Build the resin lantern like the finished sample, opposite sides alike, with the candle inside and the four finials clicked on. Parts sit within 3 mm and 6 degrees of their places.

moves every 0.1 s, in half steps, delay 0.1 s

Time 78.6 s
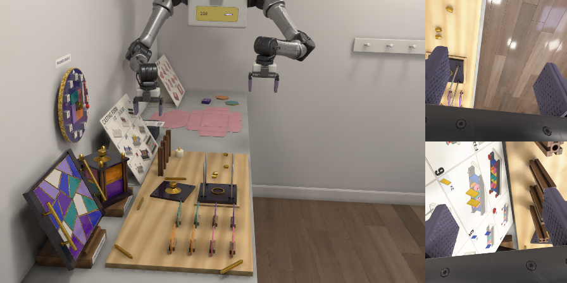C520 R435643713500600500600500495094e413592792 L555611702500600500600500495094e603574768

hold
R500494500 L500494500
R500480500e500482500 L500480500e500482500
R499464498e500464500 L500464500e500464500
R499454498e500454500 L501454497e500454500
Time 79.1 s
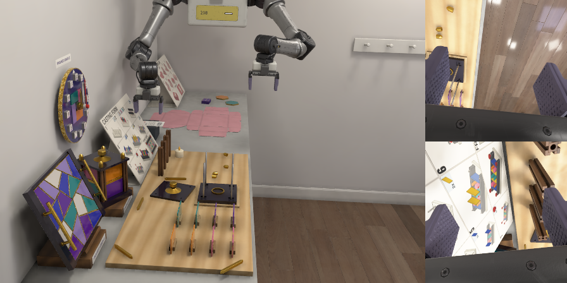C520 R435640713500600500600500495094e412591792 L555608703500600500600500495094e603572768

R500458500e500456500 L500458500e500456500
R501468502e502462499 L500468500e500462500
R500484500e502478499 L500484500e501480502
hold
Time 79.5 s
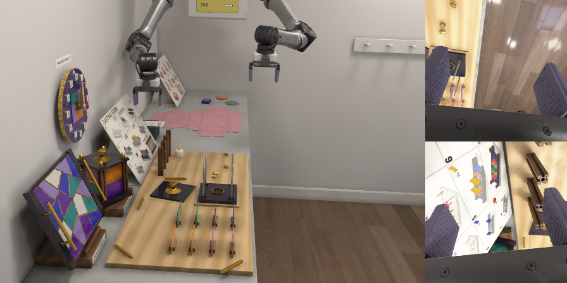C520 R435632713500600500600500495094e412582792 L555599702500600500600500495094e603563768

hold
L500498500
hold
hold
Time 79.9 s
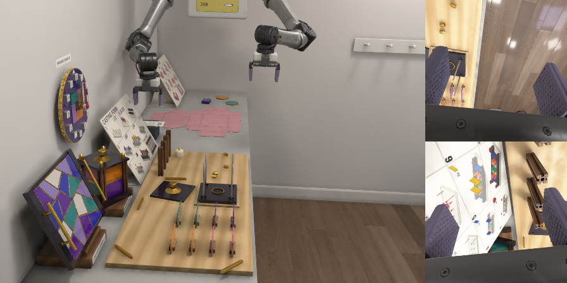C520 R435632713500600500600500495094e413581792 L555600702500600500600500495094e603562768

B501500502
B504500506
B507500512
B510500517
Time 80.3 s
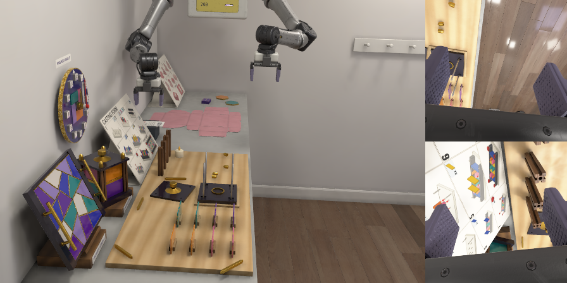C520 R436632711500600500600500496094e413581790 L556600702500600500600500496094e603562768

B514500523
B517499528
B521499533
B525499537
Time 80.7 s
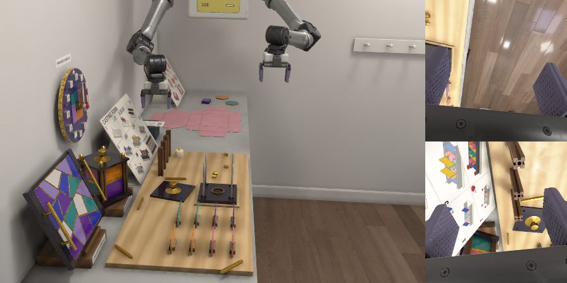C520 R446632700500600500600500503094e417581779 L567599700500600500600500503094e608562769

B529497542
B532495547
B536494551
B540493555
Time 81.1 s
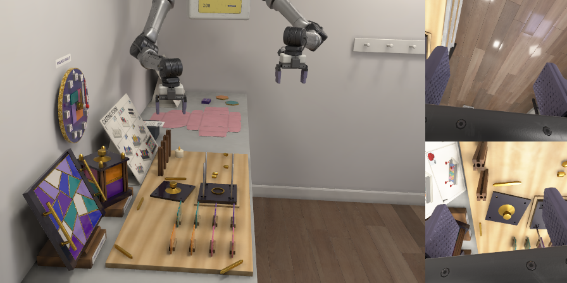C520 R464632680500600500599500516094e425581756 L584600696500600500599500516094e616562770

R502498499 B544490559
B547486563
B551483566
B554479569
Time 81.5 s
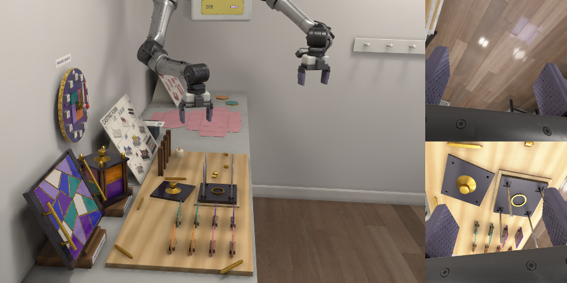C520 R491632656500600500594500534094e438581724 L606600692500600500594500534094e624562771

B556475571
B557471573
B558466576
B559461578
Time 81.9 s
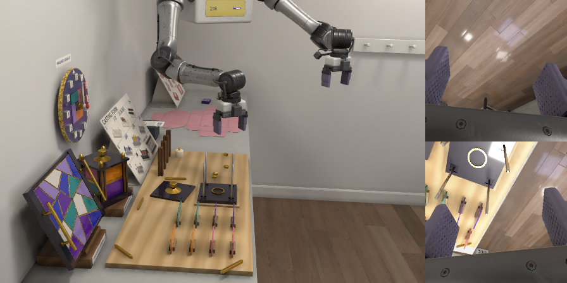C520 R524632629500600500585500553094e458581686 L628599690500600500585500553094e629562771

B558456579
B556452580
B555448581
B552445580
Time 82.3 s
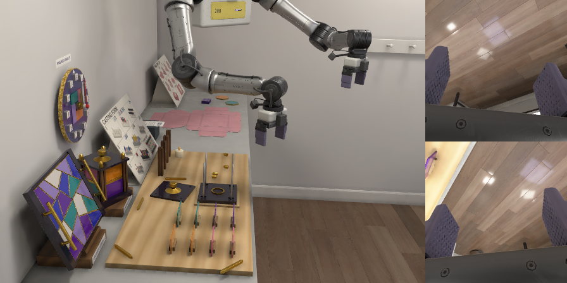C520 R558632607500600500570500572094e481581646 L645600691500600500570500572094e627562770

B548442580
B543440580
B539438580
B534438578
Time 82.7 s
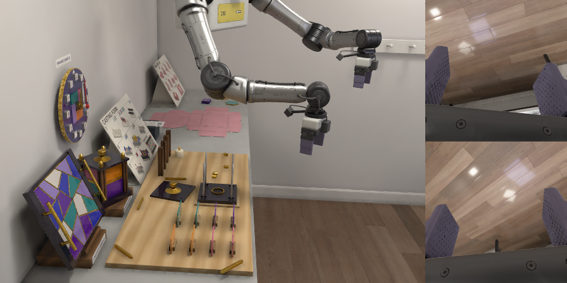C520 R589631592500600500550500586094e506581612 L654599694500600500550500586094e619562767

B530438577
B525439575
B520440573
B516443570
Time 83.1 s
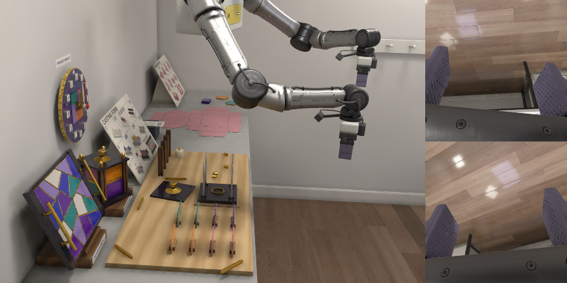C520 R615631586500600500529500596094e530581587 L654599700500600500529500596094e604562764

B512447567
B508450564
B506454561
B503458557
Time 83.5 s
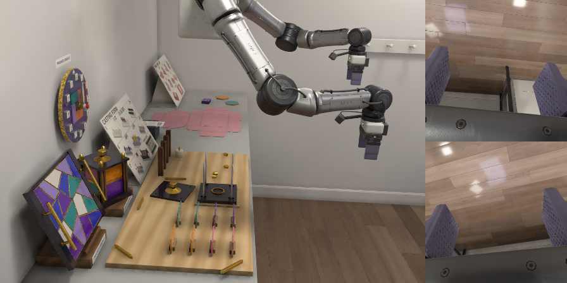C520 R631632588500600500510500600094e550581571 L647599708500600500510500600094e586562759

B500462553
B499466548
L500500500 B499470544
B498474539
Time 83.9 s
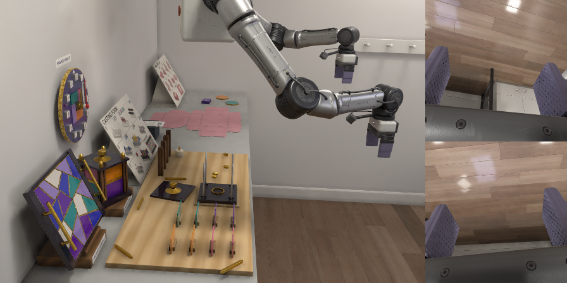C520 R641632594500600500494500600094e564581564 L638600715500600500494500600094e570562756

B497478535
B497482530
B498486525
B498489519
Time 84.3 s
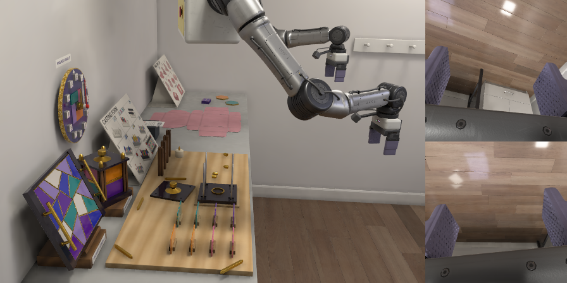C520 R646632600500600500484500599094e573581562 L631599719500600500484500599094e558562753

B498492514
B499495509
hold
hold
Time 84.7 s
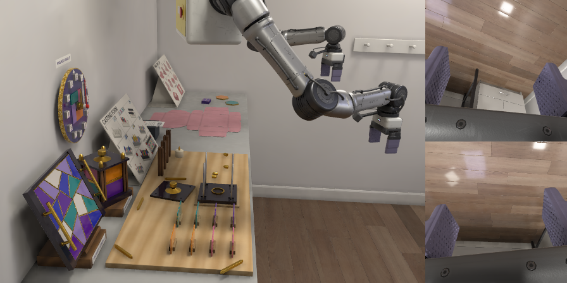C520 R647631602500600500480500598094e576581562 L628599721500600500480500598094e553562752

hold
hold
hold
R486498504500498500500
R471498509500494500460
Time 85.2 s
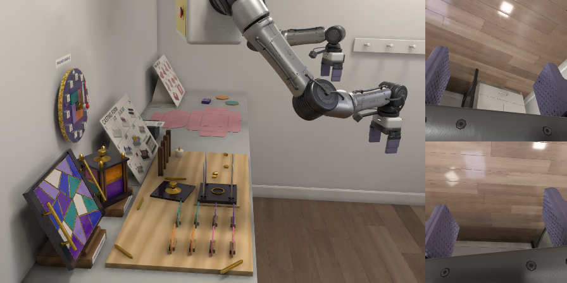C520 R647631602500600500481500598094e576581562 L628599721500600500481500598094e553562752

R445498518500490500460
R424496526500486500460
R406494529500482500460
R398494531500482500466
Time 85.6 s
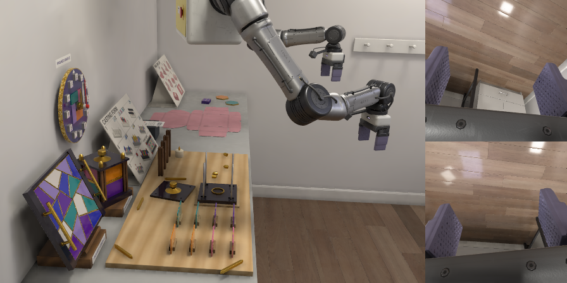C520 R636631606500600500474500596082e570585558 L628599721500600500481500598094e553562752

R397494534501482502500
R397496534499480503500
R397496534501480502500
R395496534500480500500
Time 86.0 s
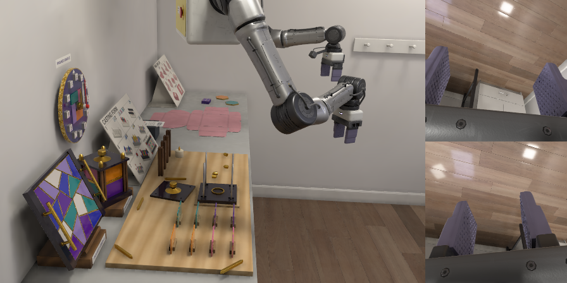C520 R614629613500600500460500592048e559590553 L628599721500600500481500598094e553562752

R397496534500480500500
R397498534501482502500
R397498534501482502500
R397498534500480500500
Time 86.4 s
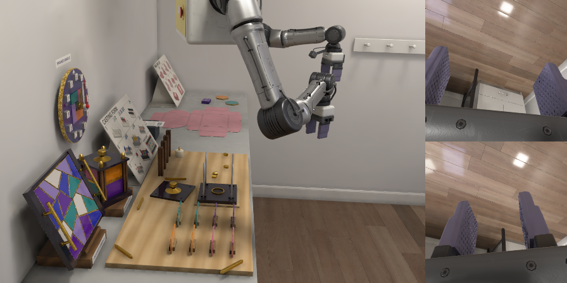C520 R592628620500600500447500585048e549593550 L628599721500600500481500598094e553562752

R397498534500480500500
R397500534499480503500
R397500534499480503500
R397500534500482500500
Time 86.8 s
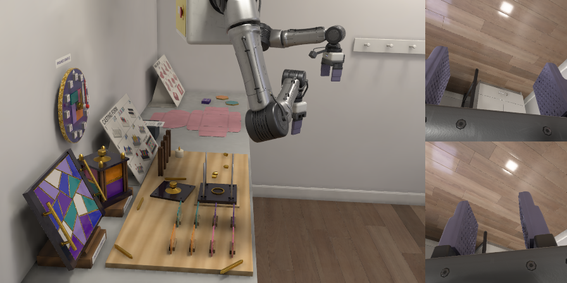C520 R569628626500600500435500576048e541596551 L628599721500600500481500598094e553562752

R397502534500482500500
R397504534500480500500
R397504534501480502500
R395504534501480502500e465512525
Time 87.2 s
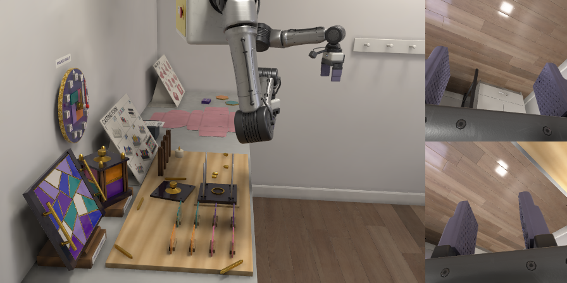C520 R547628633501600500425501566048e532600555 L628599721500600500481500598094e553562752

R398506533500482500500
R398506533500482500500
R397508534501480502500
R397510534500480500500
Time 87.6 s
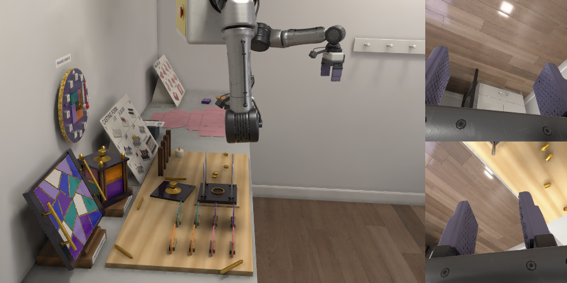C520 R524629640500600500417500555048e524602561 L628599721500600500481500598094e553562752

R397512534500480500500
R397512534501482502500
R398514533501482502500e461504540
R398518533500480500500
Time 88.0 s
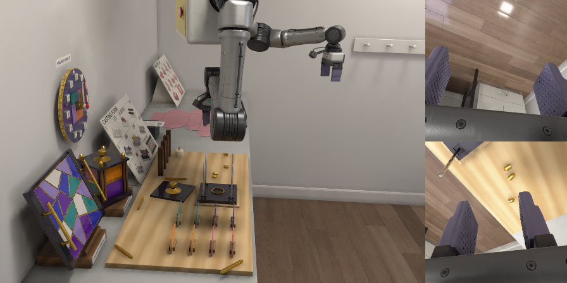C520 R502632647500600500409500542048e513604569 L628599721500600500481500598094e553562752

R398520533500480500500
R398524533500480500500
R402530531501482502500
R404534530501482502500
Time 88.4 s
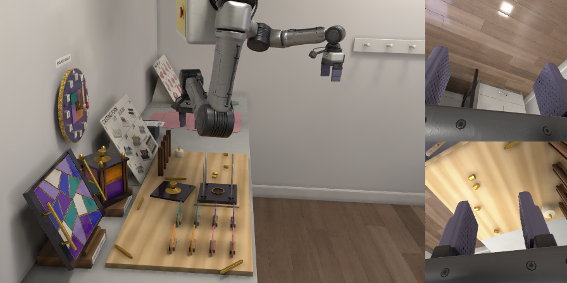C520 R480636654501600500404501529048e504604578 L628599721500600500481500598094e553562752

R406544529501480502500e464494547
R414554528500480500500
R432564524500482500500
R448568517501484502500
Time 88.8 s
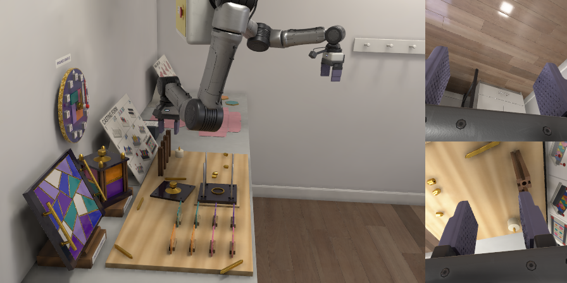C520 R460646660501600500401501515048e495603587 L628599721500600500481500598094e553562752

R473558508501488502500
R490540502
R498520501500498500500
hold
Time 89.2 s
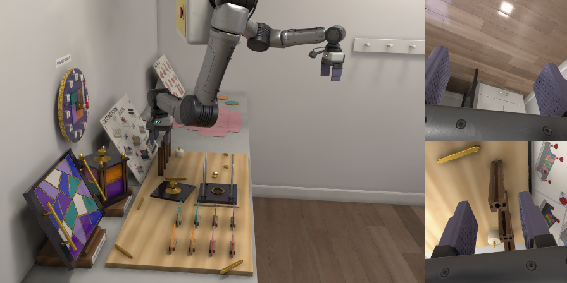C520 R452658663500600500400500506048e492601592 L628599721500600500481500598094e553562752

hold
hold
R502510504500500500486
R501524508
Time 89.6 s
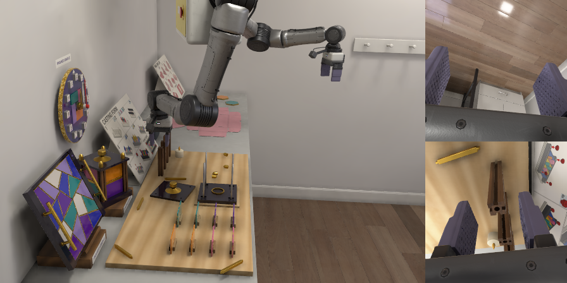C520 R452659663500600500400500505048e492601592 L628599721500600500481500598094e553562752

R504538514
R502544514
R502538510
R499528503
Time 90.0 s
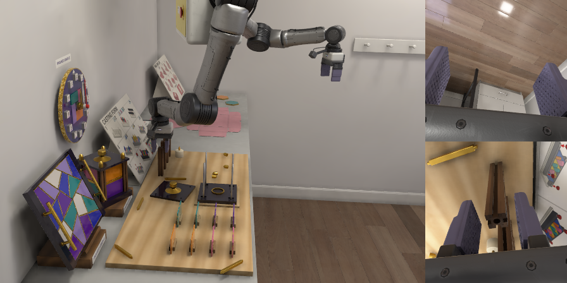C520 R453667666501600500400501505035e492601596 L628599721500600500481500598094e553562752

R499516498
hold
R501500502
R501500502499500503466
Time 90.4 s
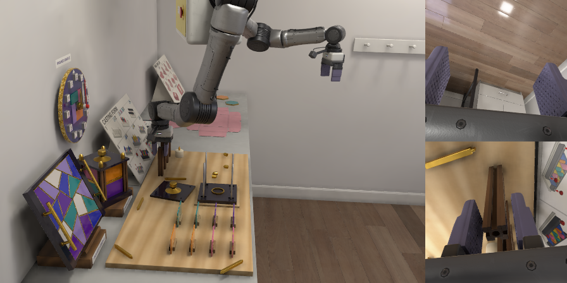C520 R453670666501600500400501505034e492601597 L628599721500600500481500598094e553562752

Re508502503
R500500500500500500500
hold
hold
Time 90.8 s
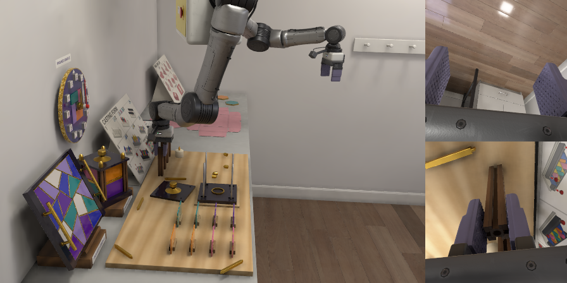C520 R453670666500600500400500506020e492601598 L628599721500600500481500598094e553563752

hold
hold
hold
hold
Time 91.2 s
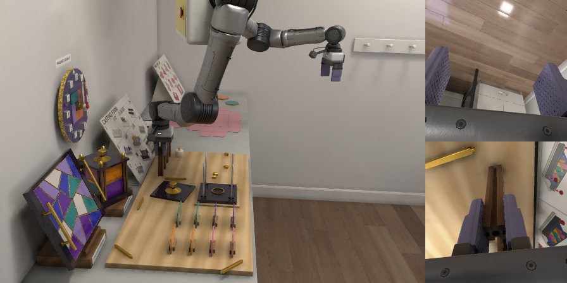C520 R453670666500600500400500505020e492601598 L628599721500600500481500598094e553562752

hold
hold
hold
R500486500
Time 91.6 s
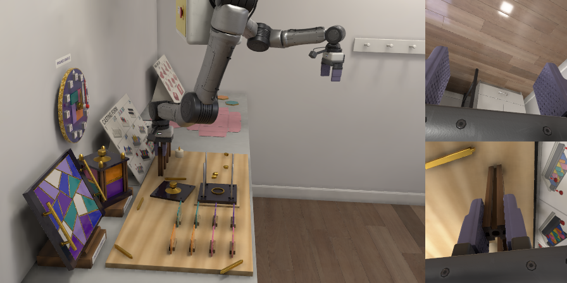C520 R453670666500600500400500505020e492601598 L628599721500600500481500598094e553562752

R500468500
R502448499
R504432494
R516422477
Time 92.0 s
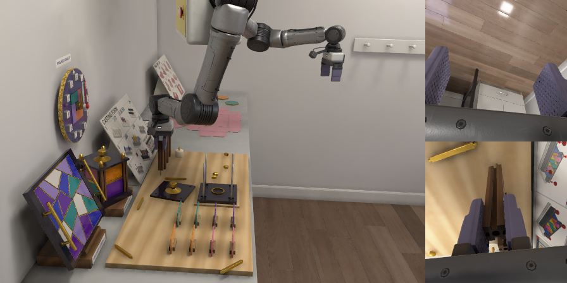C520 R453661666500600500400500505020e492601596 L628599721500600500481500598094e553562752

R532422459e528510450
R548430441
R555436433
R557440426
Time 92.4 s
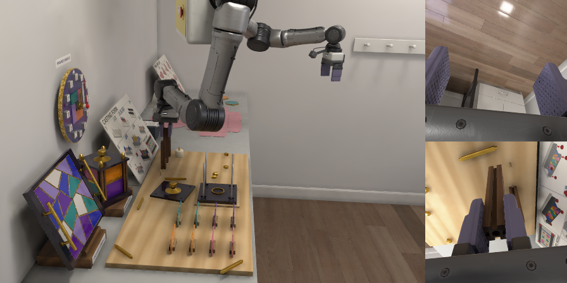C520 R461645656499600500400499505020e497603586 L628599721500600500481500598094e553562752

R560446424
R564452423e550500427
R563456421
R564458418
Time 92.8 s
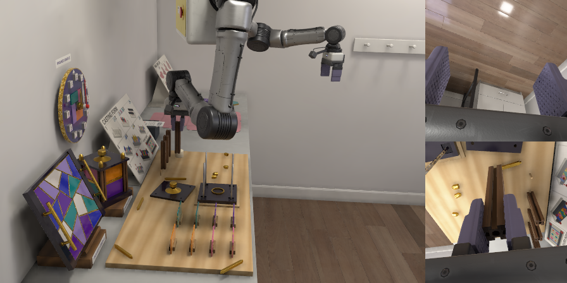C520 R474633640499600500400499506020e507604570 L628600721500600500481500598094e552562752

R564462418
R566470418
R568478417e560468414
R561490422e561462416
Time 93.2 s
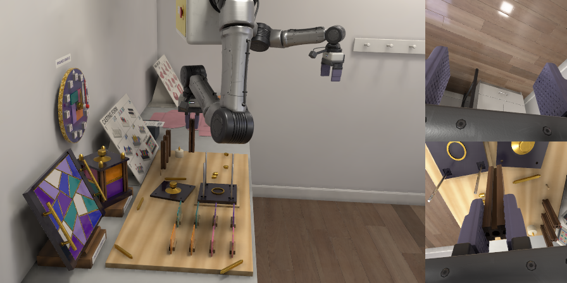C520 R487626623500600500400500506020e517600552 L628599721500600500481500598094e553562752

R552504435
R532518459
R515524480
R506516493
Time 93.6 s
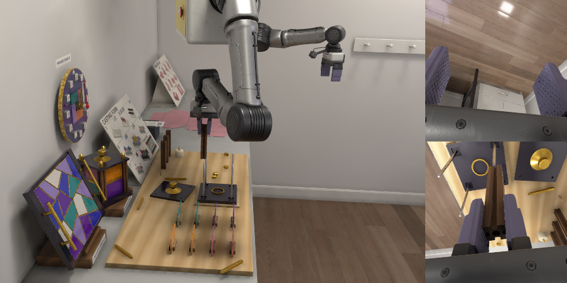C520 R497627611500600500400500505020e528592537 L628599721500600500481500598094e552562752

hold
hold
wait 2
R498508501
R498516501502500499500
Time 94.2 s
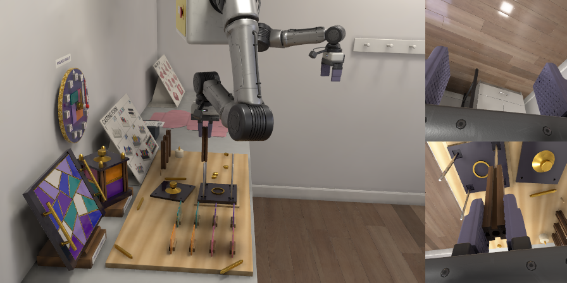C520 R497629611500600500400500505020e528591535 L628599721500600500481500598094e553562752

R500518500
R500516500
R500510500
hold
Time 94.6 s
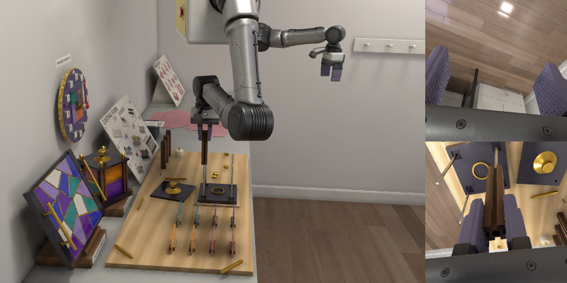C520 R497632611500600500400500505020e528591535 L628599721500600500481500598094e553562752

R500500500
hold
R500502500
R500512500
R500528500
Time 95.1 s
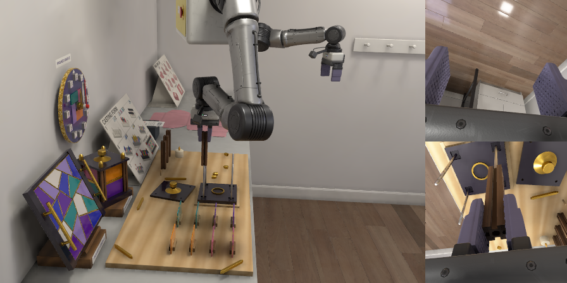C520 R497633611500600501400500505020e528591535 L628599721500600500481500598094e553562752

R500554500
R500576500e507502506
R500592500e507506510
R500598500e504508514
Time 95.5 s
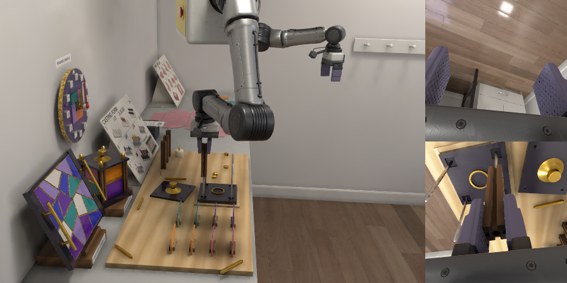C520 R497646611500600500400500505020e529591536 L628599721500600500481500598094e553562752

R500586500
R500568500
R500546500
R500530500500500500515
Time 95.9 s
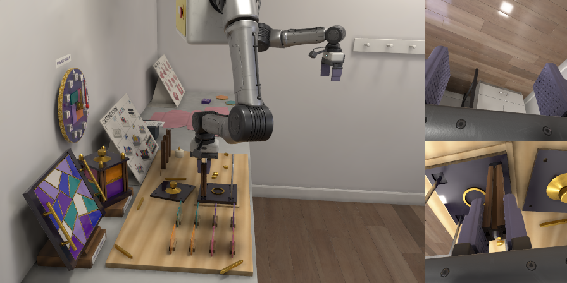C520 R497664611500600500400500505020e529593539 L628599721500600500481500598094e553562752

R500514500
hold
hold
hold
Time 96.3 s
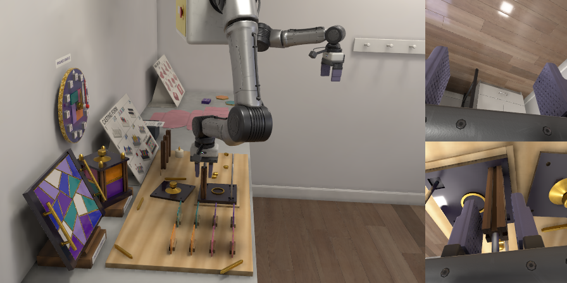C520 R497666611500600500400500505035e528594540 L628599721500600500481500598094e553562752

hold
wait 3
R500488500 L485502500500504500500
R500472500 L467504500500510500460
R499450498 L437510502500518500460
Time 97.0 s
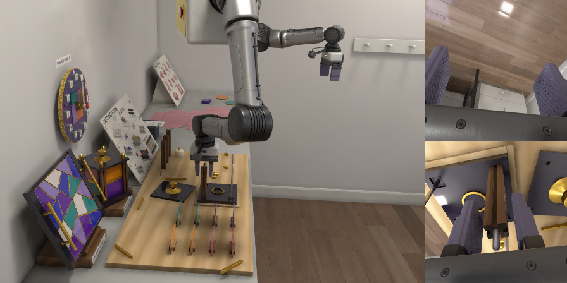C520 R497664611500600500400500505035e528594539 L626600721500600500483500598094e552563752

R498434496e506490484 L415512501500524500460
R493438485e505486478 L397516500500528500500
R489452470 L388518500499530503500
R478474442 L385518499499532503463
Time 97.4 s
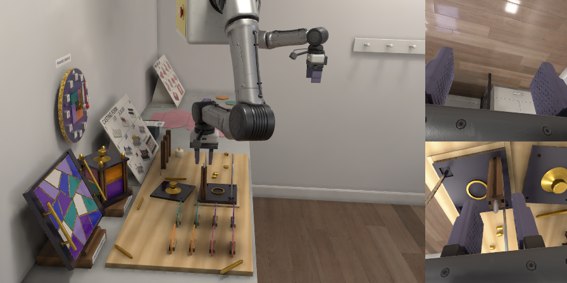C520 R497652609500600501400500505035e529591536 L607602721501600500501500600081e539565761

R470492419 L385518499500532500500
R466508406 L387520498500532500500
R465518404 L386522501499532503500
R469524411e497454449 L389522502499532503500
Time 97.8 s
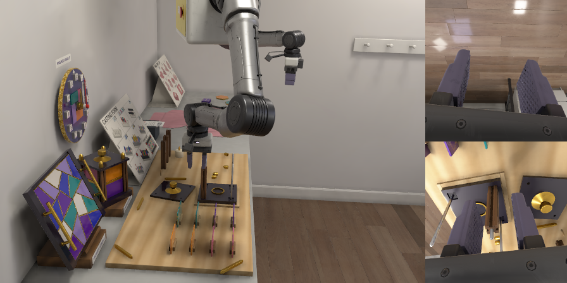C520 R491651591500600500400500505035e527583523 L583606721500600500524499597053e521564771

R473524422e501462462 L389522502500532500500
R481518443e497474475 L388522500500532500500
R486512465 L388522500498532501500
R493506485 L389524502498532501500
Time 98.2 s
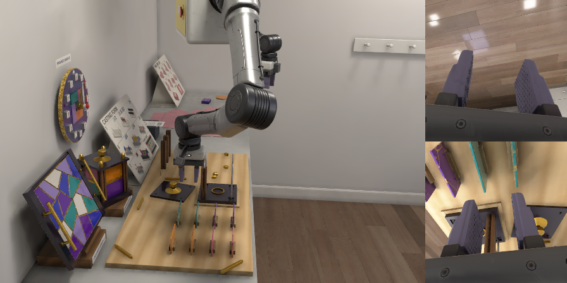C520 R486655576500600501400500505035e526575515 L558611721500600500547500588048e504558779

L391524501500530500500
L388524500501530502500
L391526501501532502500
L391528501500532500500
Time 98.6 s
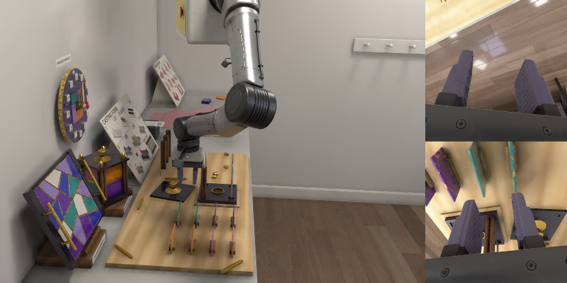C520 R485656575500600500400500505035e526574514 L534616721500600500566500575048e490549784

L391530501500532500500
L391530501500530500500
L393532500500530500500
L391534501498532501500
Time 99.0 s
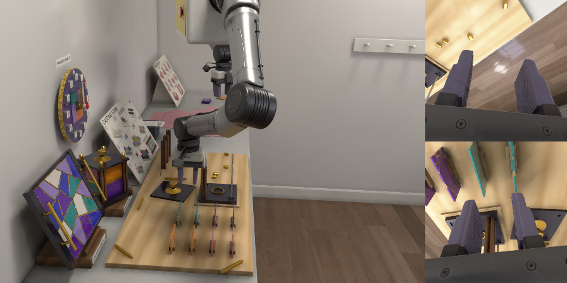C520 R485656575500600500400500505035e526574514 L511623721501600500582499558048e480540786

L393536500501532502500
L394538500501532502500
L394542500500532500500
L396546503500530500500
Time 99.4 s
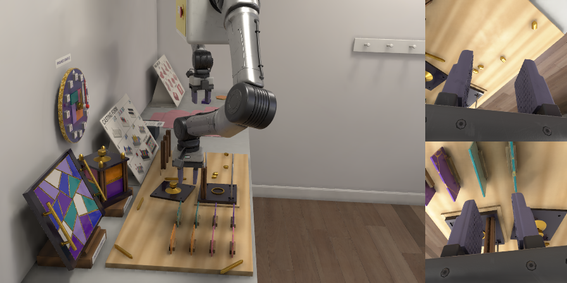C520 R485656575500600500400500505035e526574514 L488631720500600500593500536048e474538786

L400550501500530500500
L405558499500532500500
L410564499500532500500e479540479
L424572502501530502500
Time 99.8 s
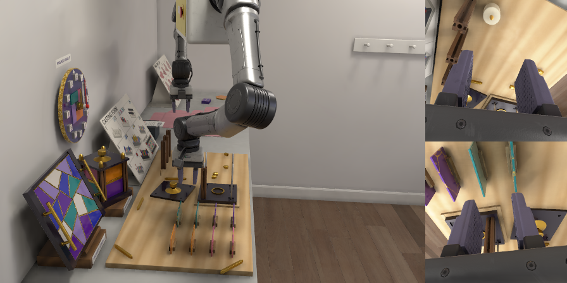C520 R485656575500600500400500505035e526574514 L466643720500600500599500514048e467542783

L444574501500526500500
L467560500500518500500
L485540500501512502500
L498520501
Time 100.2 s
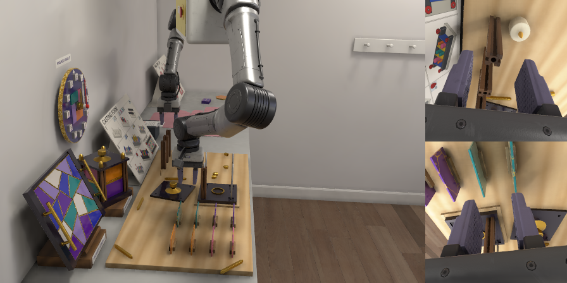C520 R485656575500600500400500505035e526574514 L456657720500600500600500497048e464551777

L500506500500502500500
hold
hold
L501510497500500500486
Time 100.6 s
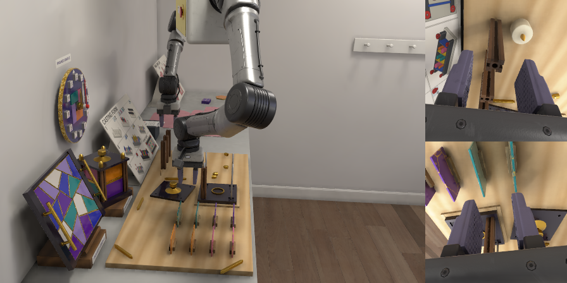C520 R485656575500600500400500505035e526574514 L455658720500600500600500495048e464553776

L499524494
L499540487
L499546487
L500540491
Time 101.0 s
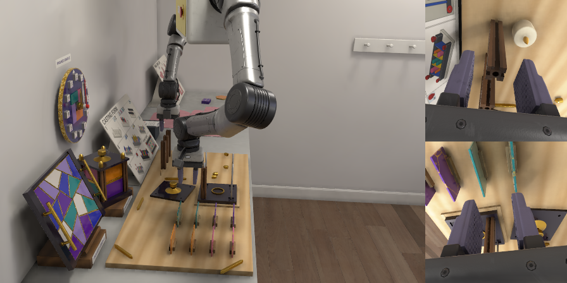C520 R485656575500600500400500505035e526574514 L455664719500600500600500494041e463557774

L501530497
L500516500
hold
hold
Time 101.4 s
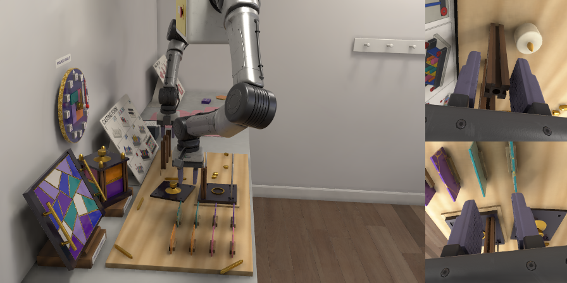C520 R485656575500600500400500505035e526574514 L455670718500600500600500495034e463562771

L500500500500500500466
L500500500
hold
hold
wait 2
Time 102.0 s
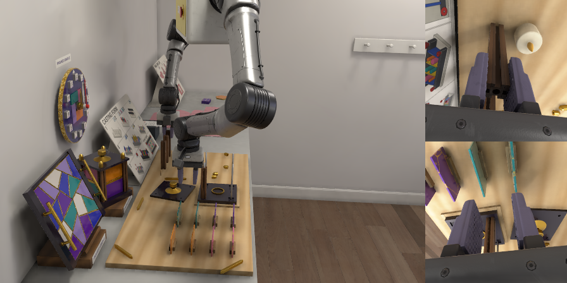C520 R485656575500600500400500505035e526574514 L455670718500600500600500495020e463562771

hold
hold
L500486500
L500468500
L500444500
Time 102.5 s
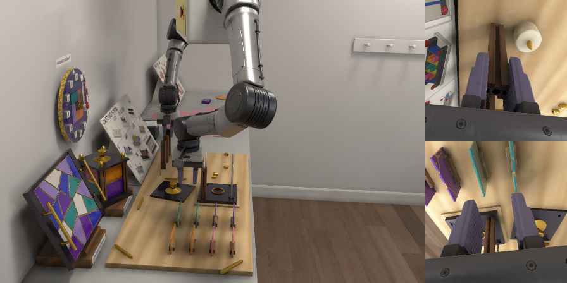C520 R485656575500600500400500505035e526574514 L455668718500600500600500495020e463561771

L507428497
L528422485
L552424470
L569430453
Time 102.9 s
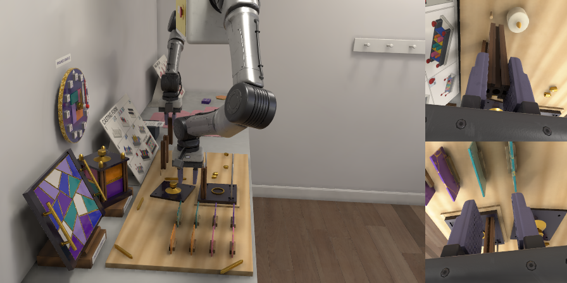C520 R485656575500600501400500505035e526574514 L459653716500600500600500494020e464553776

L576438444
L576444435e519534489
L573450429
L570454422
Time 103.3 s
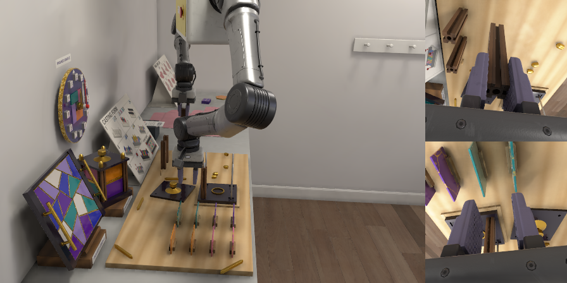C520 R485656575500600501400500505035e526574514 L475639704500600500600500495020e467555777

L564456418
L559460412
L555462407
L548466402
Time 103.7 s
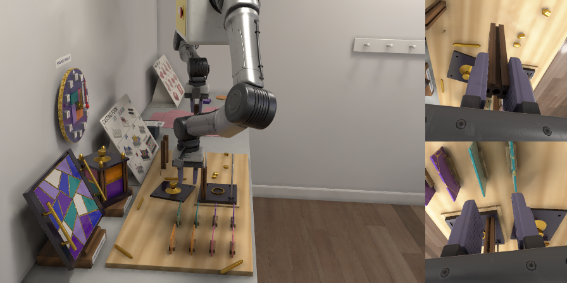C520 R485656575500600500400500505035e526574514 L489630686500600500600500494020e470571767

L541470400
L532474396e526586383
L526480394
L519488391
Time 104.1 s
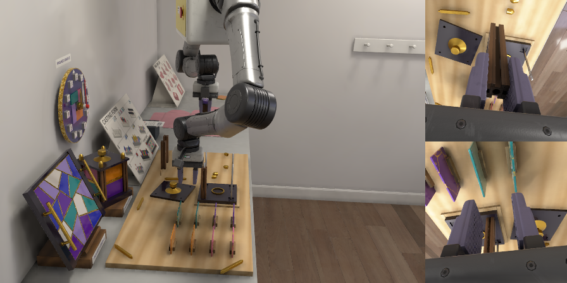C520 R485656575500600500400500505035e526574514 L497624664500600500600500494020e475591745

L510496390
L501510396
L496522409
L494530443
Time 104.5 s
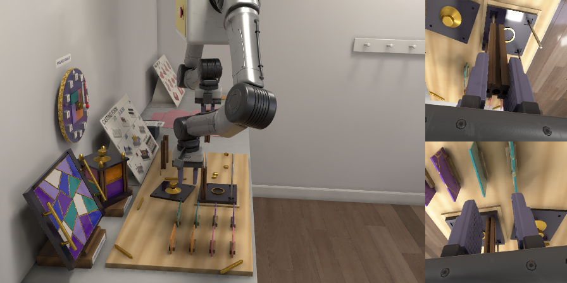C520 R485656575500600500400500505035e526574514 L499624641500600500600500494020e478601719

L495528474
L498518495
L499506498
hold
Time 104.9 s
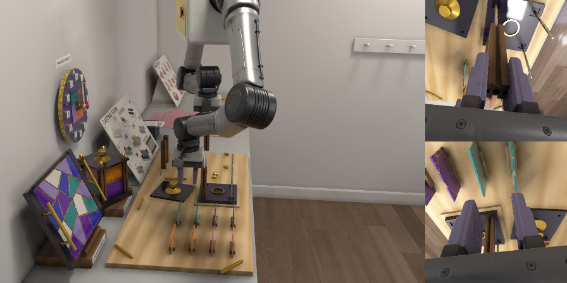C520 R485656575500600500400500505035e526574514 L499629636500600500600500495020e478603712

hold
L500508500
L500516500
L500518500
L500516500498498501500
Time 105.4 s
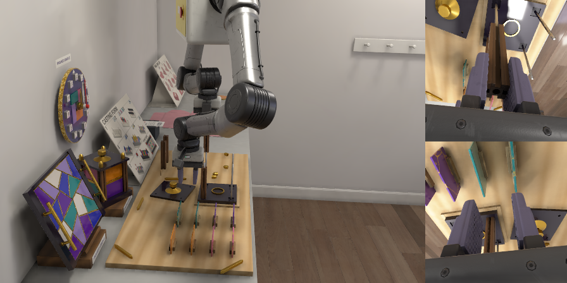C520 R485656575500600500400500505035e526574514 L498631635500600500600500495020e478603712

hold
hold
hold
L499512498
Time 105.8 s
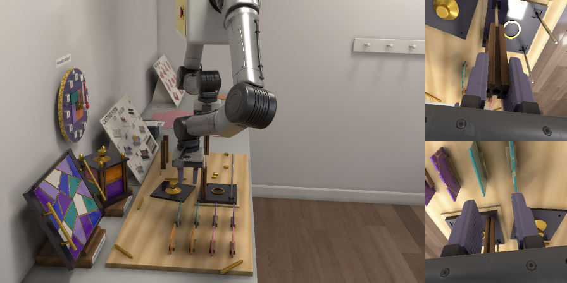C520 R485656575500600500400500505035e526574514 L499633635500600499600500495020e478603713

L500530500
L500556500
L500578500
L500594500
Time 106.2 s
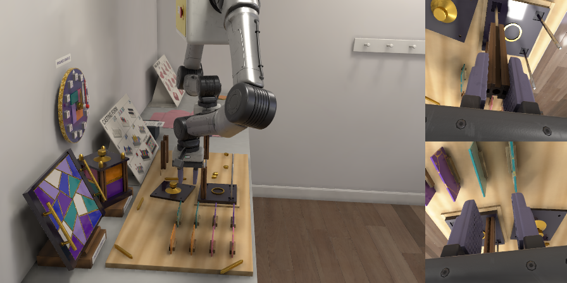C520 R485656575500600500400500505035e526574514 L499639635500600499600500495020e478602714

L500598500
L500586500
L500568500
L500546500
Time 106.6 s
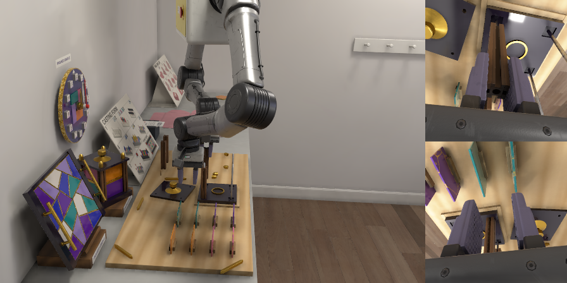C520 R485656575500600500400500505035e526574514 L499659635500600500600500495020e479603714

L500528500500500500515
L500514500
hold
hold
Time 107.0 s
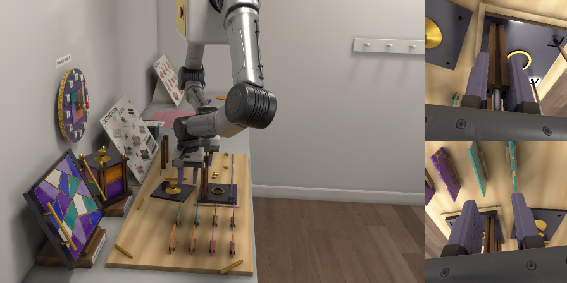C520 R485656575500600500400500505035e526574514 L499666635500600499600500495020e480603713

hold
hold
hold
hold
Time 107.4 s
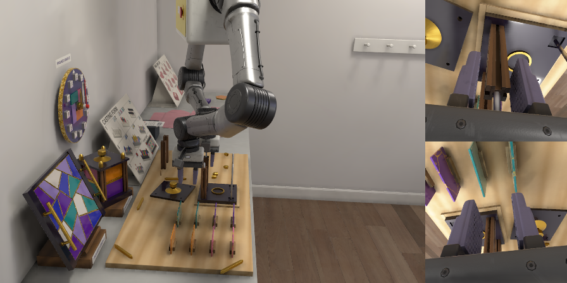C520 R485656575500600500400500505035e526574514 L499667635500600499600500495035e480603713

R509506496 L499486503500504500500
R519514494 L498472505500510500530
R535524486 L494454520500516500500e510496531
R550534480 L487442539500522500500
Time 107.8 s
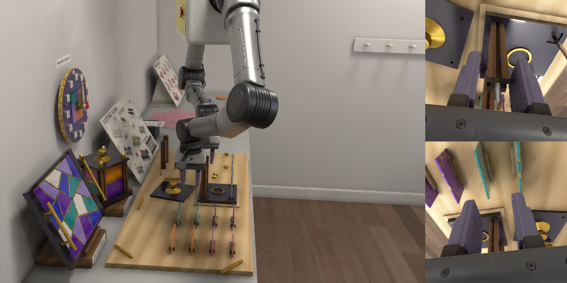C520 R488658574500600500400500505035e527574514 L498662636500600499600500491035e480603714

R564546476 L480446566500526500500
R568554476 L471458586500528500500
R563554478 L466476599502530499500
R553550481 L467490601502532499500
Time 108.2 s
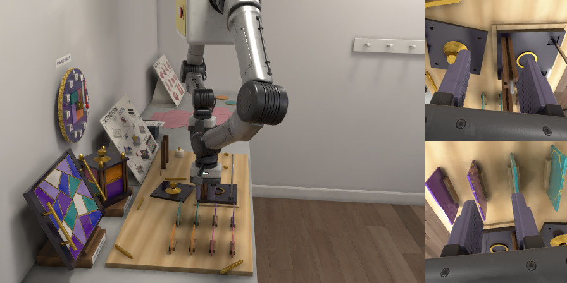C520 R501668569500600500400500505035e533572513 L493652651500600499596500471058e480599729

R534538487 L467502601501532502500
R517524494 L467510601501530502500
R504512498 L465516602500530500500
L466520599500530500500
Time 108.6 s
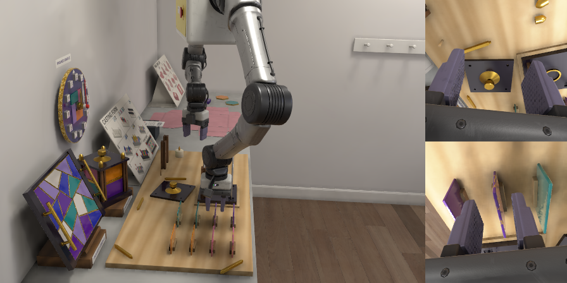C520 R508675567500600501400500505035e536573514 L486653673500600500587500450065e480589750

L468524598500530500500
L469530595500530500500e508444560
R500500500 L469536595500530500500e510450550
L471540592500530500500
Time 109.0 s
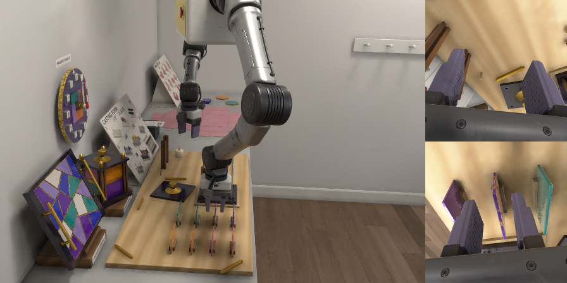C520 R507676567500600501400500505035e535573515 L478658694500600500573500432065e480576765

L471546590500530500500
L471552586500530500500
R500500500 L476558572500528500500
L482560557502526499500
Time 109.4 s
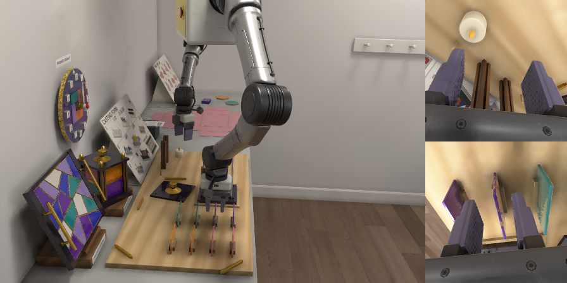C520 R508676567500600500400500505035e536573515 L472669713500600500556500417065e481568772

L489550534500518500500
L493534514500512500500
L498516505
hold
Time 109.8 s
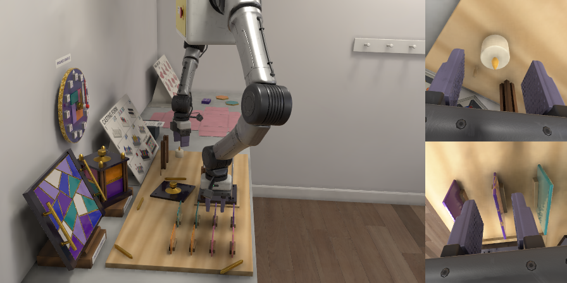C520 R508676567500600500400500505035e536573515 L470678719500600500545500411065e482570771

hold
R500504509500500500483e509508509 L498512496500500500489
R501508517e507514516 L493526494
R503518527 L490540493
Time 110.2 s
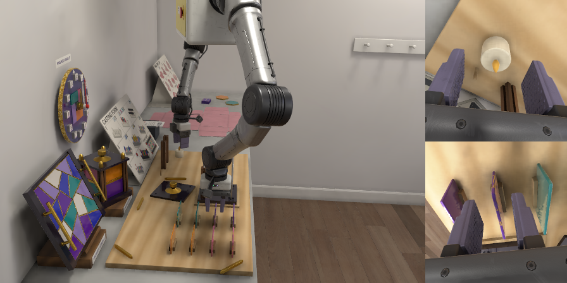C520 R508676568500600501400500505035e536574515 L469680718500600500545500411064e482571770

R499524527 L489548494
R500526520 L494544496
R501522506 L497530497
L500516500
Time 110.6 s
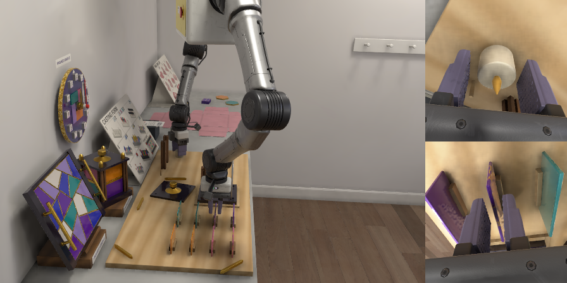C520 R508681573500600500400500505018e536578520 L467690718500600500545500411054e481577764

R500504500
hold
R501500502500500500483 L502498499500500500460
L500500500500500500460
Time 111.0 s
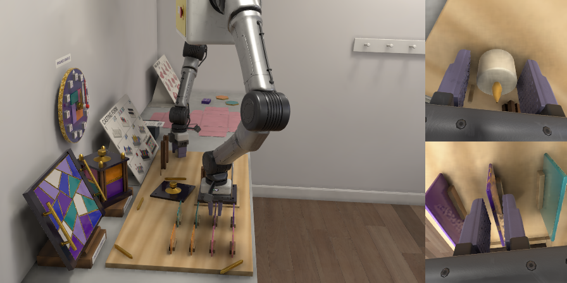C520 R508682573500600500400500505018e536579521 L467691718500600500545500411054e481578763

L500500500500500500460
L500500500500500500460
L500500500500500500460
hold
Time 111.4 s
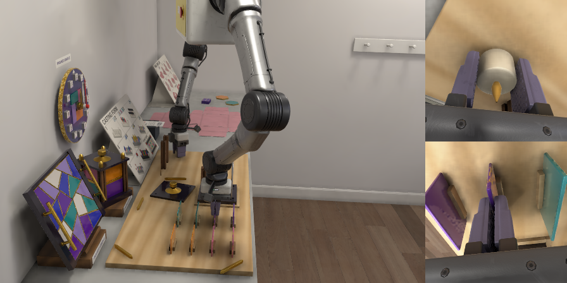C520 R508682573500600500400500505003e536579521 L467691717500600500545500411037e481578763

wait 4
L500486500
L502470499
L506444489500504500500
L513424470500508500500
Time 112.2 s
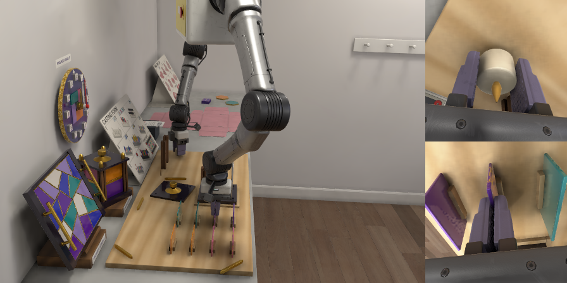C520 R508682573500600500400500505003e536579521 L468688717500600500545500411036e481576765

L520416452500510500500e516478521
L527418437500512500500
L532424426500512500500
L533428422500512500500
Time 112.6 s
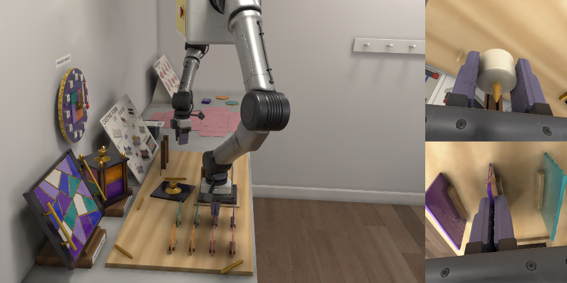C520 R508682573500600500400500505003e536579521 L472671708500600500539500408036e484571769

L535432416500512500500
L536438415500512500500
L538442410500512500500
L538446410500512500500
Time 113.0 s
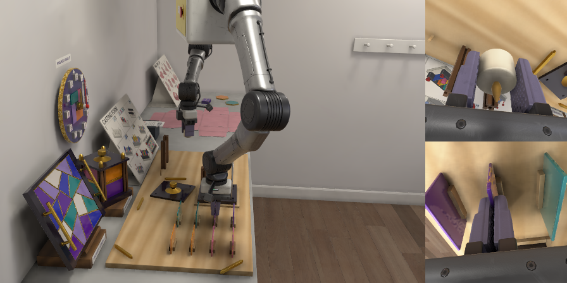C520 R508682573500600500400500505003e536579521 L479656691500600500531500405036e487576766

L539450408500510500500e538556439
L541454407500510500500
L542460404500512500500
L542466404498512501500
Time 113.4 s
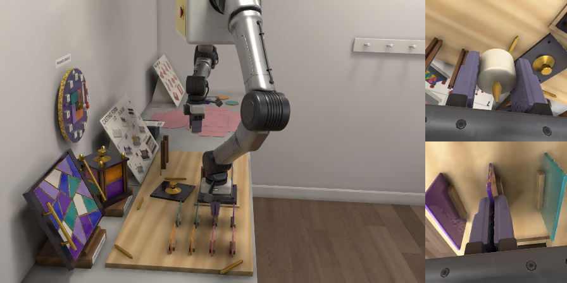C520 R508682573500600500400500505003e536579521 L488645672500600500523500403036e495588752

L543474401498512501500
L545482401500512500500
L542496400500510500500
L542510400500510500500
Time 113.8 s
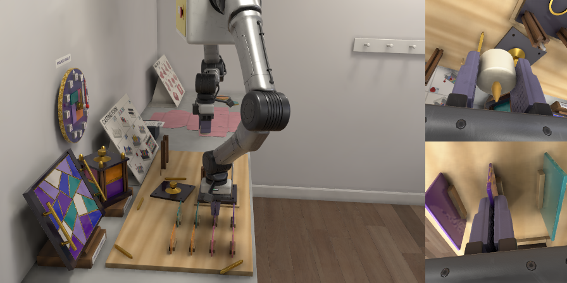C520 R508682573500600500400500505003e536579521 L498639651500600500514500401036e504598732

L541530407500512500500
L538550415499512498500
L530572431497512499500
L523590448498512501500
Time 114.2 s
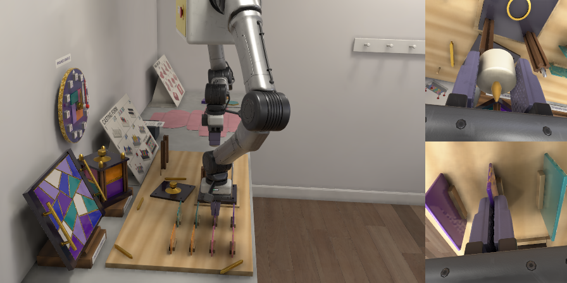C520 R508682573500600500400500505003e536579521 L507645631500600501505501400036e511603712

R500500500 L515602469500512500500
L506606484500510500500
L500606496498508501500
L500596500
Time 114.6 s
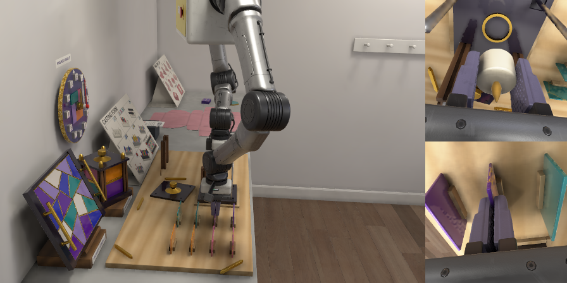C520 R508682573500600500400500505003e536579521 L510666622500600501497501400036e514603702

L499570503
L498542501499500498500
L499520503
hold
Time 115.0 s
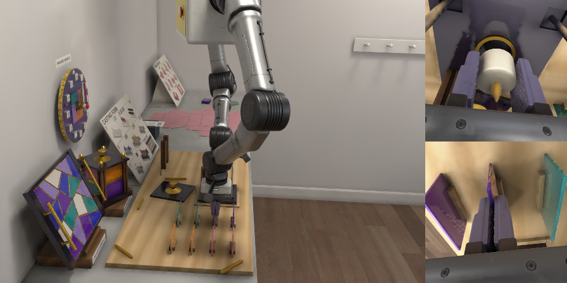C520 R508682573500600500400500505003e536579521 L510681622500600500495500400036e512604698

hold
hold
L500508500
L500514500
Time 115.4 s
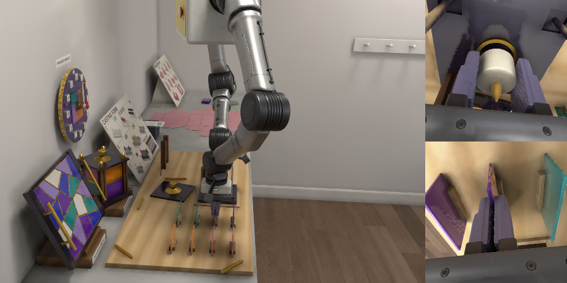C520 R508682573500600500400500505003e536579521 L510682622500600500495500400036e512604698

L497516499
L497516499
L500510500
hold
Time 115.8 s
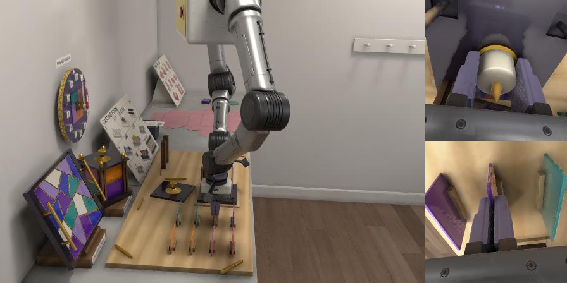C520 R508682573500600500400500505003e536579521 L510686622500600500495500400036e511604696

hold
hold
L501502502501500502516
hold
hold
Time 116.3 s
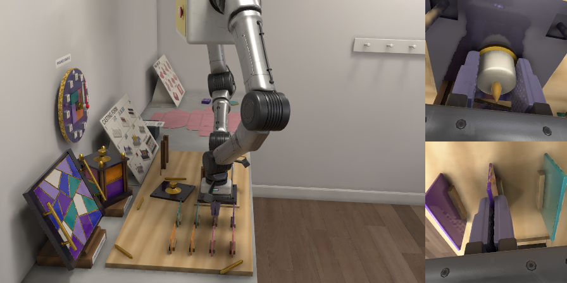C520 R508682573500600500400500505003e536579521 L510686622499600500495500400036e511604696

hold
hold
hold
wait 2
L500486500
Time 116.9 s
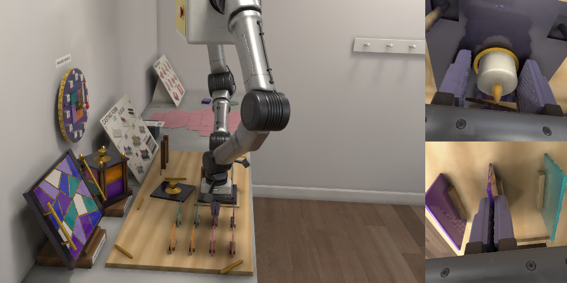C520 R508682573500600500400500505003e536579521 L510686622499600500495500400052e511604696

R500498500 L500468500
R500486500 L500444500
R501472502 L499420498
R498452505 L499402498
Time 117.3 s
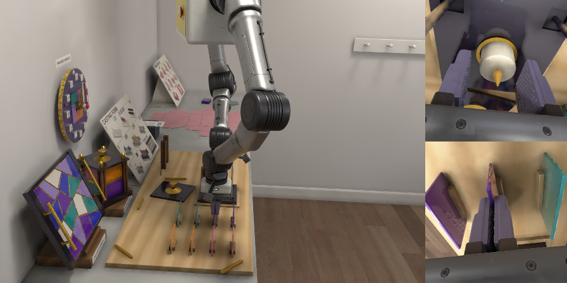C520 R508681573500600500400500505003e536578520 L510679623499600500495500400052e512604699

R496436515 L501396502500498500484
R493422534e508486488 L493396508500496500500
R491416552e509498500 L482402519502496499500
R487416568 L467424535502496499500
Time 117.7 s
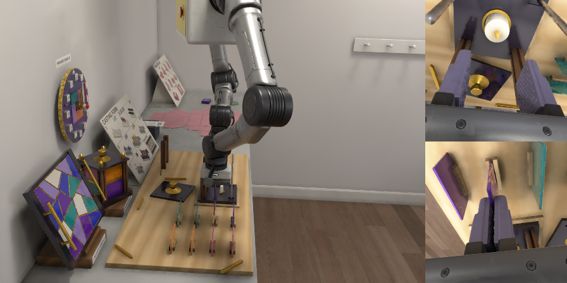C520 R507668576500600500400500505003e537574517 L509658623499600500496499400052e514603704

R485420573 L453452547500496500500
R484424575 L439486558500496500500
R483426580 L431516566
R483430584 L430542569500496500500
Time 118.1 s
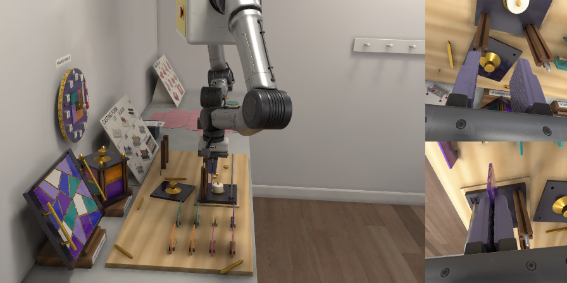C520 R504650591500600500400500505003e536578520 L500646632500600500499500400036e510603714

R482438587e490558570 L436558566500496500500
R482450587e489560582 L441570559500496500500
R483466584e484556586 L447576553500496500500
R486496570e484540571 L451582546500496500500
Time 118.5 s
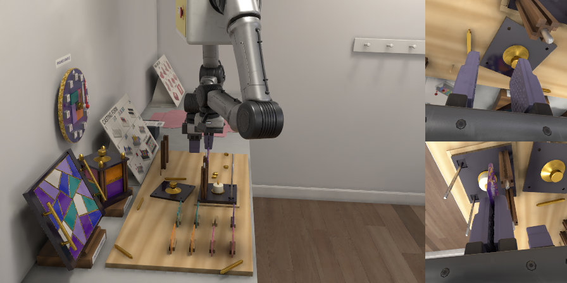C520 R500637609500600500400500505003e534590534 L486658646500600500502500400036e501601726

R490522551 L457588541500496500500
R494532527 L468588530
R498530510 L477584521500498500500
R500518500 L487562510
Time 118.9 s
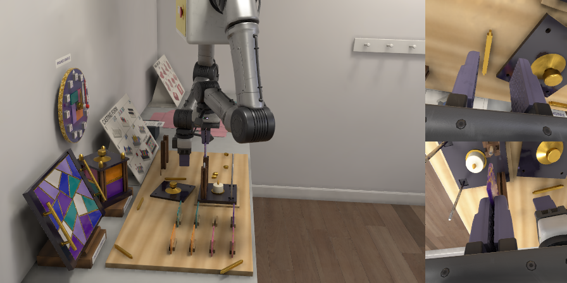C520 R498639621500600500400500505003e531596546 L477677655500600500504500400036e495600728

L495538504500498500500
L501518502
R500500500
hold
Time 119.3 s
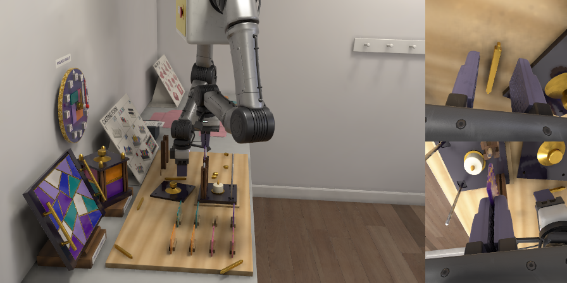C520 R498642621500600500400500505003e531596546 L475686656500600500506500400036e493601726

hold
R500508500
R500518500
R500524500
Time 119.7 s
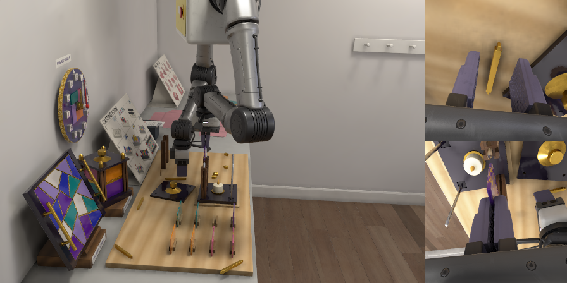C520 R498643621500600500400500505003e531596546 L475686656500600500506500400036e493601726

R500528500498500501500
R500524500
R500518500
R500510500
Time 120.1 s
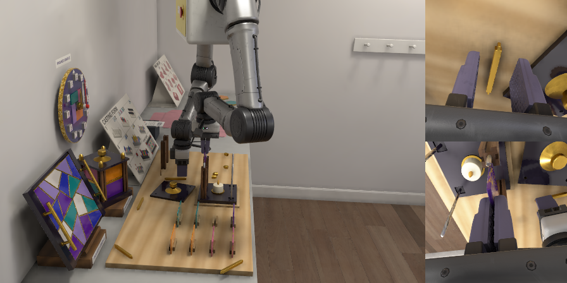C520 R498648621500600500400500505003e530596546 L475686656500600500506500400036e493601726

hold
hold
R500510500 L493504499500500500486
R500524500 L486510498
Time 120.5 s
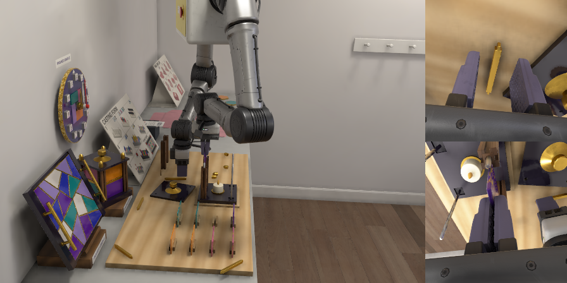C520 R498649621500600500400500505003e530597546 L475686656500600500506500400036e493601726

R500544500 L479518498
R500564500 L479524498
R500580500e502506514 L487524499
R500584500e502508519 L493518499
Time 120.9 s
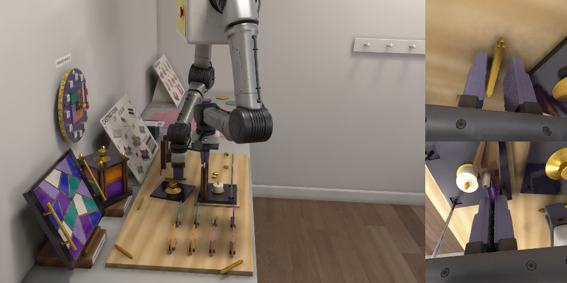C520 R498661621500600499400500505003e530597547 L471691656500600500506500400022e491602723

R502574499e499508518 L500510500
R500556500
R500538500 L500500500
R500524500
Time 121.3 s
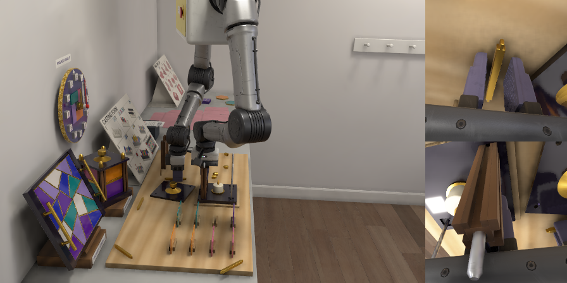C520 R498675621500600499400500505003e529599551 L471693656500600500506500400022e490602722

R500512500
hold
hold
R502502499500500500514 L500500500500498500478
hold
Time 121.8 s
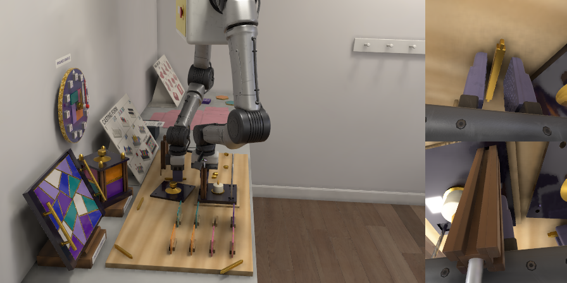C520 R498677621500600500400500505003e529599552 L471693656500600500506500400022e490602722

hold
R500500500
hold
hold
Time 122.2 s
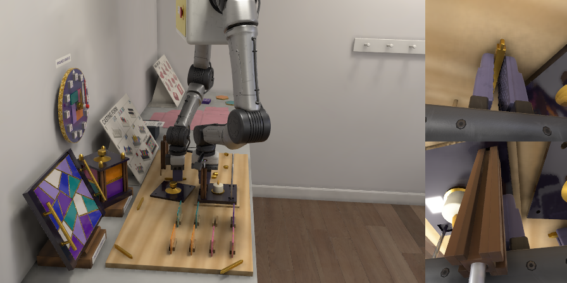C520 R498677621500600500400500505017e529599552 L471693656500600500507500400008e490602722

hold
hold
R500486500 L500486500
R500468500 L500472500500498500500
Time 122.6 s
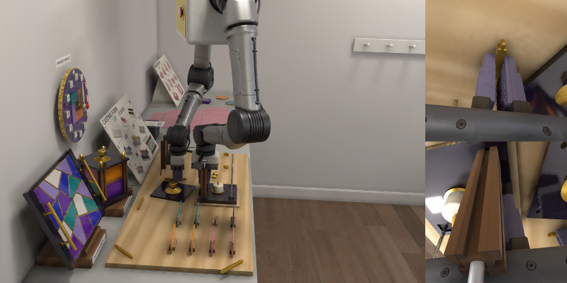C520 R498677621500600500400500505017e529599552 L471693656500600500507500400007e490602722

R500442500 L505458496500486500500
R500418500 L512452488500472500500
R499402494e512488477 L516448482500464500500
R495396485498500501517 L518450477500462500500
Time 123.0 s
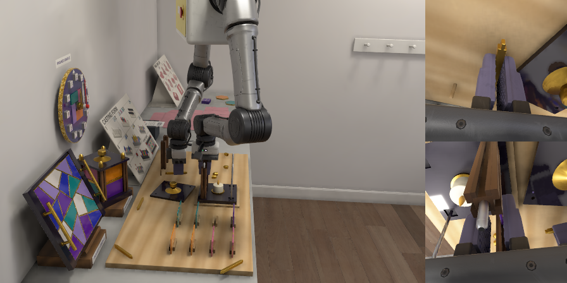C520 R498665621500600500400500505017e529598548 L472684655500600500517500401007e489601726

R491402465 L522452475500462500500
R483414442 L522452475500462500500
R478438418 L523452472500462500500
R476460403e497448416 L524454471500462500500
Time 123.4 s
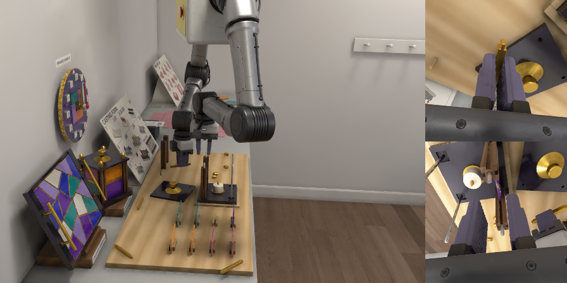C520 R496645614499600500400499505029e530593539 L476673650500600500544500410007e485600727

R472482394e500438412 L525456469500462500500
R472498394e497432416 L526456471500462500500
R471510392e496430423 L526456471500462500500
R472520394e497432431 L526458471502464499500
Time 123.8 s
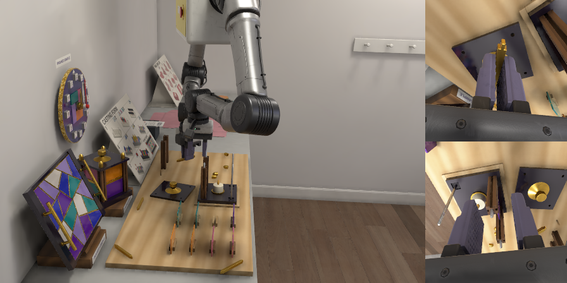C520 R491640592500600500400500505034e530581521 L482664644499600500568500426007e481601724

R473528396e498436442 L527458468502462499500
R474532398e496442453 L527460468500462500500
R474538400e496450462 L529462467500462500500
R473544402e494460472 L531464466500462500500
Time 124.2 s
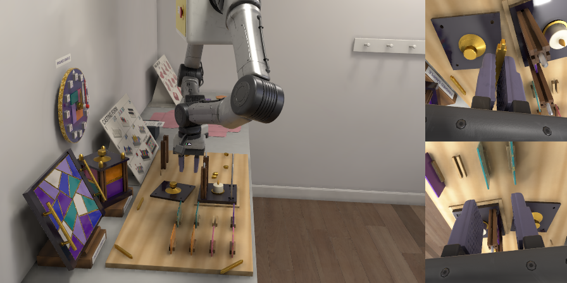C520 R485645569500600500400500505034e529567508 L487654637499600500586501448007e477602718

R475550406e494472481 L531468462500462500500
R476554408e492484488 L533476461499462498500
R477560411e489496496 L530496464499464498500
R477564416500500500500e486508504 L524514471500468500500
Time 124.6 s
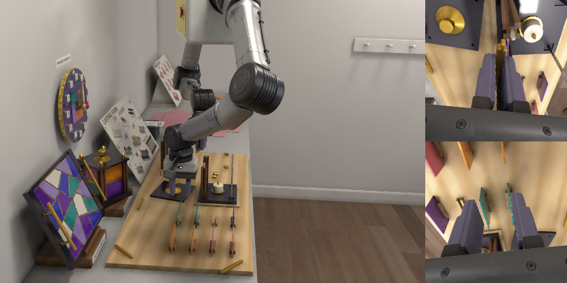C520 R480656549500600500400500505034e528561504 L494648629500600500597500475007e475603709

R481570429 L515524484500476500500
R485570443 L506522495500484500500
R491556467500500500500 L500514500500492500500
R498538486
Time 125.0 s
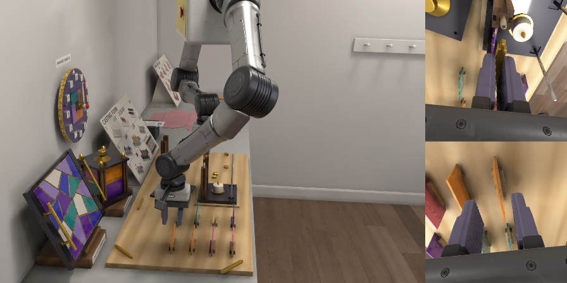C520 R476671533500600500400500505034e524564506 L498652625500600500600500494007e473603703

R500518496
hold
hold
hold
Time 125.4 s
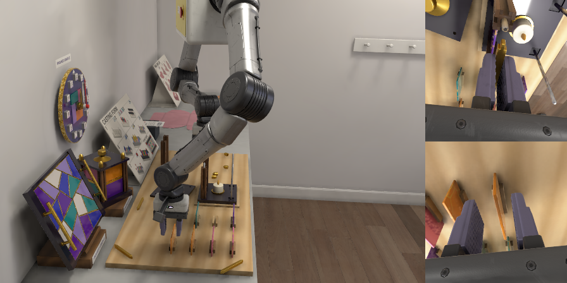C520 R476676531500600500400500505034e523567508 L498652625500600500600500495007e473603703

L500508500
L500516500
L500524500
L500528500
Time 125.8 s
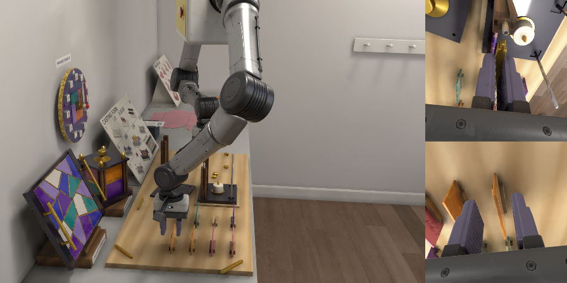C520 R476676531500600500400500505034e523567508 L498655625500600500600500494007e473603703

L500524500
L500518500
L500510500
hold
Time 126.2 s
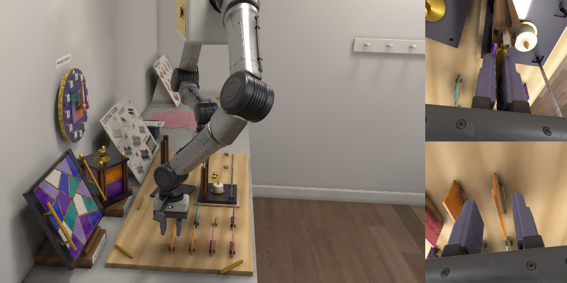C520 R476676531500600500400500505034e523567508 L498659625500600500600500494007e474603703

hold
R500504509500500500484 L500508500
R502510519 L500520500
R502518528 L500536500501498502500
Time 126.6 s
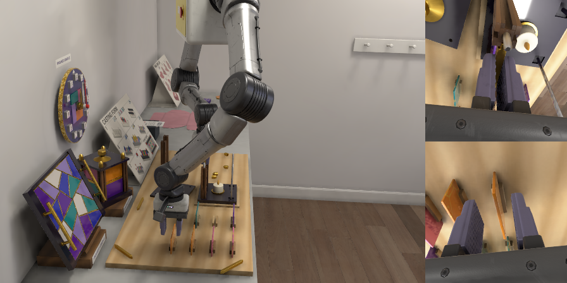C520 R476676532500600500400500505034e523567508 L498661625500600500600500494007e474603703

R502524528 L500548500
R502526519 L500550500
R501522508 L500542500
R501512502 L500532500
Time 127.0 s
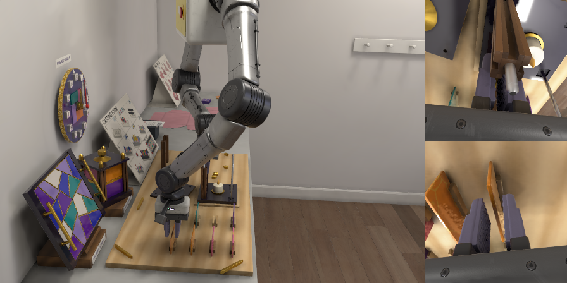C520 R476681537500600500400500505018e522572511 L498671625499600500600501495007e475603701

L500522500
L500510500
hold
R499500498500500500482 L500502500500500500513
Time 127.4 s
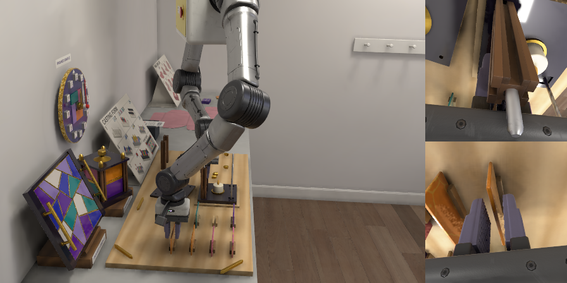C520 R476682537500600500400500505018e522573512 L498674625499600500600501495007e476603700

hold
hold
hold
hold
hold
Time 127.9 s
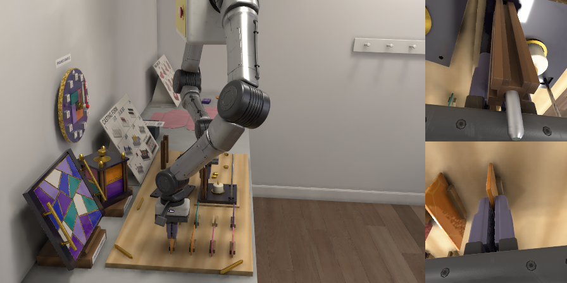C520 R476682537500600500400500505003e521573512 L498674625499600500600501495019e476603700

L500500500
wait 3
R500486500e509494496 L500486500
R501470502 L500470500
R503448507 L498446501
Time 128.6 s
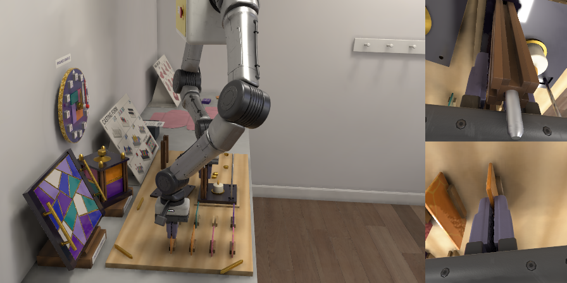C520 R476681537500600500400500505003e522572512 L498673625499600500600501495020e476603700

R505430520 L496426502500500500528
R511422543 L494410507
R519424566 L492402517
R525432583e519494498 L484402533
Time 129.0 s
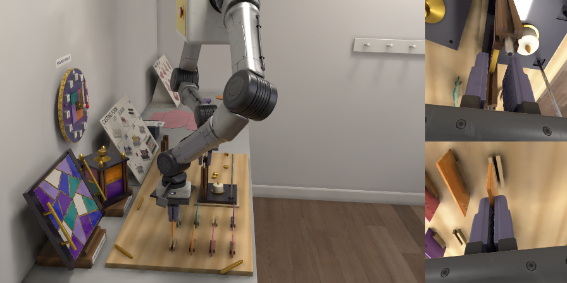C520 R477667541500600500400500505003e525565507 L498658626499600500600501495020e473603703

R525438590e519508507 L476410548
R525444594 L467426563
R524448597 L460440573e475478575
R526454600 L454456582e473470587
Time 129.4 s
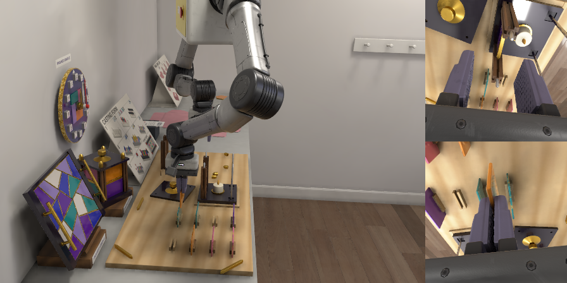C520 R482653560500600500400500505003e528565507 L493639635499600500600501495048e467600713

R527456600 L453472589
R527460600 L448486594
R527462600e505558555 L448496594500502500500
R528466601e507564565 L450506593
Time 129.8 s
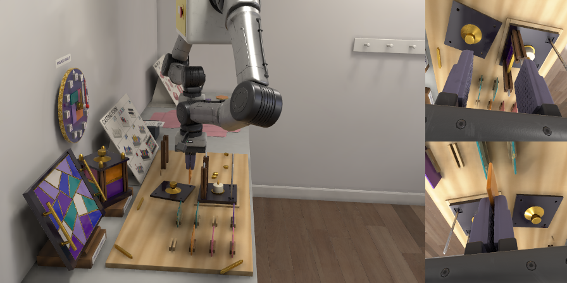C520 R488644581500600500400500505003e529574514 L482632653499600500600501495048e461592732

R529470603e505564574 L452514592
R527478604e502564582 L451522590
R527486604e503560589 L453528589
R525502594e505550583 L452534588
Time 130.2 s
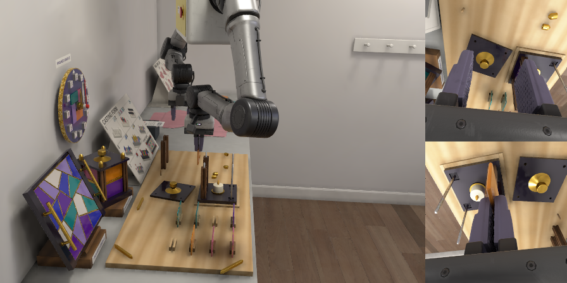C520 R493637603500600500400500505003e530588530 L471635673499600500600501495048e458578753

R522516578 L453540585
R514524551 L455550580
R506526524 L458556576
R502518504 L464560562499500498500
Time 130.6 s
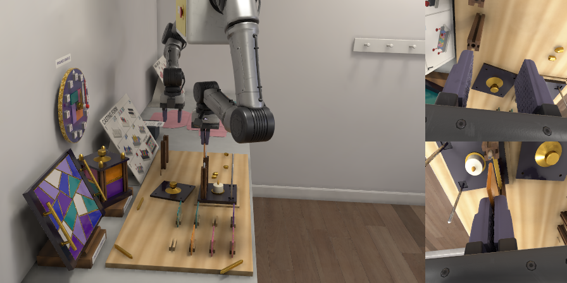C520 R498639620500600500400500505003e531596545 L461644692499600500600501495048e458565766

L472560550
L483550530
R500498500 L493534514
L499518503
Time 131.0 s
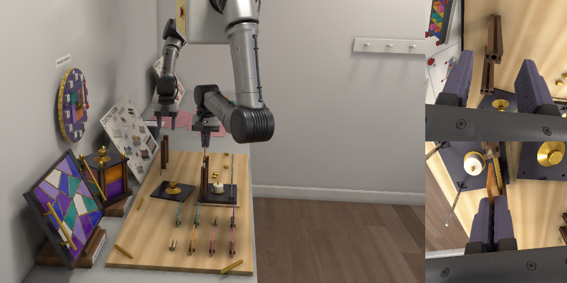C520 R498642621500600500400500505003e531596546 L455656703500600499600500494048e459562769

hold
L500500500
hold
R500502500
R500508500
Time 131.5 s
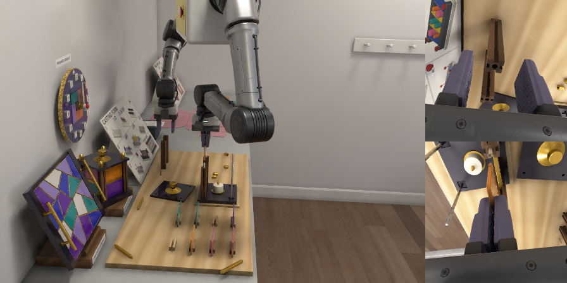C520 R498642621500600500400500505003e531596546 L455658703500600500600500495048e459563768

R500516500
R498524501
R499528503
R501524502
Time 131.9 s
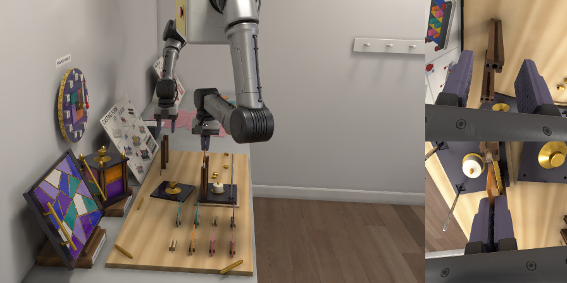C520 R498646621500600500400500505003e530596546 L455658703500600500600500495048e459563768

R502518499
hold
R500502500
hold
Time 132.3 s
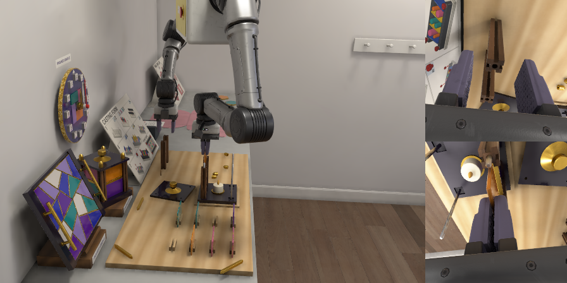C520 R498649621500600500400500505003e530597546 L455658703500600500600500495048e459563768

hold
R500514500 L500512496500500500486
R500528500 L500524491
R499544498 L501538487
R500552500e504504509 L499544487
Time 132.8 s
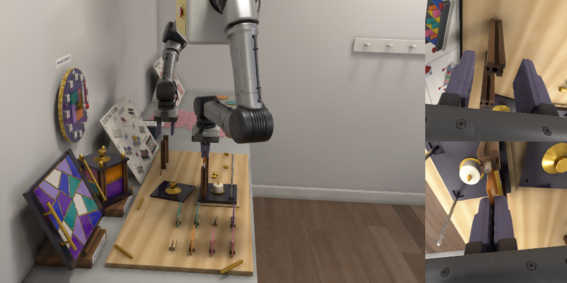C520 R498653621500600500400500505003e530597546 L455662702500600499600500495040e459565767

R500544500 L499540492
R500530500 L501530497
R500516500
R500504500 L500504500
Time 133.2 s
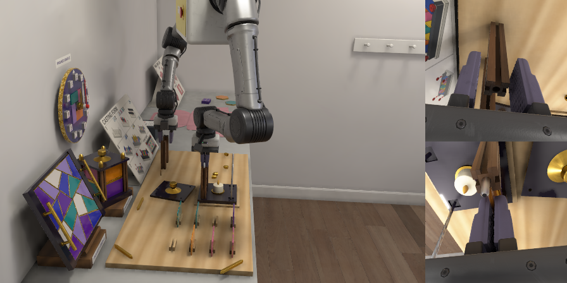C520 R498661621500600500400500505003e530597548 L454670700500600500600500495034e459570762

hold
R500500500500500500514 L500500500500500500466
hold
hold
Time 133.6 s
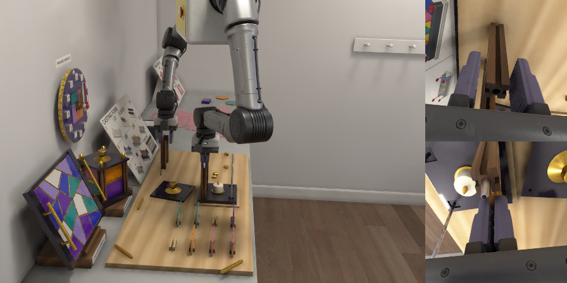C520 R498661621500600500400500505003e530597548 L454670700500600500600500495034e459570762

hold
hold
hold
hold
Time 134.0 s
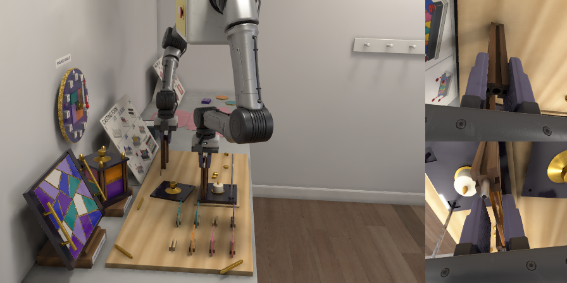C520 R498662621500600500400500505017e530597548 L454670700500600500600500495020e459570762

hold
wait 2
R500488500 L500486500e507496506
R498472496500500500517 L500470500
R500454485 L503446501
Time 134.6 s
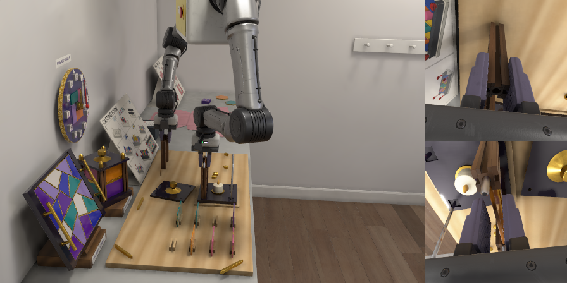C520 R498660621500600500400500505017e530597548 L454668700500600500600500495020e459570763

R496444467 L505426496
R492456440 L521418478
R490480415e506460427 L539420460
R490504399e508452422 L556426444
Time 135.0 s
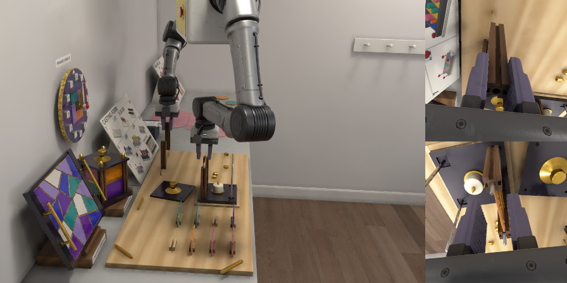C520 R497650611500600500400500505031e530593540 L457652698500600500600500495020e459564767

R491524397e505448423 L564434438
R490538399e500448432 L568444432
R489546402e499452444 L571450428
R488554406e498460457 L573454429
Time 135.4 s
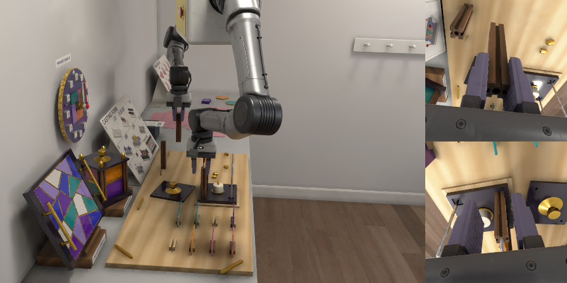C520 R495656590500600500400500505034e532583524 L471638684500600500600500495020e460569764

R488562411 L575458429
R491566423 L574460427
R493564437 L574464425
R496550462 L576468426
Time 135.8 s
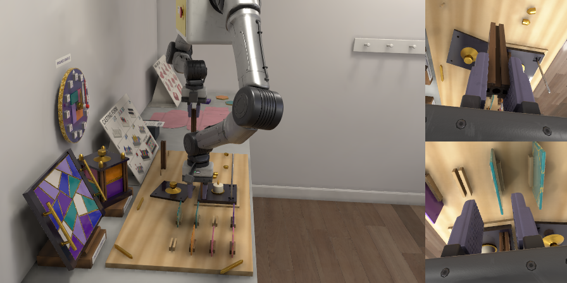C520 R493669572500600500400500505034e531576517 L487629669500600500600500495020e464584750

R498534481 L576472426
R501518493 L578476425e558560399
L578480425e562550399
R501500502 L573486429e558538406
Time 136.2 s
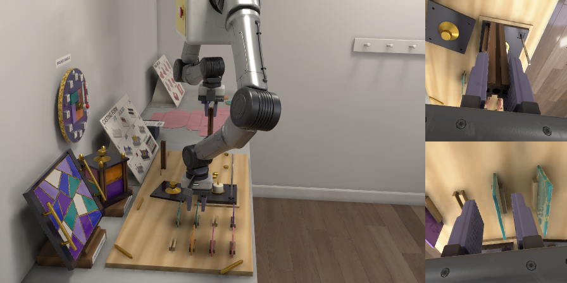C520 R492676568500600500400500505034e529577517 L504624653500600500600500495020e474598729

L568494432e526524403
L564506438e495514401
L557522441e504508417
L544530456
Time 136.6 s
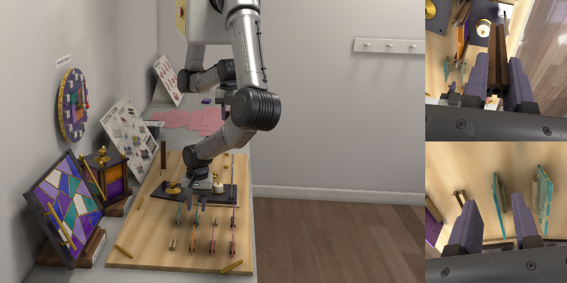C520 R492676568500600500400500505034e529577517 L519623639499600500600501495020e480604708

L526532480
L506524493
L500512500
hold
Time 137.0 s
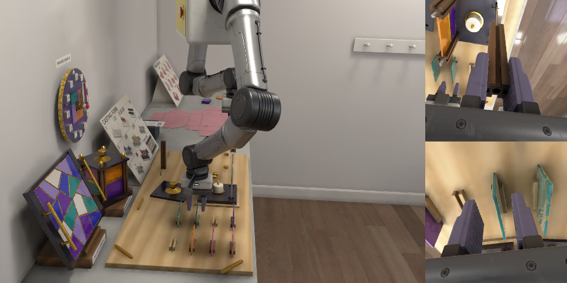C520 R492676568500600500400500505034e529577517 L523629634500600500600500495020e483605702

hold
hold
L499506498
L499514498
L499516498498498501500
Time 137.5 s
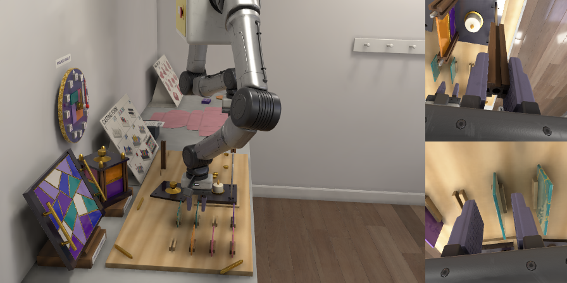C520 R493676568500600500400500505034e529577517 L524630634500600500600500495020e483605702

L500516500
L500510500500500500500
hold
hold
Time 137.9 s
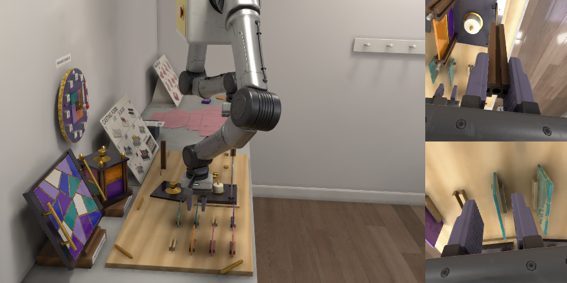C520 R493676568500600500400500505034e529577517 L524633634500600499600500495020e483604703

R500504509500500500484 L500512500
R501508517 L500528500
R501518526 L500554500
R503524527 L500576500
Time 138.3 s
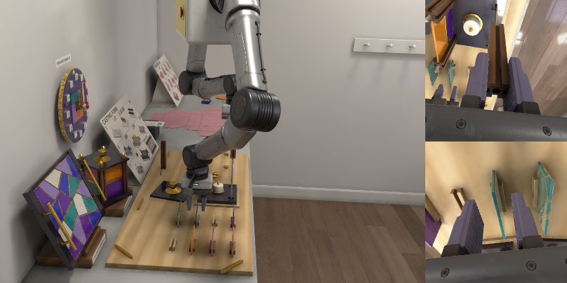C520 R493677570500600500400500505034e529578518 L524636634500600499600500495020e483604704

R503526521 L500594500
R501522508 L500598500
Re504508509 L500586500
R499504498 L500568500
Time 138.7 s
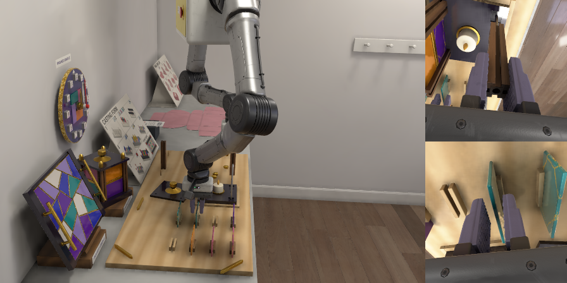C520 R493682574500600500400500505018e528582523 L524654634500600499600500495020e483604705

L500546500
L500530500
L500514500
hold
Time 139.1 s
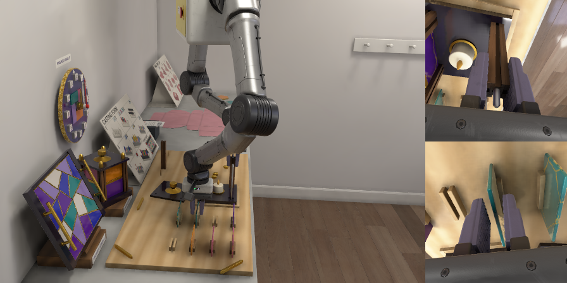C520 R493682573500600500400500505018e529583523 L524666634500600499600500495020e484605704

R500500500500500500482 L500502500500500500514
hold
hold
hold
hold
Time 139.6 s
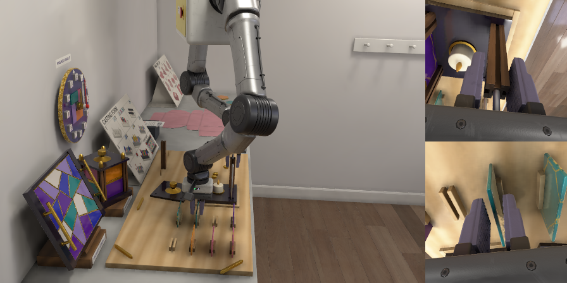C520 R493682574500600500400500505015e529583523 L524666634500600499600500495031e484605704

hold
hold
hold
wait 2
R500486500 L500486500
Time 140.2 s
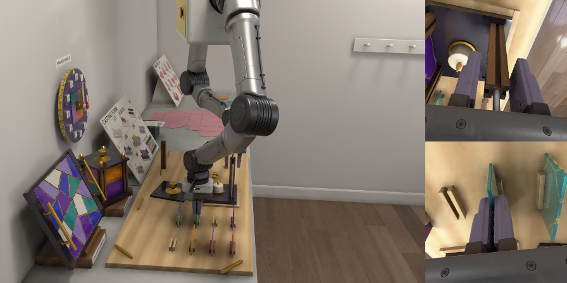C520 R493682574500600500400500505003e529583523 L524666634500600499600500495034e484605704

R500470500 L500470500500500500514
R501448502500490500500 L496446502
R502432510500478500500 L492424506
R507428521500470500500 L481410515
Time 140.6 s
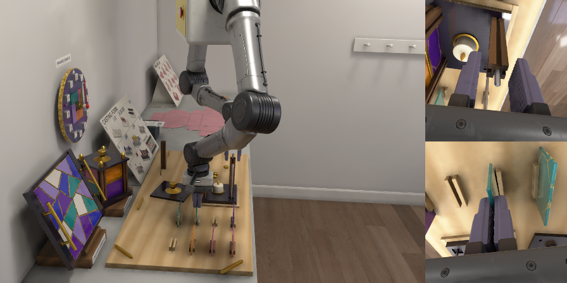C520 R493674574500600500400500500003e530580520 L523657634500600499600500495034e483604705

R511430530500466500500e530490498 L468408526
R513434538500462500500e534498507 L452416539
R515438544500460500500 L440430547
R516440550500460500500 L426448555
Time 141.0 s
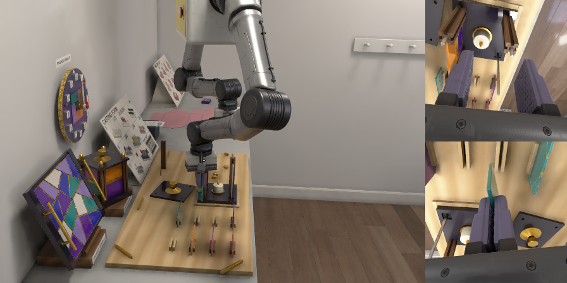C520 R495659581500600500403500474003e536577519 L515639640500600499600500495048e477603711

R519444553500462500500 L420464560
R518448555500462500500 L415480565
R519448557500462500500 L415492565
R520450559500462500500e538526551 L415504565
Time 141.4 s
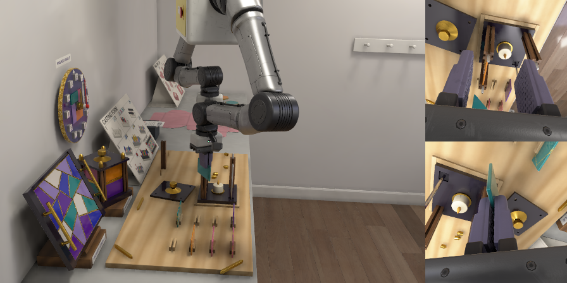C520 R499647592500600500415500448003e542580524 L498632653500600499600500495048e465597725

R523454560500462500500 L415514565
R524458562502462499500 L417522564
R523460564500462500500 L418528561
R523464566499462498500 L420536560
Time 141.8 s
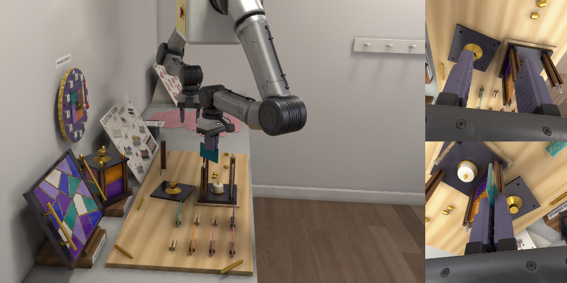C520 R504637605500600500433500426003e550586536 L480635666500600499600500495048e455584742

R524468568500462500500 L420542560
R522474569500462500500 L423550557
R525482570500462500500 L429556552
R527496574500464500500 L440562547
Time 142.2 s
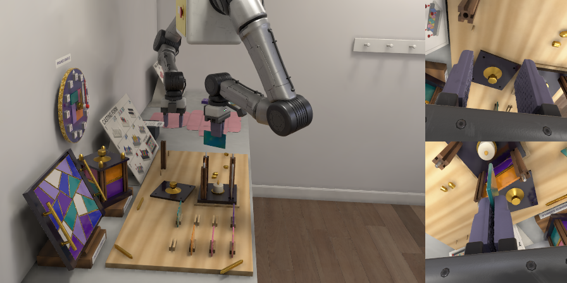C520 R508631620500600500457500410003e557591553 L463645679500600499600500495048e450572754

R525512570500464500500e541498580 L453564537
R518536555500464500500 L472552521
R515554537500464500500 L486534508
R508550518501472502500 L498516501502500499500
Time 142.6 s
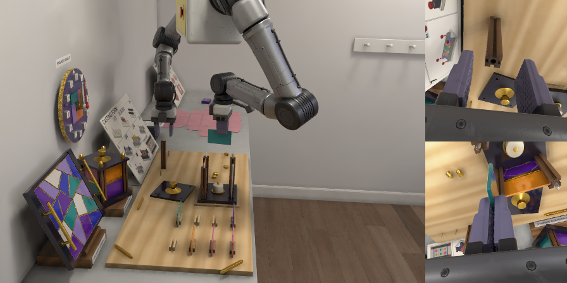C520 R513635633500600499483499401003e565591570 L454657686500600499600500495048e450570756

R503534507503482501500 L500506500
R498518501500492500500
hold
R500500500500500500500
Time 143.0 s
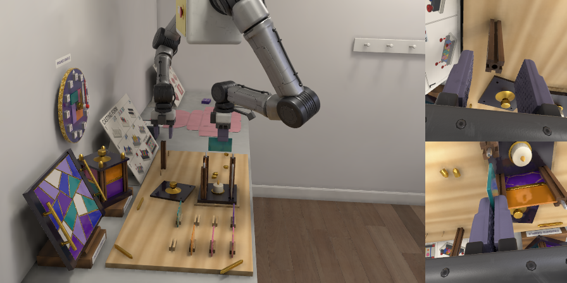C520 R513642635500600500495500400003e567590573 L454659686500600500600500495048e449570756

hold
hold
R500506500
R500516500
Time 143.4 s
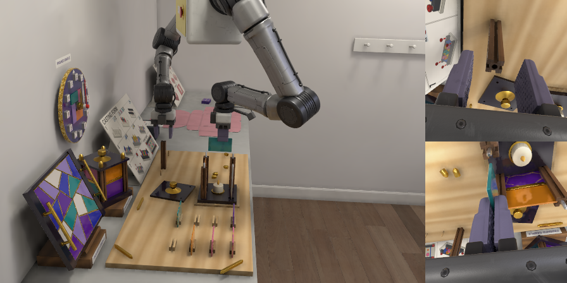C520 R513642635500600500495500400003e567590573 L454658686500600500600500495048e449570756

R500524500
R500526500
R500524500
R499518498
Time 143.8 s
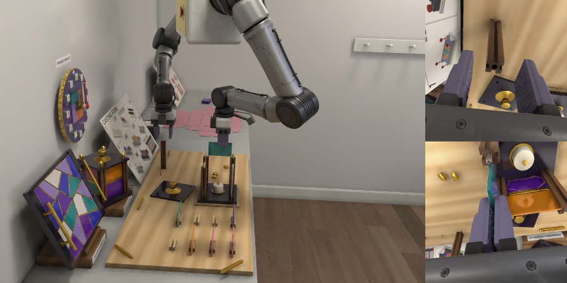C520 R514647635500600500495500400003e566591573 L454658686500600500600500495048e449570756

R499510498
hold
hold
hold
R500510500 L500510496500500500486
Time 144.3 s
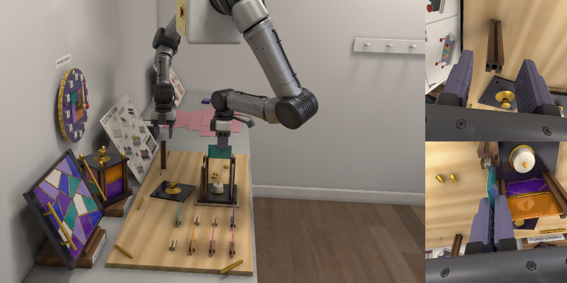C520 R514649635500600500495500400003e566591573 L454658686500600500600500495048e449570756

R500524500 L500524491
R500544500 L501538487
R501564502 L499544487
R500580500 L500540491
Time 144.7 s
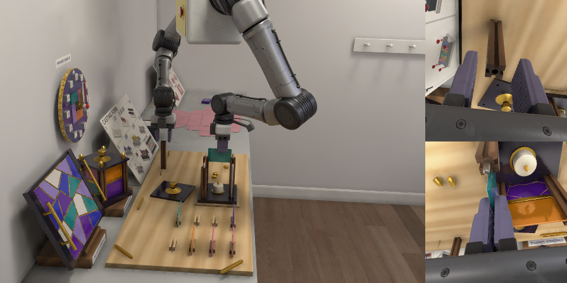C520 R514654635500600500495500400003e565592573 L454663684500600500600500495035e449573753

R500584500 L501530497
R500574500 L500516500
R500556500
R500538500
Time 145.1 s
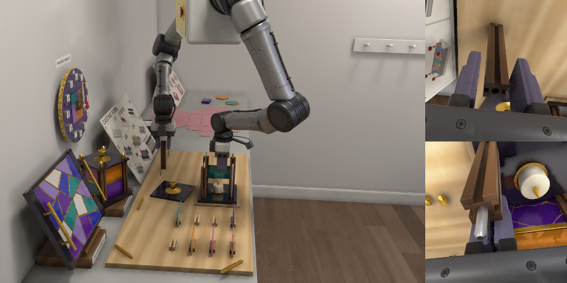C520 R514671635500600500495500400003e560595574 L454670683500600500600500495034e450576749

R500526500
hold
hold
hold
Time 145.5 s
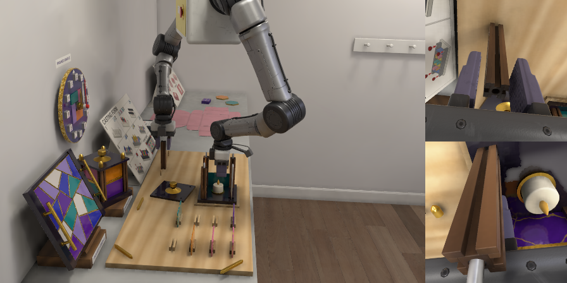C520 R513677635500600500495500400003e557596576 L454670683500600500600500495034e450576749

R502502499500500500514 L500500500500500500466
hold
R500500500
hold
hold
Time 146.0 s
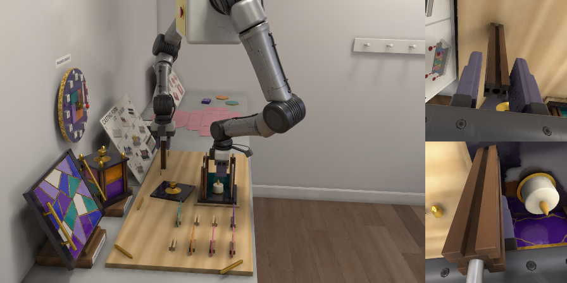C520 R514677635500600500495500400005e557596575 L454670683500600500600500495027e450576749

hold
hold
hold
R500486500 L500486500
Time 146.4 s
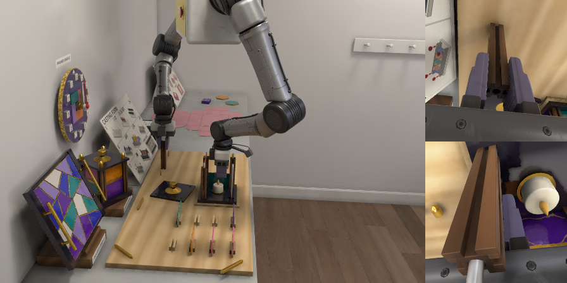C520 R513677635500600500495500400017e557596575 L454670683500600500600500495020e450576749

R500468500 L500470500
R500442500e524488494 L500448500
R500422500500502500500 L505432496e501478526
R502416499500512500500 L518422481e501486517
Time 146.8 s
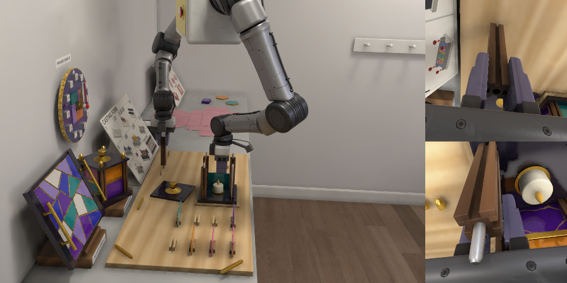C520 R513670635500600500495500400017e560595574 L454664683500600500600500495020e449574752

R501420493500522500517 L533422465
R503428477499530498500 L545428449
R503438463499536498500 L555436438
R507452447500540500500 L563444430
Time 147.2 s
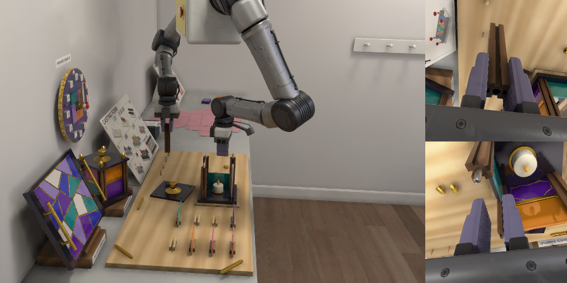C520 R514653633500600500481500402017e563592569 L460647676500600500600500495020e449573752

R508468435500540500500 L565448429
R509484428500538500500 L565454429
R506496427500538500500 L565458429
R507506424500538500500 L567462426
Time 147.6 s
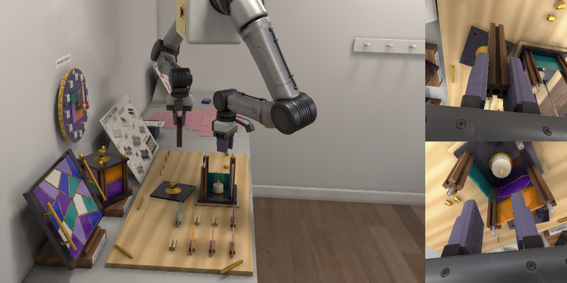C520 R516646620500600500454500411034e560589552 L473636662500600500600500495020e449583739

R508514426500538500500 L567464426500500500500
R509520428500538500500 L569468425
R509522428500538500500e480462432 L569470425
R510526430500536500500 L569474425
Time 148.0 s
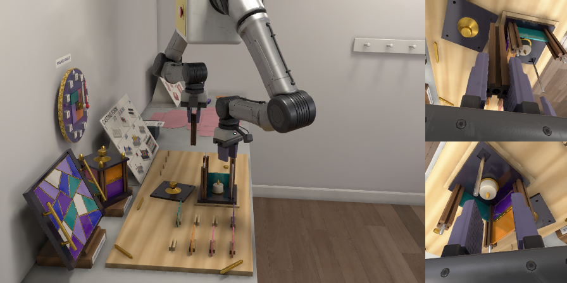C520 R517648604500600500430500428034e554582534 L488628646500600500600500495020e454594719

R508528430500536500500 L569476425
R507532433500538500500 L568480423
R507536433500538500500 L570484422
R509538437500538500500 L573492423
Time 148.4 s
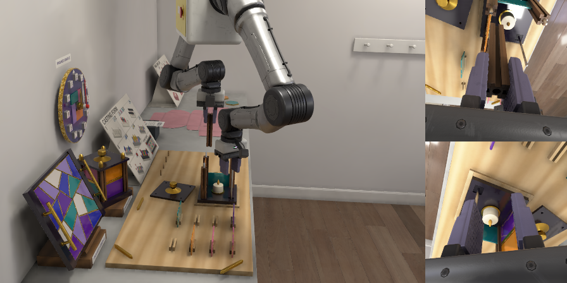C520 R519654589500600500413500450034e550574521 L503623630500600500600500495020e465600698

R507540438500538500500 L571502424
R506542440500538500500 L562518433
R508546444500536500500 L550530445
R506552451500536500500 L531532466
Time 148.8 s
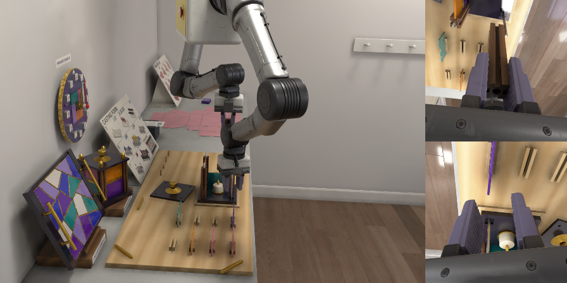C520 R521663576500600500403500477034e544569514 L518623614500600501600500495020e477602680

R505552458500534500500 L511528486
R501544473500528500500 L502518499
R501530487500518500500
R500516496500508500500
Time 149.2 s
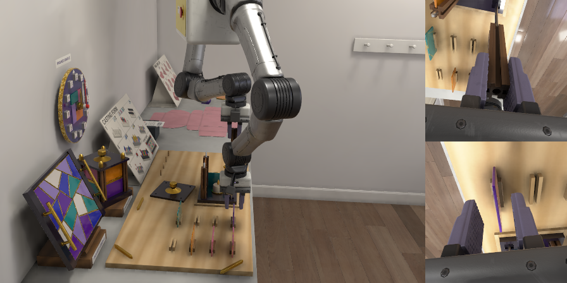C520 R522674567500600500400500501034e540569513 L522629609500600500600500495020e481602677

hold
hold
R501498502500500500500
hold
R500500500
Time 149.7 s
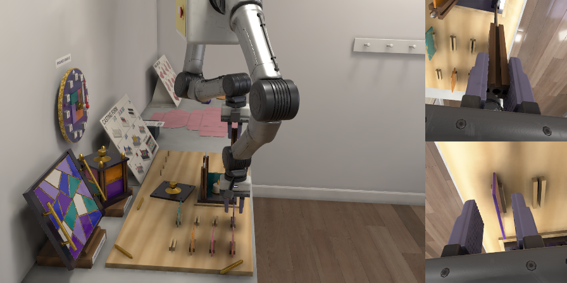C520 R522676566500600500400500505034e540570513 L522629609500600500600500495020e481602677

L500504500
L499510498
L499516498
L499518498
L500514500
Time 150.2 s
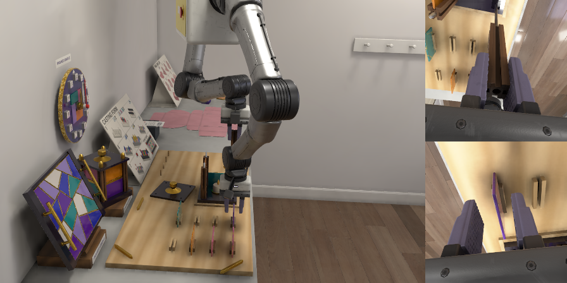C520 R522676566500600500400500505034e540570513 L522631609500600500600500495020e480602677

hold
hold
hold
R501504508500500500484e508506507 L500512500
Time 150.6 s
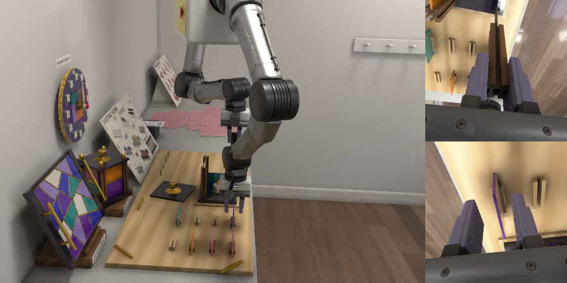C520 R522676566500600500400500505034e540570513 L522633609500600500600500495020e480602678

R502508519e509514516 L500530500
R503518527 L500556500
R501526526 L500576500
R500526520 L500592500
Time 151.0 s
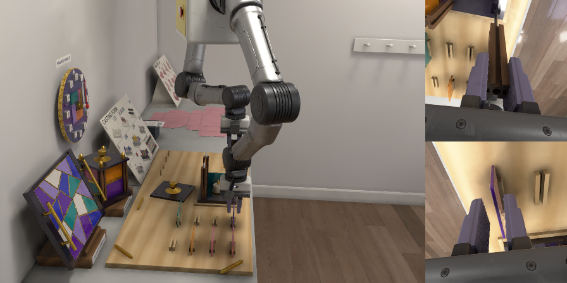C520 R523678570500600500400500505018e541572516 L522641609500600500600500495020e481602679

R500520509 L500598500
R500512500 L499588498
L500568500
L500546500
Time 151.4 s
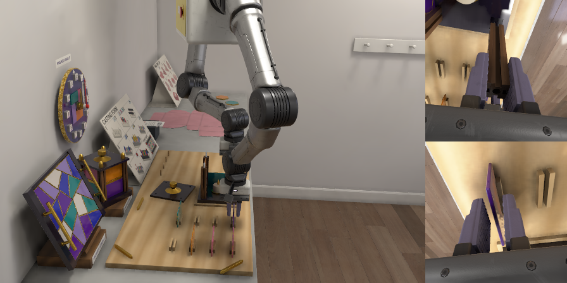C520 R523682572500600500400500505018e541576519 L522661609500600500600500495020e483603680

L500528500
L500512500
L500504500
R500500500500500500482 L500502500500500500514
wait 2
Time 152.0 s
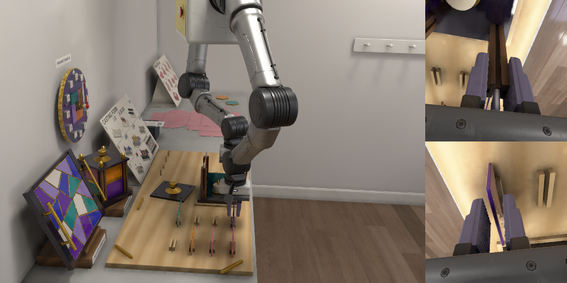C520 R523682572500600500400500505018e541576519 L522666609500600500600500495020e484603679

hold
hold
hold
hold
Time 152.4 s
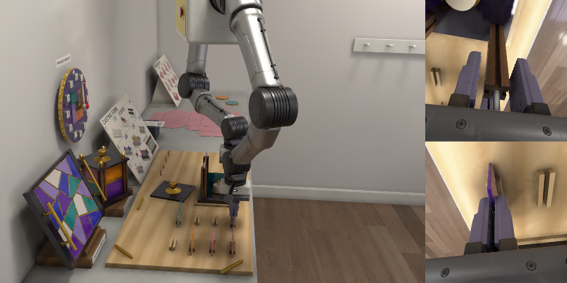C520 R523682572500600500400500505003e541576519 L522666609500600500600500495034e484603679

hold
L500486500
R500498500 L500468500
R500488500 L498444501
R500472500 L494426501
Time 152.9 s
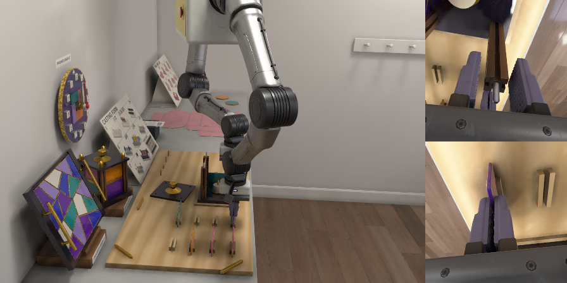C520 R523682572500600500400500505003e541576519 L522663609500600500600500495034e483603680

R501446502 L476428506
R501424506 L456442515
R499410522 L426466527
R499404538e512476483 L406488534
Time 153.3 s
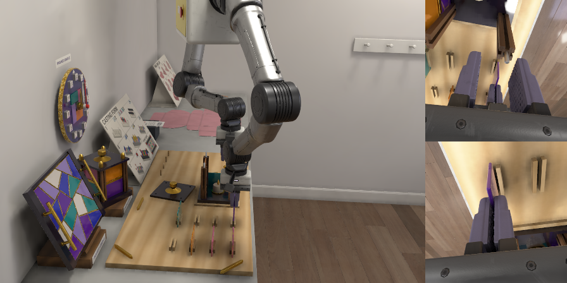C520 R523671573500600500400500505003e541571515 L517649611500600500600500495034e478602682

R500406548e515488493 L395506539
R501410556e512500503 L395514539
R500416564e512514517 L396522536
R500420572 L398526537
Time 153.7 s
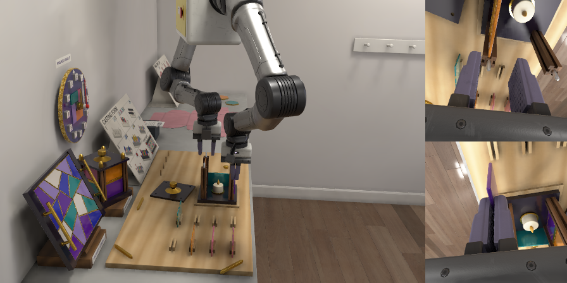C520 R523651582500600500400500505003e544567512 L496648618500600500600500495034e463600693

R502426576 L405530537
R501432581 L413528531
R500442588 L437522522
R502454591 L462514513
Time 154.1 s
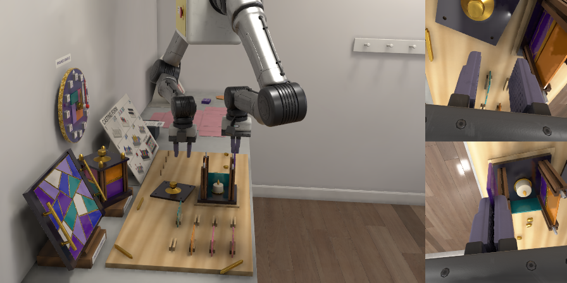C520 R523635598500600500400500505003e546575521 L475654625500600500600500495034e452595702

R503480584e515558586 L484506507
R501510570
R499542547
R499560527
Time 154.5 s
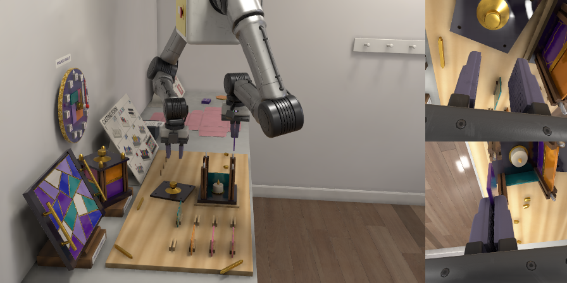C520 R523630616500600500400500505003e548588538 L470656627500600500600500495034e450594705

R500554511
R502536504
R500518500
hold
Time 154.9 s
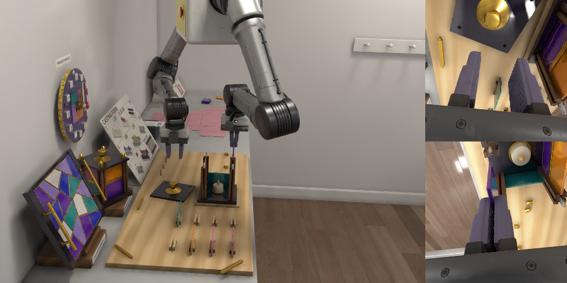C520 R523641619500600500400500505003e547590541 L470656627500600500600500495034e450594704

hold
hold
R500508500
R500516500
R500524500
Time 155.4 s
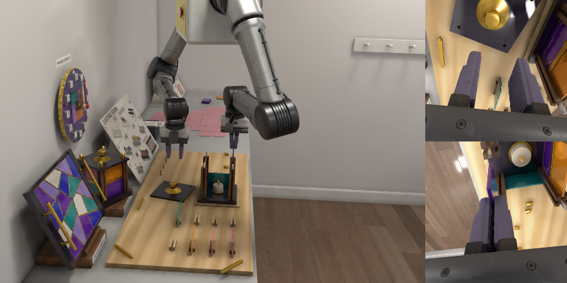C520 R523642619500600500400500505003e547590541 L470656627500600500600500495034e450594704

R501528502
R501524502
R500518500
hold
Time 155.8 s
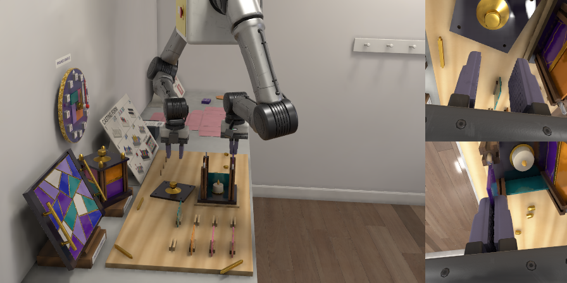C520 R523648619500600500400500505003e546591542 L470656627500600500600500495034e450594704

hold
R498500501
hold
hold
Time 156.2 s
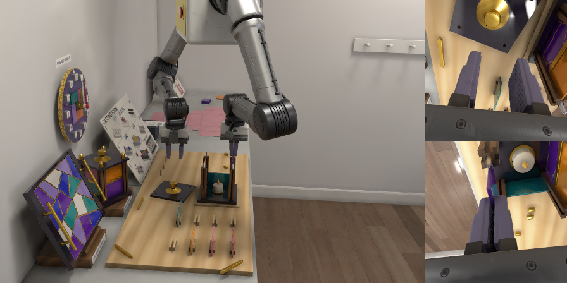C520 R523649619500600500400500505003e546591542 L470656627500600500600500495034e450594704

hold
R500510500
R500524500
R500546500e501504506
R500564500e499506512
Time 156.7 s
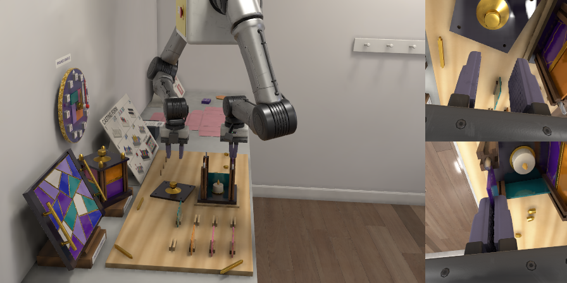C520 R523651619500600500400500505003e545591542 L470656627500600500600500495034e450594704

R503580501e493510514
R500586500e489512518
R500574500e490512518
R500556500e493508514
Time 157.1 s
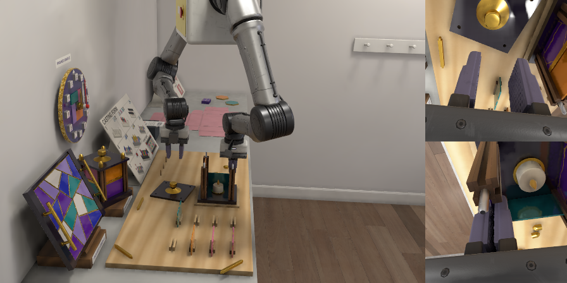C520 R523668620500600500400500505003e544593546 L470656627500600500600500495034e450594704

R500538500
R500524500500500500514
R499512498
hold
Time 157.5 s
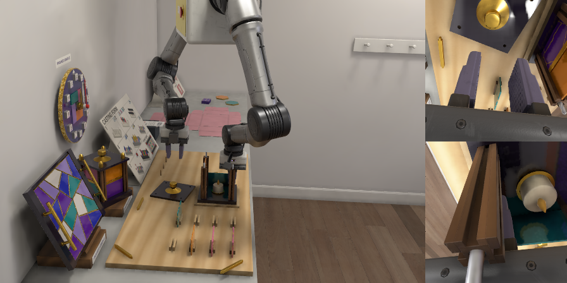C520 R523677620500600500400500505003e542595549 L470656627500600500600500495034e450594704

hold
hold
hold
hold
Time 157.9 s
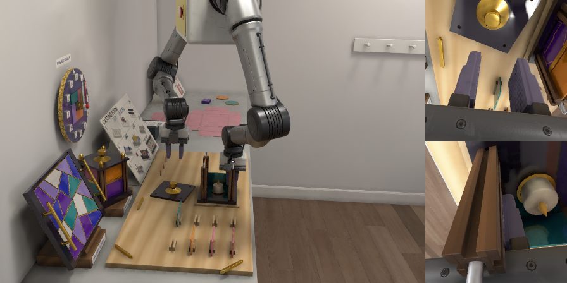C520 R523677619500600500400500505017e542595549 L470656627500600500600500495034e450594704

hold
R500486500 L491500509
R500468500 L479500522
R500440500 L463500543
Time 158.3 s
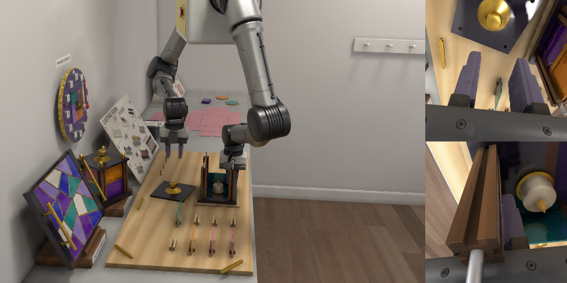C520 R523675619500600500400500505017e542595548 L469656628500600500600500495034e450594705

R500414500 L448500561e482480563
R493398499501500502500 L436500573
R480398496501502506500e509486476 L434500578
R455412488501502506500e495490478 L435500575
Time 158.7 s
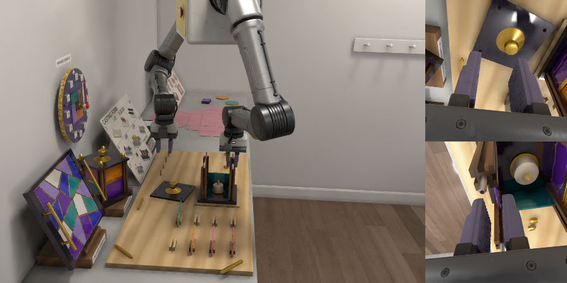C520 R521656619499600501400499505017e544592543 L458656641500600500600500495034e446589717

R432434480501500506500 L443500568
R407464474499500507500 L456500548
R395490471499500507500 L472500530
R392510470501500506500 L489502514
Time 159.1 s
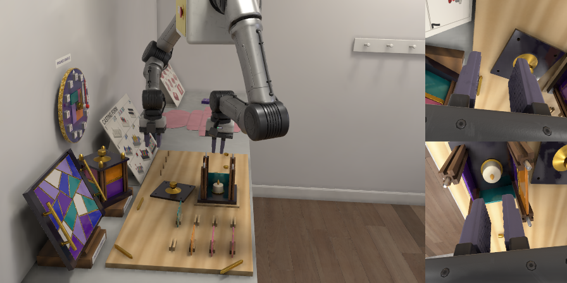C520 R506645614494600500400494506017e539591539 L447656654500600500600500495034e442582730

R394524469501500508500e446504487
R396536470500500509500e450504492 L500500500
R399542471501502506500e448504497
R400548473501502506500
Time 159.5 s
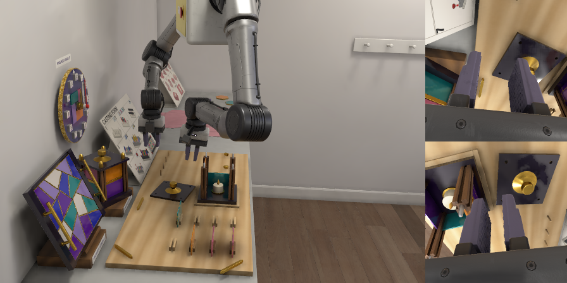C520 R483651608488599501401488506017e527592536 L446656655500600500600500495034e441581732

R402554472501500508500
R407558474501500508500
R409562473500500509500
R414566475500500509500e460510523
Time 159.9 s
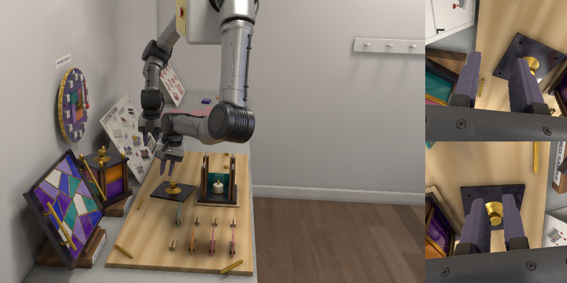C520 R462663602483599502402483507017e516593536 L446656655500600500600500495034e441581732

R419570477501500506500e460512529
R432574480501502506500e462512533
R442574484501502506500
R465558492501500506500
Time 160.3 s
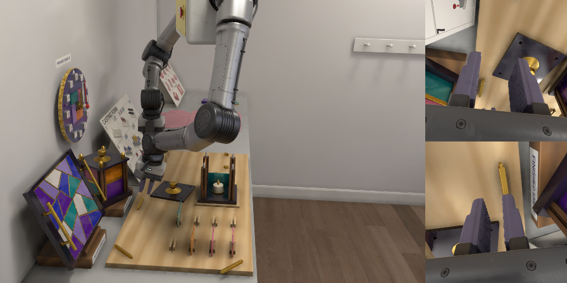C520 R446679597478598502403478508017e506595542 L445656655500600500600500495034e441581732

R485538496
R497518497
R500506500
hold
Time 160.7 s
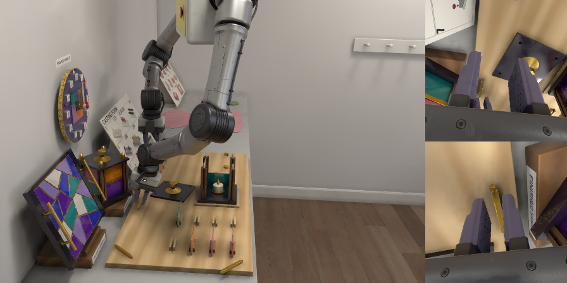C520 R442686596476597502403476507017e503597547 L446656655500600500600500495034e441581732

hold
hold
hold
R501504506
R499508513
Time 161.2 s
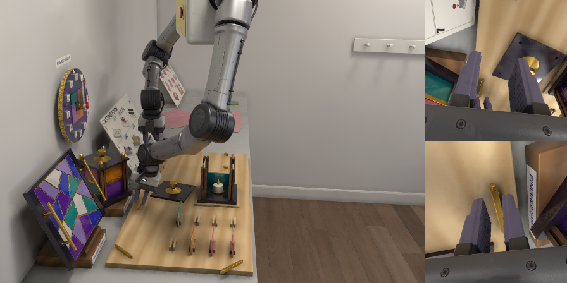C520 R442686596476597502403476507017e503597547 L446656655500600500600500495034e441581732

R499516522
R496524521
R496524515
R496518506
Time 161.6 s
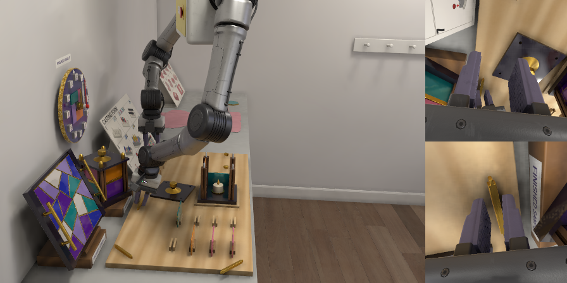C520 R442690600476597502403476507017e501598551 L446656655500600500600500495034e441581732

R498510501
hold
hold
R500500500500500500483
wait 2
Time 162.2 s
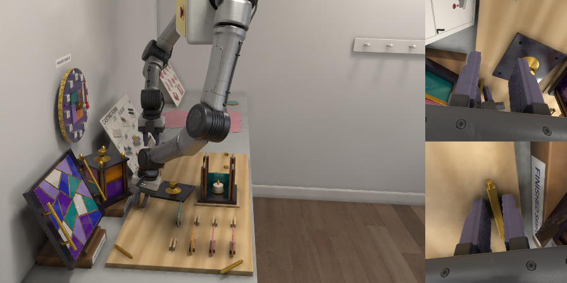C520 R442692601476597502403476507017e500599554 L446656655500600500600500495034e441581732

hold
hold
hold
hold
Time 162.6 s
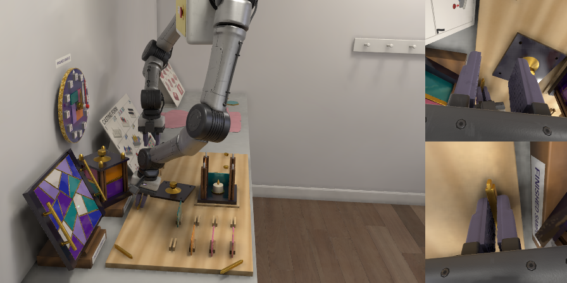C520 R442692601476597502403476507007e500599554 L446656655500600500600500495034e441581732

hold
R503486501
R509470500
R524450500499500498500e527494468
R542432505500500496500e537490461
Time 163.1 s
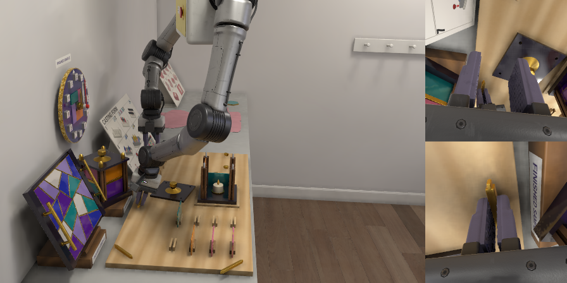C520 R442689601476597502403476507007e501598551 L446656655500600500600500495034e441581732

R560424510499500494500e543488459
R572424514499500492500e544488462
R583428518499500492500e548490470
R585432519499500492500e548490474 L500500500
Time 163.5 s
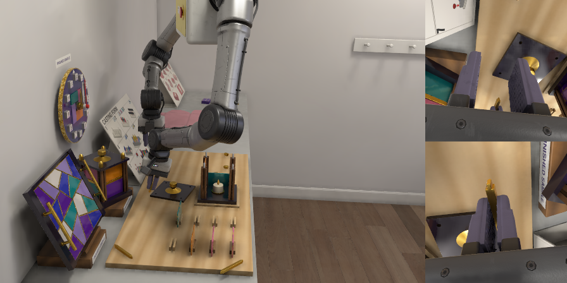C520 R454673603480598501402480507007e510596543 L446656655500600500600500495034e441581732

R588436520500498491500e546492481
R589438521500498491500e546492486
R593442522499500492500e548492489
R596446522499500492500e549494496
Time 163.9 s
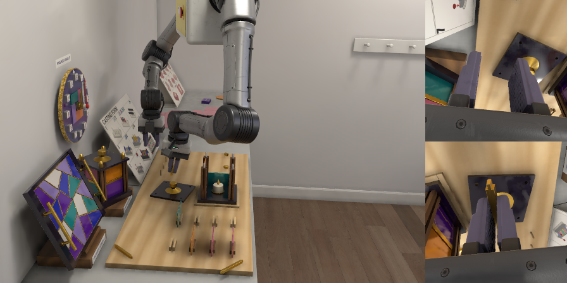C520 R472659607486599501401486506007e520594538 L446656655500600500600500495034e441581732

R596450522499500492500e550494499
R597452524499498494500e552494503
R599458525499498494500e553494507
R601466524500500491500e556494508
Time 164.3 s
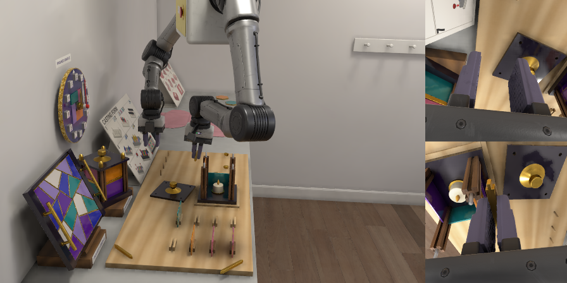C520 R493648612491600500401491506007e531592538 L446656655500600500600500495034e441581732

R603478524500500491500
R598492523499500492500
R582516520499500494500
R558538516499500494500
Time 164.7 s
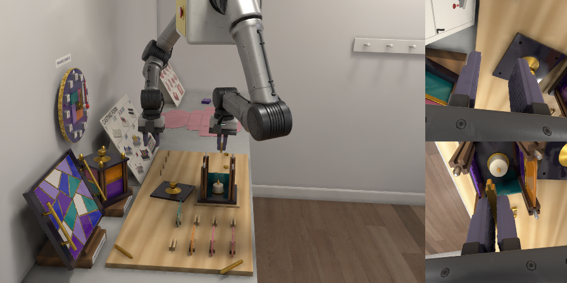C520 R515643617497600500400497506007e543591540 L446656655500600500600500495034e441581732

R532542507
R512534503501500497500
R502520499
hold
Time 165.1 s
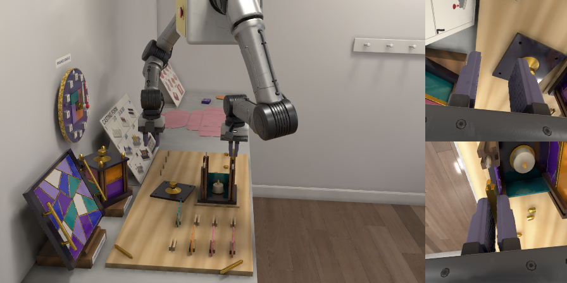C520 R523650620500600500400500506007e546591542 L446656655500600500600500495034e441581732

hold
hold
R500506500
R500516500
R499526503499500498500
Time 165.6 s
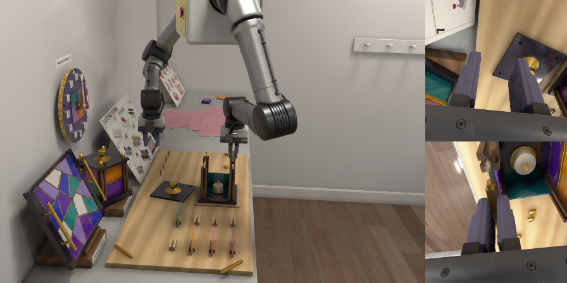C520 R523652619500600500400500506007e545591542 L446656655500600500600500495034e441581732

R498528501501500497500
R500524500
R501518497e504500505
R500510500
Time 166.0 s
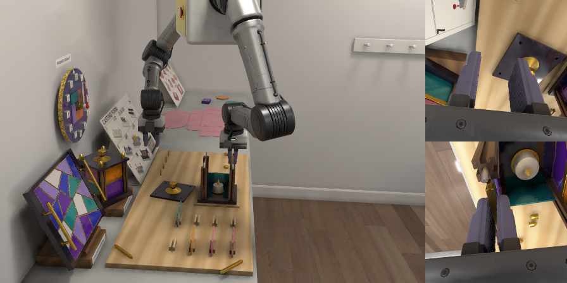C520 R523657620501600501400501506007e544592543 L446656655500600500600500495034e441581732

hold
hold
R500500500
hold
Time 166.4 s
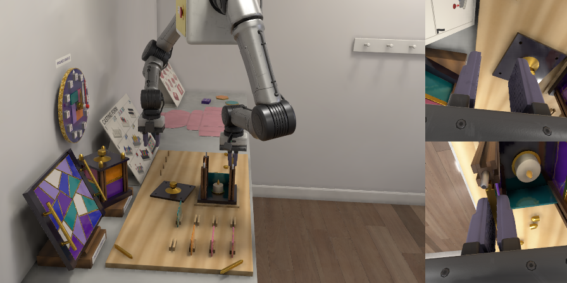C520 R523658620501600501400501506007e545592543 L446656655500600500600500495034e441581732

R500508500
R500520500
R500536500
R500548500
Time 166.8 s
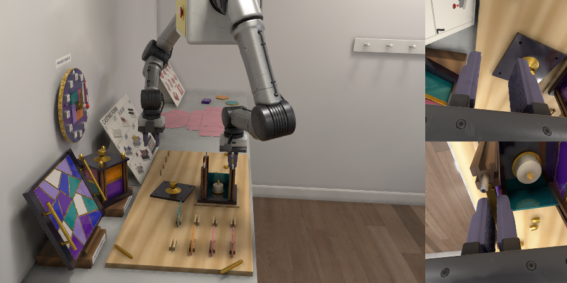C520 R523660620501600501400501506007e545592544 L446656655500600500600500495034e441581732

R500550500
R500544500
R500532500
R500520500500500500513
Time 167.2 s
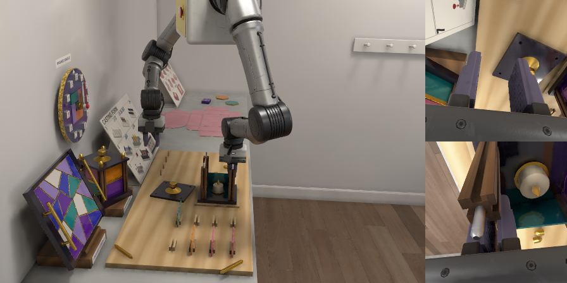C520 R523671620501600501400501506007e543594546 L446656655500600500600500495034e441581731

R500510500
hold
hold
hold
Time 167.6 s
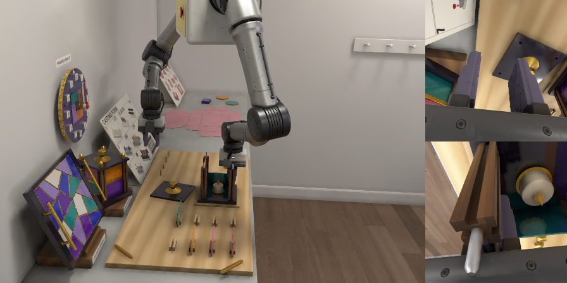C520 R523674620501600501400501506007e542594547 L446656655500600500600500495034e441581731

hold
hold
hold
R500486500
R500466500
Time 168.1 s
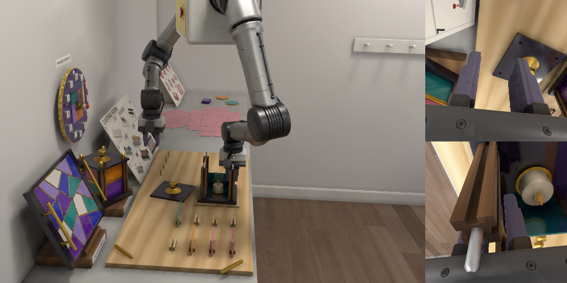C520 R523673620501600501400501506020e542594547 L446656655500600500600500495034e441581732

R500438500e515488484
R498416496500500500514
R493408479
R485414456
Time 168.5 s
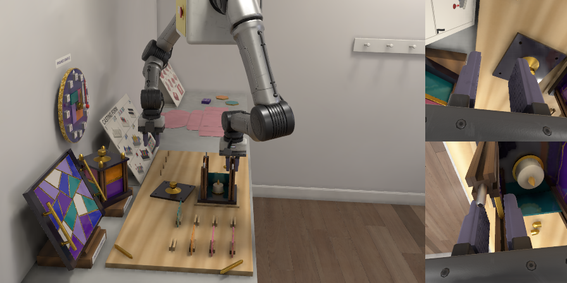C520 R523661619501600501400501506020e545592544 L446656655500600500600500495034e441581732

R474434428
R465454408
R460476397e483440413
R460492393
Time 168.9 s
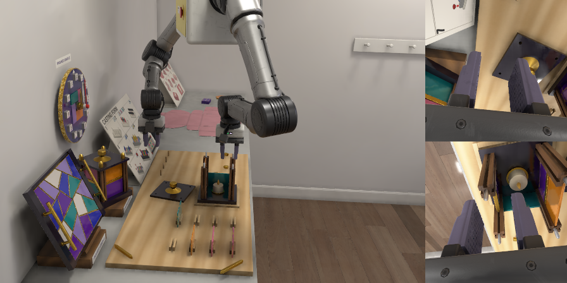C520 R518646606501600501400501506034e542584529 L446656655500600500600500495034e441581732

R463504394498500501500
R458510394
R459518395
R461522395
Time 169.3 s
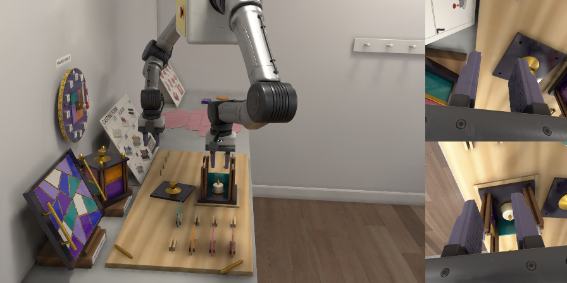C520 R509646583501600500400501505034e538570513 L446656655500600500600500495034e441581732

R462528396
R463534398e488454468
R464540400
R464544402
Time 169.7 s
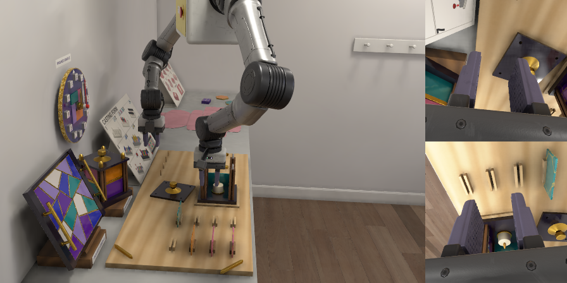C520 R501652560501600500400501506034e534558503 L446656655500600500600500495034e441581732

R463550405
R467556412
R472562423
R476566438
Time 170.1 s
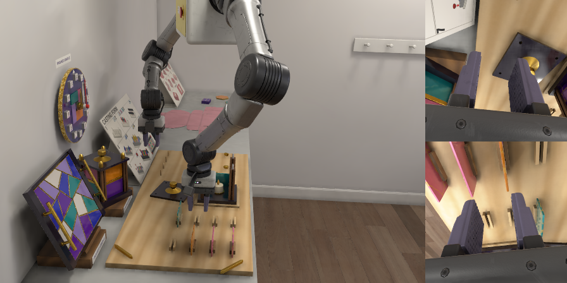C520 R494663540501600500400501505034e530555501 L446656655500600500600500495034e441581732

R485556463
R494538483
R499518494499500503500
hold
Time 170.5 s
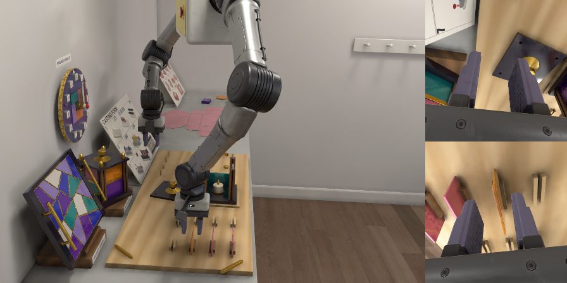C520 R491675531501600500400501506034e526560503 L446656655500600500600500495034e441581732

hold
hold
R500504509500500500484
R501510517e505516511
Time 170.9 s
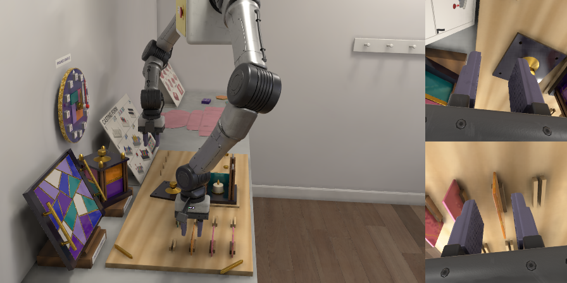C520 R491675530500600500400500505034e526560504 L446656655500600500600500495034e441581732

R503520527e506526517
R504526529e502528519
R500526520e497526517
R499520507e497518512
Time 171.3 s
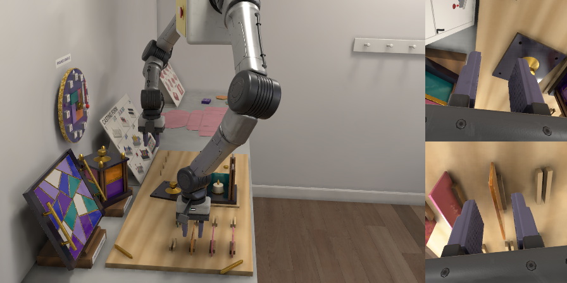C520 R491680536500600500400500505034e527565507 L446656655500600500600500495034e441581732

R500512500
hold
hold
R500500500500500500475
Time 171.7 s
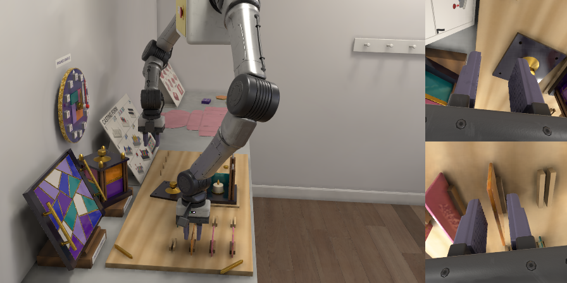C520 R491682536500600500400500505021e526568508 L446656655500600500600500495034e441581732

hold
hold
hold
hold
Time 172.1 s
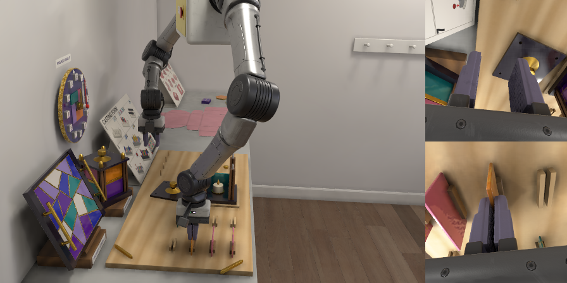C520 R491682536500600500400500505003e526568508 L446656655500600500600500495034e441581732

hold
R500486500
R501468502
R503444507
R507428521
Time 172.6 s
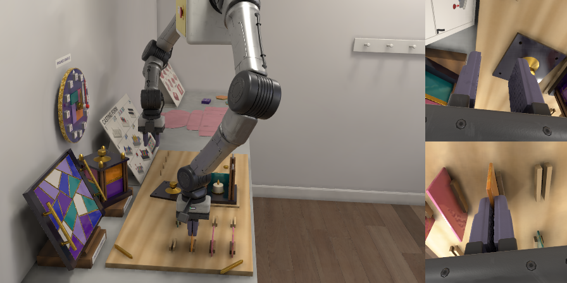C520 R491678537499600500400499505003e527565507 L446656655500600500600500495034e441581732

R518422545
R528424566
R533430582
R533436588e522502505
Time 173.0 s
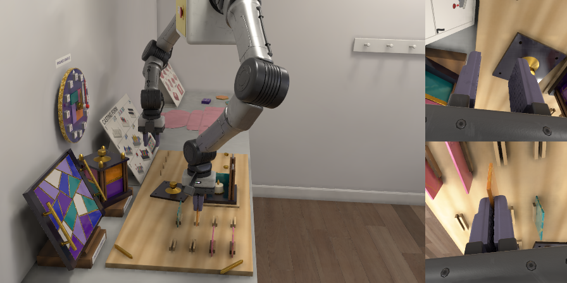C520 R495661547499600500400499505003e530557502 L446656655500600500600500495034e441581732

R538444593e524516513
R541448596e520526520
R537452597e518536525
R537456597e517544534
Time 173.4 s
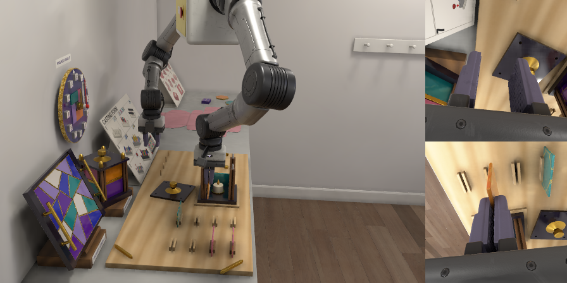C520 R503649567499600500400499505003e535559504 L446656655500600500600500495034e441581732

R538460599e520552544
R538462599e524558553
R539468601e525564561
R541472600e526566572
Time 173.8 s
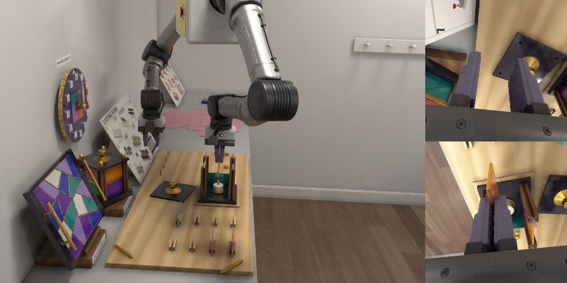C520 R511640588499600500400499505003e539570513 L446656655500600500600500495034e441581731

R542478602e527566580
R539486601e528562586
R536502594e525554585
R532516580
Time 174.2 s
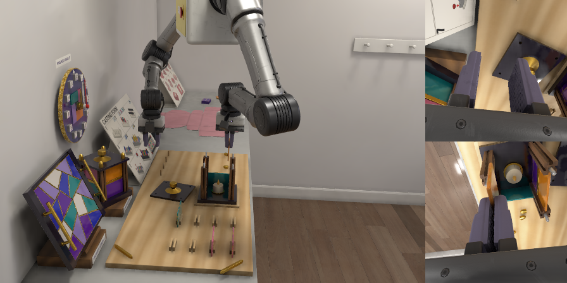C520 R519636610499600500400499505003e545584530 L446656655500600500600500495034e441581731

R520526550
R510526522
R502518505
hold
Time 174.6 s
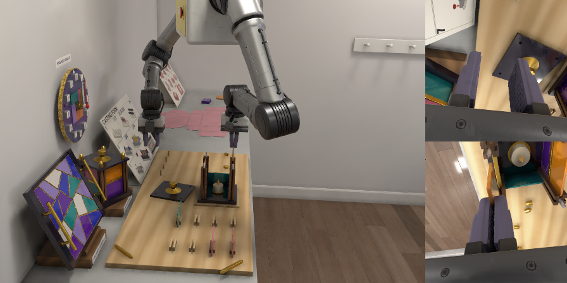C520 R523641619500600500400500505003e547590541 L446656655500600500600500495034e441581732

hold
hold
R500508500
R500516500
R500524500
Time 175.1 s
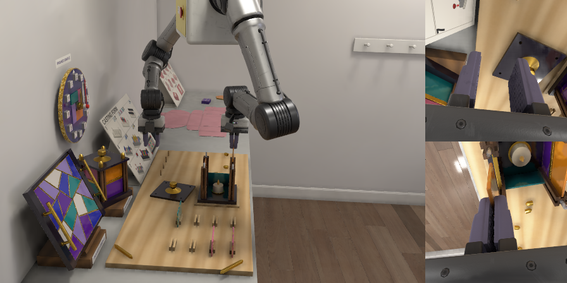C520 R523642619500600500400500505003e547590541 L446656655500600500600500495034e441581732

R500528500
R498524501
R498516501
R500508500
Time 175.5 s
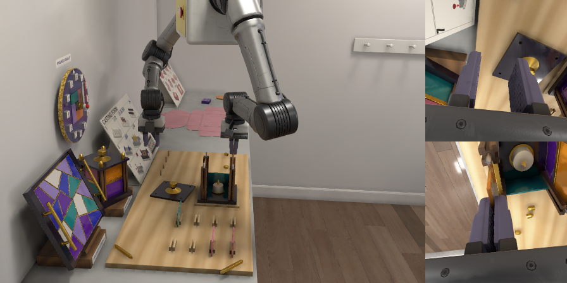C520 R523648619500600500400500505003e546591542 L446656655500600500600500495034e441581732

R500504500
hold
hold
R500512500
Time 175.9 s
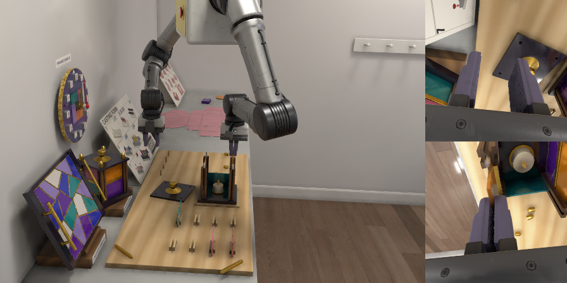C520 R523649619500600500400500505003e546591542 L446656655500600500600500495034e441581732

R500528500
R500544500
R500552500
R500544500
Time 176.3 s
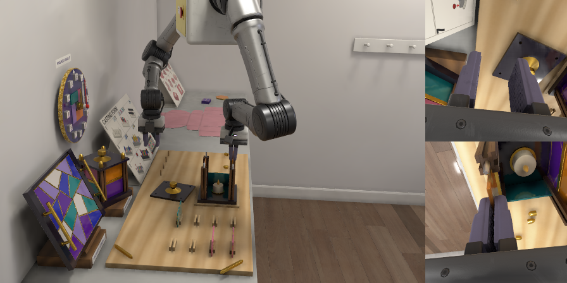C520 R523654620499600500400500505003e545592543 L446656655500600500600500495034e441581732

R502530499499500498514e501502508
R502514499
R500504500
hold
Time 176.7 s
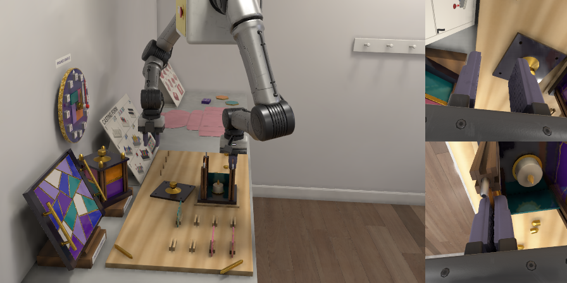C520 R523661619500600500400500505003e544592544 L446656655500600500600500495034e441581731

hold
hold
hold
hold
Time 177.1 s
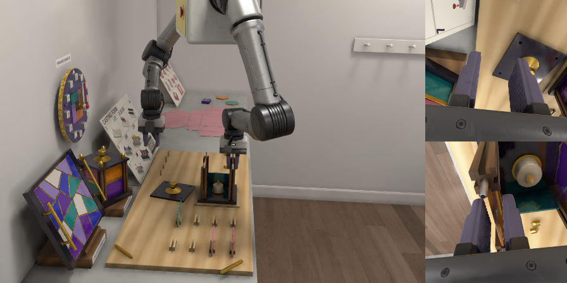C520 R523661619500600500400500505017e544592544 L446656655500600500600500495034e441581731

R500488500
R499474498500500500517
R494452492
R485436482
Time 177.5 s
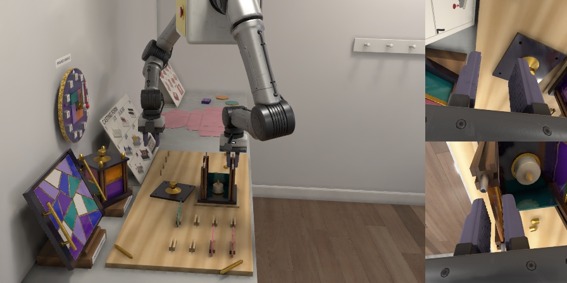C520 R522659619500600500400500505017e544592544 L446656655500600500600500495034e441581731

R468438464
R452454447
R437476434e473474444
R432496428e467472442
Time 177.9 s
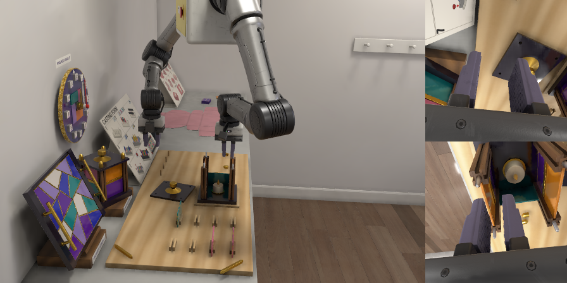C520 R516647612500600500400500505018e542588536 L446656655500600500600500495034e441581732

R431512426e464470444
R433524425e464470450
R435532429e468472458
R436540430e468476464
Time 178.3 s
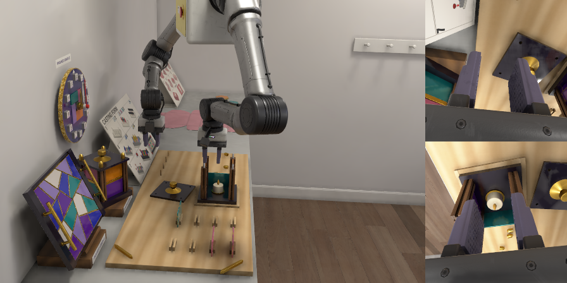C520 R502648596500600500400500505034e535582524 L446656655500600500600500495034e441581732

R438546431e470480472
R439550433e470486478
R443554436e472492486
R444560440e473498494
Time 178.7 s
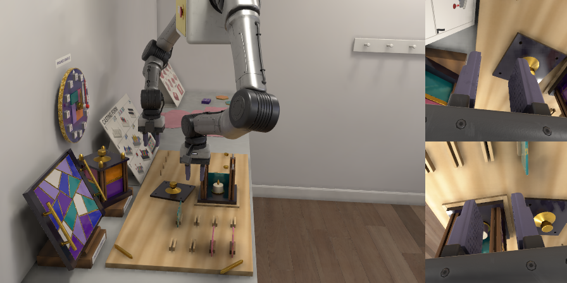C520 R489658581500600500400500505034e528578518 L446656655500600500600500495034e441581731

R455564448e477506502
R465562461e480512509
R479548477
R491532491
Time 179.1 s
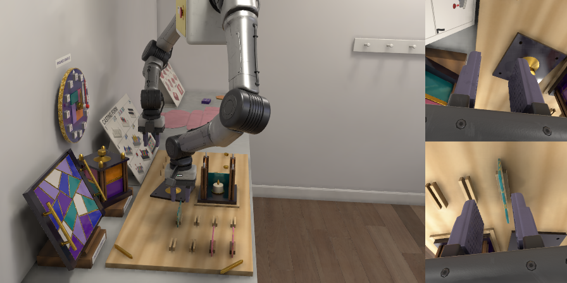C520 R479671570500600500400500505034e522579518 L446656655500600500600500495034e441581732

R498516496
hold
hold
hold
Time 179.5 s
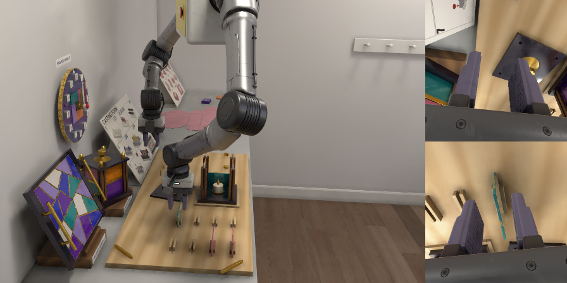C520 R478676569500600500400500505034e521581520 L446656655500600500600500495034e441581732

R502504510500500500484
R502510519
R502518528
R502524528
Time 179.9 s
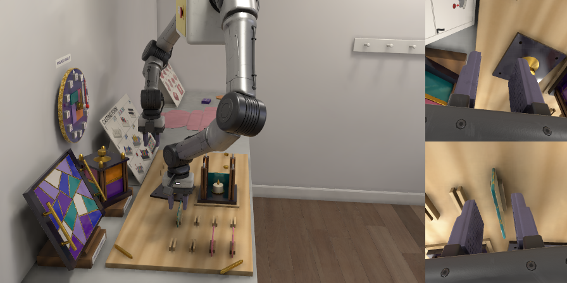C520 R478677571500600500400500505034e521582521 L446656655500600500600500495034e441581732

R500526520
R500522509
R500512500
hold
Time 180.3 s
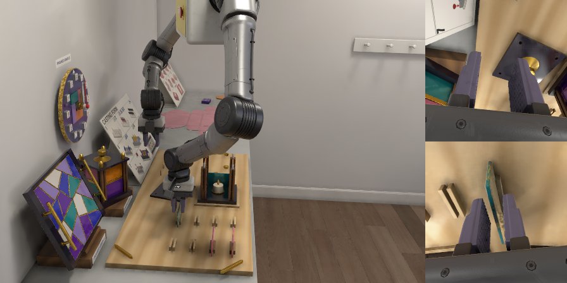C520 R478682575500600500400500505018e520586526 L446656655500600500600500495034e441581732

hold
R500500500501500502482
hold
hold
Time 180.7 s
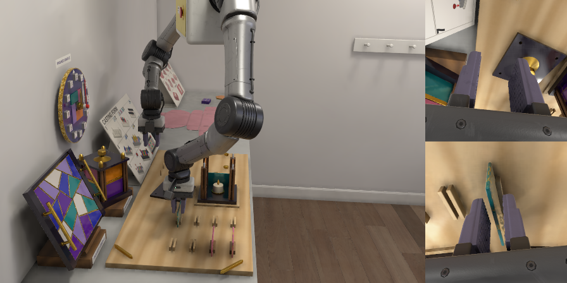C520 R478682575500600500400500505018e520586526 L446656655500600500600500495034e441581732

hold
hold
hold
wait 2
R500486500
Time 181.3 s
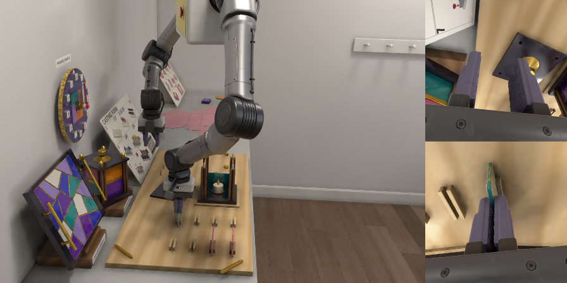C520 R478682575499600500400499505003e520586526 L446656655500600500600500495034e441581732

R501470502500502500500
R503456503499512498500e504484480
R506450508501522497500e504480479
R511450515502528499500
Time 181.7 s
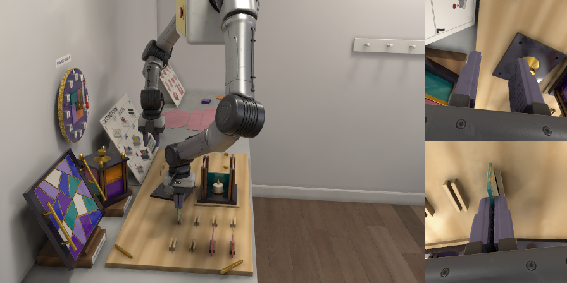C520 R478676575500600500400500509003e521583523 L446656655500600500600500495034e441581732

R515456519500534500500
R521460523500538500500
R523462527500538500500
R524464529500538500500
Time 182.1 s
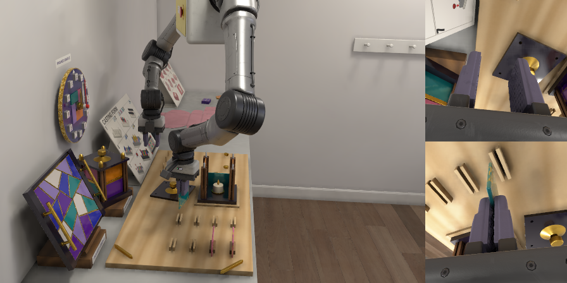C520 R481667579500600500406500533003e520580519 L446656655500600500600500495034e441581731

R522464529500538500500
R524464529500538500500
R527466530500538500500
R525468530500538500500e499504503
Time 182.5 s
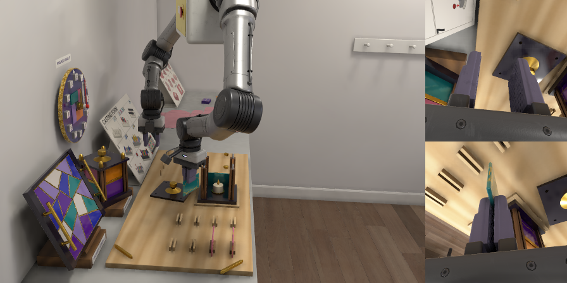C520 R487659585500600500419500558003e518578518 L446656655500600500600500495034e441581731

R526468532500538500500
R528470533502538499500
R527470531500538500500
R527470531500536500500
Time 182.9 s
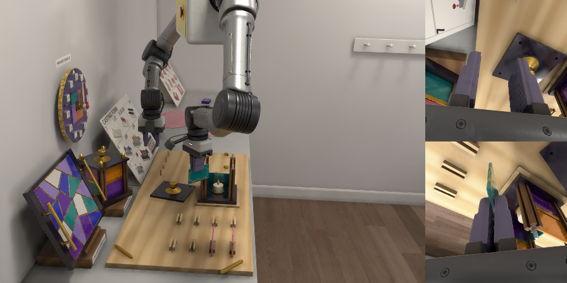C520 R492652592500600500439500579003e517579518 L446656655500600500600500495034e441581732

R526470532500536500500
R526472534499538498500
R528474533499538498500
R529476535500538500500e494516520
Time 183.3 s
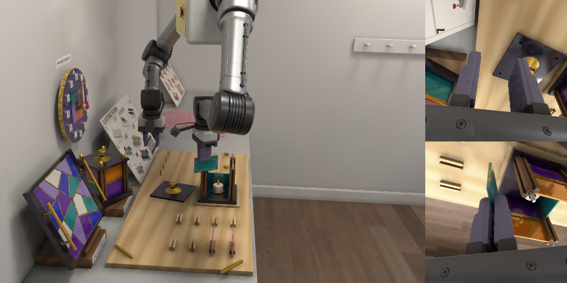C520 R498645599500600500463500593003e514581521 L446656655500600500600500495034e441581732

R531478534500538500500e495518522
R532482536500536500500
R528490533500534500500
R520502526502528499500
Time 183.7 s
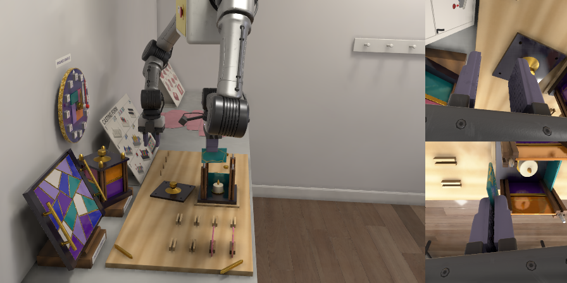C520 R504640606500600500490500600003e512585526 L446656655500600500600500495034e441581731

R510510513502518499500
R504508505500508500500
hold
hold
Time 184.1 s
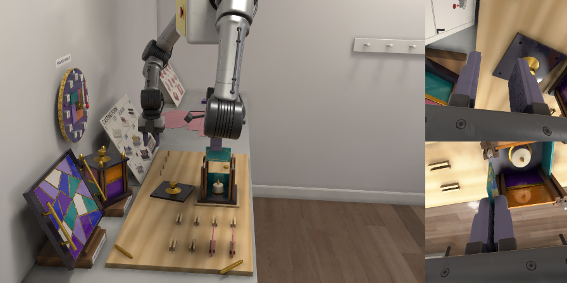C520 R507641610500600500505500600003e510587529 L446656655500600500600500495034e441581731

hold
R500508500
R500518500
R500526500
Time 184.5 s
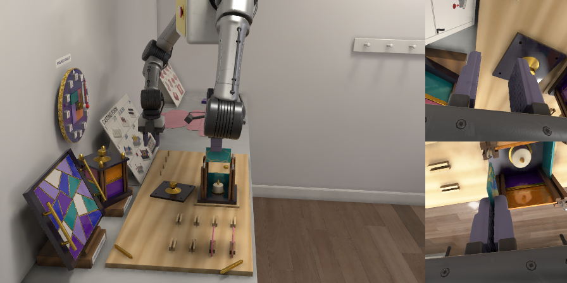C520 R507643610500600500505500600003e510587529 L446656655500600500600500495034e441581731

R502528499
R502524499
R500518500
hold
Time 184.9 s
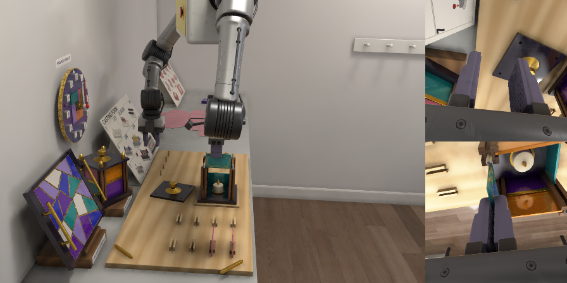C520 R508648610500600500505500600003e510588529 L446656655500600500600500495034e441581731

hold
R501500502
hold
hold
hold
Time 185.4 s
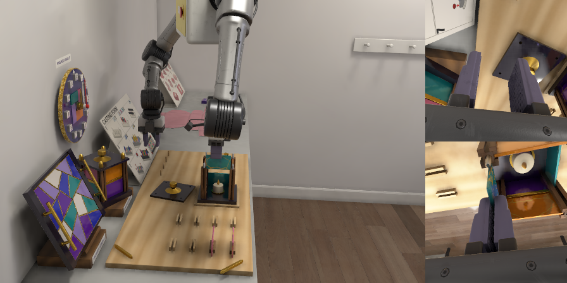C520 R508649610500600500505500600003e510588530 L446656655500600500600500495034e441581731

R500510500
R500524500e506504504
R500546500e508506507
R500564500e504510514
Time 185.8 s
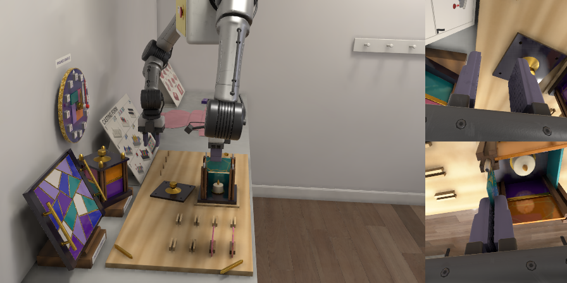C520 R508652610500600500505500600003e511588530 L446656655500600500600500495034e441581731

R500580500e502512519
R500586500e502516523
R500574500e501514522
R499556498e501510517
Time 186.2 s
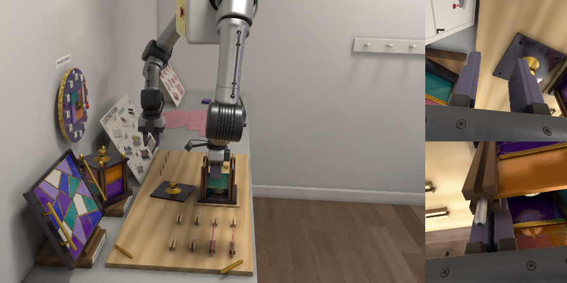C520 R508670610500600500505500600003e511591534 L446656655500600500600500495034e441581731

R500538500
R500524500500500500514
R500512500
hold
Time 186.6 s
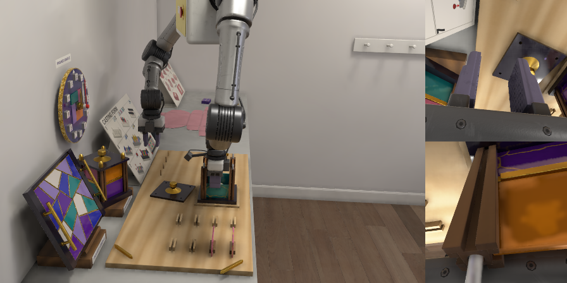C520 R507677610500600500505500600003e511593538 L446656655500600500600500495034e441581731

hold
hold
hold
hold
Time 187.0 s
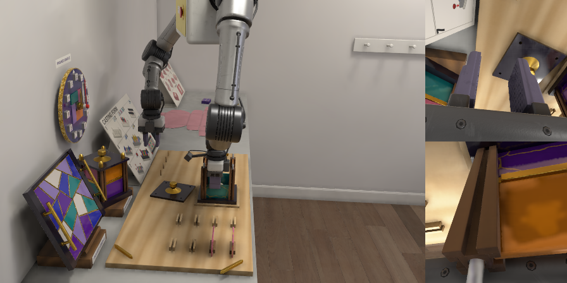C520 R507677610500600500505500600013e511593538 L446656655500600500600500495034e441581731

hold
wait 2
R500486500
R500468500
R500440500
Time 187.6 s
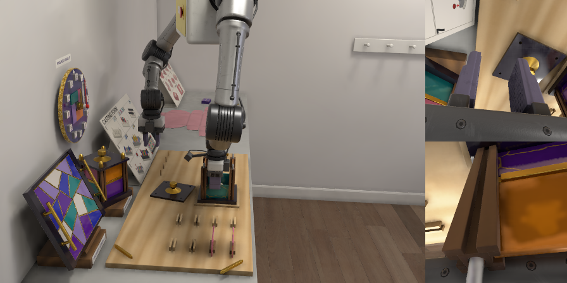C520 R507676610500600500505500600017e511593537 L446656655500600500600500495034e441581731

R501420497e502484471
R501418488500496500500e507480466
R502428475500492500519e511474462
R501446445500486500500e518460443
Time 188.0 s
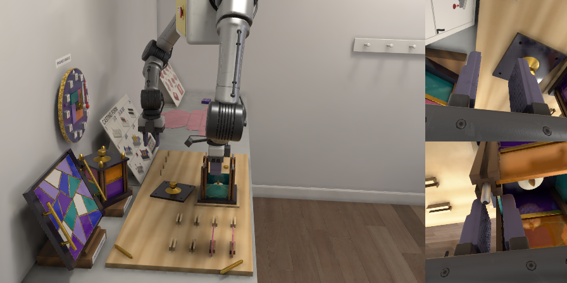C520 R508661609500600500504500600017e511590532 L446656655500600500600500495034e441581732

R503466415500480500500e525442425
R505484395500478500500e529428419
R507496389500478500500e532422424
R507506389500478500500e530422431
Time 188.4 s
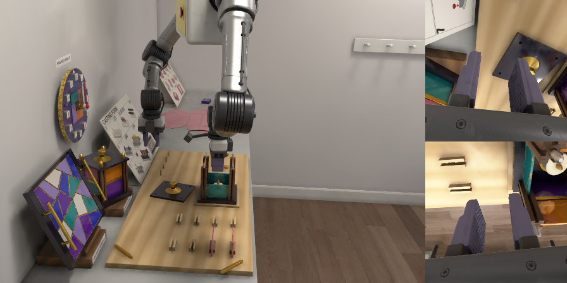C520 R509653593500600501491499600034e516578517 L446656655500600500600500495034e441581732

R508512391500478500500e528424441
R505516390500478500500e527428453
R507522389500478500500
R508526391500480500500
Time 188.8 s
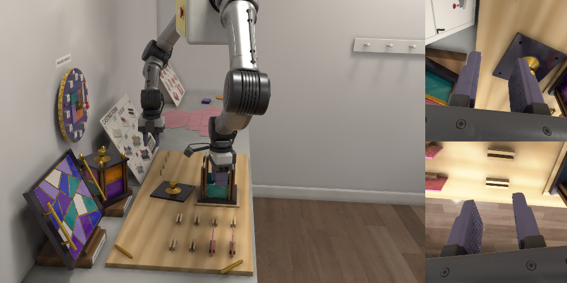C520 R510655570500600501475499597036e523562504 L446656655500600500600500495034e441581732

R507528394500480500500
R505532395498478501500
R505536395497478499500
R506540396499478498500
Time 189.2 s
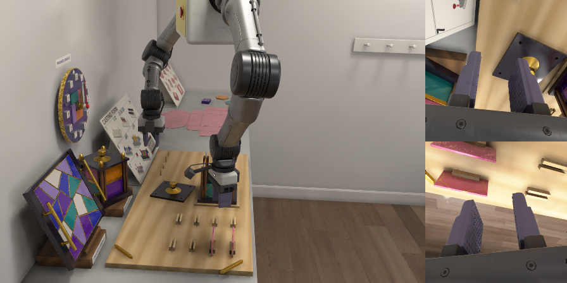C520 R512661547500600500460500592036e526551498 L446656655500600500600500495034e441581732

R507544398500478500500
R508550402500478500500
R506556407500480500500
R503562420500480500500
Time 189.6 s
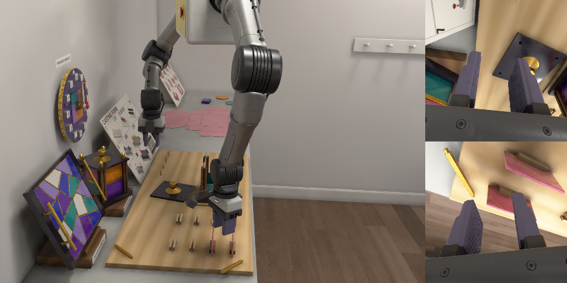C520 R514671524500600500445500584036e526549498 L446656655500600500600500495034e441581732

R502564437500482500500
R502554462498486501500
R501538482498492501500
R502518495
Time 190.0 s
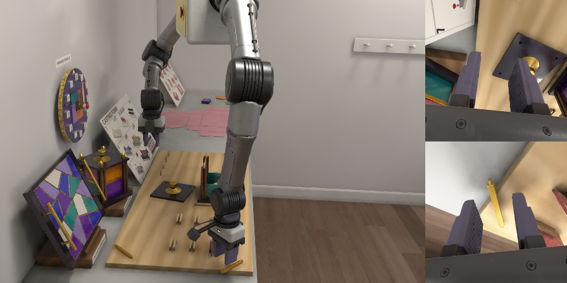C520 R514684511500600501435499576036e523557501 L446656655500600500600500495034e441581731

hold
hold
hold
R507504506500500500486
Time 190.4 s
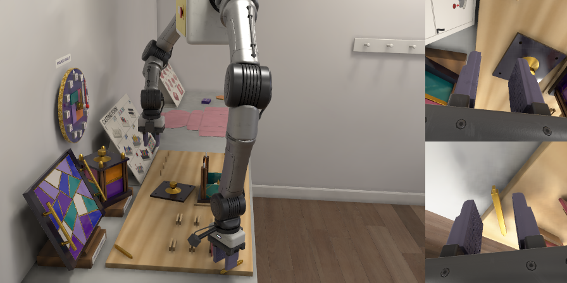C520 R515686510500600500434500575036e522559502 L446656655500600500600500495034e441581731

R513510509
R517518514
R516524515
R511524510500502500500
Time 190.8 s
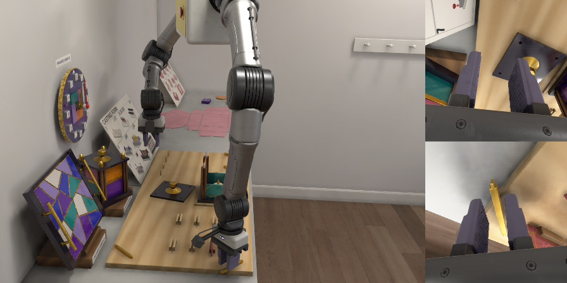C520 R517689512500600500434500575022e524561504 L446656655500600500600500495034e441581732

R504520505
R500512500
R500504500
hold
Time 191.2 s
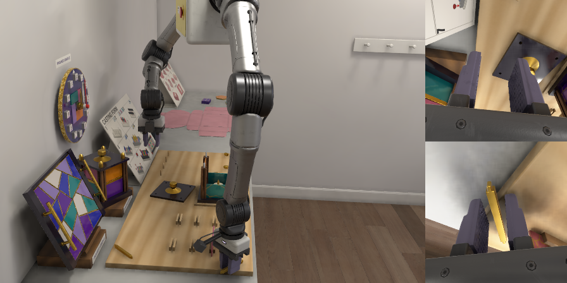C520 R518693513500600500434500575022e524565507 L446656655500600500600500495034e441581732

R500500500500500500478
R500500500
hold
hold
hold
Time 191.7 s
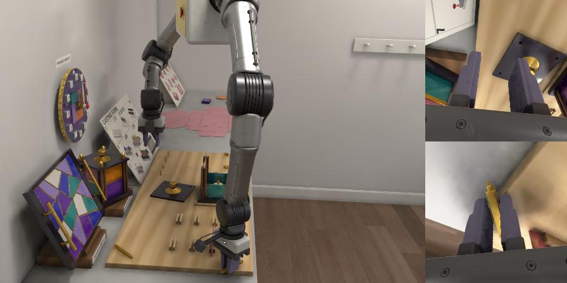C520 R518693513500600500434500575008e524565507 L446656655500600500600500495034e441581732

hold
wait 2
R500486500e509488491
R499468503e514472483
R499442507500506500500e517448470
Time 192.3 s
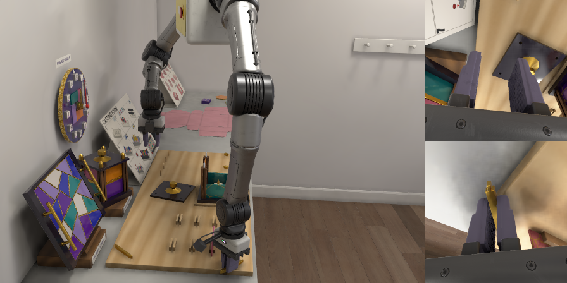C520 R518692513500600500434500575007e525564506 L446656655500600500600500495034e441581732

R497420519500514500500
R497412541500520500500
R494414560500520500500
R492422578502520499500
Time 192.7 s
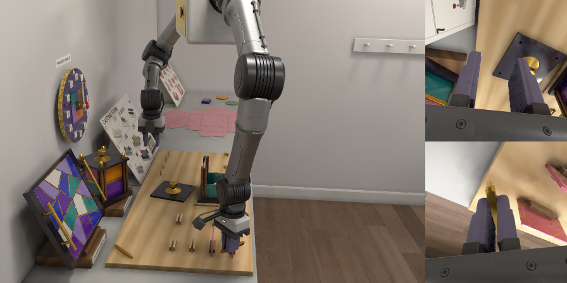C520 R518676518500600500441500581007e529551499 L446656655500600500600500495034e441581732

R490430586502520499500
R489438593500522500500
R491444596500522500500
R491450601500520500500
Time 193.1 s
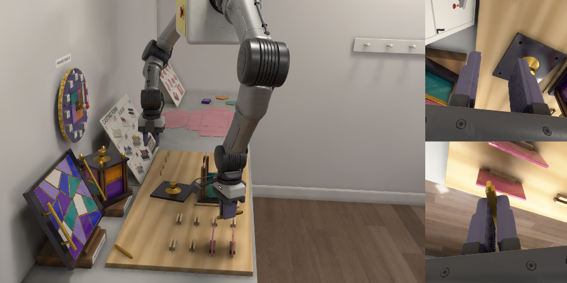C520 R516661535500600500454500589007e529544496 L446656655500600500600500495034e441581732

R490456603500520500500e496530511
R489462606502520499500e495544518
R491466605502520499500
R489470606500520500500
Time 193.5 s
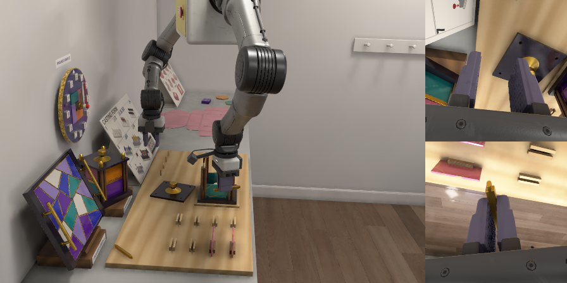C520 R513651557500600500468500595007e528550498 L446656655500600500600500495034e441581731

R490474608500522500500
R489480611500522500500
R489486611500520500500e475588562
R488494609500520500500
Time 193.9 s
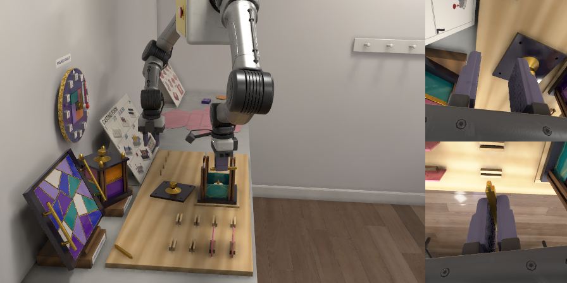C520 R511645580500600500484500599007e523565507 L446656655500600500600500495034e441581732

R490504608500520500500
R489520597500518500500
R491532583502516499500
R494534551502512499500e489536549
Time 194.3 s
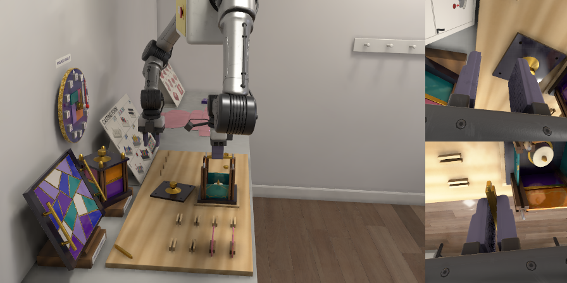C520 R508646603500600500498500600007e516584523 L446656655500600500600500495034e441581731

R499530522500508500500
R502518504500504500500
hold
hold
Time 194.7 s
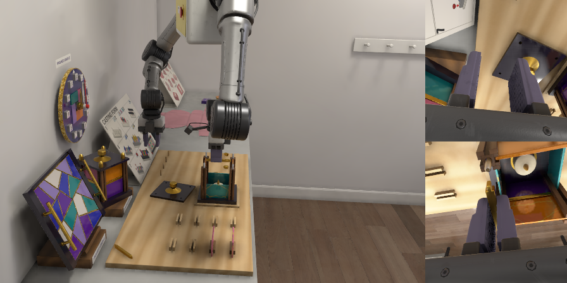C520 R508652610501600500505500600007e514589530 L446656655500600500600500495034e441581731

R500500500
R500502500
R500508500
R501516502
R503524501
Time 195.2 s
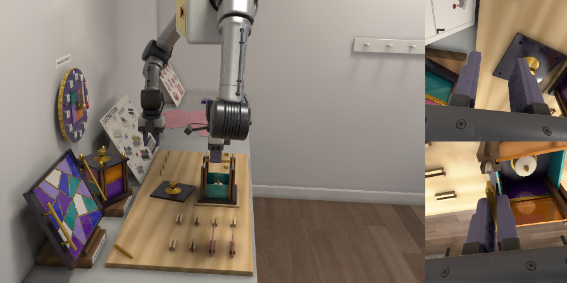C520 R507653610500600500505500600007e514589530 L446656655500600500600500495034e441581731

R502528499502500499500
R502526499
R500518500
R500510500
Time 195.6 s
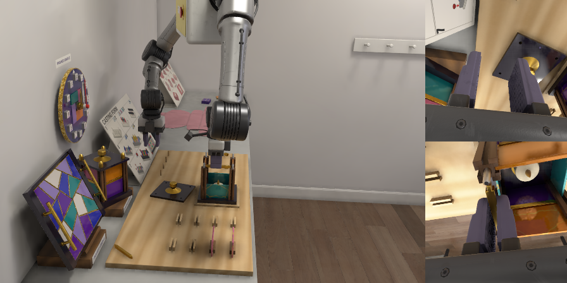C520 R508658610501600501505499600007e514590531 L446656655500600500600500495034e441581731

hold
hold
hold
R500508500
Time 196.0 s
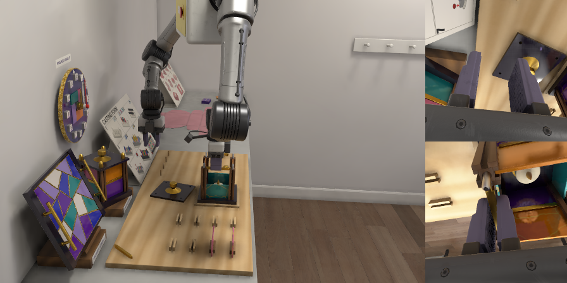C520 R508659610501600501505499600007e514590532 L446656655500600500600500495034e441581731

R500520500
R500536500
R500548500
R498550501e503510516
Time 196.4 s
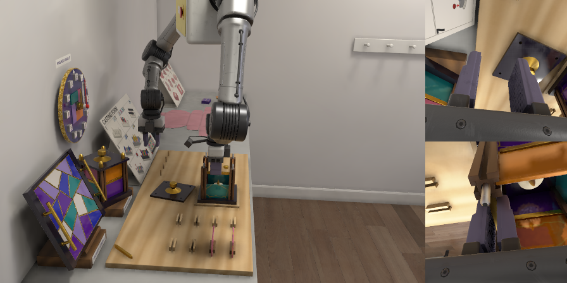C520 R508665610501600501505499600007e514590533 L446656655500600500600500495034e441581731

R499542503e505510515
R500532500e503508512
R502522499500500500513
R502510499
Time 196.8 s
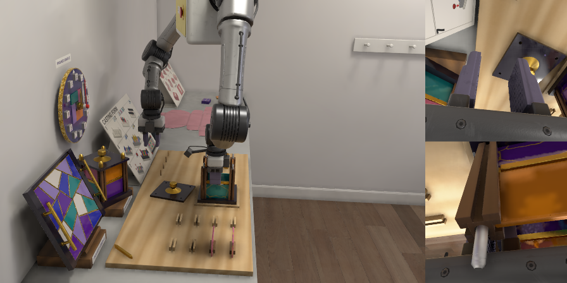C520 R508674610501600501505499600007e514592536 L446656655500600500600500495034e441581731

hold
R500502500
hold
hold
hold
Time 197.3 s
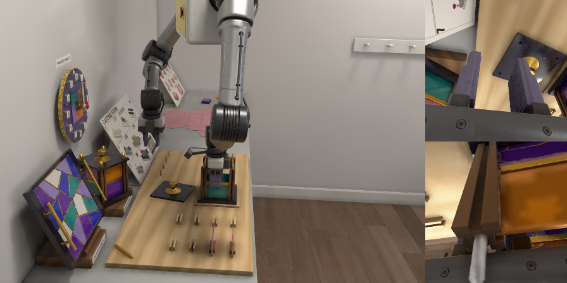C520 R508675610501600501505499600020e514593536 L446656655500600500600500495034e441581732

R500486500
R500468500
R500444500
R501426497500498500500
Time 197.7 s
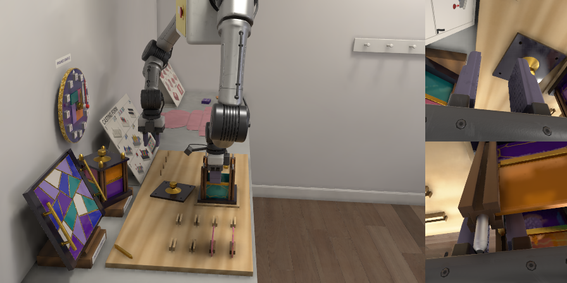C520 R508670610501600501505499600020e514592535 L446656655500600500600500495034e441581732

R500428485500488500500e512480468
R498440470500476500514e523476463
R497460451500468500500e529466452
R496474434498464501500e530456445
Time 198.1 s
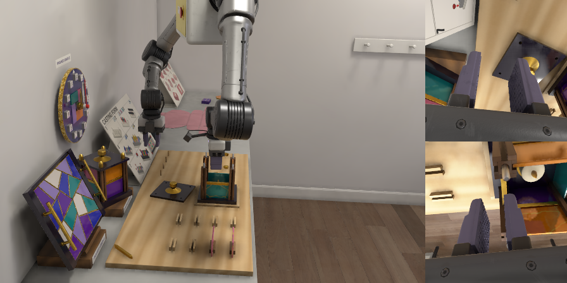C520 R508655606501600501493499600020e516588529 L446656655500600500600500495034e441581732

R497486425498462501500e529450443
R497494425500462500500e528448446
R498500424500462500500
R498502424500462500500
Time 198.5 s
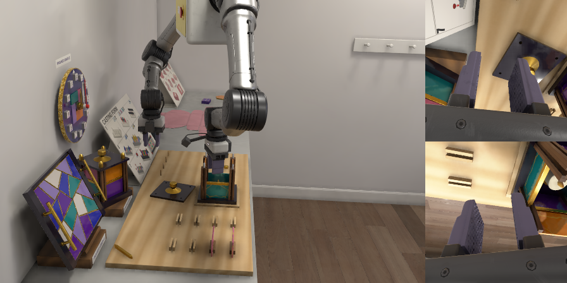C520 R507653590500600501466499594034e522578517 L446656655500600500600500495034e441581732

R497506425500462500500
R497508425500462500500
R497512425500464500500
R497514425498464501500
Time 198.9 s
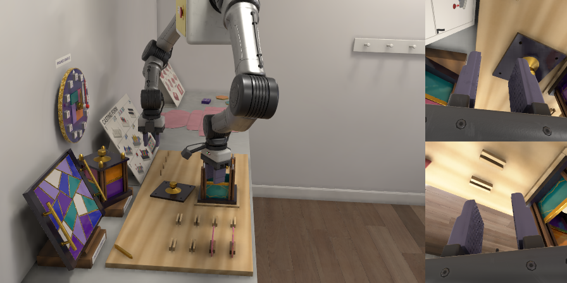C520 R507654574500600501441499580034e527566508 L446656655500600500600500495034e441581732

R497516427498462501500
R497516427500462500500
R497518427500462500500e514466483
R497522427500464500500e515474489
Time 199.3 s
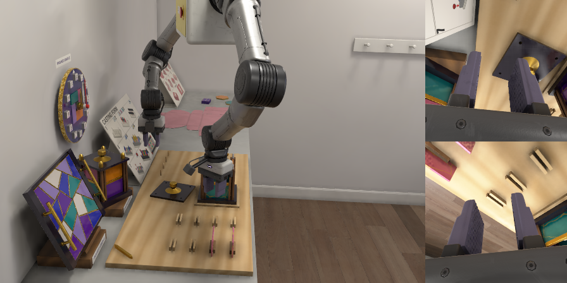C520 R506658558500600501421499561034e529557502 L446656655500600500600500495034e441581732

R499526430500464500500
R497528431500462500500
R497532431500462500500
R497536435500464500500
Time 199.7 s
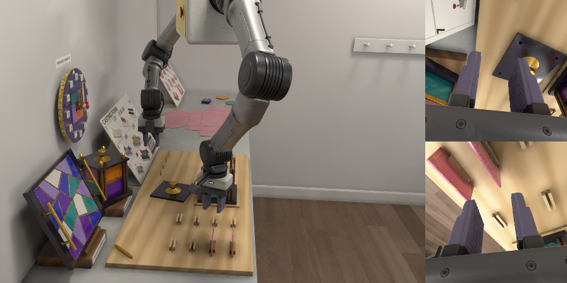C520 R506664542500600501407500536034e532552500 L446656655500600500600500495034e441581732

R498542442497464499500
R497546451497466499500
R499540470500474500500
R501530487500482500500
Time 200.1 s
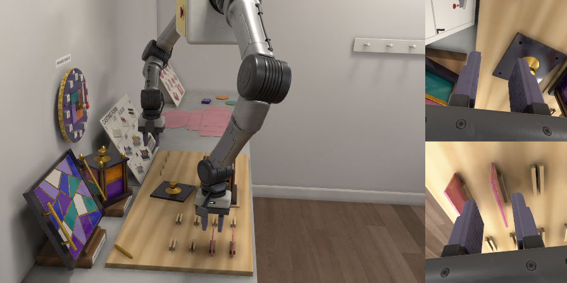C520 R506673531500600500401500511034e531554501 L446656655500600500600500495034e441581732

R500516496
R500506500500498500500
hold
hold
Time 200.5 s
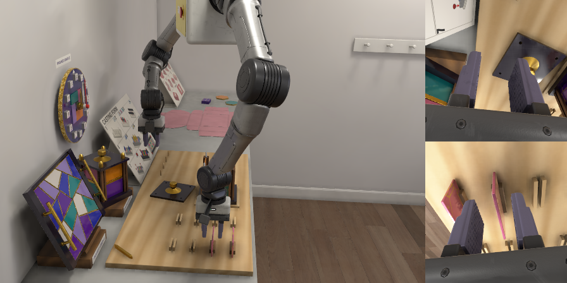C520 R506676530500600500400500505034e531557502 L446656655500600500600500495034e441581732

R501502508500500500484
R501508517
R502518528
R502526530
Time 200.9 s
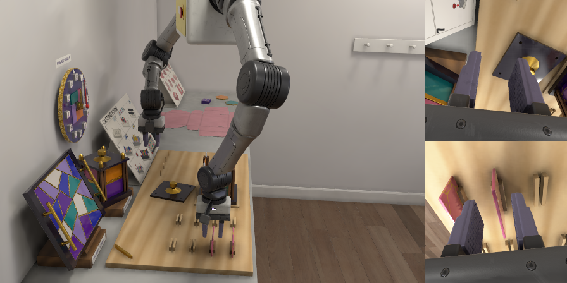C520 R506677532500600500400500505034e531558503 L446656655500600500600500495034e441581731

R502526519
R501520506
R500512500
R498504501
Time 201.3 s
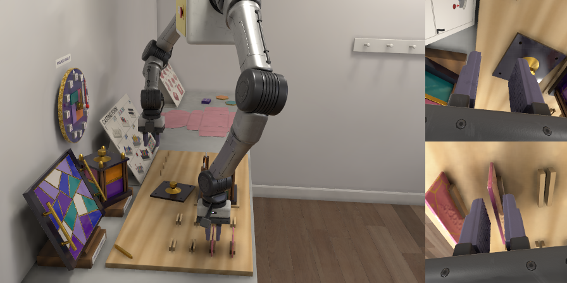C520 R506682535500600500400500505018e531563506 L446656655500600500600500495034e441581732

hold
R499500498500500500482
R500500500
hold
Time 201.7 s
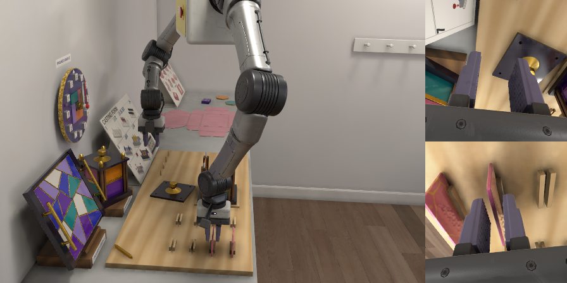C520 R506682535500600500400500505018e531564506 L446656655500600500600500495034e441581732

hold
hold
hold
hold
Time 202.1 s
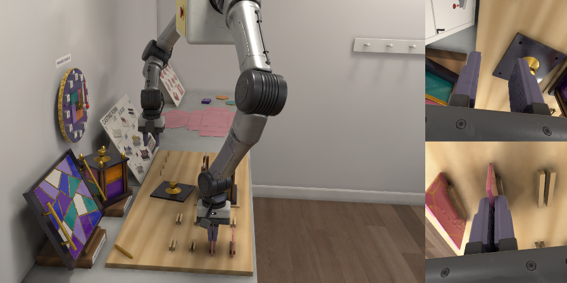C520 R506682535500600500400500505003e531564506 L446656655500600500600500495034e441581732

hold
R500486500
R501470502500502500500e512480488
R501450506500510500500
R502438514500520500500
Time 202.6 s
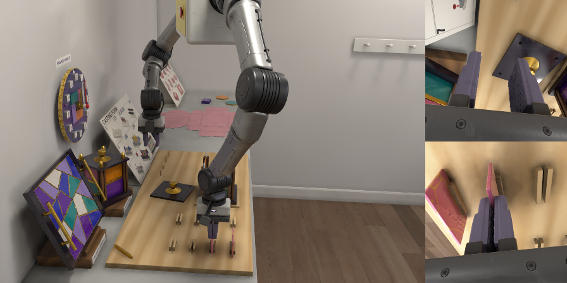C520 R506679536500600500400500506003e532562505 L446656655500600500600500495034e441581732

R500436529500530500500
R501442546500536500500
R501448556500538500500
R502452558500538500500
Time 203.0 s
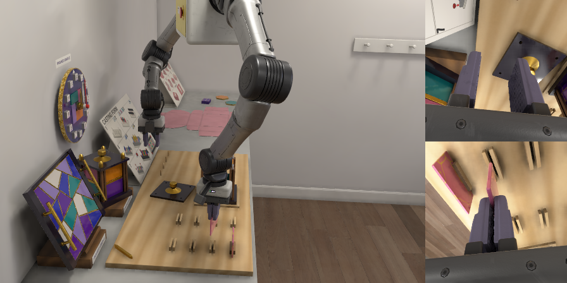C520 R506666542500600500403500526003e532554501 L446656655500600500600500495034e441581732

R501456561500538500500
R502460563500538500500
R502462567502538499500
R502462567500538500500
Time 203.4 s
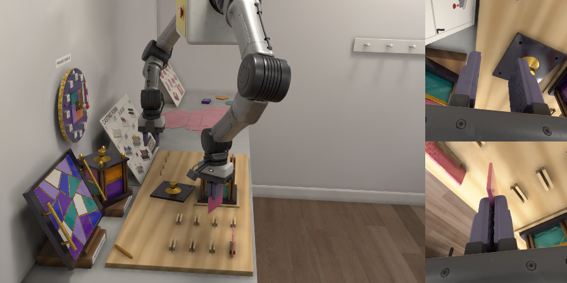C520 R506656555500600500415500552003e531554500 L446656655500600500600500495034e441581732

R502464567500538500500e498526514
R502466567500538500500
R502468567500538500500
R501470570500538500500
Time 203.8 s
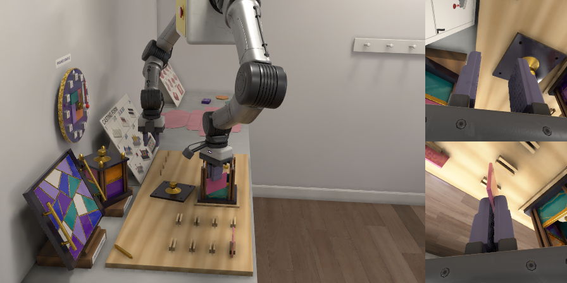C520 R507648569500600500433500574003e530559503 L446656655500600500600500495034e441581731

R502472572500538500500
R502472572502538499500
R502474572502538499500
R503478573500538500500e479556547
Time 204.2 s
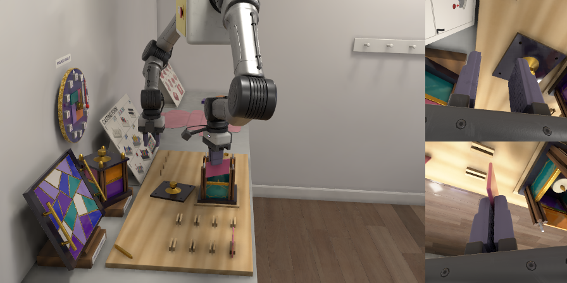C520 R507642584500600500457500590003e525569509 L446656655500600500600500495034e441581731

R503482575500538500500e478560554
R503488575500536500500e474558558
R502498572500536500500e470554560
R501510565500534500500e471546557
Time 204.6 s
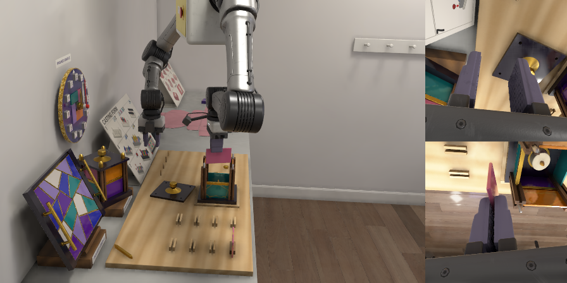C520 R507638600500600500484500599003e520581520 L446656655500600500600500495034e441581732

R500520544500526500500e477530541
R500522520500518500500e487514519
R502514504
hold
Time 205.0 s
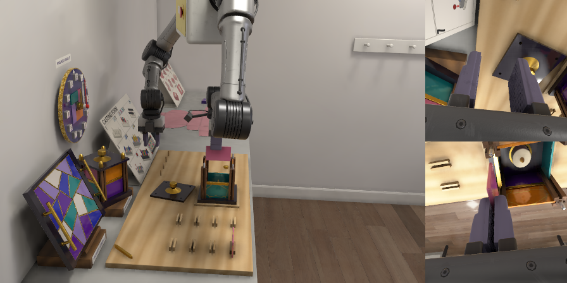C520 R507641610500600500504500600003e515588529 L446656655500600500600500495034e441581731

hold
hold
R500508500
R500516500
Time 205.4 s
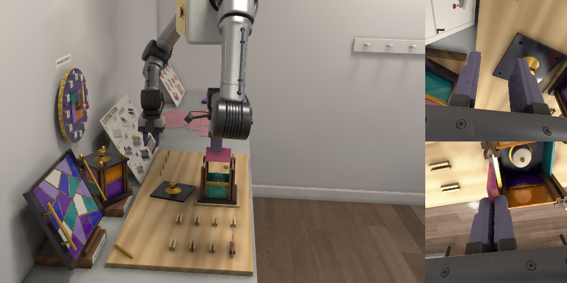C520 R507642610500600500505500600003e515588529 L446656655500600500600500495034e441581732

R501524502
R500528500
R500524500
R500518500
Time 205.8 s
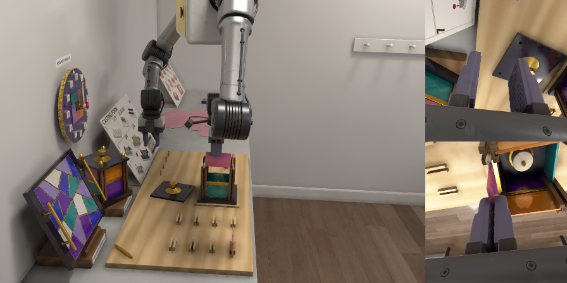C520 R507647610500600500505500600003e515588530 L446656655500600500600500495034e441581732

R500510500
hold
hold
hold
R500512500
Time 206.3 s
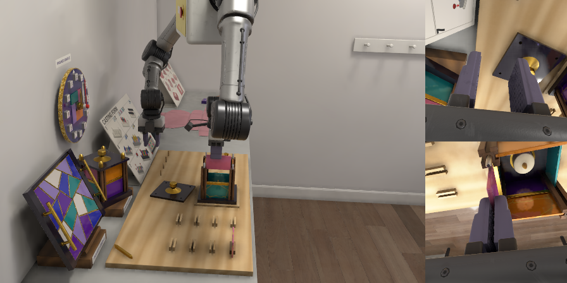C520 R507649610500600500505500600003e515589530 L446656655500600500600500495034e441581732

R500528500
R500544500
R500552500e505508511
R500544500e505508511
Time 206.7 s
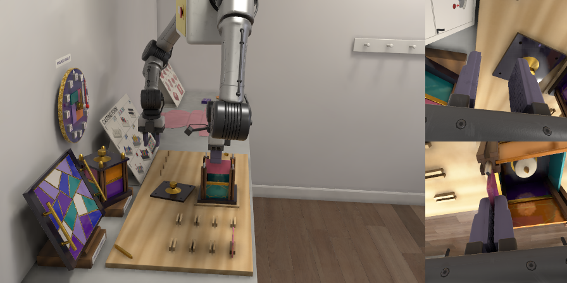C520 R507654610500600500505500600003e515589531 L446656655500600500600500495034e441581731

R500530500500500500514e501504508
R500514500e500502504
R500504500e501500502
hold
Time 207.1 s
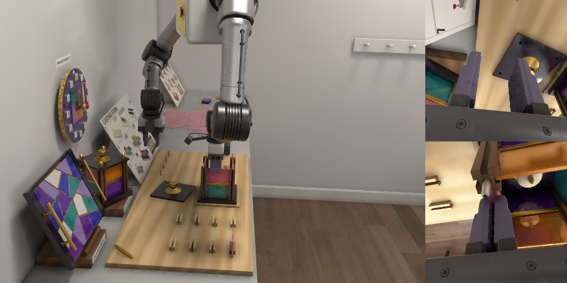C520 R507661610500600500505500600003e515590533 L446656655500600500600500495034e441581731

hold
hold
hold
hold
R500486500500496500500
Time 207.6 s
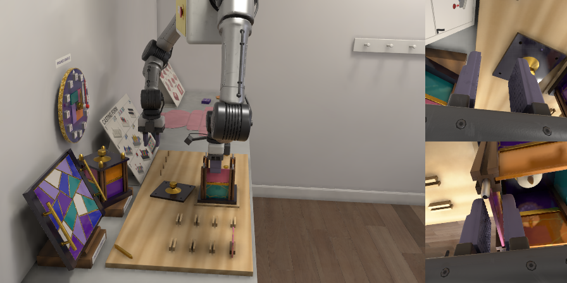C520 R507662610500600500505500600017e515590533 L446656655500600500600500495034e441581731

R500470500500490500519
R498452495500478500500
R492438488500468500500
R485432481500464500500e519484474
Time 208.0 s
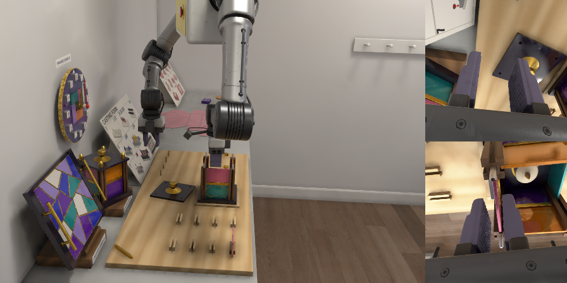C520 R507654609500600500493500600017e516589531 L446656655500600500600500495034e441581731

R478436471500462500500e519480469
R471446460500460500500e515472465
R463456451500460500500e508466459
R457470445500462500500e505462458
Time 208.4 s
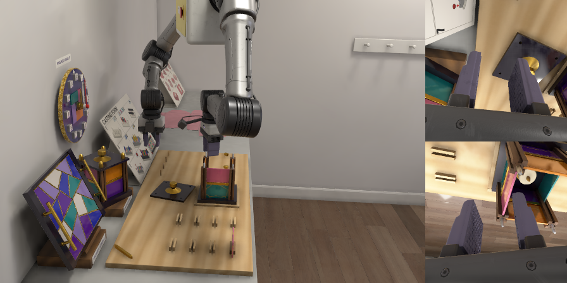C520 R502641602500600500465500594036e520585524 L446656655500600500600500495034e441581732

R456482441500462500500
R455492439500460500500
R454500437500460500500
R454508437500462500500
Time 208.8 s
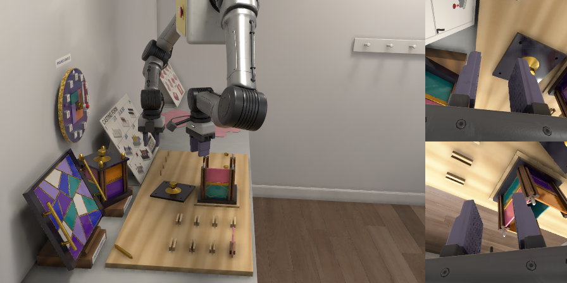C520 R492637590500600500439500579036e521576515 L446656655500600500600500495034e441581732

R455512439500462500500
R455516439500462500500
R455520439500460500500
R456524441500460500500e505484487
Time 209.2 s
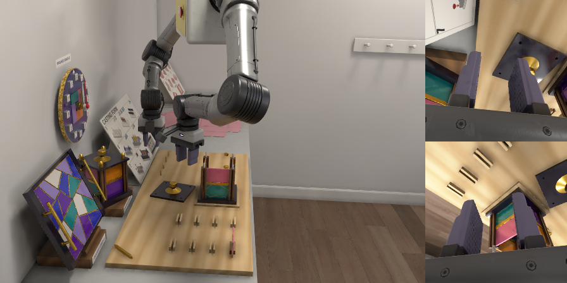C520 R483640576500600501419500559036e521569509 L446656655500600500600500495034e441581732

R457526443498462501500e505488491
R459528444500462500500e502492495
R458528442500462500500
R458532442500462500500
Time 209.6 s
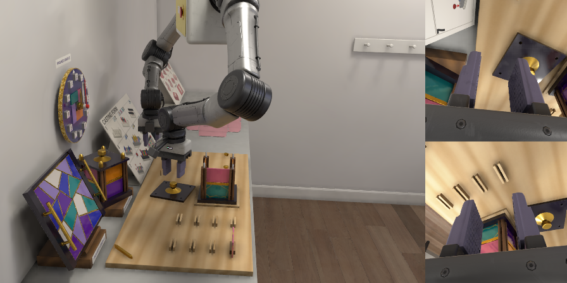C520 R474646564500600500406500533036e521566507 L446656655500600500600500495034e441581732

R459534444500460500500
R460536446500460500500
R460536446498462501500
R459538448498462501500
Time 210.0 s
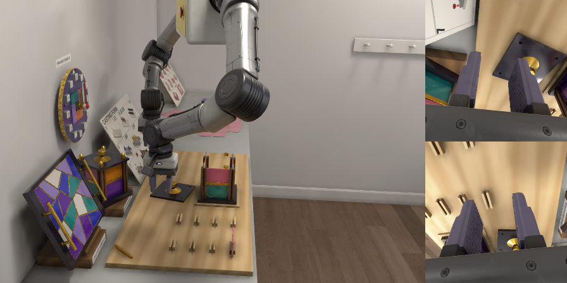C520 R465654551500600500400500504036e520566507 L446656655500600500600500495034e441581732

R460540450500460500500
R464544448500460500500e491524519
R464544450500462500500e488526521
R466548454500462500500e474518516
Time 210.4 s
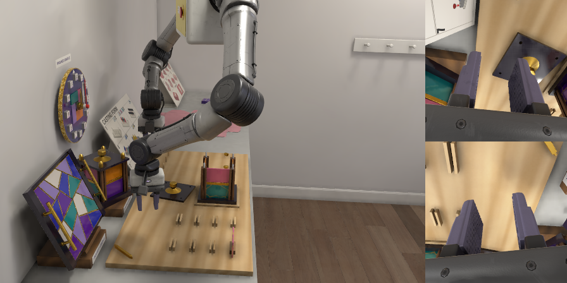C520 R457663540500600500403500475036e517569510 L446656655500600500600500495034e441581732

R463550453498462501500e465518516
R466552454498462501500
R470554459500462500500
R473558464500462500500
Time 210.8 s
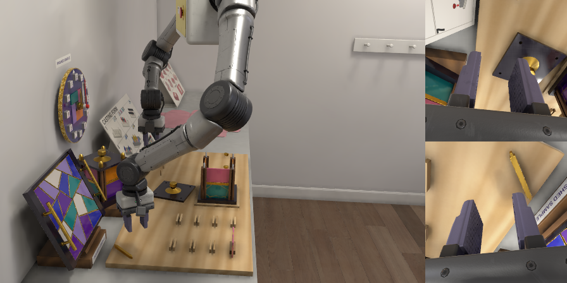C520 R450674530500600500414501448036e511574514 L446656655500600500600500495034e441581732

R475558470498464501500e459526536
R485548482498472501500e465520529
R493534490498480501500
R501518497
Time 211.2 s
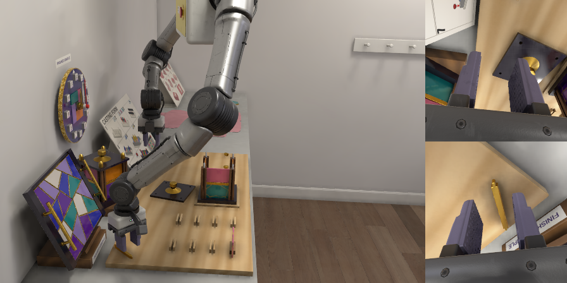C520 R445685525500600500429500429036e503580521 L445656655500600500600500495034e441581732

R500504500500498500500
hold
hold
R495504504500500500486
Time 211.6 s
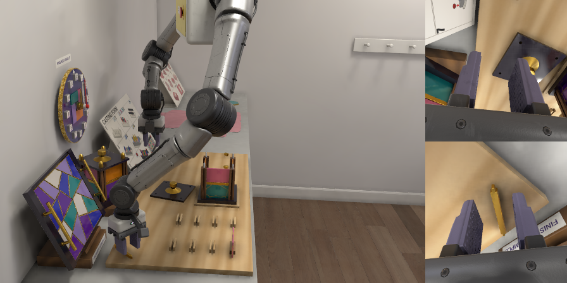C520 R445686524500600500431500428036e502582523 L446656655500600500600500495034e441581732

R489510509
R485518516500502500500
R486524517
R490524511
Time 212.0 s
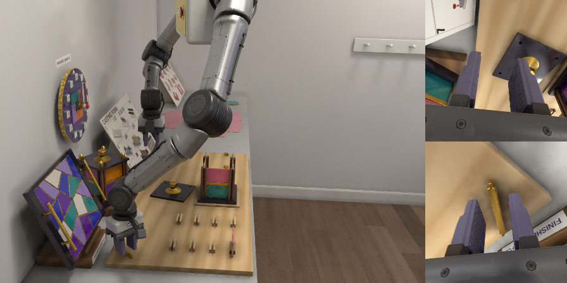C520 R443689527500600500430500428024e500583525 L446656655500600500600500495034e441581732

R495518504
R500510500
R500504500
hold
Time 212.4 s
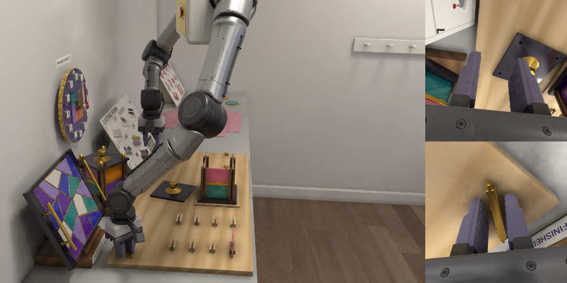C520 R442693528500600500430500428022e497585529 L446656655500600500600500495034e441581732

R500500500500500500478
hold
hold
hold
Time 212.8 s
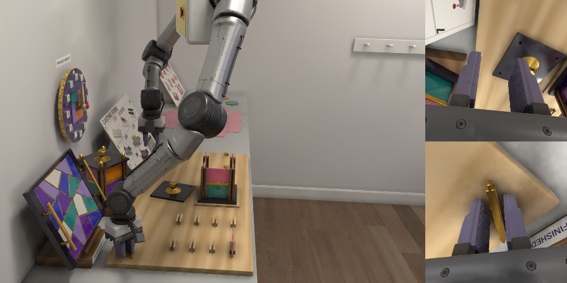C520 R442693528500600500430500428015e496586529 L446656655500600500600500495034e441581732

hold
hold
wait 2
R499486498
R500470500
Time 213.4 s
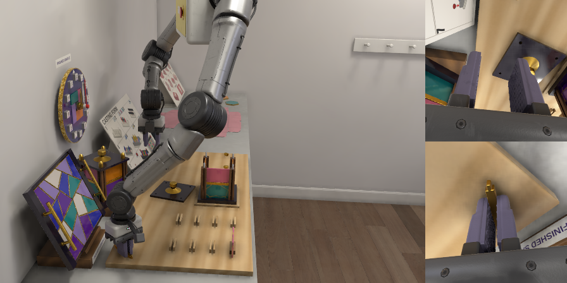C520 R442693528500600500430500428007e496585529 L446656655500600500600500495034e441581732

R507448510500496500500
R517430523500490500500
R530424541500486500500e556468453
R539426557502486499500e556474464
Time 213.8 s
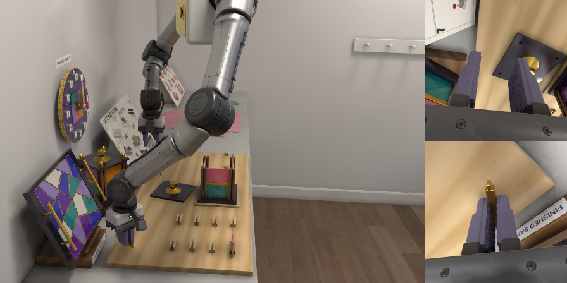C520 R443682530500600499433500426007e503580521 L446656655500600500600500495034e441581732

R547434571502486499500
R551440574500484500500
R553448577500484500500
R553452579502484499500
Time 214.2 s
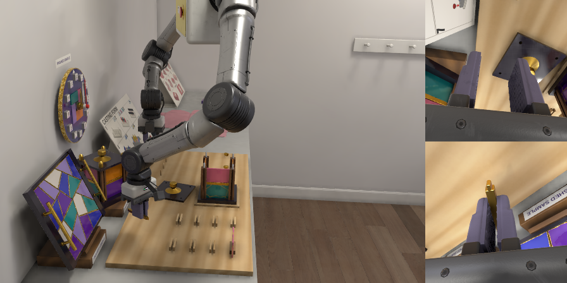C520 R453667544500600499441499419007e514575515 L446656655500600500600500495034e441581731

R554456581502486499500
R555458583500486500500e535512510
R556462585500484500500e535518519
R558464586502484499500e532520523
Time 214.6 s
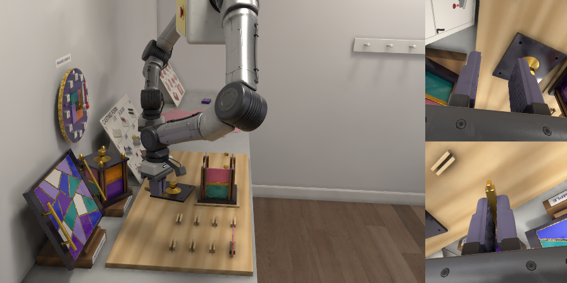C520 R464657561500600500451500413007e521575515 L446656655500600500600500495034e441581732

R558466584502486499500e529522526
R558470584500486500500e528528533
R557472586500486500500e530532541
R557474586500486500500
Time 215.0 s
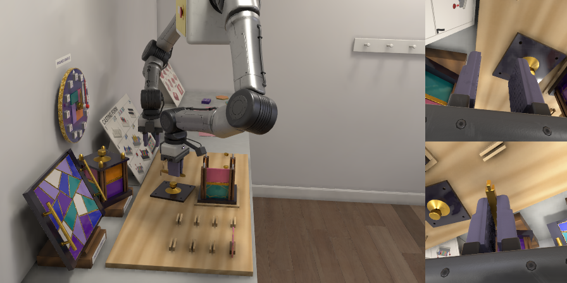C520 R476650579500600500461500408007e528580520 L446656655500600500600500495034e441581731

R558476586499484498500
R558478586499484498500
R559482587500486500500
R559486587500486500500
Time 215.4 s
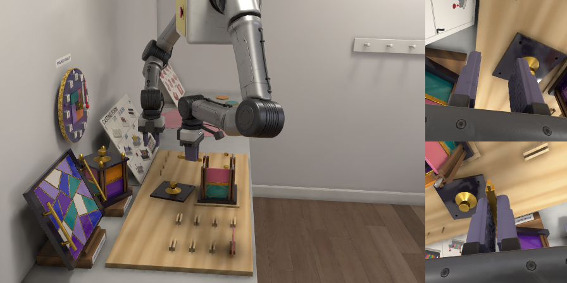C520 R489644598500600500472500404007e535588531 L446656655500600500600500495034e441581731

R559490587500486500500
R559494587500486500500
R561502586502486499500e549520579
R558512586502486499500e548514577
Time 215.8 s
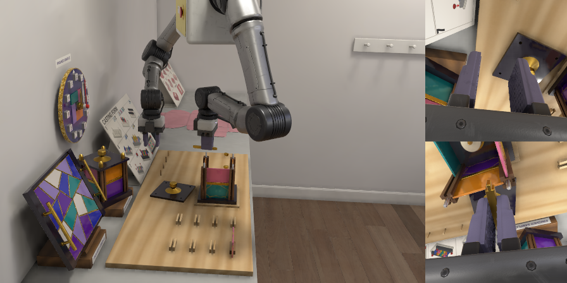C520 R501642617500600500482500402007e543594547 L446656655500600500600500495034e441581731

R552528575500486500500e536510565
R540542559500488500500
R524542533500492500500
R510532513500494500500
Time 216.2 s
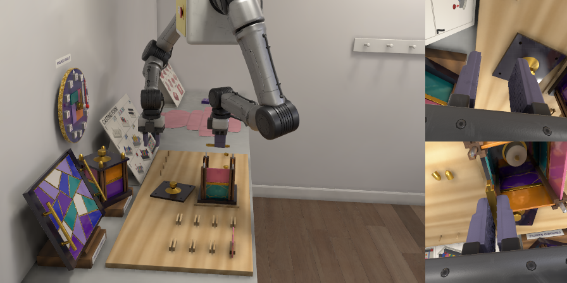C520 R512648633500600500492500400007e550597561 L446656655500600500600500495034e441581731

R501516502
R500506500
hold
hold
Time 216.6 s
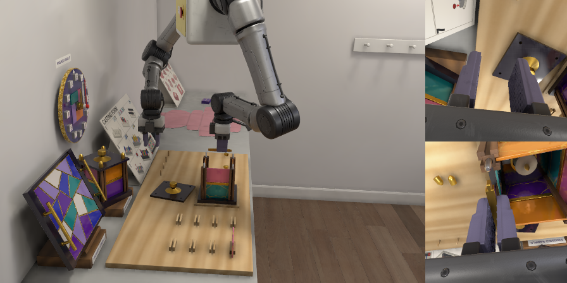C520 R513652635500600500495500400007e551597563 L446656655500600500600500495034e441581731

R500506500
R500516500
R498524501
R497528499
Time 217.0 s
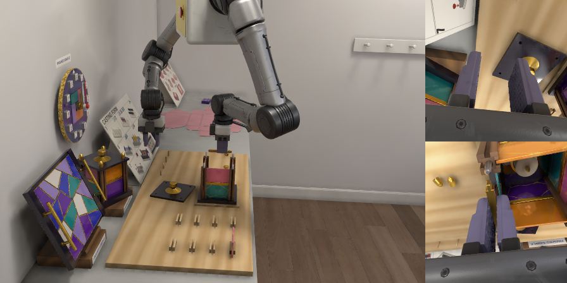C520 R513654635500600500495500400007e551597563 L446656655500600500600500495034e441581732

R499524498
R500518500
hold
hold
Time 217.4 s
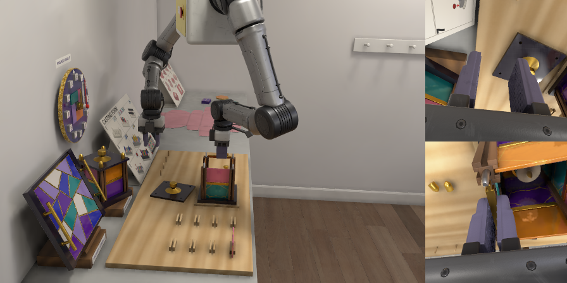C520 R513659635500600500495500400007e550597564 L446656655500600500600500495034e441581732

R500500500
hold
R500502500
R500508500
R500518500
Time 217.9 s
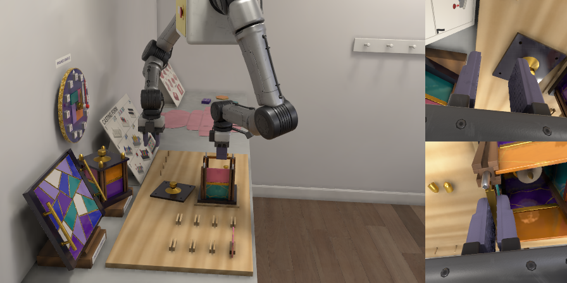C520 R513660635500600500495500400007e550597564 L446656655500600500600500495034e441581732

R500536500
R500548500
R500550500
R500542500
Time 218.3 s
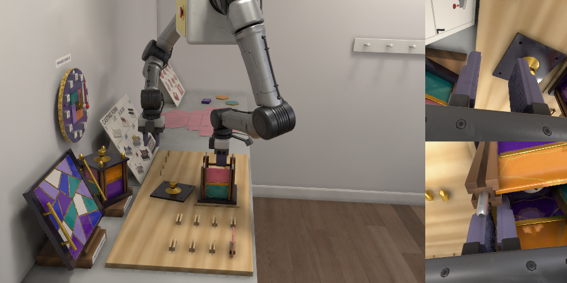C520 R513668635500600500495500400007e548598565 L446656655500600500600500495034e441581732

R500532500
R500522500500500500513
R500510500
hold
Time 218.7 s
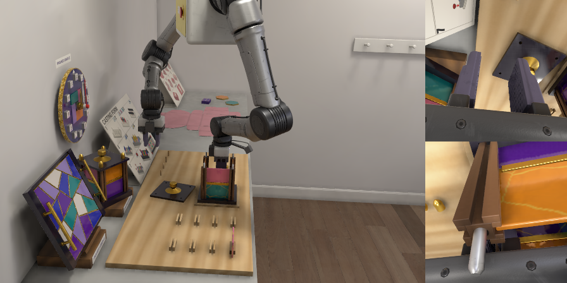C520 R513674635500600500495500400007e547599566 L446656655500600500600500495034e441581732

hold
hold
hold
hold
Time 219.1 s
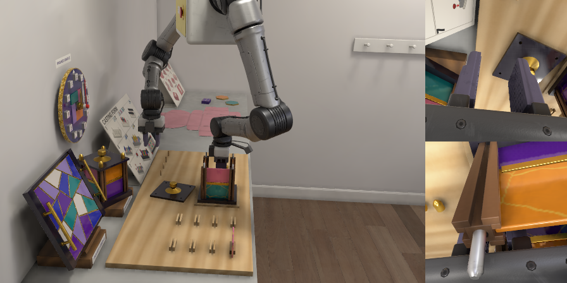C520 R513674635500600500495500400020e546599566 L446656655500600500600500495034e441581732

hold
R500486500 L506504493500504500500
R500470500 L515510484500508500521
R502444499 L530520469500516500500
R501424497500502500500 L542530457500522500500
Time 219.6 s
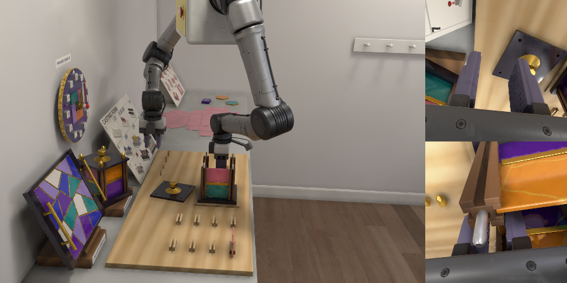C520 R513670635500600500495500400020e547599566 L448658653500600500600500491034e442583730

R502420484500512500500 L552538446500528500500
R502430466500524500514 L557542441500532500500
R504448437498532501500 L558546439498534501500
R505462414498536501500 L556548440498532501500
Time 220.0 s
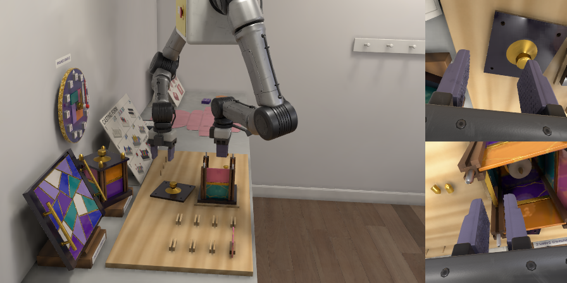C520 R513654630500600500483500401021e549597559 L459666641500600500595500470055e450591720

R506476401500540500500 L549550447500530500500
R504486397500540500500 L538548459500526500500
R505494399500538500500 L524538476500518500500
R505500399499538498500e484438406 L513526490500512500500
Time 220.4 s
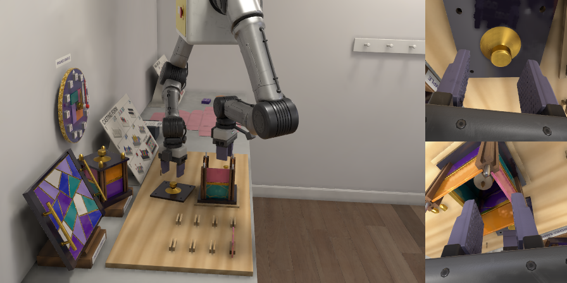C520 R515649609499600500456499410034e545589537 L469677631500600500587500450055e461599708

R505504399499538498500 L503512497
R505508399500538500500 L502504499
R507510398500538500500
R507514400500538500500
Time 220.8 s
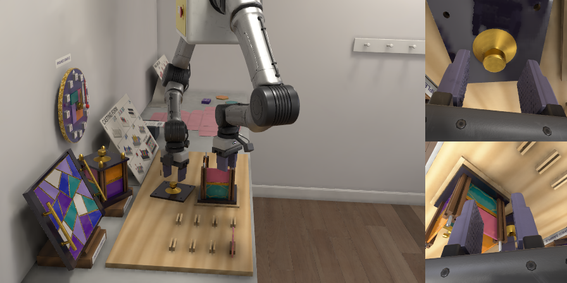C520 R516650587500600500432500427034e541574518 L470679630500600500585500447055e464600705

R506516401500536500500
R506518401500536500500
R506522401500538500500
R506526403500538500500
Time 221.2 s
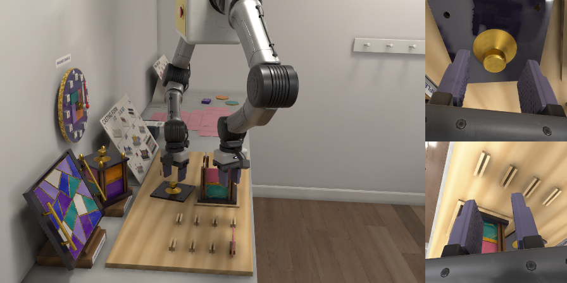C520 R518653566500600500415500448034e537559505 L470679631500600500585500447055e464600705

R505530404500538500500
R505534405500538500500
R506540407500538500500
R506546412500538500500
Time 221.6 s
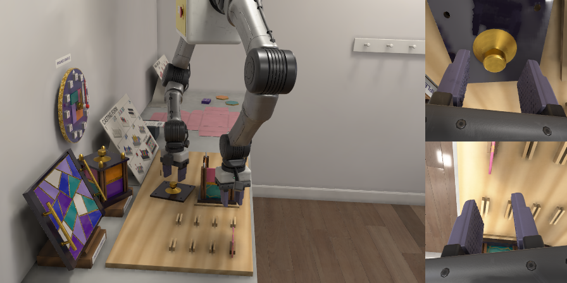C520 R519661545500600500403500475034e534549499 L470679630500600500585500447055e464600705

R505554423500536500500
R503558439499532498500
R501550464499524498500e494528511
R499536483500516500500
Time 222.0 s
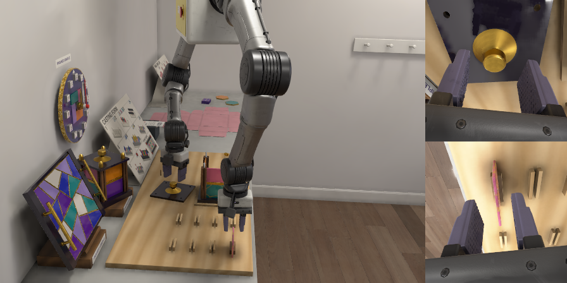C520 R520672530500600500400500500034e531550499 L470679631500600500585500447055e464600705

R503518497500508500500
hold
R500500500
hold
R501500502500500500484 L500502500500500500487
R500504509 L497508497
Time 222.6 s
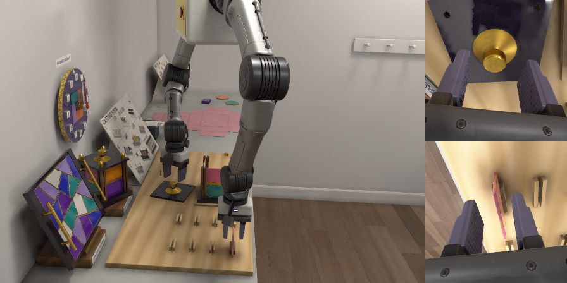C520 R521676529500600500400500505034e531553500 L470679631500600500585500447055e464600705

R501508517 L495516494
R501518526 L494526492
R502526528 L496532491
R500526520 L498530496
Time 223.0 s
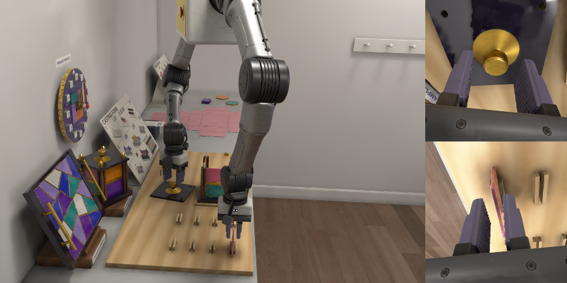C520 R521678532500600500400500505018e531556502 L469682629500600500585500447042e464600703

R501520508 L499522498
R501512502 L499512498
hold
hold
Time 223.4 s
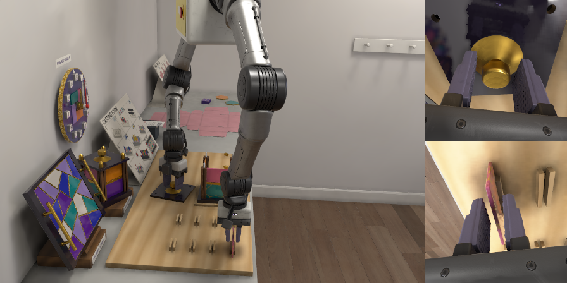C520 R521682535500600500400500505018e531561504 L468687629500600500585500447042e466601700

R500500500500500500482 L500498500500500500460
L498500501500500500460
L498500501500500500460
hold
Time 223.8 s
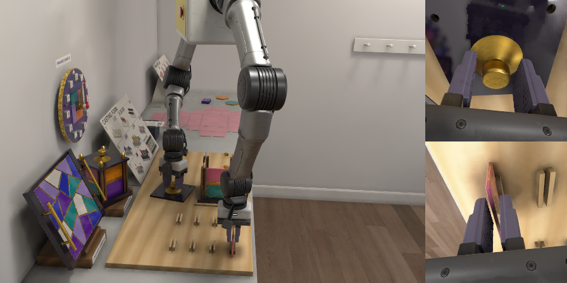C520 R521682535500600500400500505007e531561504 L468687629500600500585500447042e465601700

hold
L500500500500500500467
hold
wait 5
R500486500
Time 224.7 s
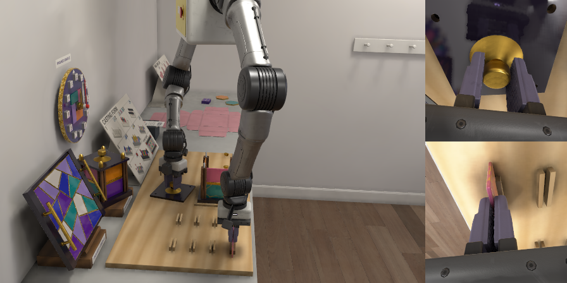C520 R521682535500600500400500505003e531561504 L468687629500600500585500447027e465601700

R500468500500498500500
R501444506500490500500
R498428521500480500500
R497424543500470500500
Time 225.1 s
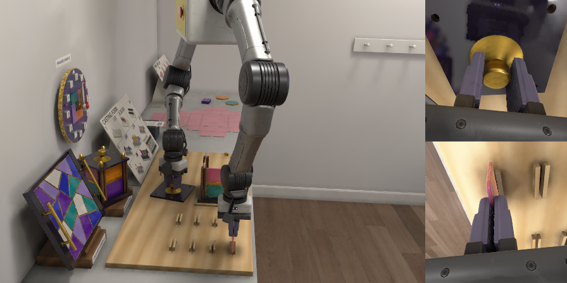C520 R521676535500600500400500502003e532556502 L468687629500600500585500447027e465601700

R496430563500464500500
R495438577500462500500
R493442582500462500500
R495448586500460500500
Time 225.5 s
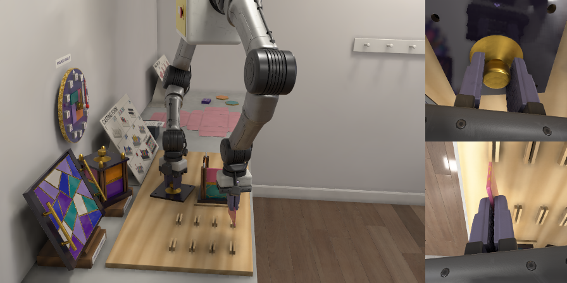C520 R520660547500600500403500478003e534550499 L468687629500600500585500447027e465601700

R494452588501460502500
R496456592501462502500e518540525
R496460592500462500500e521550532
R494462593500462500500
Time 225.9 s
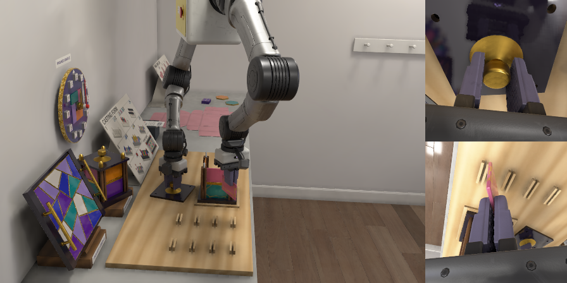C520 R519649566500600500413500451003e537555503 L468687629500600500585500447027e465601700

R494464593500462500500
R495468595500462500500
R495470595500462500500
R494472597500462500500
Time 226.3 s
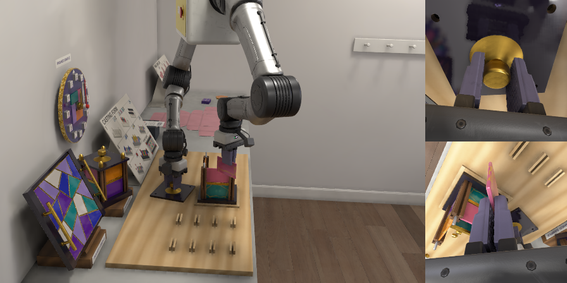C520 R517642586500600500431500428003e541569513 L468687629500600500585500447027e465601700

R494476597500462500500
R494478599502462499500e531568598
R494482597500460500500
R494490599500460500500
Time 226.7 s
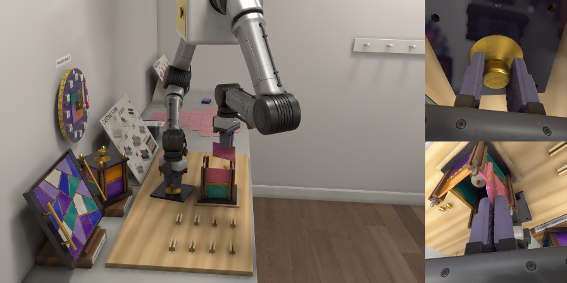C520 R515636607500600500454500411003e546584531 L468687629500600500585500447027e465601700

R494498597500462500500
R495512590500466500500
R496524579501468502500
R498530549501474502500
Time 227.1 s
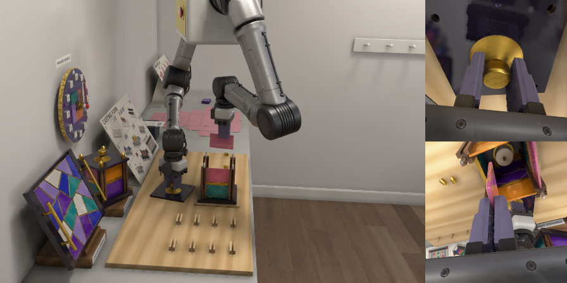C520 R514636628500600500481500402003e550595555 L468687629500600500585500447027e465601700

R498530521500484500500
R498520505
R501506502502498499500
hold
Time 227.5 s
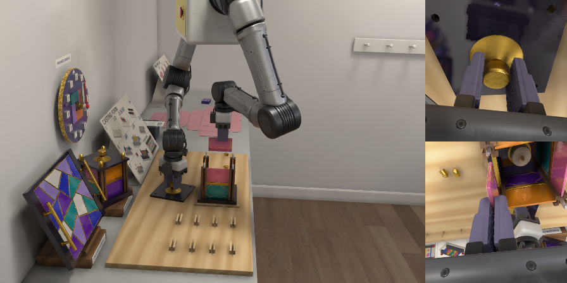C520 R513642635500600500494500400003e552596563 L468687629500600500585500447027e465601700

hold
R500508500
R498516501
R498524501498500501500
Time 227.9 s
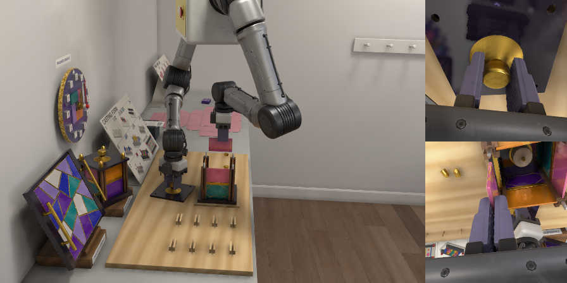C520 R514642635500600500495500400003e552596562 L468687629500600500585500447027e465601700

R498528501
R500524500
R499518498
R499510498
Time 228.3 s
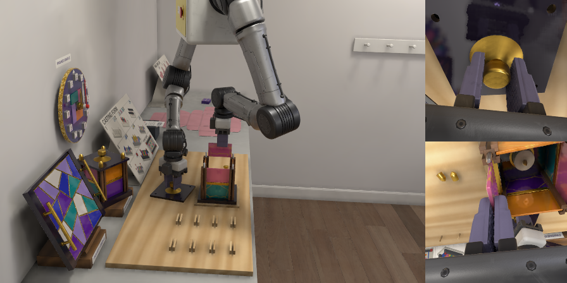C520 R513648635500600500495500400003e551597563 L468687629500600500585500447027e465601700

hold
hold
hold
R500512500
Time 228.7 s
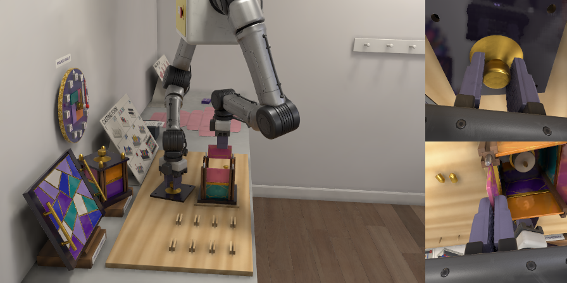C520 R513649635500600500495500400003e551597563 L468687629500600500585500447027e465601700

R500528500
R500544500
R500552500
R500546500
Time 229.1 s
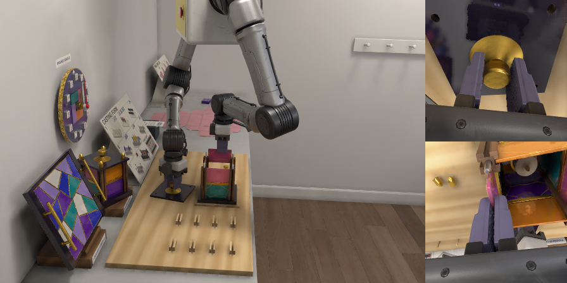C520 R513654635500600499495499400003e550597563 L468687629500600500585500447027e465601700

R500530500501500502514
R500514500
hold
hold
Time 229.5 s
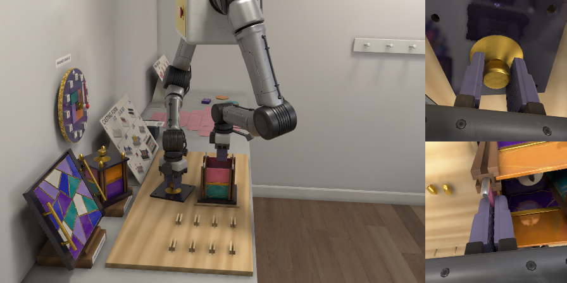C520 R513661635499600500495500400003e549598563 L468687629500600500585500447027e465601700

hold
hold
hold
hold
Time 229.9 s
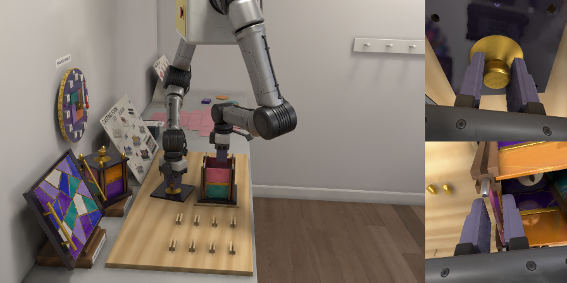C520 R513661635499600500495500400017e549598563 L468687629500600500585500447027e465601700

hold
R500488500 L500488500
R502474499 L500472500e500500515
R504462500 L500446500
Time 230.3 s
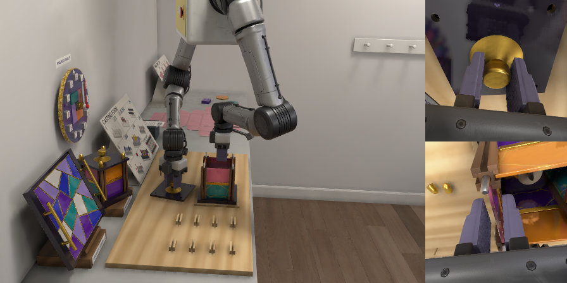C520 R513660635499600500495500400017e549598563 L468686629500600500585500447027e465601700

R514456502 L503424501
R536460508 L500408500500498500500
R565472512 L502402499500494500500
R589488517 L512400497500490500500
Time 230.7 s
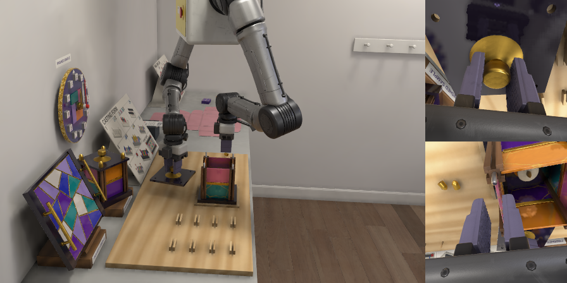C520 R519651636499600500495500400017e553596562 L468669629500600500586500448027e462599706

R599498519 L521400497500490500500
R600506518 L535406495500492500500
R602510517 L549412491500492500500
R602514517 L565424488502490499500
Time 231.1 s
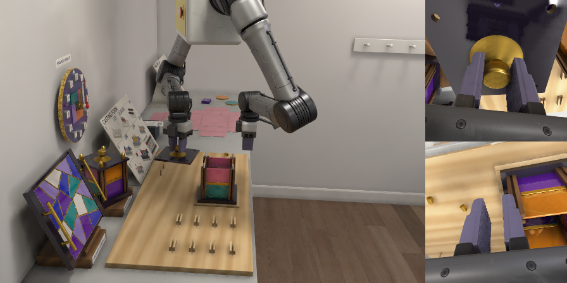C520 R540651640499600500495500400017e563591563 L474648628500600500589500454027e458598709

R600516518 L577434485502490499500
R592516518 L587452485500490500500
R582516516 L594470484500490500500
R560512512 L596494485500490500500
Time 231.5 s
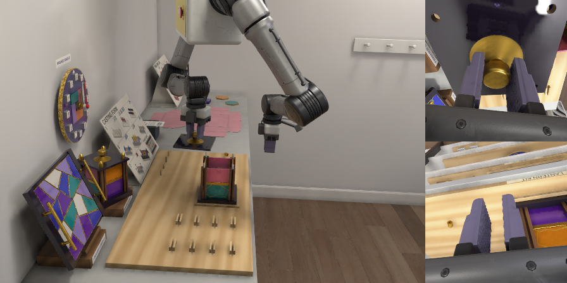C520 R560655644499600500495499400017e571586566 L491635625500600500592500461027e463600703

R536506508 L589514484499492498500
R515504504 L569538488499492498500
R504502500 L549552491500492500500
L525548497500494500500
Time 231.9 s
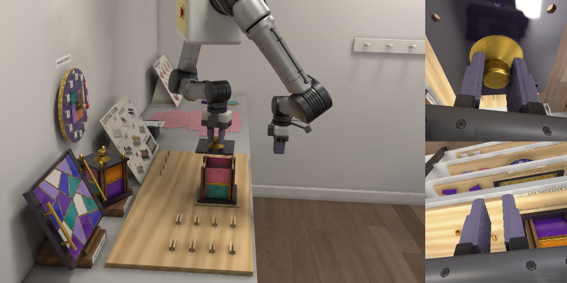C520 R567656646499600500495500400017e574585568 L508640623500600500594500467027e473603696

R499500498 L508532499
L500516500
hold
hold
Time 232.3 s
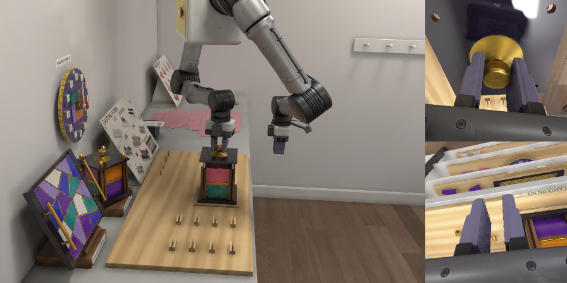C520 R567656646499600500495500400017e574585568 L510647622500600500595500469027e475603696

hold
L499506498
L498512496
L499514498
L500512500
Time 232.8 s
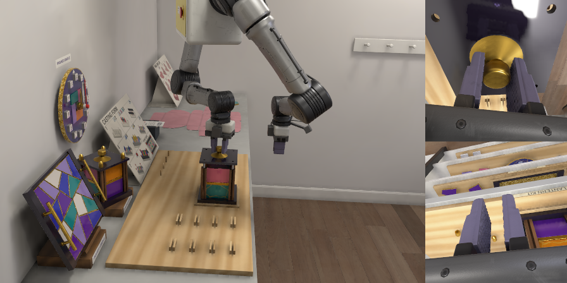C520 R567656646499600500495500400017e574585568 L510648622500600500595500469027e475603696

L500508500
hold
hold
L499506498
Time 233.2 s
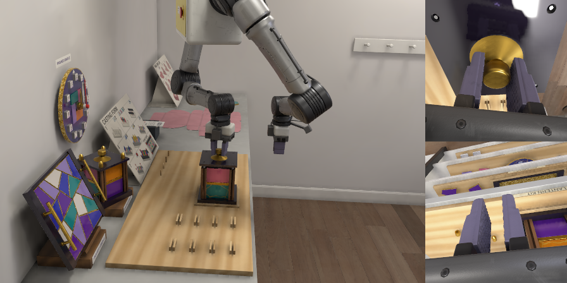C520 R567656646499600500495500400017e574585568 L510650622500600500595500469027e475603696

L499512498
L499514498
L500514500498500501515
hold
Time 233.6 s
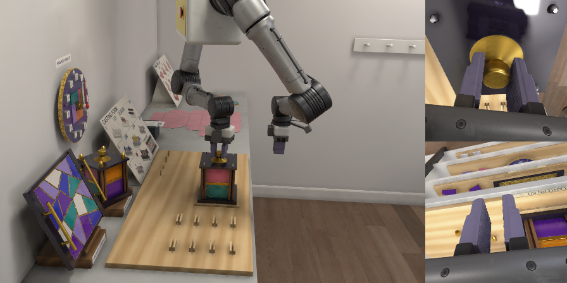C520 R567656646499600500495500400017e574585568 L510652622500600500595500469027e475603696

L500502500500500500500
hold
hold
L500502500
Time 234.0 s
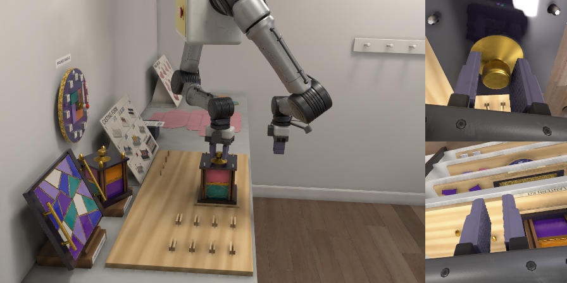C520 R567656645499600500495500400017e574585568 L510653622500600500595500469038e475603696

hold
hold
hold
R512500503 L500486500
R529500507 L500470500
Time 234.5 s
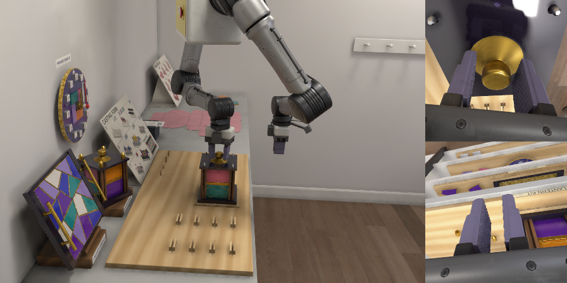C520 R567656646499600500495500400017e574585568 L510653622500600500595500469042e475603696

R555500510 L501454502500496500500
R579500515 L501446506500490500497
R596498518 L503458525500482500500
R601498520 L505480546500472500500
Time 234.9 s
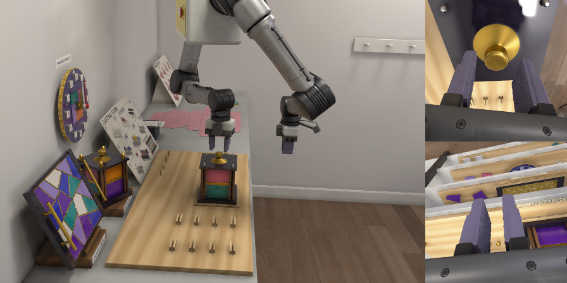C520 R578656648499600500495500400017e578582571 L510644622500600499596500472042e474603696

R597500520 L506502561500466500500
R587500518 L506516566501464502500
R564500511 L506524566503464501500
R540498506 L507526565502464499500
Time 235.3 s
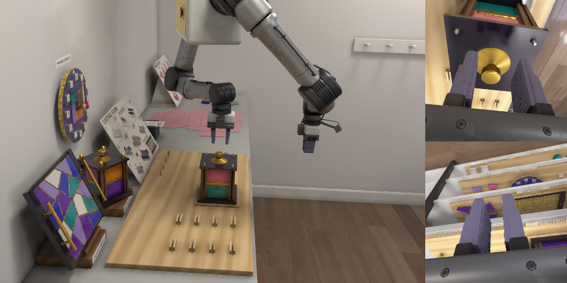C520 R599656652499600500495500400017e583578578 L511643634500600499600500495039e468601703

R517500503 L506530561500462500500
R505500502 L506532561500462500500
R500500500 L506534561500464500500
L506534561500464500500
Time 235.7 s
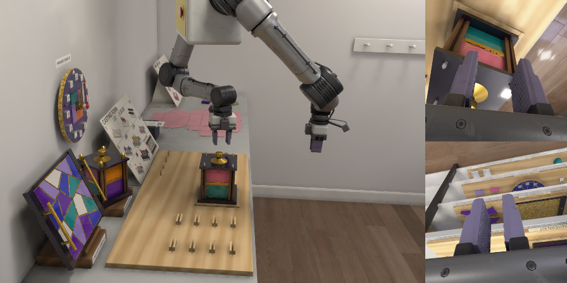C520 R604656653499600500495500400017e585577581 L513650648500600500597500523039e461598711

L507536558500462500500
L507536558502462499500
L506538557502464499500
L506540557500464500500
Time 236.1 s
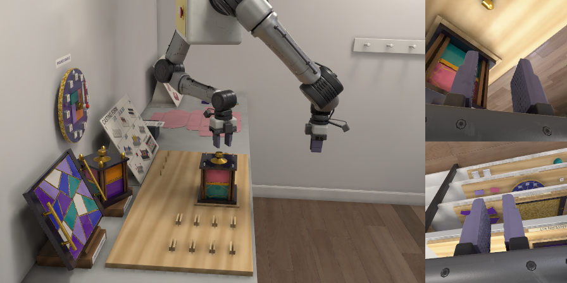C520 R604656653499600500495500400017e585577581 L514657660500600500587500549039e457595716

L506540557500464500500
L505540555500462500500
L504542553500462500500
L506546552500464500500
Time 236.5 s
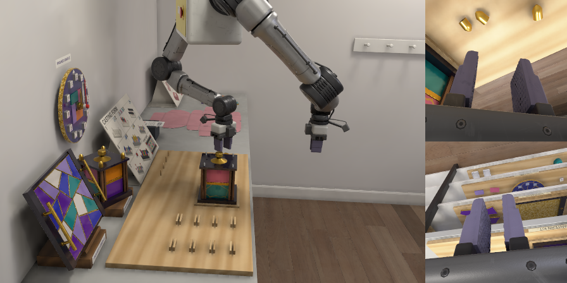C520 R604656653499600500495500400017e585577581 L515666673500600500570501571039e453593719

L505548550502464499500
L504548549502464499500
L504550542500464500500
L506550537500466500500
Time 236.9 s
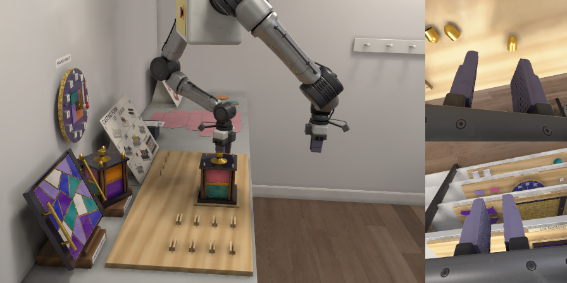C520 R604656653499600500495500400017e585577581 L516676684500600500548500588039e452593719

L504542523500474500500
L500528511500482500500
L499514503
hold
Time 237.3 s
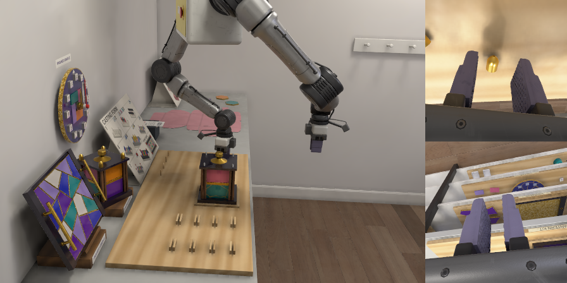C520 R604656653499600500495500400017e585577581 L516685689500600500530500595039e454594716

hold
hold
L499506498500500500489
L498514496
L500524496
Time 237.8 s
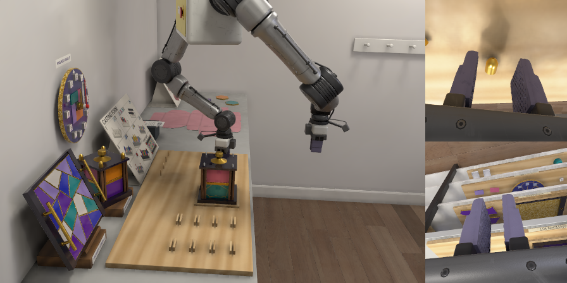C520 R604656653499600500495500400017e585577581 L516686689500600500529500596039e454594715

L500528496
L499524498
L500518500
L500510500
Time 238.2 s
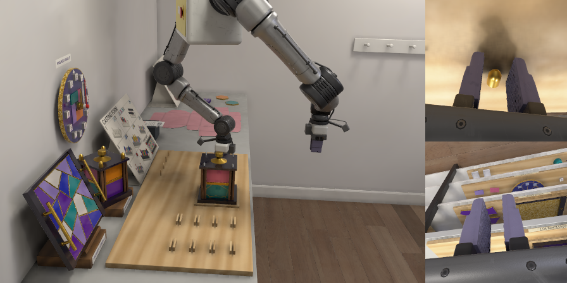C520 R604656653499600500495500400017e585577581 L516691688500600500529500596028e456596714

hold
hold
L500500500500500500472
hold
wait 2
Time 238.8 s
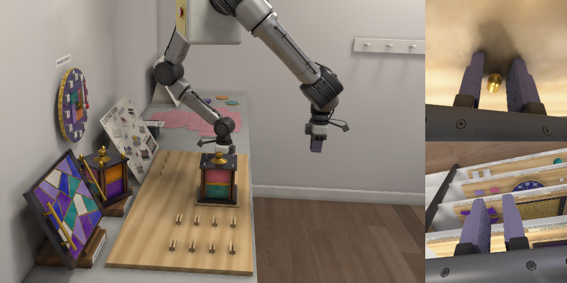C520 R604656653499600500495500400017e585577581 L516693688500600500529500596028e457596713

hold
hold
hold
hold
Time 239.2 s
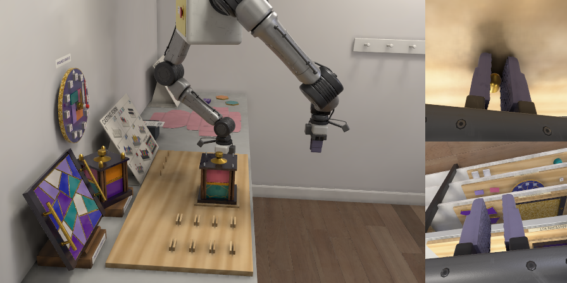C520 R604656653499600500495500400017e585577581 L516693688500600500529500596014e457596713

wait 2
L500486500
L500472500501500502500
L498462495503494512500
L498456486506488524500
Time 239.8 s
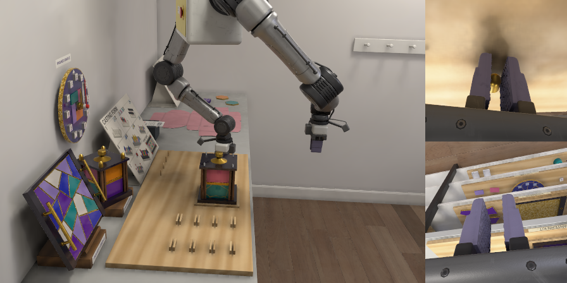C520 R604656653499600500495500400017e585577581 L516690688499600500529500596014e456596714

L500454476510484531500
L500456471509484533500
L500458467507484534500
L501460464505484535500
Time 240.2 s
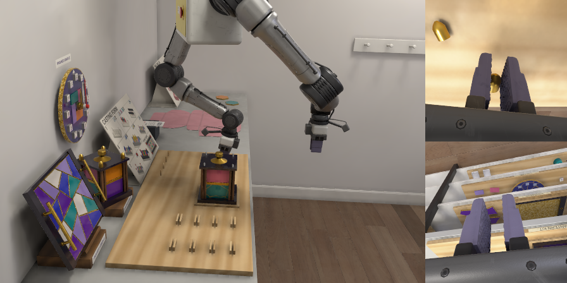C520 R604656653499600500495500400017e585577581 L516680684479598504519500598014e458597708

L502462462505482535500
L501462462505482535500
L502462460502484534500
L502464460501486532500
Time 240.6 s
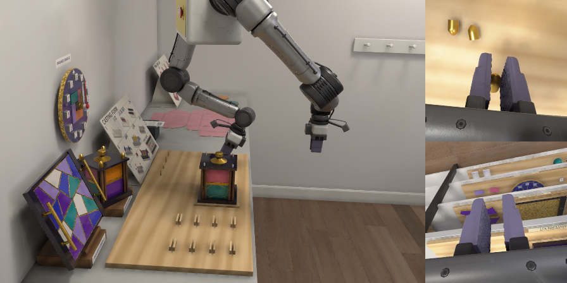C520 R604656653499600500495500400017e585577581 L516672676454589503506500600014e465601698

L502474471500488524500
L501484482500492515500
L501488487499494513500
L504490485499496512500e516504497
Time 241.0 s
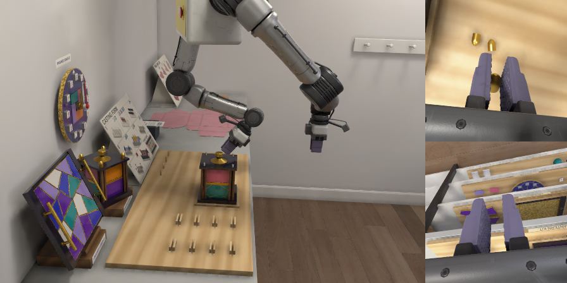C520 R604656653499600500495500400017e585577581 L517666669439579498497500600014e471602691

L518490477497496503500e543512562
L510488482499496507500e574512635
L492480488499490522500e581506621
L487472477498484534500e560502550
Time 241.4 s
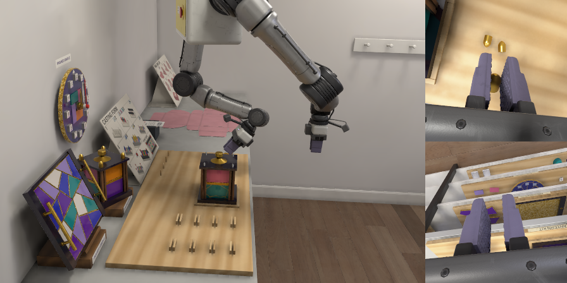C520 R604656653499600500495500400017e585577581 L519663665434575496495501600014e480604703

L495466456496482535500e549504506
L506464449496482535500e553502500
L508464455493482534500e552502498
L507466453492482535500e542500492
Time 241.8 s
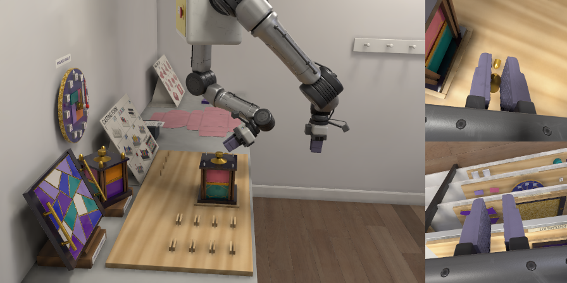C520 R604656653499600500495500400017e585577581 L518657658419557486482500598014e492605710

L506468451492484535500e535502484
L508468450491484533500e530500480
L508470450490484531500e529498482
L508472450488482532500e531498486
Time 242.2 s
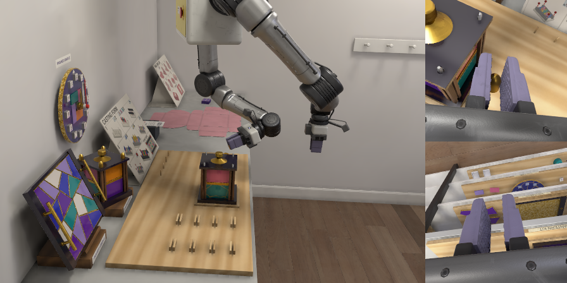C520 R604656653499600500495500400017e585577581 L519650647410534472471500596014e501605707

L508478450488482532500e531498482
L509486448487484530500e530498473
L506498460489486525500e524498476
L505506478492490517500e519498483
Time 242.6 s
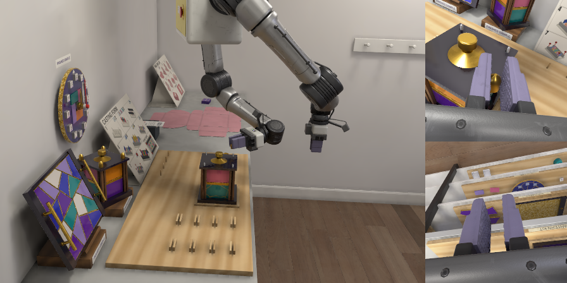C520 R604656653499600500495500400017e585577581 L521645636409509459459500591014e507604702

L502508495497494508500e509498491
L501504497499498503500e505500498
Le502502499
hold
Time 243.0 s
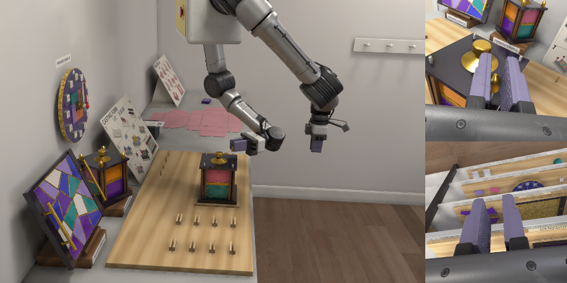C520 R604656653499600500495500400017e585577581 L522646633411500454454500589014e510604700

hold
L500506500
L500512500e513498501
L500514500e518496501
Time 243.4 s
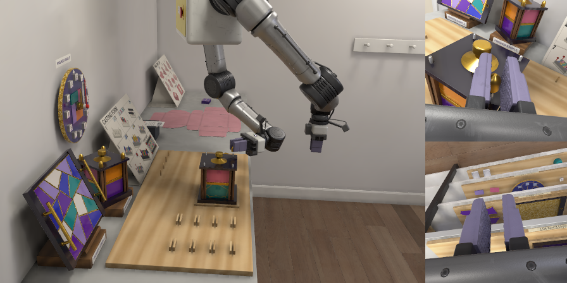C520 R604656653499600500495500400017e585577581 L522646633411500454454500589014e510604700

L501516502e516496502
Le511498500
hold
L497502499
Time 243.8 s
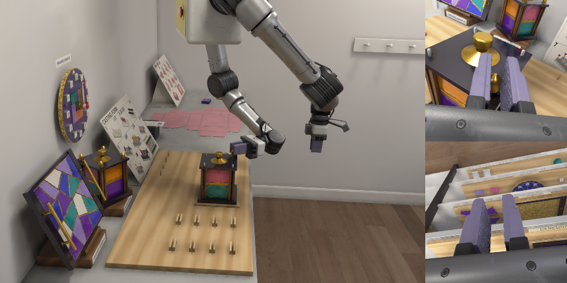C520 R604656653499600500495500400017e585577581 L522649633411500455455500589014e513603700

hold
hold
L499504498
L499510498e512498497
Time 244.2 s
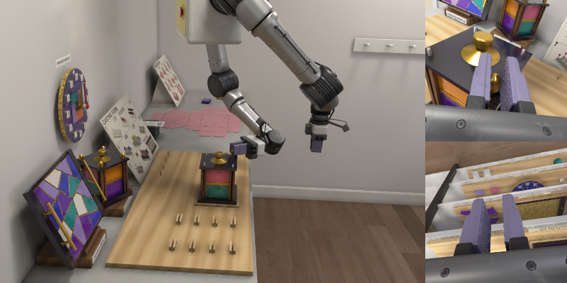C520 R604656653499600500495500400017e584577581 L522649633411500454454500589014e513603700

L499512498e517498499
L499514498e514498498
L497514499e510500498
hold
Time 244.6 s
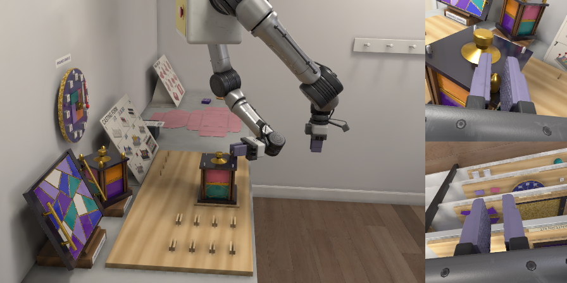C520 R604656653499600500495500400017e584577581 L522651633411499455455500589014e516603700

hold
L497506499502500499508
L497502499
hold
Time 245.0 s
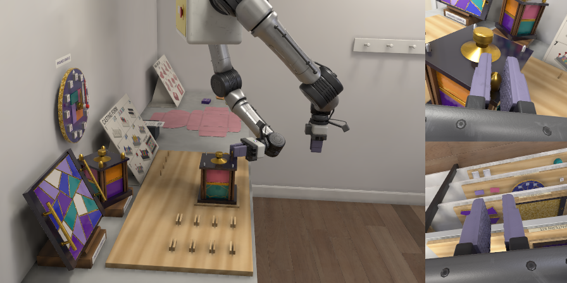C520 R604656653499600500495500400017e584577581 L522651633411499455455500589014e516603700

L499500498
L499496498
L499492498
hold
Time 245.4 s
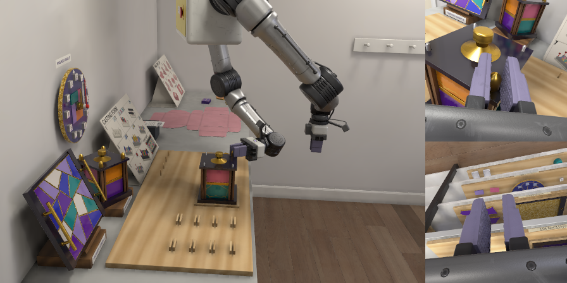C520 R604656653499600500495500400017e585577581 L522651633411500455455499589014e516603700

L500494500
hold
hold
hold
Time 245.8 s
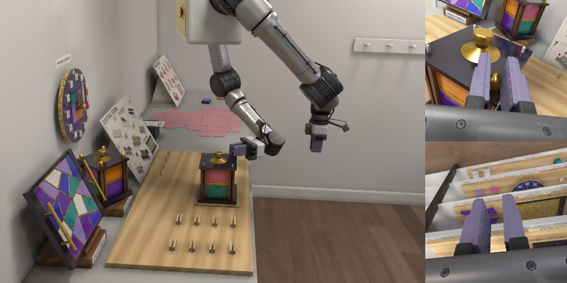C520 R604656653499600500495500400017e585577581 L522650633411500455455500589015e516603701

hold
L502492499
L500486500
L500482500500500500508
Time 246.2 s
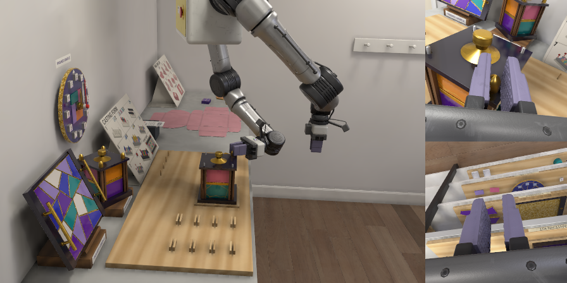C520 R604656653499600500495500400017e585577581 L522650633411500455455500589015e516603701

L500484500e503500516
L503490501
hold
L500500500500500500497
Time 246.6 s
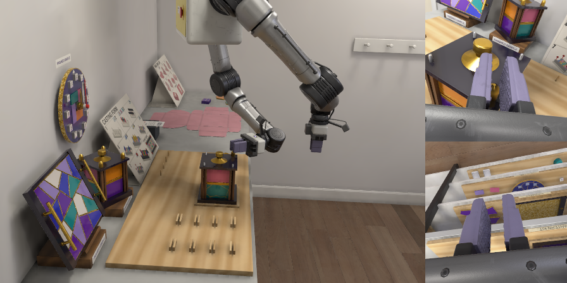C520 R604656653499600500495500400017e585577581 L522647633411500455455500589013e516603704

hold
hold
hold
L499500498500500500497
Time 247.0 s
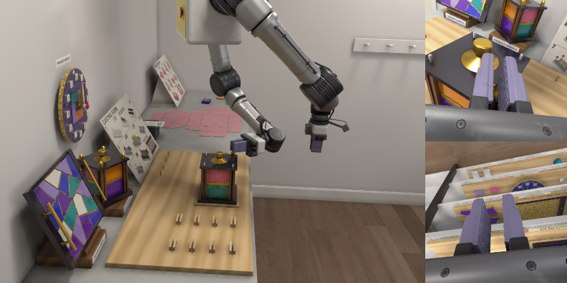C520 R604656653499600500495500400017e585577581 L522647633411500455455500589010e516603704

hold
L500502500
hold
hold
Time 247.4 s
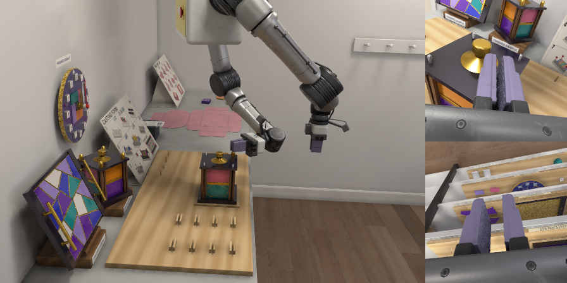C520 R604656653499600500495500400017e585577581 L522647634411500455455500589005e515603704

hold
hold
L500502500500500500525
hold
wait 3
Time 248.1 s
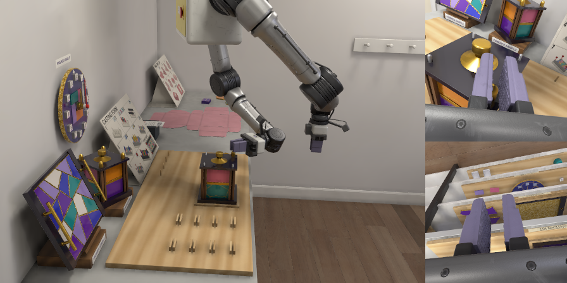C520 R604656653499600500495500400017e585577581 L522647634411500455455500589016e516603704

hold
hold
hold
L508490503
L518480510501502497500e516494521
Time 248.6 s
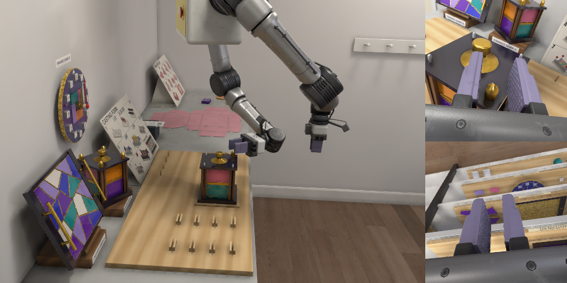C520 R604656653499600500495500400017e585577581 L522647634411500455455500589030e516603704

L529472524505508491500e533488540
L532472541508514483510e544482553
L524482557510520478500e542478560
L513494567510522474500e543472566
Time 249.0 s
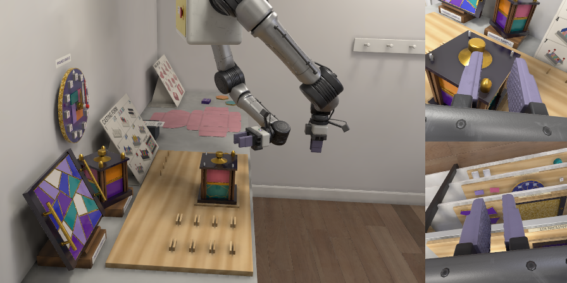C520 R604656653499600500495500400017e585577581 L527642638409507460460500592030e521601711

L504506573509522472500e533472564
L501512574507524473500
L495516572507524473500
L495518571505524472500
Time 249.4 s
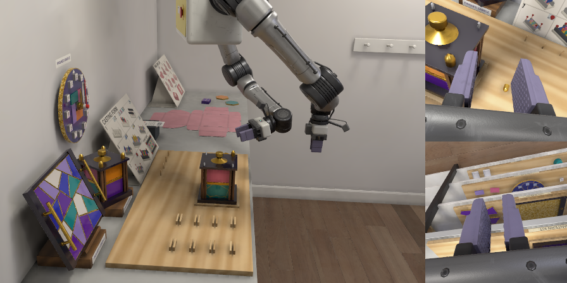C520 R604656653499600500495500400017e585577581 L528642654407528477476499597040e528595725

L494522573504524470500
L493522571502524471500
L494524569502524471500
L493526567500524471500
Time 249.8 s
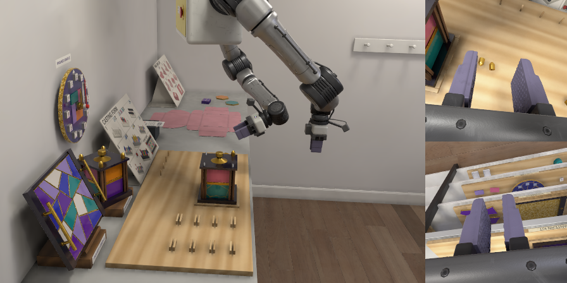C520 R604656653499600500495500400017e585577581 L527646669413549494493500600040e528591735

L492526570498522470500
L491528568498522470500
L491530568498524470500
L493530562496524471500
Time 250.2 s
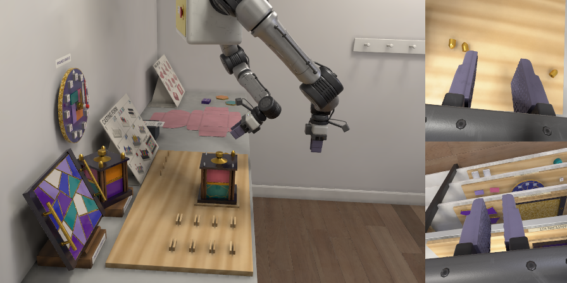C520 R604656653499600500495500400017e585577581 L525652684426567508510500599040e525586746

L491530563494524472500
L491532563491524471500
L490532561491522471500
L490534561489522472500
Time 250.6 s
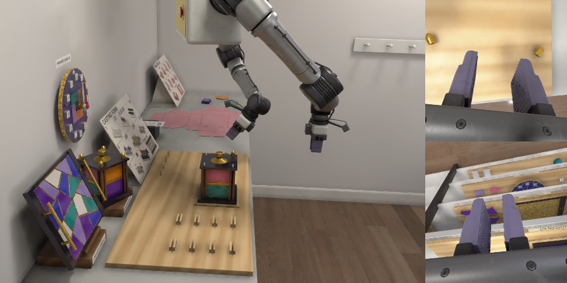C520 R604656653499600500495500400017e585577581 L523659697445582516528500596040e520582755

L491536559488524473500
L491536559488524473500
L490538555488522473500
L492540554487522475500
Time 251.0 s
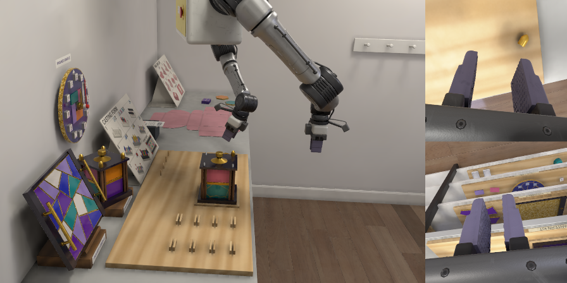C520 R604656653499600500495500400017e585577581 L521667710466592517544500590040e512576764

L493542552485524476500
L493546547482524475500
L492550541482522475500
L494550531484520479500
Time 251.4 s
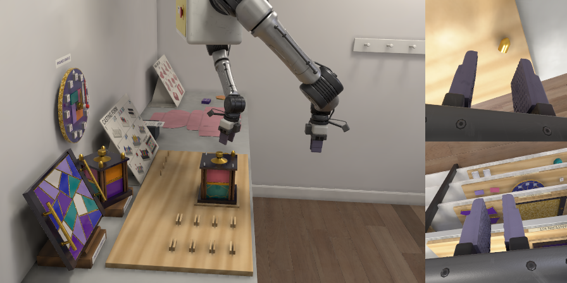C520 R604656653499600500495500400017e585577581 L519676721486599510559500580040e505572770

L497542519486516484500
L499530507489510490500
L501514502495506494500
hold
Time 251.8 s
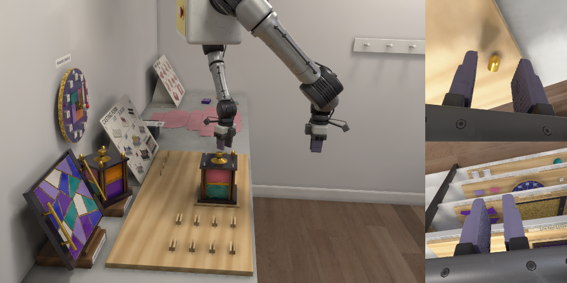C520 R604656653499600500495500400017e585577581 L518685726499600501569500573040e501572770

hold
hold
L498508501500500500488
L498516501
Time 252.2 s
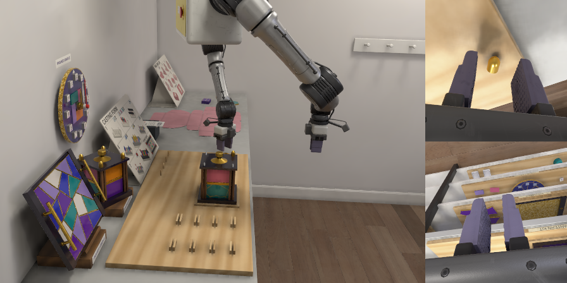C520 R604656653499600500495500400017e585577581 L518686726500600500569499572040e500572769

L499524498
L499528498498502501500
L500526500
L500518500
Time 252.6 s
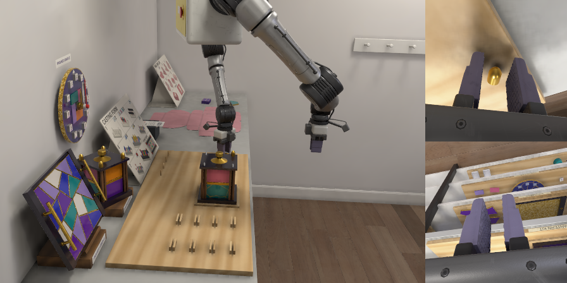C520 R604656653499600500495500400017e585577581 L518691726500600500570500571028e501575767

L500510500
hold
hold
L500498500500500500472
hold
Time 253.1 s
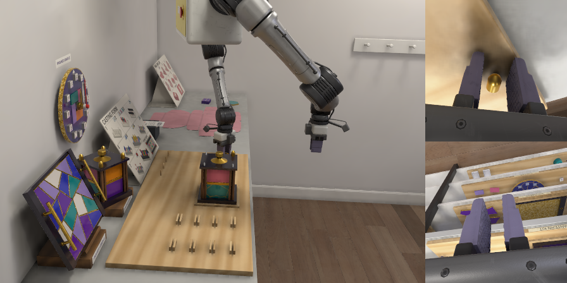C520 R604656653499600500495500400017e585577581 L518693726500600499570500571028e501577765

hold
hold
hold
hold
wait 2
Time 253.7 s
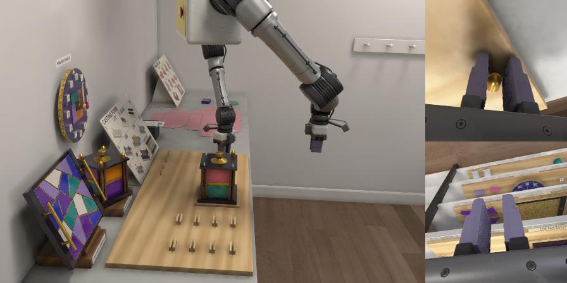C520 R604656653499600500495500400017e585577581 L518693726500600500570500571015e501577765

hold
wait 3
L500488500
L501472497503498501500
L500450491509490509500
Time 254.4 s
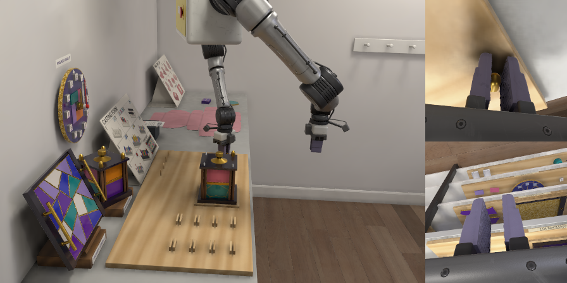C520 R604656653499600500495500400017e585577581 L518692726500600499570500571014e501576766

L498434477515484518500e516480517
L497430460518480520500e524492505
L499436445519476522500
L499442435518476525500
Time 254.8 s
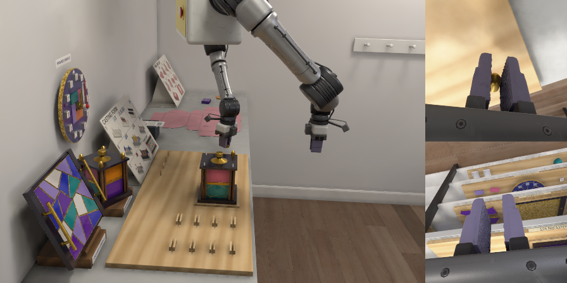C520 R604656653499600500495500400017e585577581 L518679721490599508562500578014e504573769

L499448430516476526500
L497452427516476526500
L498454424514476527500
L500456423512476527500
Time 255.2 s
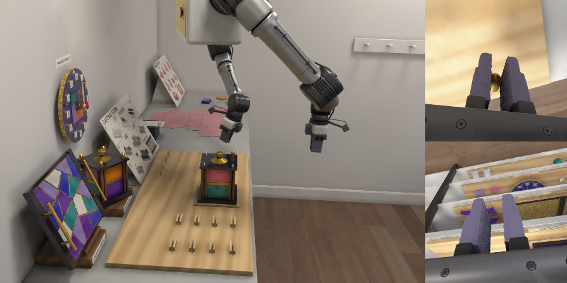C520 R604656653499600500495500400017e585577581 L518667707470594516547500588014e509578763

L500458423512478527500
L499462419511478528500
L498464418509476529500e531532442
L498464418509476529500
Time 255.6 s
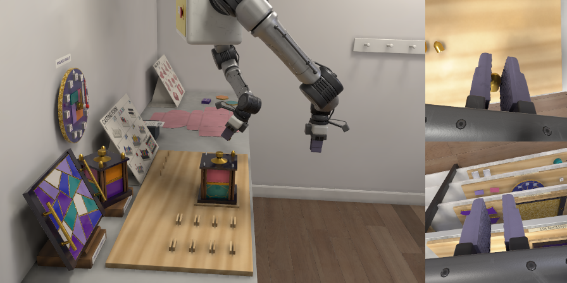C520 R604656653499600500495500400017e585577581 L518658690448584517531500595014e516585752

L501464416507476530500
L499468415504476529500
L501470414504476529500
L501470414502478530500e515524436
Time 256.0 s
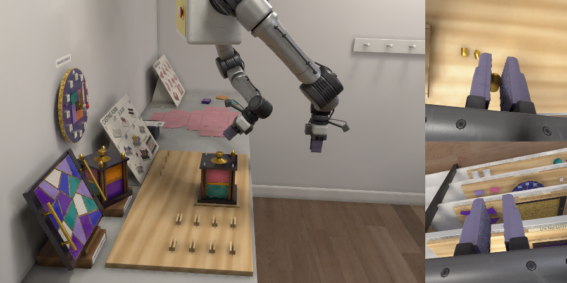C520 R604656653499600500495500400017e585577581 L518651672429570510514500599014e521592739

L500470412501478530500e528514441
L502474413500476529500e525512443
L502476413500476529500e510514439
L501478410498476529500
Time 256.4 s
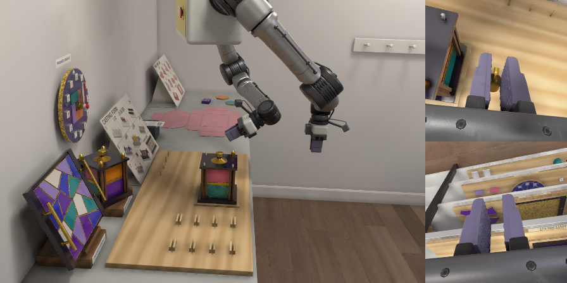C520 R604656653499600500495500400017e585577581 L518644653415552497497500600014e525596726

L503480409495476528500
L503484411495476528500
L503486409495476528500
L504492406493476527500
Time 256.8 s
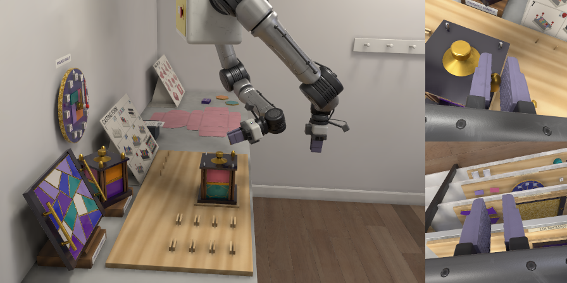C520 R604656653499600500495500400017e585577581 L519640634407532481479500598014e524599711

L505500410490476526500
L505516419490478526500
L504528430491478524500
L503532453493482519500
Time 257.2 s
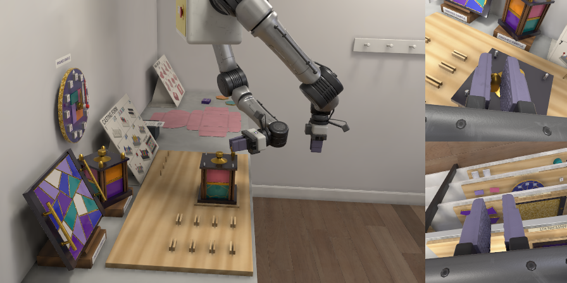C520 R604656653499600500495500400017e585577581 L520640615408511463463500593014e522601694

L502530479496488511500
L500518496498494505500
hold
L500500500
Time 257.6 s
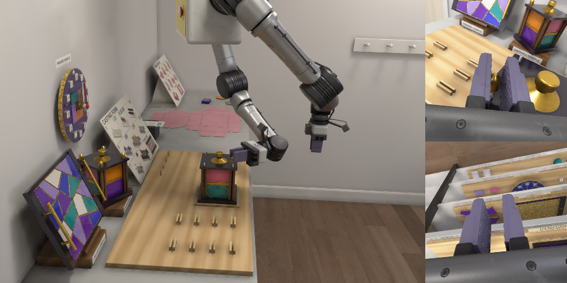C520 R604656653499600500495500400017e585577581 L521646608411500454454500589014e522600684

hold
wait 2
L501506502501502497500
L501512502502502495500
L500516500
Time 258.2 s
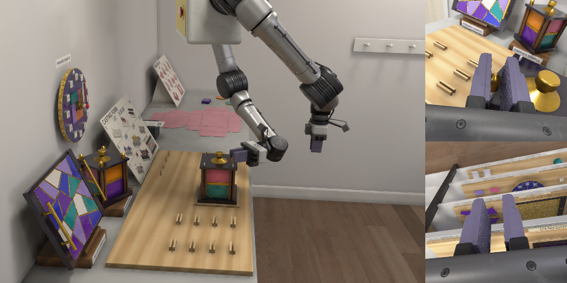C520 R604656653499600500495500400017e585577581 L521647609411500455455500589014e522600684

L500516500
hold
hold
hold
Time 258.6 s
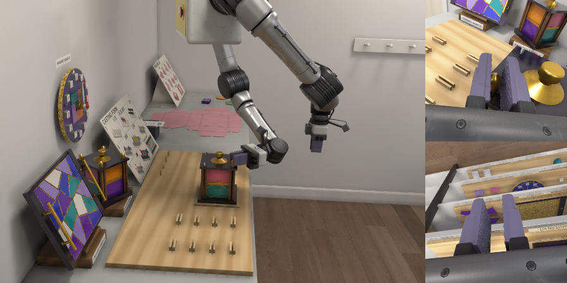C520 R604656653499600500495500400017e585577581 L521649609411502455455500589014e523599682

L500500500
hold
Le515498509
Le529494515
Le533490514
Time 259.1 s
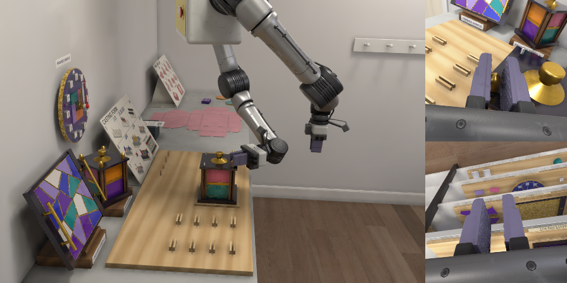C520 R604656653499600500495500400017e585577581 L521649609411502455455500589014e524599682

Le534488511
Le535488508
Le533486505
Le532486503
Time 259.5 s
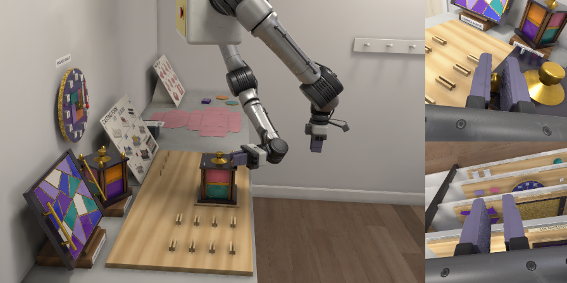C520 R604656653499600500495500400017e585577581 L521649609411502455455500589014e531597685

Le531484501
L500502500e528486498
L500506500e514490492
L500510500
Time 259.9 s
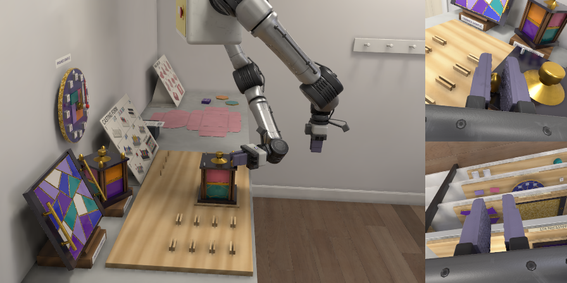C520 R604656653499600500495500400017e585577581 L521650609411502455455500589014e538594685

L500514500
L500514500
hold
hold
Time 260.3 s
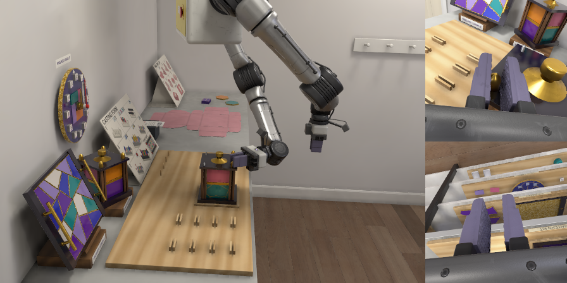C520 R604656653499600500495500400017e585577581 L521651609411501455455500589014e537593682

L500510500503498497508
L500506500
L500502500
L500500500501500497500
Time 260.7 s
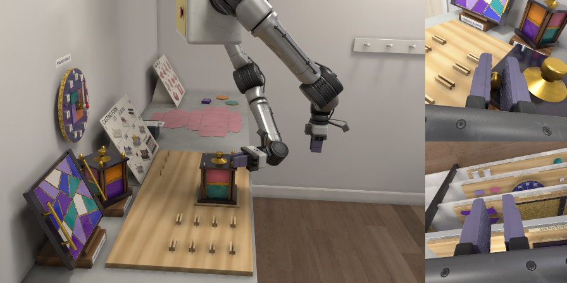C520 R604656653499600500495500400017e584577581 L521651609411501455455500589014e537593683

hold
L500494500
L500490500
hold
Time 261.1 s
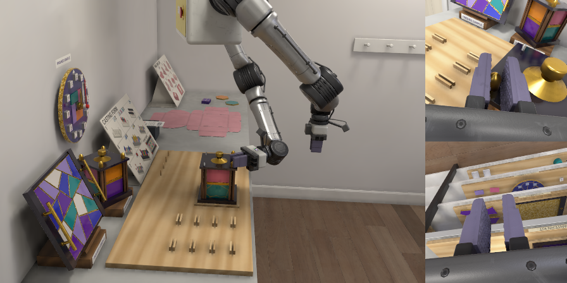C520 R604656653499600500495500400017e585577581 L521651609411503455455500589014e538594684

L501494497498500501508
hold
hold
hold
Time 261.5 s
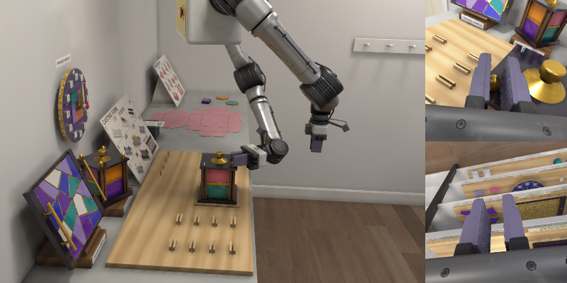C520 R604656653499600500495500400017e585577581 L521650609411503455455500589015e538593685

L499498498501500502515
hold
hold
hold
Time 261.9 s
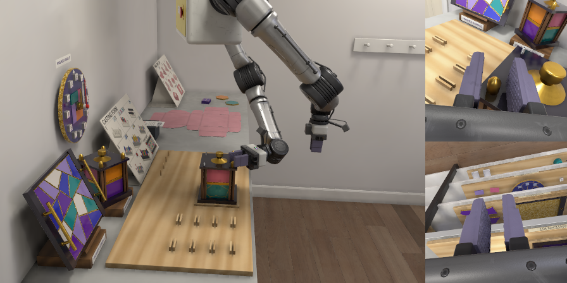C520 R604656653499600500495500400017e585577581 L521650608411502455455500589030e538593685

hold
hold
L509492505
L518480511
L529466520
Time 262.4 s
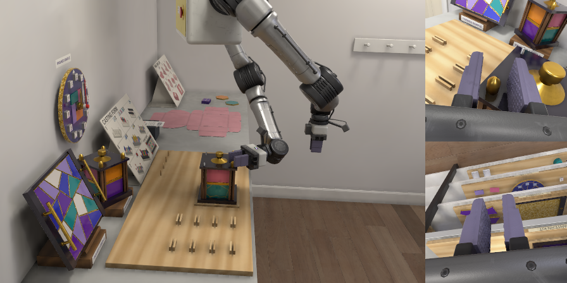C520 R604656653499600500495500400017e585577581 L521649609411502455455499589030e539593685

L530456528
L512454545e528486582
R498500501 L485456564e519488599
R486502502 L458464578e499492608
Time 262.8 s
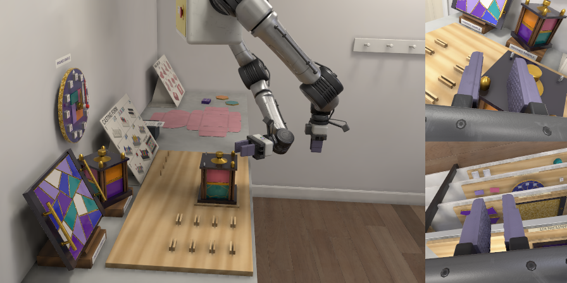C520 R604656653499600500495500400017e585577581 L526641615411502455455500589030e544591698

R467504504500500500504 L442472581e482494607
R437508507 L429480580e475496599
R414510508 L425484578e469494591
R397514509 L425488576e465492584
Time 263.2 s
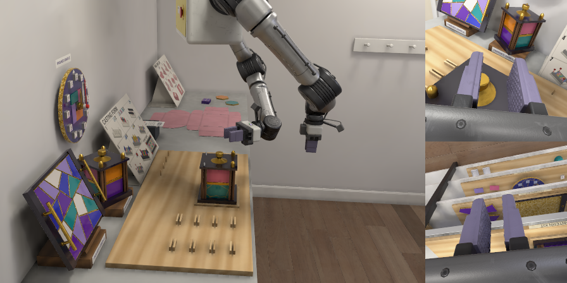C520 R597657654499600500495500400018e583579580 L515634632411503455455499589030e542590720

R390516510 L423490577e461488579
R387518512 L422492575e459486575
R387518512 L421494573e457486570
R389518511500498500500 L420496571e455484566
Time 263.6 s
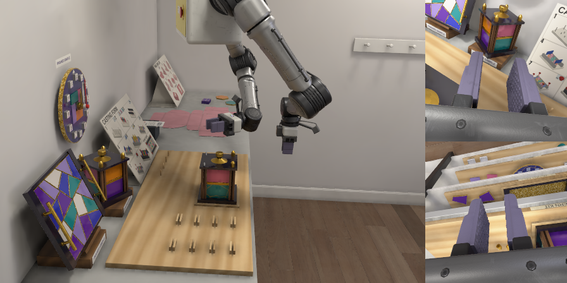C520 R574660655500600500495500400021e575585579 L498632648411502455455500589030e533587738

R389520511 L420496571
R389524511 L420496571
R389526513 L418498572
R391528512 L418498570
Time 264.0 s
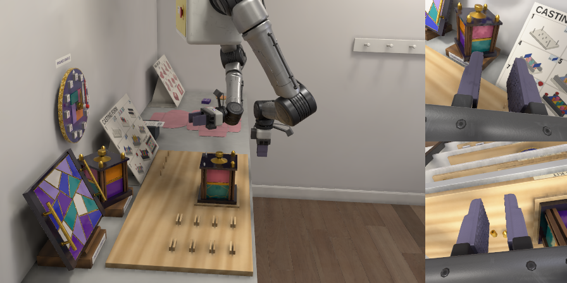C520 R550664658500600500495500400021e565592581 L481631663411502455455500589030e523584751

R393532511 L419498569
R394538508 L424500565e457476541
R399544509 L432500557e465478534
R409552508 L450500540
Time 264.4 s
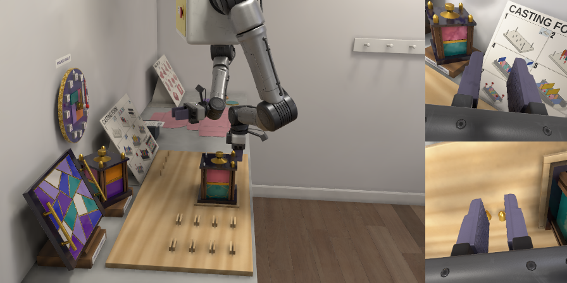C520 R527672660500600500495500400021e552599586 L463630678411502455455499589030e512578762

R425556508 L468500526
R454548505 L487502510
R481536502 L497502503
R497520499
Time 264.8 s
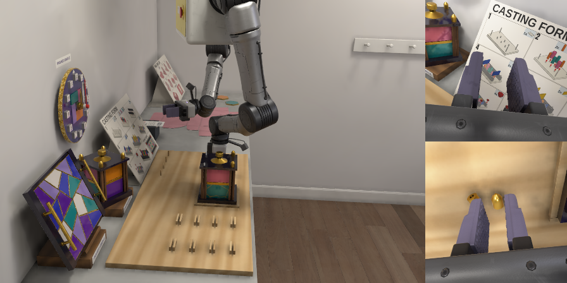C520 R510683661499600500496500400021e539602592 L455630684411502455455499589030e507576765

hold
hold
hold
R500508500500498500500
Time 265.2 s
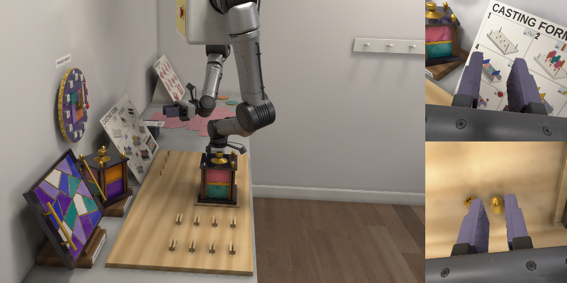C520 R510685661500600500496500400021e538603593 L455631684411502455455499589030e507576765

R500516500
R498518501
R498518501
R498518501
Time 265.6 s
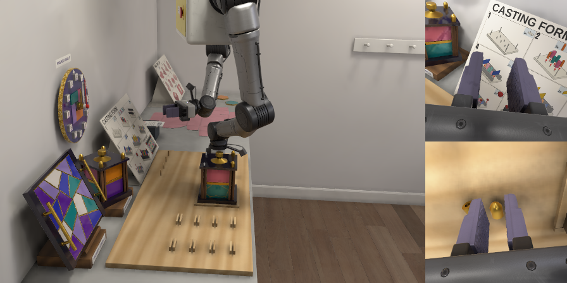C520 R510688661500600500496500400021e537603594 L455631684411502455455499589030e507576765

R500518500
R502514499
R502512499
hold
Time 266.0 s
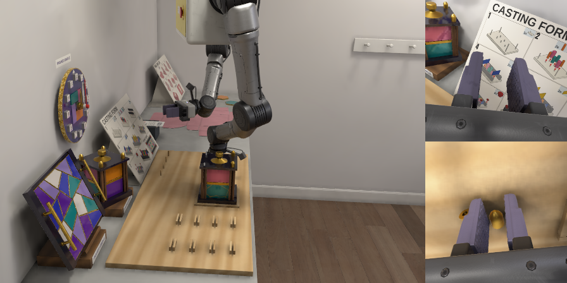C520 R510692661499600500496500400021e535603596 L455631684411502455455499589030e507576765

hold
hold
R500500500500500500479
hold
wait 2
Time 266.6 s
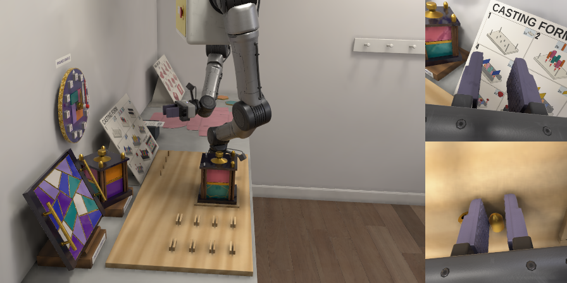C520 R510692661499600500496500400021e535603596 L455631684411502455455500589030e507576765

hold
hold
hold
hold
R500486500
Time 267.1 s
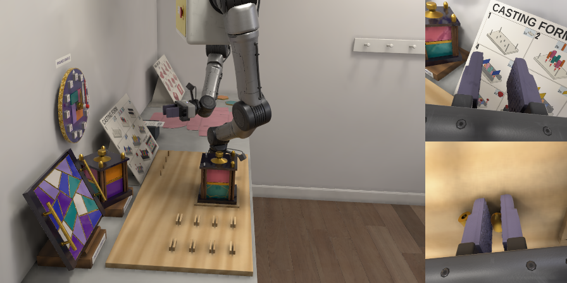C520 R510692661499600500496500400014e535603596 L455631684411502455455499589030e507576765

R500470500499500498500
R504448498500500489500
R504432498499500483500
R502426495498500472500
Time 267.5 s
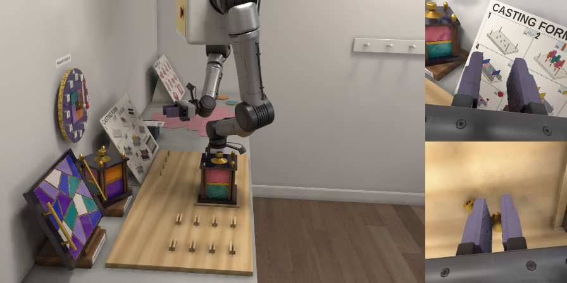C520 R510684661504600500496500400014e537603594 L455631684411502455455499589030e507576765

R501428488497500464500
R498430481498500461500
R497430475498500461500
R497432469498500461500
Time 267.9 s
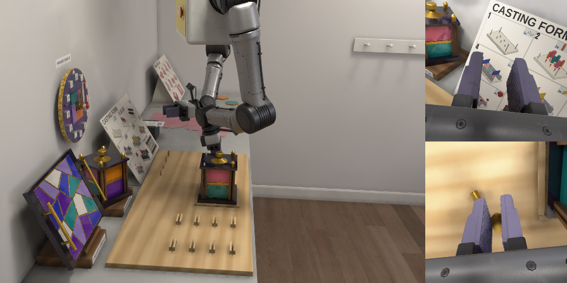C520 R510668658529596499496500400014e538603591 L455631684411502455455499589030e507576765

R494434463497502460500e495500498
R492440458497502460500
R491442456497500460500e478506486
R488448455497500464500e442512454
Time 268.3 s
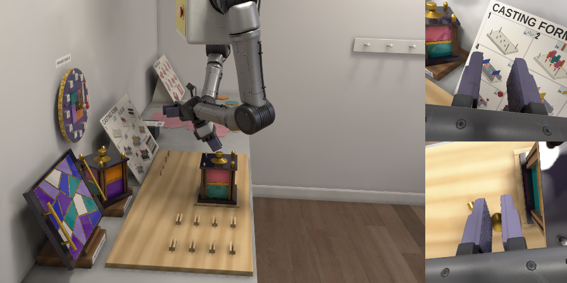C520 R510655650555583498496500400014e537603590 L455631684411502455455499589030e507576765

R487452453497500464500e400512420
R485454448496500462500e385504407
R484456439497500460500e395494414
R483458438497500460500e413486423
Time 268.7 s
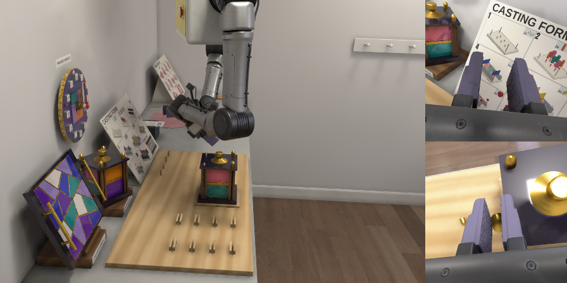C520 R507644640575566496495500400014e519605575 L455631684411502455455500589030e507576765

R482462436497500460500e425482431
R478470433497500460500e434478437
R478478431497500460500e443476442
R478492433497500460500e447476451
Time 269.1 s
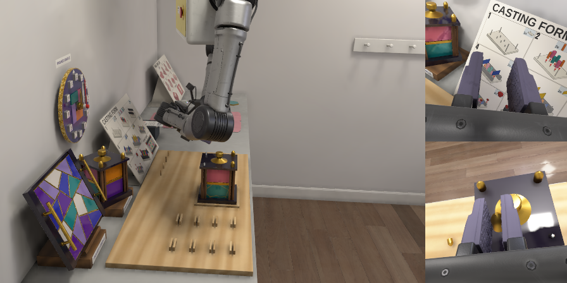C520 R503637626591542495495500400014e503601560 L455631684411502455455499589030e507576765

R479506435498500461500e450476461
R484524446498500461500e452480482
R488540459497500464500e451488509
R492542477498502470500e459496525
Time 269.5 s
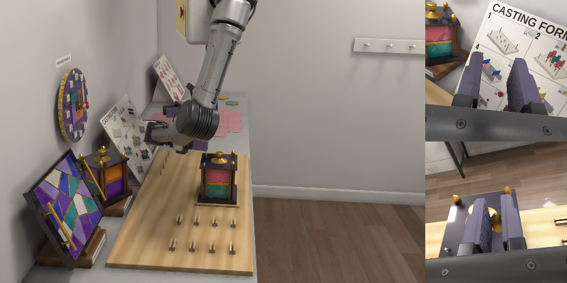C520 R500640613599513495495500400014e492596552 L455631684411502455455500589030e507576765

R496534491499500478500e469500529
R499520498500500489500e482500519
hold
hold
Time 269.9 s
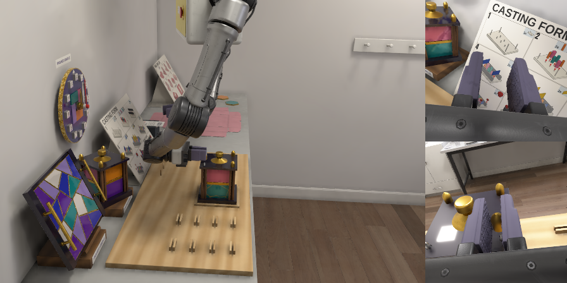C520 R499646611600500495495500400014e486596557 L455631684411502455455499589030e507576765

R498508501500500500500
R498516501e489500514
R498518501e484498514
R497518499500500500500e486498513
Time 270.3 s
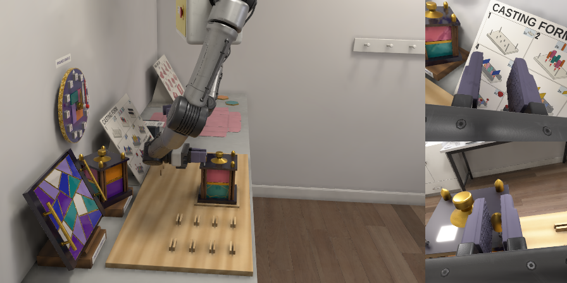C520 R499648611600500495495500400014e485596559 L455631684411502455455499589030e507576765

Re493500508
R500504500
hold
hold
R500506500
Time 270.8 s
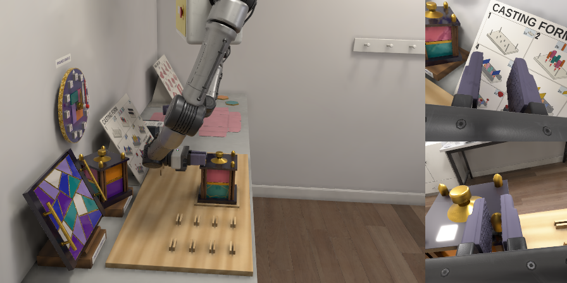C520 R498650611600500495495500400014e483596560 L455631684411502455455500589030e507576765

R500512500e489498509
R500514500e485498511
R498514501e487498510
R500514500
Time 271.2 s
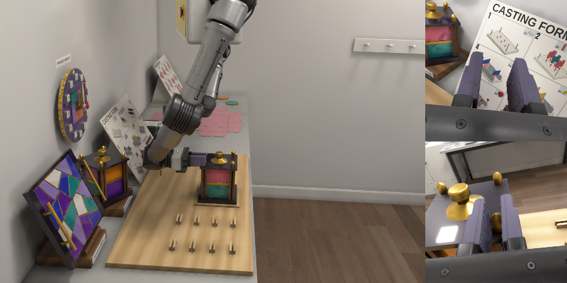C520 R499651611600498495495500400014e481595562 L455631684411502455455500589030e507576765

hold
hold
R500504500499500503508
R500500500e491494495
Re489494496
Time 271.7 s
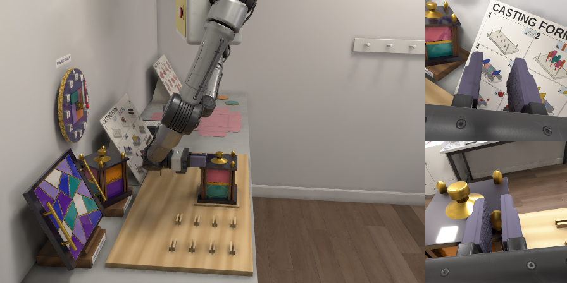C520 R499652611600498495495500400014e480595562 L455631684411502455455500589030e507576765

R500498500
R500494500
R500492500e490492493
R500494500
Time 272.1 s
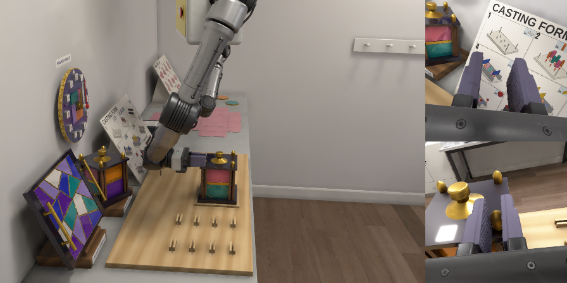C520 R499651611600499495495500400014e479594561 L455631684411502455455499589030e507576765

hold
hold
hold
R500494500
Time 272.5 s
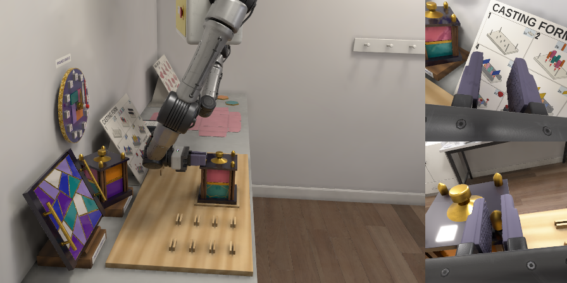C520 R499650611600499495495500400014e478594561 L455631684411502455455499589030e507576765

R500488500e489492490
R500486500e484488490
R498486501e487490491
R500490500e493494494
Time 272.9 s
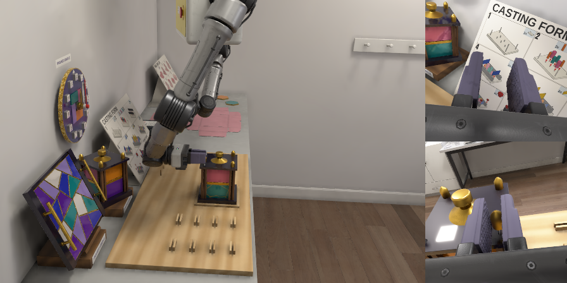C520 R499648611600499495495500400014e476592559 L455631684411502455455499589030e507576765

hold
hold
hold
R500508500502500499490
R500514500e492500512
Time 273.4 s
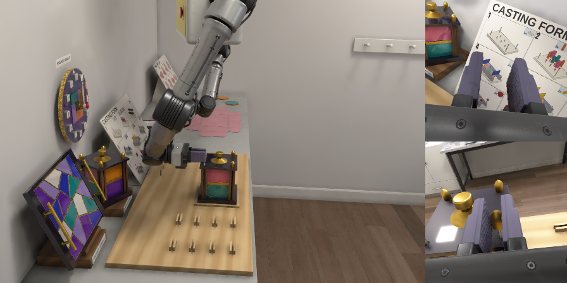C520 R499647611600499495495500400014e475591558 L455631684411502455455499589030e507576765

R500516500499500498500e488498517
R498514501e490498516
R499510498e495500509
hold
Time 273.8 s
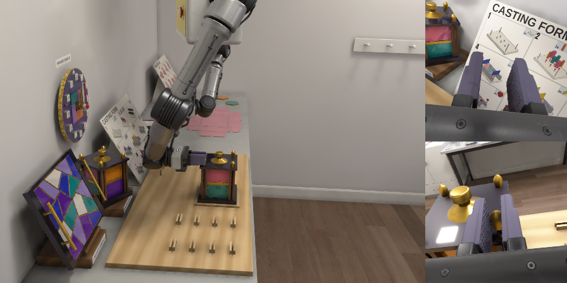C520 R498650611600498495495500400014e473591561 L455631684411502455455499589030e507576765

R500500500
hold
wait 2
R500504500
R500506500500500500510e493498508
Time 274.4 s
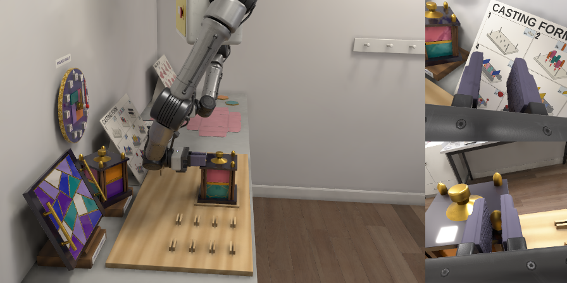C520 R499651611600498495495500400014e473591562 L455631684411502455455499589030e507576765

R500506500500500500507e493496508
hold
hold
R502496499
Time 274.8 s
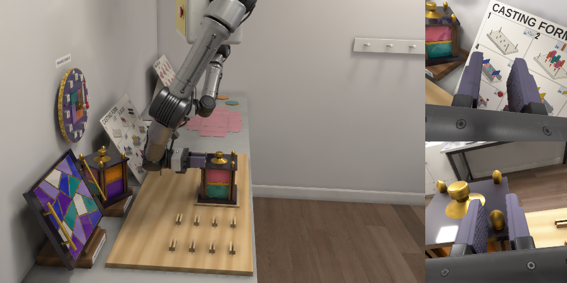C520 R498652611600498495495500400021e472591563 L455631684411502455455499589030e507576765

R507482501501500502500
R512466501500500504500
R508466503
R501478508
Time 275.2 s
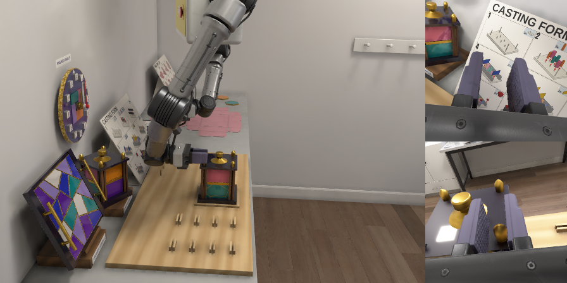C520 R500647611600500495495500400021e472590559 L455631684411502455455500589030e507576765

R502490519
R502500523
R500508515
R500514504
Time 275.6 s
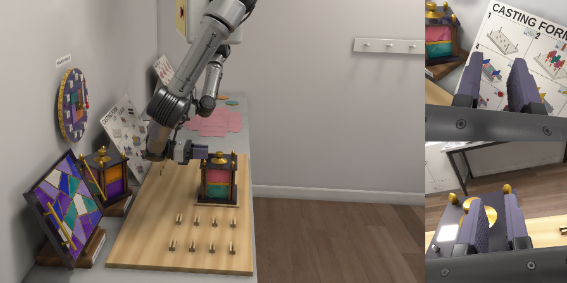C520 R500645614600500495495500400021e471589559 L455631684411502455455499589030e507576765

R499518498
R497520499
R497520499
R498516496
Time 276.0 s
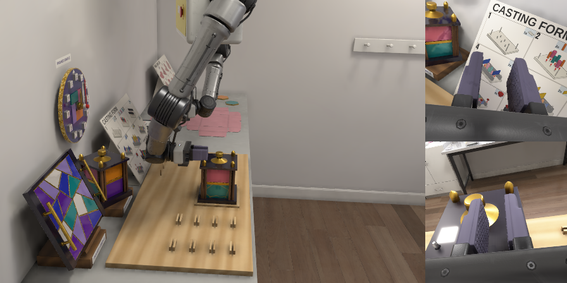C520 R500647615600498495495499400021e472590562 L455631684411502455455500589030e507576765

R499504498
R502490495
R500486485
R498492477
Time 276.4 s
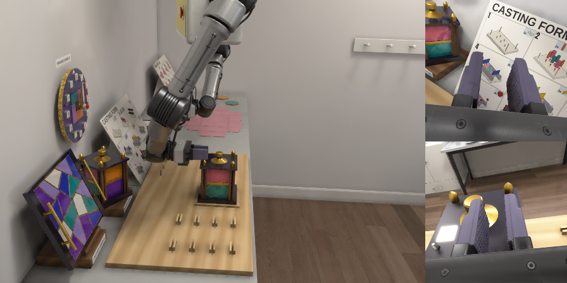C520 R500645614600500495495499400021e471590560 L455631684411502455455499589030e507576765

R499508478
R500520489
R495526498
R491526500
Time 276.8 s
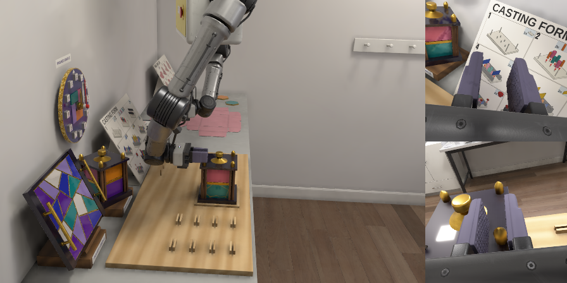C520 R500648611600500495495500400021e472589558 L455631684411502455455500589030e507576765

R493516499
R497506499
hold
R500500500500500500479
hold
R500500500
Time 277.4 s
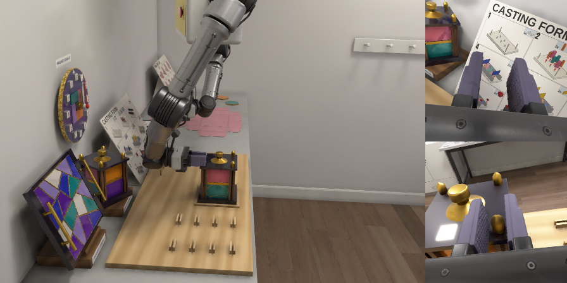C520 R499650611600500495495500400021e472590561 L455631684411502455455499589030e507576765

hold
hold
hold
hold
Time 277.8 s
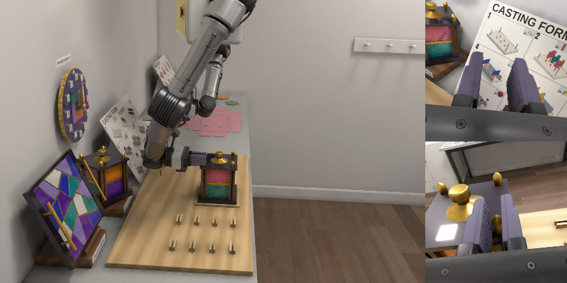C520 R499650611600500495495500400014e472590561 L455631684411502455455499589030e507576765

hold
R500500500500500500508
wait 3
R500494500
R500490500
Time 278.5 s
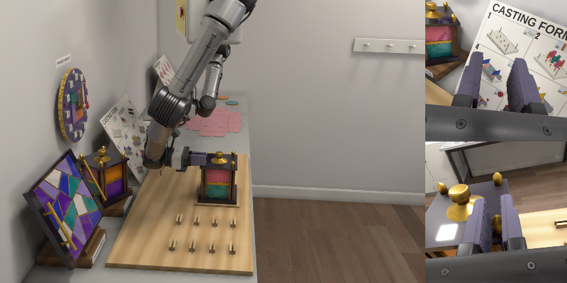C520 R499650611600500495495500400014e472590561 L455631684411502455455499589030e507576765

hold
R497496499500500500508
hold
hold
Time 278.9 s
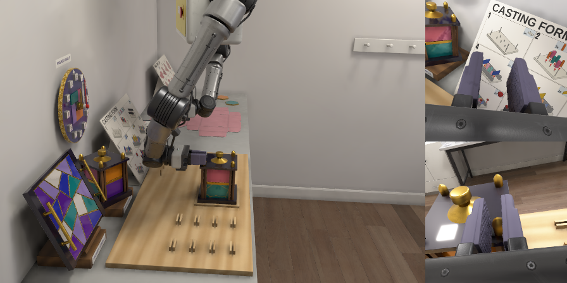C520 R499649611600501495495500400015e471590560 L455631684411502455455499589030e507576765

L500500500
hold
R500498500499500498515
hold
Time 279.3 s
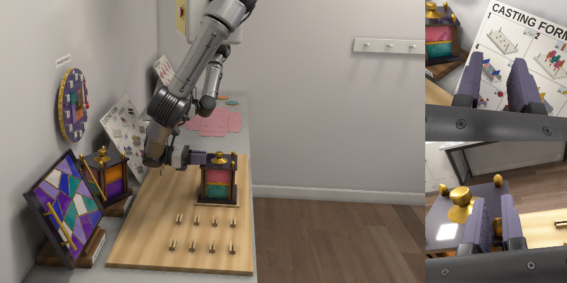C520 R499649611600501495495500400015e471590560 L455630684411502455455499589030e507576765

hold
hold
hold
hold
R500486500 L507508497502500495500
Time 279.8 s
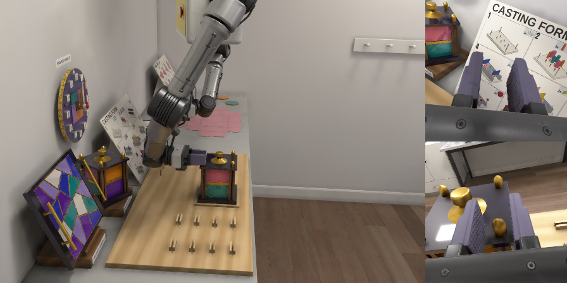C520 R499649611600500495495500400030e471590560 L455631684411502455455499589030e507576765

R500470500 L516516493505502487510
R499442498 L527530488510504478500
R502418499 L535540486515506469500
R499402498 L544544485515506465500
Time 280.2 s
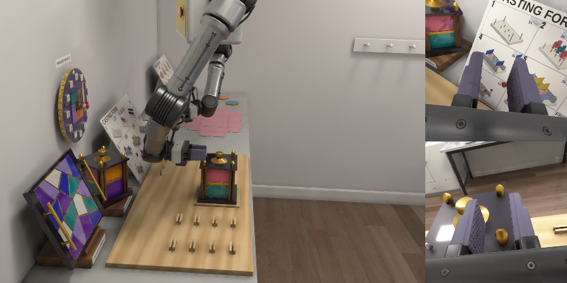C520 R499642611600500495495500400030e470587555 L458634683411512456456500590034e510576765

R500394500 L545544484515506465500
R500396500 L545546484515506465500
R500406500e491472460 L545546482515506465500e540508477
R500432500 L545546484515504465500
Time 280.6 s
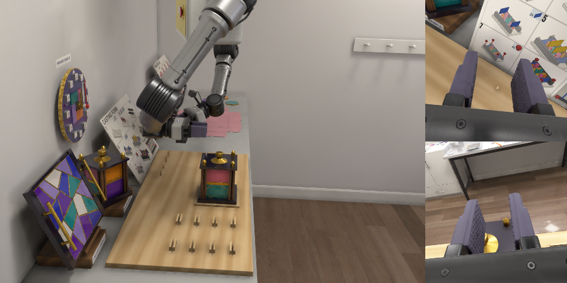C520 R499621611600501495495500400030e466579544 L468644679416539464460500592040e517577761

R500458500 L546546486514506463500
R498480501 L544546486514506463500
L544546485514506463500
L546546486514506463500
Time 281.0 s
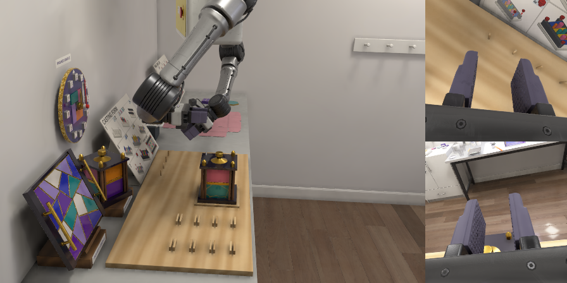C520 R499611611600500495495500400030e465576540 L478654676428564472464500593040e524580756

R500500500 L546546486512506464500
L544548486512506464500
L544548486511506462500
L546546486511506462500e499522468
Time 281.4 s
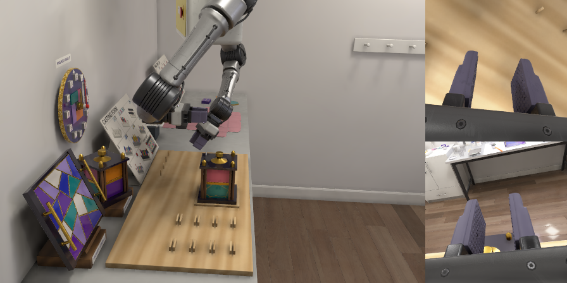C520 R499610611600500495495500400030e465576540 L487664673447583483469500595040e525584750

L544546486511506462500e498522466
L544548486511506462500e493524466
L543548487509506463500e489524466
L539548489509506463500e486524465
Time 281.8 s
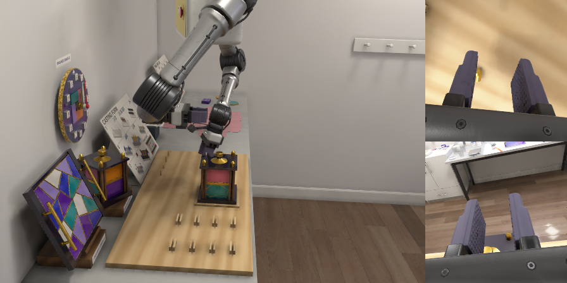C520 R499610611600500495495500400030e465576540 L497674670472596492473500596040e524589743

L535546491508506464500e484524465
L523538492507504471500
L512526497505502482500
L504512500502502490500
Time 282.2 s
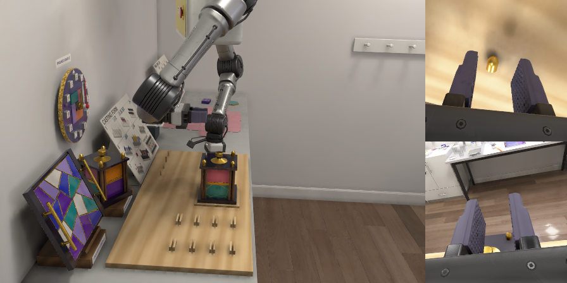C520 R499610611600500495495500400030e465577540 L504684668496600499477500597040e521594736

hold
L500500500500500500500
hold
L500500500
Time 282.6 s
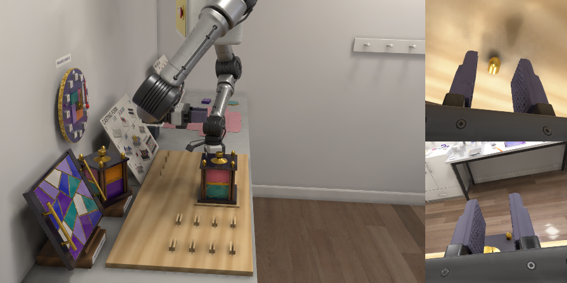C520 R499610611600500495495500400030e465576540 L505686668500600500477500597040e520594735

L501502502500500500488
L500508500
L499514498
L497522499
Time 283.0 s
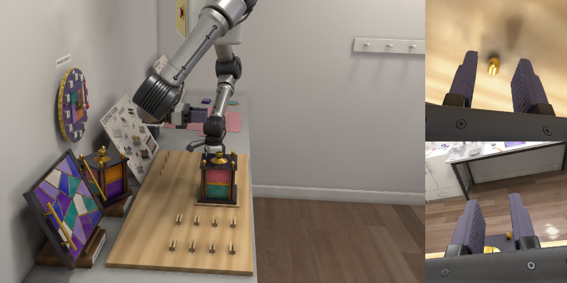C520 R499610611600500495495500400030e465576540 L505686668500600500477500597036e520595734

L498528501
L500526500
L499518498
L500508500
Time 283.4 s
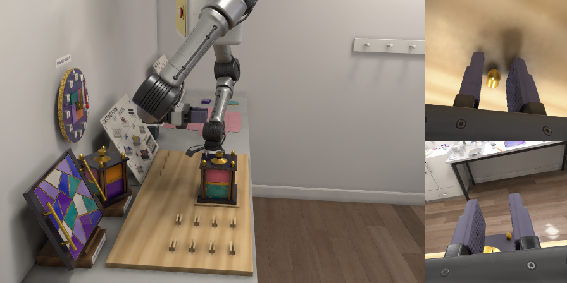C520 R499610611600500495495500400030e465577540 L505692668500600500477500597028e518596732

hold
hold
L500500500500500500472
hold
hold
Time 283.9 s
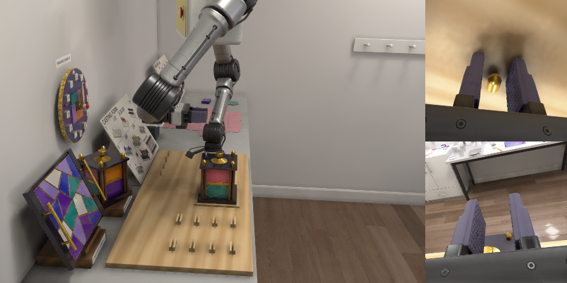C520 R499610611600500495495500400030e465576540 L505693668500600500477500597028e518596731

hold
hold
hold
hold
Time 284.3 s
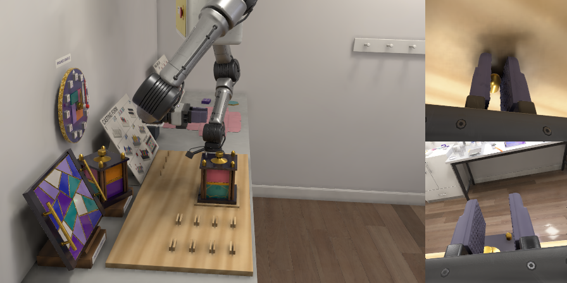C520 R499610611600500495495500400030e465577540 L505693668500600500477500597014e518596731

hold
L500486500e511494504
L500474500499500503500
L498466496497494512500
L493462490494488525500
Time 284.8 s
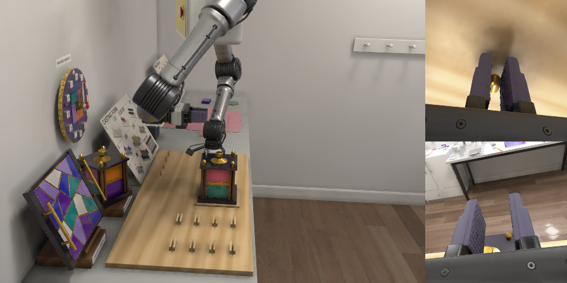C520 R499610611600500495495500400030e465576540 L505689668498600499477500597014e519595732

L493460484492484530500
L494462481491482533500
L493464479489484534500e525486511
L492464477486484533500e525486511
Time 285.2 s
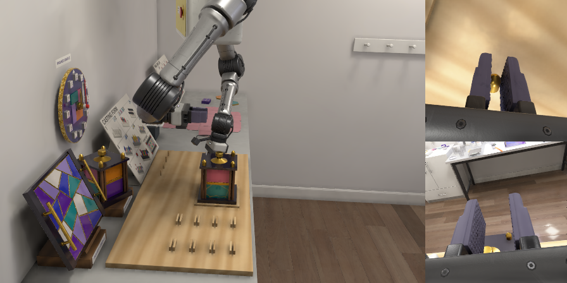C520 R499610611600500495495500400030e465576540 L503681664477597491465500594014e523593736

L492462477486484533500
L490462478486484533500
L493462475485482531500
L493462475485482529500
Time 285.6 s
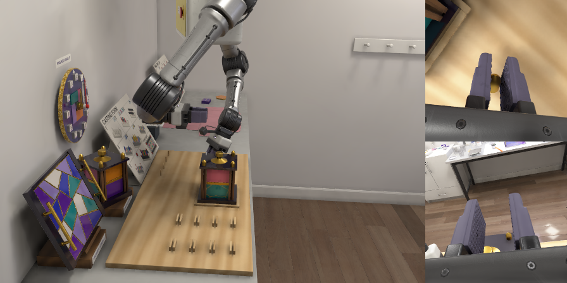C520 R499610611600500495495500400030e465576540 L501673659457587478454500589014e527590739

L493462475483484530500
L493462475481484531500
L495462474480484529500
L494462472480484529500
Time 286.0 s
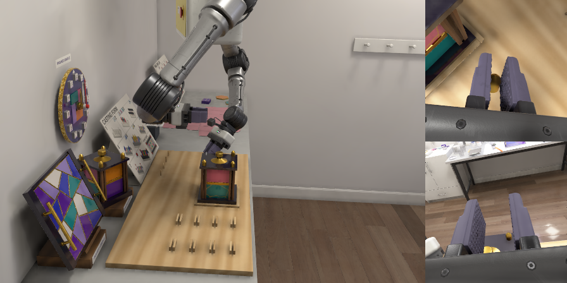C520 R499610611600500495495500400030e465576540 L500664654443572461443500582014e527588741

L494462472480484529500
L494462472479482527500
L494462472478482525500
L494462472477484526500
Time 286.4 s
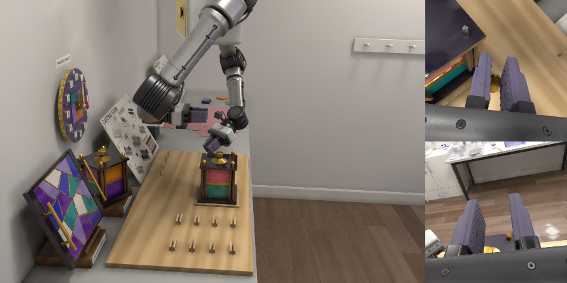C520 R499610611600500495495500400030e465576540 L499656648436552443433500575014e524589743

L495462469476484524500
L495464469476482524500
L497466469475482522500
L497468469473484523500
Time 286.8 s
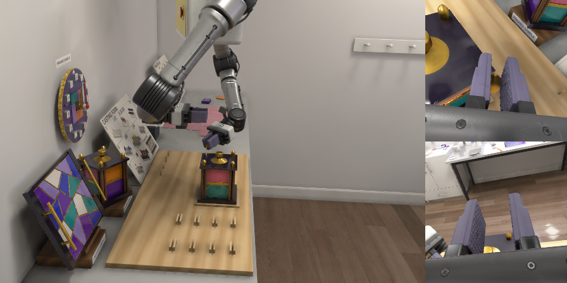C520 R499610611600500495495500400030e465576540 L498648641437529428425500566014e516591743

L496480467472484521500
L497494469474484520500
L497506479481488515500
L500510491488492508500
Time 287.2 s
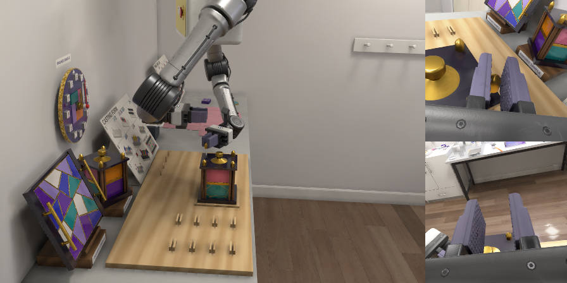C520 R499610611600500495495500400030e465576540 L498645635444505418418500557014e506596738

L502508499495496502500
hold
hold
L500500500500500500500
hold
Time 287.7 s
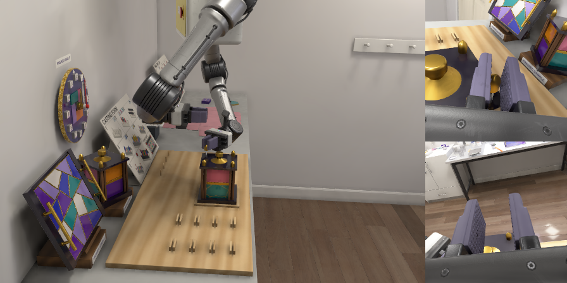C520 R499610611600500495495500400030e465576540 L498646634446500416416500554014e503597736

L500506500
L502512499
L502514499502500499500
L500514500e508502494
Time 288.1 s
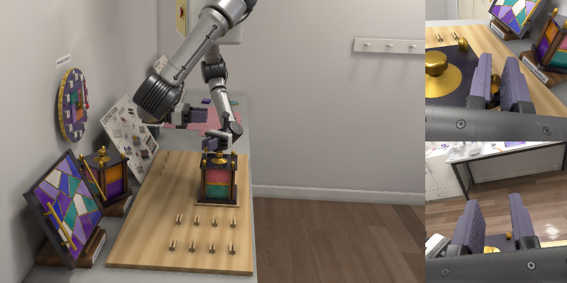C520 R499610611600500495495500400030e465576540 L498648634446500416416500554014e503598735

hold
hold
hold
L499506498
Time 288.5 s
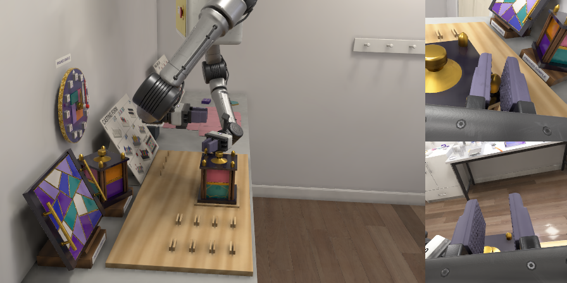C520 R499610611600500495495500400030e465576540 L498649634446501416416500554014e504598734

L499512498
L499514498
L499514498
L499516498
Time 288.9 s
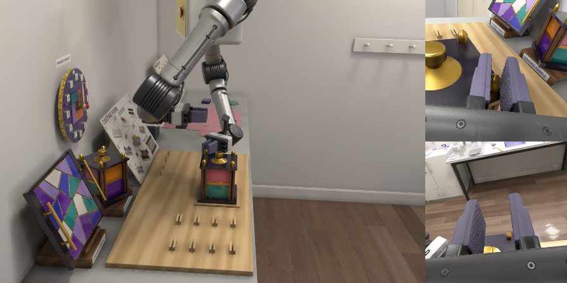C520 R499610611600500495495500400030e465576540 L498650634445500416416500555014e504598733

hold
hold
hold
L499504498504500498508
L499502498
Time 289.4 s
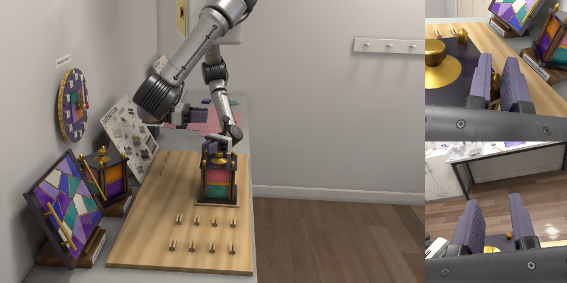C520 R499611611600500495495500400030e465576540 L498651634445499416416500555014e504599732

L499500498
hold
L501496497
L502490499
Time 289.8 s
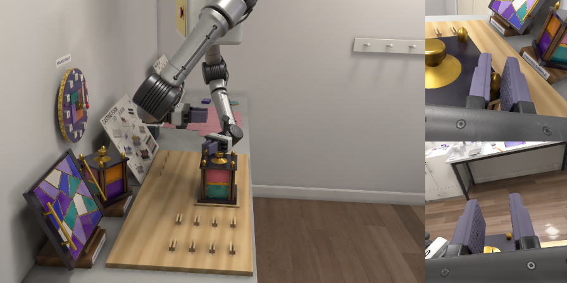C520 R499610611600500495495500400030e465576540 L498651634445501416416500555014e504598733

hold
L500494500498500501508
L497496499
hold
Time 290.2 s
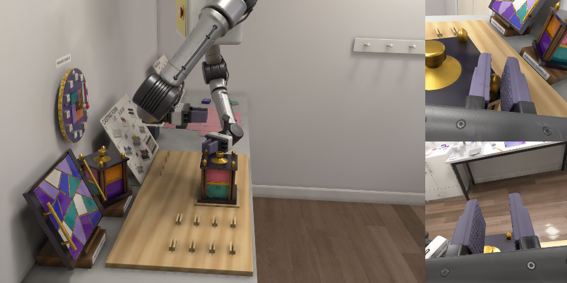C520 R499610611600500495495500400030e465576540 L498650634445501416416500555015e504598733

hold
hold
hold
hold
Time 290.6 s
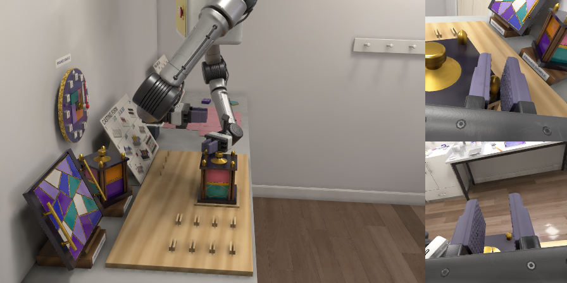C520 R499610611600500495495500400030e465576540 L498650634445501416416500555015e504598733

hold
L502498499500500500515
hold
hold
hold
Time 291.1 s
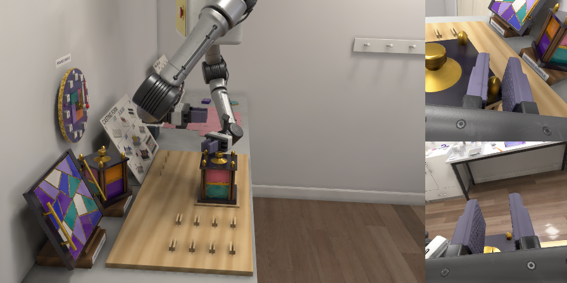C520 R499610611600500495495500400030e465576540 L498650634445501416416500555022e504598734

hold
L498502501
hold
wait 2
R500500500500500500530 L505492506
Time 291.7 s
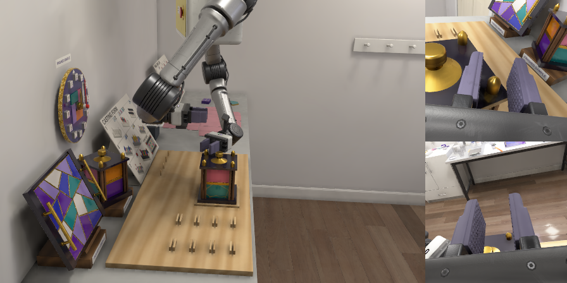C520 R499610611600500495495500400030e465576540 L498650634445501416416500555030e504598734

L508482514
L513468518
L513454518500500500530
L507434510
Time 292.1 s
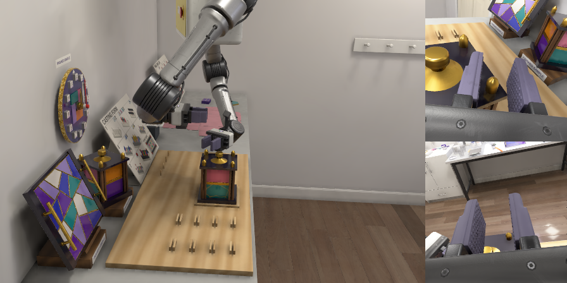C520 R499610611600500495495500400030e465576540 L499646636445501416416500555030e504596737

L500418500e513476543
L494406492e515476539
L493402490e517476534
L491408489e516480526
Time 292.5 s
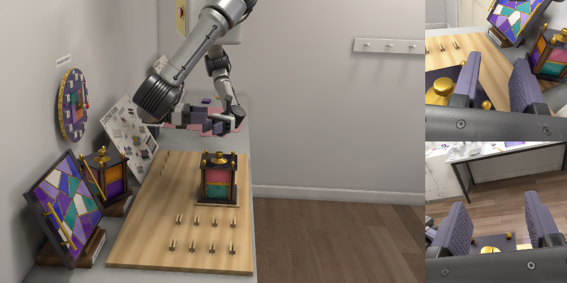C520 R499610611600500495495500400060e465576540 L500629637445501416416500555038e507591746

L492420488e516486517
L493442490e513492509
L497466493e509494505
L498484496e503498503
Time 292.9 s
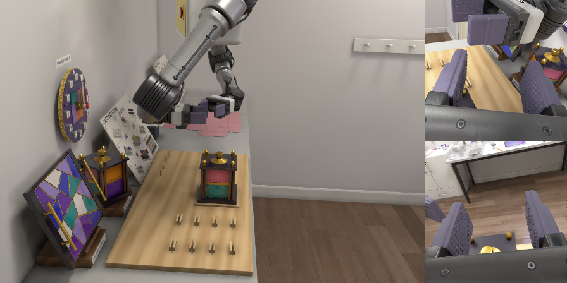C520 R499610611600500495495500400060e465576540 L498612635445501416416500555060e510588750

hold
hold
hold
hold
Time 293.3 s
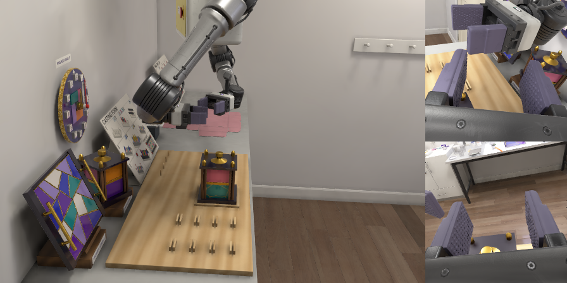C520 R499610611600500495495500400060e465576540 L498610634445501416416500555060e511588751

hold
hold
hold
hold
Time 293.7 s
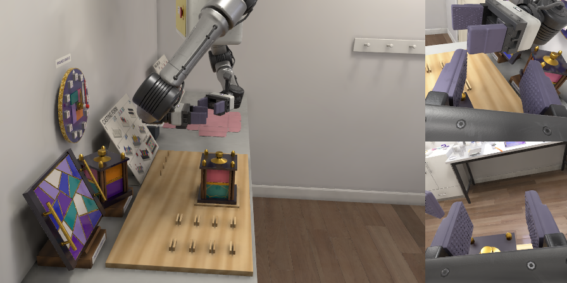C520 R499610611600500495495500400060e465576540 L498610634445501416416500555060e511588751

hold
hold
hold
hold
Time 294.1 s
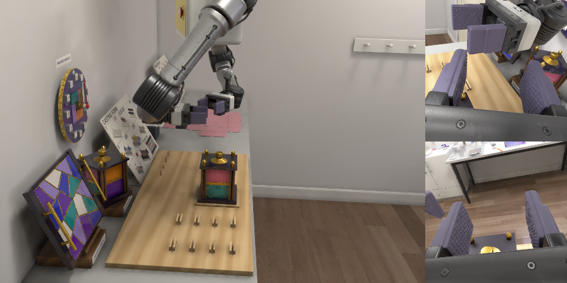C520 R499610611600500495495500400060e465576540 L498610634445501416416500555060e511588751

done
